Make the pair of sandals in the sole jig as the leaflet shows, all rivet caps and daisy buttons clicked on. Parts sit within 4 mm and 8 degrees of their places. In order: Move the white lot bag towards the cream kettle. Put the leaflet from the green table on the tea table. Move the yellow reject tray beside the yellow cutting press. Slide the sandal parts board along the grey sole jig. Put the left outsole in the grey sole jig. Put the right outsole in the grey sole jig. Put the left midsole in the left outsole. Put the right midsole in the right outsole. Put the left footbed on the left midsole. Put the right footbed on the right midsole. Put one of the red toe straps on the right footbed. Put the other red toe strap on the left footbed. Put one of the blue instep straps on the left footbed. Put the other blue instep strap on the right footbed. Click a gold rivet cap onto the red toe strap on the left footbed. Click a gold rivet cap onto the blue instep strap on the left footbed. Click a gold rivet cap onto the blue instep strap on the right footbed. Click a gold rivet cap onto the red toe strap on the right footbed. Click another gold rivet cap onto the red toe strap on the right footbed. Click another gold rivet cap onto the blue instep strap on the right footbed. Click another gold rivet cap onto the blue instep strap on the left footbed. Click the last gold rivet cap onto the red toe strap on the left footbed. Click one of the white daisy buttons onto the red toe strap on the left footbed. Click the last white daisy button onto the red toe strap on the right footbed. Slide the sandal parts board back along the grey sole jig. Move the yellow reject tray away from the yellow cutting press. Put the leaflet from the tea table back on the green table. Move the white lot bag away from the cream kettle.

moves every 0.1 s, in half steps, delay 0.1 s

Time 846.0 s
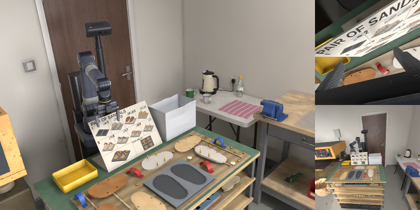C524 R426673588500600499585500553110e386597661

hold
R499494502
R499482502e500482500
R498464499e500464500
R498452499e500456500
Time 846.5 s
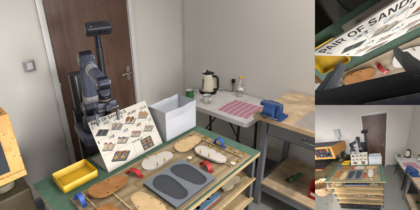C524 R426670588500600499585500553110e386596661

R499450502e499458502
R499454502e499458502
R498456499e500458500
R498460499e501458498
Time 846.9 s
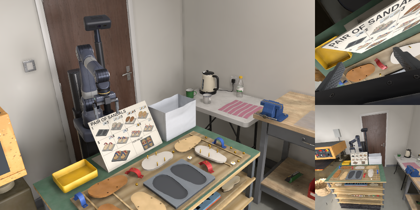C524 R426660588500600499585500553110e386586661

R499470502e501458498
R499486502
hold
hold
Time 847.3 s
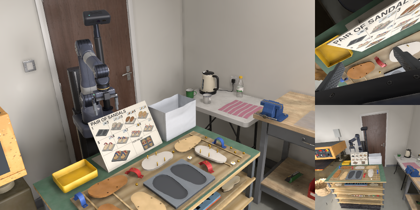C524 R426655588500600499585500553110e386578661

hold
hold
R493494500501494498500
R487486501502484497500
R474478502503472492500
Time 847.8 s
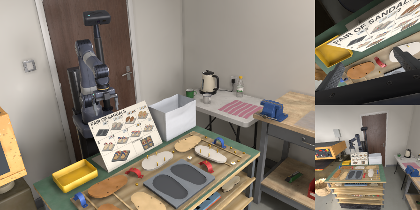C524 R426654588501600500584500554110e386579661

R466470503505462489500
R461468504505454486500
R458470505503450485500
R457474507503448485500
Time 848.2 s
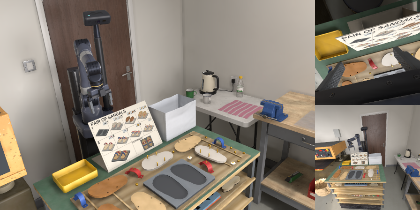C524 R419649588508600504566492575110e383578663

R455476508501446484500
R457480509500448483500
R457484509500448483500
R459486510498448482500
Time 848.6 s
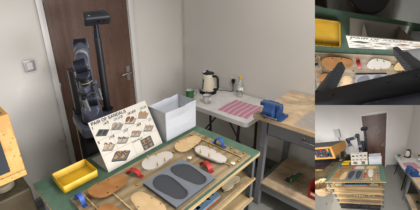C524 R410644590517598509531485594110e380577666

R460490512495448482500
R461492514494450481500
R461494514495450479500
R464496514495452479500
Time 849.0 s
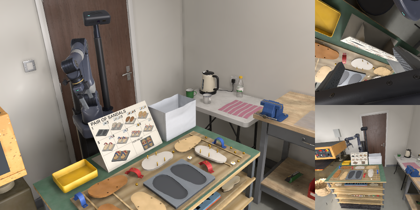C524 R402642592526595515492487599110e378577667

R467498513492454480500
R471498514492460483500
R477498513495468487500
R484498509495478489500
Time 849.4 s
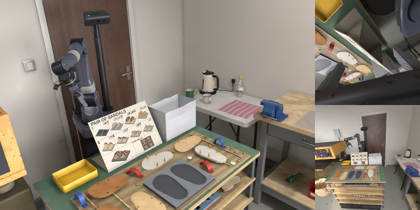C524 R394641595534592520458496591110e376577667

R489498505497486493500
R493500503499494497500
R497500501
R500500500500500500500
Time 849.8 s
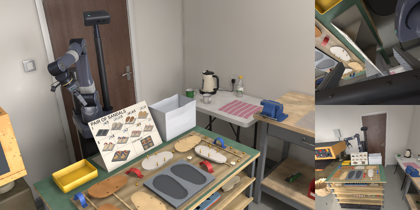C524 R392641597536590522448500585110e376577667

hold
B500501501
B496508510
B488522526
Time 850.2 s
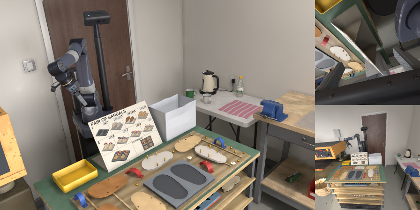C524 R392641597536590523447500585110e376577667

B480535542
B476543551
B476542551
B480536543
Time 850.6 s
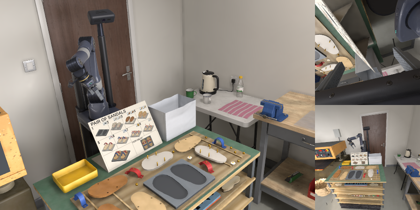C524 R413641616533590527437500577110e386577681

B488523528
B495510511
B500505501
B501510499
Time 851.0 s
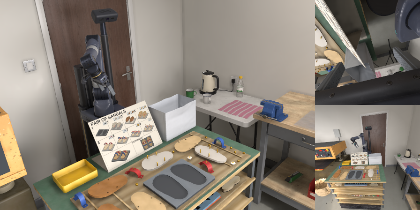C524 R422641628531591529432500573110e393577694

B501520500
B501529500
B502536500
B503542500
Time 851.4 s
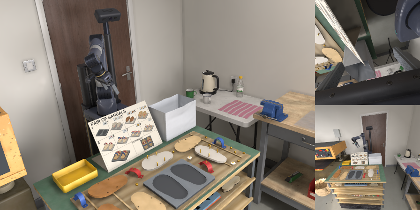C524 R429641634531590529432500573110e399577698

B503548500
B503554500
B503559500
B503564500
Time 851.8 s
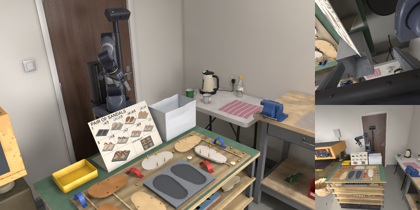C524 R446641647531590529432500573110e414577711

B503566500
B504569500
B504571500
B504572500
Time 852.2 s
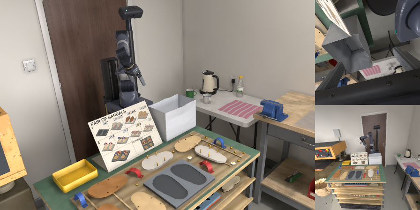C524 R468641666531590529432500573110e436577730

B503571500
B503571500
B504570500
B504567501
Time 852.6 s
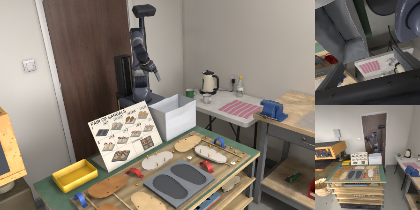C524 R492641687531590529432500573110e460577750

B503563501
B503559500
B503554500
B503549500
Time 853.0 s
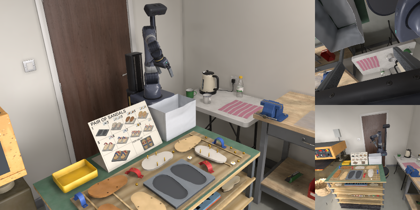C524 R513641704531591529432500573110e481577768

B502543500
B502536500
B501528500
B501521500
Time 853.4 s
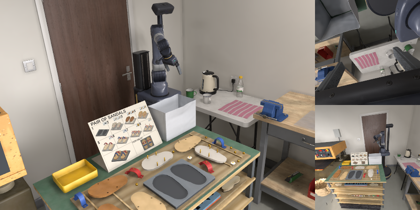C524 R527641715531591529432500573110e496577780

B501514500
hold
hold
hold
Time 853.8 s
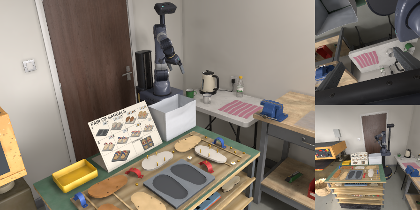C524 R530641718531591529432500573110e501577784

hold
hold
R493508493498500503460
R482522480494500505500
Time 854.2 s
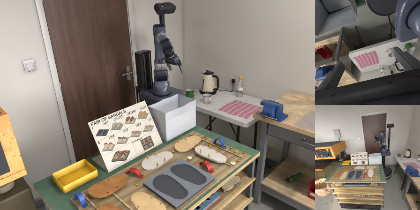C524 R530641718531591529432500573110e500577784

R468540466489500512500
R457554453484500516500
R449564443482500519500
R441570438480500522500
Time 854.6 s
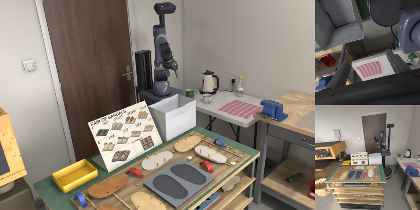C524 R522651710522595521432500573075e501578780

R441568438480500522500
R444566440479500520500
R451556447482500519500
R461544458484500516500
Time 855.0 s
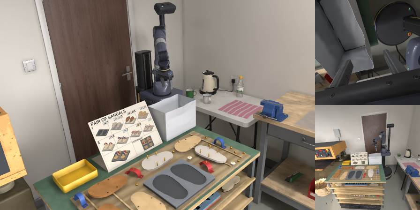C524 R510665696507600507432500573070e500579773

R473530472489500509500
R483520483494500505500
hold
R498502499
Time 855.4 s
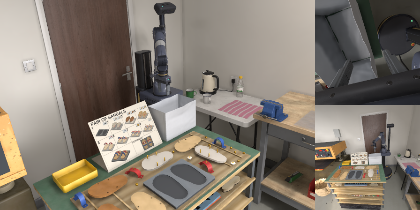C524 R505671691501600500432500573070e500581768

R500498500499500502500
hold
hold
R500514500
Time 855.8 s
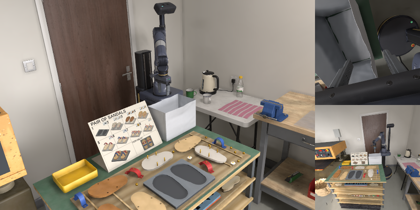C524 R505671690500600500432500573070e500581768

R500528500
R500540500
R502548501
R502552501
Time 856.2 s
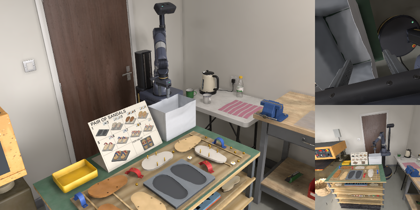C524 R505678690500600500432500573070e501581766

R500554500
R500552500
R499548502
R499538502
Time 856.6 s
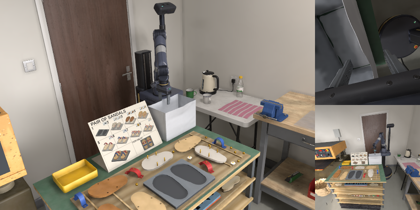C524 R505690690500600500432500573070e501583760

R499528502
hold
R500502500
hold
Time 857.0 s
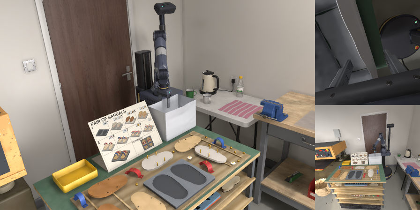C524 R505695690500600500432500573070e501585757

R499500502498500499460
R499500502498500499460
R499498502500500500460
R502498501500500500460
R502500501500500500460
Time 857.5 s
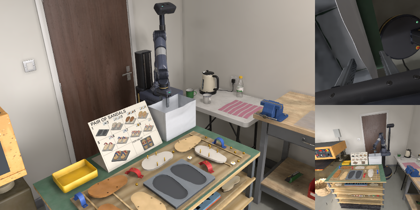C524 R505695690500600499432500573048e501585757

R499500502500502500460
hold
R500498500500500500500
hold
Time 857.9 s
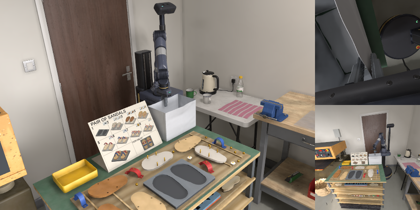C524 R505695690500600499432500573012e501585757

hold
R499500502
hold
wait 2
R507490493
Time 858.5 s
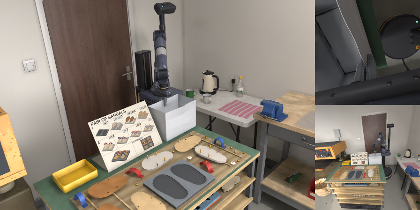C524 R505695690500600499432500573002e501585757

R517480483
R528470470
R532464464
R536462462
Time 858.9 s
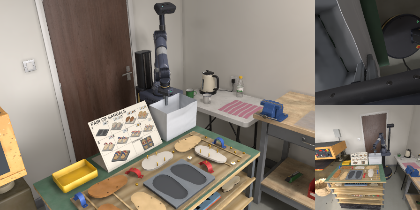C524 R509691687500600499432500573002e502585757

R538462458
R538464458
R538468458
R535474463
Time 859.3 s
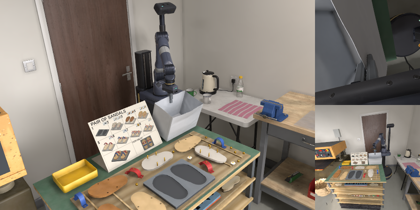C524 R517683678500600500432500573002e505587753

R530478467
R529472469
R529462469
R525446474
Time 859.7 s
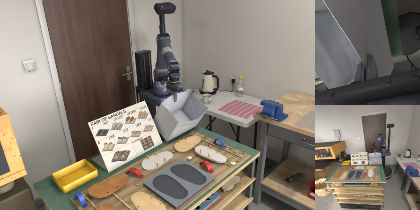C524 R524677670500600500432500573002e508590748

R517434483
R513424495
R514426512
R526440533
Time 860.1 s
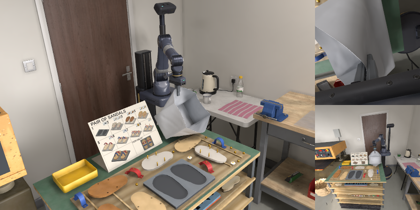C524 R529664666500600500432500573002e510591747

R541460553
R553484568
R560500575
R563508578
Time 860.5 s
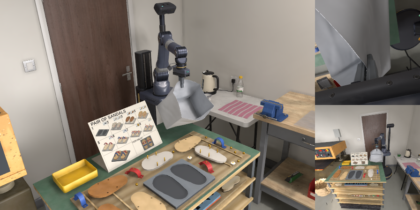C524 R537655676500600499432501573002e511586756

R563508578
R562508576
R562508576
R560510575
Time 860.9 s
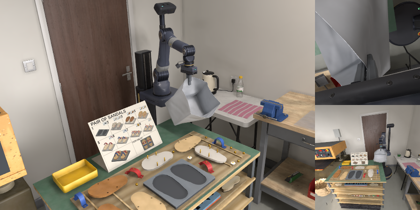C524 R551657692500600499432501573002e513582766

R562510576
R562508576
R561508574
R563508575
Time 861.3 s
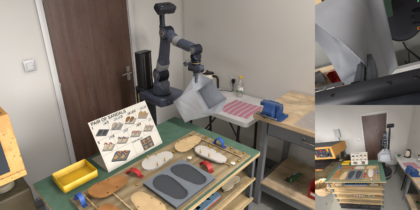C524 R564659709500600499432501573002e515580774

R562510576
R562510576
R561510574
R561510574
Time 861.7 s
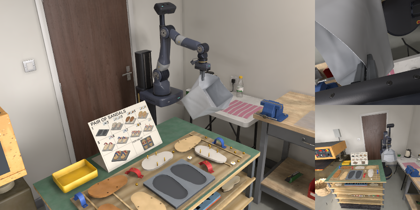C524 R578662725500600499432501573002e517580779

R560512575
R560512575
R561514574
R561514574
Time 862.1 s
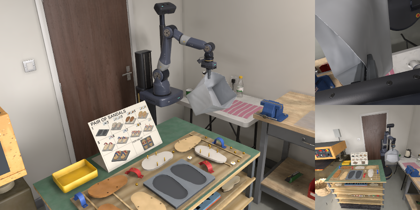C524 R592664741500600499432500573002e522580782

R561516574500500500500
R561518574
R559518572
R559518572
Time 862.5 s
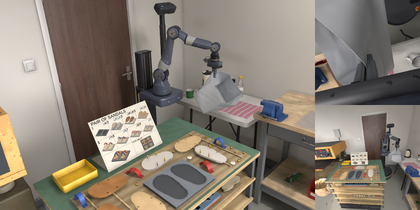C524 R605668757500600499432500573002e530583784

R559520572
R558520574
R560520575
R559520572
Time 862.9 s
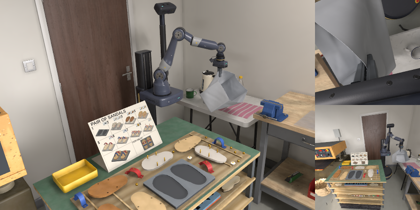C524 R619672774500600499432500573002e540587788

R558520571
R559518572
R559518572
R559520572
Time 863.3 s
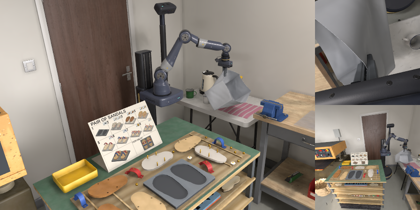C524 R632677790500600499432500573002e552593793

R559520572
R561518574
R558520571
R553524568
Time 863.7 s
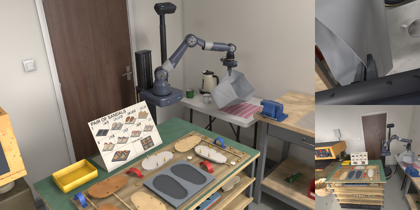C524 R646681806500600500432500573002e564604800

R548528560
R537536545
R522542528
R511544515
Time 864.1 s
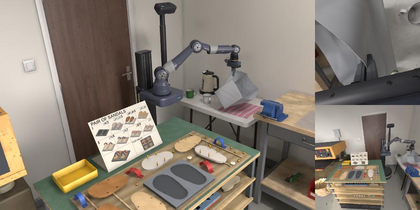C524 R656688819499600500432500573002e574617806

R504548508
R498550503
R492550504
R484544513
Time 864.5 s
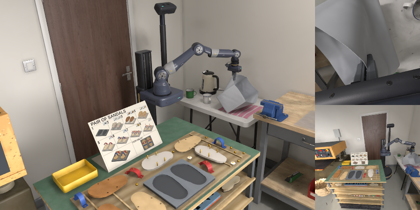C524 R658699821500600500432500573002e577622807

R477536523
R470526530
R465522534
R463520535
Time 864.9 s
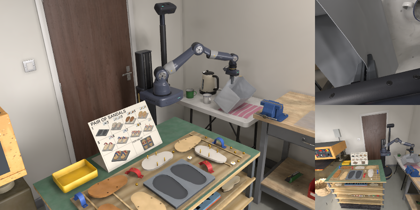C524 R654708826500600500432500573002e576621810

R463520535
R467522533
R470522530
R471522528
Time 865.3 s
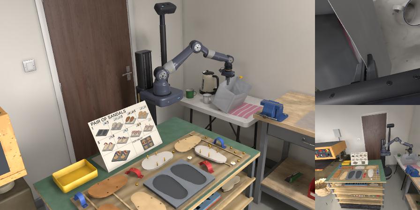C524 R647713833500600500432500573002e573618814

R472522527
R473524525
R473524525
R473526525
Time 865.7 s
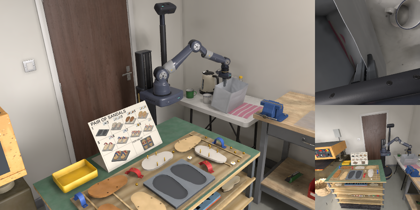C524 R641718839500600500432500573002e571617817

R475524526
R478520521
R484514513
R490508508
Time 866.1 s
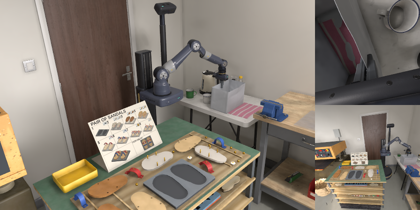C524 R637723845500600500432500573002e570617820

hold
hold
R498498499
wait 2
R497498498
R497496498
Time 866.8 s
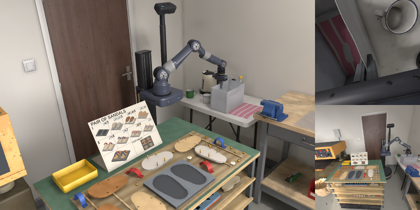C524 R635725846500600500432500573002e570617821

hold
hold
hold
R498500499500500500538
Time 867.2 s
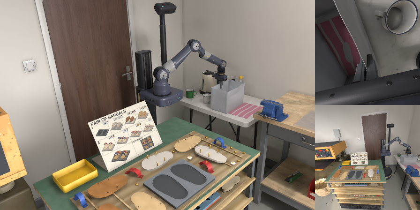C524 R635724846500600500432500573002e570617821

hold
hold
hold
hold
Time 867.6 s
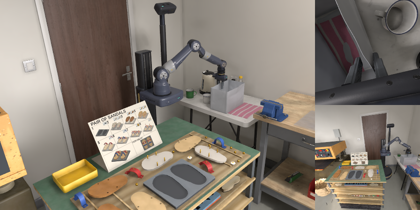C524 R635724846500600500432500573030e570617821

hold
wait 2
R497492501
R497480501
R498466499
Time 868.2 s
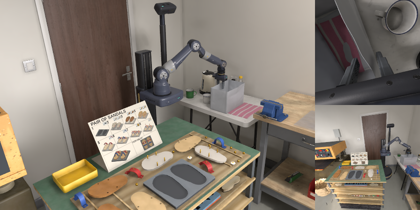C524 R635724846500600500432500573040e570617821

R498452499
R498442499
R498440499
R498440499
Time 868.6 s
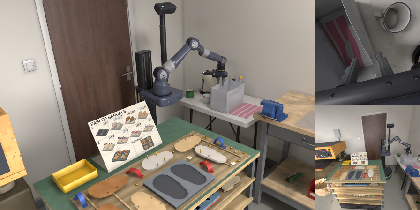C524 R635715846500600500432500573040e567612820

R498444499
R498454499
R498468499
R498480499
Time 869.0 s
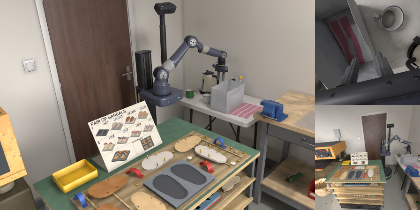C524 R635703846500600500432500573040e564608819

hold
hold
hold
hold
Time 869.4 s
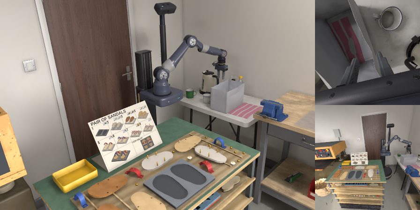C524 R635701846500600500432500573040e563607818

B500499500
B500492500
B500480500
B500466500
B500454499
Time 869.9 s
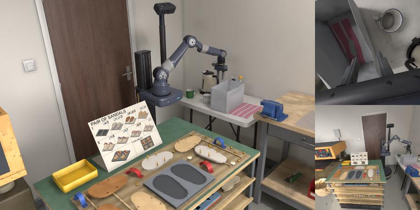C524 R633701844500600500432500573040e560607816

B499445499
B499440500
B499438500
B500441499
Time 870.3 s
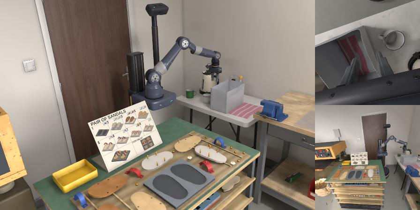C524 R616701828500600500432500573040e543607801

B500448499
B500458500
B500469500
B500483500
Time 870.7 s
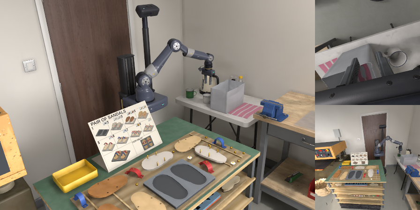C524 R599701812500600500432500573040e527607785

hold
hold
hold
hold
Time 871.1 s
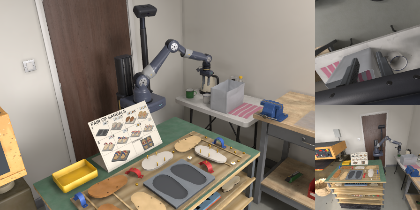C524 R596701809500600500432500573040e524607782

hold
R490492490500504500520
R479486478498510499500
R460478456498520496500
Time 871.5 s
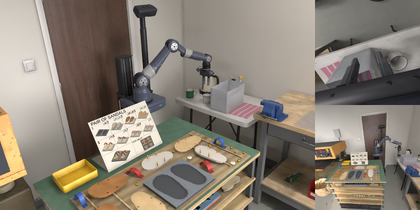C524 R595701809500600500433500574043e523606782

R444476440496530495500
R433474427496536495500
R428474421496538495500
R426474417496538495500
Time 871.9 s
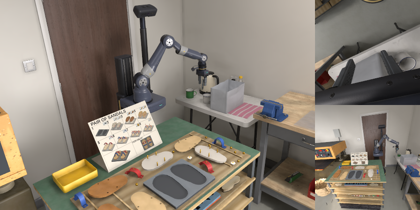C524 R585696797503600498449504586060e513596775

R426474417496540495500
R426476420496540495500
R426476420497538493500
R426476417497538493500
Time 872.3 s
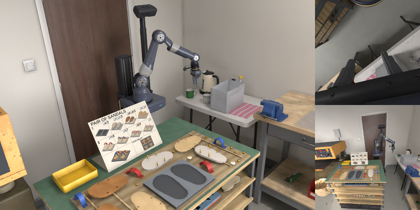C524 R569691779506600494477507597060e497585767

R426478417497540493500
R427478418497540493500
R425478419497538493500
R425478419498540492500
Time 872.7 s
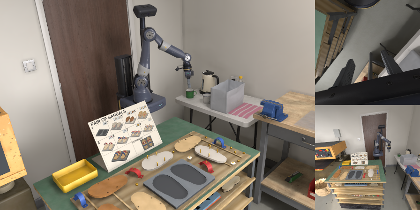C524 R554686762509599491506509599060e480579761

R427478418498540492500
R427478418498538492500
R426478417500538490500
R427478418500538490500
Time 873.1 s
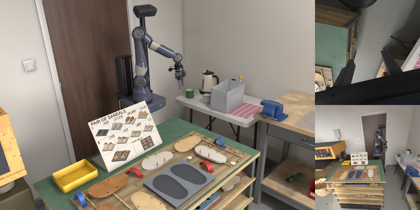C524 R538682744513598487536508593060e461577759

R427478418500540490500
R427478418500540490500
R427478416500538490500
R427480416501538491500
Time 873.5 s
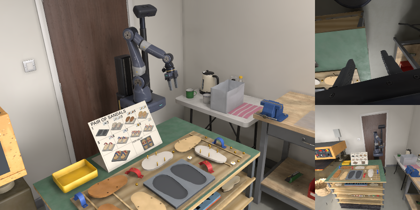C524 R522677727517597484562503579060e445578765

R429480417502538489500
R430480418501538488500
R429480417501538488500
R428478414504538488500
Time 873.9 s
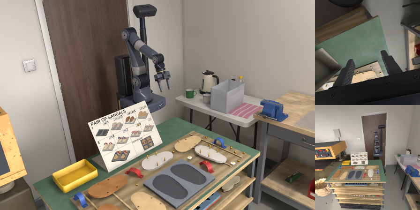C524 R506673709520596480581495558060e444580777

R430478415504538488500
R428480414502538487500
R427482416502538487500
R426480413504536488500
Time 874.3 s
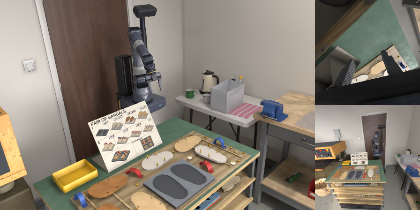C524 R491669692523594477593485533060e453579778

R428480414505536486500
R426482413505538486500
R425482415505538486500
R427482416506536485500
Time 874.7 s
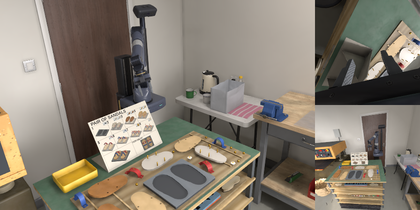C524 R475665674526593473597474505060e460577767

R429484417506536485500
R427484416506536485500
R427484416506536485500
R427484418506536485500
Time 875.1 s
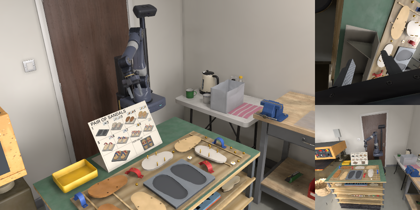C524 R459661656529591470590463478060e458577750

R427486418506536485500
R427488418507536483500
R431490423507534483500
R441492435505530486500
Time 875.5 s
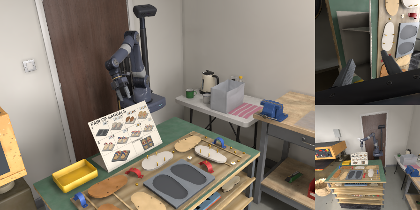C524 R443658638532589467576455453060e451581733

R451496447504524488500
R469500464503516492500
R483504479502508497500
R491502492501504498500
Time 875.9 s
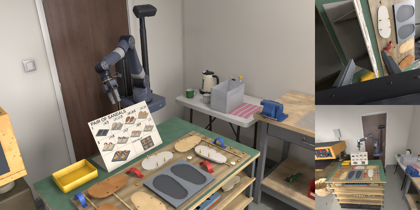C524 R433658626534587465561451439060e444585723

hold
R502500501
hold
hold
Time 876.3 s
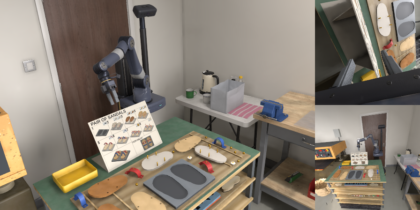C524 R432658625535587464560450437060e443586721

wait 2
R502498504
hold
R503500502
R502500501
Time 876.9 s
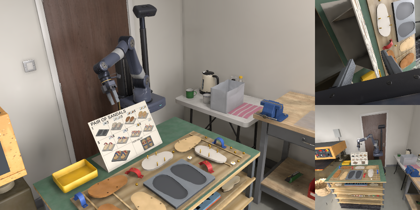C524 R432658625534587464560450437060e444586722

hold
R501504498
R505512493
R508524488
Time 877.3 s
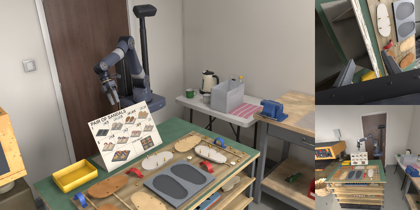C524 R432658625534587464560450437060e444586721

R511532484
R515538481497498501500
R517540483
R516542484
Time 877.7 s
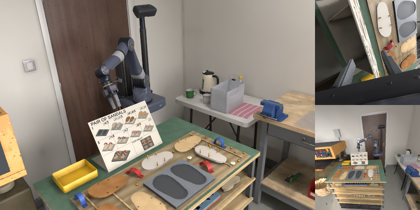C524 R434665622535587464560450438060e443588718

R516540484
R515534486
R511524491
R508516496
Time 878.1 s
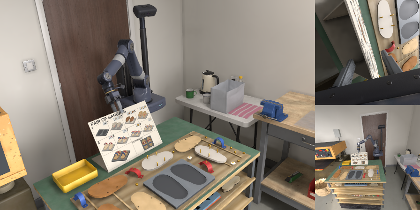C524 R438674618535587464561450438060e443591713

hold
hold
R499498502500500500460
R499498502500500500460
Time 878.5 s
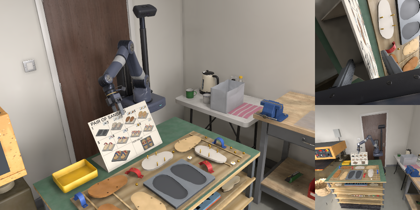C524 R439676617535587464561450438060e443591712

R499498502500500500460
hold
R502498501
R502498501500500500460
R502500501500500500460
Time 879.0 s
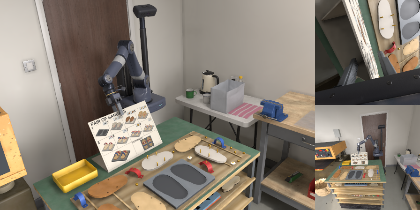C524 R438676617535587464561450438042e443591712

R501500503500500500467
hold
hold
R500498500
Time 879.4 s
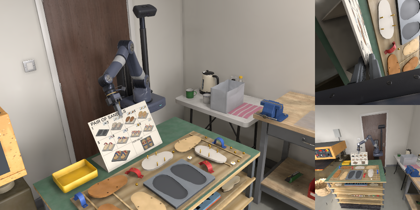C524 R439676617535587464561450438006e443591712

hold
hold
hold
R502484501
R502468501
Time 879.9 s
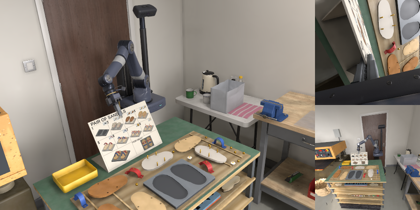C524 R439676617535587464561450438003e443591712

R500446500
R499434502
R499432502
R500434500
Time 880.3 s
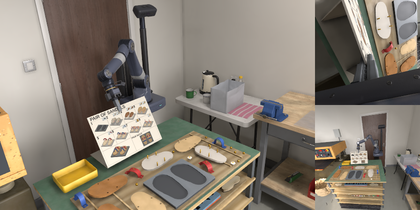C524 R439666617534587465561451438003e444590714

R500450500
R501468503
R501482503
hold
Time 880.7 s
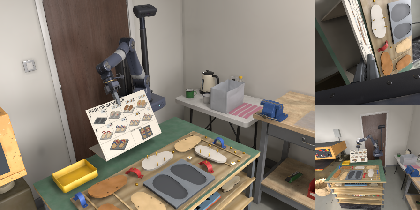C524 R439656617534587464561450438003e445588717

hold
hold
B500504500
B501513500
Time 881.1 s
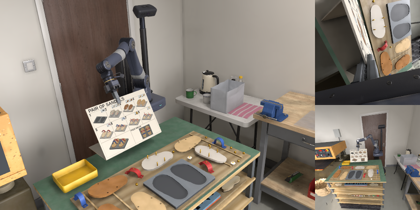C524 R438655617534587464561450438003e445588717

B502526500
B502540501
R505496503 B503550501
B503558501
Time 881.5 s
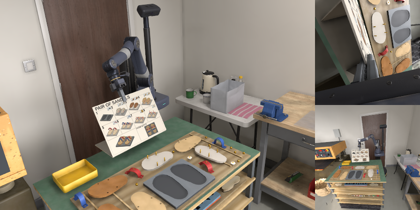C524 R449655626535587464561450438003e453588724

B504561501
B504561501
B504558500
B503553500
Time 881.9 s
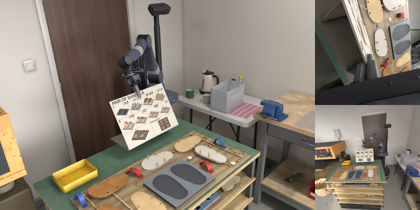C524 R470655642535587464561450438003e473588740

B502543501
B501531501
B501517500
hold
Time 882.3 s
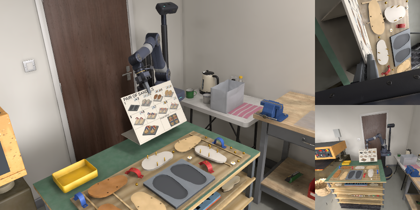C524 R483655653534587464561450438003e488588752

hold
hold
hold
hold
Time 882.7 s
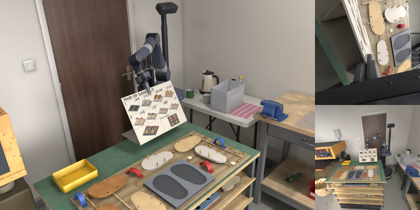C524 R483655653535587464561450438003e489588753

R513498509
R528498519
R552496534
R571496544
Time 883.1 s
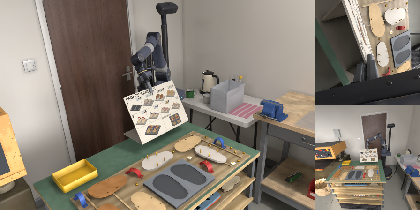C524 R487655656534587464561450438003e490587755

R585496553
R591496558
R593496559
R593496559
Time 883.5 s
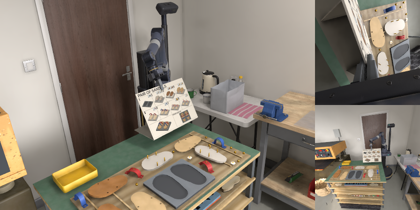C524 R505655667534587464561450438003e498581766

R593496559501500498500
R593496559
R593496559
R591496558498500499500
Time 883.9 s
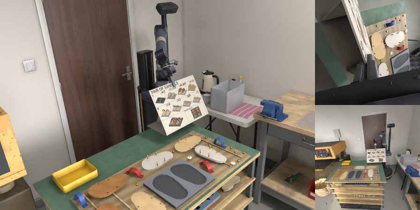C524 R526655679534587464561451438003e503578779

R591498558
R591498558
R594496557
R592496556
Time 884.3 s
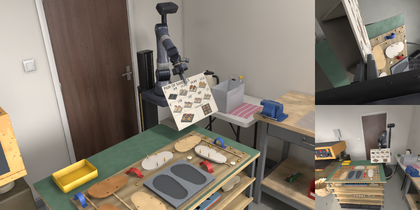C524 R546655692534587463560450438003e505577789

R592496556
R591496555499500497500
R591498558
R591498558
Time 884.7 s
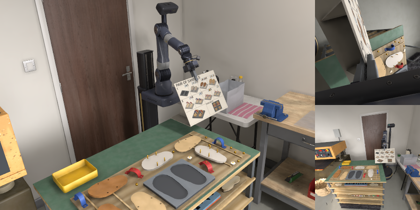C524 R566655704534587463560450438003e504577794

R591498558
R591500558501500498500
R592504561
R589506561
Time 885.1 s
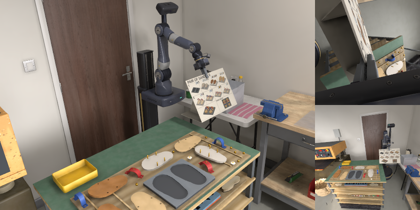C524 R586655717534587463560450437003e506577792

R586506562
R582508564
R582512564498500499500
R583514567
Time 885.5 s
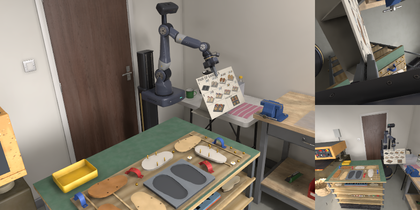C524 R605657731534587463560450437003e513577789

R583516570
R579516569
R577520568
R578522571
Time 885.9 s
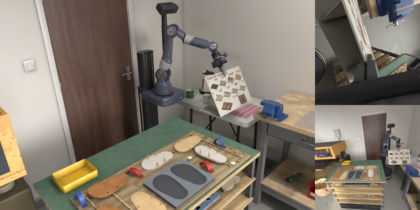C524 R623661746534587463560450437003e526580788

R575522571
R574522573
R572522572
R575522571
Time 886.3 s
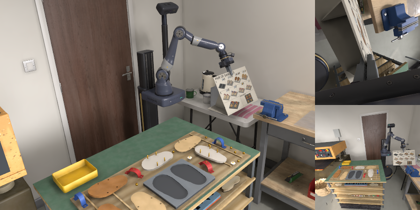C524 R640667762533587463560450437003e540584790

R575524571
R575524571
R575522571
R575522571
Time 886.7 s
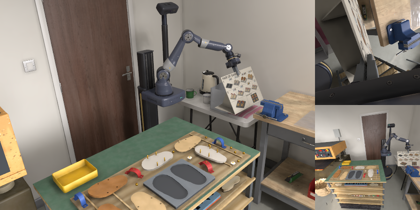C524 R657673778533587463560450437003e555593796

R573522570
R572524572
R563530563
R552538551
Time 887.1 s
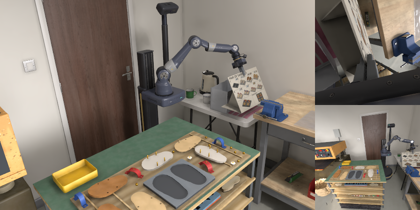C524 R673679793533587463560451437003e570606803

R537546535
R521554522
R508558510
R501560503
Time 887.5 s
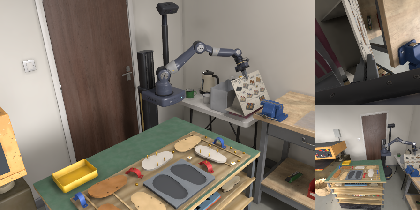C524 R681690800534587464560450437003e579618807

R497554501
R496542499
R496530499
R497522498
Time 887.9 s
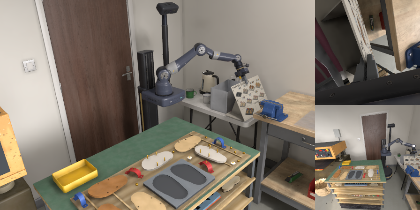C524 R681702800534587464560450437003e582623808

R498518499
R497514501
R497506501
hold
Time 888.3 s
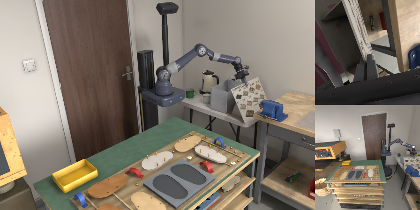C524 R681706800535586464559450437003e583624808

hold
R496500499499500502537
hold
hold
hold
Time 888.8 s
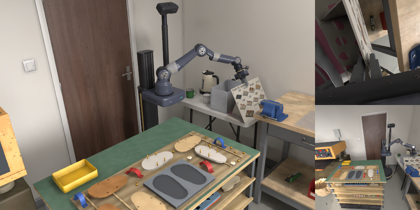C524 R681706800535587464559450437018e583624808

hold
hold
R494492501
R491480506
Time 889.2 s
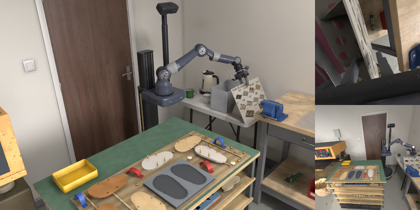C524 R681706800534587464560450437040e583625808

R485462514
R479450520
R474442521
R469440517501500503500
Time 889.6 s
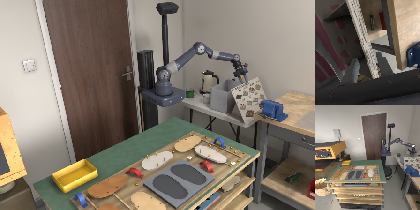C524 R678699803535586464560450437040e580620809

R463444501503494507500
R449458475505488513500
R438468450508484517500
R430474432510480521500
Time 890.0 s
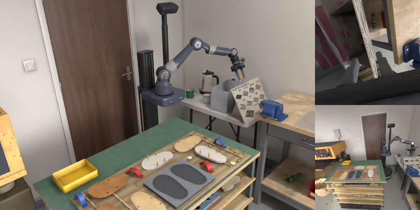C524 R670688803532589467565454439040e572609807

R426478425512478525500
R424478421513478526500
R427480423513476523500
R425480422512474521500
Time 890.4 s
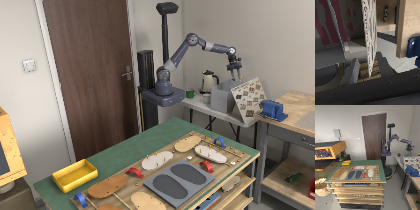C524 R655683787520596478580471448040e563599797

R424484421514474519500
R425486419512472518500
R427490418509470516500
R426494417508468513500
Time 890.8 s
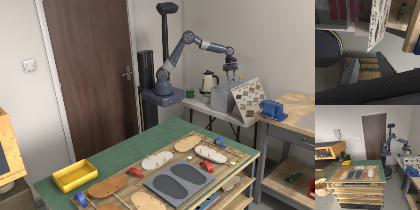C524 R639680770510599490592488463040e555593787

R427498416508466510500
R430500415506466509500
R430506415504466508500
R430508415504464505500
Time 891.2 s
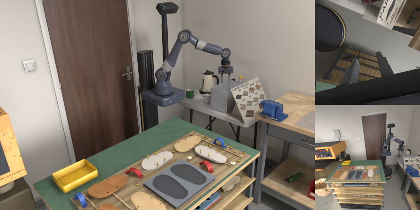C524 R624680752503600497599497487040e548590779

R433510415502462504500
R431514414501462503500
R434516416502462501500
R434518413500462500500
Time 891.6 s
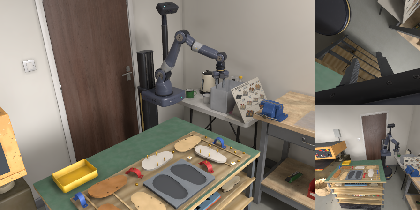C524 R610682733500600500599500514040e543589772

R434518413500462500500
R434518416500460500500
R434518416500460500500
R436518417497462501500
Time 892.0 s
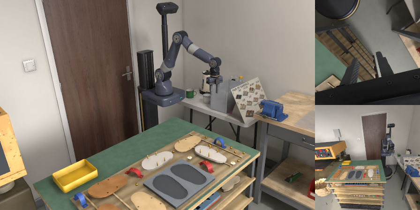C524 R596687714501600501591499542040e539590763

R443516424497466501500
R453512438500472500500
R464508453500478500500
R473506469500486500500
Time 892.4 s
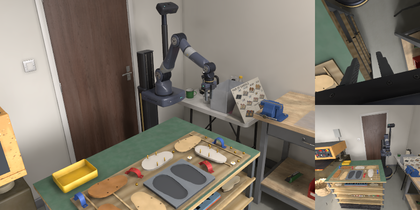C524 R584690698500600500578499563040e536592755

R485502483498492499500
hold
R497498501499500502500
R499498502
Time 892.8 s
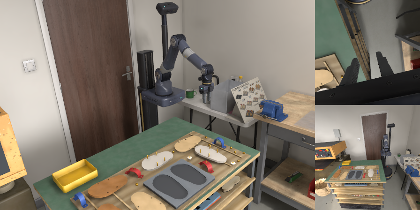C524 R580691693501600500573499569040e535593753

R499500502500500500500
B500498500
B500495500
B500490500
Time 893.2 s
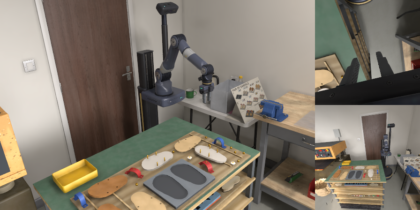C524 R580691693500600500573500569040e535593753

B500484500
B500479500
B500474500
B499469499
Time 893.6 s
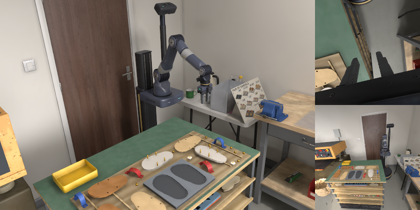C524 R576691689500600500573500569040e530593748

B499463499
B499458499
B500455500
B500450500
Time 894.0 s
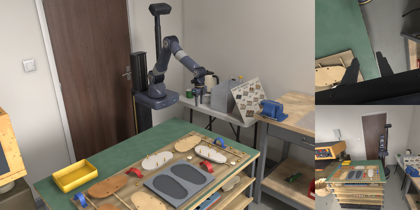C524 R564691678500600500573500569040e519593738

B500447499
B499443499
B499439499
R497498501 B499436500
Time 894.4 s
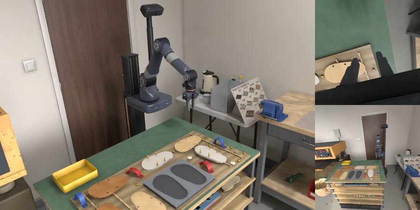C524 R547691663500600500573500568040e502593722

B499434499
B499431499
B499430499
B499428499
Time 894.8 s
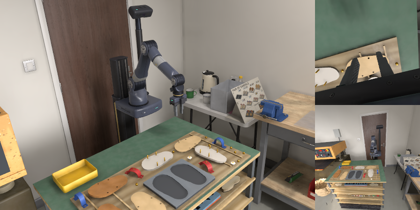C524 R525691643500600500573500568040e480593703

B499426499
B499425499
B499426499
B500425499
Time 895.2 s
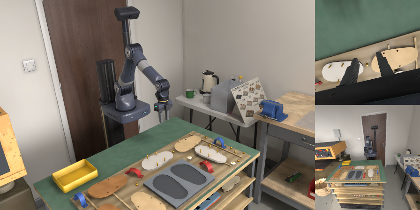C524 R501691622500600500573500568040e457593682

B500425499
B499427499
B499427500
B499429500
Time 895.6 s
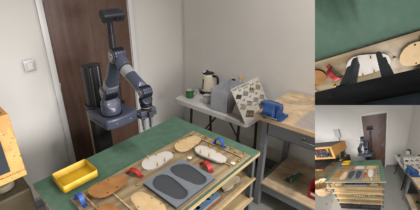C524 R477691600500600500573500568040e432593660

B499431499
B499433499
B499437499
B499439499
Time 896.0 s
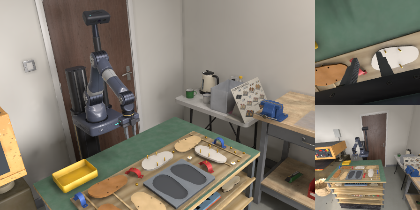C524 R454691579500600500574500568040e410593640

B499443499
B500446500
B500451500
B500454499
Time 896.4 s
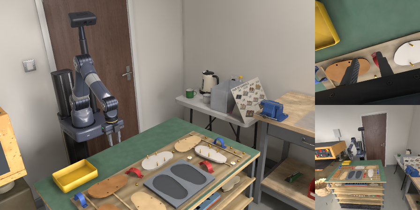C524 R435691562500600500574500568040e391593623

B499458499
B499463499
B500468500
B500473500
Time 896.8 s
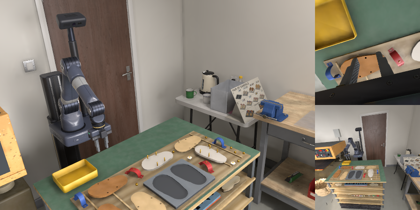C524 R421691550500600500574500567040e377593611

B500478500
B500484500
B500489500
hold
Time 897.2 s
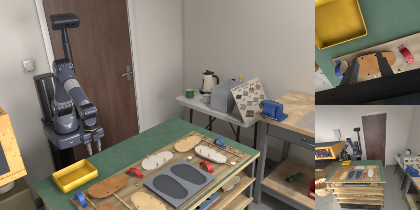C524 R414691543500600500574500567040e370593604

hold
hold
hold
hold
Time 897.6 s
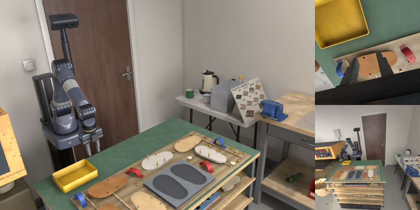C524 R413691543500600500574500567040e369593603

R491502503500492500510
R480506508500482500500
R467512513500470500500
R453520519500458500500
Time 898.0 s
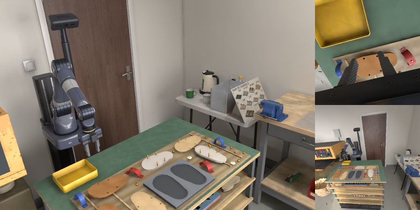C524 R411692543500600500569500572049e368593604

R442524524500446500500
R439526526501440498500
R436526526501438498500
R436528526500438500500
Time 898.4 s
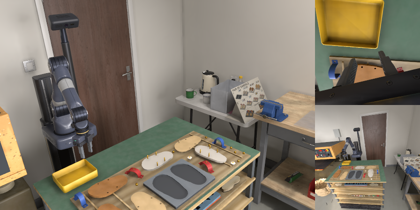C524 R400697548500600500538500592050e363590606

R436528526500438500500
R437526525500438500500
R436526526500438500500
R436528526500438500500
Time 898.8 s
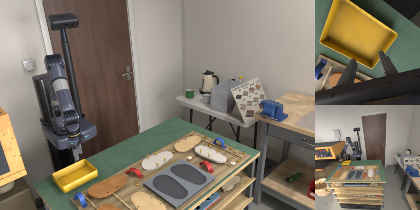C524 R387703553501600500493500600050e358587608

R437526525500440500500
R442524524500444500500
R452522520500452500500
R461518514500460500500
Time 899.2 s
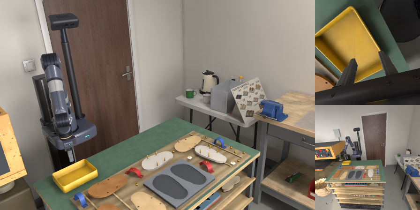C524 R373709558501600500451500587050e353586608

R472510510500472500500
R483506508500484500500
R492502504499492502500
hold
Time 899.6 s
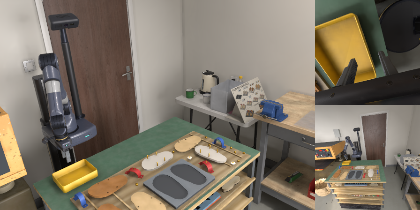C524 R367712561501600500433500574050e351586608

R500500500500500500500
hold
hold
hold
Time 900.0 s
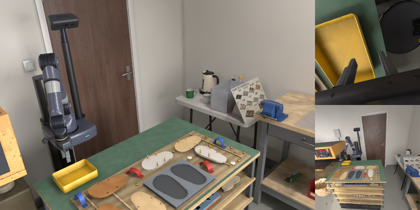C524 R367712561500600500432500573050e351586608

hold
R497498501
hold
R497500501
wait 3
R500510500
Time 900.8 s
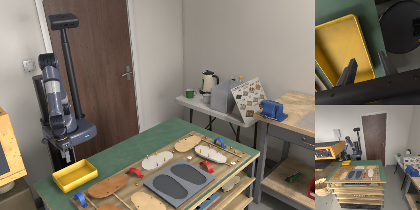C524 R367712561500600500432500573050e351586608

R502524501
R502536504
R502542504
R502544501
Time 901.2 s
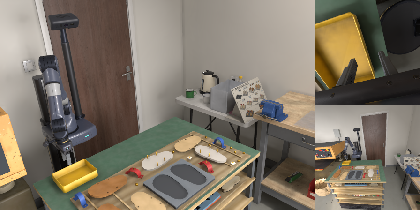C524 R367718561500600500432500573050e352588604

R500542500
R500540500
R499536502
R499530502
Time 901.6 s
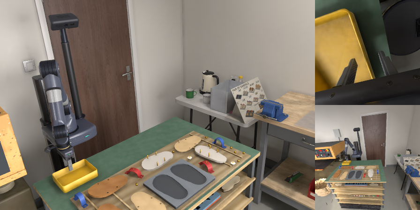C524 R367728561500600500432500573050e355593597

R499522502
R500510500
hold
hold
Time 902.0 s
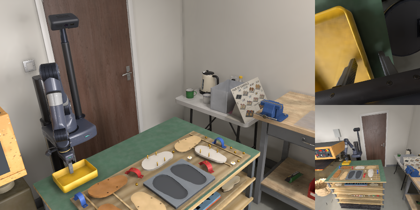C524 R367732561500600500432500573050e356596593

R499498502498500499460
R499498502498500499460
R499500502500500500460
R500500500500500500465
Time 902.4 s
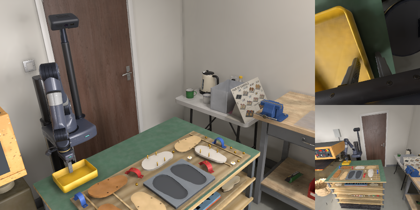C524 R367731561501600500432501573031e356595593

hold
hold
hold
hold
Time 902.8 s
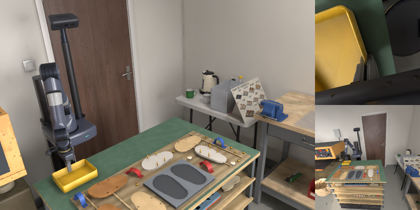C524 R367732561501600500432501573003e356595593

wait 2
R497486501
R498472499
R499464494500510500500
R497464491500524500500
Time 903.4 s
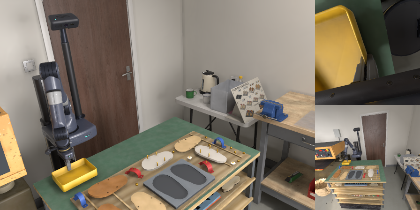C524 R367729561500600500432500573002e355594595

R494476481499538502500
R493490475499548502500
R493498471500554500500
R493498471498554499500
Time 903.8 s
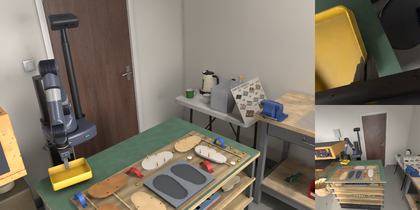C524 R366724557499600500453500588002e354592597

R493498471498554499500
R493498471498554499500
R493500471498554499500
R494500474499554502500
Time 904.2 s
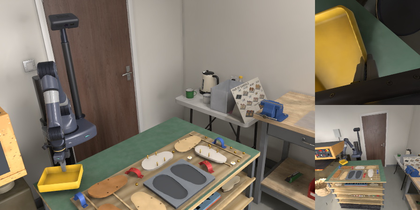C524 R365724551500600500493500600002e352594594

R494498474499556502500
R493498471497556501500
R492498473498554499500
R492498473498552499500
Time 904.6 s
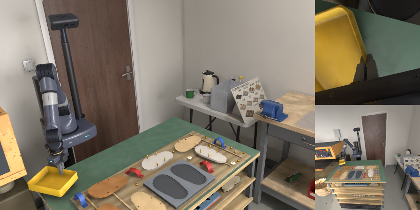C524 R364724545500600500534500594002e352596591

R493498475499548502500
R495502482499540502500
R497510486498530499500
R497516491498520499500
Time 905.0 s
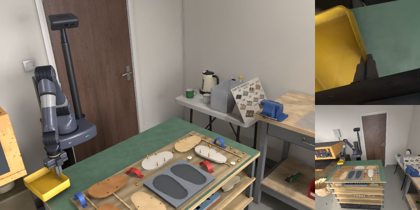C524 R362724540499600500565500576002e351598589

R497520493499512502500
R498522499
R500522500
R499518502500500500500
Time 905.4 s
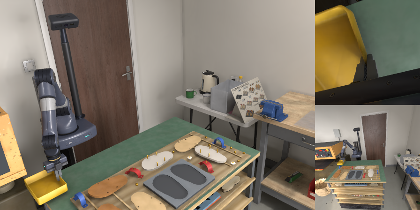C524 R362729538500600500573500569002e351601585

R499510502
hold
hold
R499502502502500501528
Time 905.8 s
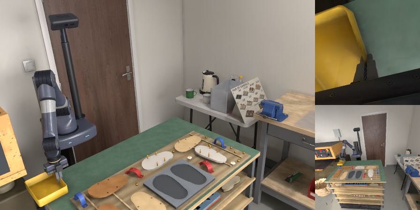C524 R362731538500600499573500569002e352602584

hold
R499500502
hold
hold
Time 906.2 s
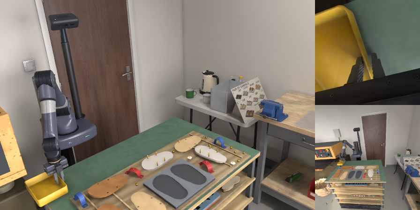C524 R362732538500600500573500569024e352603583

hold
R499498502
R499488502
R499474502
R500452500
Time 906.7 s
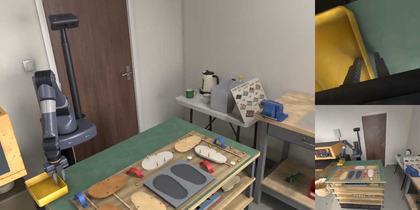C524 R362731538500600500573500569030e352602584

R500436500
R499434502
R499444502
R500460500
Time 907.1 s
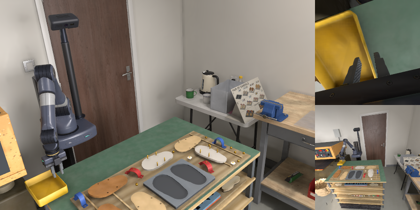C524 R362719538500600500572500569030e350596591

R500474500
R499488502
hold
hold
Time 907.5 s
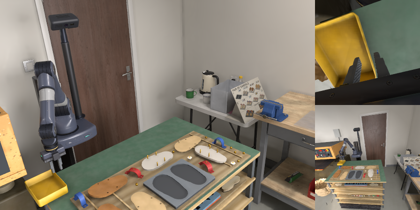C524 R362713538500600500572500569030e349593595

hold
R510498492500500500491
R522498481498500499500
R544498465497500498500
R560496452496500495500
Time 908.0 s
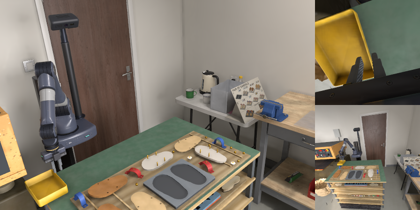C524 R364713536500600500573500569021e350594594

R572496441495500494500
R579498435495500494500
R583498433493500495500
R583498433493500495500
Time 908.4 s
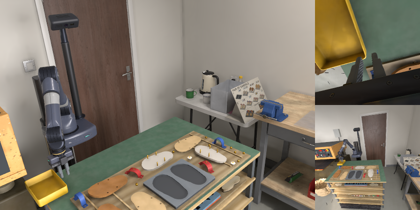C524 R379712524504600497573500569021e357600588

R583500433493500493500
R581502435493500493500
R581504435495500494500
R583508433495500494500
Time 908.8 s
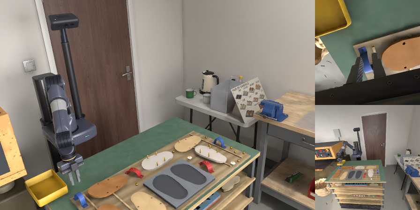C524 R397712509507599492573500569021e365610580

R577512434492500494500
R572516441492500494500
R561520450
R545524463496500495500
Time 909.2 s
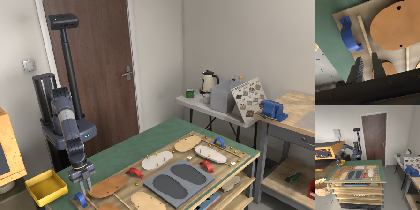C524 R415715495511599488573500569021e373626573

R525522478
R511518491
R504510498
hold
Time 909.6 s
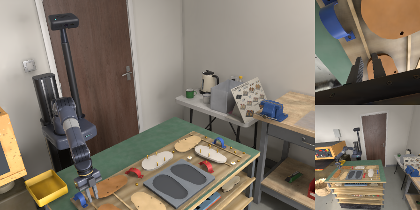C524 R421720489513598487573500569021e377637569

hold
hold
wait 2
R497496501
hold
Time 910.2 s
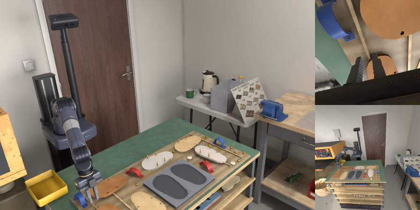C524 R422721489513598486573500569021e377637569

hold
hold
R495508507502500504500
R493518510507500507500
R492526512509500508500
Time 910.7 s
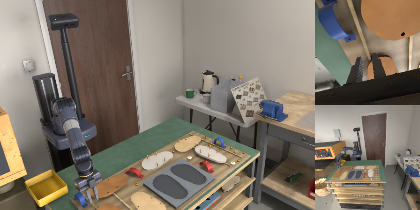C524 R421722490511599488573500569021e377638569

R492528509507500507500
R494526505
R498526503
R500522500
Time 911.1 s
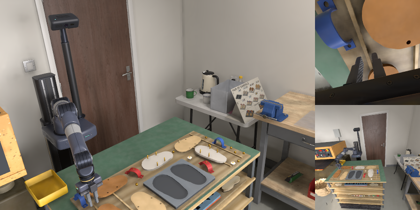C524 R420728491507599492573500569021e378644568

R501520498
R500510500
hold
hold
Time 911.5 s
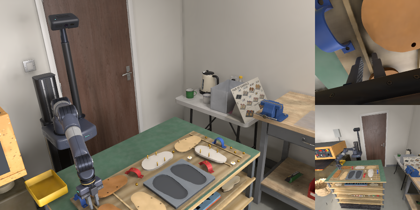C524 R420731491507599492573500569021e379647567

R499500502500500500479
hold
hold
hold
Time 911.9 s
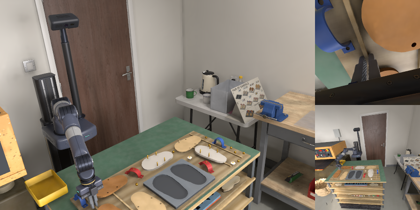C524 R420731491507599492573500569008e379647567

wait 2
R498500506
R497500508
R496500512
R494500515
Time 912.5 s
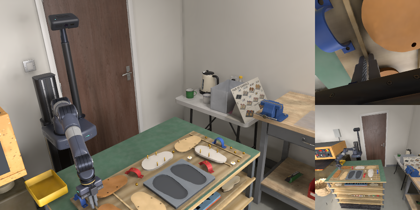C524 R420731491507599492573500569008e378646567

R492500519502502501500
R492500522
R491500523
R491500523
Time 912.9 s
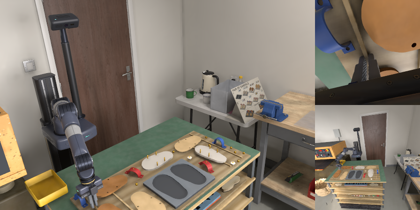C524 R420731491508599490573501568008e378643568

R491500523
R490500525
R490500525
R490500525
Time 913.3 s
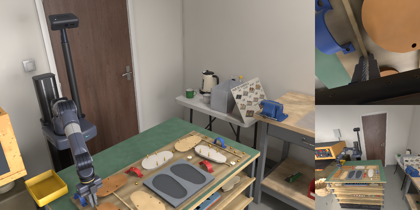C524 R419731493508599490573501568008e378640569

R490500525505500503500
R492500526
R492500526505500503500
R492500526
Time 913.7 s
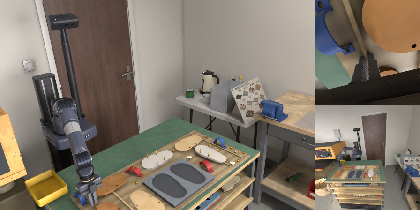C524 R418731495508599490574501567008e377638569

R492500526
R493500527505500503500
R493500527
R493500527
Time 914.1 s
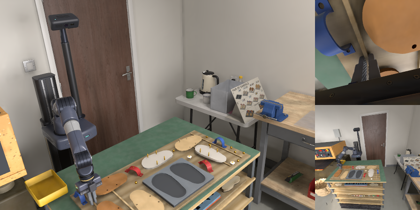C524 R418731496508599490574501567008e377635570

R493500527
R495500528
R495500528505500503500
R495500528
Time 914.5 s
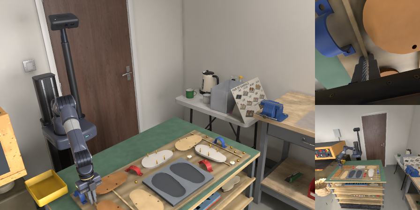C524 R417731498508599490575501566008e377633571

R495500528
R495500528
R495500528
R495500528
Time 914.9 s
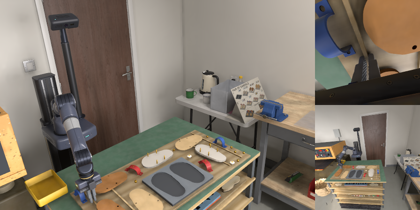C524 R416731500508599489575501566008e377631572

R497500529506498502500
R497500529
R497500529
R497500529505498503500
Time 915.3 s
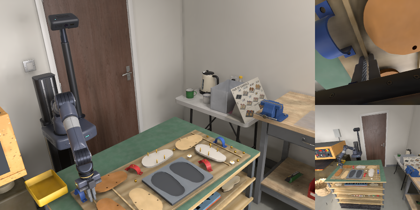C524 R416731502508599489576501565008e377630572

R497500529
R497500529
R497500529506498502500
R497500529
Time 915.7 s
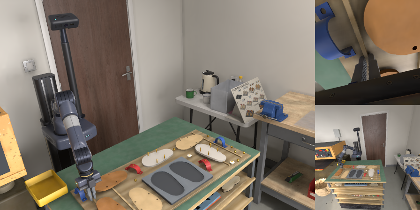C524 R415731503508599489576501565008e376628573

R497500529506498502500
R497500529
R497500529505498503500
R497500529
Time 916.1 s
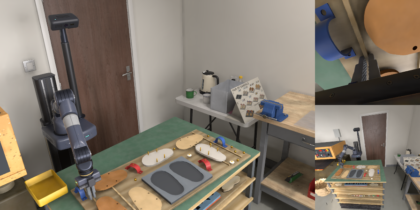C524 R414731505508599489577501564008e376626574

R498500530
R497500529506498502500
R497500529
R497500529
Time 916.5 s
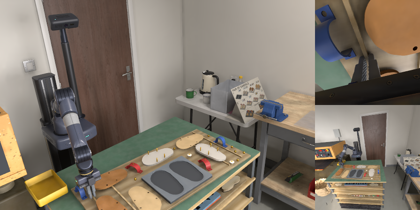C524 R414731507508599489577501564008e376625575

R497500529505498503500
R497500529
R497500529
R497500529506498502500
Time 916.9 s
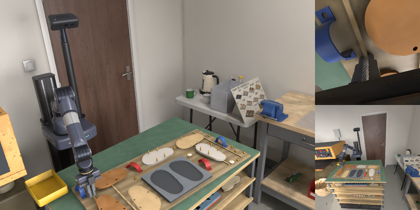C524 R413731509508599489578501563008e376623576

R497500529
R497500529
R497500529
R497500529505498503500
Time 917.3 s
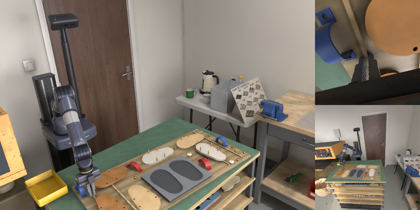C524 R413731510508599489578501562008e376622577

R497500529
R497500529
R497500529
R495500528506498502500
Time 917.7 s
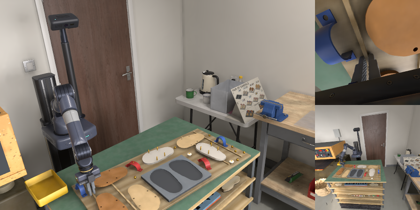C524 R412731512507599489579501562008e375620577

R495500528
R495500528
R494500530
R494500530
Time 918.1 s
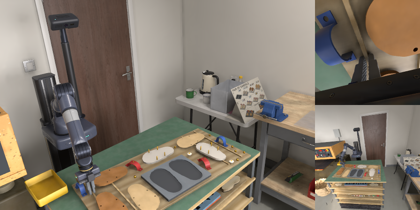C524 R412731514508599489579501561008e375619578

R494500530
R495500528
R495500528507498505500
R492500529
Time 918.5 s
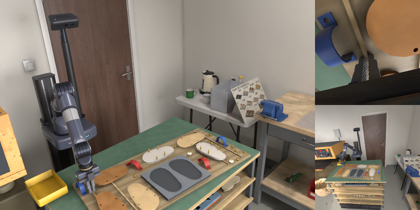C524 R411731516508599489579501561008e375618579

R492500529
R492500529
R492498529
R492498529
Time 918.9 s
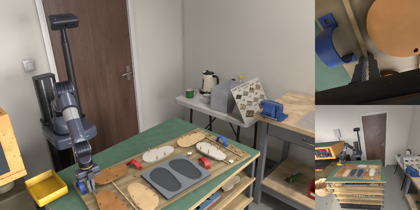C524 R411731518507599489580501560008e375617580

R492498529506496502500
R492498526
R492498526505496503500
R492498526
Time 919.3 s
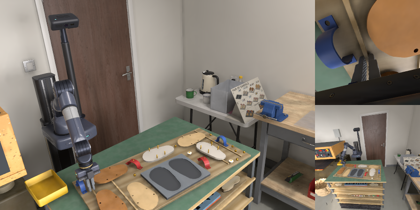C524 R410731520508599489580500559008e374616581

R492498526505496503500
R492498526
R489498526505496503500
R490498525
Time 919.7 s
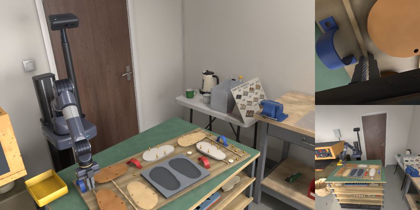C524 R409731521507599489581500559008e374614581

R490498525505496503500
R490498525
hold
hold
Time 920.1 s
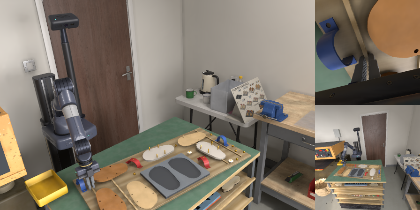C524 R409731523508599489581500558008e374613582

hold
hold
R491498516
R489498519
R490498522
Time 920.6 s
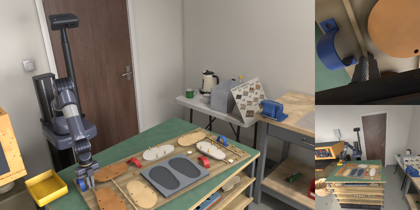C524 R409731524507599489581500558008e374613582

R488498521505496503500
R488498521
R487498523
R487498523
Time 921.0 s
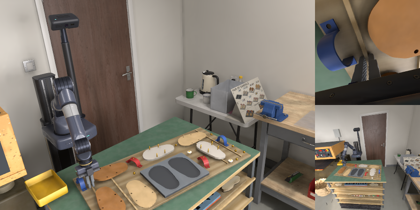C524 R408731526507599490582500558008e374612583

R487498523
R487498523
R485498521505494503500
R485498521
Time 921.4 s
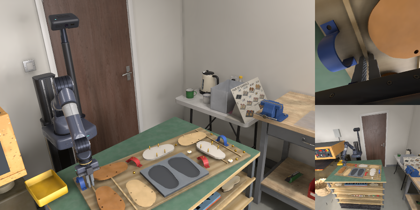C524 R407731527507599489582500557008e374611584

R485498521
R485498521504494505500
R485498521
R485498521
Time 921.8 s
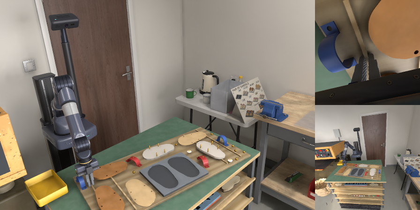C524 R407731529507599489583500556008e373610584

R485498521505494503500
R485498521
R485498521
R485498521504494505500
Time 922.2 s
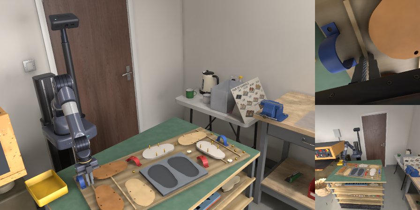C524 R406731530508599489583500556008e373609585

R485498521
R485498521505494503500
R485498521505494503500
R484498520
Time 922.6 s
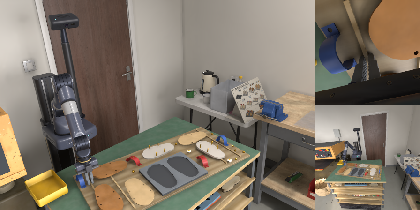C524 R405731532508599489583500555008e373609586

R482498522
R482498522504494505500
R482498522
R482498522504494505500
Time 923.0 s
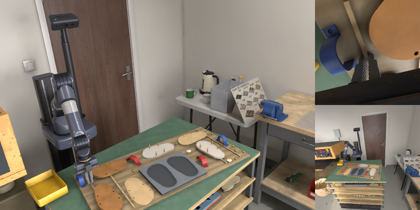C524 R404731533507599489584500555008e372608586

R484498520
R484498520
R484498520505494503500
R482498522
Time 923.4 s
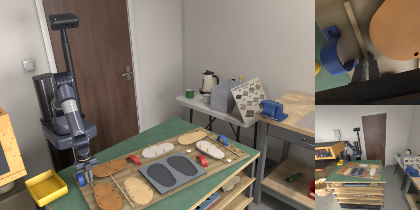C524 R404731535507599489584500554008e372607587

R482498522
R482498522
R482498519505494506500
R482498519
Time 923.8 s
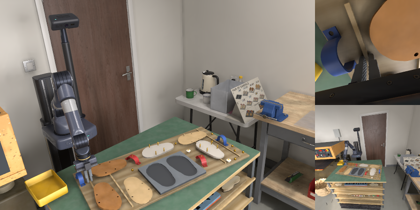C524 R403731537508599489584500554008e372606588

R482498519
R482498519505494503500
R482498519
R482498519504494505500
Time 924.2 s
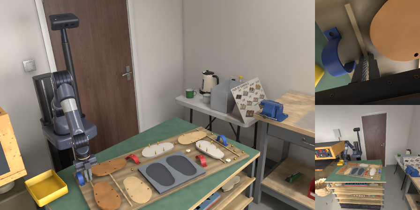C524 R402731538507599489585499553008e371605588

R482498519
R481498521
R481498521
R481498521504494505500
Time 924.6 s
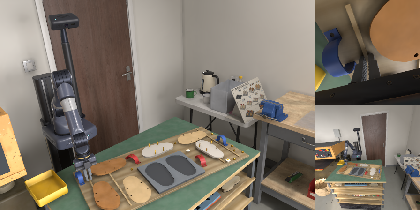C524 R401731540507599489585500553008e371605589

R479498520
R479498520
R479498520
R480498518504494505500
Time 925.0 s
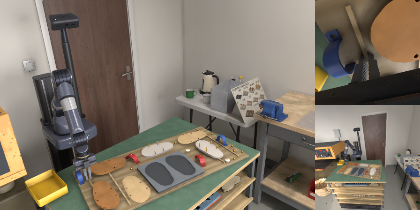C524 R400731541507599489585500552008e371604590

R480498518
R479498520
R479498520
R479498520504494505500
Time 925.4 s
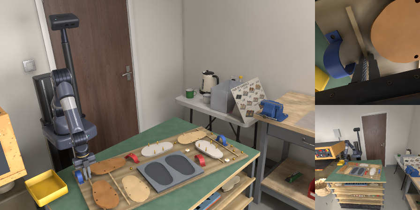C524 R399731543507599489586500551008e370603590

R479498520
R479498520
R479500520
R478500519
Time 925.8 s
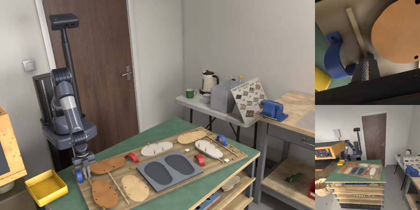C524 R398731544507599489586500551008e370602591

R478500519505494503500
R478500519
R478500519505494506500
R478498519
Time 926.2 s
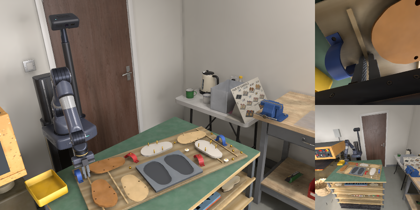C524 R397731546508599489586499551008e369602591

R478498519
R479500517504494505500
R479500517
R478500519
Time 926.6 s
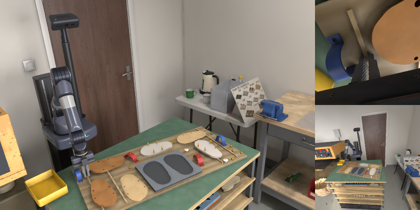C524 R396731547507599489587499550008e369601592

R478500519
R478500519504494505500
R476500517
R476500517
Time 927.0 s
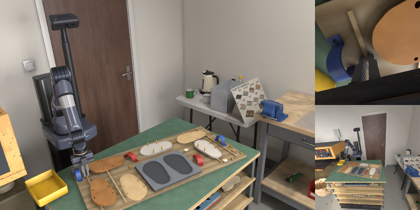C524 R395731548508599489587499550008e369600592

R476500517
R476500517504494505500
R477500516
R480500515
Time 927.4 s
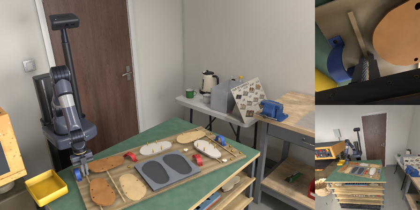C524 R394731550508599489587499549008e368600593

hold
hold
R486500510
R490498508
R494498505
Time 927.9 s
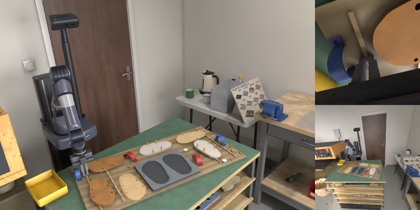C524 R394731550507599489587499549008e368600593

R496498502504494505510
hold
hold
hold
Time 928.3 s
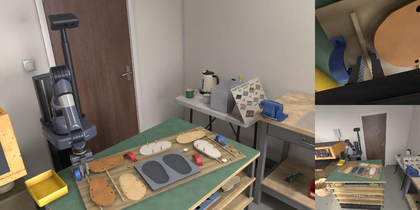C524 R393731550505599490586500551018e368600593

hold
R499490502
R499482502
R499472502
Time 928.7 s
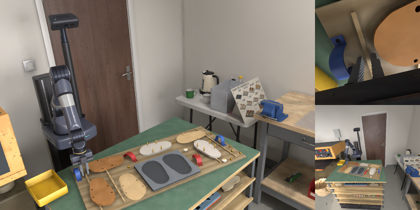C524 R394730550505599491586500552018e368600593

R499468502
R500472500
R499482502
hold
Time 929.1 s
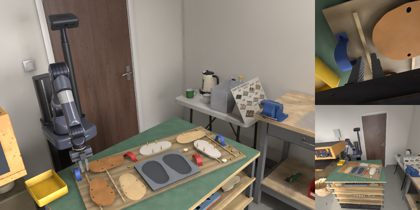C524 R394724550505599491586500552018e366596597

hold
hold
R498498499
R498496499
R499488502
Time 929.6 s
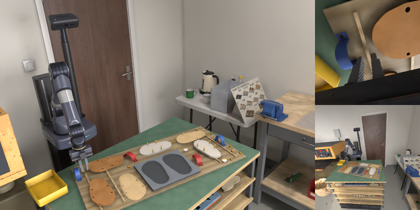C524 R394724550505599491586500552018e366596597

R499478502
R499464502
R500456500
R499464502
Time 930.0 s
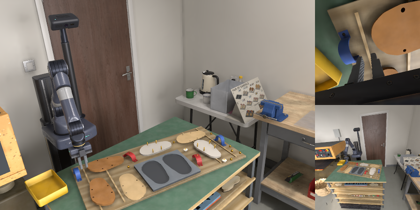C524 R394718550505599491586500552018e365594600

R497476501
R498488499
hold
hold
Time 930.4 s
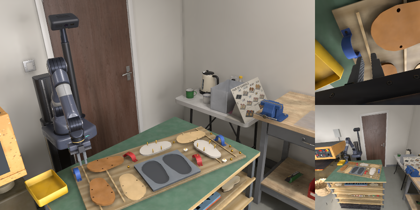C524 R394713550505599491586500552018e363591603

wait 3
B500502500
B500507500
B500513500
B500521500
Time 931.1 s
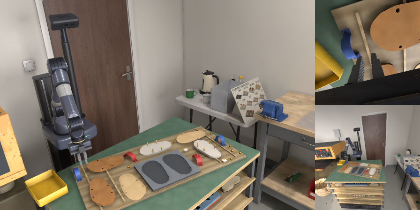C524 R394714551505599491586500552018e364591604

R501498503 B500528500
B501535500
B501541501
B500548501
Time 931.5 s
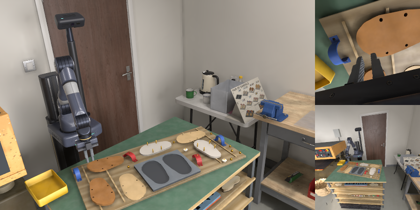C524 R403713558505599491586500552018e372591611

B500553501
B501557500
B501561500
B500565501
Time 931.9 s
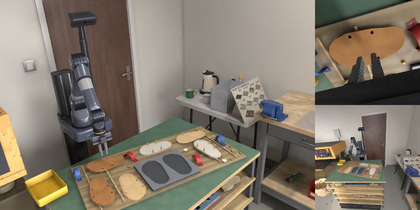C524 R420713574505599491586500552018e389591626

B500567501
B501570501
B501573500
B501572501
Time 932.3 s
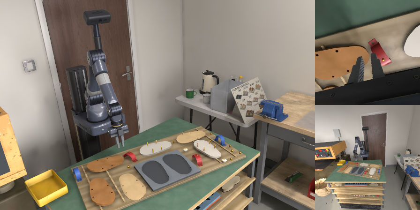C524 R442713593505599491585500552018e411591646

B501572501
B501573501
B500571500
B500568500
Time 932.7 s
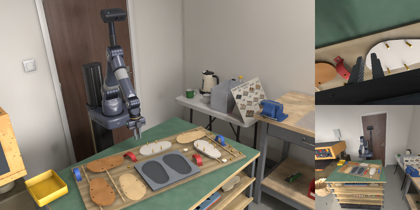C524 R466714614505599491585500552018e434591667

B501565501
B501561501
B500557500
B500552500
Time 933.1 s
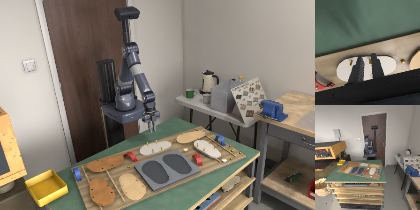C524 R487714634505599491585500552018e456591686

B501548501
B501541501
B500535500
B500528500
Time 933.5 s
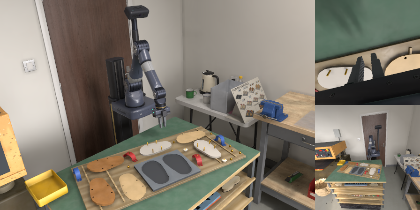C524 R503713648505599491585501552018e471591700

B500521500
B500514500
B500507500
hold
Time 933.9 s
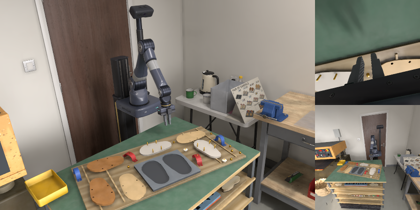C524 R510713654505599491585501552018e478591707

hold
hold
hold
R512500496500500500504
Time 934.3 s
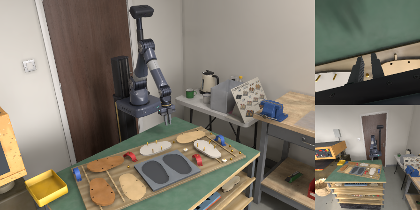C524 R510713654505599491585500552018e479591707

R530502489
R555506480502502501500
R577508476503502502500
R592510469503502502500
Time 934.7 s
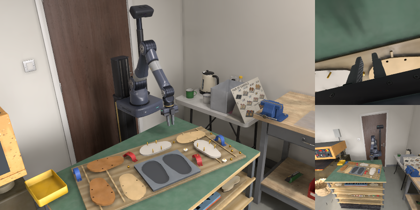C524 R517714652505600491585500552022e483594705

R599512466503502502500
R601512466504502501500
R604510465504502501500
R603510464504502501500
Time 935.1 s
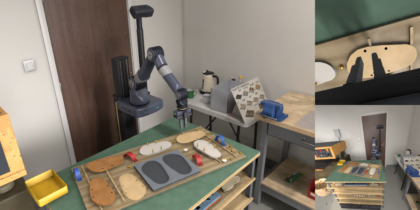C524 R538717645503600495586500550022e495604699

R600510464503502502500
R600510464
R596508467502500501500
R583506472503502499500
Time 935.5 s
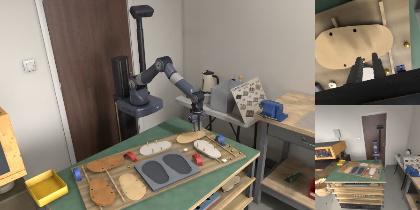C524 R560719637500600498587501549022e508621693

R567506476503502499500
R547502481
R530500489
R513498495
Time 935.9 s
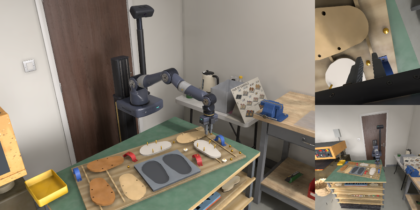C524 R575721632499600500587500549022e516641689

hold
hold
hold
R499510502
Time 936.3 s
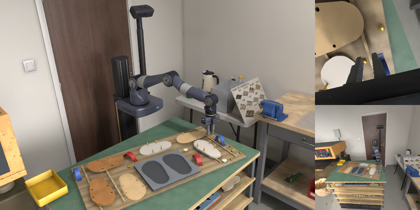C524 R577721632500600500587500549022e517644689

R499522502
R499528502
R498528499
R498526499
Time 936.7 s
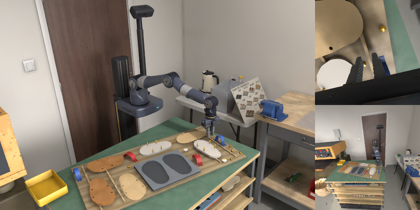C524 R578726632500600500587500549022e518646688

R497522501500502500500
R499520502
R499516502500500500500
R499508502
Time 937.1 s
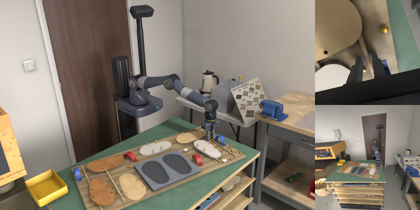C524 R578731632500600500588500548022e518649688

hold
R497502501
R497502501500500500478
hold
hold
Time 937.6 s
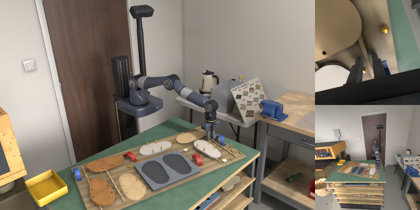C524 R578731632500600500588500548019e518650688

hold
hold
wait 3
R496502502
R495500504
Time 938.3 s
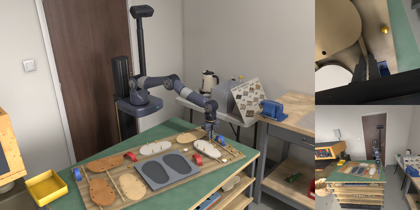C524 R578731632500600500587500548008e518650688

R494500505
R493500507
R492500509
R490500510
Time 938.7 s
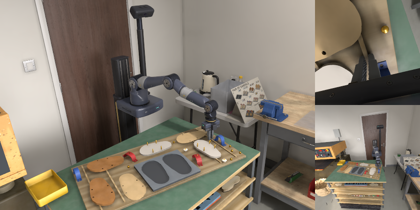C524 R578731632501600499587500548008e518649688

R489500512502500501500
hold
R486500513
R485500514
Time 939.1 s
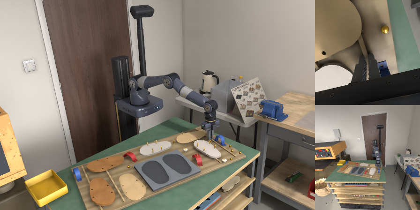C524 R578731632501600499587500549008e518647688

R486500517
R487500515
R487500515
R487500515
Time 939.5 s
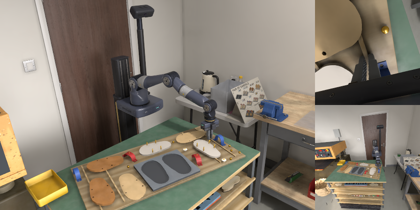C524 R577731632501600498587500549008e517645689

R487500515
R487500515
R487500515
R486500517
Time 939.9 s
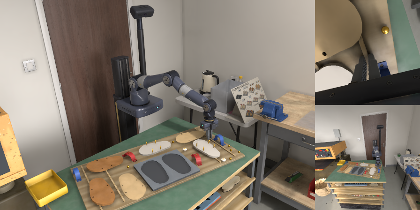C524 R576731633502600498587500549008e517643689

hold
R487500515
R489500516
R486500517
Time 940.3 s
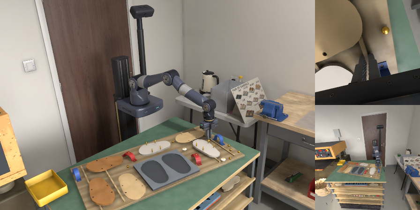C524 R576731634502600498587500549008e517642689

R486500517505500503500
hold
R487500515
R487500515
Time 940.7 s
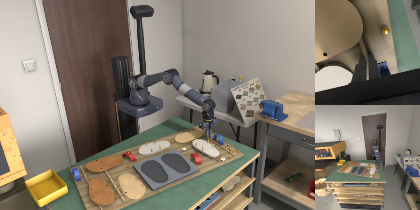C524 R575731635501600498587500550008e517640690

R486500517
hold
R489500516
R489500516
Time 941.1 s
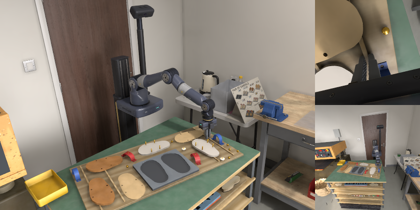C524 R574731635501600498586500550008e516639690

R486500517
hold
R487500515
R487500515503502502500
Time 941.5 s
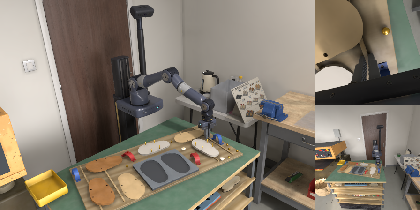C524 R574731636501600498586500551008e516638690

R486500517
R486500517
R489500516505502503500
R489500516
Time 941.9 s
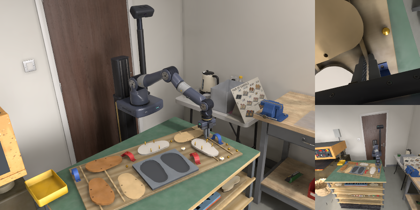C524 R573731637502600498586500551008e516636691

R487500515
R486500517
R486500517505502503500
R486500517
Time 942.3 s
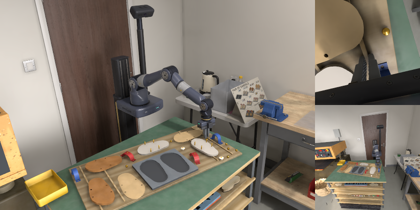C524 R572731638502600498586500551008e515635691

hold
R489500516
R489500516
R486500517
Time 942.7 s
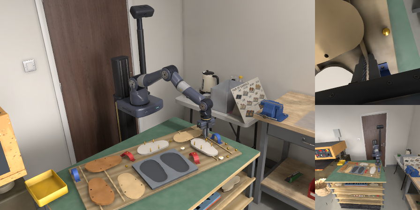C524 R572731638501600498586500552008e515634691

R486500517503502502500
hold
R487500515
R487500515505502503500
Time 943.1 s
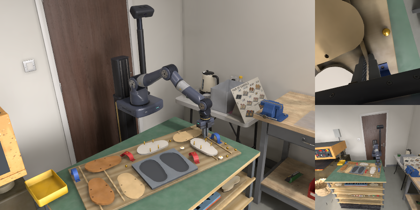C524 R571731639502600498585500552008e515633692

R486500517
hold
R489500516
R486500517
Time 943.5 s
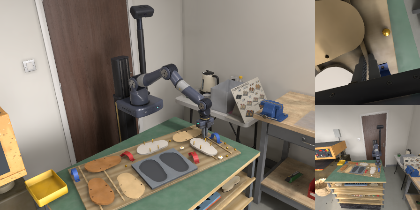C524 R570731639502600498585500552008e515632692

R485500519
hold
R487500515
R486500517
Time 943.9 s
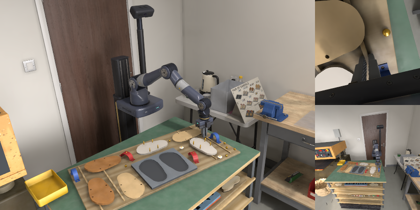C524 R570731640502600498585500553008e514631692

R485500519505502503500
hold
R486500517
hold
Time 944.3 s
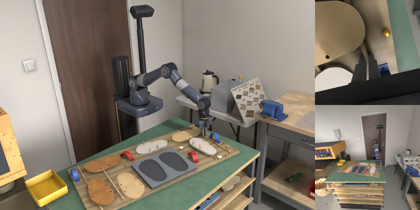C524 R569731641502600498585500553008e514630692

R486500517
R486500517
hold
R486500517
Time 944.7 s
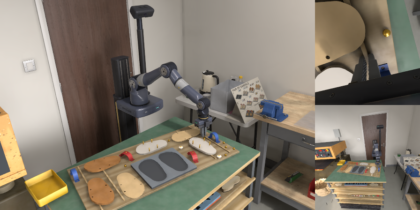C524 R568731642502600498585500553008e514629693

hold
R486500517
R488500518
R488500518505502503500
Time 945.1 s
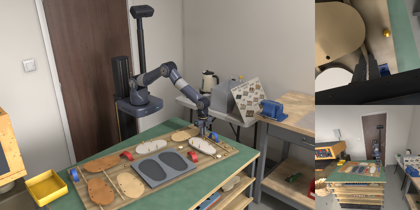C524 R567731643501600498584500554008e513628693

R489500516
R487500515
R486500517
R486500517
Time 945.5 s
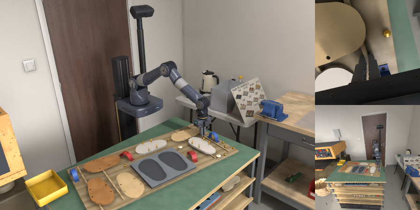C524 R567731643501600498584500554008e513628693

hold
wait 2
R490500515
R489500516
R485500519
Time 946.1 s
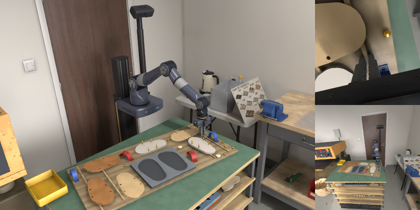C524 R566731644501600498584500554008e513627694

R485500519
R485500519
R485500519505504503500
R486500517
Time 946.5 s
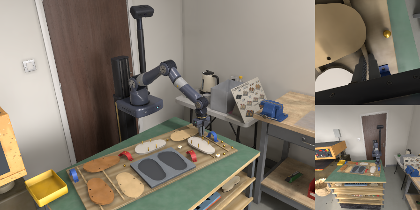C524 R565731645501600498584500555008e513626694

R488500518
R488500518503504502500
R486500520
R485500519505504503500
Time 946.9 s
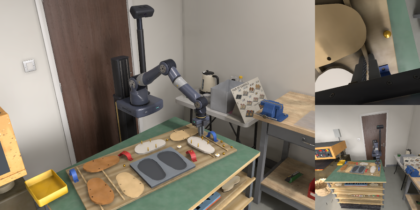C524 R565731646502600498583500555008e512625694

R485500519
R485500519505504503500
R485498519
R486498517
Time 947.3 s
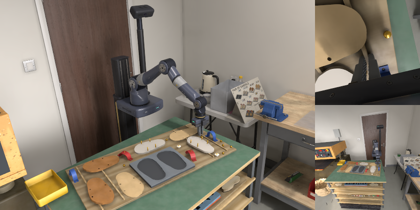C524 R564731647502600498583500556008e512624695

R486498517
R486498517505504503500
R486500517
R486500517
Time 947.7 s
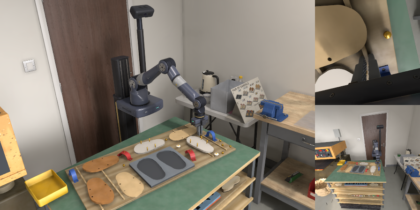C524 R563731648502600498583500556008e511623695

R486500517
R485500519
R485500519
R485500519505504503500
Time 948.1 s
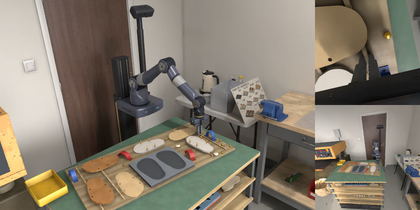C524 R562731648502600498582500557008e511622696

R486500517
R486500517
R486500517
R485500519
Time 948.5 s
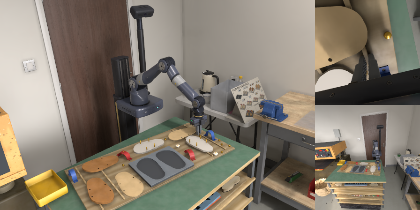C524 R561731649502600498582500557008e511621696

R485500519
R485500519505504503500
R485500519
R485500519
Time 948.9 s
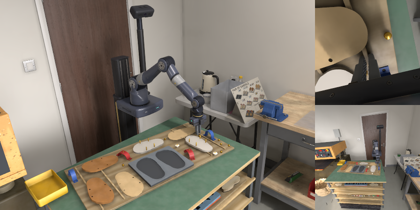C524 R560731650502600498582500557008e510620696

R486500517
R486500517
R485500519
R483500517
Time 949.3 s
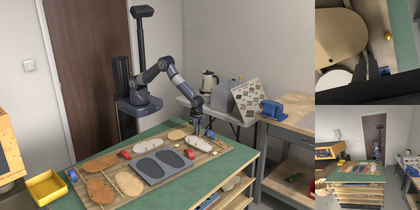C524 R559731651502600498582500558008e510619697

R483498517
R483498517505504503500
R485498519
R486498517
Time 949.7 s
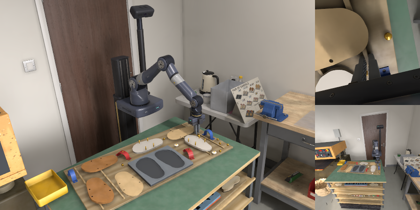C524 R558731652502600498581500558008e510618697

R486498517
R486498517
R486498517
R486500517
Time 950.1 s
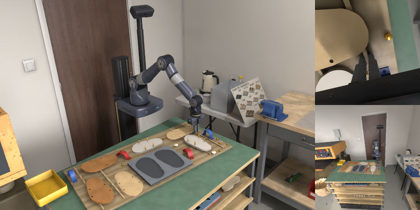C524 R557731653501600498581500559008e509617698

R486500517
R483500517
R483500517
R483498517505506503500
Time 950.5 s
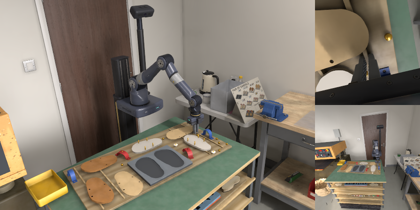C524 R557731654502600498581500559008e509617698

R485498519
R485498519
R486498517505506503500
R486498517
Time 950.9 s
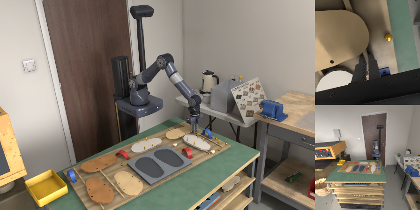C524 R556731655501600498580500560008e508616699

R486498517
R483498517503506502500
R484498516
R484498516505506503500
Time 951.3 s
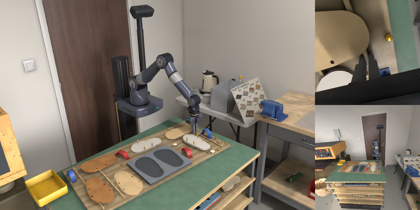C524 R555731656502600498580500560008e508615699

R486498517
R483498517
R483498517
R483498517505506503500
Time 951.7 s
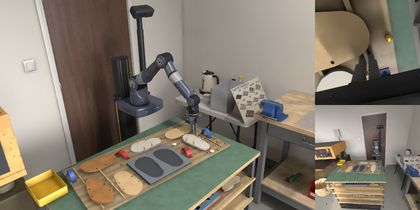C524 R554731657502600498580500560008e508614699

R486500517
R486500517
R486500517
R483500517505506503500
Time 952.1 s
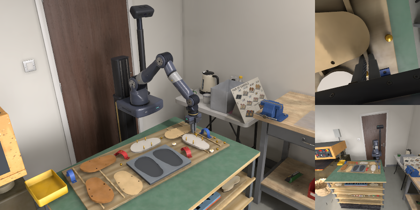C524 R553731657502600498579500561008e507614700

R483500517
R483500517
R483500517
R483500517505506503500
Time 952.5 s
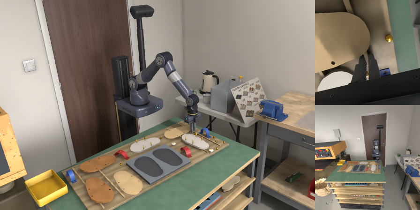C524 R552731658502600498579500561008e507613700

R483500517
R483500517
R483500517
R483500517
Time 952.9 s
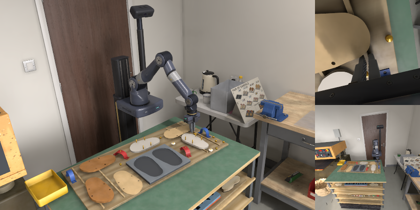C524 R551731659502600498579500562008e506612700

R483500517505506503500
R483500517
hold
R487500515
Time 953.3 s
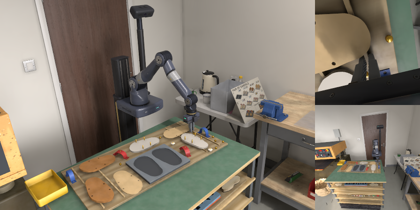C524 R550731660502600498578500562008e506611701

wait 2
R487500515
R484500516
R483500517
hold
R486500517
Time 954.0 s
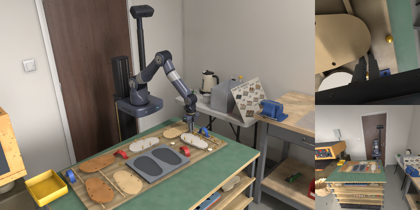C524 R550731661502600498578500562008e506611701

R486500517505506503500
R485500519
hold
R486500517
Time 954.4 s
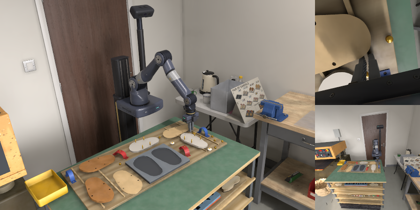C524 R549731661502600498578500563008e506610701

R484500516
R483500517
hold
R486500517
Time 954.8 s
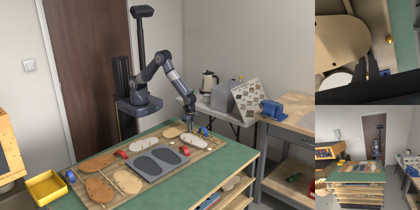C524 R549731662502600498578500563008e505610702

hold
R484500516
R484500516505506503500
R484500516
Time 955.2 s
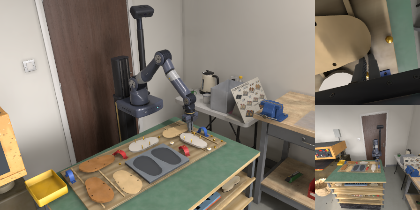C524 R548731662502600498578500563008e505610702

R484500516
R486500517
R486500517
R486500517
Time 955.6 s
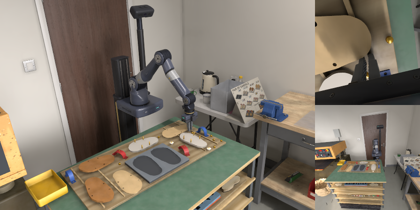C524 R547731663501600498577500563008e505609702

R484500516
R484500516
R484500516
R484500516
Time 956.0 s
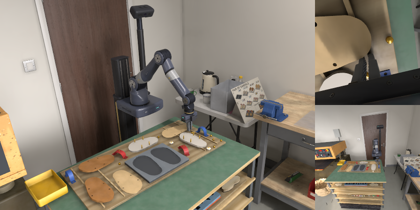C524 R547731663501600498577500563008e505609702

R483500517
R483500517505506503500
hold
R486500517
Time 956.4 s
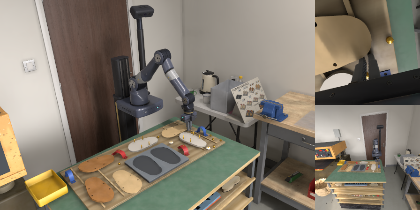C524 R546731664502600498577500564008e504608702

hold
R483500517
hold
R483500517
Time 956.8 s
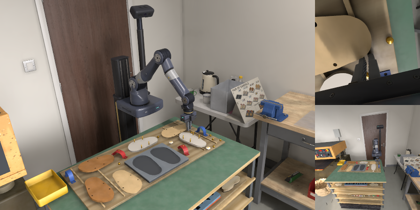C524 R546731664502600498577500564008e504608703

hold
R483500517
hold
R484500516505506503500
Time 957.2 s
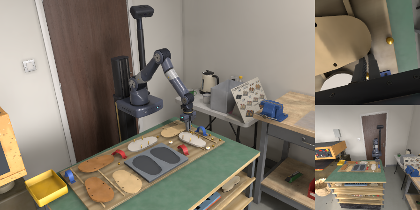C524 R545731665502600498577500564008e504608703

R484500516
R483500517
hold
R484500516
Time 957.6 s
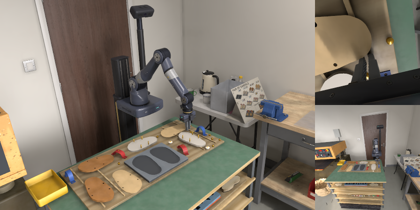C524 R545731666502600498576500565008e504607703

R484500516
R483500517
hold
R484500516
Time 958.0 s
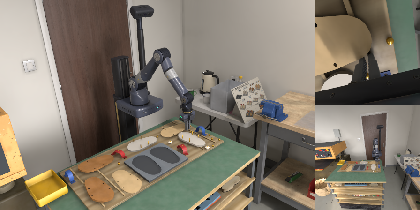C524 R544731666502600498576500565008e503607703

R483500517
R483500517505506503500
R483500517
hold
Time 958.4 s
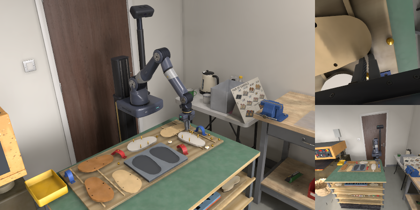C524 R543731667502600498576500565008e503606704

R486500517
R486500517
R483500517
R483500517
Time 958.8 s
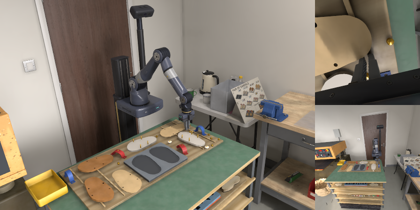C524 R543731667502600498576500565008e503606704

hold
R486500517
R486500517
R483500517505506503500
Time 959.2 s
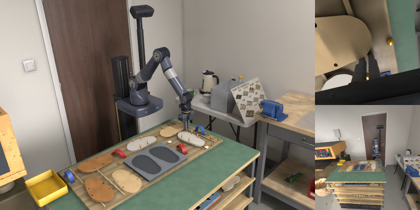C524 R543731668502600498576500565008e503606704

hold
hold
R487500515
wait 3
R486500517
R483500517
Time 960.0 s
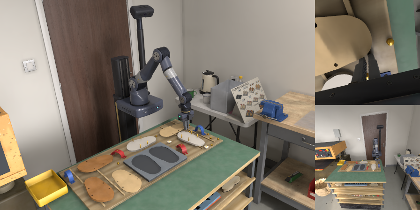C524 R542731668502600498575500566008e503605704

hold
R486500517
R486500517
R483500517
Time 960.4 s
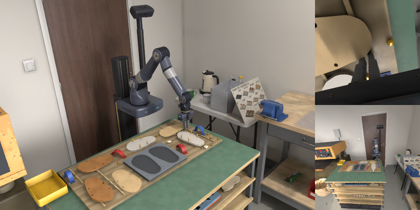C524 R541731669502600498575500566008e502605705

R482500519
hold
R486500517
R486500517
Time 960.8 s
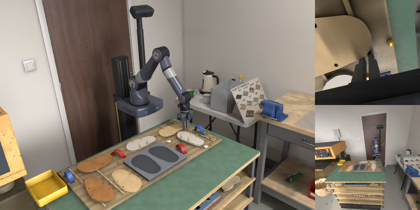C524 R541731669502600498575500566008e502605705

R485500519505506503500
R483500517
R486500517
R486500517
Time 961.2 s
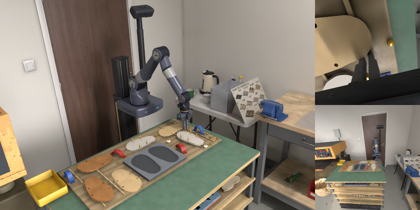C524 R540731670502600498575500566008e502604705

hold
R483500517
R483500517
hold
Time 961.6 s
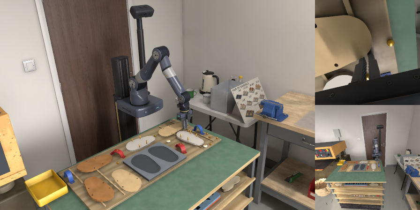C524 R540731670502600498575500566008e502604705

R484500516
R483500517
hold
R485500519505506503500
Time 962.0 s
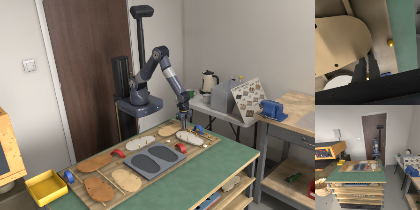C524 R539731671502600498575500566008e501604706

hold
R483500517
R484500516
R483500517
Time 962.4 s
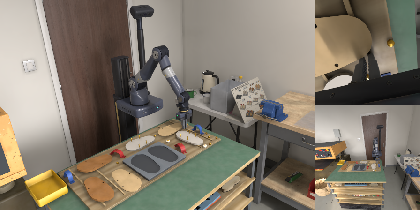C524 R539731671502600498574500567008e501603706

R483500517
hold
R486500517
R486500517
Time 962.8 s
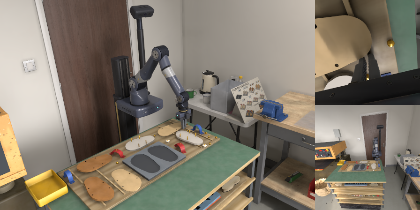C524 R538731672502600498574500567008e501603706

R483500517
R483500517505506503500
hold
hold
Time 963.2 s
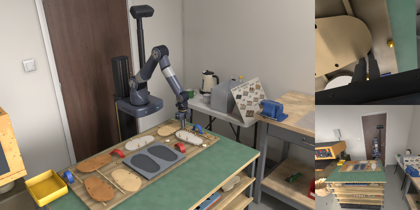C524 R537731673502600498574500567008e501603706

R489500512
R492500509
R495498507
R498498503505508503510
hold
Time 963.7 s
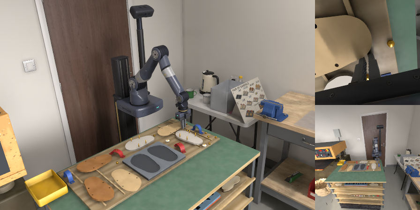C524 R537731673501600498574500568008e501603706

hold
hold
R498498499
R498492499
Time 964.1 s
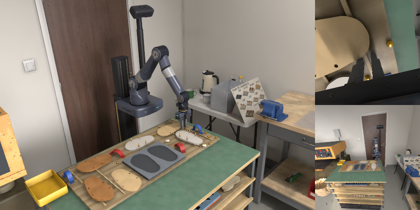C524 R537731673500600500576500565018e501603706

R497482501
R497472501
R497468501
R498472499
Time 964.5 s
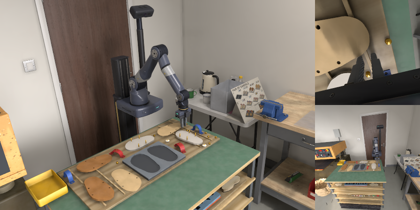C524 R537727673500600500576500565018e500602707

R499480502
hold
hold
hold
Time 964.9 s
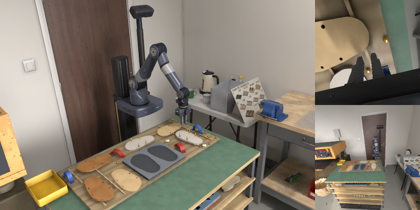C524 R537724673500600500576500565018e498599709

hold
R498488499
R497476501
R497462501
R497456501
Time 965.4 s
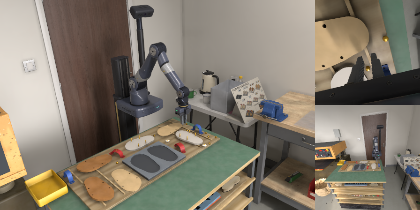C524 R537722673500600500576500565018e497598709

R498464499
R500476500
R499488502
hold
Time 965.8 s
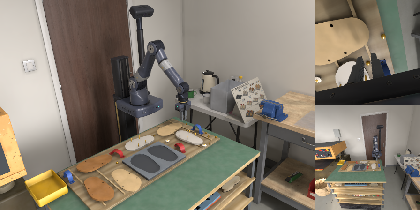C524 R537714673500600500576500565018e494595712

hold
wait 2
B500499500
B500494500
B500484500
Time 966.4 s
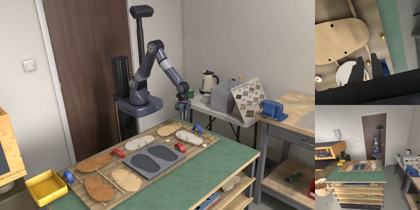C524 R537714673500600500576500565018e494595712

B500471501
B501460501
B501451501
B501444501
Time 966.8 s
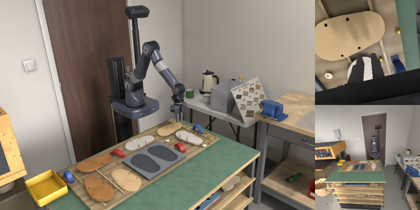C524 R527714663500600500576500565018e486595705

B500439501
B501435501
B501435501
B501436502
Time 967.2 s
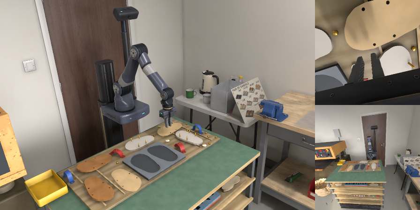C524 R508714645500600500576500565018e467595687

B501440501
B501445501
B500453501
B500462501
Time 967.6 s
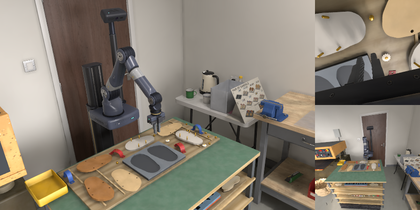C524 R490714628500600500575500566018e448595669

B500474500
B500486500
hold
hold
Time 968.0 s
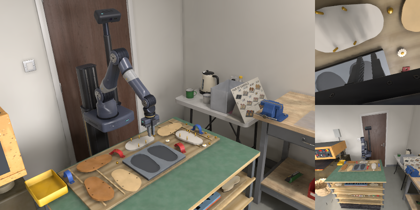C524 R483714621500600500575500566018e439595661

hold
hold
hold
R511500502500500500540
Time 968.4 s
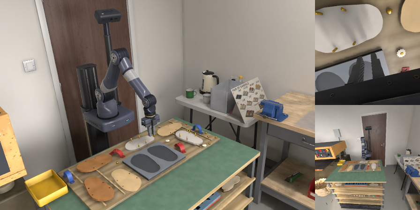C524 R483714622500600500575500566018e439595661

R527500507499500502540
R551500511499498502540
R571502513499498502540
R587502514496498502540
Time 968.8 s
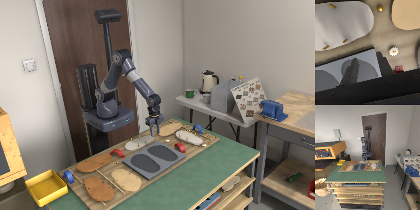C524 R492714623499600500575501566045e443597661

R595502517496498502540
R600502518498498503540
R598502516498498503537
R598502516496498502500
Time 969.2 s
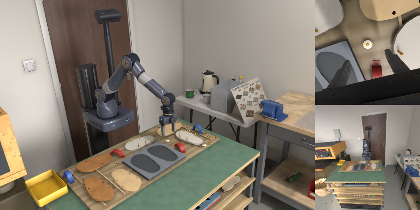C524 R513715627496600497574504567081e455604663

R598500516496498502500
R598500516496498502500
R592502515
R576502513497498501500
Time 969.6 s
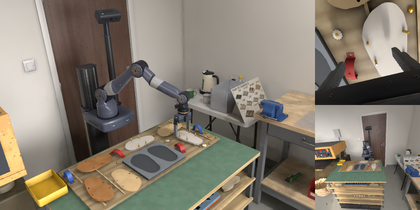C524 R534715630494600495573508568104e467617665

R561500510
R542498507
R524498504500500500500
R509498501
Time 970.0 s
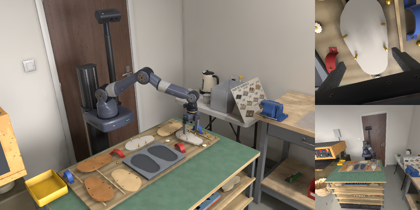C524 R546716632493600494572509568104e475629666

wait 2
R497498501
hold
R497504501
R497514501
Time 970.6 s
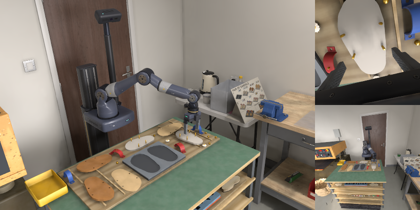C524 R547716632493600494572509568104e476631666

R497524501497500501500
R497528501
R496528499
R494526498
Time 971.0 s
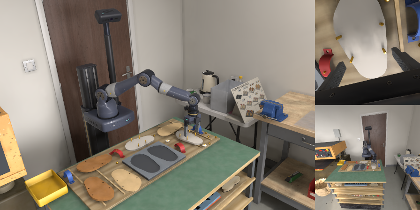C524 R547721633493599492572510568104e477633666

R494524498
R497520498
R497512498
hold
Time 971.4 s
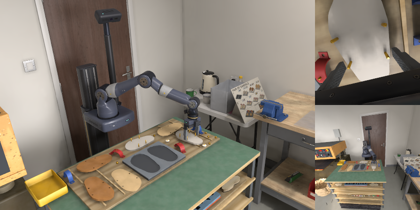C524 R547727632493599492572510568104e478636665

hold
R497498501500500500466
hold
hold
hold
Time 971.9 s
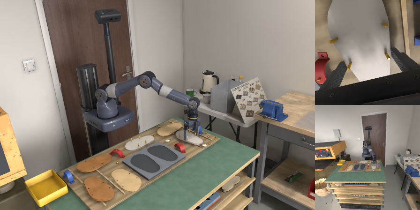C524 R547727632493599492572511568095e478636665

hold
hold
hold
hold
R497482501
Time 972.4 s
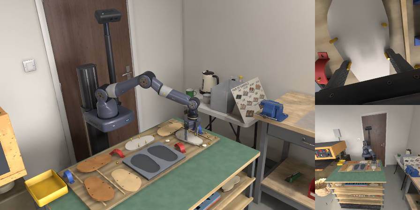C524 R547727632493599492572511568084e478636665

R495466497
R481450482501500498500
R462446464
R442448443503500499500
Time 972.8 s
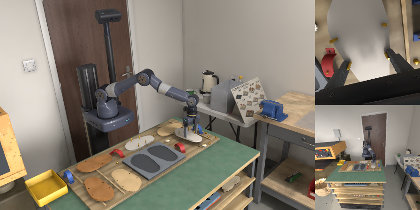C524 R544720629493600493572510568084e476632665

R428458431504500498500
R421468424
R420476423501500498500
R420482423501500498500
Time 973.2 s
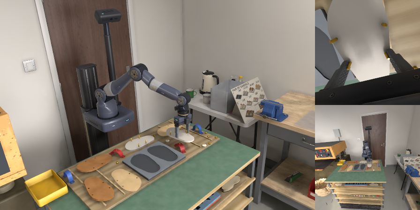C524 R529712614495600495572507569084e467621658

R421486421502500497500
R421490421
R417494419503500499500
R418496422502500497500
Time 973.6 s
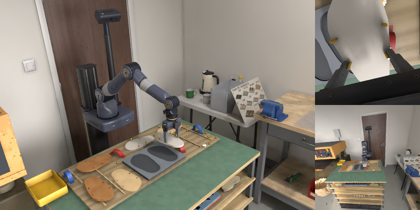C524 R513709597496600496572505569084e457616650

R418500422502500497500
R421504421
R422510422501500498500
R423518425502498497500
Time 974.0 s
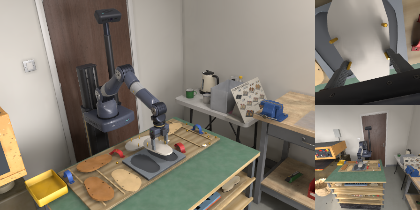C524 R496710580498600498572503569084e448616641

R425524429
R439532441501500498500
R455534457
R474530475
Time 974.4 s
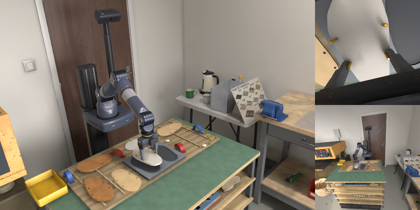C524 R481716565500600499572500569084e441621631

R488524489500500500500
R496514499
hold
R499496502
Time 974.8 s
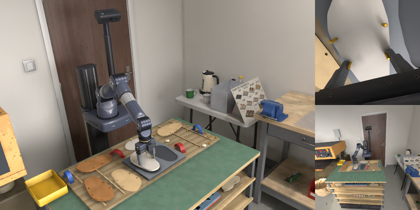C524 R479721563500600500572500569084e440625628

hold
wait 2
R501506503
R501514503
R501516503
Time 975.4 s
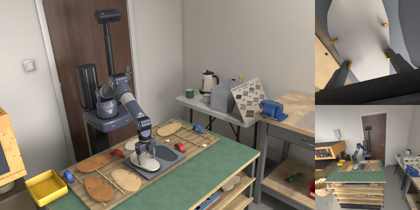C524 R479721563500600499572500569084e440625628

R499512502
R498510503
R496508502
R499504502
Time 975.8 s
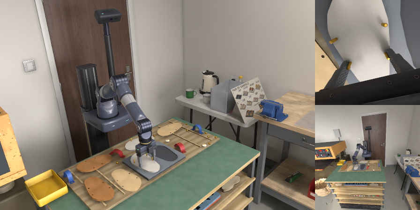C524 R479725563500600500572500569084e440626627

hold
hold
R499502502500498500518
hold
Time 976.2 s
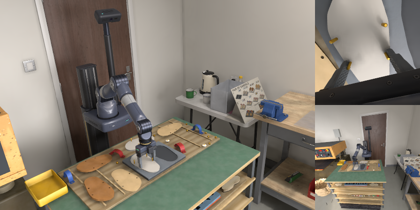C524 R479725563500600499572500569084e440627627

R499500502500500500500
hold
hold
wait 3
R497484501
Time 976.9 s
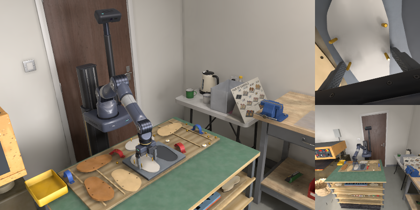C524 R479726563500600499572500570102e440627627

R497468501
R498446506500496500500
R498432513500492500500
R495430528500484500500
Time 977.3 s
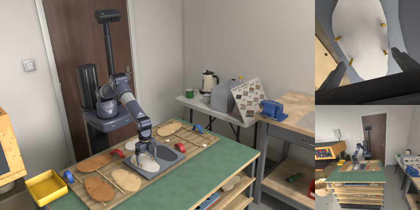C524 R479719563500600499571500570102e440623629

R491440545500474500500
R488454563500462500500
R485468575500454500500
R482482590502444501500
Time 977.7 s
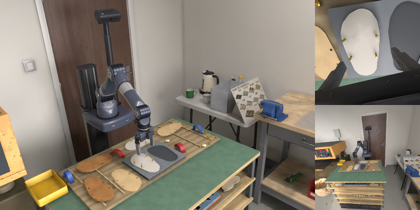C524 R477707572500600499556501583102e437611637

R481494601502438501500
R481506606501436498500
R481514606501436498500
R480520603502438501500
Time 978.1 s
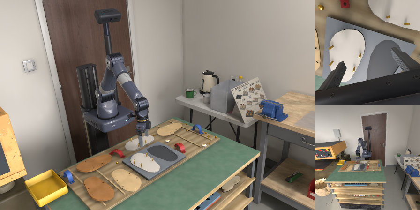C524 R474705593500600499515501599102e433598650

R480526603502438501500
R482528600502438501500
R482530592503442499500
R484528579501452498500
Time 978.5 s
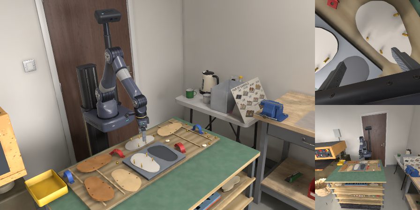C524 R470711615500600500469500595102e432591660

R487522564500462500500
R491516545500474500500
R493510527503484499500
R496504512503492499500
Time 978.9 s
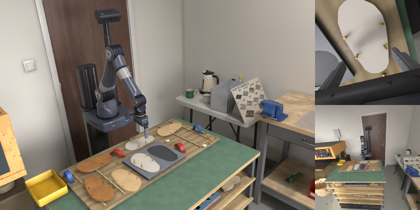C524 R468716629500600499442501581102e432589664

R498500503500498500500
hold
hold
hold
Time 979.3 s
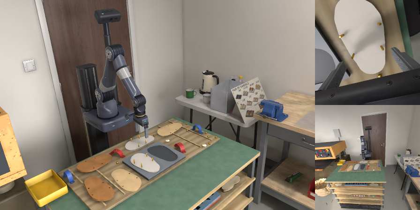C524 R467717631500600500439500579102e432589665

hold
R500500500
hold
hold
R498500499
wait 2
R497510501
R498522499
R500528500
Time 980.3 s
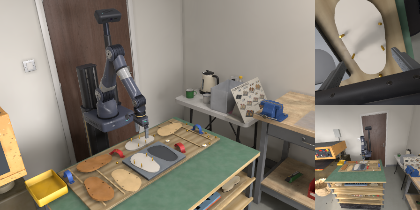C524 R467718631500600500439500579102e433590664

R500528500
R497528501
R497528501
R497524501
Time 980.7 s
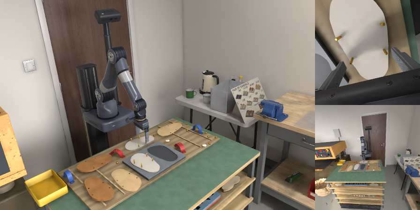C524 R467724630500600500439500579102e436593661

R500518500
R500508500
hold
R497500501
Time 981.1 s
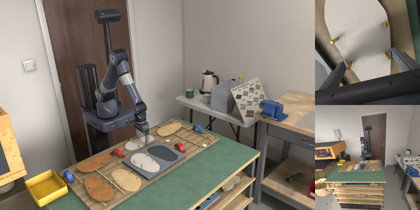C524 R467728630500600500439500580102e438595658

R497500501497500501467
hold
R499498502500500500500
hold
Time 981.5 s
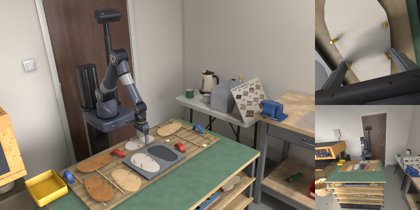C524 R467728630500600499439501580092e439595659

hold
hold
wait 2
R498486499
R499472497500502500500
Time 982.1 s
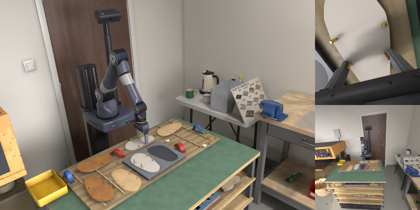C524 R467728630500600499439500579084e439595659

R508462488500512500500
R520458478500524500500
R533464462500536500500
R541472451500546500500
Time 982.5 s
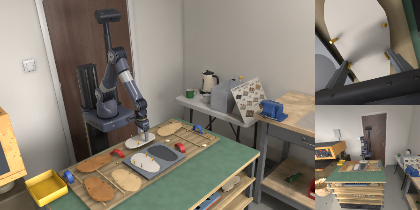C524 R470721628500600500447500585084e436593661

R546480444500552500500
R546484444498554499500
R545490446498554499500
R545492446498554499500
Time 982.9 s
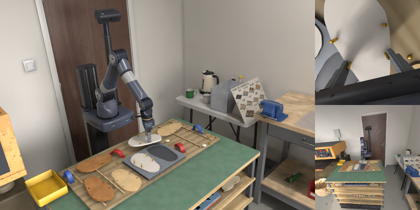C524 R479717616500600500482500598084e439596657

R546496444500554500500
R546498444500554500500
R546500444498554499500
R545502446498554499500
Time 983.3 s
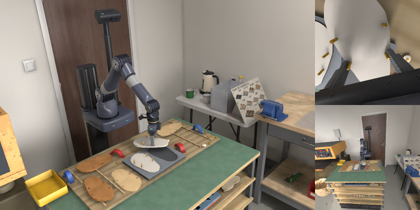C524 R490716604500600500522500598084e444603651

R544506447498552499500
R542510449500550500500
R535512456500542500500
R527514468498534499500
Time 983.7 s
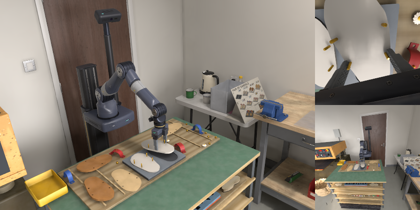C524 R499717593500600500558500582084e450614644

R516514480498522499500
R511512488500512500500
R503508495500506500500
hold
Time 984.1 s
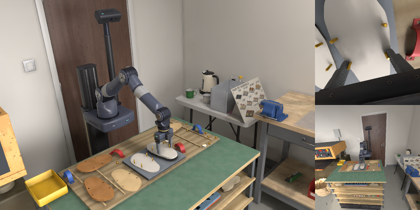C524 R504721587500600500572500570084e453621641

hold
hold
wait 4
R497496501
hold
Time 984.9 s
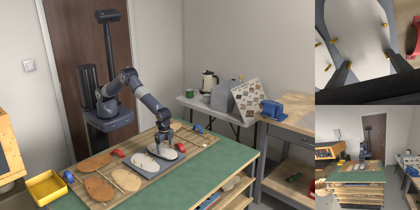C524 R504721587500600500572500569084e453621641

hold
hold
R499508502
R498516503500498500500
R498516503
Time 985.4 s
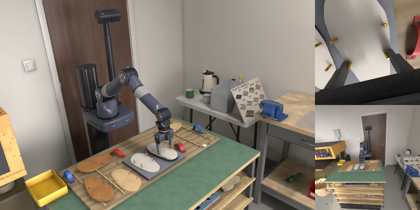C524 R504722587500600500572500569084e453621641

R499512502
R499510502
R497508501
R497504501
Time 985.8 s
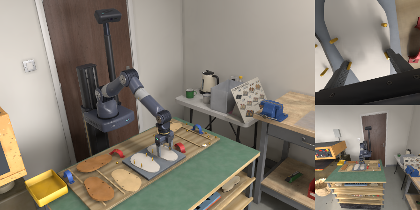C524 R504725588500600500572500570084e454623640

R497504501500500500500
hold
hold
R497504501500500500518
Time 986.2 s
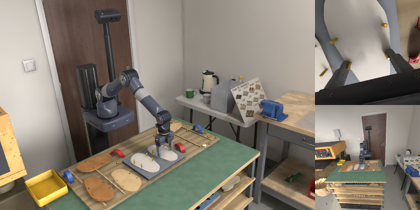C524 R504725588500600500572500570084e454623640

hold
hold
hold
hold
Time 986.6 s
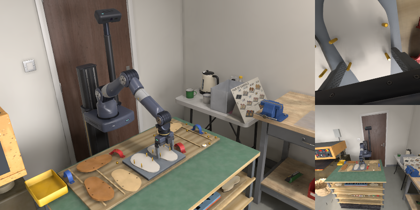C524 R504726587500600500572500570102e454624640

hold
R499484502
R497468501500500500507
R493446500500498500500
R486432500500494500500
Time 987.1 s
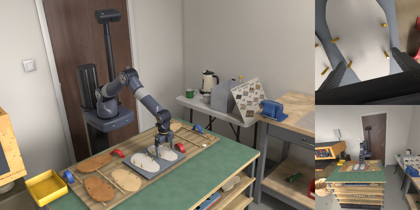C524 R504723588500600500572500570108e453622640

R470430498500486500500
R450432495500478500500
R430440493499470502500
R417450494499462502500
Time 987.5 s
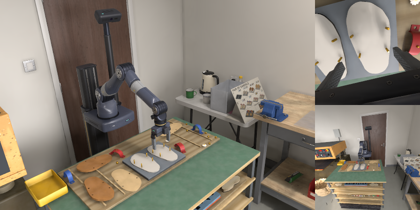C524 R498709587500600500564500577109e447612643

R405462493499456502500
R396472492501454503500
R394482492501452503500
R394488492499450502500
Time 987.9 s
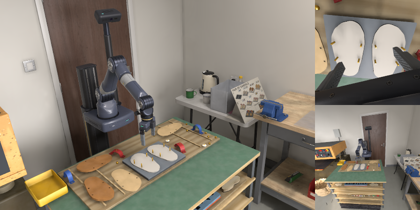C524 R478700585499600499538501593109e435602646

R394494492499450502500
R394500492501452503500
R395506491501452503500
R395510491501452503500
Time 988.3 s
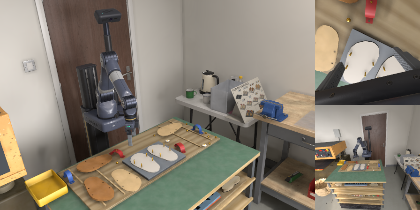C524 R455699583498600498502502600109e424595648

R395516491501450503500
R396522492501452503500
R398530493501452503500
R401536492501454503500
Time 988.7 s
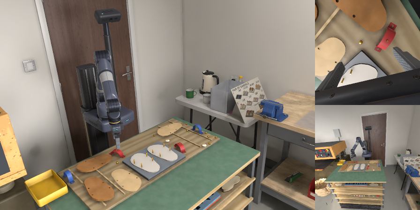C524 R433703581497600497466502594109e414593647

R410544494499458504500
R420550493499462504500
R440554495499472502500
R461552497500482500500
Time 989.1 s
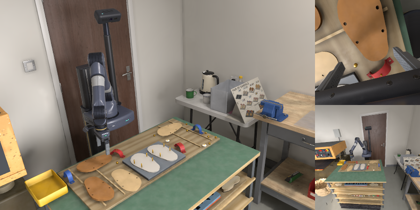C524 R413712579496600496438500578109e407596642

R480538501499490502500
R492526502499496502500
hold
R499502502
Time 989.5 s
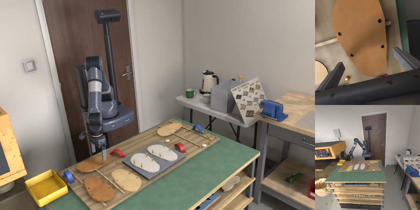C524 R408721579496600496431500572109e404600637

R499498502500500500500
hold
R500500500
R500510500
R500520500
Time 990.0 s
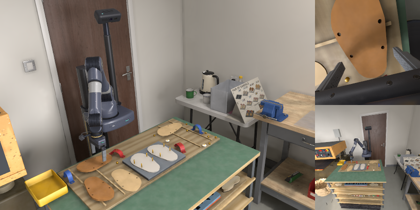C524 R407722578496600496431500572109e404600637

R497528501497500501500
R497528501
R497524501
R498518499
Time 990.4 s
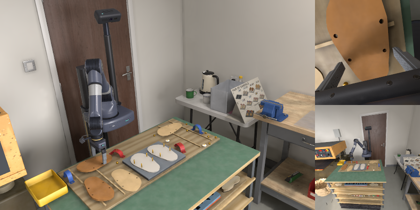C524 R407727578496600495431501572109e405603634

R500510500
hold
hold
R499498502500500500474
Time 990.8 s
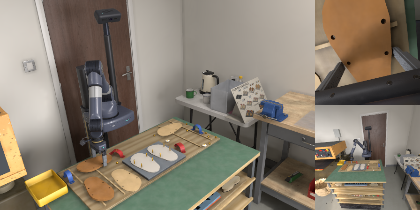C524 R407730578496600495431501572109e405604632

hold
hold
hold
hold
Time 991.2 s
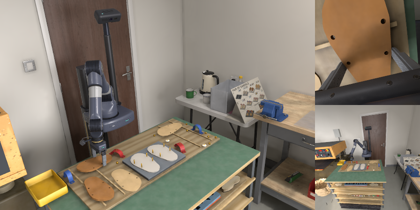C524 R407730578496600495431501573101e405604632

hold
hold
hold
R502500501
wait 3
R499486502
R502472501
R510452500498506499500
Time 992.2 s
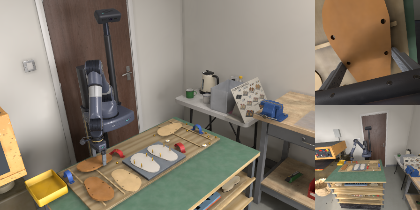C524 R407728578496600495431501572101e405604633

R524440497498516499500
R543440491501528498500
R561450486501538498500
R575462483499546497500
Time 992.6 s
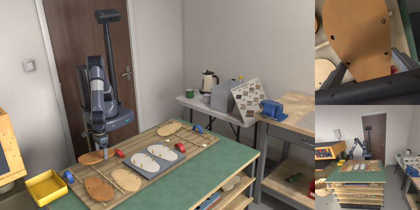C524 R414716576496600495443501582101e407599638

R583470482499550494500
R586478481499552494500
R586486481499554497500
R586492481499554497500
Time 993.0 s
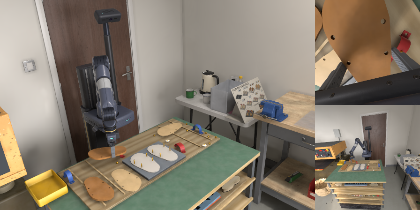C524 R432711573497600496477503597101e414600639

R586496481501554496500
R586500481501554496500
R586502481499554497500
R585504483499554497500
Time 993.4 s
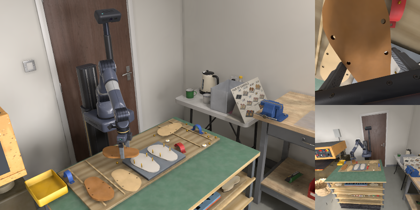C524 R451710568498600498518502598101e423605636

R585508483499554497500
R582512484499552497500
R577514483502550497500
R566516485502542497500
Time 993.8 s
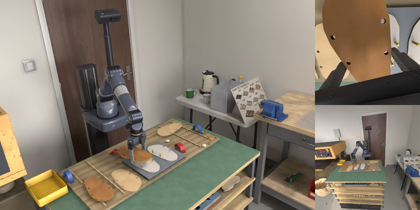C524 R469712565499600499554501584101e433614632

R551518489501534498500
R532518496498522499500
R518516498498512499500
hold
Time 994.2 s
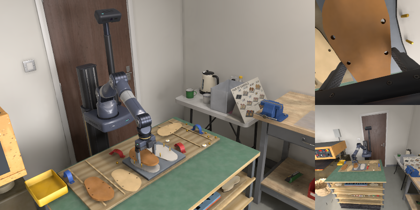C524 R479717562500600500572500570101e439623629

hold
hold
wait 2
R498506499
R497514501
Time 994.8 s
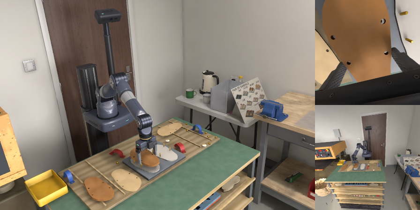C524 R480717562500600499572500569101e440624629

R497520501
R499518502
R499518502
R499518502
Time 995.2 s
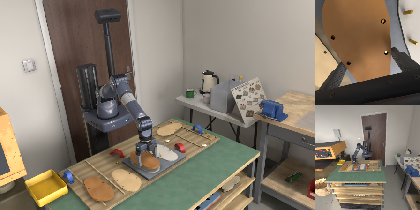C524 R480721562500600499572500569101e440626628

R499518502
R499514502
R499508502
hold
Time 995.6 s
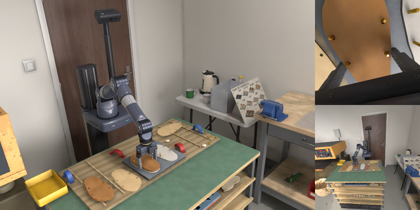C524 R480725562500600499572500569101e441628627

hold
R499500502502500501510
hold
R499500502500500500500
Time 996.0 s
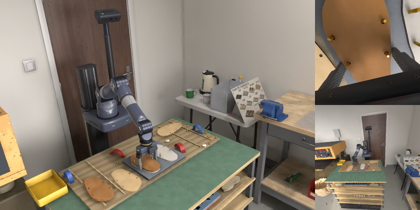C524 R480726562500600500572500569107e441629627

hold
hold
hold
R497484501500502500500
R496468499500504500500
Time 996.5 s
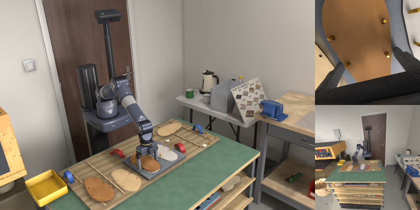C524 R480726562500600500572500569110e441629627

R489450495500512500500
R482442490500524500500
R471446485497538501500
R464458482497548501500
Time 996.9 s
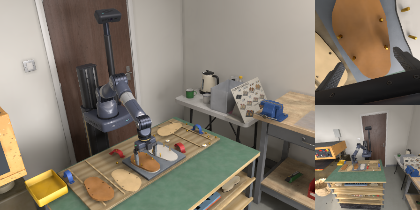C524 R478717561500600500579500562110e439624628

R459470479499558502500
R454476475499564502500
R451484476499566502500
R452490474497564501500
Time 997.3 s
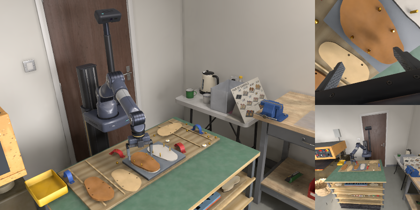C524 R470709556499600499597501524110e434621627

R452496474497564501500
R454498475497566501500
R451500476497566501500
R451504476497566501500
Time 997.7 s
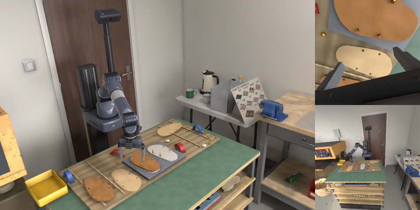C524 R460708550498600498597501476110e429622625

R454506475497566501500
R454506475496566499500
R454508475496564499500
R451508476496566499500
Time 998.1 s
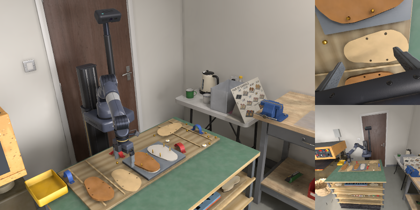C524 R450710545497600497574500433110e425624622

R454510475496566499500
R454510475496566499500
R453514477496564499500
R451514476496566499500
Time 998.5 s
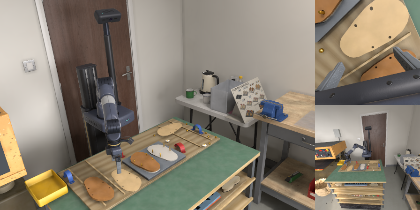C524 R439712539496600496533498406110e420627619

R454514475496566499500
R452514474496566499500
R454514475496564499500
R453516477494564498500
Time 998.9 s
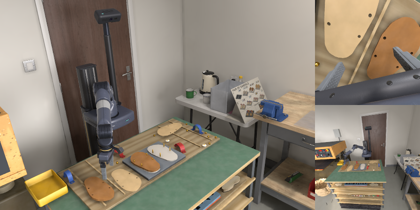C524 R429716533495600496484495401110e415633615

R454518478494564498500
R455516477494560498500
R463514479496552499500
R469510486496544499500
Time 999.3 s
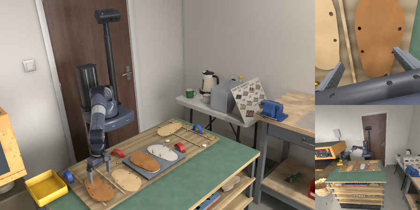C524 R419720528494600495441492420110e411639612

R480508491497530501500
R486504495497518501500
hold
hold
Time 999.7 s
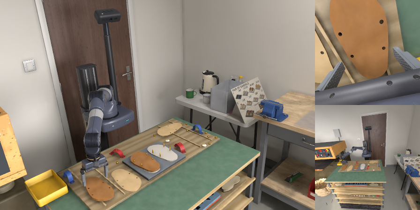C524 R415722525493600494423491437110e409644610

R499498502500500500500
hold
hold
R501508503
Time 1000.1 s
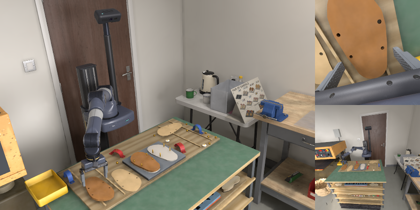C524 R414722525493600494422491438110e408644610

R501520503498500499500
R499526502
R497526501
R497524501
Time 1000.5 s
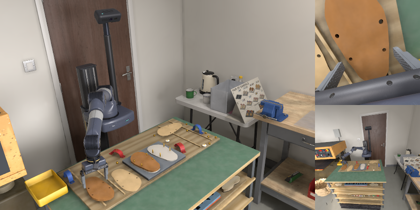C524 R414725525494600493422491438110e408645610

R497518501
hold
hold
R501498503497500501474
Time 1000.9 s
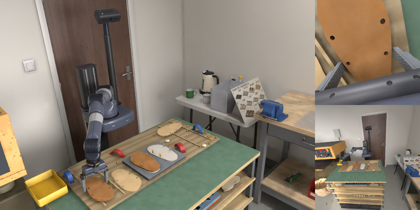C524 R414730524494600494422491438110e408648609

hold
hold
hold
hold
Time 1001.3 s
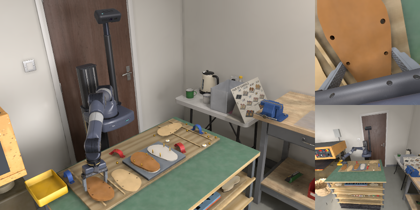C524 R414730525493599492422490438101e408647609

hold
R499482502
R501466503500496500500
R510452510502488501500
R522448518503478499500
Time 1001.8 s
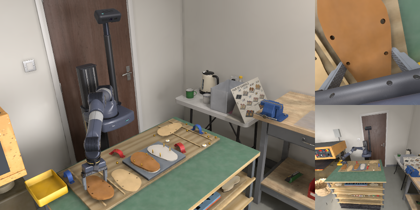C524 R414727524493599492423490437100e408645610

R535448527504464501500
R547454535503454502500
R553464539503448502500
R555470540504444501500
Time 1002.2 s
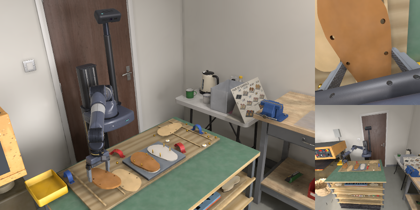C524 R421717529494600493441491420100e412634614

R555478540506444502500
R555480540506444502500
R555484540504444501500
R555484540504442501500
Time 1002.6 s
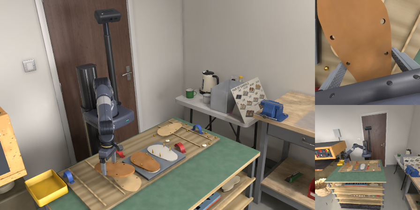C524 R433712538495600495479494402100e417626619

R555486540504444501500
R556490539504444501500
R556492539503444502500
R553492539502444501500
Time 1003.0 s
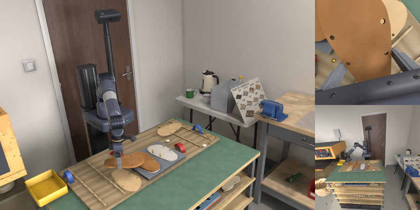C524 R445709546496600496522497403100e423620623

R553492539503444499500
R553494539504444501500
R554496537504444501500
R555496540504444501500
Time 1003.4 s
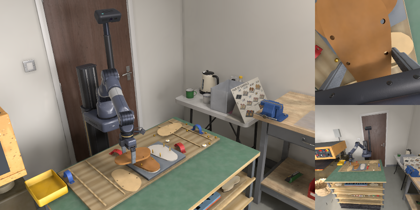C524 R457708554497600496560499420100e428617628

R553498539503444499500
R553498539503444499500
R553500539503444499500
R555500540503444499500
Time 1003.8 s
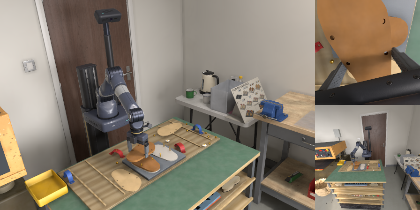C524 R469708562497600497588501452100e434615632

R555502540503444499500
R553502539503444499500
R553504539503444499500
R554506537503444499500
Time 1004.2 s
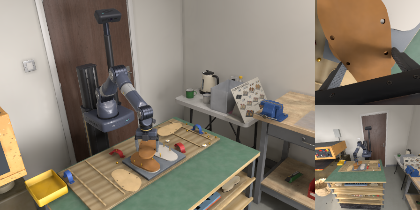C524 R482709570498600498600502493100e440615636

R554508537503444499500
R552510538503444499500
R552512538502446497500
R551516535502448497500
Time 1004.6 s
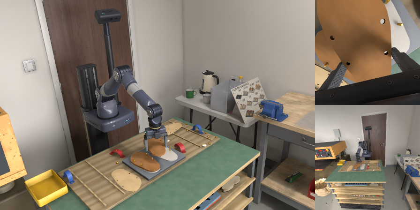C524 R494711579499600499594501535100e446616639

R544518531501454498500
R533518525501464498500
R521518519501474498500
R510518510500486500500
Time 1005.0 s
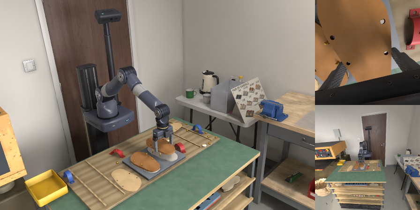C524 R504715585500600500576500565100e451619641

R505510503500494500500
hold
hold
hold
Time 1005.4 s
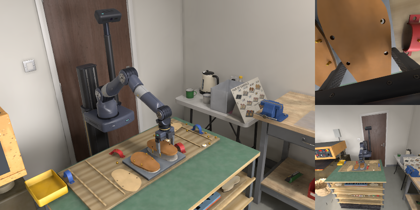C524 R505717586500600500572500570100e453621641

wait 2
R499508502
R499516502
R499520502
R499520502
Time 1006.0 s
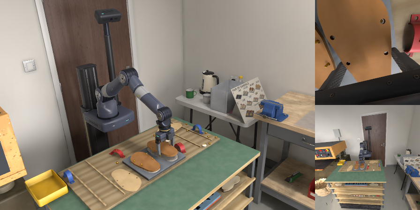C524 R505720586500600500572500570100e453622640

R499520502
R499518502
R497518501
R497516501
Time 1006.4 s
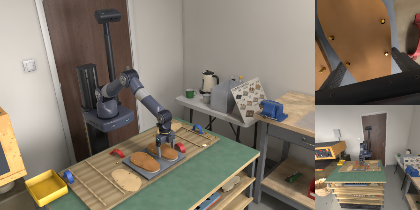C524 R506724587500600500572500570100e454624640

hold
hold
R499500502500500500510
hold
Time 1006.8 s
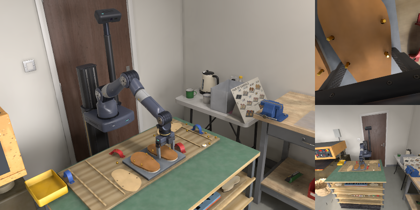C524 R505726587500600500572500570101e454625639

hold
R497498501
hold
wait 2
R497484501500502500500
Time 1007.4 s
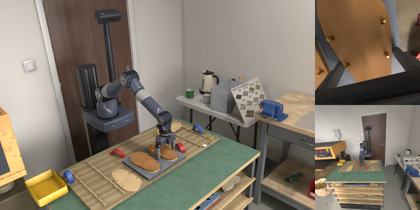C524 R505726587500600500572500570110e454625639

R496466499500504500500
R490446493498514499500
R479434488500528500500
R469436481500542500500
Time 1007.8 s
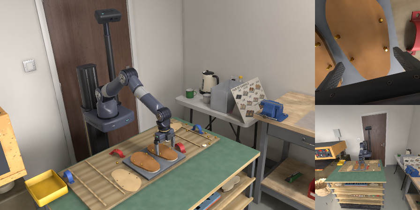C524 R504718586500600500577500564110e453621640

R463450477500554500500
R456466472499562502500
R453472470499568502500
R453480470500568500500
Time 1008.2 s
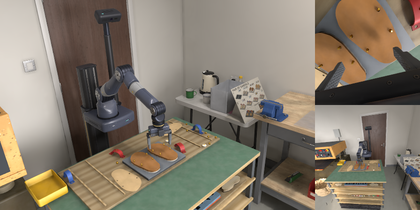C524 R496708580500600500596500527110e447616640

R453486470500568500500
R453492470500568500500
R453494470500570500500
R453496470500570500500
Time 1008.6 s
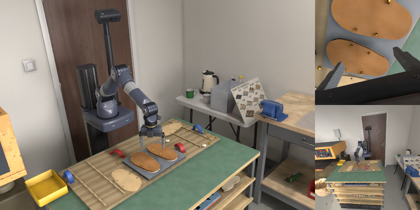C524 R486706573500600500597500476110e442614637

R453500470500570500500
R453504470499568502500
R454506471499568502500
R453508470500570500500
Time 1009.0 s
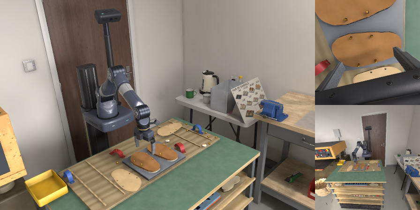C524 R476706566500600500572500430110e437615634

R453508470500568500500
R453510470499568502500
R452512472499570502500
R453516473500570500500
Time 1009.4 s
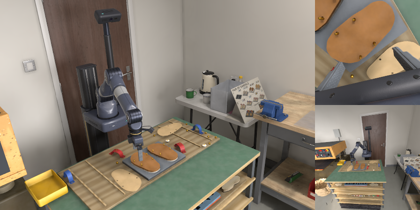C524 R466708560499600501528501404110e432617630

R453516470498570499500
R453518470499568502500
R454522471499568502500
R454526471500568500500
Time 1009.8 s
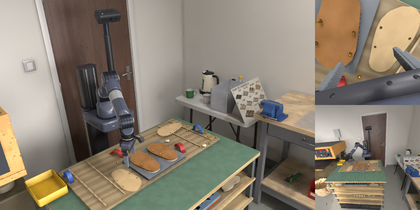C524 R456713553500600501476501403110e428620625

R454528471500566500500
R459530474499558502500
R469532481499546502500
R481528489498530499500
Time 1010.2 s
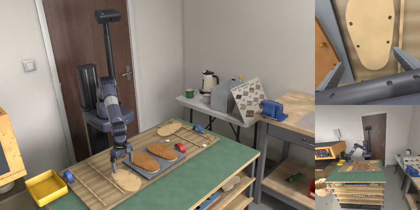C524 R447719547500600501436500424110e424626620

R488522496498516499500
R493510500
hold
R499498502500500500500
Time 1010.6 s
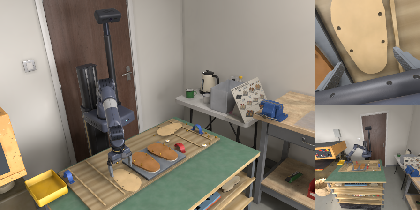C524 R445723546500600500428500431110e422629619

hold
R501500503
R501510503
R501520503
R499528502
R499530502498500499500
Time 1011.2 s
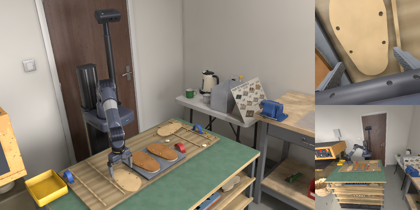C524 R445726546500600501428501431110e423630618

R499526502
R499518502
R499508502
hold
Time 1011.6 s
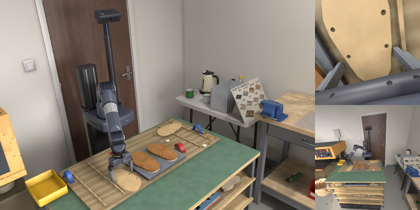C524 R445731546501600500428500431110e423633617

R501502503500500500470
hold
hold
hold
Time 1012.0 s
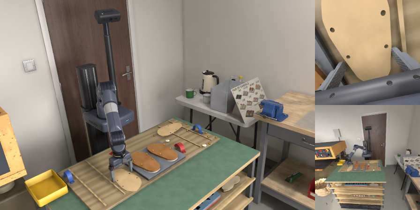C524 R445731546500600499427500431099e423633617

hold
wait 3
R499488502
R501470503501496498500
R505446503501482498500
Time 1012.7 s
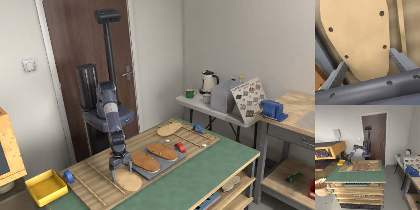C524 R445731546500600500427500431096e423632617

R512434508500468500500
R518440510500454500500
R522456510500446500500
R523468509500444500500
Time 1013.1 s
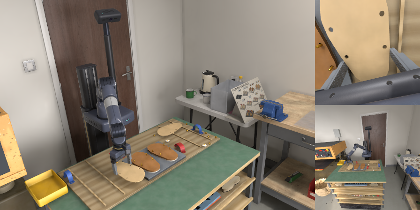C524 R448719547501600500445500417096e423626620

R524472511498444499500
R522476510498442499500
R521480512500442500500
R522486510500442500500
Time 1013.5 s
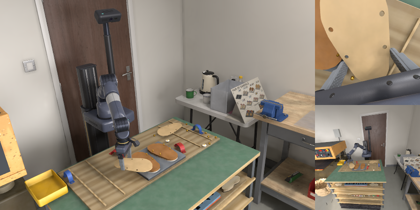C524 R453713549501600500484500401096e426623623

R522488510500444500500
R522488510500444500500
R522488510500442500500
R522490510501442498500
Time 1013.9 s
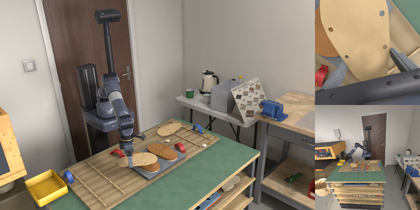C524 R458711551500600500527500404096e428622624

R522492510499444497500
R522494510498444499500
R524494511500442500500
R524496511500442500500
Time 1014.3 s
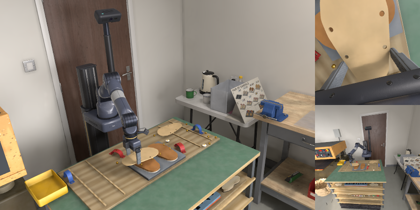C524 R463709553501600500565499424096e430621625

R522498510500442500500
R519498511500442500500
R522500510500442500500
R522500510500444500500
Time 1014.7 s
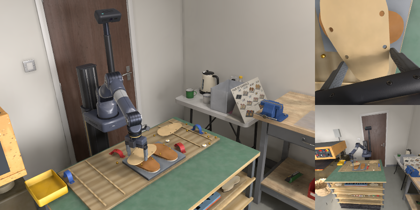C524 R468709555500600500591500459096e433622626

R522502510500444500500
R521504512501442498500
R522504510501442498500
R522506510500444500500
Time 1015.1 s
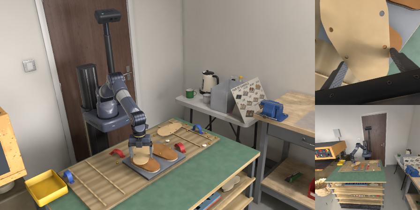C524 R473710557500600500600500501096e436623627

R522508510500444500500
R522510510500444500500
R522514510500444500500
R518516510500452500500
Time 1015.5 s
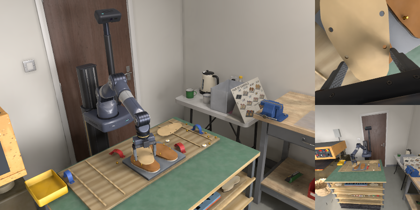C524 R478712559500600500591500542096e438625628

R512518508500464500500
R508520506500476500500
R505518503500486500500
R502510501
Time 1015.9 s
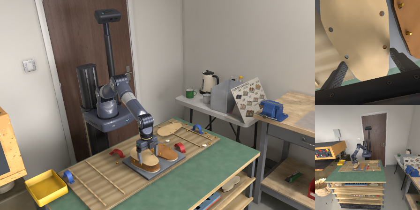C524 R482716560500600500575500566096e441627627

R499502502498498499500
hold
hold
hold
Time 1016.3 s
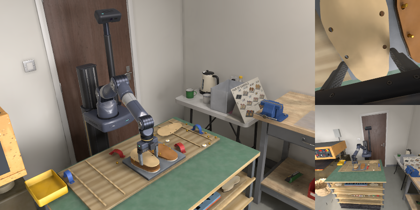C524 R482718560500600499573500569096e441627627

hold
R500504500500498500500
R500512500502496501500
R500518500
R499518502
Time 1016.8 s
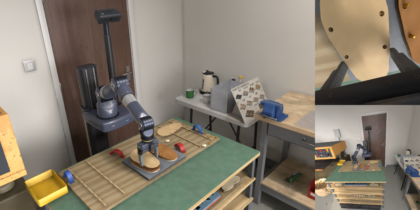C524 R482720560500600500572500570096e441629627

R499516502
R499514502
R499510502
hold
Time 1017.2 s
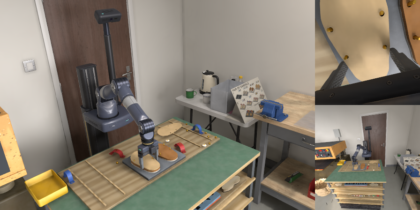C524 R482723560500600500572500570096e442631626

hold
R496500502500500500514
hold
hold
hold
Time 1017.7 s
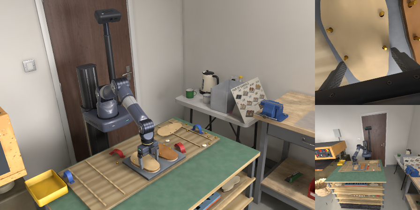C524 R482724560500600500571500570105e442631626

R500498500
hold
hold
hold
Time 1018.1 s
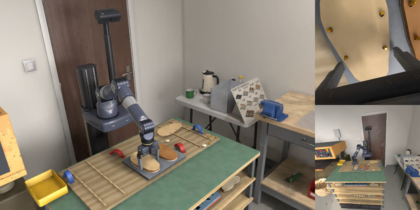C524 R482724560500600500572500570110e442631626

R499484504
R500468507500496500500
R505450521498492499500
R511444537498486499500
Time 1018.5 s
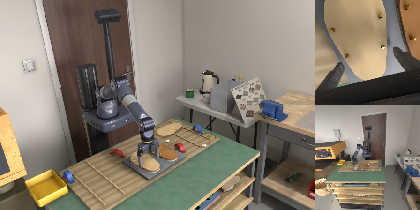C524 R482720561500600500570500571110e442629627

R518446559500478500500
R521458575502470501500
R527468591500464500500
R530478601501460498500
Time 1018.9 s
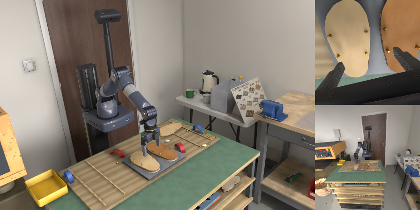C524 R487709574500600500556500583110e442617635

R531488606503458499500
R531496606502458501500
R531502606500458500500
R529504605500458500500
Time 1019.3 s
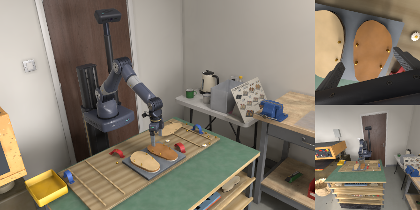C524 R494708597500600500527500596110e444606648

R531508604500460500500
R531510604501460498500
R531512604503458499500
R531514604502458501500
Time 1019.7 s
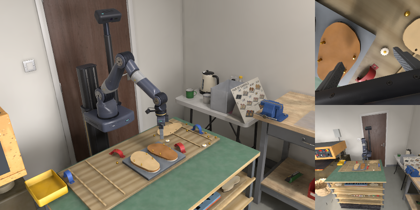C524 R501710620500600500497500600110e447600659

R531518604500458500500
R529518603501460498500
R529520603503460499500
R531520604500460500500
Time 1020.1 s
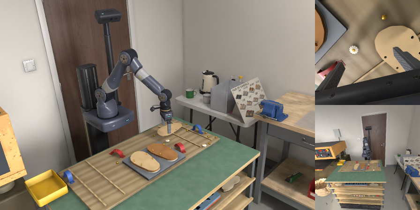C524 R508714642500600500466500594110e451599669

R530522601500460500500
R526522596503462499500
R524520582503466499500
R519516567501474498500
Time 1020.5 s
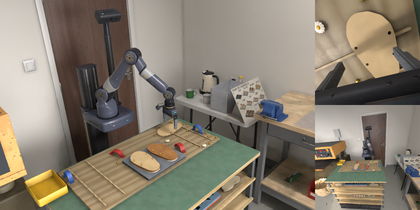C524 R515719663499600500440500580110e457600679

R514510546501482498500
R505506528500488500500
R501502513
hold
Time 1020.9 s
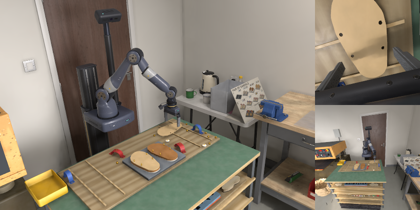C524 R517721672499600500431500572110e460601684

hold
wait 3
R497498498
hold
R497498498
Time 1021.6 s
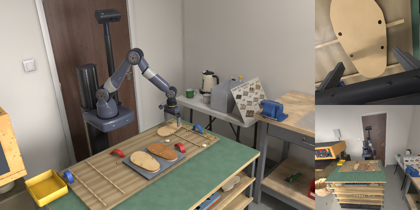C524 R517721672500600500431500572110e460602684

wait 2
R497508501
R499520502499502497500
R499528502
R499530502499502497500
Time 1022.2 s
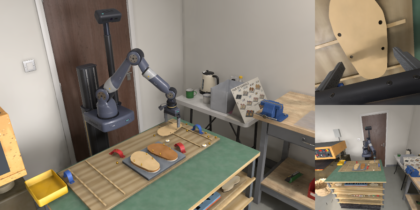C524 R517724672500600500431500572110e461602684

R500526500498502499500
R498516499
R498508499
hold
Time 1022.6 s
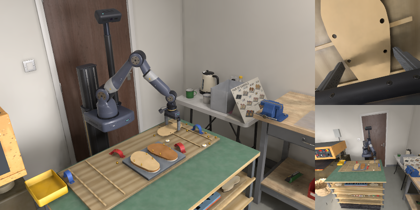C524 R518729673501600499432501573110e464605684

hold
R497498501501500498474
hold
R497498498500500500500
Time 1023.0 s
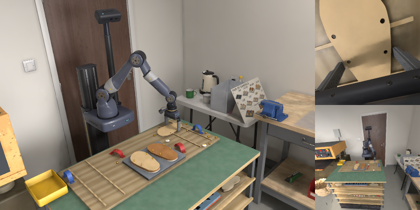C524 R518730673501600499432501573106e464606684

hold
R497498501
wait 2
R498498499
hold
R498496499
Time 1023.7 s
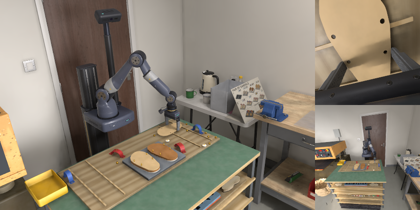C524 R518730673501600499432501573100e464606684

R498486499
R497472498500502500500
R494464484500508500500
R492460465500518500500
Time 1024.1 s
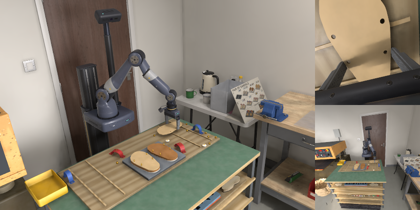C524 R518726672501600499433501574100e463604684

R490460440500530500500
R486462418500542500500
R484468407500548500500
R484474404500550500500
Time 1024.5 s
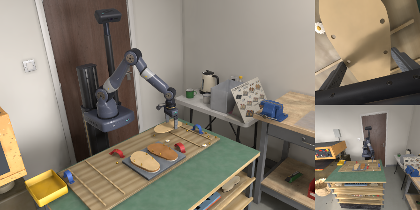C524 R515718658501600499454501589100e458601678

R483478401500552500500
R483482398500554500500
R483484398500552500500
R484488399500550500500
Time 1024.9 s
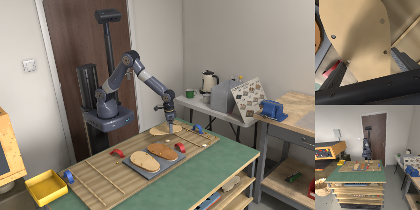C524 R512714636501600500492500600100e454601668

R483490398500552500500
R483492398499552502500
R483494398497554501500
R484500399498552499500
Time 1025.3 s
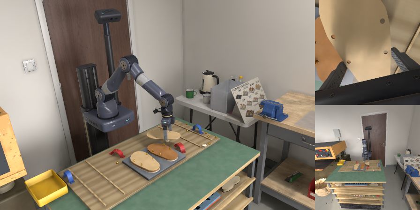C524 R509712614500600500530500595100e453606658

R484504404500550500500
R483508408500548500500
R487514423500540500500
R491520443498530499500
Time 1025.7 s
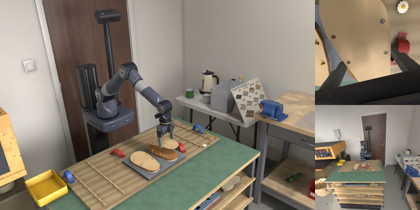C524 R506713593500600500563500578100e452614646

R494520467497518501500
R494518484499508502500
R496510495500502500500
R498502499
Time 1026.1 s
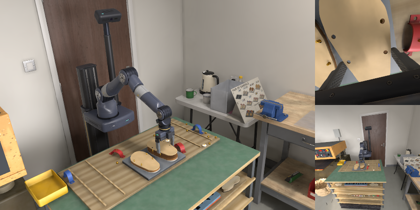C524 R505718586500600500572500570100e453621641

hold
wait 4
R498498503
hold
R499498502
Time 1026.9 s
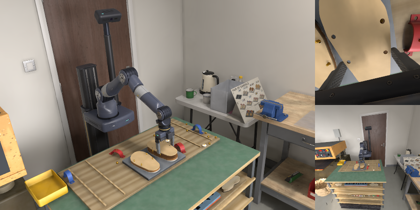C524 R505718586500600500572500570100e453621641

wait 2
R499506502
R499514502
R498518503
R497518501
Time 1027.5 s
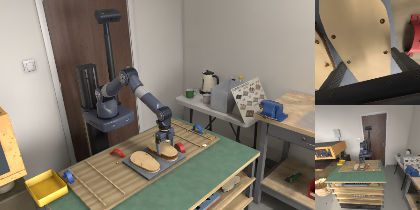C524 R505720586500600500572500570100e453622641

R497516501
R497514501
R499508502
hold
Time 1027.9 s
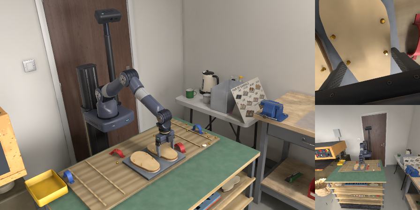C524 R505723587500600500572500570100e454623640

hold
R497502501498500499510
hold
hold
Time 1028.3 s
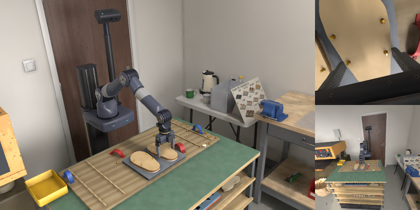C524 R505724586500600499572500570107e454623640

hold
hold
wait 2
R499484502500500500460
R501468503500502500460
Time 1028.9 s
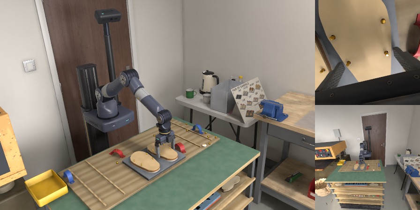C524 R505724587500600499572500570110e454623640

R505454506500504500460
R514448515500504500460
R528458529500510500462
R544470545500516500500
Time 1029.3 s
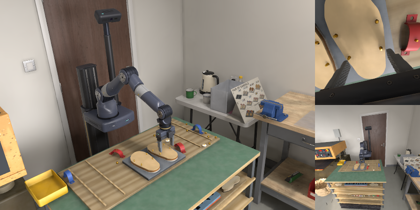C524 R507716588500600499573500568078e453619642

R558492557502520501500
R565506564502524501500
R557516559500522500500
R546516546501516498500
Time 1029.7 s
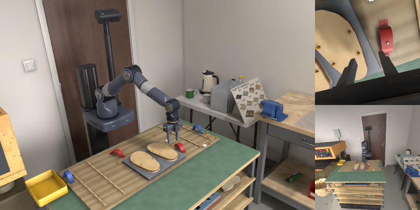C524 R519713599499600500582501557049e459620648

R530514530501510498500
R518510520500508500500
R508502510
hold
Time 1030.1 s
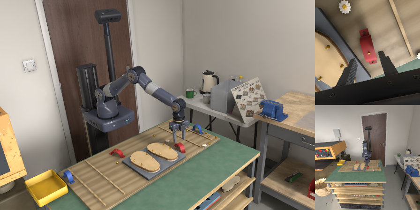C524 R527716607500600500587500548049e464623651

hold
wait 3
R497498498
hold
R497498501
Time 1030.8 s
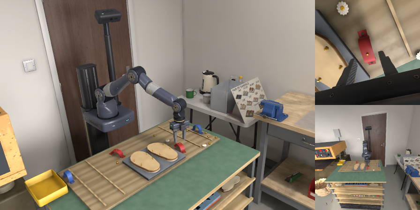C524 R527716607500600500588500548049e464623651

hold
hold
R497510501
R497524501501500498500
R496532502
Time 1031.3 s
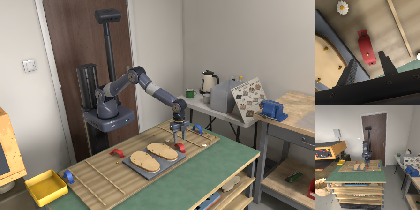C524 R527718607500600500588500548049e464623651

R496530502
R499524502
R497520501
R497510501
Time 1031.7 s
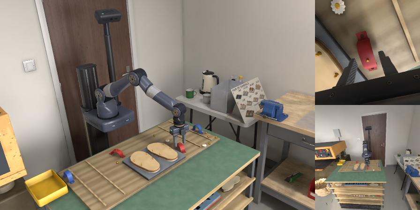C524 R527724607500600500588500548049e465626650

R497502501
hold
R497498501500500500474
hold
hold
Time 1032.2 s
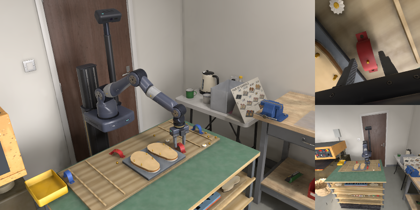C524 R527725607500600500588500548047e465627650

hold
hold
hold
R497498501498500499493
R497498501498500499504
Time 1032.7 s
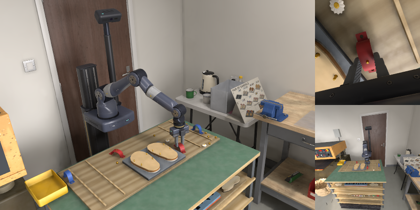C524 R527725607500600500588500548029e465627650

hold
hold
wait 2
R498484499
R496468499500502500500
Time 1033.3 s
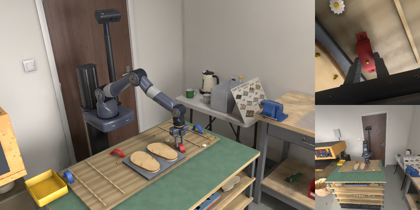C524 R527725607500600500588500548029e465626650

R487444498500514500500
R475432495500526500500
R461434490500542500500
R449450486500558500500
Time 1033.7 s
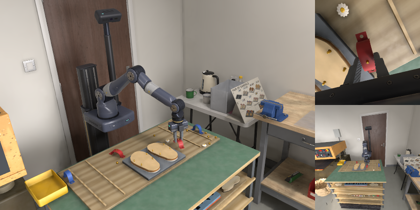C524 R524715607500600500592500539029e462620652

R441466484500564500500
R441480484500566500500
R441490484499566502500
R440498485499566502500
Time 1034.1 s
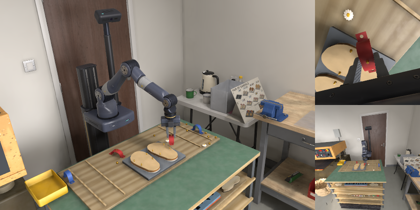C524 R513707603501600500600499495029e454611652

R440502485500566500500
R443508485500564500500
R451512486500554500500
R461514490499544502500
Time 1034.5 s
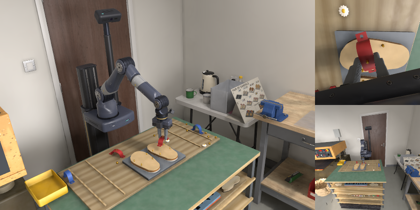C524 R500708600500600500585500448029e448607650

R473512493499530502500
R482510498500518500500
R490506500498508499500
hold
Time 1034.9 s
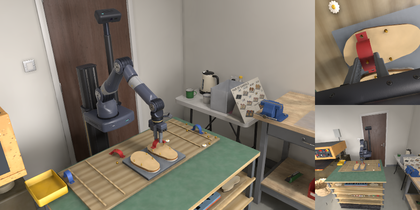C524 R494711598499600500570500429029e445606649

R499498502500500500500
hold
hold
hold
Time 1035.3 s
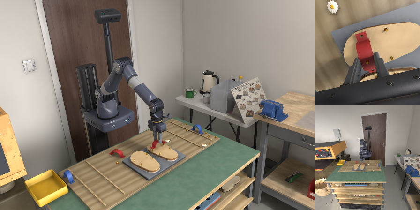C524 R494712598499600499569500428029e445606649

R497504501501500498500
R499510502502500497500
R499514502
R499516502
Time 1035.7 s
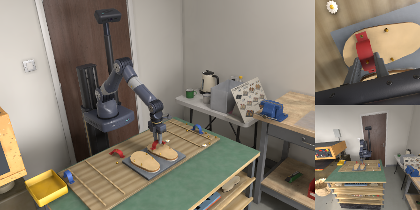C524 R494713598501600500569500428029e445607648

R497516501
R497512501
R497506501
hold
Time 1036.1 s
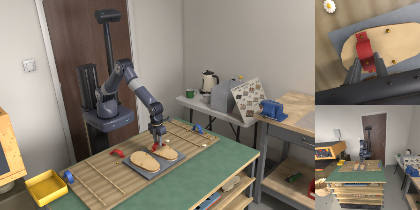C524 R494716598501600500569500428029e446608647

hold
R499500502500500500512
hold
hold
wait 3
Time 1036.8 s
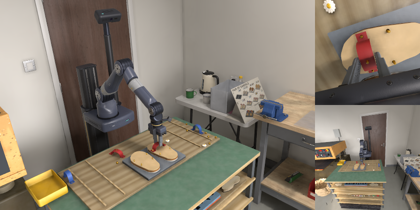C524 R494717598501600500569500428038e446608647

hold
hold
R497482501500500500509
R491468499500504500500
R471458500500514500500
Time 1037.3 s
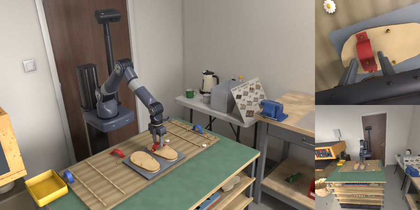C524 R494716598501600500569500428050e446608648

R447460500500528500500
R419468498500544500500
R399480496500554500500
R389494496500560500500
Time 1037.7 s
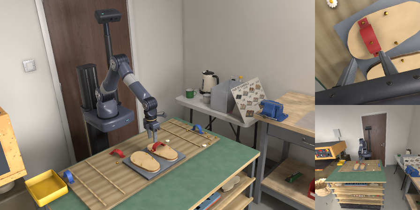C524 R484708598501600500553500415050e438600650

R387504498501562503500
R387512498501564503500
R386516497499564502500
R389518496499560502500
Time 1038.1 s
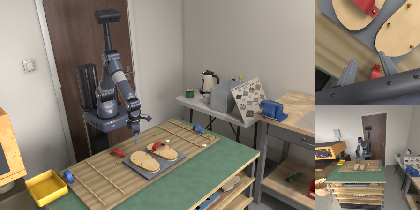C524 R460708597500600500510500400050e427594651

R395522498501556503500
R412522498499550502500
R429522497500540500500
R451518500500528500500
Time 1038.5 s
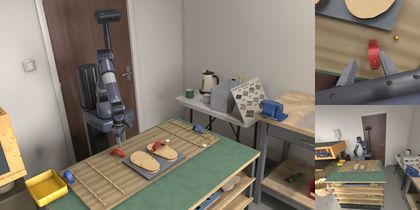C524 R438713596500600500468500405050e417592649

R471516500499516502500
R488508499499506502500
hold
R499498502
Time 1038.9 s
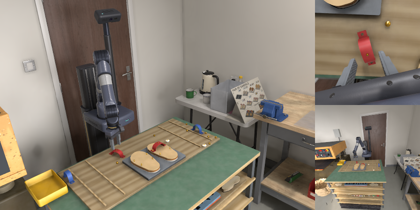C524 R430716595500600500454500411050e414593647

hold
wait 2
R502500501
hold
hold
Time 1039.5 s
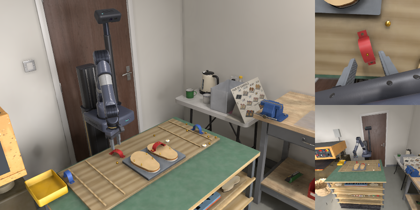C524 R431716595500600500454500411050e414593647

hold
R499512502
R498524503
R498532503501500498500
R499532502
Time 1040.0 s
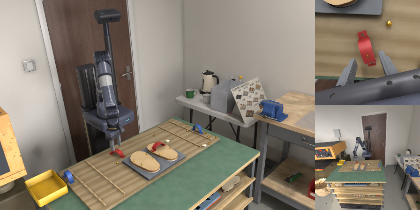C524 R430719596500600500454500411050e415594646

R499528502
R499520502
R499510502
hold
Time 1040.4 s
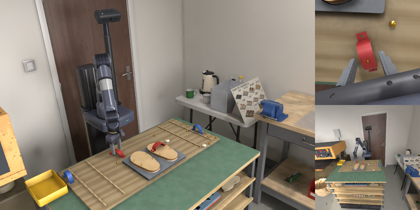C524 R430725596500600500454500411050e416597642

hold
R500498500500500500474
hold
hold
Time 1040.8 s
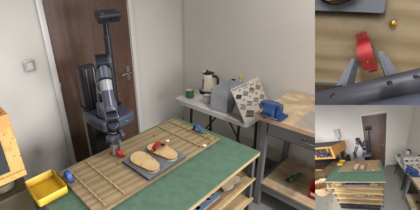C524 R430725596500600500454500411043e416598642

R499500502
hold
hold
R499500502500500500493
R499500502500500500504
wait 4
R500486500
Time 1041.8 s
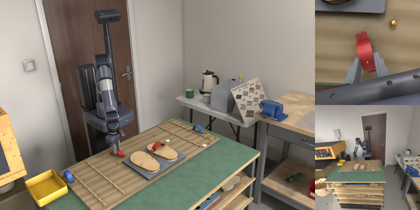C524 R430725596500600500454500411029e416598642

R503472499500498500500
R515456493500486500500
R529446483500472500500
R546448471500456500500
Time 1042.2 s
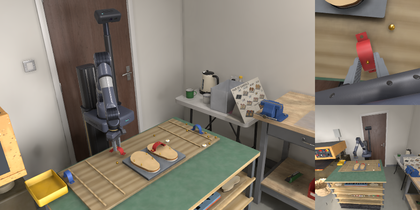C524 R433719595500600500461500408029e416595645

R560458466498444499500
R567472463498438499500
R568480462500438500500
R568488462500438500500
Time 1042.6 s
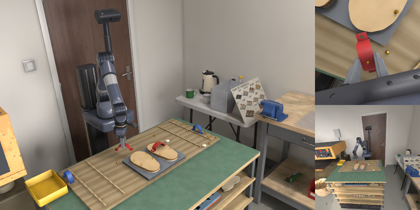C524 R446711587500600500502500400029e420595646

R568492462500438500500
R564496464498438499500
R560500466498442499500
R551504472500452500500
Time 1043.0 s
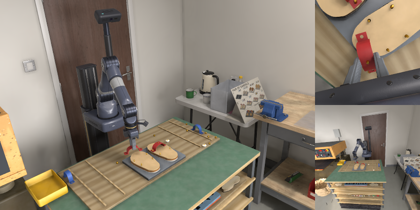C524 R460709579500600499546500411029e427602641

R540508477500462500500
R526508484500474500500
R516508491498484499500
R507504497498492499500
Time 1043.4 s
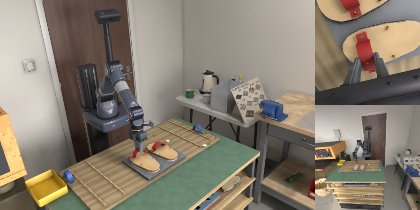C524 R468711574499600500567500426029e433608637

hold
hold
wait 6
R499504502503500499500
R499508502
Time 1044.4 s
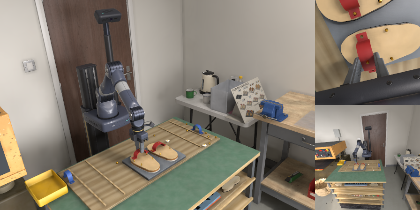C524 R469712574500600499569499428029e433609637

R499514502503500499500
R499516502
R499514502
R499510502
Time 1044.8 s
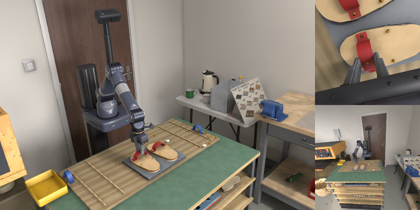C524 R469715574500600501569501428029e434611635

R499506502
hold
hold
R499498502500500500512
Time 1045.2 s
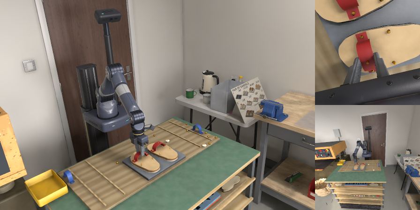C524 R469716574500600501569501428029e434612635

hold
hold
hold
hold
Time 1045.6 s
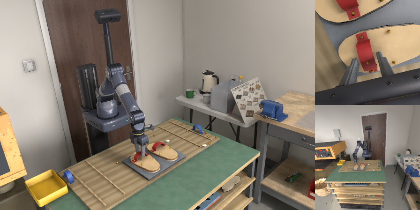C524 R469716574500600501569501428041e434612635

hold
R497486501498500499503
R493472500498502499500
R481458496500508500500
R464452489500516500500
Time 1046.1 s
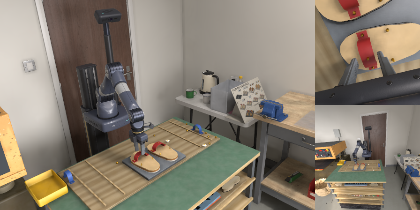C524 R468712574500600501568500427044e433610636

R442456482500528500500
R421466477500536500500
R407476472500542500500
R401486471500544500500
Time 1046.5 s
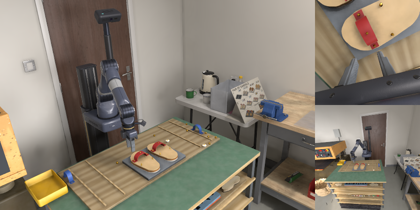C524 R455704569500600501550500414044e426605637

R400494470500546500500
R400498470499546502500
R400502470499546502500
R400506470499546502500
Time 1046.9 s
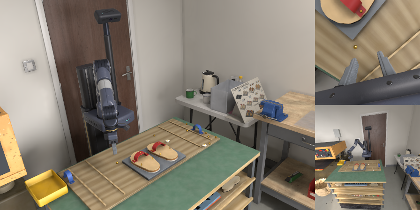C524 R433703562500600500518500402044e416604634

R401508468500544500500
R401510468500544500500
R401512471499546502500
R401512471499546502500
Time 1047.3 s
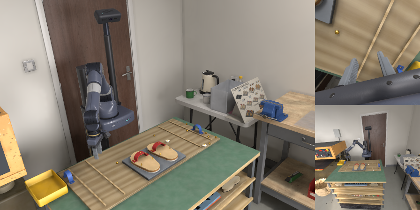C524 R412705555501600500484500401044e406607630

R401514471499544502500
R402516469500544500500
R406516471500544500500
R410516472499542502500
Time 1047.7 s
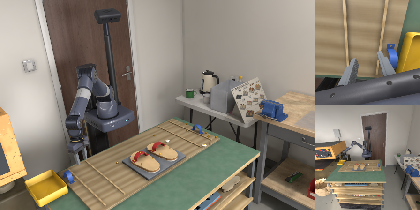C524 R390709548501600500452501412044e395613625

R424514477499536502500
R439512482499528502500
R457508488500518500500
R473504493500512500500
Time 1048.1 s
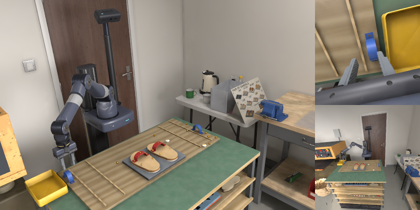C524 R375712543500600500432500427044e387620621

R488502499
hold
hold
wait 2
R502498501
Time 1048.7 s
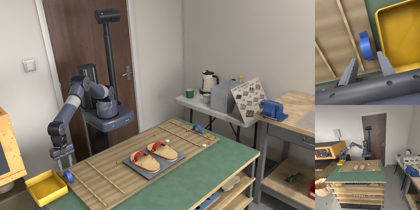C524 R372713543500600500429500430044e385622620

R503498502
R503498502
hold
hold
R499510502500502500500
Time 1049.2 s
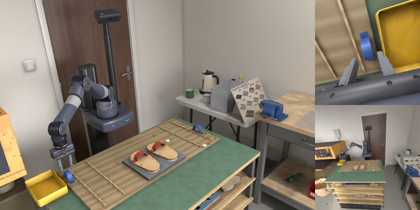C524 R373713542500600500429500429044e385622620

R499522502
R499530502
R501530503499502502500
R501526503
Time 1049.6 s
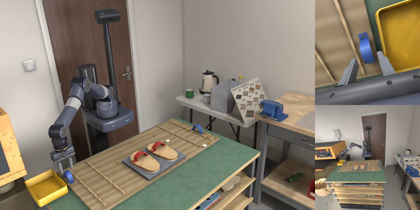C524 R372718542500600500428500430044e385624619

R502520501
hold
R501502503
R501498503500500500474
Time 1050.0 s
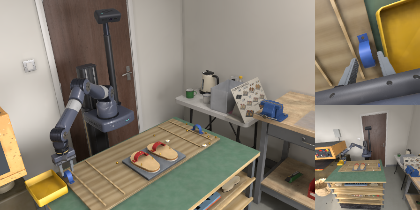C524 R373721542500600500428500431044e385626618

hold
hold
hold
hold
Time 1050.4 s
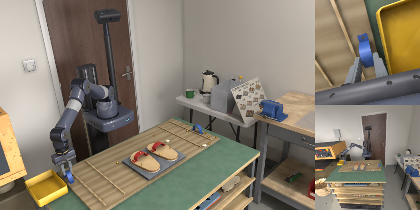C524 R373721542500600500428500431024e385626618

hold
hold
R499498502500500500493
R499498502500500500504
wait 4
R505488503498498499500
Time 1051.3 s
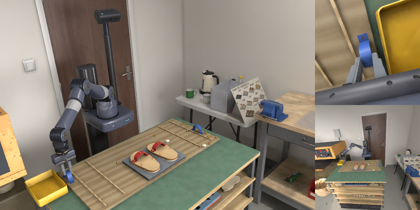C524 R372721542500600500428500431023e385626618

R514478505498494499500
R536470508500486500500
R560466512500476500500
R584464519500464500500
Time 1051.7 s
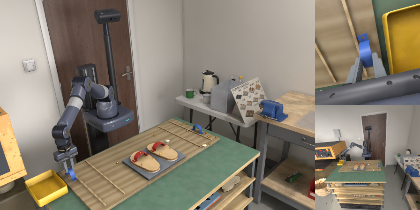C524 R378717543500600500433500425023e387623619

R597462521500458500500
R606462522500456500500
R606466522500456500500
R606468522501456498500
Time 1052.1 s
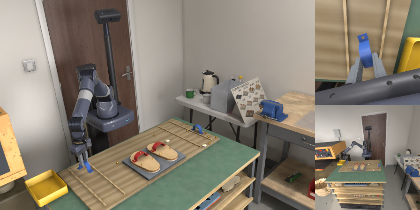C524 R399709548500600499459499409023e397615623

R606470522501456498500
R606472522500456500500
R605474524500454500500
R606476522500454500500
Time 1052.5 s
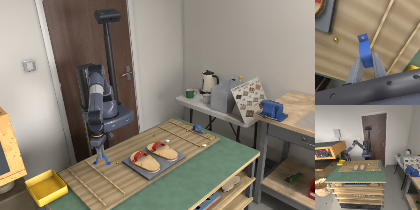C524 R422703552499600500492500400023e408610628

R606478522501454498500
R606482522501456498500
R608484523500454500500
R611490523500454500500
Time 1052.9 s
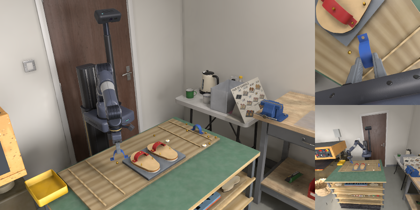C524 R446699557500600500526500403023e419609631

R606494522501454498500
R603504520499456497500
R596514520498460499500
R576528516500468500500
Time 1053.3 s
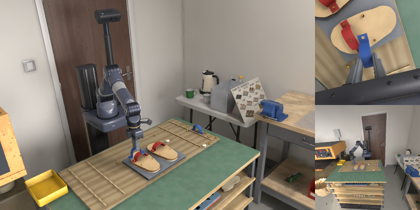C524 R469699561500600500557500418023e431612632

R554534513500476500500
R527532507499488497500
R509526504499496497500
R501514503500498500500
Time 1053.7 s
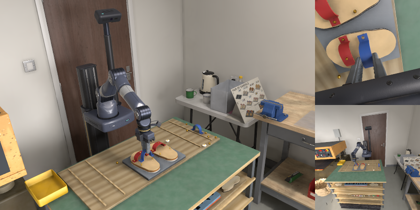C524 R479706563500600499568499427023e438618632

hold
hold
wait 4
R497498501
R496498499
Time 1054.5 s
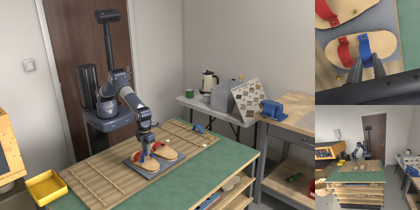C524 R479707563500600500569500427023e438619631

hold
hold
hold
R501506503500502500500
R502512504501502503500
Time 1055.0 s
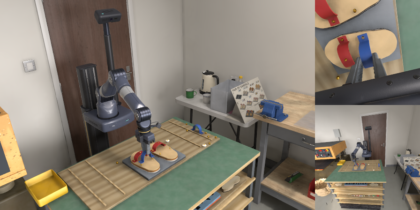C524 R479707563500600500569500427023e438619631

R501516503
R500516500
R497514501
R499512502
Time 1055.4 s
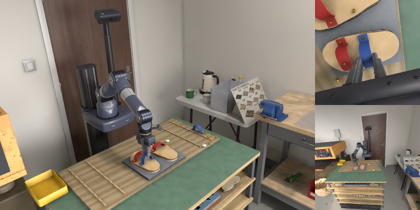C524 R479711563499600500568501427023e439621630

R499508502
hold
hold
R499502502500500500512
hold
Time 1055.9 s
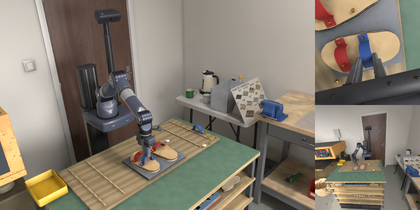C524 R479712563499600500568501427023e439622630

hold
hold
hold
hold
hold
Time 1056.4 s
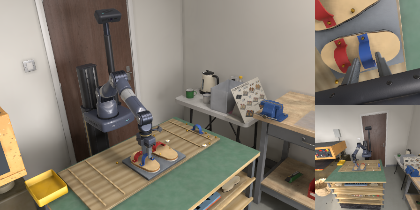C524 R479713563498600500568501427035e439622630

R499484502500500500509
R501470506
R510460517500494500500
R523456530500486500500
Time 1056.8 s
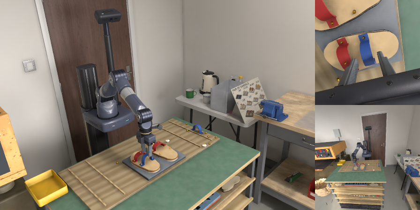C524 R480709564498600500568501427044e439620631

R539460549500476500500
R552468565501470498500
R562480576501466498500
R564486580500462500500
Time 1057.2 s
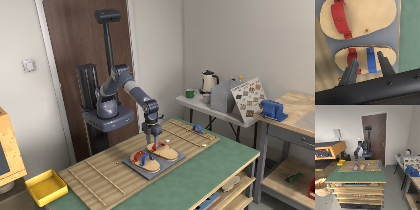C524 R489701575499600500581501441044e442614638

R565494581500462500500
R565498581501462498500
R567502583501462498500
R565504581501462498500
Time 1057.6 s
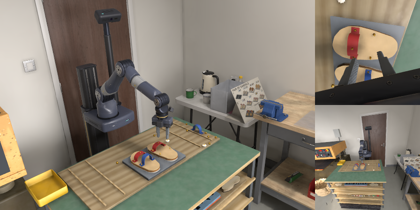C524 R504701593499600499594501467044e448610647

R565506581503462499500
R565506581503462499500
R564510580500464500500
R565510581498462499500
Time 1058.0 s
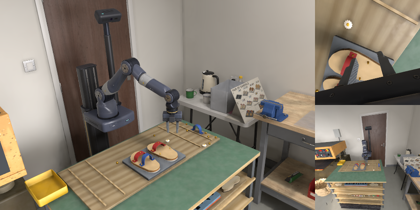C524 R519702610499600500600501495044e455610655

R565512581501462498500
R565512579501464498500
R563514578501464498500
R564514580501462498500
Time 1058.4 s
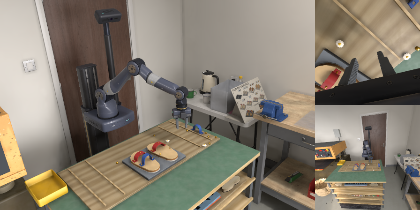C524 R533705628499600500597501522044e463613662

R564514580501462498500
R564514580501462498500
R562516579500464500500
R559516572500466500500
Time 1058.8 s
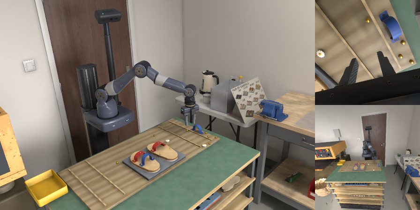C524 R548709645500600500587500549044e472620670

R549514563501470498500
R538512551501476498500
R527506535501484498500
R517504521501490498500
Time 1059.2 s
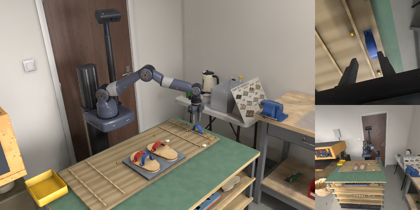C524 R558712658500600500575500566044e479628677

R506500509
hold
hold
R497498501
R497500501
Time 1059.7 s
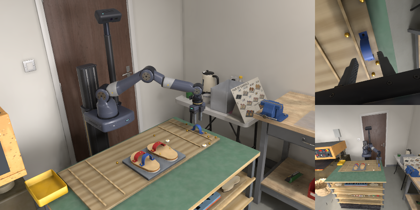C524 R560713660500600501573499568044e480631678

R497510501
R496522499
R496530499
R497530501
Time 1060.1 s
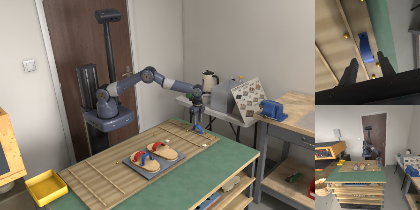C524 R560716660500600501573499568044e481632678

R497524501
R497518501
R497510501
hold
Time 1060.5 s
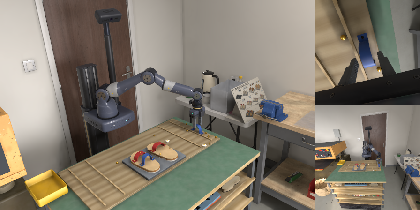C524 R560721660500600501573499568044e482634678

hold
R497496498499500502474
hold
R497498501
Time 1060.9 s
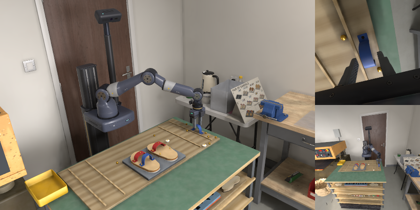C524 R560722660499600500573500568040e482635678

hold
hold
hold
hold
R497498501499500497493
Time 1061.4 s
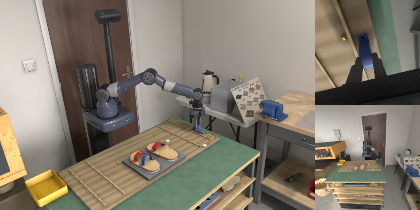C524 R560722660499600500573500568023e482635678

R497498501499500497504
R497498501500500500500
hold
hold
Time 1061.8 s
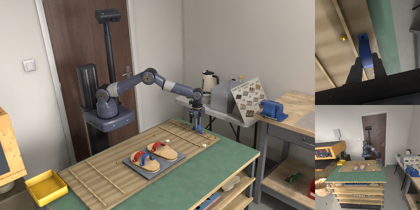C524 R560722660500600500573500568023e482634678

hold
R497486498500502500500
R493474493500504500500
R481464478500514500500
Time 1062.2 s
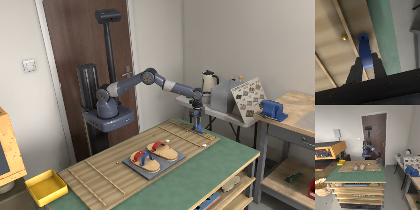C524 R560720660500600500574500567023e482634678

R468462461500524500500
R454462444500536500500
R442466429500544500500
R437470422500548500500
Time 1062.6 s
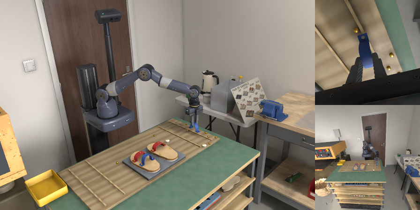C524 R552713650500600500586500550023e477626674

R435476421500548500500
R437480422500548500500
R435482419499550502500
R435484419499552502500
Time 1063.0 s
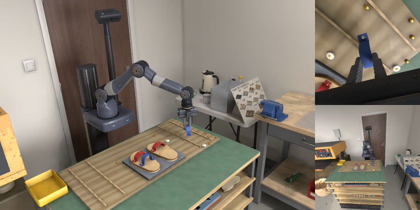C524 R539708633500600501599500516023e469618666

R435486419500550500500
R435488419500550500500
R435490419499550502500
R435492419499550502500
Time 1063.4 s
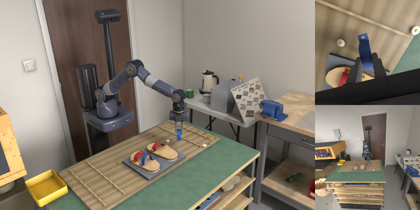C524 R525705615500600501598500478023e461614658

R436494420498550499500
R438496421498550499500
R441500428499546502500
R448506438499538502500
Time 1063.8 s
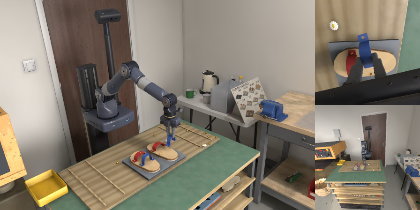C524 R512705597500600501583500444023e454613650

R461508451500530500500
R473510469500520500500
R485510483500512500500
R493506493
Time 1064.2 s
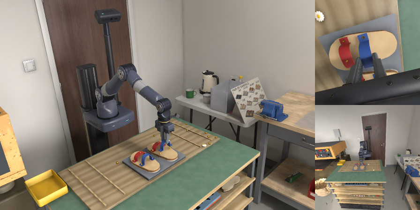C524 R505707588500600501570501428023e451615644

hold
hold
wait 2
R499504504499500502500
R499512504
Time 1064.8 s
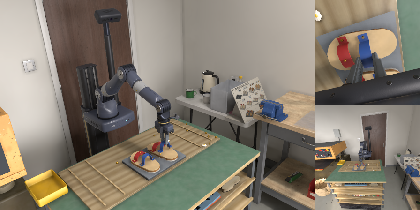C524 R504708587500600501569501428023e451616643

R498516503499500502500
R497516501
R497514501
R497512501
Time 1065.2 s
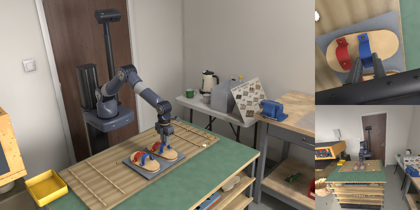C524 R504711588498600500569501427023e452617643

hold
R499502502
hold
hold
hold
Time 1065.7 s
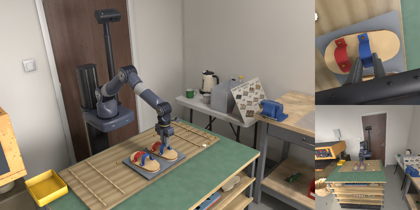C524 R505712588499600500569501427023e452618642

R497502501500500500512
hold
hold
hold
hold
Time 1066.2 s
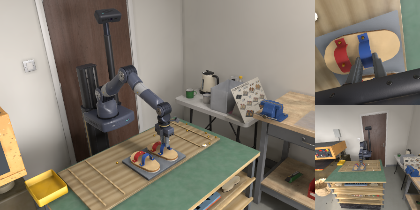C524 R504713588499600501569501428027e452618642

R499498502
hold
hold
hold
R497482501500498500493
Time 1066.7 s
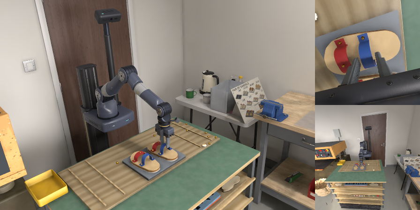C524 R505713588499600500569501427035e452618642

R497466505500496500500
R493454517498488499500
R489454534500478500500
R481464555500462500500
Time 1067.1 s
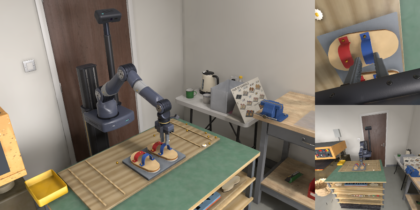C524 R504707589499600500572501430028e450614644

R476484571500450500500
R473502586501440498500
R470514593503432499500
R469524595503432499500
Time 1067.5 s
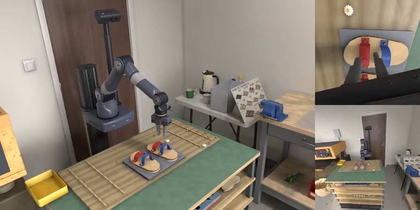C524 R500703604499600499592500460028e446603654

R469530595501432498500
R469536595501432498500
R470538596500432500500
R470542596502432501500
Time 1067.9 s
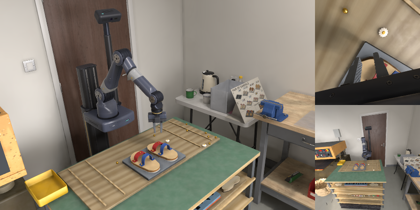C524 R493710624500600500599500510028e443596663

R471542592503434499500
R473540578501442498500
R479532563500454500500
R484522545500468500500
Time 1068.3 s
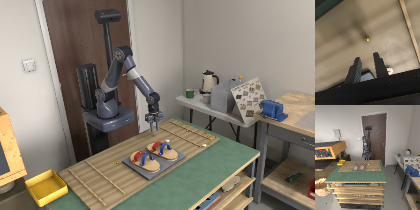C524 R488719643500600500583500555028e444593670

R489514526501480498500
R494506513
R498502503502498501500
hold
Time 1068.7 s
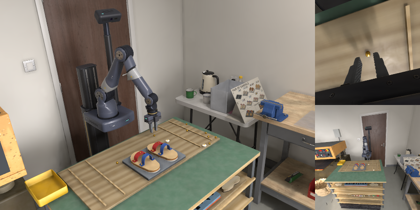C524 R485723650501600500573500569028e445593672

hold
hold
hold
R498510499
R497524501
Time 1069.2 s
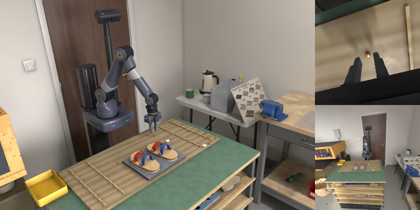C524 R485723650500600500573500569028e445593672

R497532501
R497530501
R497526501
R498520499
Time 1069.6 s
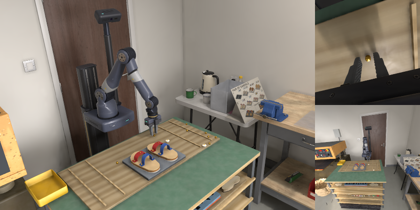C524 R485729650500600500573500569028e449597670

R498512499
hold
R497502501498500499472
hold
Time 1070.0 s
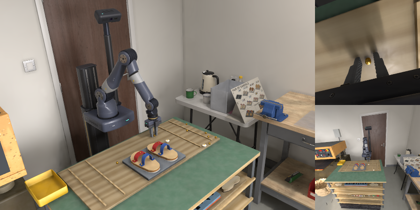C524 R485732650500600500573500569028e451598669

hold
hold
hold
hold
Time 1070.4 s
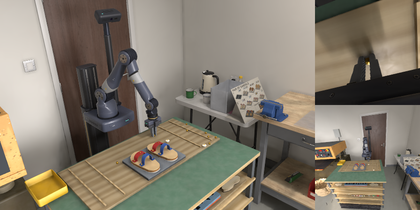C524 R485732650501600500573500569012e451598669

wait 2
R498490499
R497474493500498500500
R491456477500488500500
R483446457500476500500
R479446435500464500500
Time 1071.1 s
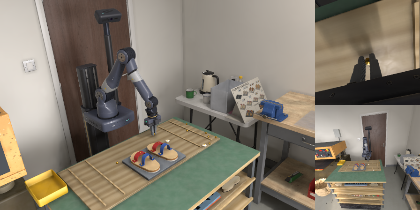C524 R485727648500600500570500571012e447595670

R475450417500456500500
R471458412500452500500
R469462408500450500500
R470468406500450500500
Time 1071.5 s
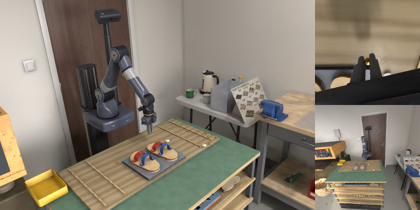C524 R480716632501600500545499589012e438592665

R471472405500448500500
R470478402500446500500
R469480404499446502500
R469484404497446501500
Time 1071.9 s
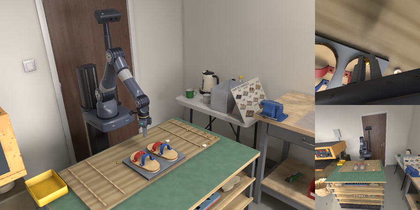C524 R473710611501600501508499600012e433593657

R468486402498446499500
R469492404500448500500
R470496402500446500500
R471504405498446499500
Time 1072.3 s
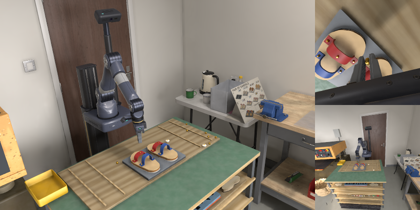C524 R467707590500600501469499595012e430599647

R471512412498450499500
R476522430498460499500
R483528447500472500500
R489526470500484500500
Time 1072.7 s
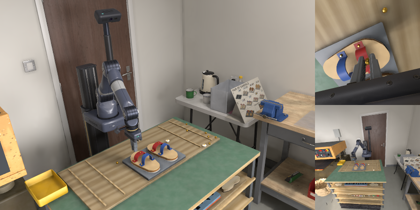C524 R461710571500600501437500578012e429608636

R495520489498492499500
R498510499
hold
hold
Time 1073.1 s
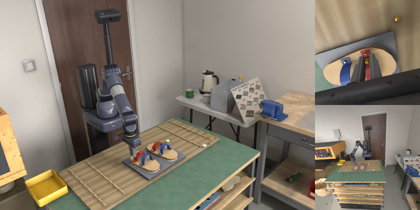C524 R460714566501600500431500573012e429612632

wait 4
R499510497
R497520493
R497522493
R499518494500498500500
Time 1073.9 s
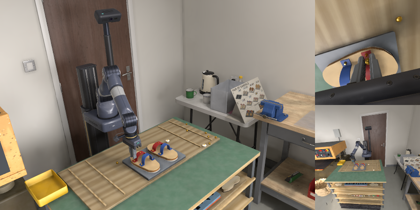C524 R460717566501600501431500573012e429614631

R499516497
R499512502
R499506502
hold
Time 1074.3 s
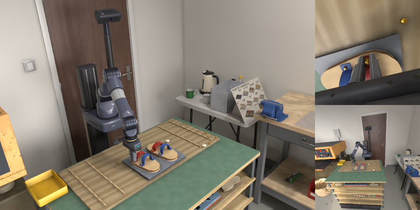C524 R460720565500600501431500572012e430616629

hold
R499498502
R499500502
R499506502
R499514502
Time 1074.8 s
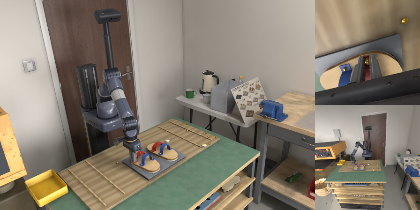C524 R460721565500600501431500572012e430616629

R499518502
R499526502
R499532502
R499538502
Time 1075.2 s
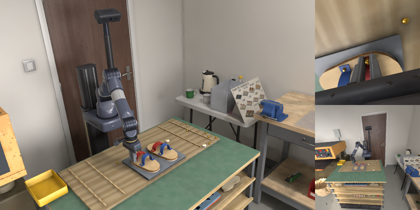C524 R460722565501600500431500572012e430617628

R499540502
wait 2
R499532502
R499524502
R499514502
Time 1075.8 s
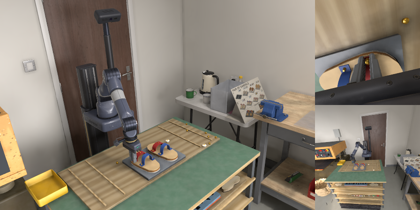C524 R460722565501600500431501572012e430617628

R499504502
R499498502
R499492502
hold
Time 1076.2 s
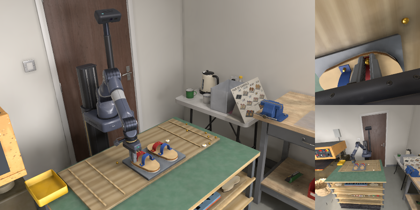C524 R460722565501600500431500572012e430617629

R499494502
R499496502
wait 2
R499500502
R499504502500500500510
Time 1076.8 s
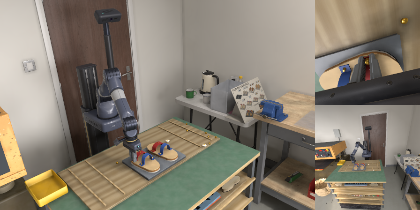C524 R460721565500600501431500572012e430616629

hold
hold
hold
hold
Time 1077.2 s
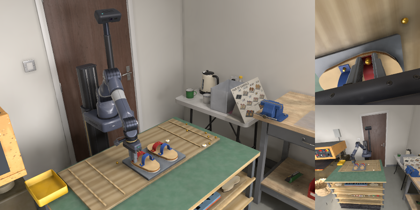C524 R460722565500600501431500572022e430617629

hold
R499488502
R499474502500500500506
R495458504
R489452505
R477460509
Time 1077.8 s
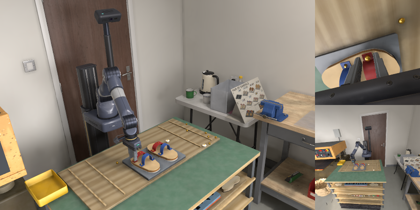C524 R460717565500600501431499572028e429614630

R465476512
R448496520
R434514525
R429532526
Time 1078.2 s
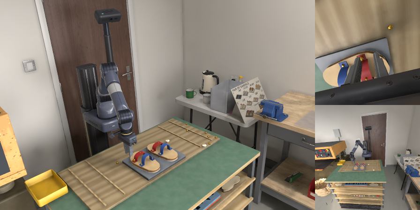C524 R452712567500600501431500572028e425608633

R431540526
R441538522
R453530519
R467522513
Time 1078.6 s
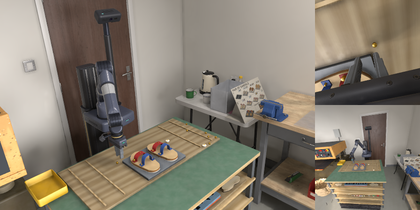C524 R438719572500600501431500572028e419606633

R480514508
R492508504
hold
R499498502
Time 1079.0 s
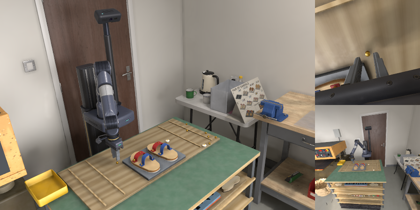C524 R433723574500600501431500572028e417606633

hold
R499500502498500499500
R498512499
R498522499
R498528499
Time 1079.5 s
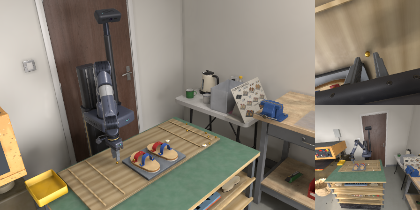C524 R433724574500600500431500572028e417607632

R499530502
R499526502
R499520502
R499512502
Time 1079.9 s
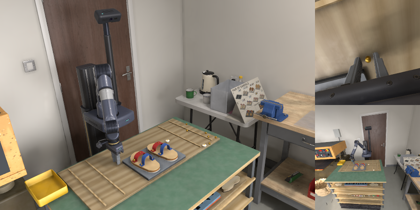C524 R433730574500600500431500572028e417610629

hold
R499502502500500500472
hold
hold
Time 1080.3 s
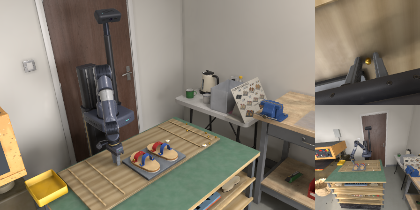C524 R433732574501600500431501572023e418611629

hold
hold
hold
R499488502
R504472501
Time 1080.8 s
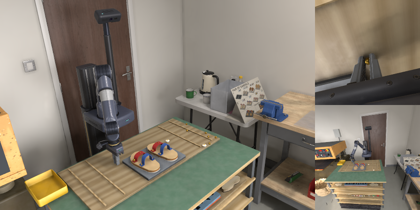C524 R433732574500600500431501572012e418611629

R524450490
R544438479
R565438469
R581444464
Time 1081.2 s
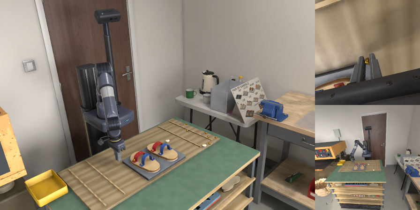C524 R438723571500600500431500572012e419608632

R588454461
R589460459
R586472460500500500500
R578482464
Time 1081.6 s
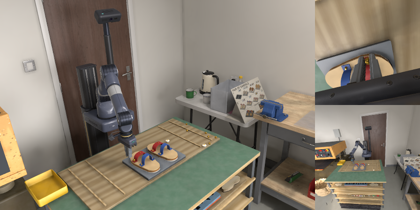C524 R457712563500600500431500572012e427613631

R559498475
R539512483
R518520491
R505520496
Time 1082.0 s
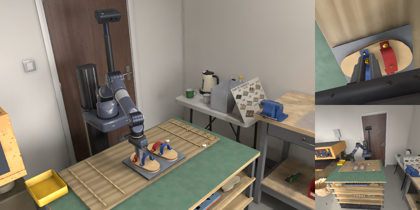C524 R470711557500600500431500572012e434622627

R499512502
hold
R499498502
hold
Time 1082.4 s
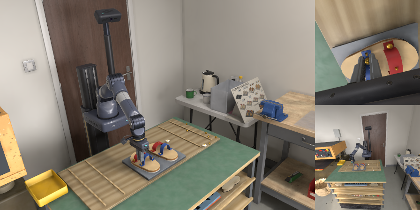C524 R471714556500600500431500572012e435624626

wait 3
R498510499
R499520497
R499524497
R498520499
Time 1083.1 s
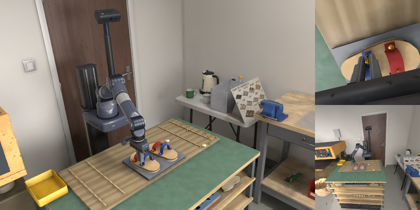C524 R471717556500600500431500572012e435626625

R497518501
R499512502
R499506502
hold
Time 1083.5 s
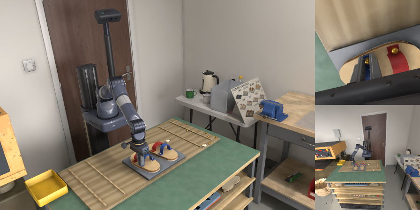C524 R471721555500600500431500572012e436628624

hold
hold
R499506502
R499514502
R499520502
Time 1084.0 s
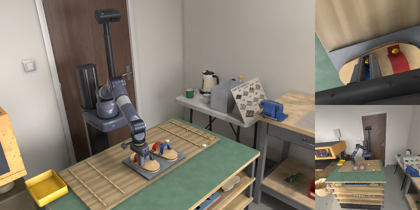C524 R471721555500600500431500572012e436628624

R499528502
R499534502
R499540502
R499540502
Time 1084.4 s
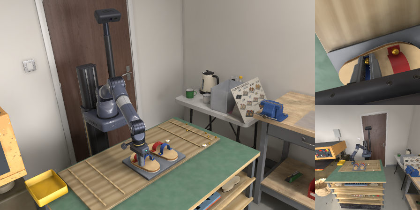C524 R471722555501600500431501572012e436629624

hold
hold
R499532502
R499524502
R499514502
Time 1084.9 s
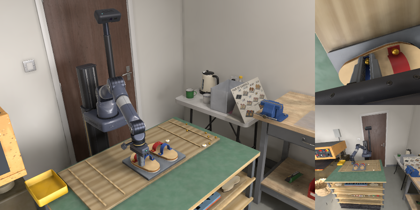C524 R471722555501600500431501572012e436629624

R499504502
R499498502
R499492502
R499490502
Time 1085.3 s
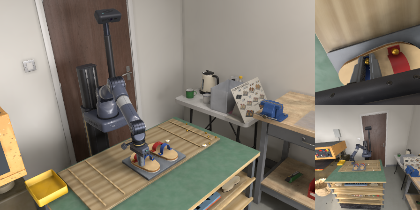C524 R471722555500600500431500572012e436628624

hold
hold
hold
R499500502
R499504502500500500510
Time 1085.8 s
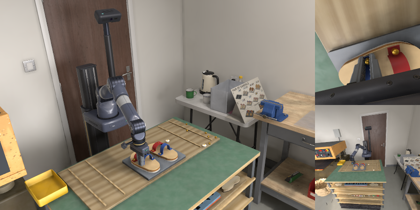C524 R471721555500600500431500572012e436628624

hold
hold
hold
hold
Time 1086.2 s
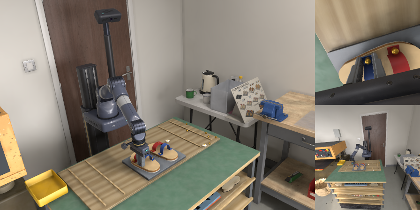C524 R471721555500600500431500572022e436628624

hold
R499490502
R499476502
R499456502
R499444502
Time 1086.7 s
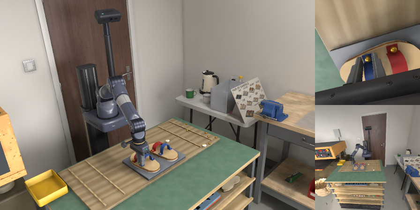C524 R471718555500600500431500572022e436627625

R500442500
R499448502
R499462502
R499476502
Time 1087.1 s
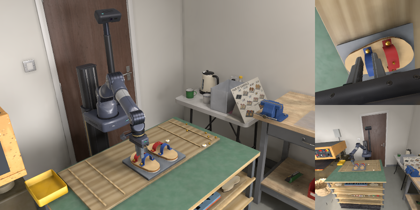C524 R471707555500600500431500572022e435622627

R499488502
hold
hold
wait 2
B500501500
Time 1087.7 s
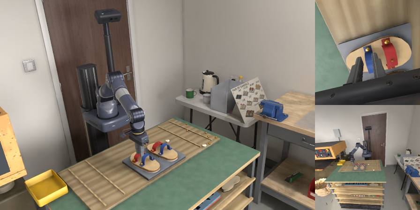C524 R471705555500600500431500572022e434621627

B500507500
B500519500
B500533500
B500545500
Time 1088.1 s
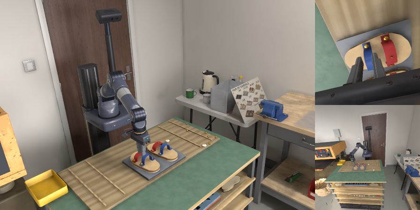C524 R475705558500600500431500572022e437621630

B500554500
B500560500
B500562500
B500561500
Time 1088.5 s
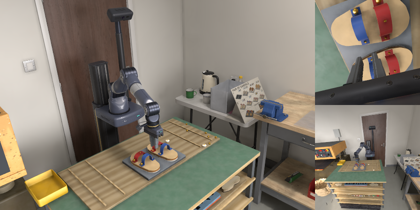C524 R492705575500600500431500572022e453621645

B501557500
B501550500
B500541500
B500529500
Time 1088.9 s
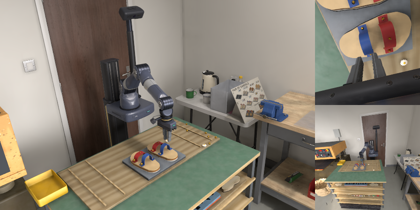C524 R510705591500600500431500572022e471621662

B500515500
hold
hold
hold
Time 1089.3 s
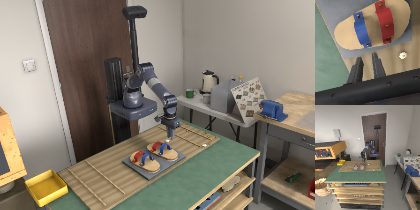C524 R514705595500600500431500572022e477621667

hold
hold
hold
R501498503500500500506
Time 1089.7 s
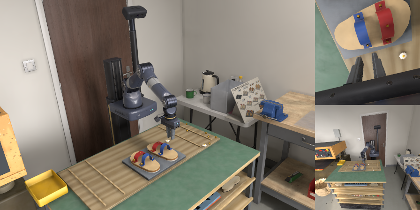C524 R514705595500600500431500572022e477621667

R509502508
R522506518
R542512531
R557516544
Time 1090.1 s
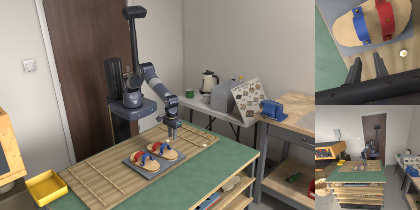C524 R517706598500600500431500572028e478621668

R572520554
R578520559
R582522561
R580524560
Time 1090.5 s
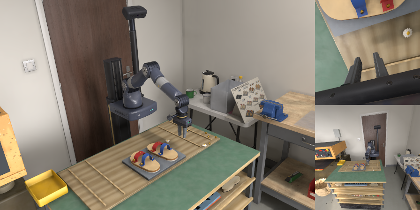C524 R533710609500600500431500572028e486621673

R581524558
R581522558500502500500
R580522560
R580522560
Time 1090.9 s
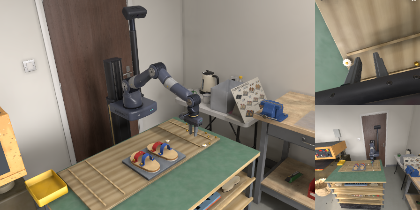C524 R551716622499600500431500573028e496625678

R577522558
R575522554
R565518547
R550514537
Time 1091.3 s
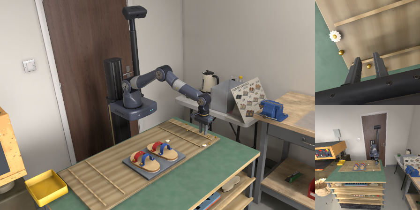C524 R568721634499600500431499573028e506632683

R533508525
R519504515
R507500507
R501500503
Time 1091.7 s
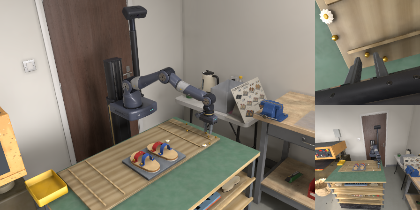C524 R575723639499600500431500573028e510637686

hold
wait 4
R496498499
hold
hold
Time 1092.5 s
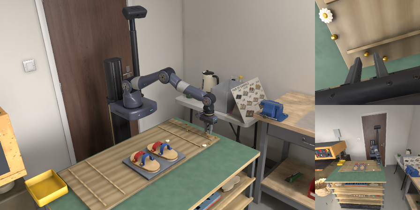C524 R575723639500600500431500573028e510637686

hold
R498510499498500499500
R499524497
R499530497
R498528499
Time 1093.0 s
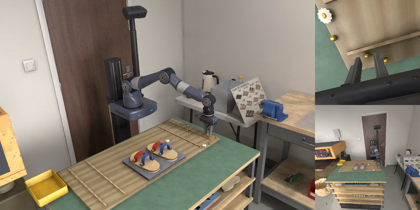C524 R575726639500600500431500573028e511638686

R497524501
R499520502
R499510502
hold
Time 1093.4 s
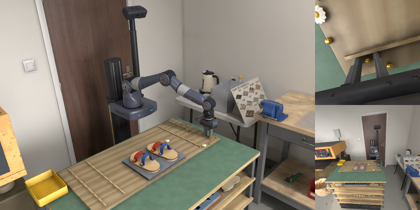C524 R575731638500600499431500573028e512642685

R497502501500500500472
hold
hold
hold
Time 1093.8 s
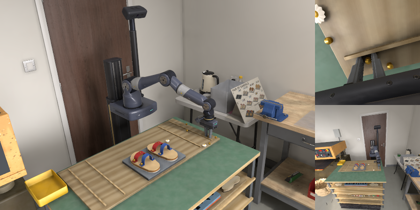C524 R575731638500600499431501573015e512642685

hold
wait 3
R497488501
R492472497
R479448488
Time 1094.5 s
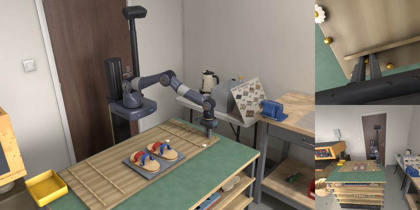C524 R575731638500600499431500573011e512641685

R464432475
R446432463
R431440452
R422448444
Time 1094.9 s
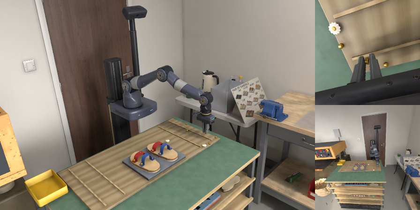C524 R568719633500600499431501573011e506632684

R417456440
R413464440
R413468440
R414474438
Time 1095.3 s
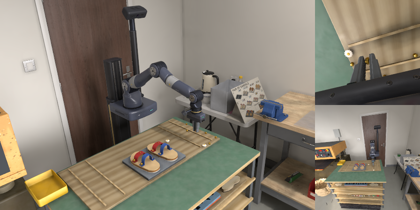C524 R551709621500600499431501573011e496623679

R414478438500500500500
R414482438
R412484437
R412490437
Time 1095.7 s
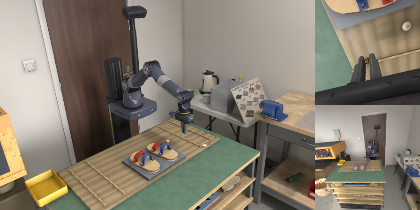C524 R533704607500600500431501573011e486620673

R412494437
R411500439
R413504440
R417512440500498500500
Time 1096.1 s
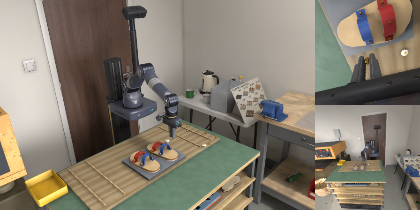C524 R514703593500600500431500573011e477623666

R427524447
R446534463
R466540479
R484534491
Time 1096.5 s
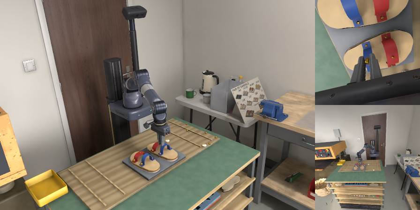C524 R498708582500600500431500572011e470630659

R496526499
R499512502
hold
hold
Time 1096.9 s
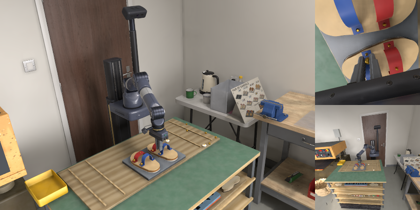C524 R496714580500600500431500572011e469633658

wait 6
R501498503
hold
R501498503
hold
hold
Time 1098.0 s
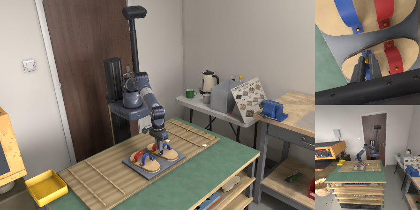C524 R497714581500600500431500572011e469633658

R500510500
R499520497
R499524497
R498520499
R497516501
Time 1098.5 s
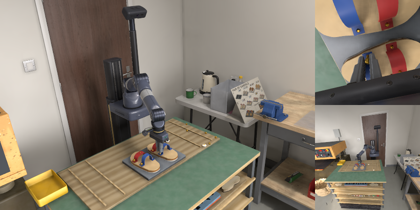C524 R497718580500600500431500572011e469636657

R499512502
R499506502
hold
hold
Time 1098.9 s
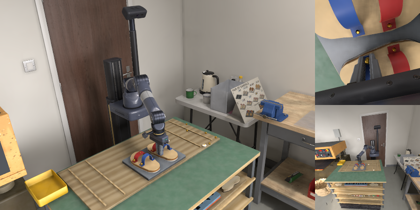C524 R497721580500600500431500572011e470637656

R499506502
R499514502
R499520502
R499528502
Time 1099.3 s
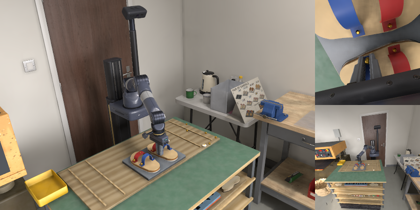C524 R497721580500600499431501572011e470638656

R501536503
R501542503
R499540504
hold
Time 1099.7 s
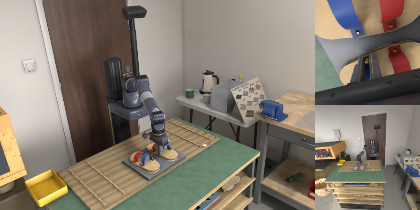C524 R497722580500600499431501572011e470638656

hold
R499534504
R499526504
R501516503
R501506503
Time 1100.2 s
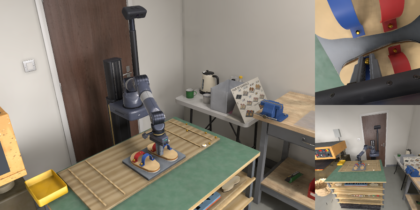C524 R497722580500600499431501572011e470638656

R501498503
R501492503
R499492502
R499494502
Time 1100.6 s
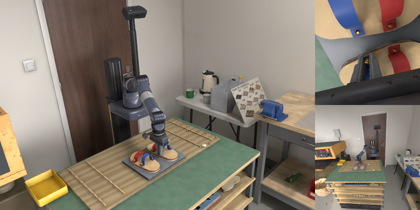C524 R497721580500600500431500572011e470638656

hold
hold
R499500502
R499504502500500500510
hold
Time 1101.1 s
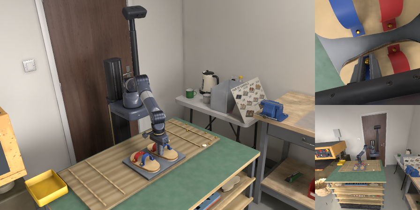C524 R497721580500600500431500572012e470637656

hold
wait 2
R499490502
R499480502
R501478503
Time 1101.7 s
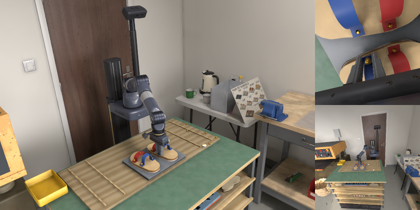C524 R497721580500600500431500572021e470637656

R501482503
hold
R499494502
hold
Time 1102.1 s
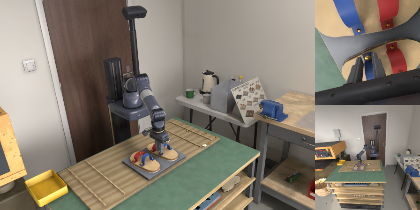C524 R497717580500600500431500572021e469636657

R499498502500500500479
hold
hold
hold
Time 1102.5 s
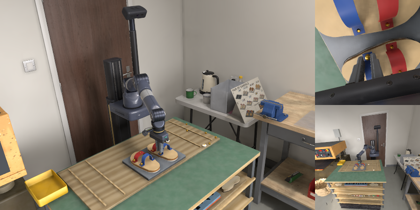C524 R497717580500600500431500572011e469636657

hold
hold
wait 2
R499506502
R499514502
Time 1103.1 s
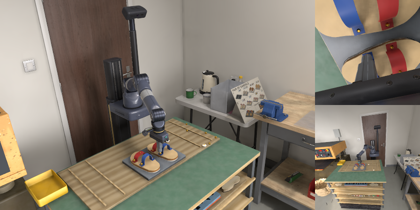C524 R497717580500600500431500572000e469636657

R499518502
R498522503
R498530503
R498536503
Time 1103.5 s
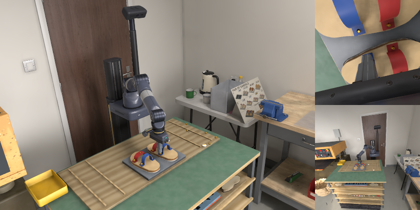C524 R497718580500600499431501572000e470636656

R498544503
R498548503
hold
hold
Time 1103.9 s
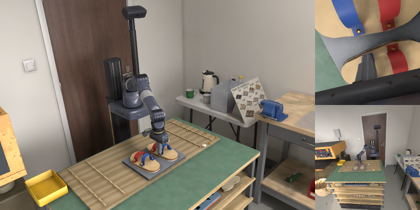C524 R497719580501600499431502572000e469637656

R499540504
R499530504
R499516504502502501500
R499504502
R499496502
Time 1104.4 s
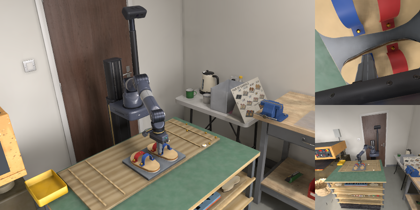C524 R497719580500600499431501572000e469636656

R499490502500500500526
hold
hold
hold
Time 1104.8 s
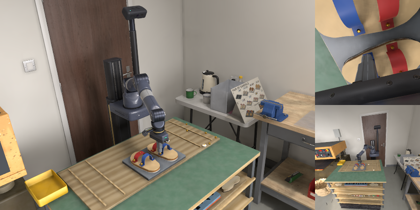C524 R497718580500600499431501572000e469636657

hold
hold
hold
hold
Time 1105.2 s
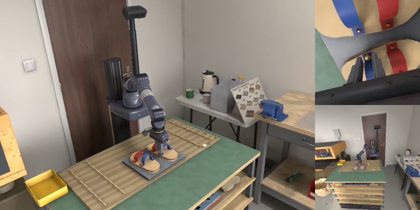C524 R497718580500600499431501572025e469635657

hold
R499506502
R497514501
R497518501
R499516502
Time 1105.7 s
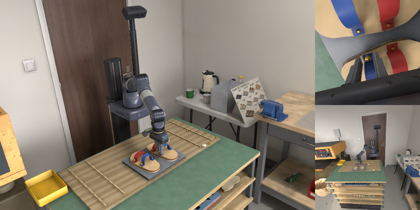C524 R497719580500600499431501572026e469636656

hold
hold
R499498502
R499500502500500500474
hold
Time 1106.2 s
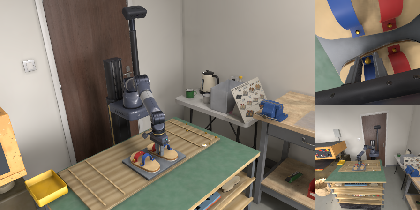C524 R497721580500600499431501572026e469637656

hold
hold
hold
hold
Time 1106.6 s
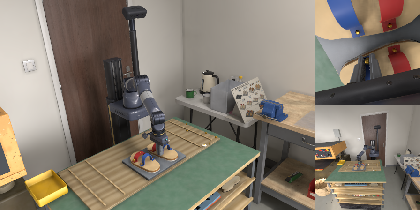C524 R497722580500600500431500572011e469637656

hold
hold
R499494502
R499490502
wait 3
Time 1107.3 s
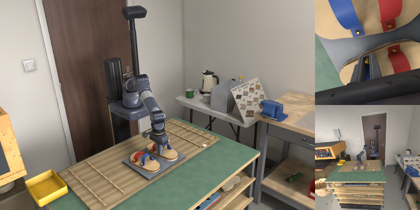C524 R497721580500600499431501572011e469637656

R499500502
R499504502500500500510
hold
hold
hold
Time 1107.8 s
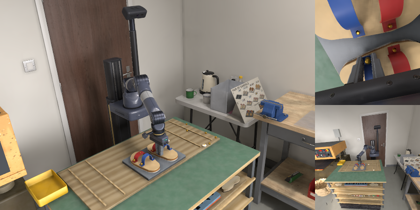C524 R497721579500600499431501572021e470637656

hold
hold
R499484502
R501466503500500500507
R502442504
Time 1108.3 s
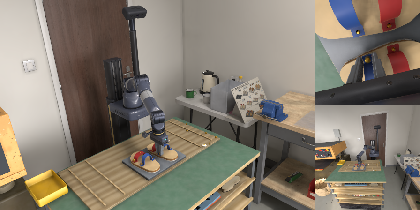C524 R497719580500600499431501572021e469637656

R504426508
R515418517
R528422529
R545438543
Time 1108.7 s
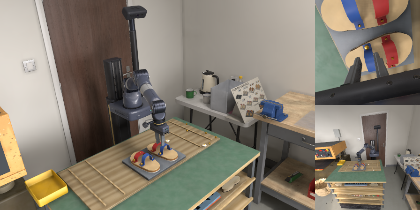C524 R499704582500600499431501573028e469630659

R559452555
R570472568
R577486575
R579502579
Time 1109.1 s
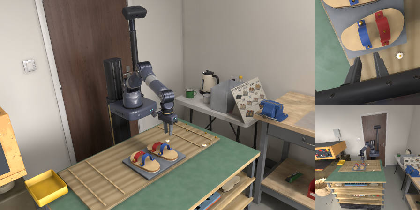C524 R513696594500600499431501572028e474619667

R579512576
R579520576
R579524576
R575528574
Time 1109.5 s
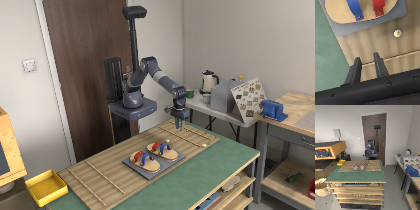C524 R530699611500600499431501573028e483614676

R575532574
R575536574
R574540573
R573542570
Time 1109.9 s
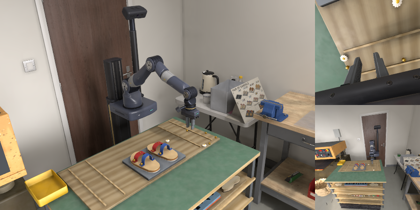C524 R547706627500600499431500572028e491615682

R573542570
R572544569
R567542565
R556538556500502500500
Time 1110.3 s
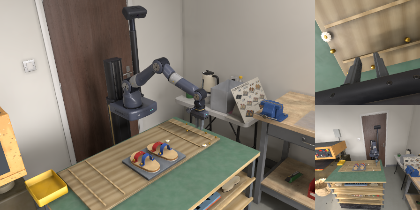C524 R563716642500600499431500572028e502620688

R546532546
R532522532
R516512519
R507504507
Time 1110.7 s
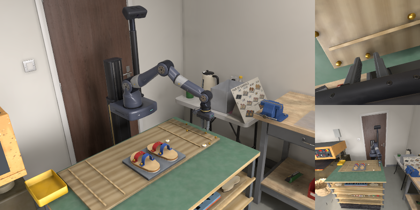C524 R572723650500600499432500573028e509626692

R501500503
hold
R497498501
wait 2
R497498498
hold
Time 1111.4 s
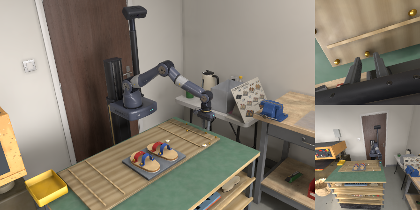C524 R573723651500600500432500573028e509626692

hold
hold
R497510501
R497524498
R497530498
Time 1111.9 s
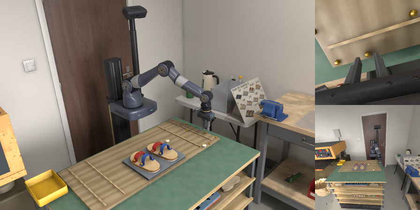C524 R573724651500600499432500573028e510627692

R498528499
R497526501
R497520501
R497510501
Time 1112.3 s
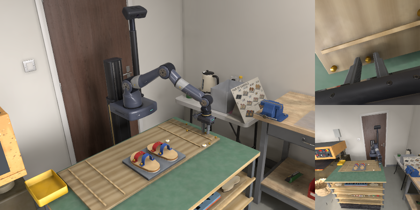C524 R573731650500600500432500573028e511631691

hold
R497502501501500498472
hold
hold
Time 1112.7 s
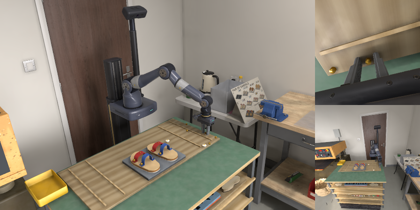C524 R573731650501600500432501573024e511631691

hold
hold
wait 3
R496488502
R492472497
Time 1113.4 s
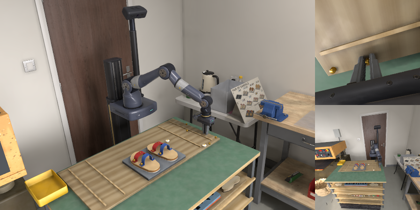C524 R573731650501600500432501573012e511631691

R473454483
R449444468
R431446455
R420452447
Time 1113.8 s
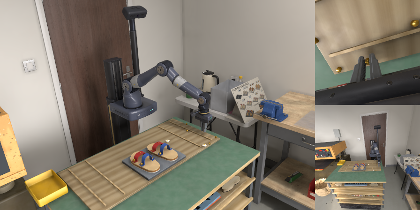C524 R567723647501600500432501573012e506624690

R413460443
R412464441
R413470440499498502500
R412474441
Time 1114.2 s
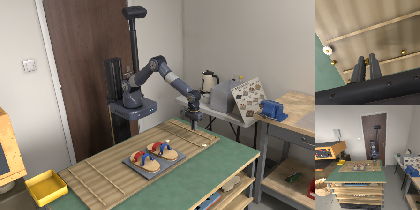C524 R550715634501600500432501573012e495615686

R410478440
R410480440
R411482439
R410484440500500500500
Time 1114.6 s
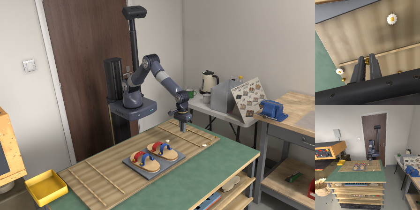C524 R531710621500600499431501573012e485611680

R412486441
R410490440
R408494439
R410498440
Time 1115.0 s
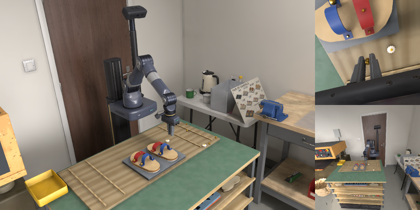C524 R512707608501600500431501572012e475611675

R412504441500500500500
R417512445
R430520454
R449526468
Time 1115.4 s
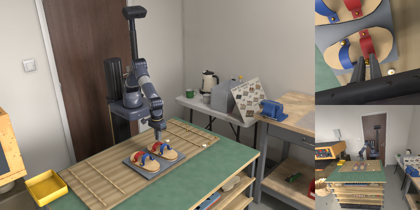C524 R493708595501600500431500572012e466615667

R469526481
R486522493
R496512499
hold
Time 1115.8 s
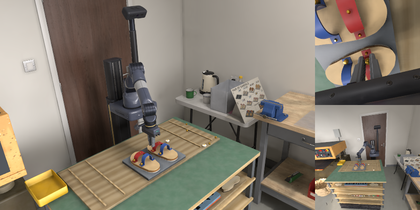C524 R485714590501600500431500572012e463619663

hold
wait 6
R501498503
hold
R501498503
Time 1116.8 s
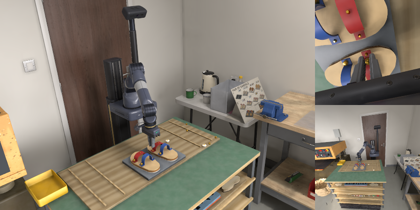C524 R485714590500600500431500572012e463619663

hold
hold
R498508499500498500500
R499520494
R499524494
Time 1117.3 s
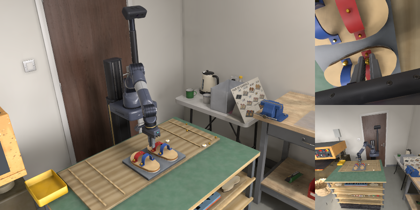C524 R485716590500600500430500572012e463620663

R499520497
R498516499
R499512502
hold
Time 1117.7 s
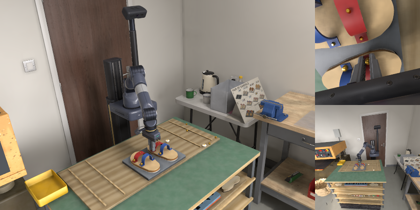C524 R485720588500600500430500572012e464623661

hold
hold
R499506502
R499514502
R499520502
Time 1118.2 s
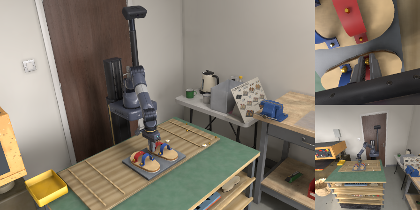C524 R485721589500600500430500572012e464624661

R499528502
R501536503
R501540503
R501540503
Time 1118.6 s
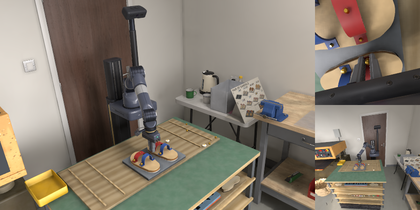C524 R485722588501600499430501572012e464624660

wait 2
R501532503
R501524503
R501514503
R501504503
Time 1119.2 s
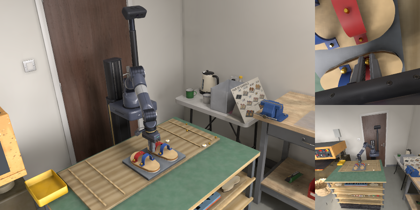C524 R485722588501600499430501572012e464624660

R501498503
R501492503
hold
R499492502
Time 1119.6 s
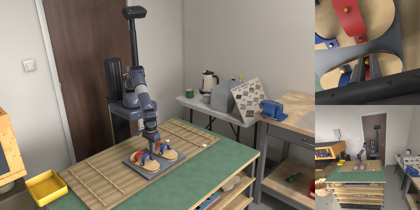C524 R485722589500600500431500572012e464624661

hold
R499496502
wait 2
R499500502
R499504502501500498510
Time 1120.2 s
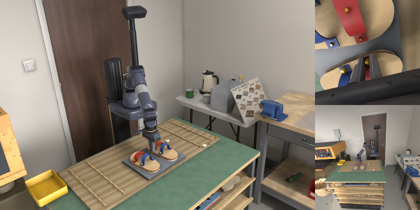C524 R485721589500600500430500572012e464623661

hold
hold
hold
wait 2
R499484502
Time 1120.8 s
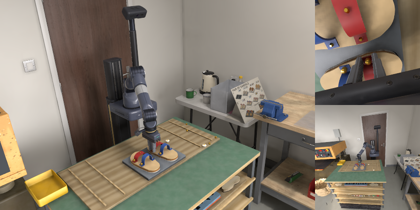C524 R485722589501600500430500572022e464624660

R501466503500500500506
R503442507500504500500
R506426512500510500500
R513424523500520500500
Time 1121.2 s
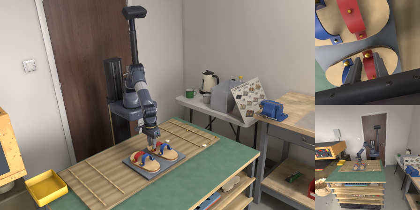C524 R486713589501600500432500573028e463621662

R519436535500530500500
R524450546499540502500
R527462553499548502500
R536472561500556500500
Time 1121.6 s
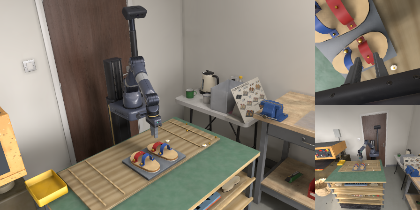C524 R491700597500600500452500588028e464611670

R538480568500562500500
R542488573500566500500
R542496573500568500500
R543504576502570501500
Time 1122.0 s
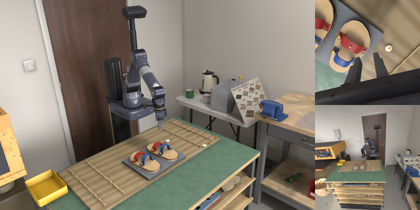C524 R499697612500600499497501600028e467602680

R543508576502570501500
R543512576500570500500
R541514574500568500500
R543516576500568500500
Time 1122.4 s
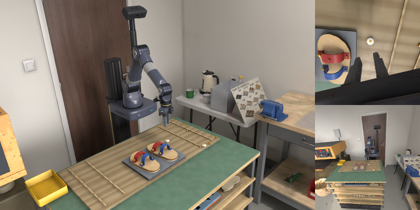C524 R509699628499600500548501588028e471597688

R544518574500568500500
R543522576500570500500
R541524574500570500500
R541526574500570500500
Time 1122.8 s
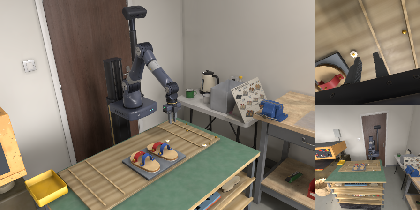C524 R519704644499600500585501553028e475594695

R542528573500570500500
R544530574500570500500
R541530574498570499500
R543532576498570499500
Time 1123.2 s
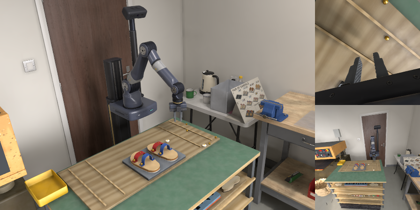C524 R528710660499600500600501504028e481594700

R543532576501570498500
R542534573501568498500
R539534570500566500500
R534530560500558500500
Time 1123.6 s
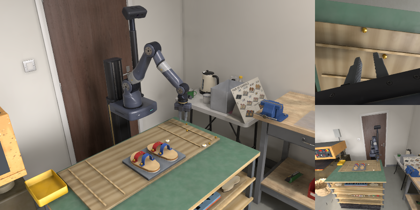C524 R538718676499600500589501454028e489596706

R528524548500546500500
R519516535499534497500
R511510522499522497500
R503504509500510500500
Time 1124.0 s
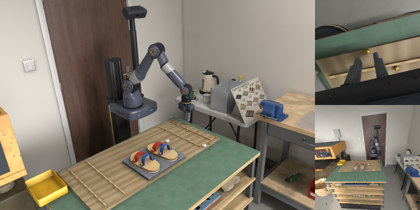C524 R543723686500600500571500429028e495599710

hold
hold
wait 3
R497498498
hold
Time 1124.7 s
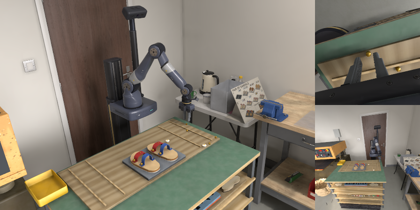C524 R544723686499600500569501428028e496600710

hold
hold
R499512502
R499524502
R499530502
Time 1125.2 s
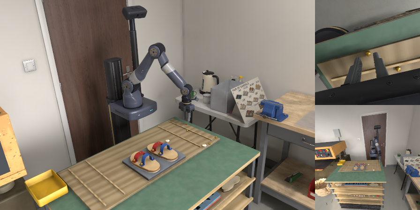C524 R544724686499600500569500428028e496600710

R500530500
R500526500
R497520501501502498500
R497512501
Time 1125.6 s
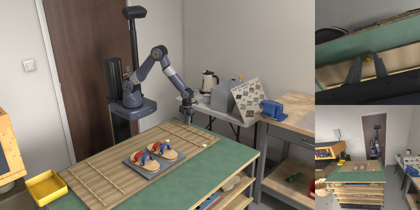C524 R544730686499600500569501428028e500604708

hold
R497502501500500500472
hold
hold
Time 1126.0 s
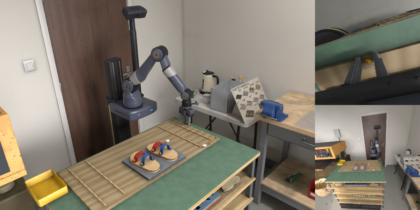C524 R544732686500600500568500427024e500604708

hold
hold
hold
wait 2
R496492499
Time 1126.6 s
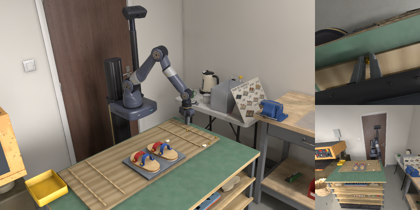C524 R544732686500600500568500427012e500604708

R493482495
R486472478
R476470457
R465472435
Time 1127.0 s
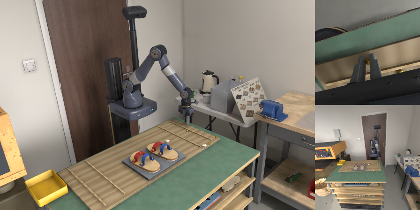C524 R542728683500600500568500427012e498602707

R458474420500498500500
R454478412
R452480411
R451480408
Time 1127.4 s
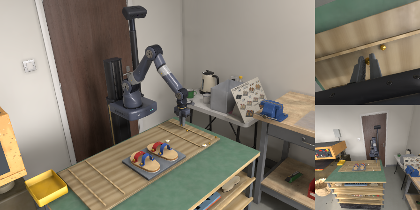C524 R534723666500600501569501428012e491600700

R453482409
R453486409
R452488411
R452486411
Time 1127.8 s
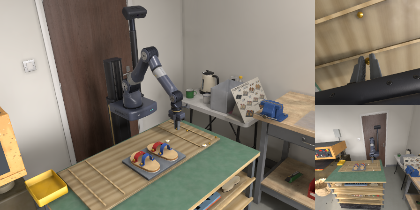C524 R524719646500600501569501428012e484601691

R453486409
R453488409
R453488409
R454488415
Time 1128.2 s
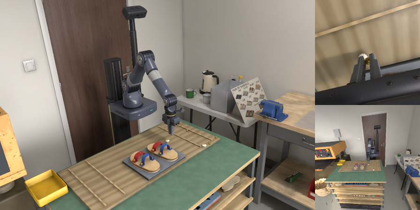C524 R514717626500600501569501428012e478605682

R456490419499498497500
R463492431
R470494445500500500500
R480496462
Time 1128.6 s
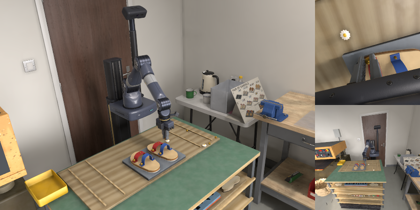C524 R505715609501600501570500428012e473611674

R487496477
R492496490
hold
hold
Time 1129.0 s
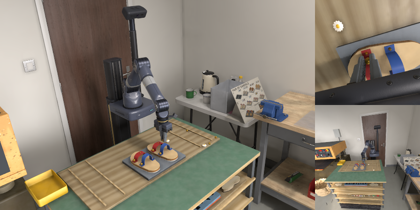C524 R503714604501600501569500428012e472614671

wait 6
R501498503
hold
hold
hold
R498510506
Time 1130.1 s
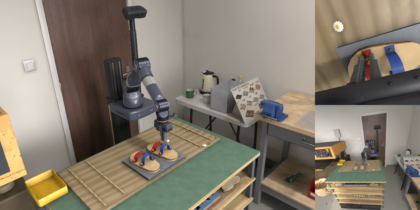C524 R503714605501600501569500428012e472613671

R499520509
R499524509
R500520507
R499516504
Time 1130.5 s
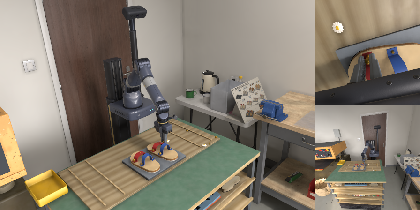C524 R503718606500600501569500428012e472614670

R499512502
hold
hold
hold
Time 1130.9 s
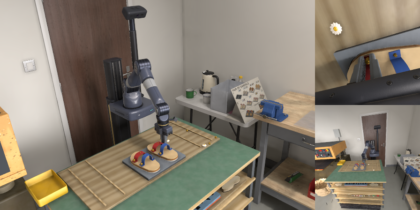C524 R503721606501600501569500428012e473616669

R499506502
R499514502
R499520502
R499528502
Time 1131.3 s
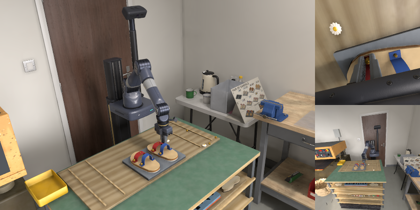C524 R503722606501600500569500428012e473616669

R498534503500500500500
R498540503
R498540503
hold
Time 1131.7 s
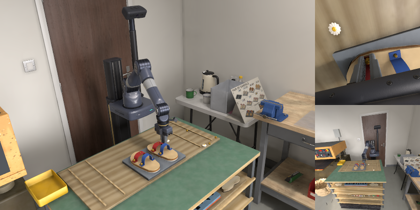C524 R503722606501600499569499428012e473616669

hold
R498534503
R498526503
R498516503
R498506503
R498498503
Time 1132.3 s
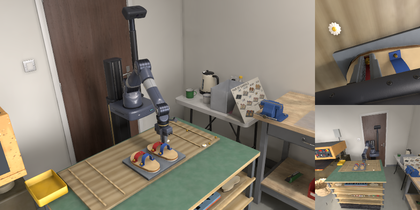C524 R503722606501600499569499428012e473616669

R498492503
hold
hold
hold
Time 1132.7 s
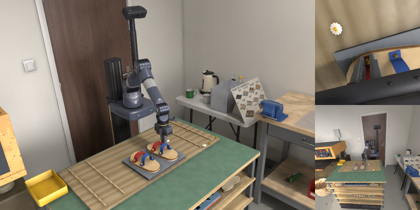C524 R503721606501600501569500428012e473615669

R500500500
R500502500499500502510
R499502502
hold
hold
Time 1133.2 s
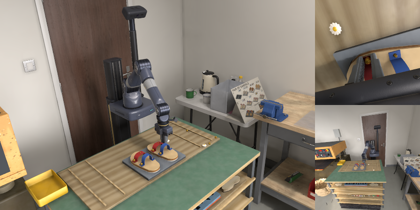C524 R503722606500600500569500428021e473616669

hold
hold
R499484502
R499470502500500500506
R509452504498494499500
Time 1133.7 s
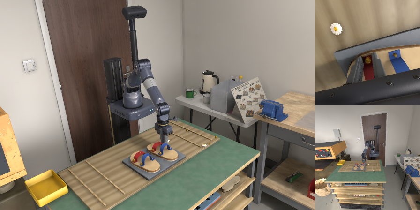C524 R503720606500600500569500428022e473615670

R520446509499486497500
R542452517499472497500
R559466524499460497500
R576480531497448498500
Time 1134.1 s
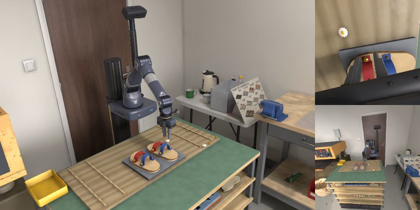C524 R510710608501600500579499439028e474611674

R590490535495438497500
R596500537495434497500
R598508538496434495500
R596512537495436497500
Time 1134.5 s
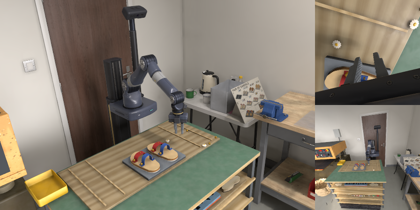C524 R530709616504600498598496481028e482611678

R598516538495434497500
R598520538495434497500
R598522538492434497500
R598524538492434497500
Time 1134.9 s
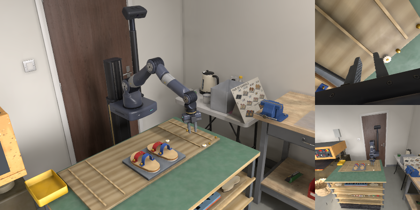C524 R551713624507600497595494530028e493617681

R596524537492434497500
R594526536492436497500
R590526535492440497500
R577524529494448498500
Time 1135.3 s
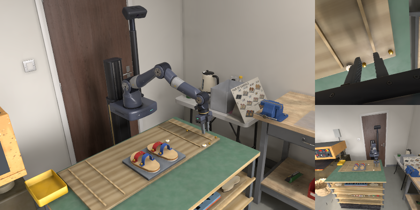C524 R572718632510599495570496572028e504627684

R562520523494458498500
R542514517496470499500
R525508510496482499500
R511502505498492499500
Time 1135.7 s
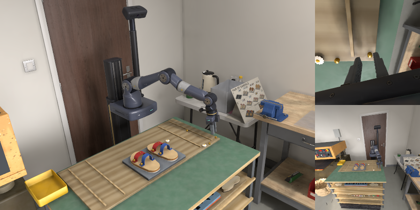C524 R585723636512599494547500588028e511638686

hold
hold
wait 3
R496498499
hold
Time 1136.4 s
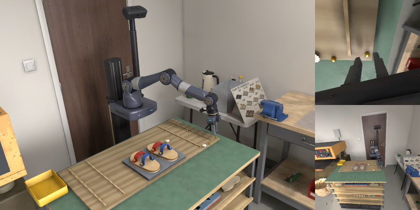C524 R586723637512599494545500589028e512640687

R497498498
hold
R497498501
R497500501
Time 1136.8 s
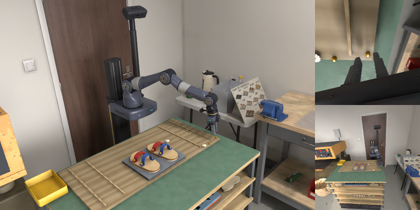C524 R586723636512599494545500589028e512640687

R500510500
R501522498
R501528498
R501528498
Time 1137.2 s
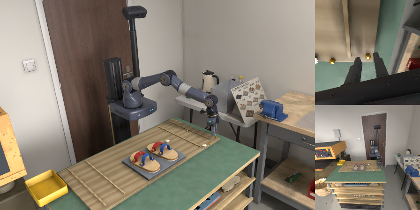C524 R586726636512599494545500589028e513642686

R501524498
R501518498
R500510500
hold
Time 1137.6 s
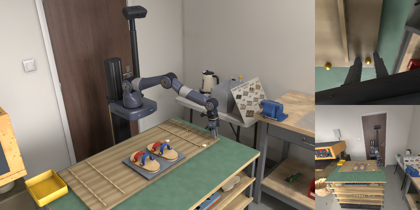C524 R587731636512599494545500589028e514646686

R497502501500500500472
hold
hold
hold
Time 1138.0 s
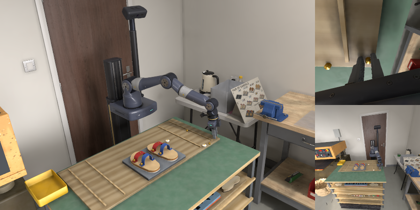C524 R587731636512599494545500589013e514646686

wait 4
R497492501
R492480497500504500500
R473466486500518500500
R449464475502534501500
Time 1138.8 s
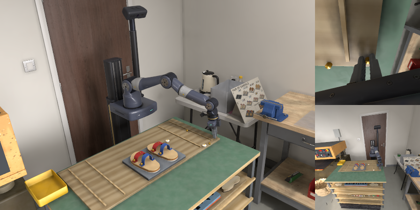C524 R586730636512599494546500589012e513645686

R430464461503548502500
R417468455505558503500
R411470453505564503500
R411472453503564502500
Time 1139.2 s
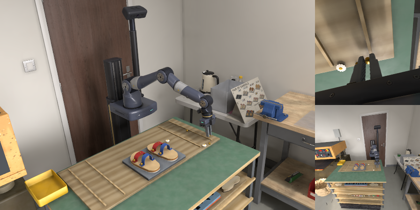C524 R573723628509599493573499569012e507634683

R412474451502564504500
R410478450502564504500
R411480453501564503500
R410480450499564502500
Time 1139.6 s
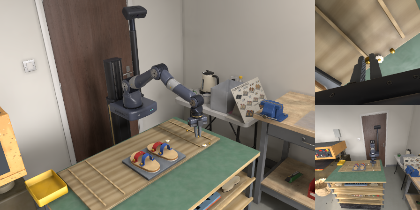C524 R554717617503600492596499527012e498627678

R412482451498564503500
R412482451498564503500
R412484454496564502500
R412486454494564501500
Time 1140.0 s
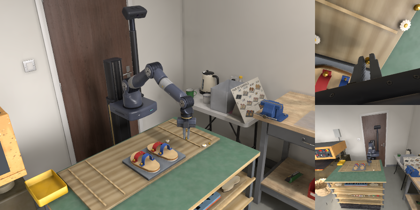C524 R535714607497600491598501479012e489623674

R419488456494558501500
R427492462496552502500
R441498469496542502500
R457502478496530502500
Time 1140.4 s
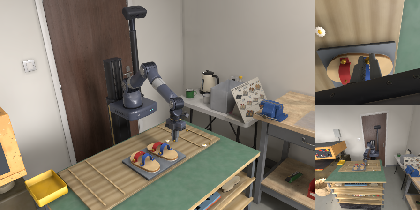C524 R518711597492599491579500439012e481621670

R476508489497516501500
R492514497
R499512502
hold
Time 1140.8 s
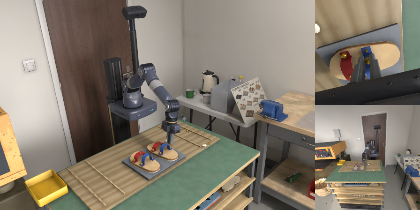C524 R512713594490599490569500428012e479623668

R499498502500500500500
hold
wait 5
R501498503
hold
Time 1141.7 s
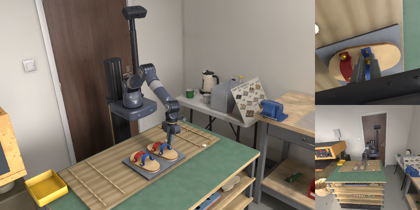C524 R512714594490599490570500428012e480623668

hold
hold
R499510504
R500520507
R500524507
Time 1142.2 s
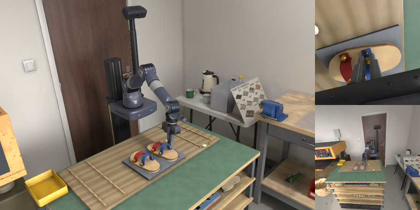C524 R512716594490599490570500428012e480623668

R499520504500502500500
R499518502
R499512502500500500500
hold
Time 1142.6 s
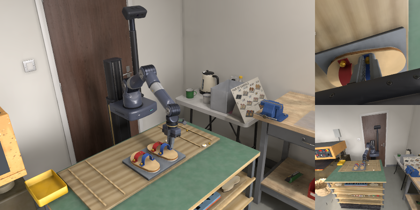C524 R512720595490599491569500428012e480625667

R499500502
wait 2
R499506502
R499514502
R497520501
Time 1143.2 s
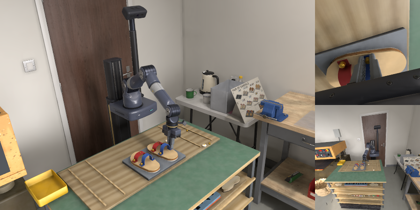C524 R512721595490599490569500428012e481626667

R499528502
R498536503
R498540503
R498540503
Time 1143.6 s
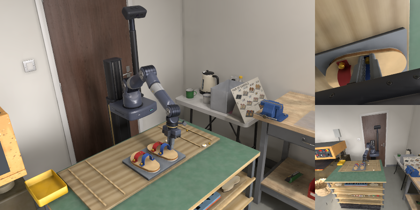C524 R512722595490599489569499428012e481626666

hold
hold
R498532503
R498524503
R498514503
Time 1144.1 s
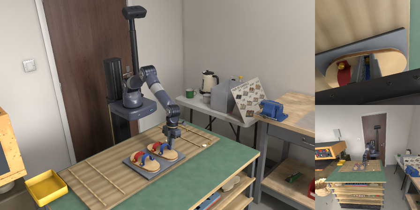C524 R512722595490599489569499428012e481626666

R498506503
R498498503
R498492503
hold
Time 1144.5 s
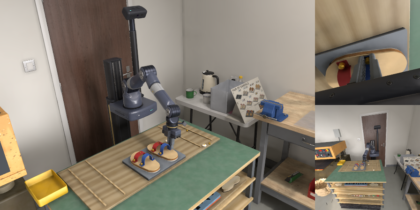C524 R512722595490599490569500428012e481626667

hold
hold
R500498500
R500502500500500500510
R499502502
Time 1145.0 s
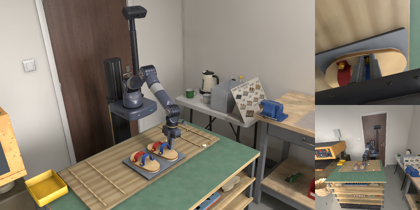C524 R512721595490599491569500428012e481626667

hold
hold
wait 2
R497486501
R499472502500500500506
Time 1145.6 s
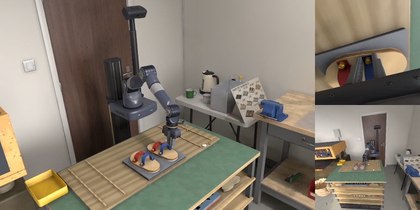C524 R512721595490599491569500428022e481626666

R502462501500498500500
R507460505500494500500
R522470510500482500500
R542482520503468499500
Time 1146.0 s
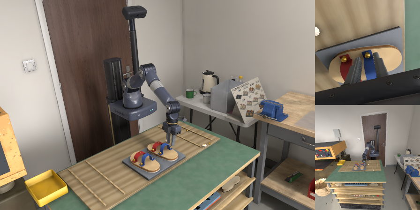C524 R513714595490599490571500429028e480623668

R564494527504452498500
R578502532504442498500
R585508535504438498500
R587512536502436497500
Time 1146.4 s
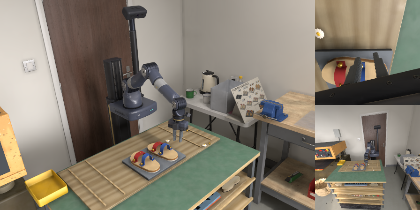C524 R526713600494599490590501456028e485623671

R584516536501436498500
R586516537499434497500
R587518536499434497500
R585518535499436497500
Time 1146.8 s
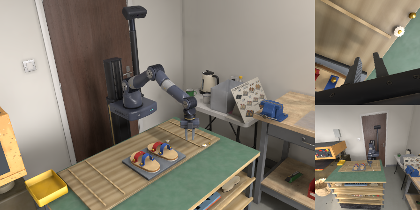C524 R545716608500599490600500503028e494628674

R583518535498438499500
R579518533497440498500
R568516528497448498500
R555512523497458498500
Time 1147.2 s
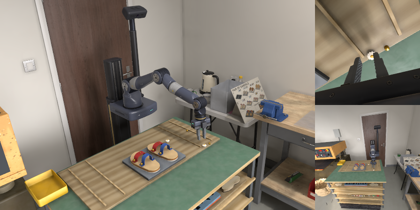C524 R563720615506599490588500548028e502636677

R537508516497470498500
R522504510498482499500
R509502504498492499500
hold
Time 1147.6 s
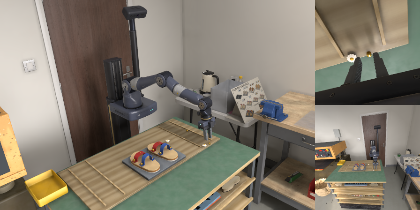C524 R573723619509599490574500568028e506641679

hold
hold
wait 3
R496498499
hold
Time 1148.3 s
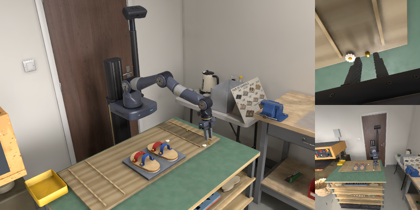C524 R573723619509599489573500568028e506641679

hold
hold
R498510499
R499522497
R499530497
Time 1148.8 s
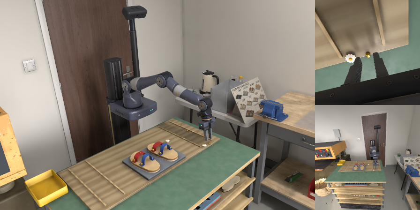C524 R573724619509599489573500568028e506642679

R501528498
R501524498
R501520498
R498510499
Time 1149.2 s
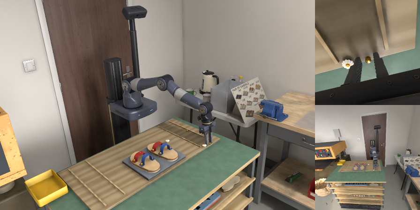C524 R574731618509599489573500568028e507647678

hold
hold
R497502501502500501472
hold
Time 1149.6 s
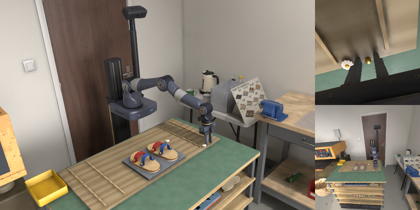C524 R574731618510599489573500568028e508648678

R497502501500500500500
hold
hold
R497502501
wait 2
R496488499
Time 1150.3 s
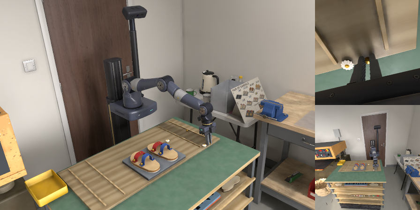C524 R574731618510599490573500568012e508648677

R491474496500502500500
R475454487500512500500
R453444477503522499500
R432442465503532499500
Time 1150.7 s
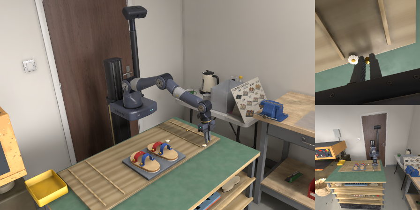C524 R570725616509599489577500564012e506644677

R419450456503542502500
R412456454503546502500
R409462452503546502500
R408466451502546501500
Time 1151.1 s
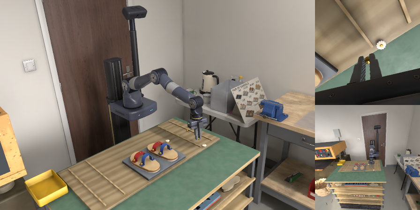C524 R553714606505599490593499538012e498634674

R408470451502546501500
R408474451502546501500
R408476451501548503500
R406480450499548502500
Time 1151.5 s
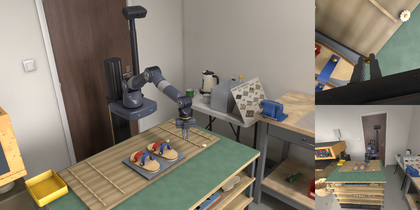C524 R533709595501600490600499503012e488629669

R406482450499548502500
R404484449499548502500
R405488447499548502500
R406494450496548502500
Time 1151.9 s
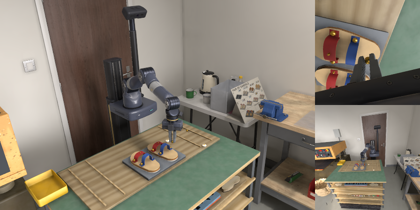C524 R513705584497599490595500468012e479628664

R406500450496548502500
R412506451496546502500
R419516456496542502500
R438528470496530502500
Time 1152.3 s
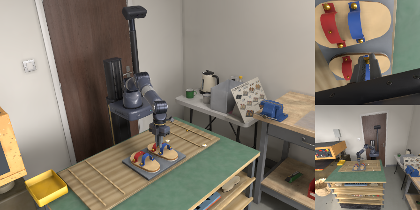C524 R494706573492599490577500437012e471634658

R461536483497518501500
R481534492500510500500
R494524498500504500500
R499512502
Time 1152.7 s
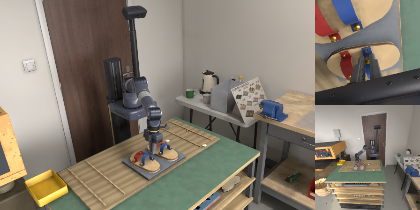C524 R486713569490599491569500427012e467640654

hold
hold
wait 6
R502498504
hold
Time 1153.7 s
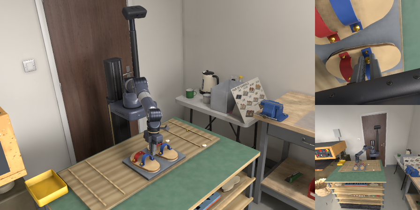C524 R487714569490599490569500427012e467641654

hold
hold
R498510503
R498520506
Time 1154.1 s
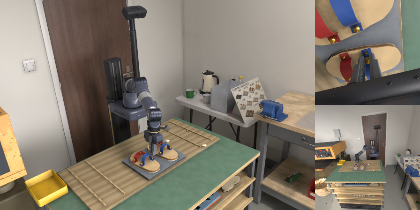C524 R487714569490599490569500427012e467640654

R498524506500498500500
R499518504
R498516503
R499512502
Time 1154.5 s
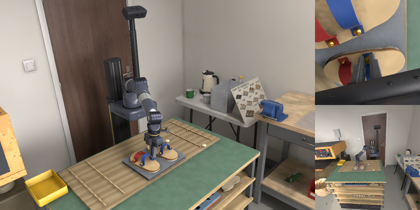C524 R487719570490599490569500428012e467641654

hold
hold
hold
R499506502
R499514502
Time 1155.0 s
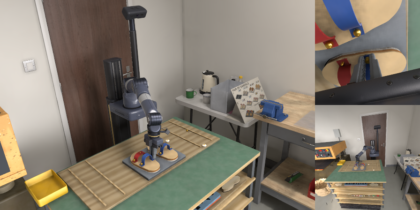C524 R487721570490599490569500428012e467642654

R498520503
R498528503
R498534503
R498540503
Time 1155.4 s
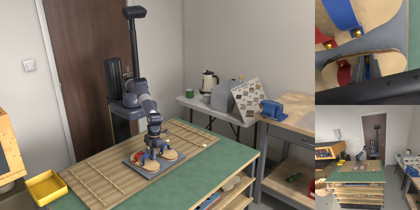C524 R487721570490599489569499428012e467642654

R498540503
hold
R498540503
hold
R498538503
R498532503
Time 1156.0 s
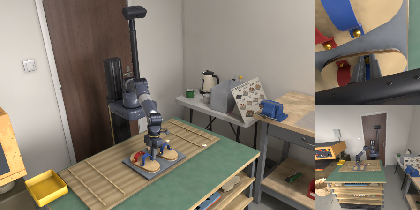C524 R487722570490599489569499428011e468642654

R498524503
R498514503
R498506503
R498498503
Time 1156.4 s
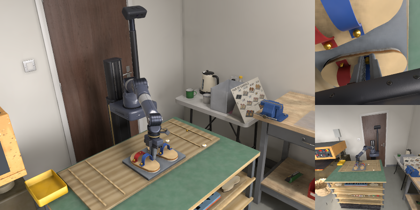C524 R487722570490599490569499428011e467642654

R498492503
hold
R499492502
hold
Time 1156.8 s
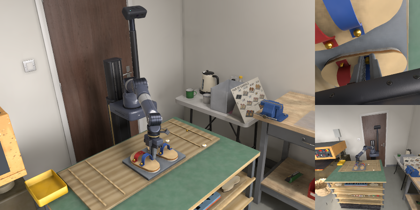C524 R487721570491599491569500428011e467642654

hold
R499502502
R499504502499500502510
hold
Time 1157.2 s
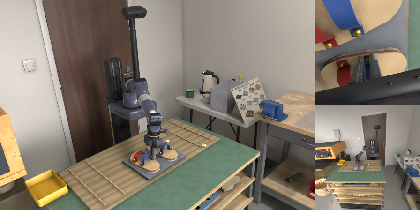C524 R487721570491599490569500428011e467642654

hold
hold
R501500503
hold
hold
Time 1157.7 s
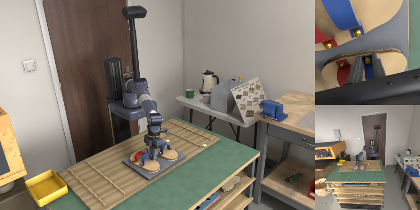C524 R487721570490599490569500428021e467642654

hold
R499484502
R499468502
R499450504500498500500
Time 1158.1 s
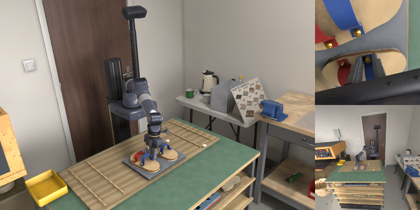C524 R487719570490599490569500428021e467642654

R503440509500492500500
R511444522502480501500
R521458536504468501500
R531470550506454502500
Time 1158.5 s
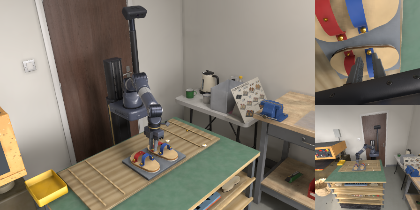C524 R488708573490599490577501436021e467634657

R534478560508442503500
R537486567508436503500
R540492569508434503500
R540496569508434503500
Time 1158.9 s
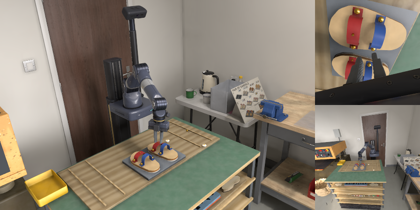C524 R496705586492599491596505474021e470621664

R539500570508434503500
R539504570508434503500
R540506569508432503500
R540508569509432501500
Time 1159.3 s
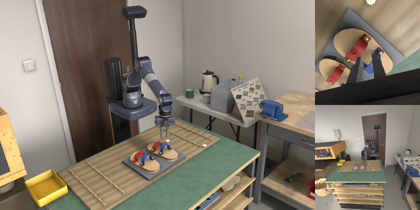C524 R505705601493600493597508524021e473612672

R539510570507434500500
R540510569506434502500
R540512569506432502500
R538514568506434499500
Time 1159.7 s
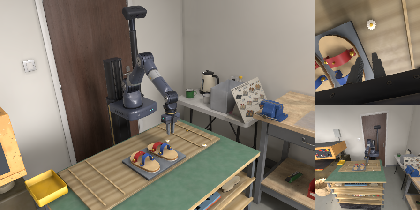C524 R514708615495600495573507568021e477607679

R537514569506434499500
R539514570506432499500
R540518569506434499500
R540518569504434501500
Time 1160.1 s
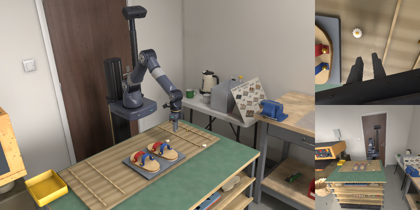C524 R523711630497600497530504595021e481604685

R538518568504434501500
R538520568504432498500
R538520568504432498500
R537522567504436498500
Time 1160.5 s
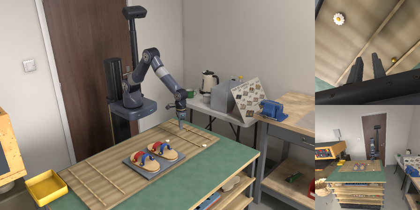C524 R532716645498600498480501598021e486603691

R536522564504438498500
R530520555503446499500
R524518546503456499500
R514516532501470498500
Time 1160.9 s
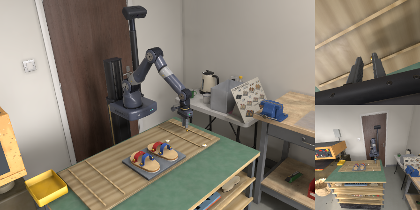C524 R539721658499600500441500581021e491604696

R509512518501480498500
R504504508
R501500503
hold
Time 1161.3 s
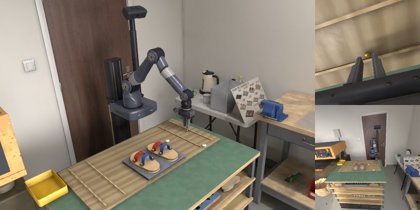C524 R542723661500600500431499573021e494605697

hold
hold
hold
R496500499
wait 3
R500510500500500500506
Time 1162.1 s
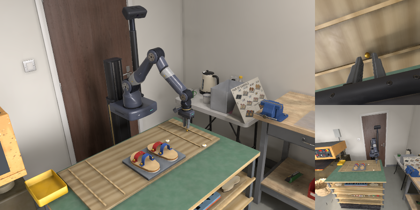C524 R541723661500600500432499573021e494605697

R502522501
R502530501498498499500
R500528500
R497526501
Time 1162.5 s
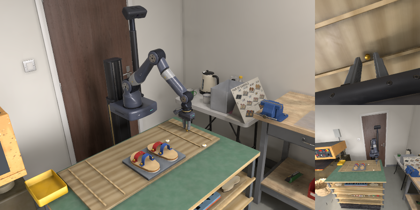C524 R542727661500600500431500573027e496607696

R497520501
R497510501
hold
R497502501500500500472
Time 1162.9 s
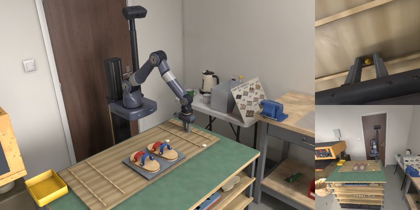C524 R542732661500600500431500572027e497609695

hold
hold
hold
hold
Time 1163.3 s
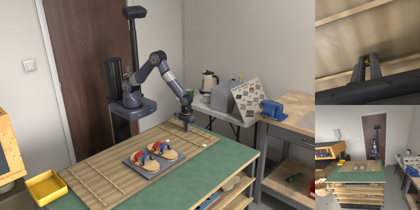C524 R542732661500600500431501572012e497609695

hold
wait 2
R497488501502502501500
R494472498502506501500
R486452485500516500500
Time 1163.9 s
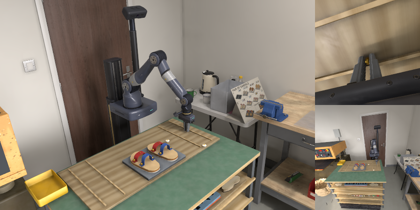C524 R542730661500600500432500573011e497609695

R478442472500530500500
R465444459500546500500
R456450448500558500500
R450458442500564500500
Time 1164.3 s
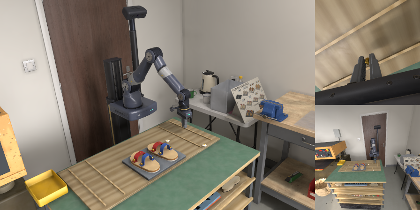C524 R536719654500600500454500589011e491604695

R449464440499568502500
R450470442499568502500
R450474439500568500500
R450478439498568499500
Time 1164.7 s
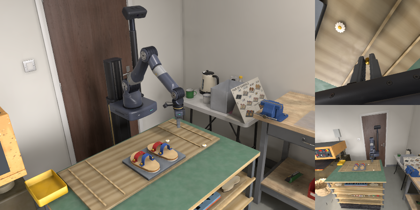C524 R526712641500600500502500600011e483601691

R449482440499568502500
R450484439499568502500
R449486440500568500500
R450486442500568500500
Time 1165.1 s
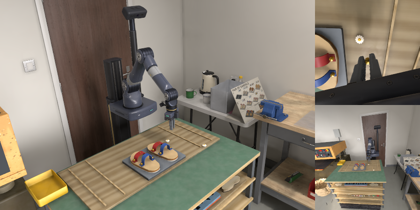C524 R515708627500600500551500586011e477601686

R450488442499568502500
R450492439499568502500
R450494439497570501500
R450494442498568499500
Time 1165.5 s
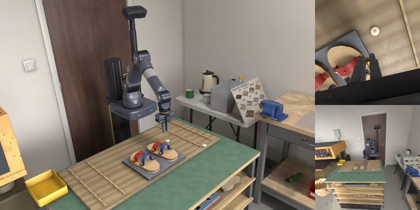C524 R505706614500600500587500550011e472604680

R450494442500568500500
R450498442500568500500
R450502442499568502500
R450504442499568502500
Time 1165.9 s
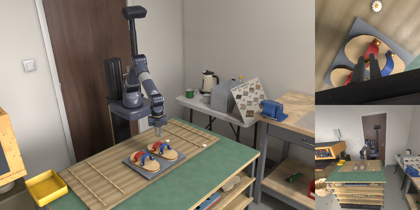C524 R494705601500600500600500500011e467609673

R450506442499568502500
R450512442497566501500
R454516444497564501500
R460522453500556500500
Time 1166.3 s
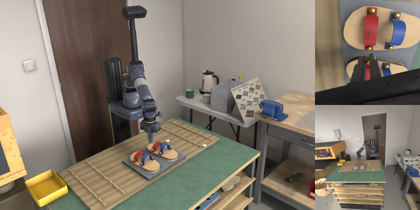C524 R483708588499600500587500452011e463617665

R467528463500544500500
R480528476498528499500
R491522489497514501500
R497512498
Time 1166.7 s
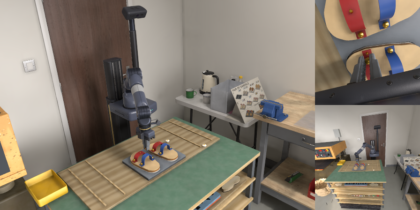C524 R478713581500600500570500429011e460626658

hold
R499498502500500500500
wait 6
R501496506
hold
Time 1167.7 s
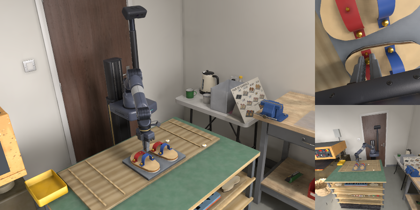C524 R478715580499600500569500428011e460627658

hold
hold
R498510503
R498520506
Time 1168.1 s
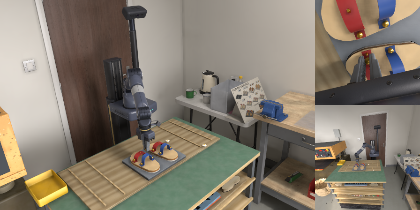C524 R478714581499600500569500428011e460626658

R498524506500502500500
R498520506
R499514504
R499510502
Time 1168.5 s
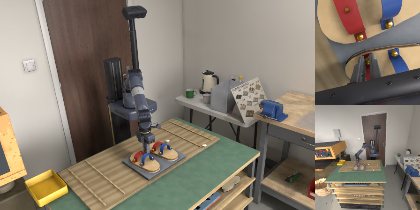C524 R478719582499600500569501427011e460628657

R499506502
hold
hold
hold
R499506502
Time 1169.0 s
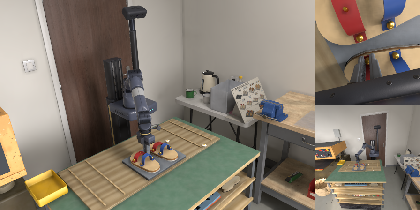C524 R478721582499600500569500427011e460629657

R499514502
R499520502
R498528503
R498534503501500498500
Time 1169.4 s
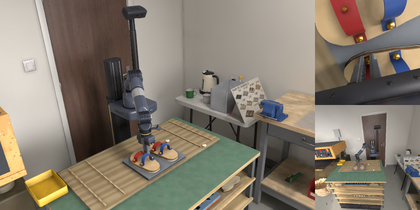C524 R478722582499600499569500427011e460629657

R498540503
R498540503
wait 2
R498532503
R498524503
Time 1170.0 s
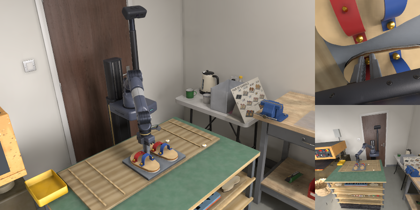C524 R478722582500600499569499427011e460629657

R498514503
R498506503
R498498503
R498492503
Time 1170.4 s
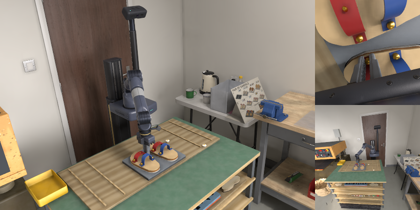C524 R478722581500600499569499427011e460629657

hold
hold
hold
R500498500
R500502500499500502510
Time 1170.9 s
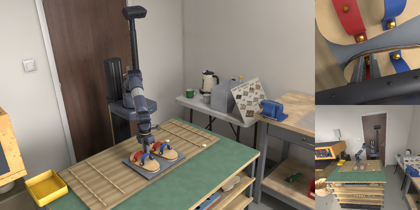C524 R477721582500600500569500427011e460629657

hold
hold
hold
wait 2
R498484503
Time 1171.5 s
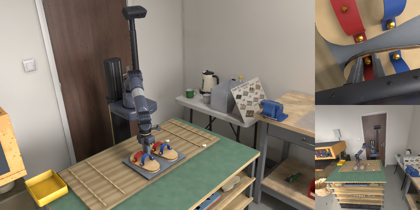C524 R478722581499600500569500427021e460629657

R499466504498500499525
R505444513
R516432526
R532438552
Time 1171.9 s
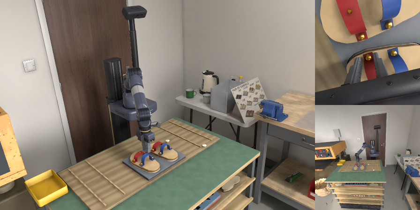C524 R478715583500600499569500427032e460624659

R545458575
R555484589
R559502594
R557518593
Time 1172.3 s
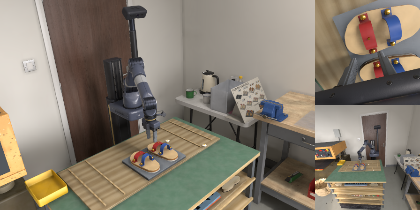C524 R487706597500600499569499427046e463611670

R556526592
R555534589
R551538584
R543540571
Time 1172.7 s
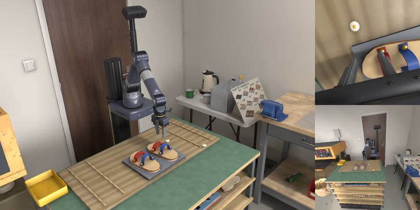C524 R500712616500600499569499427046e470604679

R533538554
R521532534
R509524518
R502512508
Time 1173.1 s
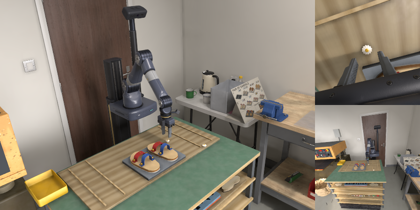C524 R508720628500600499569499427046e475604681

hold
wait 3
R498500499
hold
hold
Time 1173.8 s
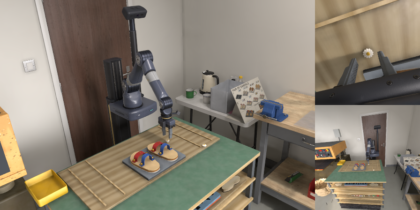C524 R508722629500600499569500427046e476605681

hold
R498510499
R498524499
R500530500502500501500
R499530502
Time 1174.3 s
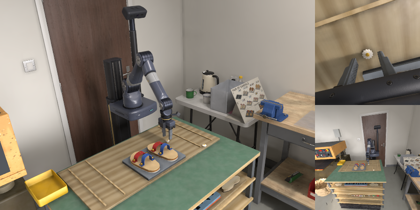C524 R508725629500600499569500427046e476606680

R499526502
R497520501
R499510502
hold
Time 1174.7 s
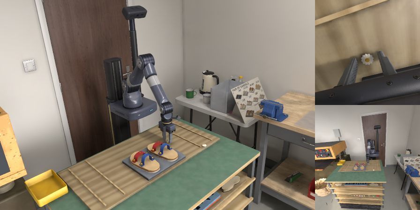C524 R508730629499600500569500427046e478610677

hold
R497498501500502500466
hold
hold
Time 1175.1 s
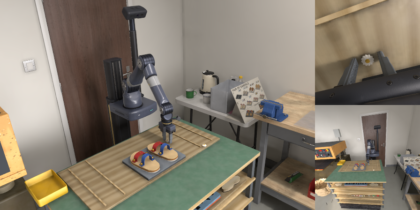C524 R508731629499600500568501427041e478610677

hold
hold
hold
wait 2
R498484499
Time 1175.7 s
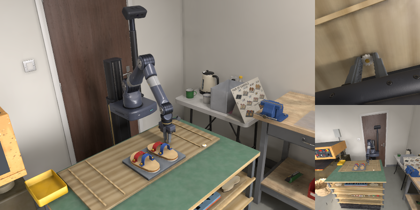C524 R508731629499600500568501427025e478610677

R495468497
R484446481
R471432461
R458430442
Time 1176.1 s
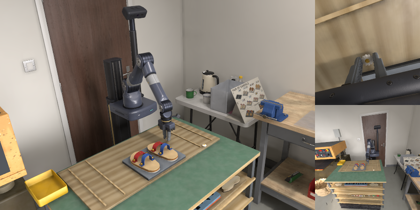C524 R507724627499600500568500427025e476607679

R447436429
R443444424
R441450420500498500500
R440458418
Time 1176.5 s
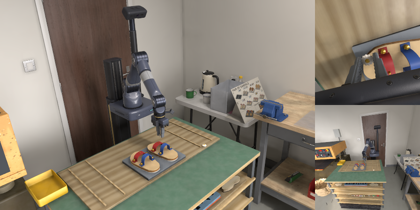C524 R496710612500600500568500427025e468605676

R438460414
R437468415
R437474415
R438484414
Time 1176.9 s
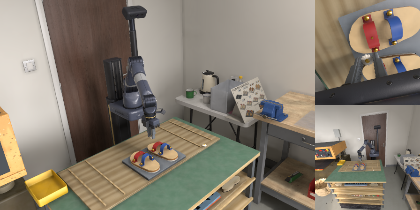C524 R483702594500600501569501427025e461611668

R440494418
R448510430
R460522448
R479526471
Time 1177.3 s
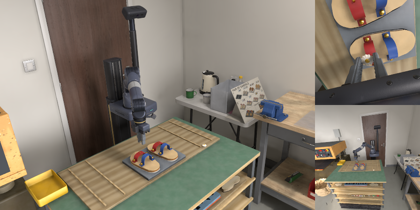C524 R471701576500600501569501428025e456626657

R491522489
R498512499
R499502502498500499500
hold
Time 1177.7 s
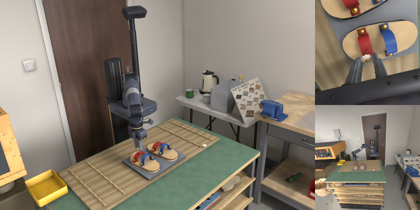C524 R468706572499600500569501428025e455633654

hold
hold
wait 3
R501496503
R501496506
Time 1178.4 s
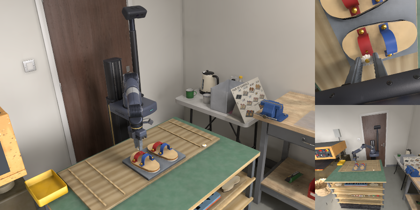C524 R468706572500600500569500428025e454633654

hold
hold
hold
R501510503
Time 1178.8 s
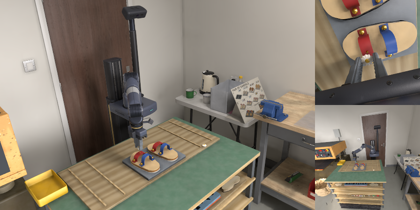C524 R468706572500600500569500428025e454632655

R502520504
R504524505
R502520504500498500500
R499516504
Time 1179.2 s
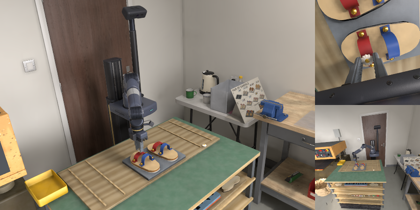C524 R469710573500600500569500428025e455633654

R499512504
hold
R499500502
hold
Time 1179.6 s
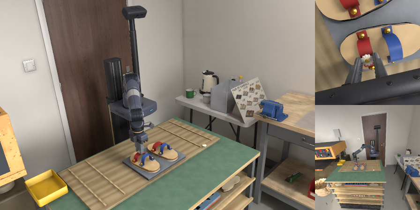C524 R469713573500600500570500428025e455634654

hold
R499506502
R499514502
R501520503
R501528503
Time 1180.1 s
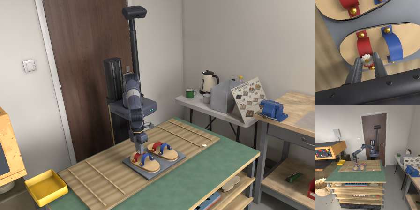C524 R469713573500600500569500428025e455634654

R501536503
R499542502
R499542502
hold
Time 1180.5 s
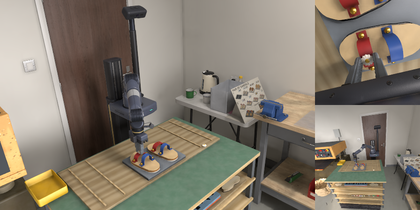C524 R469713573500600499570499428025e455634654

hold
R499534502
R499526502
R499516502
R499506502
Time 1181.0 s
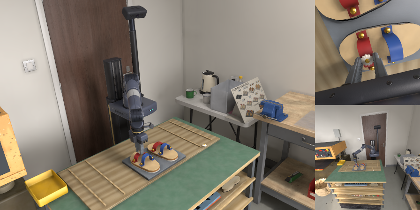C524 R469713573500600499570499428025e455634654

R499498502
R499492502
hold
hold
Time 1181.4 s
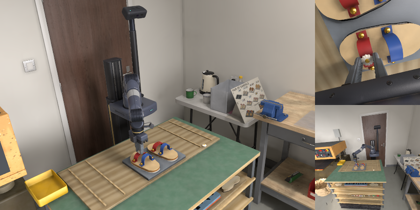C524 R469713573500600500569500428025e455634654

hold
R501500503
R501502503500500500510
hold
hold
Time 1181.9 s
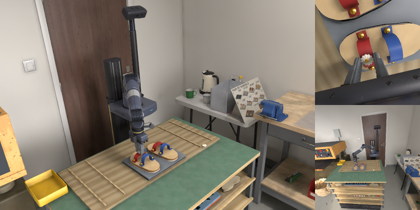C524 R469713573500600500569500428032e455634654

R498500503
hold
hold
hold
R501484503500500500511
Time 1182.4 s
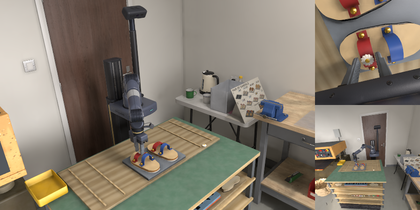C524 R469713573500600500569500428035e455634654

R507468505498496499500
R520456509498486499500
R536452518498474499500
R558460525499460497500
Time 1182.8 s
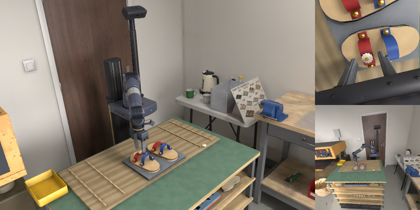C524 R471708574500600500573500431046e456631655

R577468533499448497500
R588480539499440497500
R595488541498434496500
R598496541498432496500
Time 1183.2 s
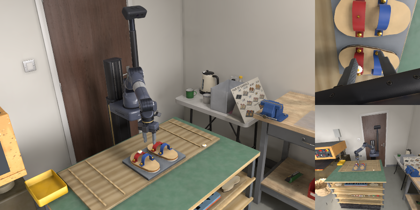C524 R486701580502600499592498462046e463625660

R600502542498432496500
R597508543496434495500
R597510543496434495500
R596512540496434495500
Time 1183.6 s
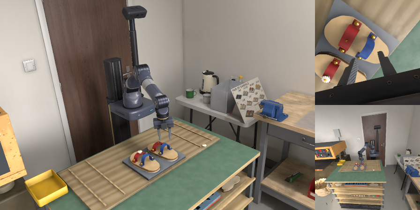C524 R508702589505600499599495512046e472622664

R596516540496434495500
R598520541493432495500
R598522541493432495500
R598526541493432495500
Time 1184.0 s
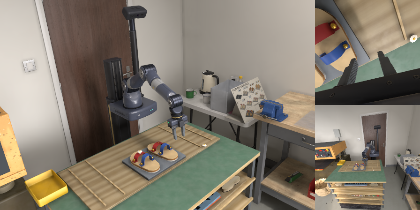C524 R529705597508600499581494558046e482625668

R594528540493434495500
R592532539492436497500
R589538537492440497500
R573538531493450495500
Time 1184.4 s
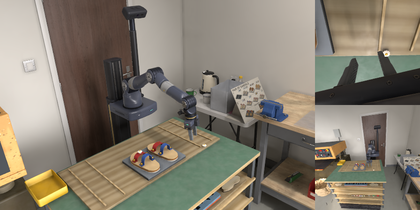C524 R550712606511599499542496591046e493632671

R555536523495462497500
R533530515497476498500
R516522509498488499500
R503510502
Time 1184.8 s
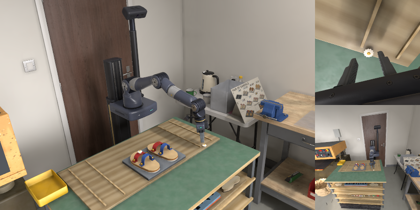C524 R563720611513599499514500599046e500641672

hold
hold
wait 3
R496498499
hold
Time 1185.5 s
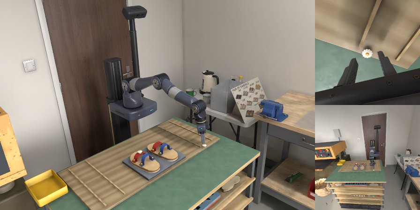C524 R564722611513599499512500599046e500642672

hold
hold
R500510500
R503522499498498499500
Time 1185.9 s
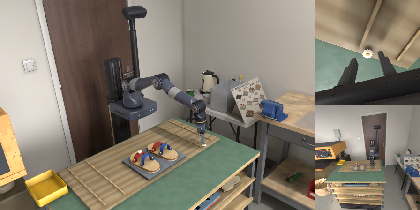C524 R564721611513599499512500599046e500642672

R503530499
R503530499
R503526499
R502518501
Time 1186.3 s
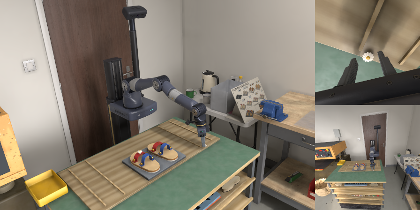C524 R565728611514599498511500599046e501646672

R499510502
hold
hold
R500498500500500500466
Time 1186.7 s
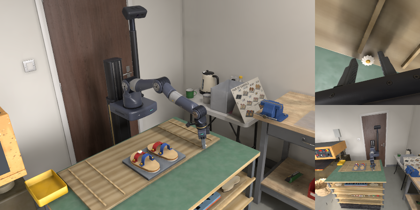C524 R565730611514599498511500599046e502648671

hold
hold
hold
hold
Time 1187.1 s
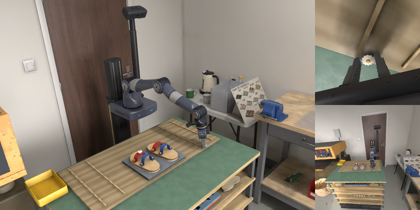C524 R565730611514599498511500599027e502649671

hold
hold
hold
R494488501
R487476498
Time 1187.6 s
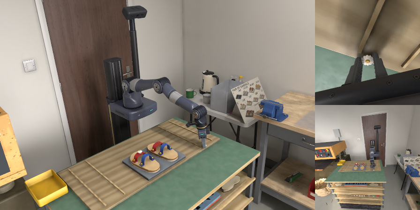C524 R565730611514599498511500599025e502649671

R467466495
R445462491
R421458487
R408456485
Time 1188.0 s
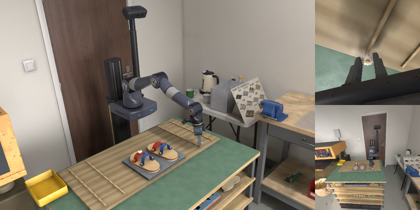C524 R557723609514599498511501599025e498640671

R399456484
R399458484
R399460481
R400462482
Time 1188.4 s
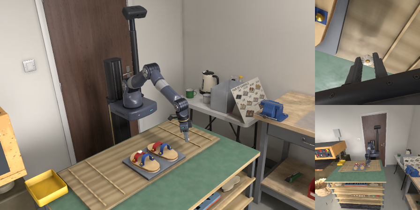C524 R536714605514599498511501599025e486624671

R398464483501498498500
R399466484
R400470482
R403474482
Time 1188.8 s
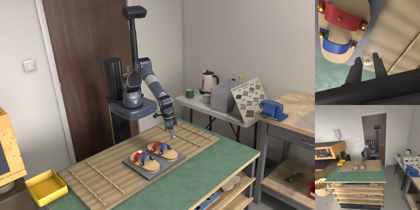C524 R514707601515599498510500599025e474614671

R415482485
R431490491
R453500494
R473506496
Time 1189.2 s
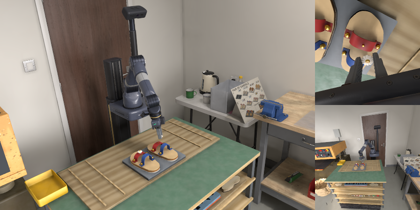C524 R497704598515599498510500599025e464609671

R488506499
hold
hold
hold
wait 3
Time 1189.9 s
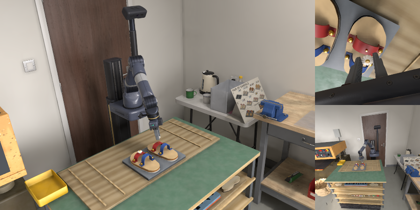C524 R495705598515599498510500599025e463610670

hold
hold
R501498503
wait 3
R499510502
R496522502
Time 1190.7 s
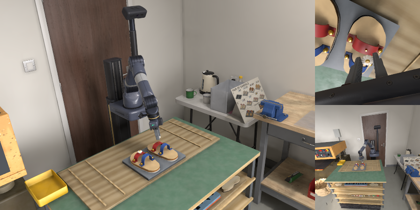C524 R495705598515599498510500599025e463610671

R494526501
R494522501499500502500
R497518501
R499514502
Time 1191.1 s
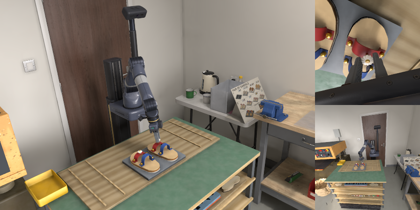C524 R495710598514599498511500599025e463611669

hold
hold
R499498502
hold
R499500502
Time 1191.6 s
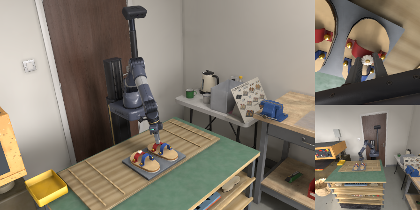C524 R495712598514599498510500599025e464612668

R499506502
R499514502
R499520502
R499528502
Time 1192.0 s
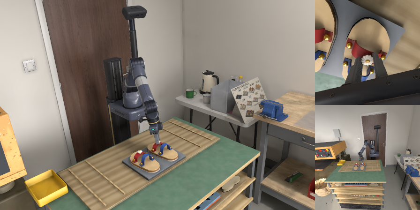C524 R495713597514599498510501599025e464612668

R499536502
R498542503
R499542502
R499540502503502502500
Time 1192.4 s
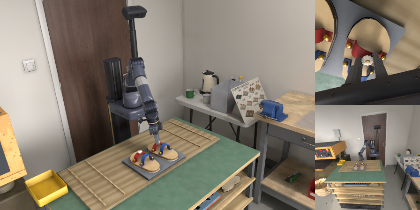C524 R495713597515599497510502599025e464613668

hold
hold
R498532503
R498524503
R498514503
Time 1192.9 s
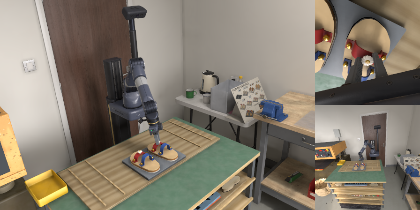C524 R495713597515599497511501599025e463613668

R499504502
R499498502
R498492503
hold
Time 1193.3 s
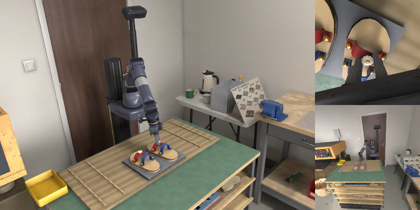C524 R495713597514599498511500599025e464613668

R499494502
hold
hold
R499502502
R499504502500500500510
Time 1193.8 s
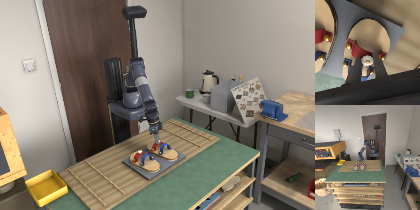C524 R494713598514599498511500599025e464612668

hold
hold
hold
R499500502
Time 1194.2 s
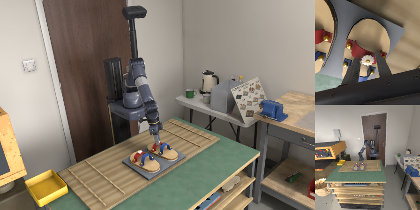C524 R494713598514599498511500599035e464613668

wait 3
R499484502500500500495
R499470504
R500452517500502500500
R501446534502506501500
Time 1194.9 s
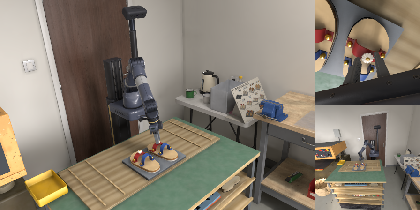C524 R495710598514599498511500599030e463611669

R501450554502510501500
R504464576502514504500
R504482593504516505500
R503494604504518505500
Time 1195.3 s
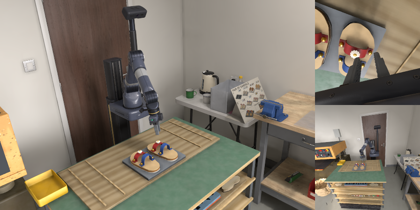C524 R495701609512599498518499598030e463601679

R503506609504520505500
R504514607504520505500
R505520605504520505500
R505524605504520505500
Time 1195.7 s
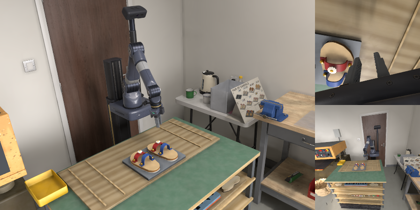C524 R496702631508600499532498595030e463592692

R505528605504518505500
R503530604504518505500
R503530602504520505500
R503534602502520504500
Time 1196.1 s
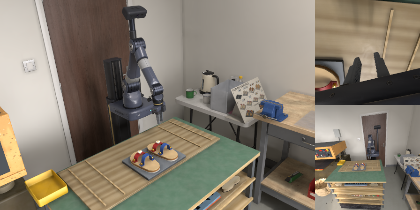C524 R498708654504600501546497589030e464587701

R504536600502518504500
R504536600504518505500
R505536598502518504500
R505538598502518504500
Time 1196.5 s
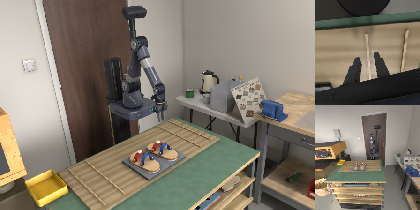C524 R499716676501600502558498581030e468586708

R503538594502518504500
R502538589501518506500
R503534577502514504500
R502526560503510502500
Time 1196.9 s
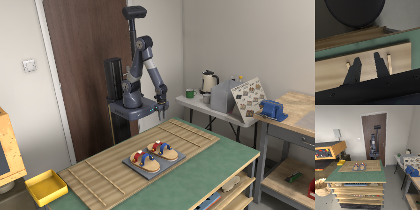C524 R500724696498600502569500573030e476587713

R499524536502508501500
R500526517
R499526504
R499522502
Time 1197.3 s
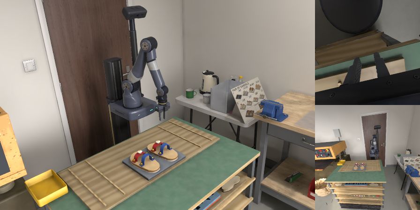C524 R500730705496600503573500569030e483590714

R498512499
hold
hold
hold
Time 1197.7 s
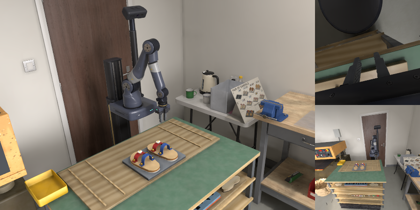C524 R500733705496600504573500569030e486592712

hold
hold
R498500499
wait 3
R506500492
R512500486
R513498485
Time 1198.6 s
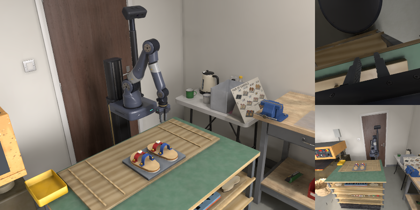C524 R501733704497600504573500569030e486593712

R510498485
R511500488
R511500488
R516500484498502499500
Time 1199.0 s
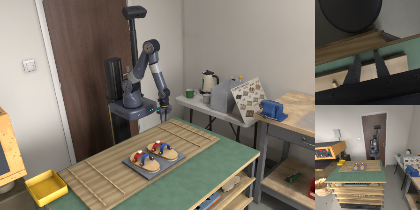C524 R503733702495600504573500569030e487593710

R520500478
R525500474
R528500470496502495500
R529500469495504494500
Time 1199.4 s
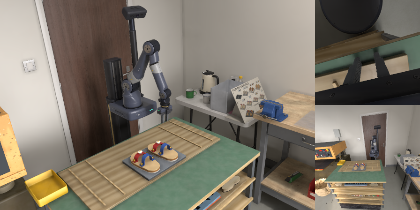C524 R504733702494600506573501568030e487594710

R530500467
R531502466
R532502464
R532500464493504493500
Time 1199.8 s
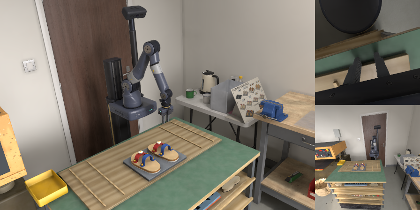C524 R506733699493600507574500567030e488595708

R533500462
R533502462
R534502461493504493500
R533502462
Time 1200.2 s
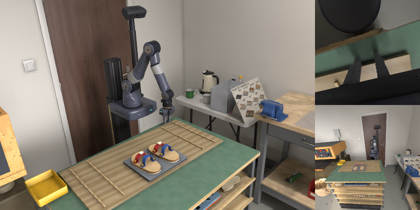C524 R508733697493600507575500566030e488595707

R533502462
R529502464492502494500
R529502464492502494500
R531500463
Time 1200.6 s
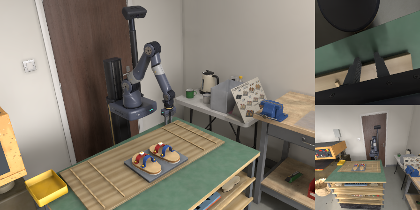C524 R510733694493600507576500565030e489596706

R531500463491502492500
R532500461491504492500
R533502459
R533502459
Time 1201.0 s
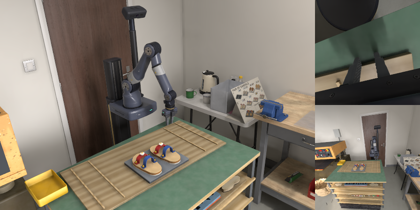C524 R512733692494600508577500564030e489597705

R532502461
R529500462492502494500
R529500462492502494500
R532500461
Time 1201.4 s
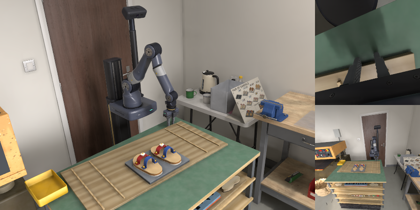C524 R515733689494600507578500563030e490598704

R529500462493502493500
R530500460493502493500
R529500462492502494500
R530500460492502494500
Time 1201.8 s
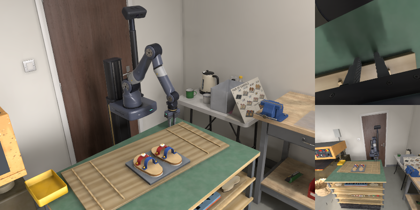C524 R517733686494600507579500562030e490599702

R530500460
R530500460491502492500
R530500460
R529498462492502494500
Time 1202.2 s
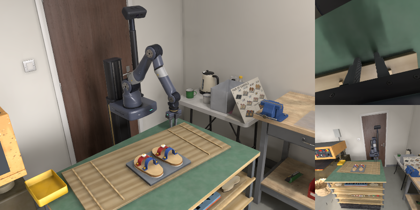C524 R519733684494600507580500561030e491600701

R529498462
R530500460492502494500
R527498460
R527500460493502493500
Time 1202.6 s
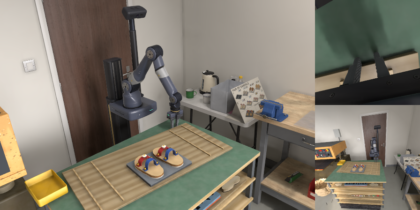C524 R521733681494600507580501559030e492601700

R527500460
R528500459492502494500
R527498460492502494500
R526500462
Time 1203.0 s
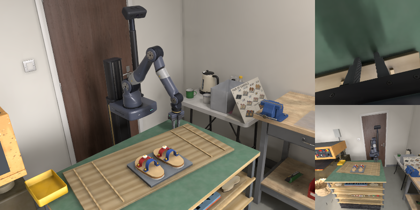C524 R524733678494600508581500558030e492603699

R526500462492502494500
R526500459492502494500
R527500458
R528500456490502493500
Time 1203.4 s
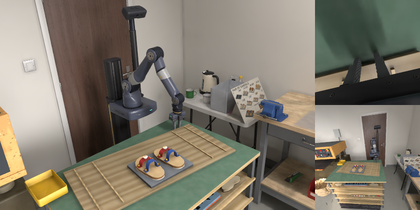C524 R525733676494599508582500557030e493604698

R528500459
R526500459492502494500
R526500459
R524500461
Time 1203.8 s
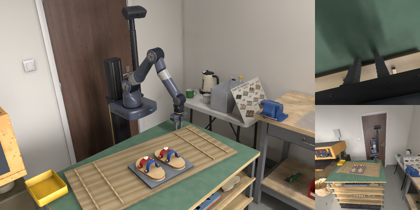C524 R528733672495600507583500556030e494605696

R524500461493502495500
R526500459
R526500459
R526500459490502493500
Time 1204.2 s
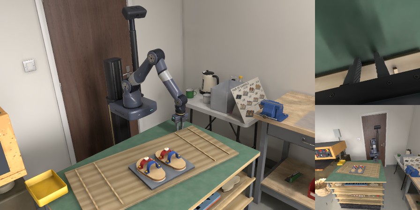C524 R530733670494599508584501555030e494607695

R524500458
R524500458
R523500460492502494500
hold
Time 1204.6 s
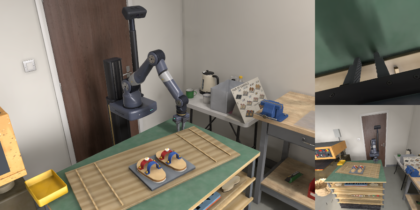C524 R531733667494600508584501554030e495608694

R519500469
hold
hold
hold
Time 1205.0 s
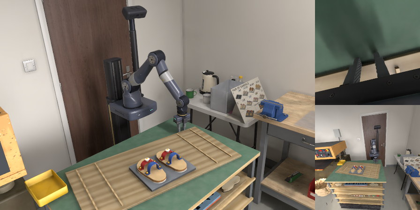C524 R533733665495600507585501553030e495609693

hold
R504500491
R497498501
R495488507
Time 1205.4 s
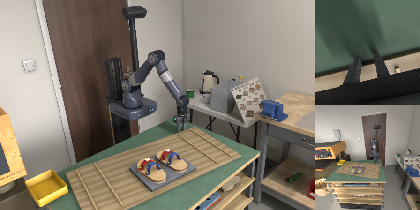C524 R533733665496600506585501553030e495608693

R493472510
R494446508
R496424502
R497410501
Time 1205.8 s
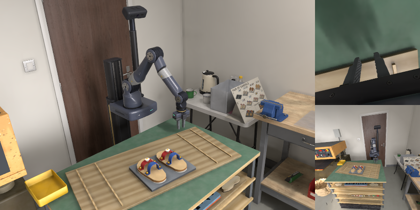C524 R532725666497600504585500553030e492603697

R497410501
R499420502
R500436500
R498456499
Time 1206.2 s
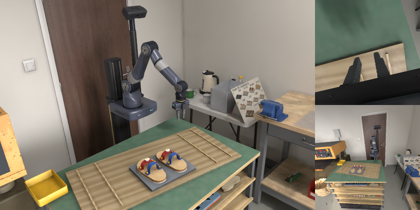C524 R532707666497600504585500553030e484595703

R497472501
R497486501
hold
hold
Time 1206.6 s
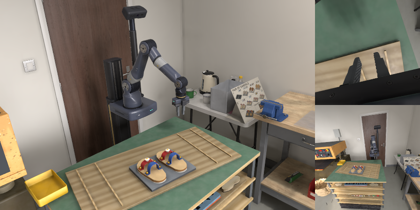C524 R532702666497600504585501553030e481592706

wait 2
B500498500
B500491500
B500481500
B500470499
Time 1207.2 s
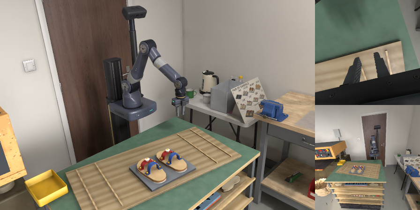C524 R531702665496600504585501553030e480592705

B500461499
B500454499
B500446499
B499440499
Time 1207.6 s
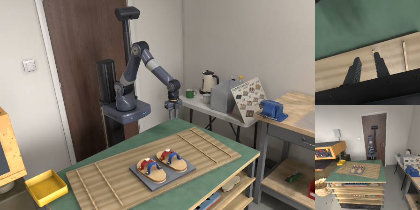C524 R517702652497600504585501553030e469592694

B499436499
B499433499
B500431499
B500431499
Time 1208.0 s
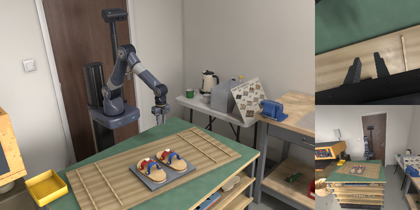C524 R496702633497600504585501553030e448592675

B500433498
B499437498
B499441499
B500445499
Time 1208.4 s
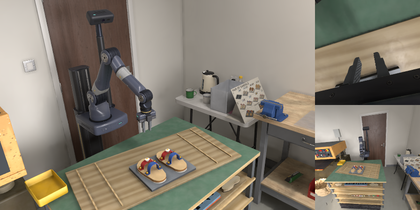C524 R475702613497600504585500552030e427592655

B500452499
B500461499
B500471500
B500480500
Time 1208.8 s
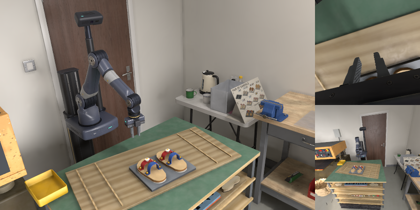C524 R460702600497600505585500552030e411592641

B500489500
hold
hold
hold
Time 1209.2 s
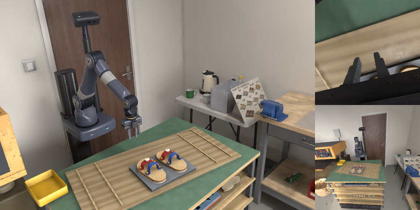C524 R457702597497600504585500552030e407592637

hold
R496500499
R485502497
R468508490
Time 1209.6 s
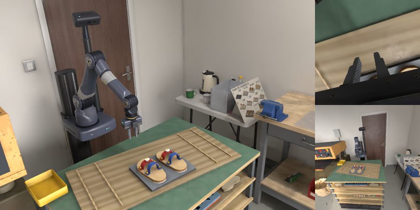C524 R457702597497600504585501552030e407592637

R442514482
R422522476
R406526471
R401528468
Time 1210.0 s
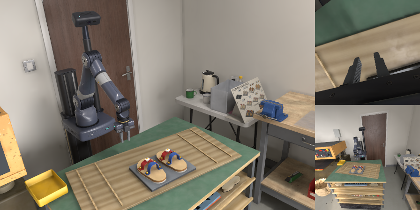C524 R444706593497600504585500552030e403591635

R396528467
R396528467
R396528467500500500500
R398530468
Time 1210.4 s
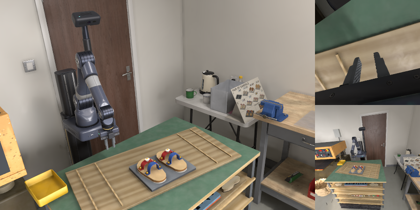C524 R422713585497600504585500552030e394590630

R400530470
R400530470
R399528467
R397530466500498500500
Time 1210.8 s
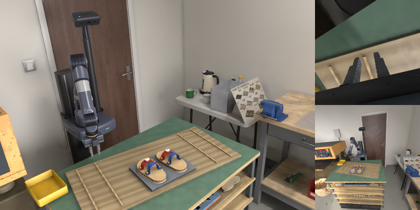C524 R400719578497600505585500552030e386592622

R399530467
R405526469
R419522473
R434520479
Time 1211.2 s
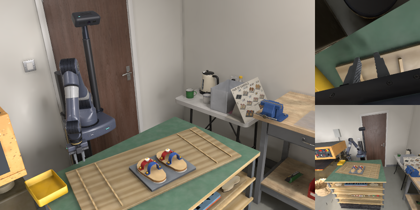C524 R379726571498600505585499553030e376595614

R459522489
R479524495
R492522497
R498522499
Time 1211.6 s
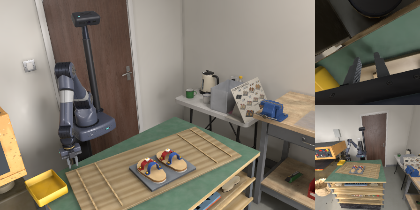C524 R371731569497600505585500553030e370599609

hold
hold
R499500502
hold
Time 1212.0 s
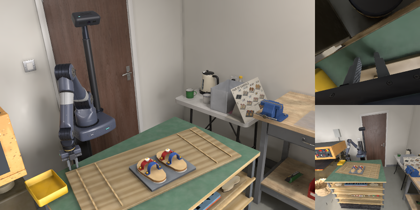C524 R371733568497600505585500553030e370601607

hold
hold
R501498503
hold
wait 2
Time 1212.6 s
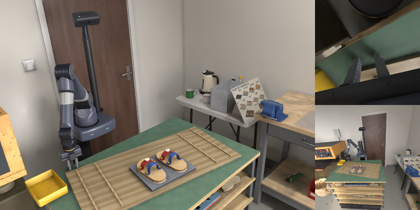C524 R371733569497600505585500553030e370601607

R506500495
R510500485
R511500484
R510498485
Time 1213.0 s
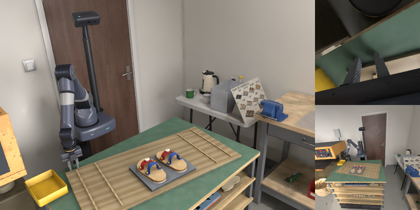C524 R372733567497600505585500553030e371602607

R509498487
R512498479
R515498474
R518498466495498497500
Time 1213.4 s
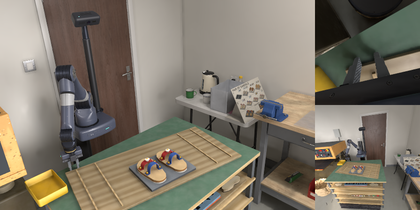C524 R373733566496600507585500553030e372603606

R521498463
R523500463492498497500
R524500461491496496500
R527500458
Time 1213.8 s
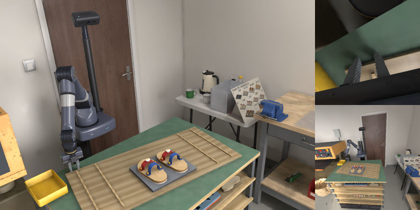C524 R374733564495600508584500554030e373604604

R526500459
R526500459492498494500
R526500462493498495500
R527500460493498495500
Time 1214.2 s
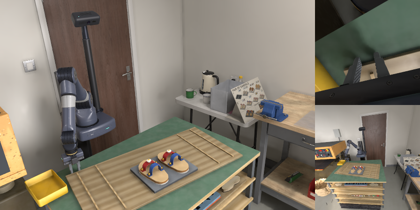C524 R376733560495600507583500555030e374605603

R527502460492498494500
R528502459
R528500459492498494500
R528500459492498494500
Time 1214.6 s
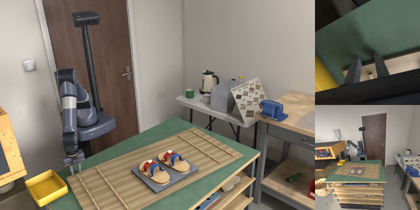C524 R378733557495600508582500557030e375607602

R528500459492498494500
R527500460492498494500
R527500460491498496500
R529500462491498496500
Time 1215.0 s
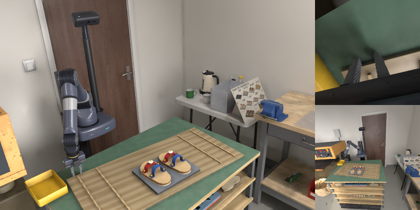C524 R381733553495600508581500558030e377609600

R530500460492498494500
R529500462492498494500
R530502460492498494500
R529500462492498494500
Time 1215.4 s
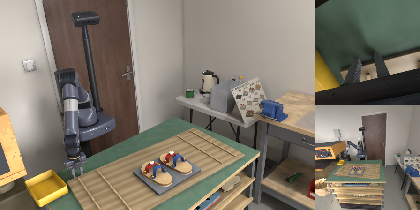C524 R383733550494600507580500559030e378610599

R530500460
R532500461492498494500
R532500461
R531500463492498494500
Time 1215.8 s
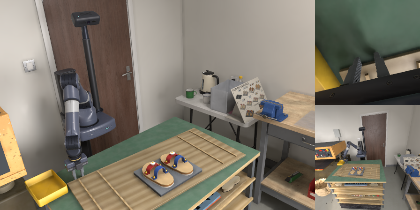C524 R385733547494600508579500561030e379612598

R532500461
R532500461492498494500
R532500461493498493500
R532500464493498493500
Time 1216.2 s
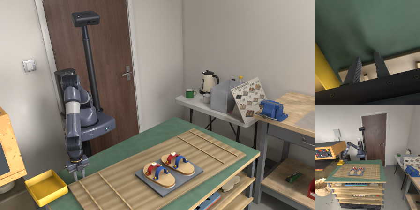C524 R387733543494600508578500562030e381614597

R533500462
R533500462492498494500
R534500461
R532500464490498493500
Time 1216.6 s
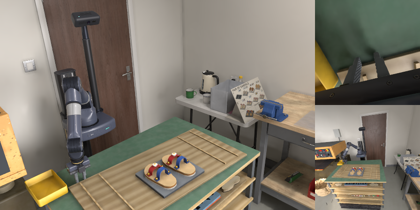C524 R390733540494599508577500563030e382617595

R533500462
R531498466
R532498464493498493500
R534498465
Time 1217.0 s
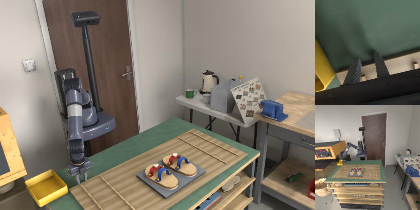C524 R392733537494600507576500565030e383619594

R533500467493498495500
R534500465
R535500463
R535500463492498494500
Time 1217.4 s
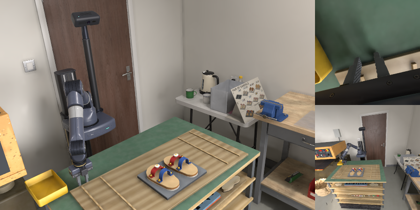C524 R395733534494600507575500566030e384621593

R535498463
R535498463493498493500
R537498465
R535498466
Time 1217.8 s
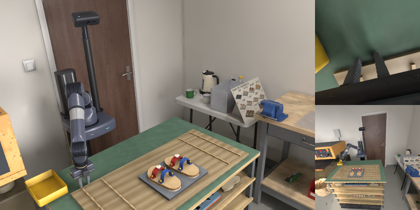C524 R398733530494600507574500567030e386624591

R535498466492500494500
R535500466492498494500
R534500468
R534500468
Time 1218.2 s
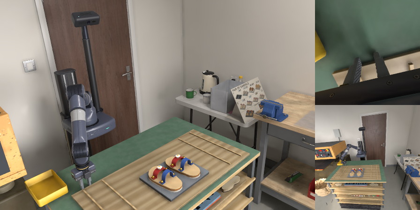C524 R400733528494600507573500569030e387626590

hold
hold
hold
hold
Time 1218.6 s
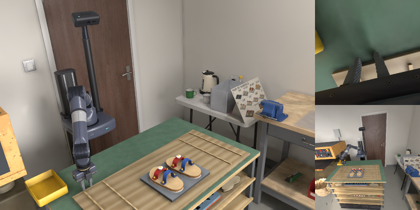C524 R402733526494600506572500569030e388628590

hold
R508500496
R501498503
R494488508
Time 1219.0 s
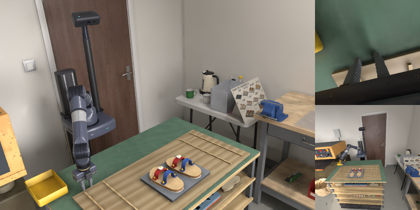C524 R402733525495600505572500569030e388628590

R490472510
R492446509
R498422503
R499410502
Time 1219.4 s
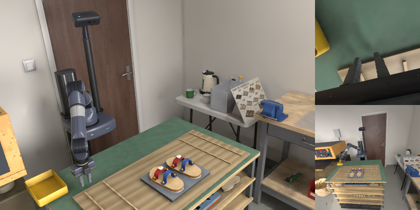C524 R401725527496600504573500568030e386622593

R499408502
R499420502
R499436502
R499454502
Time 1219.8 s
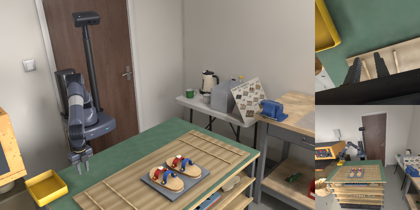C524 R401707527496600504573500568030e385613598

R499470502
hold
R499496502
hold
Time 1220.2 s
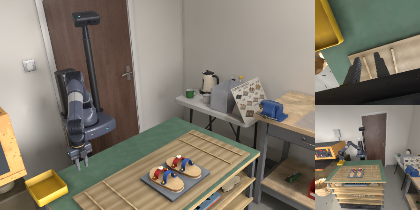C524 R401702527496600504573500568030e384611600

hold
R488502504498500499520
R473506508
R450512516
R431518523498500499500
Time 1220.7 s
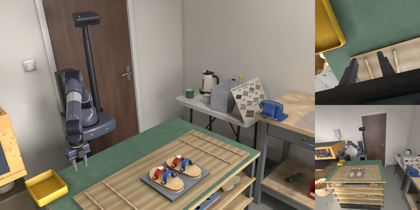C524 R397703528497600503573500568048e383610601

R416522527497498498500
R407522529498498496500
R410522528498500496500
R414522526
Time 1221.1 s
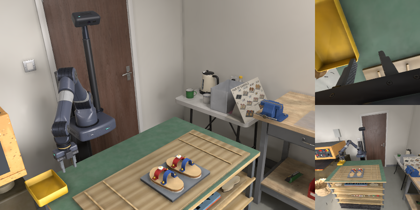C524 R379708533499600502572500569050e374605603

R426520522498500499500
R441514518498500499500
R461510514
R476506510
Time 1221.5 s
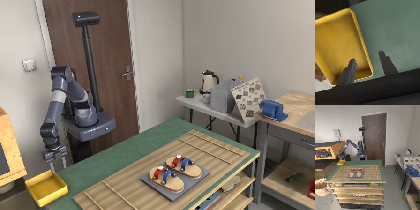C524 R364712537500600500573500569050e366603605

R488502506
R496500502
hold
hold
R502510501497500501500
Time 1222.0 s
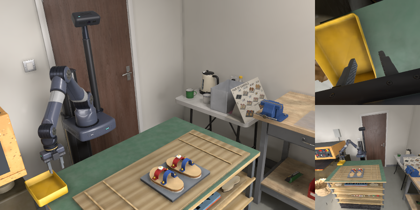C524 R362713538500600500573500569050e365603605

R503522502
R503534502
R503540502
R503542502
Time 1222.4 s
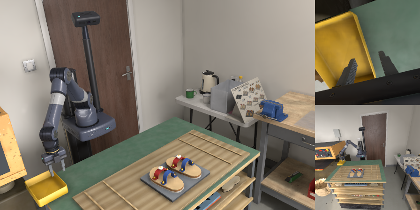C524 R362718538500600499573501569050e365605603

R503540502
R502538501
R499536502
R499528502
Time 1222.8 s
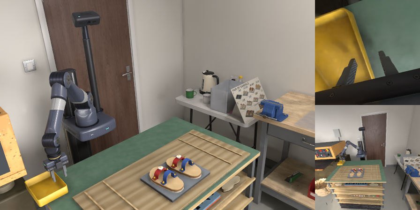C524 R363727538500600499573501569050e365609599

R501520503
R501510503
hold
hold
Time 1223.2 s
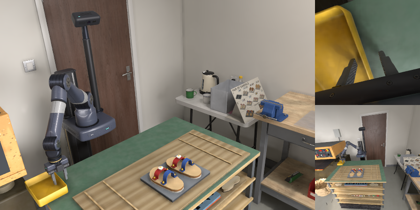C524 R363731538500600499573501569050e365612597

R499498502500500500460
R500498500500500500460
R500498500500500500460
R501500503500500500465
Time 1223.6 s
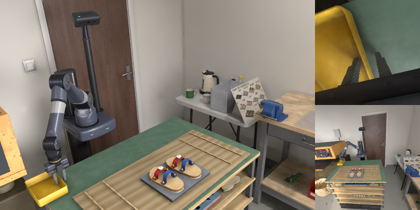C524 R363731538500600499573501569030e365612597

hold
R499498502
hold
R500498500
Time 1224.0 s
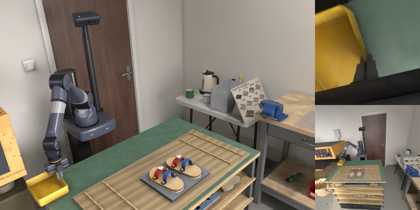C524 R363731538500600500573500569003e365612597

hold
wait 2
R501484503
R501472503500498500500
R500464507500488500500
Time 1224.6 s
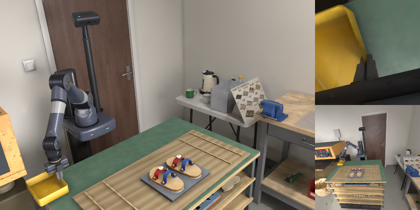C524 R363730538500600500573500569002e365612598

R501464513500476500500
R504474519500462500500
R506488526499452502500
R506498531499448502500
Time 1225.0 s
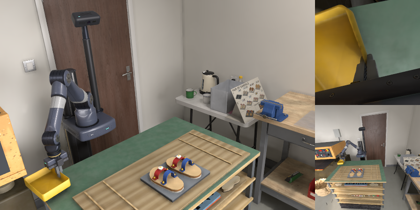C524 R363724540500600500559500580002e365607602

R504498529498446499500
R504498529500446500500
R504498529500446500500
R507498529500446500500
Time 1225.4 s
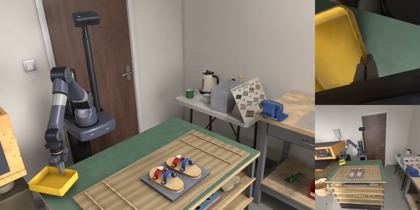C524 R364724547500600500523500597002e366604605

R504498529498446499500
R504498529498446499500
R504498529500446500500
R507498529500446500500
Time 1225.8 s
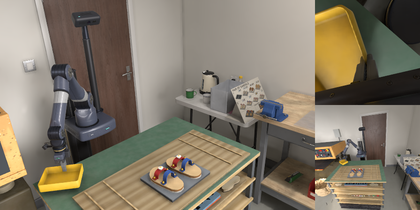C524 R365724553501600500482500598002e366601608

R507498529500446500500
R505498525498452499500
R502502521498460499500
R503508517500472500500
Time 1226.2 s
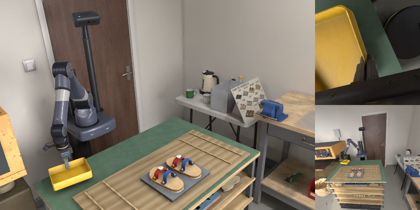C524 R367724559500600500445500584002e367598610

R502516511500480500500
R502522508498488499500
R499524504498494499500
R499522502
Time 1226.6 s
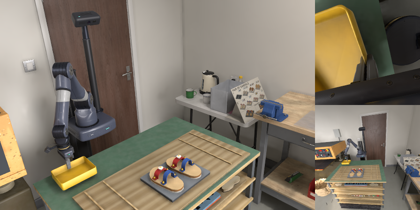C524 R367727561500600500432500574002e367599609

R500516500
R500510500
hold
hold
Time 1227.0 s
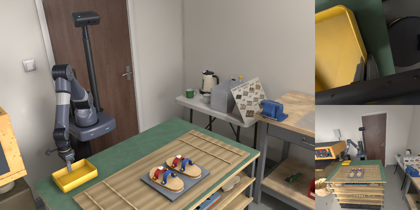C524 R367731561500600499432501573002e367601607

hold
R501500503501500498528
hold
hold
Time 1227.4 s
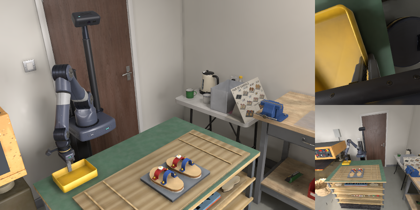C524 R367732561500600499432501573011e367601607

hold
hold
hold
R500492500
R500482500
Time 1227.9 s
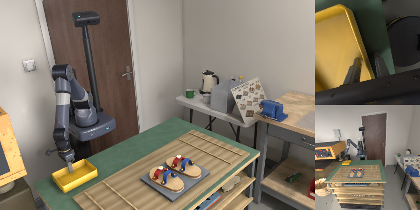C524 R367732561501600500432501573030e367602607

R499464502
R499442502
R500426500
R500418500
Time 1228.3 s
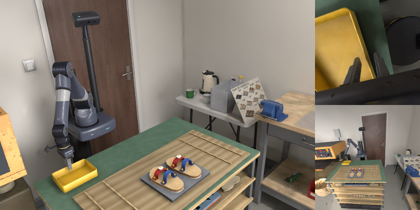C524 R367724561501600500432501573030e367597611

R501422503
R501434503
R500452500
R500468500
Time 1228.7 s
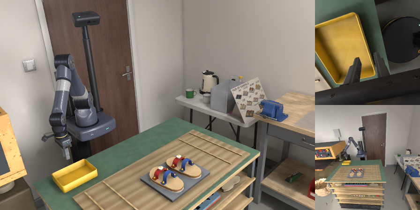C524 R367708561501600499432501573030e367590622

R500482500
hold
hold
hold
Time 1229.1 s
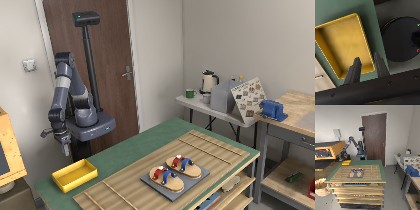C524 R367703561501600500432501573030e367588624

B500502500
B500506500
B500512500
R501498503 B500518500
B500525500
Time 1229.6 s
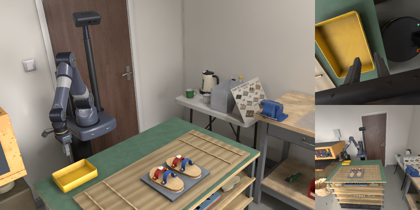C524 R369704563501600500432501573030e369589626

B500531500
B499536500
B499541500
B499547500
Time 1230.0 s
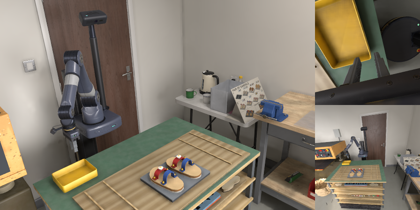C524 R378703571501600500432501573030e378588635

B500552501
B500557501
B500560500
B499563500
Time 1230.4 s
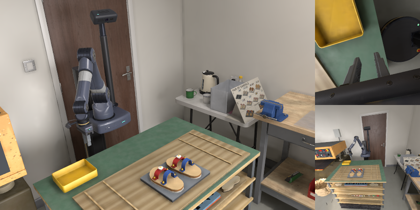C524 R395703587501600500431501573030e394588650

B499566500
B499569501
B500571501
B499573500
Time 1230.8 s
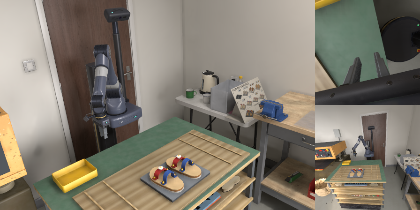C524 R415703606501600500431501573030e415588669

B499574500
B499574500
B500574501
B500573501
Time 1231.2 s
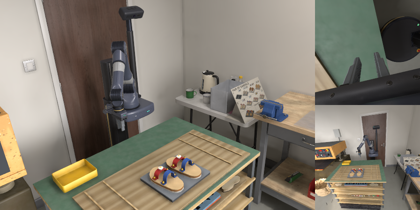C524 R438703628501600500431501573030e438588691

B499571500
B499569500
B499566500
B500564500
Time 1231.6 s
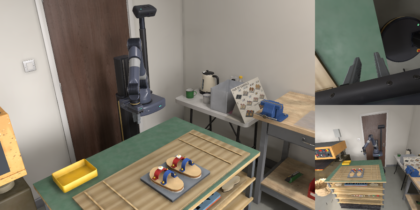C524 R461703650501600500431501573030e461588713

B500560500
B499557501
B499553501
B499549500
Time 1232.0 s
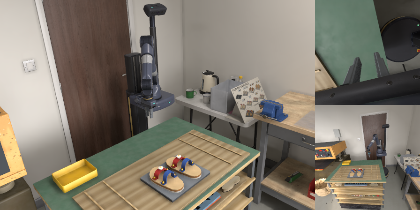C524 R481703668501600500431501573030e480588731

B500543500
B500537500
B500531500
B500526500
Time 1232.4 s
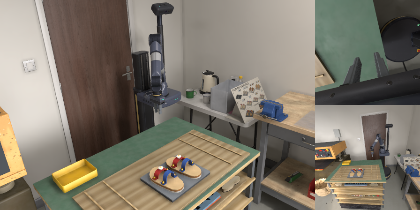C524 R495703681501600500431501573030e494588744

B500520500
B500513500
B500507500
hold
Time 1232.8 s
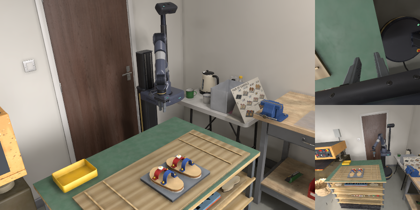C524 R501703687501600500431501573030e501588750

hold
hold
hold
hold
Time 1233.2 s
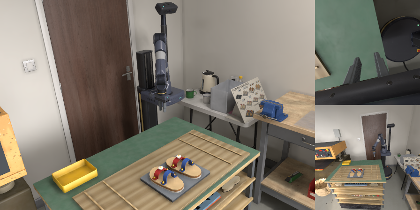C524 R502703687501600500431501573030e501588750

R510498510498506499529
R525496520498514499500
R548494533497524498500
R565494547498534496500
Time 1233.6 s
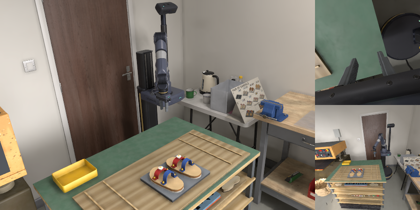C524 R505703690501600499437502577049e502587752

R578494556496542495500
R585492561496546492500
R588492563496546492500
R588492563498546492500
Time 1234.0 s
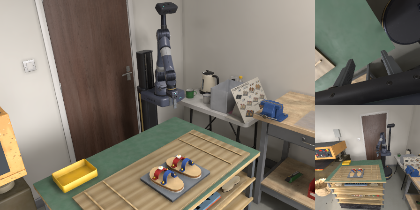C524 R523702702505600494464507593059e507583761

R589492561498546492500
R589492561498546492500
R588492563498546489500
R588492563498548489500
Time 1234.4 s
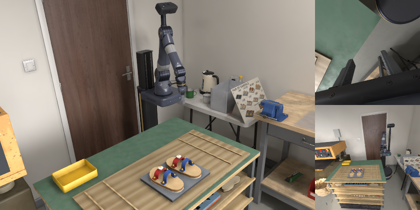C524 R542700715508599491498510600059e512580772

R587492560501546488500
R589492561501546488500
R587492560501546488500
R589490561502546487500
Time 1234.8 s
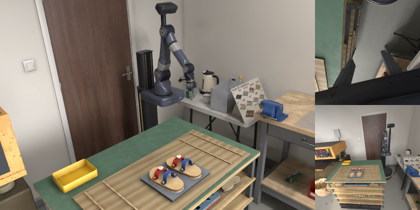C524 R561699729512598486533509594059e515579779

R589490561502546487500
R587492560502546487500
R588492559502546487500
R590492560503546485500
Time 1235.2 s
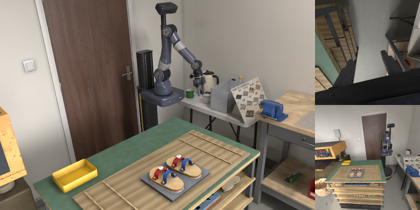C524 R580697742516597482563504577059e520579783

R590492560503544485500
R590492560504544483500
R589492561504546483500
R587492560504546483500
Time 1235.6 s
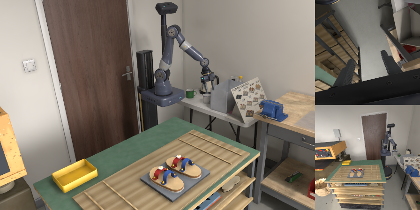C524 R600695755520596479585494553059e528581786

R589492561505544482500
R587492560505544482500
R587490560505544482500
R586490559505544482500
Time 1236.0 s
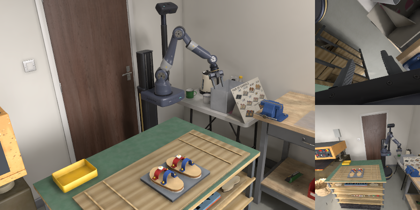C524 R619694769523594474596482522059e539584790

R587492560506544480500
R586492562506544480500
R586490559506542480500
R587490560508542478500
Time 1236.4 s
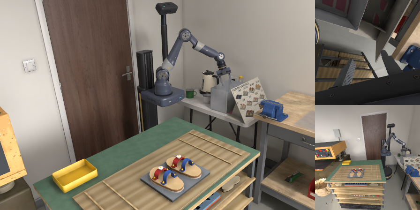C524 R638692782527592470594469489059e550590796

R586492559509542480500
R585492561509542480500
R584490558509540477500
R581490556508538478500
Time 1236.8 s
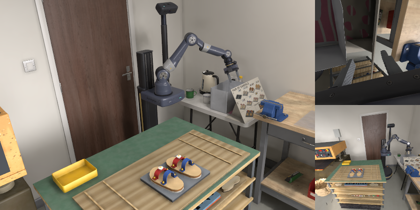C524 R657690796530589467580457458059e562600803

R569492548508532481500
R555494540506526485500
R535494527505518489500
R522496518503512492500
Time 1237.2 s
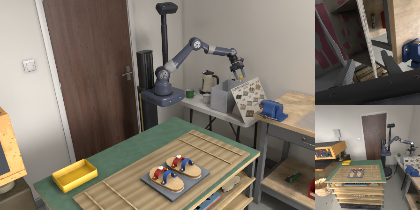C524 R671689806533587464563451440059e572611809

R510496507
hold
hold
hold
hold
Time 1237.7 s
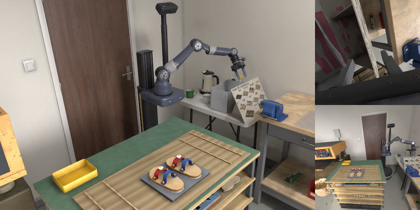C524 R674689807534587464560450437059e574614811

hold
R497498498
hold
R497498498
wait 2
R501508496
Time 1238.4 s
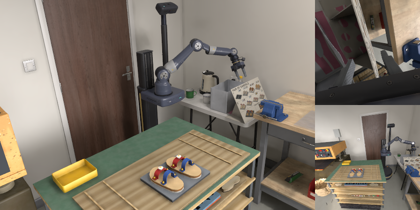C524 R673689807534587464560450437059e574614811

R504518491
R509528487
R513534485500502500500
R512540482
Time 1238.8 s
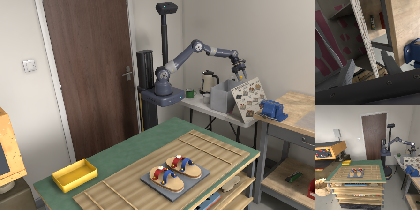C524 R675693805534587464560450437059e576616810

R512540482
R514536483
R513534485
R509528487
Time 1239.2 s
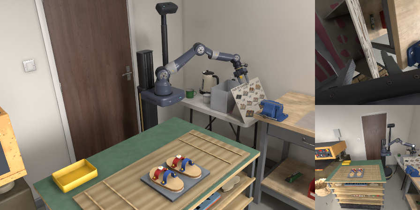C524 R679702801533587463559450437059e580622809

R504518491
R501508496
hold
hold
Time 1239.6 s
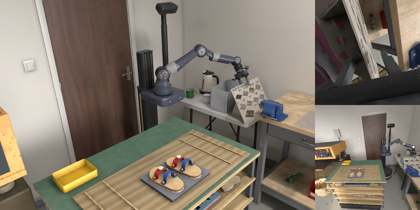C524 R680706800534587463559450437059e582626808

R497498501501500498460
R497498501501500498460
R497496498500500500460
R498496499500500500460
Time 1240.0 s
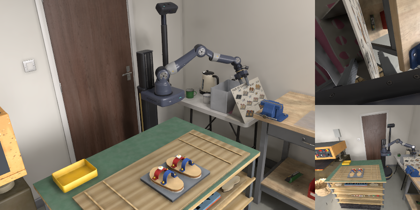C524 R680706800534587464559450436042e582625808

R498498499500500500462
hold
hold
hold
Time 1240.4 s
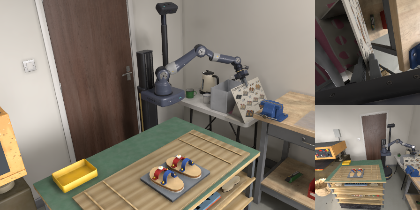C524 R680706800534587464559450436006e582626808

hold
hold
R497498501
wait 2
R497484501
R497468501
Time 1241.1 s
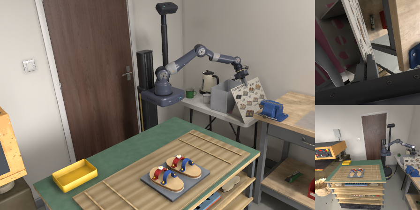C524 R680706800534587463559450437003e582625808

R498446499
R498432499
R497426498498500496500
R492430494
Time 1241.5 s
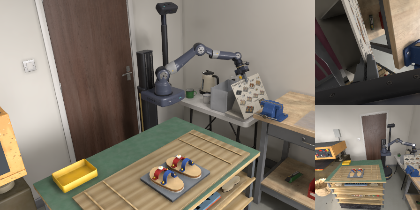C524 R680694800533587464559451436003e580622807

R482434488
R471436475
R452442457
R436450441
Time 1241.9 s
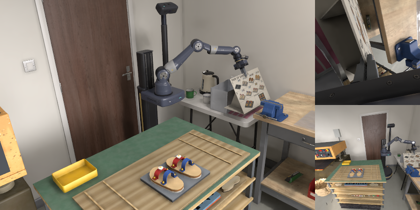C524 R676681796534587464559450437003e575614806

R424458431
R421464428499500502500
R421466428
R422466429
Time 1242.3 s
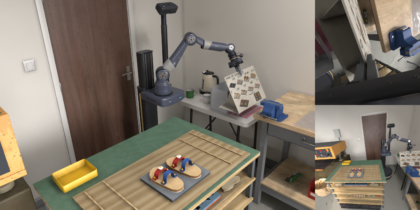C524 R660673781534587464560450437003e561598799

R421464428
R422466429
R421466428
R421466428
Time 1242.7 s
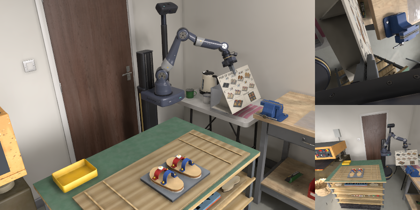C524 R644666766534587464560450437003e546588793

R418468429
R417472430
R417474430
R414476431
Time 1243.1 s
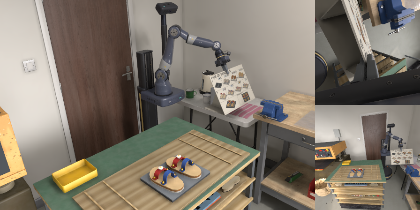C524 R626660750534587464560450437003e531581789

R411478432
R413480435498500499500
R411484436
R408486436
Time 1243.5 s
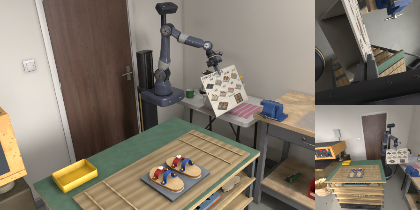C524 R608657736535587464560450437003e516578789

R408490439
R408492439500500500500
R407494441
R404496441
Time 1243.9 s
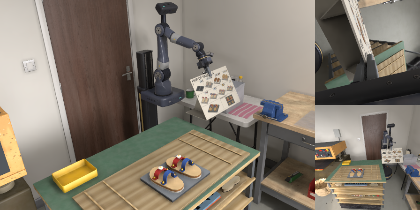C524 R588655722535587465560450437003e506577792

R406496443
R406498443
R405498444
R405500444
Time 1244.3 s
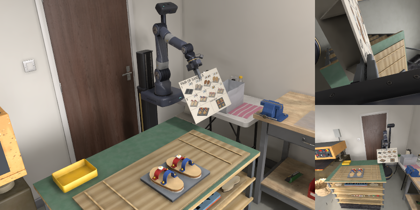C524 R568655710535587464560450437003e502577796

R406498443
R409498442
R408498444
R406500443498500499500
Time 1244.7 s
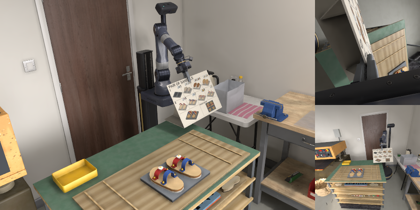C524 R548655698535587464560450437003e502577795

R406498443
R406500443
R408498444
R408498444
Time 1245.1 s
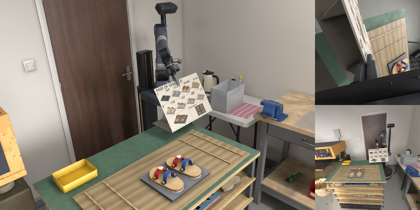C524 R527655685535587464560450438003e502577787

R406498443
R408498444
R408498444
R408498444
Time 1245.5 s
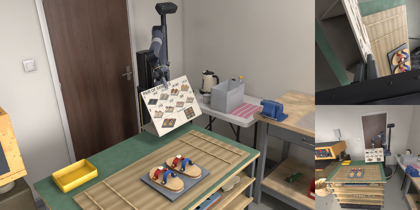C524 R507655673535587464560450438003e499579775

R408500444
R413500447
R426498456
R440498464
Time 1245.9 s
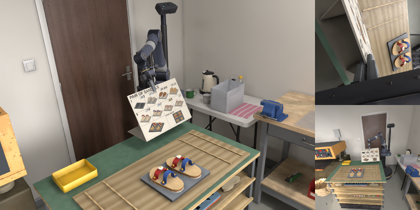C524 R488655661535587464560450438003e492584762

R458498476498500499500
R474498485
R489496495
hold
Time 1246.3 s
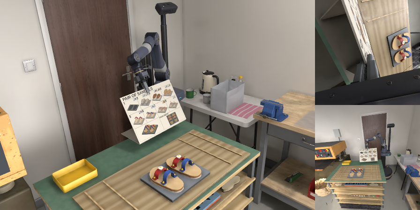C524 R479655656535587464560450438003e487587755

hold
hold
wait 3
R503498502
hold
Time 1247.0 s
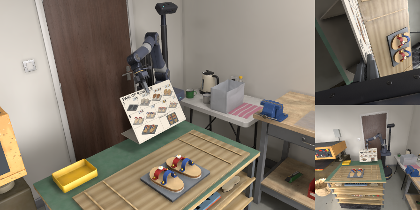C524 R480655656535587464560450438003e487587755

hold
hold
B500497500
B500487500
B501473500
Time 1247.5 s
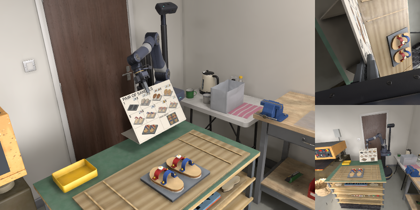C524 R480655656535587464560450438003e487587755

B501460500
B501450500
B501443501
B502439501
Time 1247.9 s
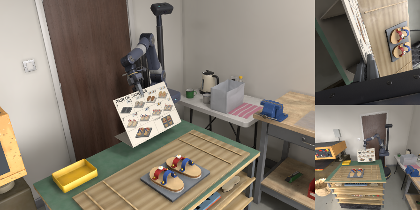C524 R469655645535587464560450438003e475587744

B502439500
B502442500
B501449500
B501459500
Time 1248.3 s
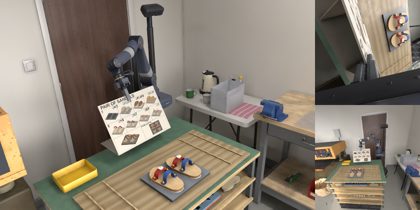C524 R450655626535587464560450438003e457587725

B501471500
B500485500
hold
hold
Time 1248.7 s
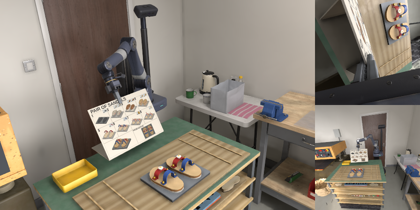C524 R440656617535587464560450438003e448587716

R501496503
hold
hold
hold
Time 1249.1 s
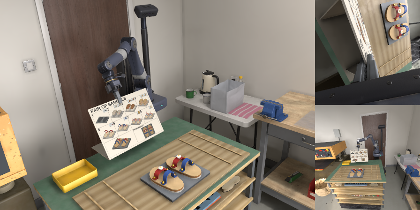C524 R441655618535587464560450438003e448587716

R501500503
R499512502
R496528502
R494546501
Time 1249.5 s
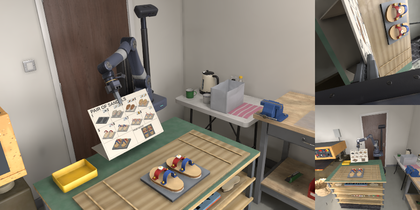C524 R440656617535587464560450438003e447587716

R494558501
R494558501
R494548501
R496536502
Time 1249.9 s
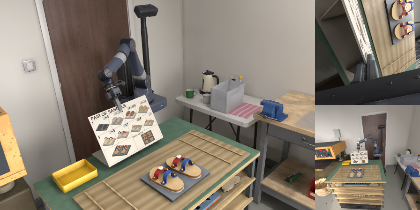C524 R439668617535586464560450438003e446589713

R499524502
R501518503
R501514503
R501508503
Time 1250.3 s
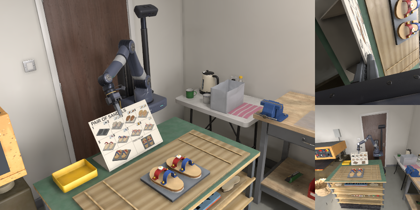C524 R439675617535586464560450438003e445591711

hold
hold
R503504502503500499537
hold
hold
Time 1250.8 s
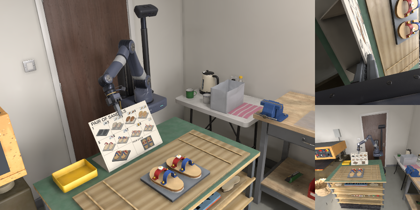C524 R438676617534586463561450438004e445591711

hold
hold
hold
hold
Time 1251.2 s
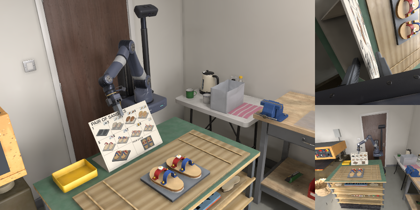C524 R439676617535587464560450438039e445591711

hold
R497492505
R492480509
R487464515
R481450521
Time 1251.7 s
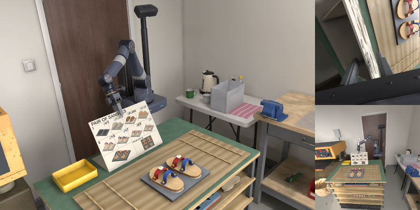C524 R438675618535587464560450438040e445590712

R479442524
R479442524
R484452520
R488466514
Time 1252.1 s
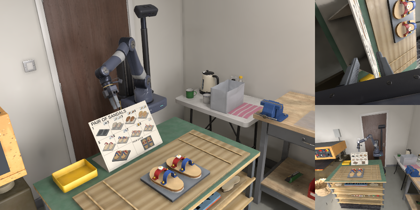C524 R433663623535587464560450438040e445587718

R493480507
R497492505
hold
R502500501
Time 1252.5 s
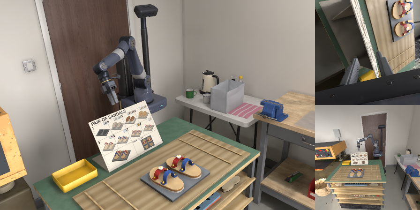C524 R432658624535587464560450438040e445586720

hold
hold
B500501500
B500508500
B500520500
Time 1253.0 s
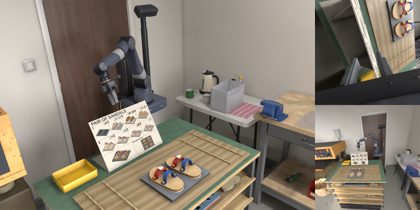C524 R432658625535587464560450438040e445586720

B500534500
B500546501
B500555501
B500559501
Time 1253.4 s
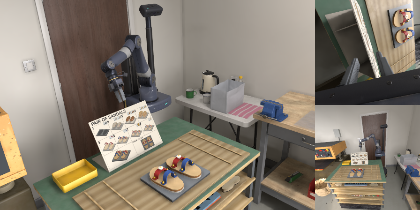C524 R444658636535587464561450438040e455586729

B501561501
B501557501
B500551500
B500541500
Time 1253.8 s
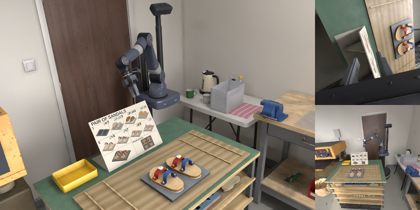C524 R463658653535587464561450438040e474586746

B500529501
B500516501
hold
hold
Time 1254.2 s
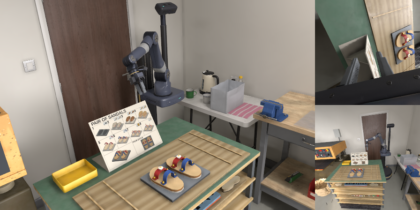C524 R471658661535587464561450438040e484586756

hold
hold
hold
hold
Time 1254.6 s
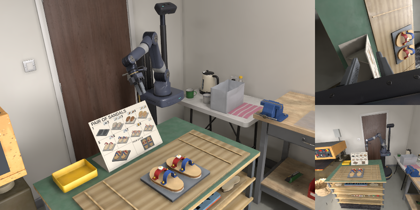C524 R471658660535587464561450438040e484586755

R502500504500500500530
R511502512499496502500
R522504525497490505500
R540508544495482511500
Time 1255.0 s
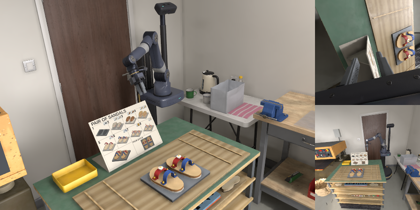C524 R472659662535587465562450440040e484586756

R556512563493474514500
R567514575491468516500
R571516580493466517500
R573518582493464517500
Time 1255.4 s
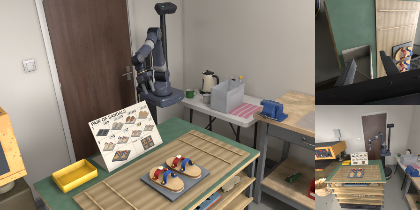C524 R484662675532589466578455456059e491581767

R573518582493464517500
R573518584493464517500
R571518583494464515500
R571518583494464515500
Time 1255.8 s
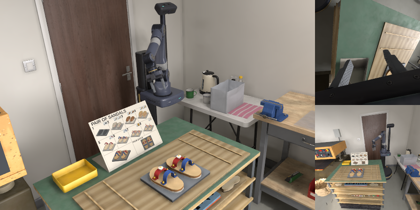C524 R500666693529591469592465482070e499577784

R571518580495464514500
R571518580497464515500
R571518580497462515500
R571518580495462514500
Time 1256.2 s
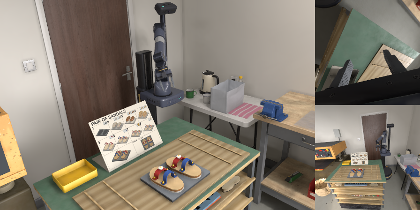C524 R516670711525593473597476509070e501577800

R573518582495462514500
R573518582496464512500
R571518580496464512500
R571518580496462512500
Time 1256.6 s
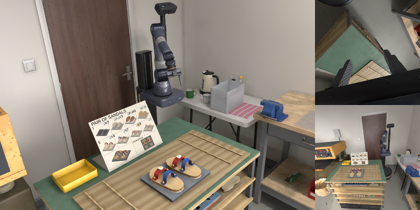C524 R531674729522595476592487536070e495579812

R572518579498462513500
R572518579499462512500
R574518580499462512500
R574518580498462511500
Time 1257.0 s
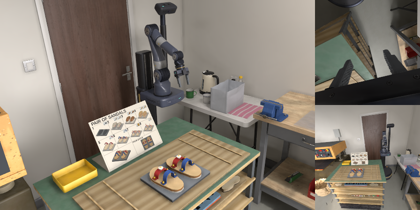C524 R547678746519596480579497561070e485580811

R574518580498462511500
R575518581500462510500
R576518579500462510500
R575518578500462510500
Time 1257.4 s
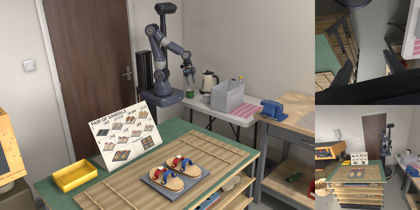C524 R563682764516597483558505581070e486578798

R574518580500462510500
R575518581503462509500
R575518581503462509500
R575518581502462508500
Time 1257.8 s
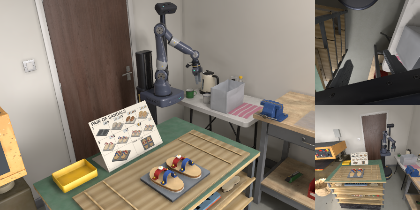C524 R578686782512598487532509594070e502577792

R573518582502462508500
R575518581503460509500
R575520581504460508500
R574520580503462507500
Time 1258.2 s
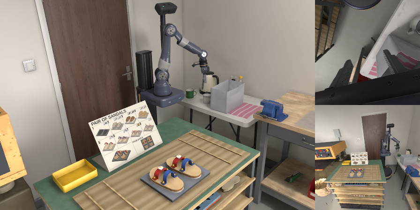C524 R594690799509599490503510599070e521579795

R574518583503462507500
R574518580504462508500
R574518580505460506500
R572518579504460505500
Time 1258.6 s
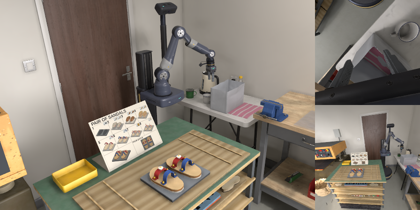C524 R610694817505600494474507596070e539585802

R569518579504460505500
R569518579505462506500
R567516575504464505500
R556514563505468503500
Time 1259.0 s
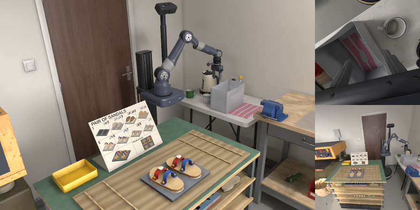C524 R626698835502600498446503584070e554596810

R546510553504474501500
R533506537503482499500
R519504522502490501500
hold
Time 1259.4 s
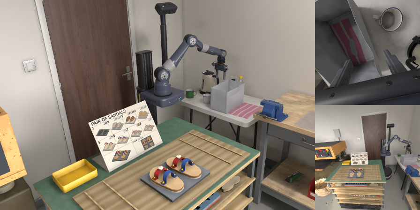C524 R635701845500600500433501574070e563605817

R502500501
hold
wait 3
R497498498
R495498497
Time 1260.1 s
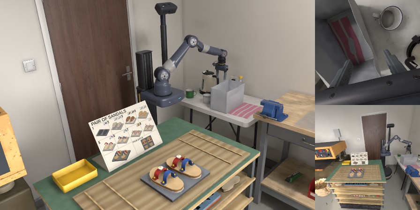C524 R635701846500600500432500573070e564607817

R495498497
hold
hold
R498512499500498500500
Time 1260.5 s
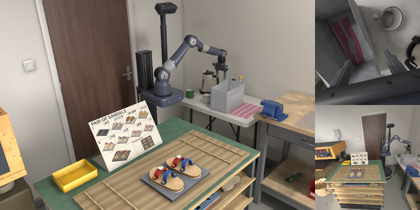C524 R635701845500600500432500573070e564606817

R498526499
R498540499
R498548499
R498552499
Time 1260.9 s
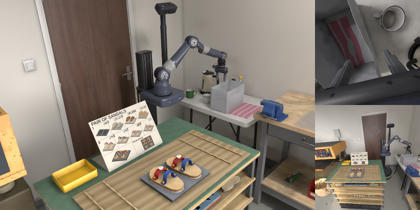C524 R635708845500600500431500573070e565608818

R498552499
R498550499
R497548498
R498538499
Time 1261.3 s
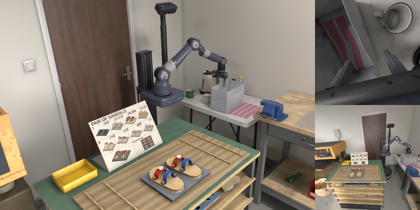C524 R635719845500600500431500573070e569613819

R498528499
R498512499
hold
hold
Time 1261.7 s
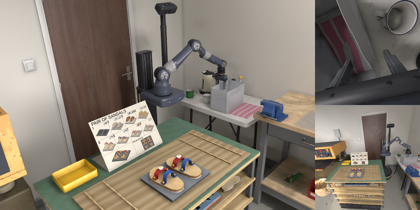C524 R635724845500600500431500573070e571616820

R498498499500500500460
R498498499500500500460
R498498499500500500460
R498498499501500498460
R498498499501500498460
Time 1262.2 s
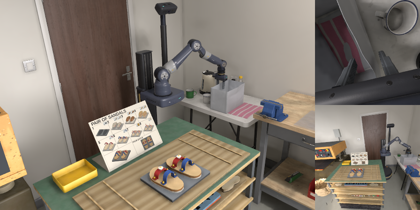C524 R635724845500600500431500573046e571616820

R498498499500500500460
R497498501500500500467
hold
hold
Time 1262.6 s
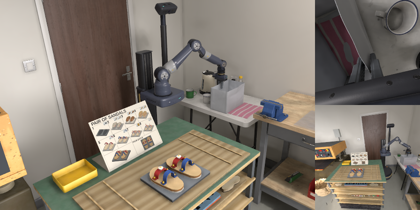C524 R635724845500600500431500573010e571616820

hold
hold
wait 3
R507490490
R516480480
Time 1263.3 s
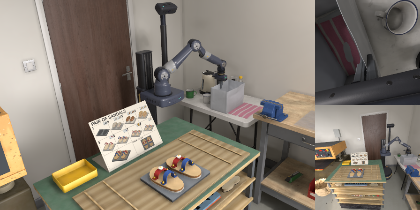C524 R635724845500600500431500573002e571616820

R526470469
R533464462
R538460458
R537460457
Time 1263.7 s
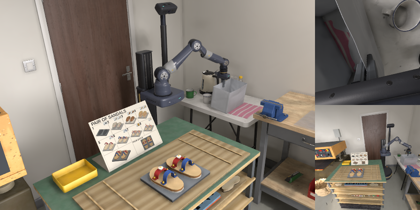C524 R641718840500600500431500573002e572616816

R537462457
R537466457
R534472461
R531476466
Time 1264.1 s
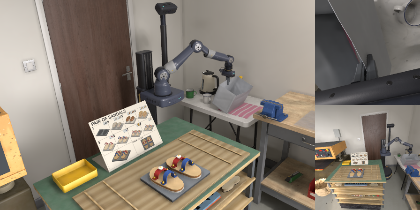C524 R649710830500600500431500573002e574617811

R528470466
R528462466
R524450473
R514444483
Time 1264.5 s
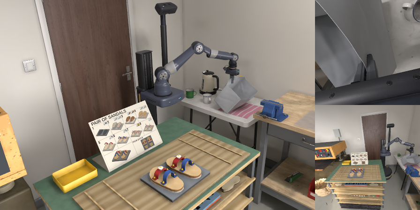C524 R656704823500600500431500573002e577619807

R504444491
R495448489
R480448476499500502500
R466444462
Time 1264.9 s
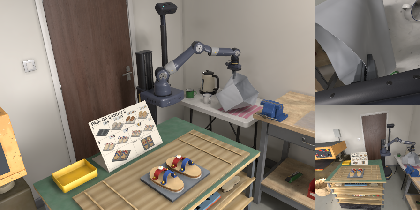C524 R658693820500600500431500573002e576617805

R449452443
R440466432
R435474426
R435476426
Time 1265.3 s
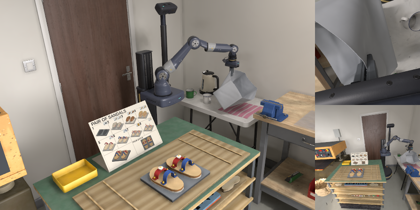C524 R649683809500600500431500573002e567605799

R435476426
R435478426
R435478426
R436476424
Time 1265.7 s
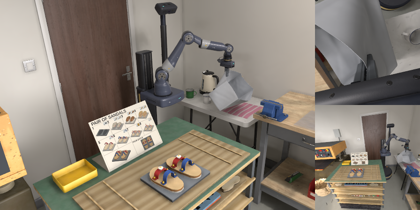C524 R635679792500600500431500573002e554594792

R436476424
R435478426
R435478426
R435478426
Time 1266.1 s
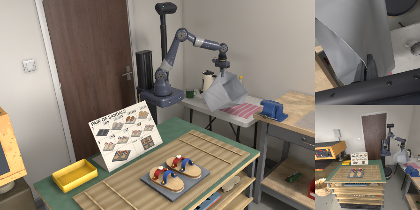C524 R621674776500600500431500573002e542587787

R435478426500500500500
R434476423
R436478424
R435480426
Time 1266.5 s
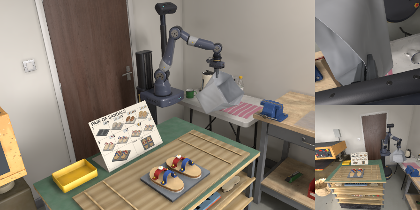C524 R607669760500600500431500573002e531582783

R435480426
R436482424
R436484424
R436484424
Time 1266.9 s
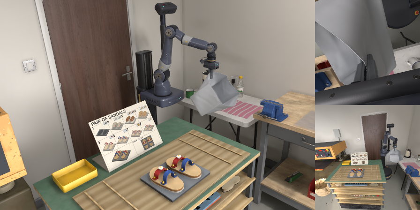C524 R594665744500600500431500573002e523580781

R434484423
R434486423
R436488424
R436488424
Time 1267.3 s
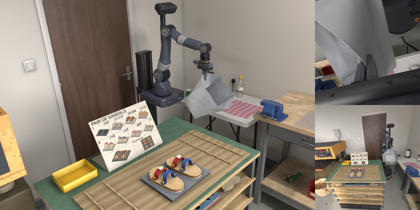C524 R580662727500600500431500573002e518579778

R435490426
R435490426
R436488424500500500500
R436488424
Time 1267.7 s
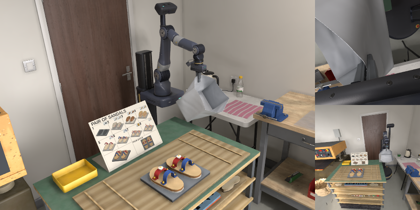C524 R566660711500600500431500573002e515580774

R436488424
R436490424
R434488423
R435488426
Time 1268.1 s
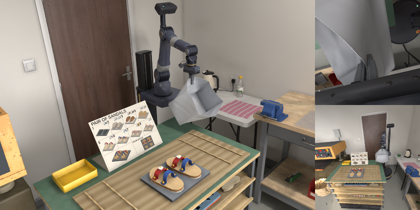C524 R552658694500600500431500573002e514581767

R436488424
R437492425
R440498429
R445506438
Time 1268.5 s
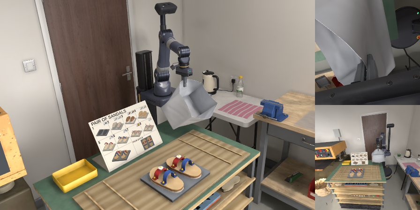C524 R538656677500600500431500573002e512585756

R459520454
R473536469
R486546485
R493550495
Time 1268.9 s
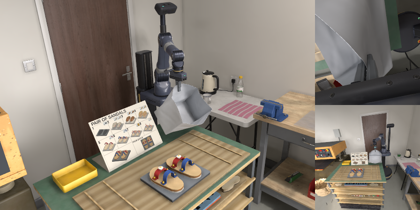C524 R529660666500600500431500573002e511589748

R497552501
R495552504
R488546514
R479540524
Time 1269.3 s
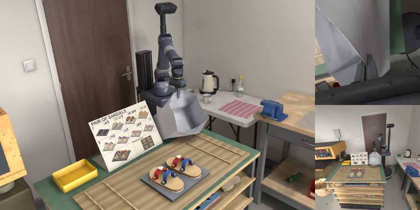C524 R528671666500600500431500573002e511590745

R470530533
R467522538
R467520538
R468522536
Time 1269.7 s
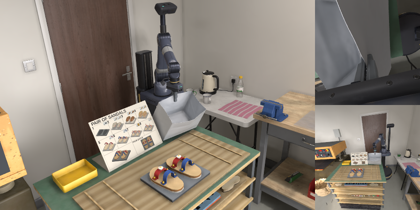C524 R523679672500600500431500573002e508588749

R468524536
R469522534
R471524531
R473524528
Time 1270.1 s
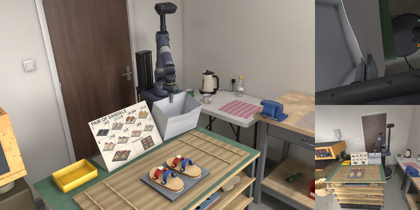C524 R516684679500600500431500573002e506586753

R475524529
R475524529
R475526529
R475526526
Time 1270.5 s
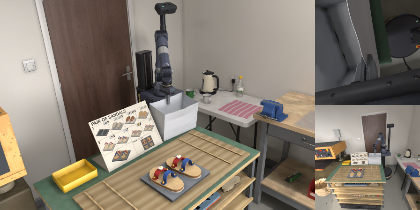C524 R510690685500600500431500573002e504584756

R478522521
R486514517
R493508510
hold
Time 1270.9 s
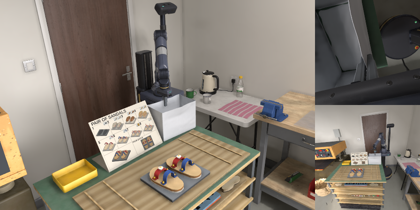C524 R506694690500600500431500573002e502584757

hold
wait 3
R501500503
hold
hold
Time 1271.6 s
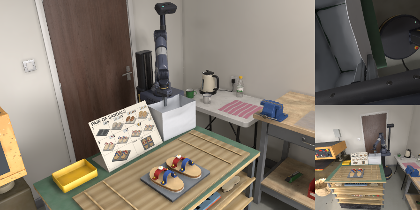C524 R506695690500600500431500573002e502584757

hold
R499500502500500500538
hold
hold
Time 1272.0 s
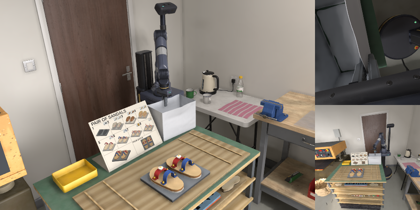C524 R506695691500600500431500573011e502584757

hold
hold
hold
hold
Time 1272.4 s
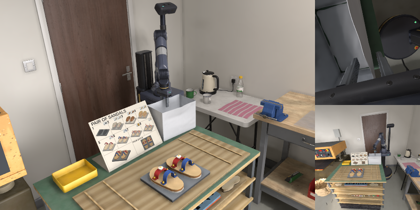C524 R506695691500600500431500573040e502584757

hold
R500492500
R500482500
R500466500
R500450500
R500442500
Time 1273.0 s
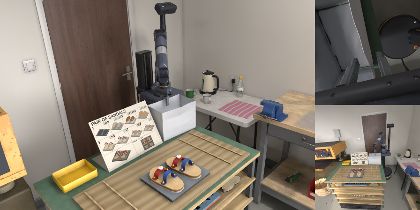C524 R506691690500600500431500573040e502583759

R499438502
R499438502
R499440504
R501438516501502498540
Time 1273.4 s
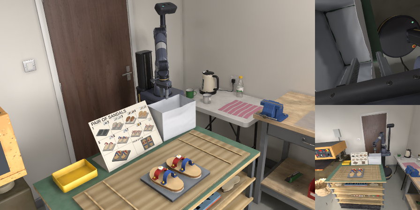C524 R506678691500600500431500573040e502581766

R504436532501502498540
R506434548500500500540
R509434557500498500540
R509440554502498501540
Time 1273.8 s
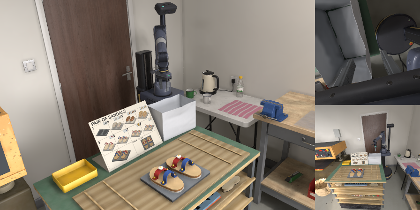C524 R507664697500600500432501573063e502578777

R507450546502500501538
R504464532
R502476521
R501486513
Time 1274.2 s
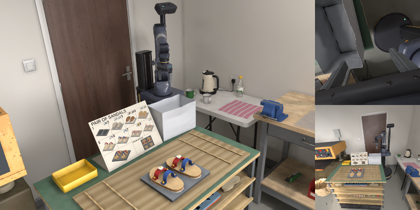C524 R508653707500600500432500573099e501577789

hold
hold
hold
hold
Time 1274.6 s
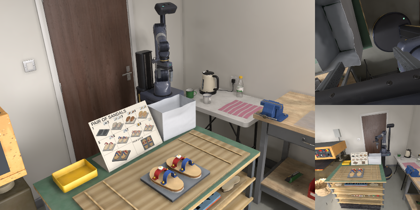C524 R508652709500600500432500573110e501577791

hold
hold
hold
hold
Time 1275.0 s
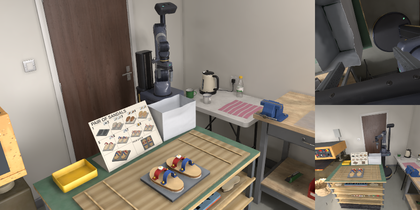C524 R508652708500600500432500573110e501577791

hold
hold
hold
hold
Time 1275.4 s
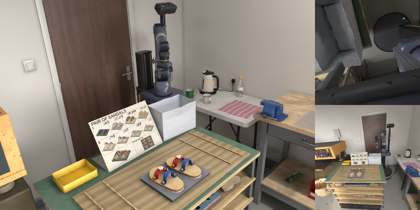C524 R508652708500600500432500573110e501577791

done
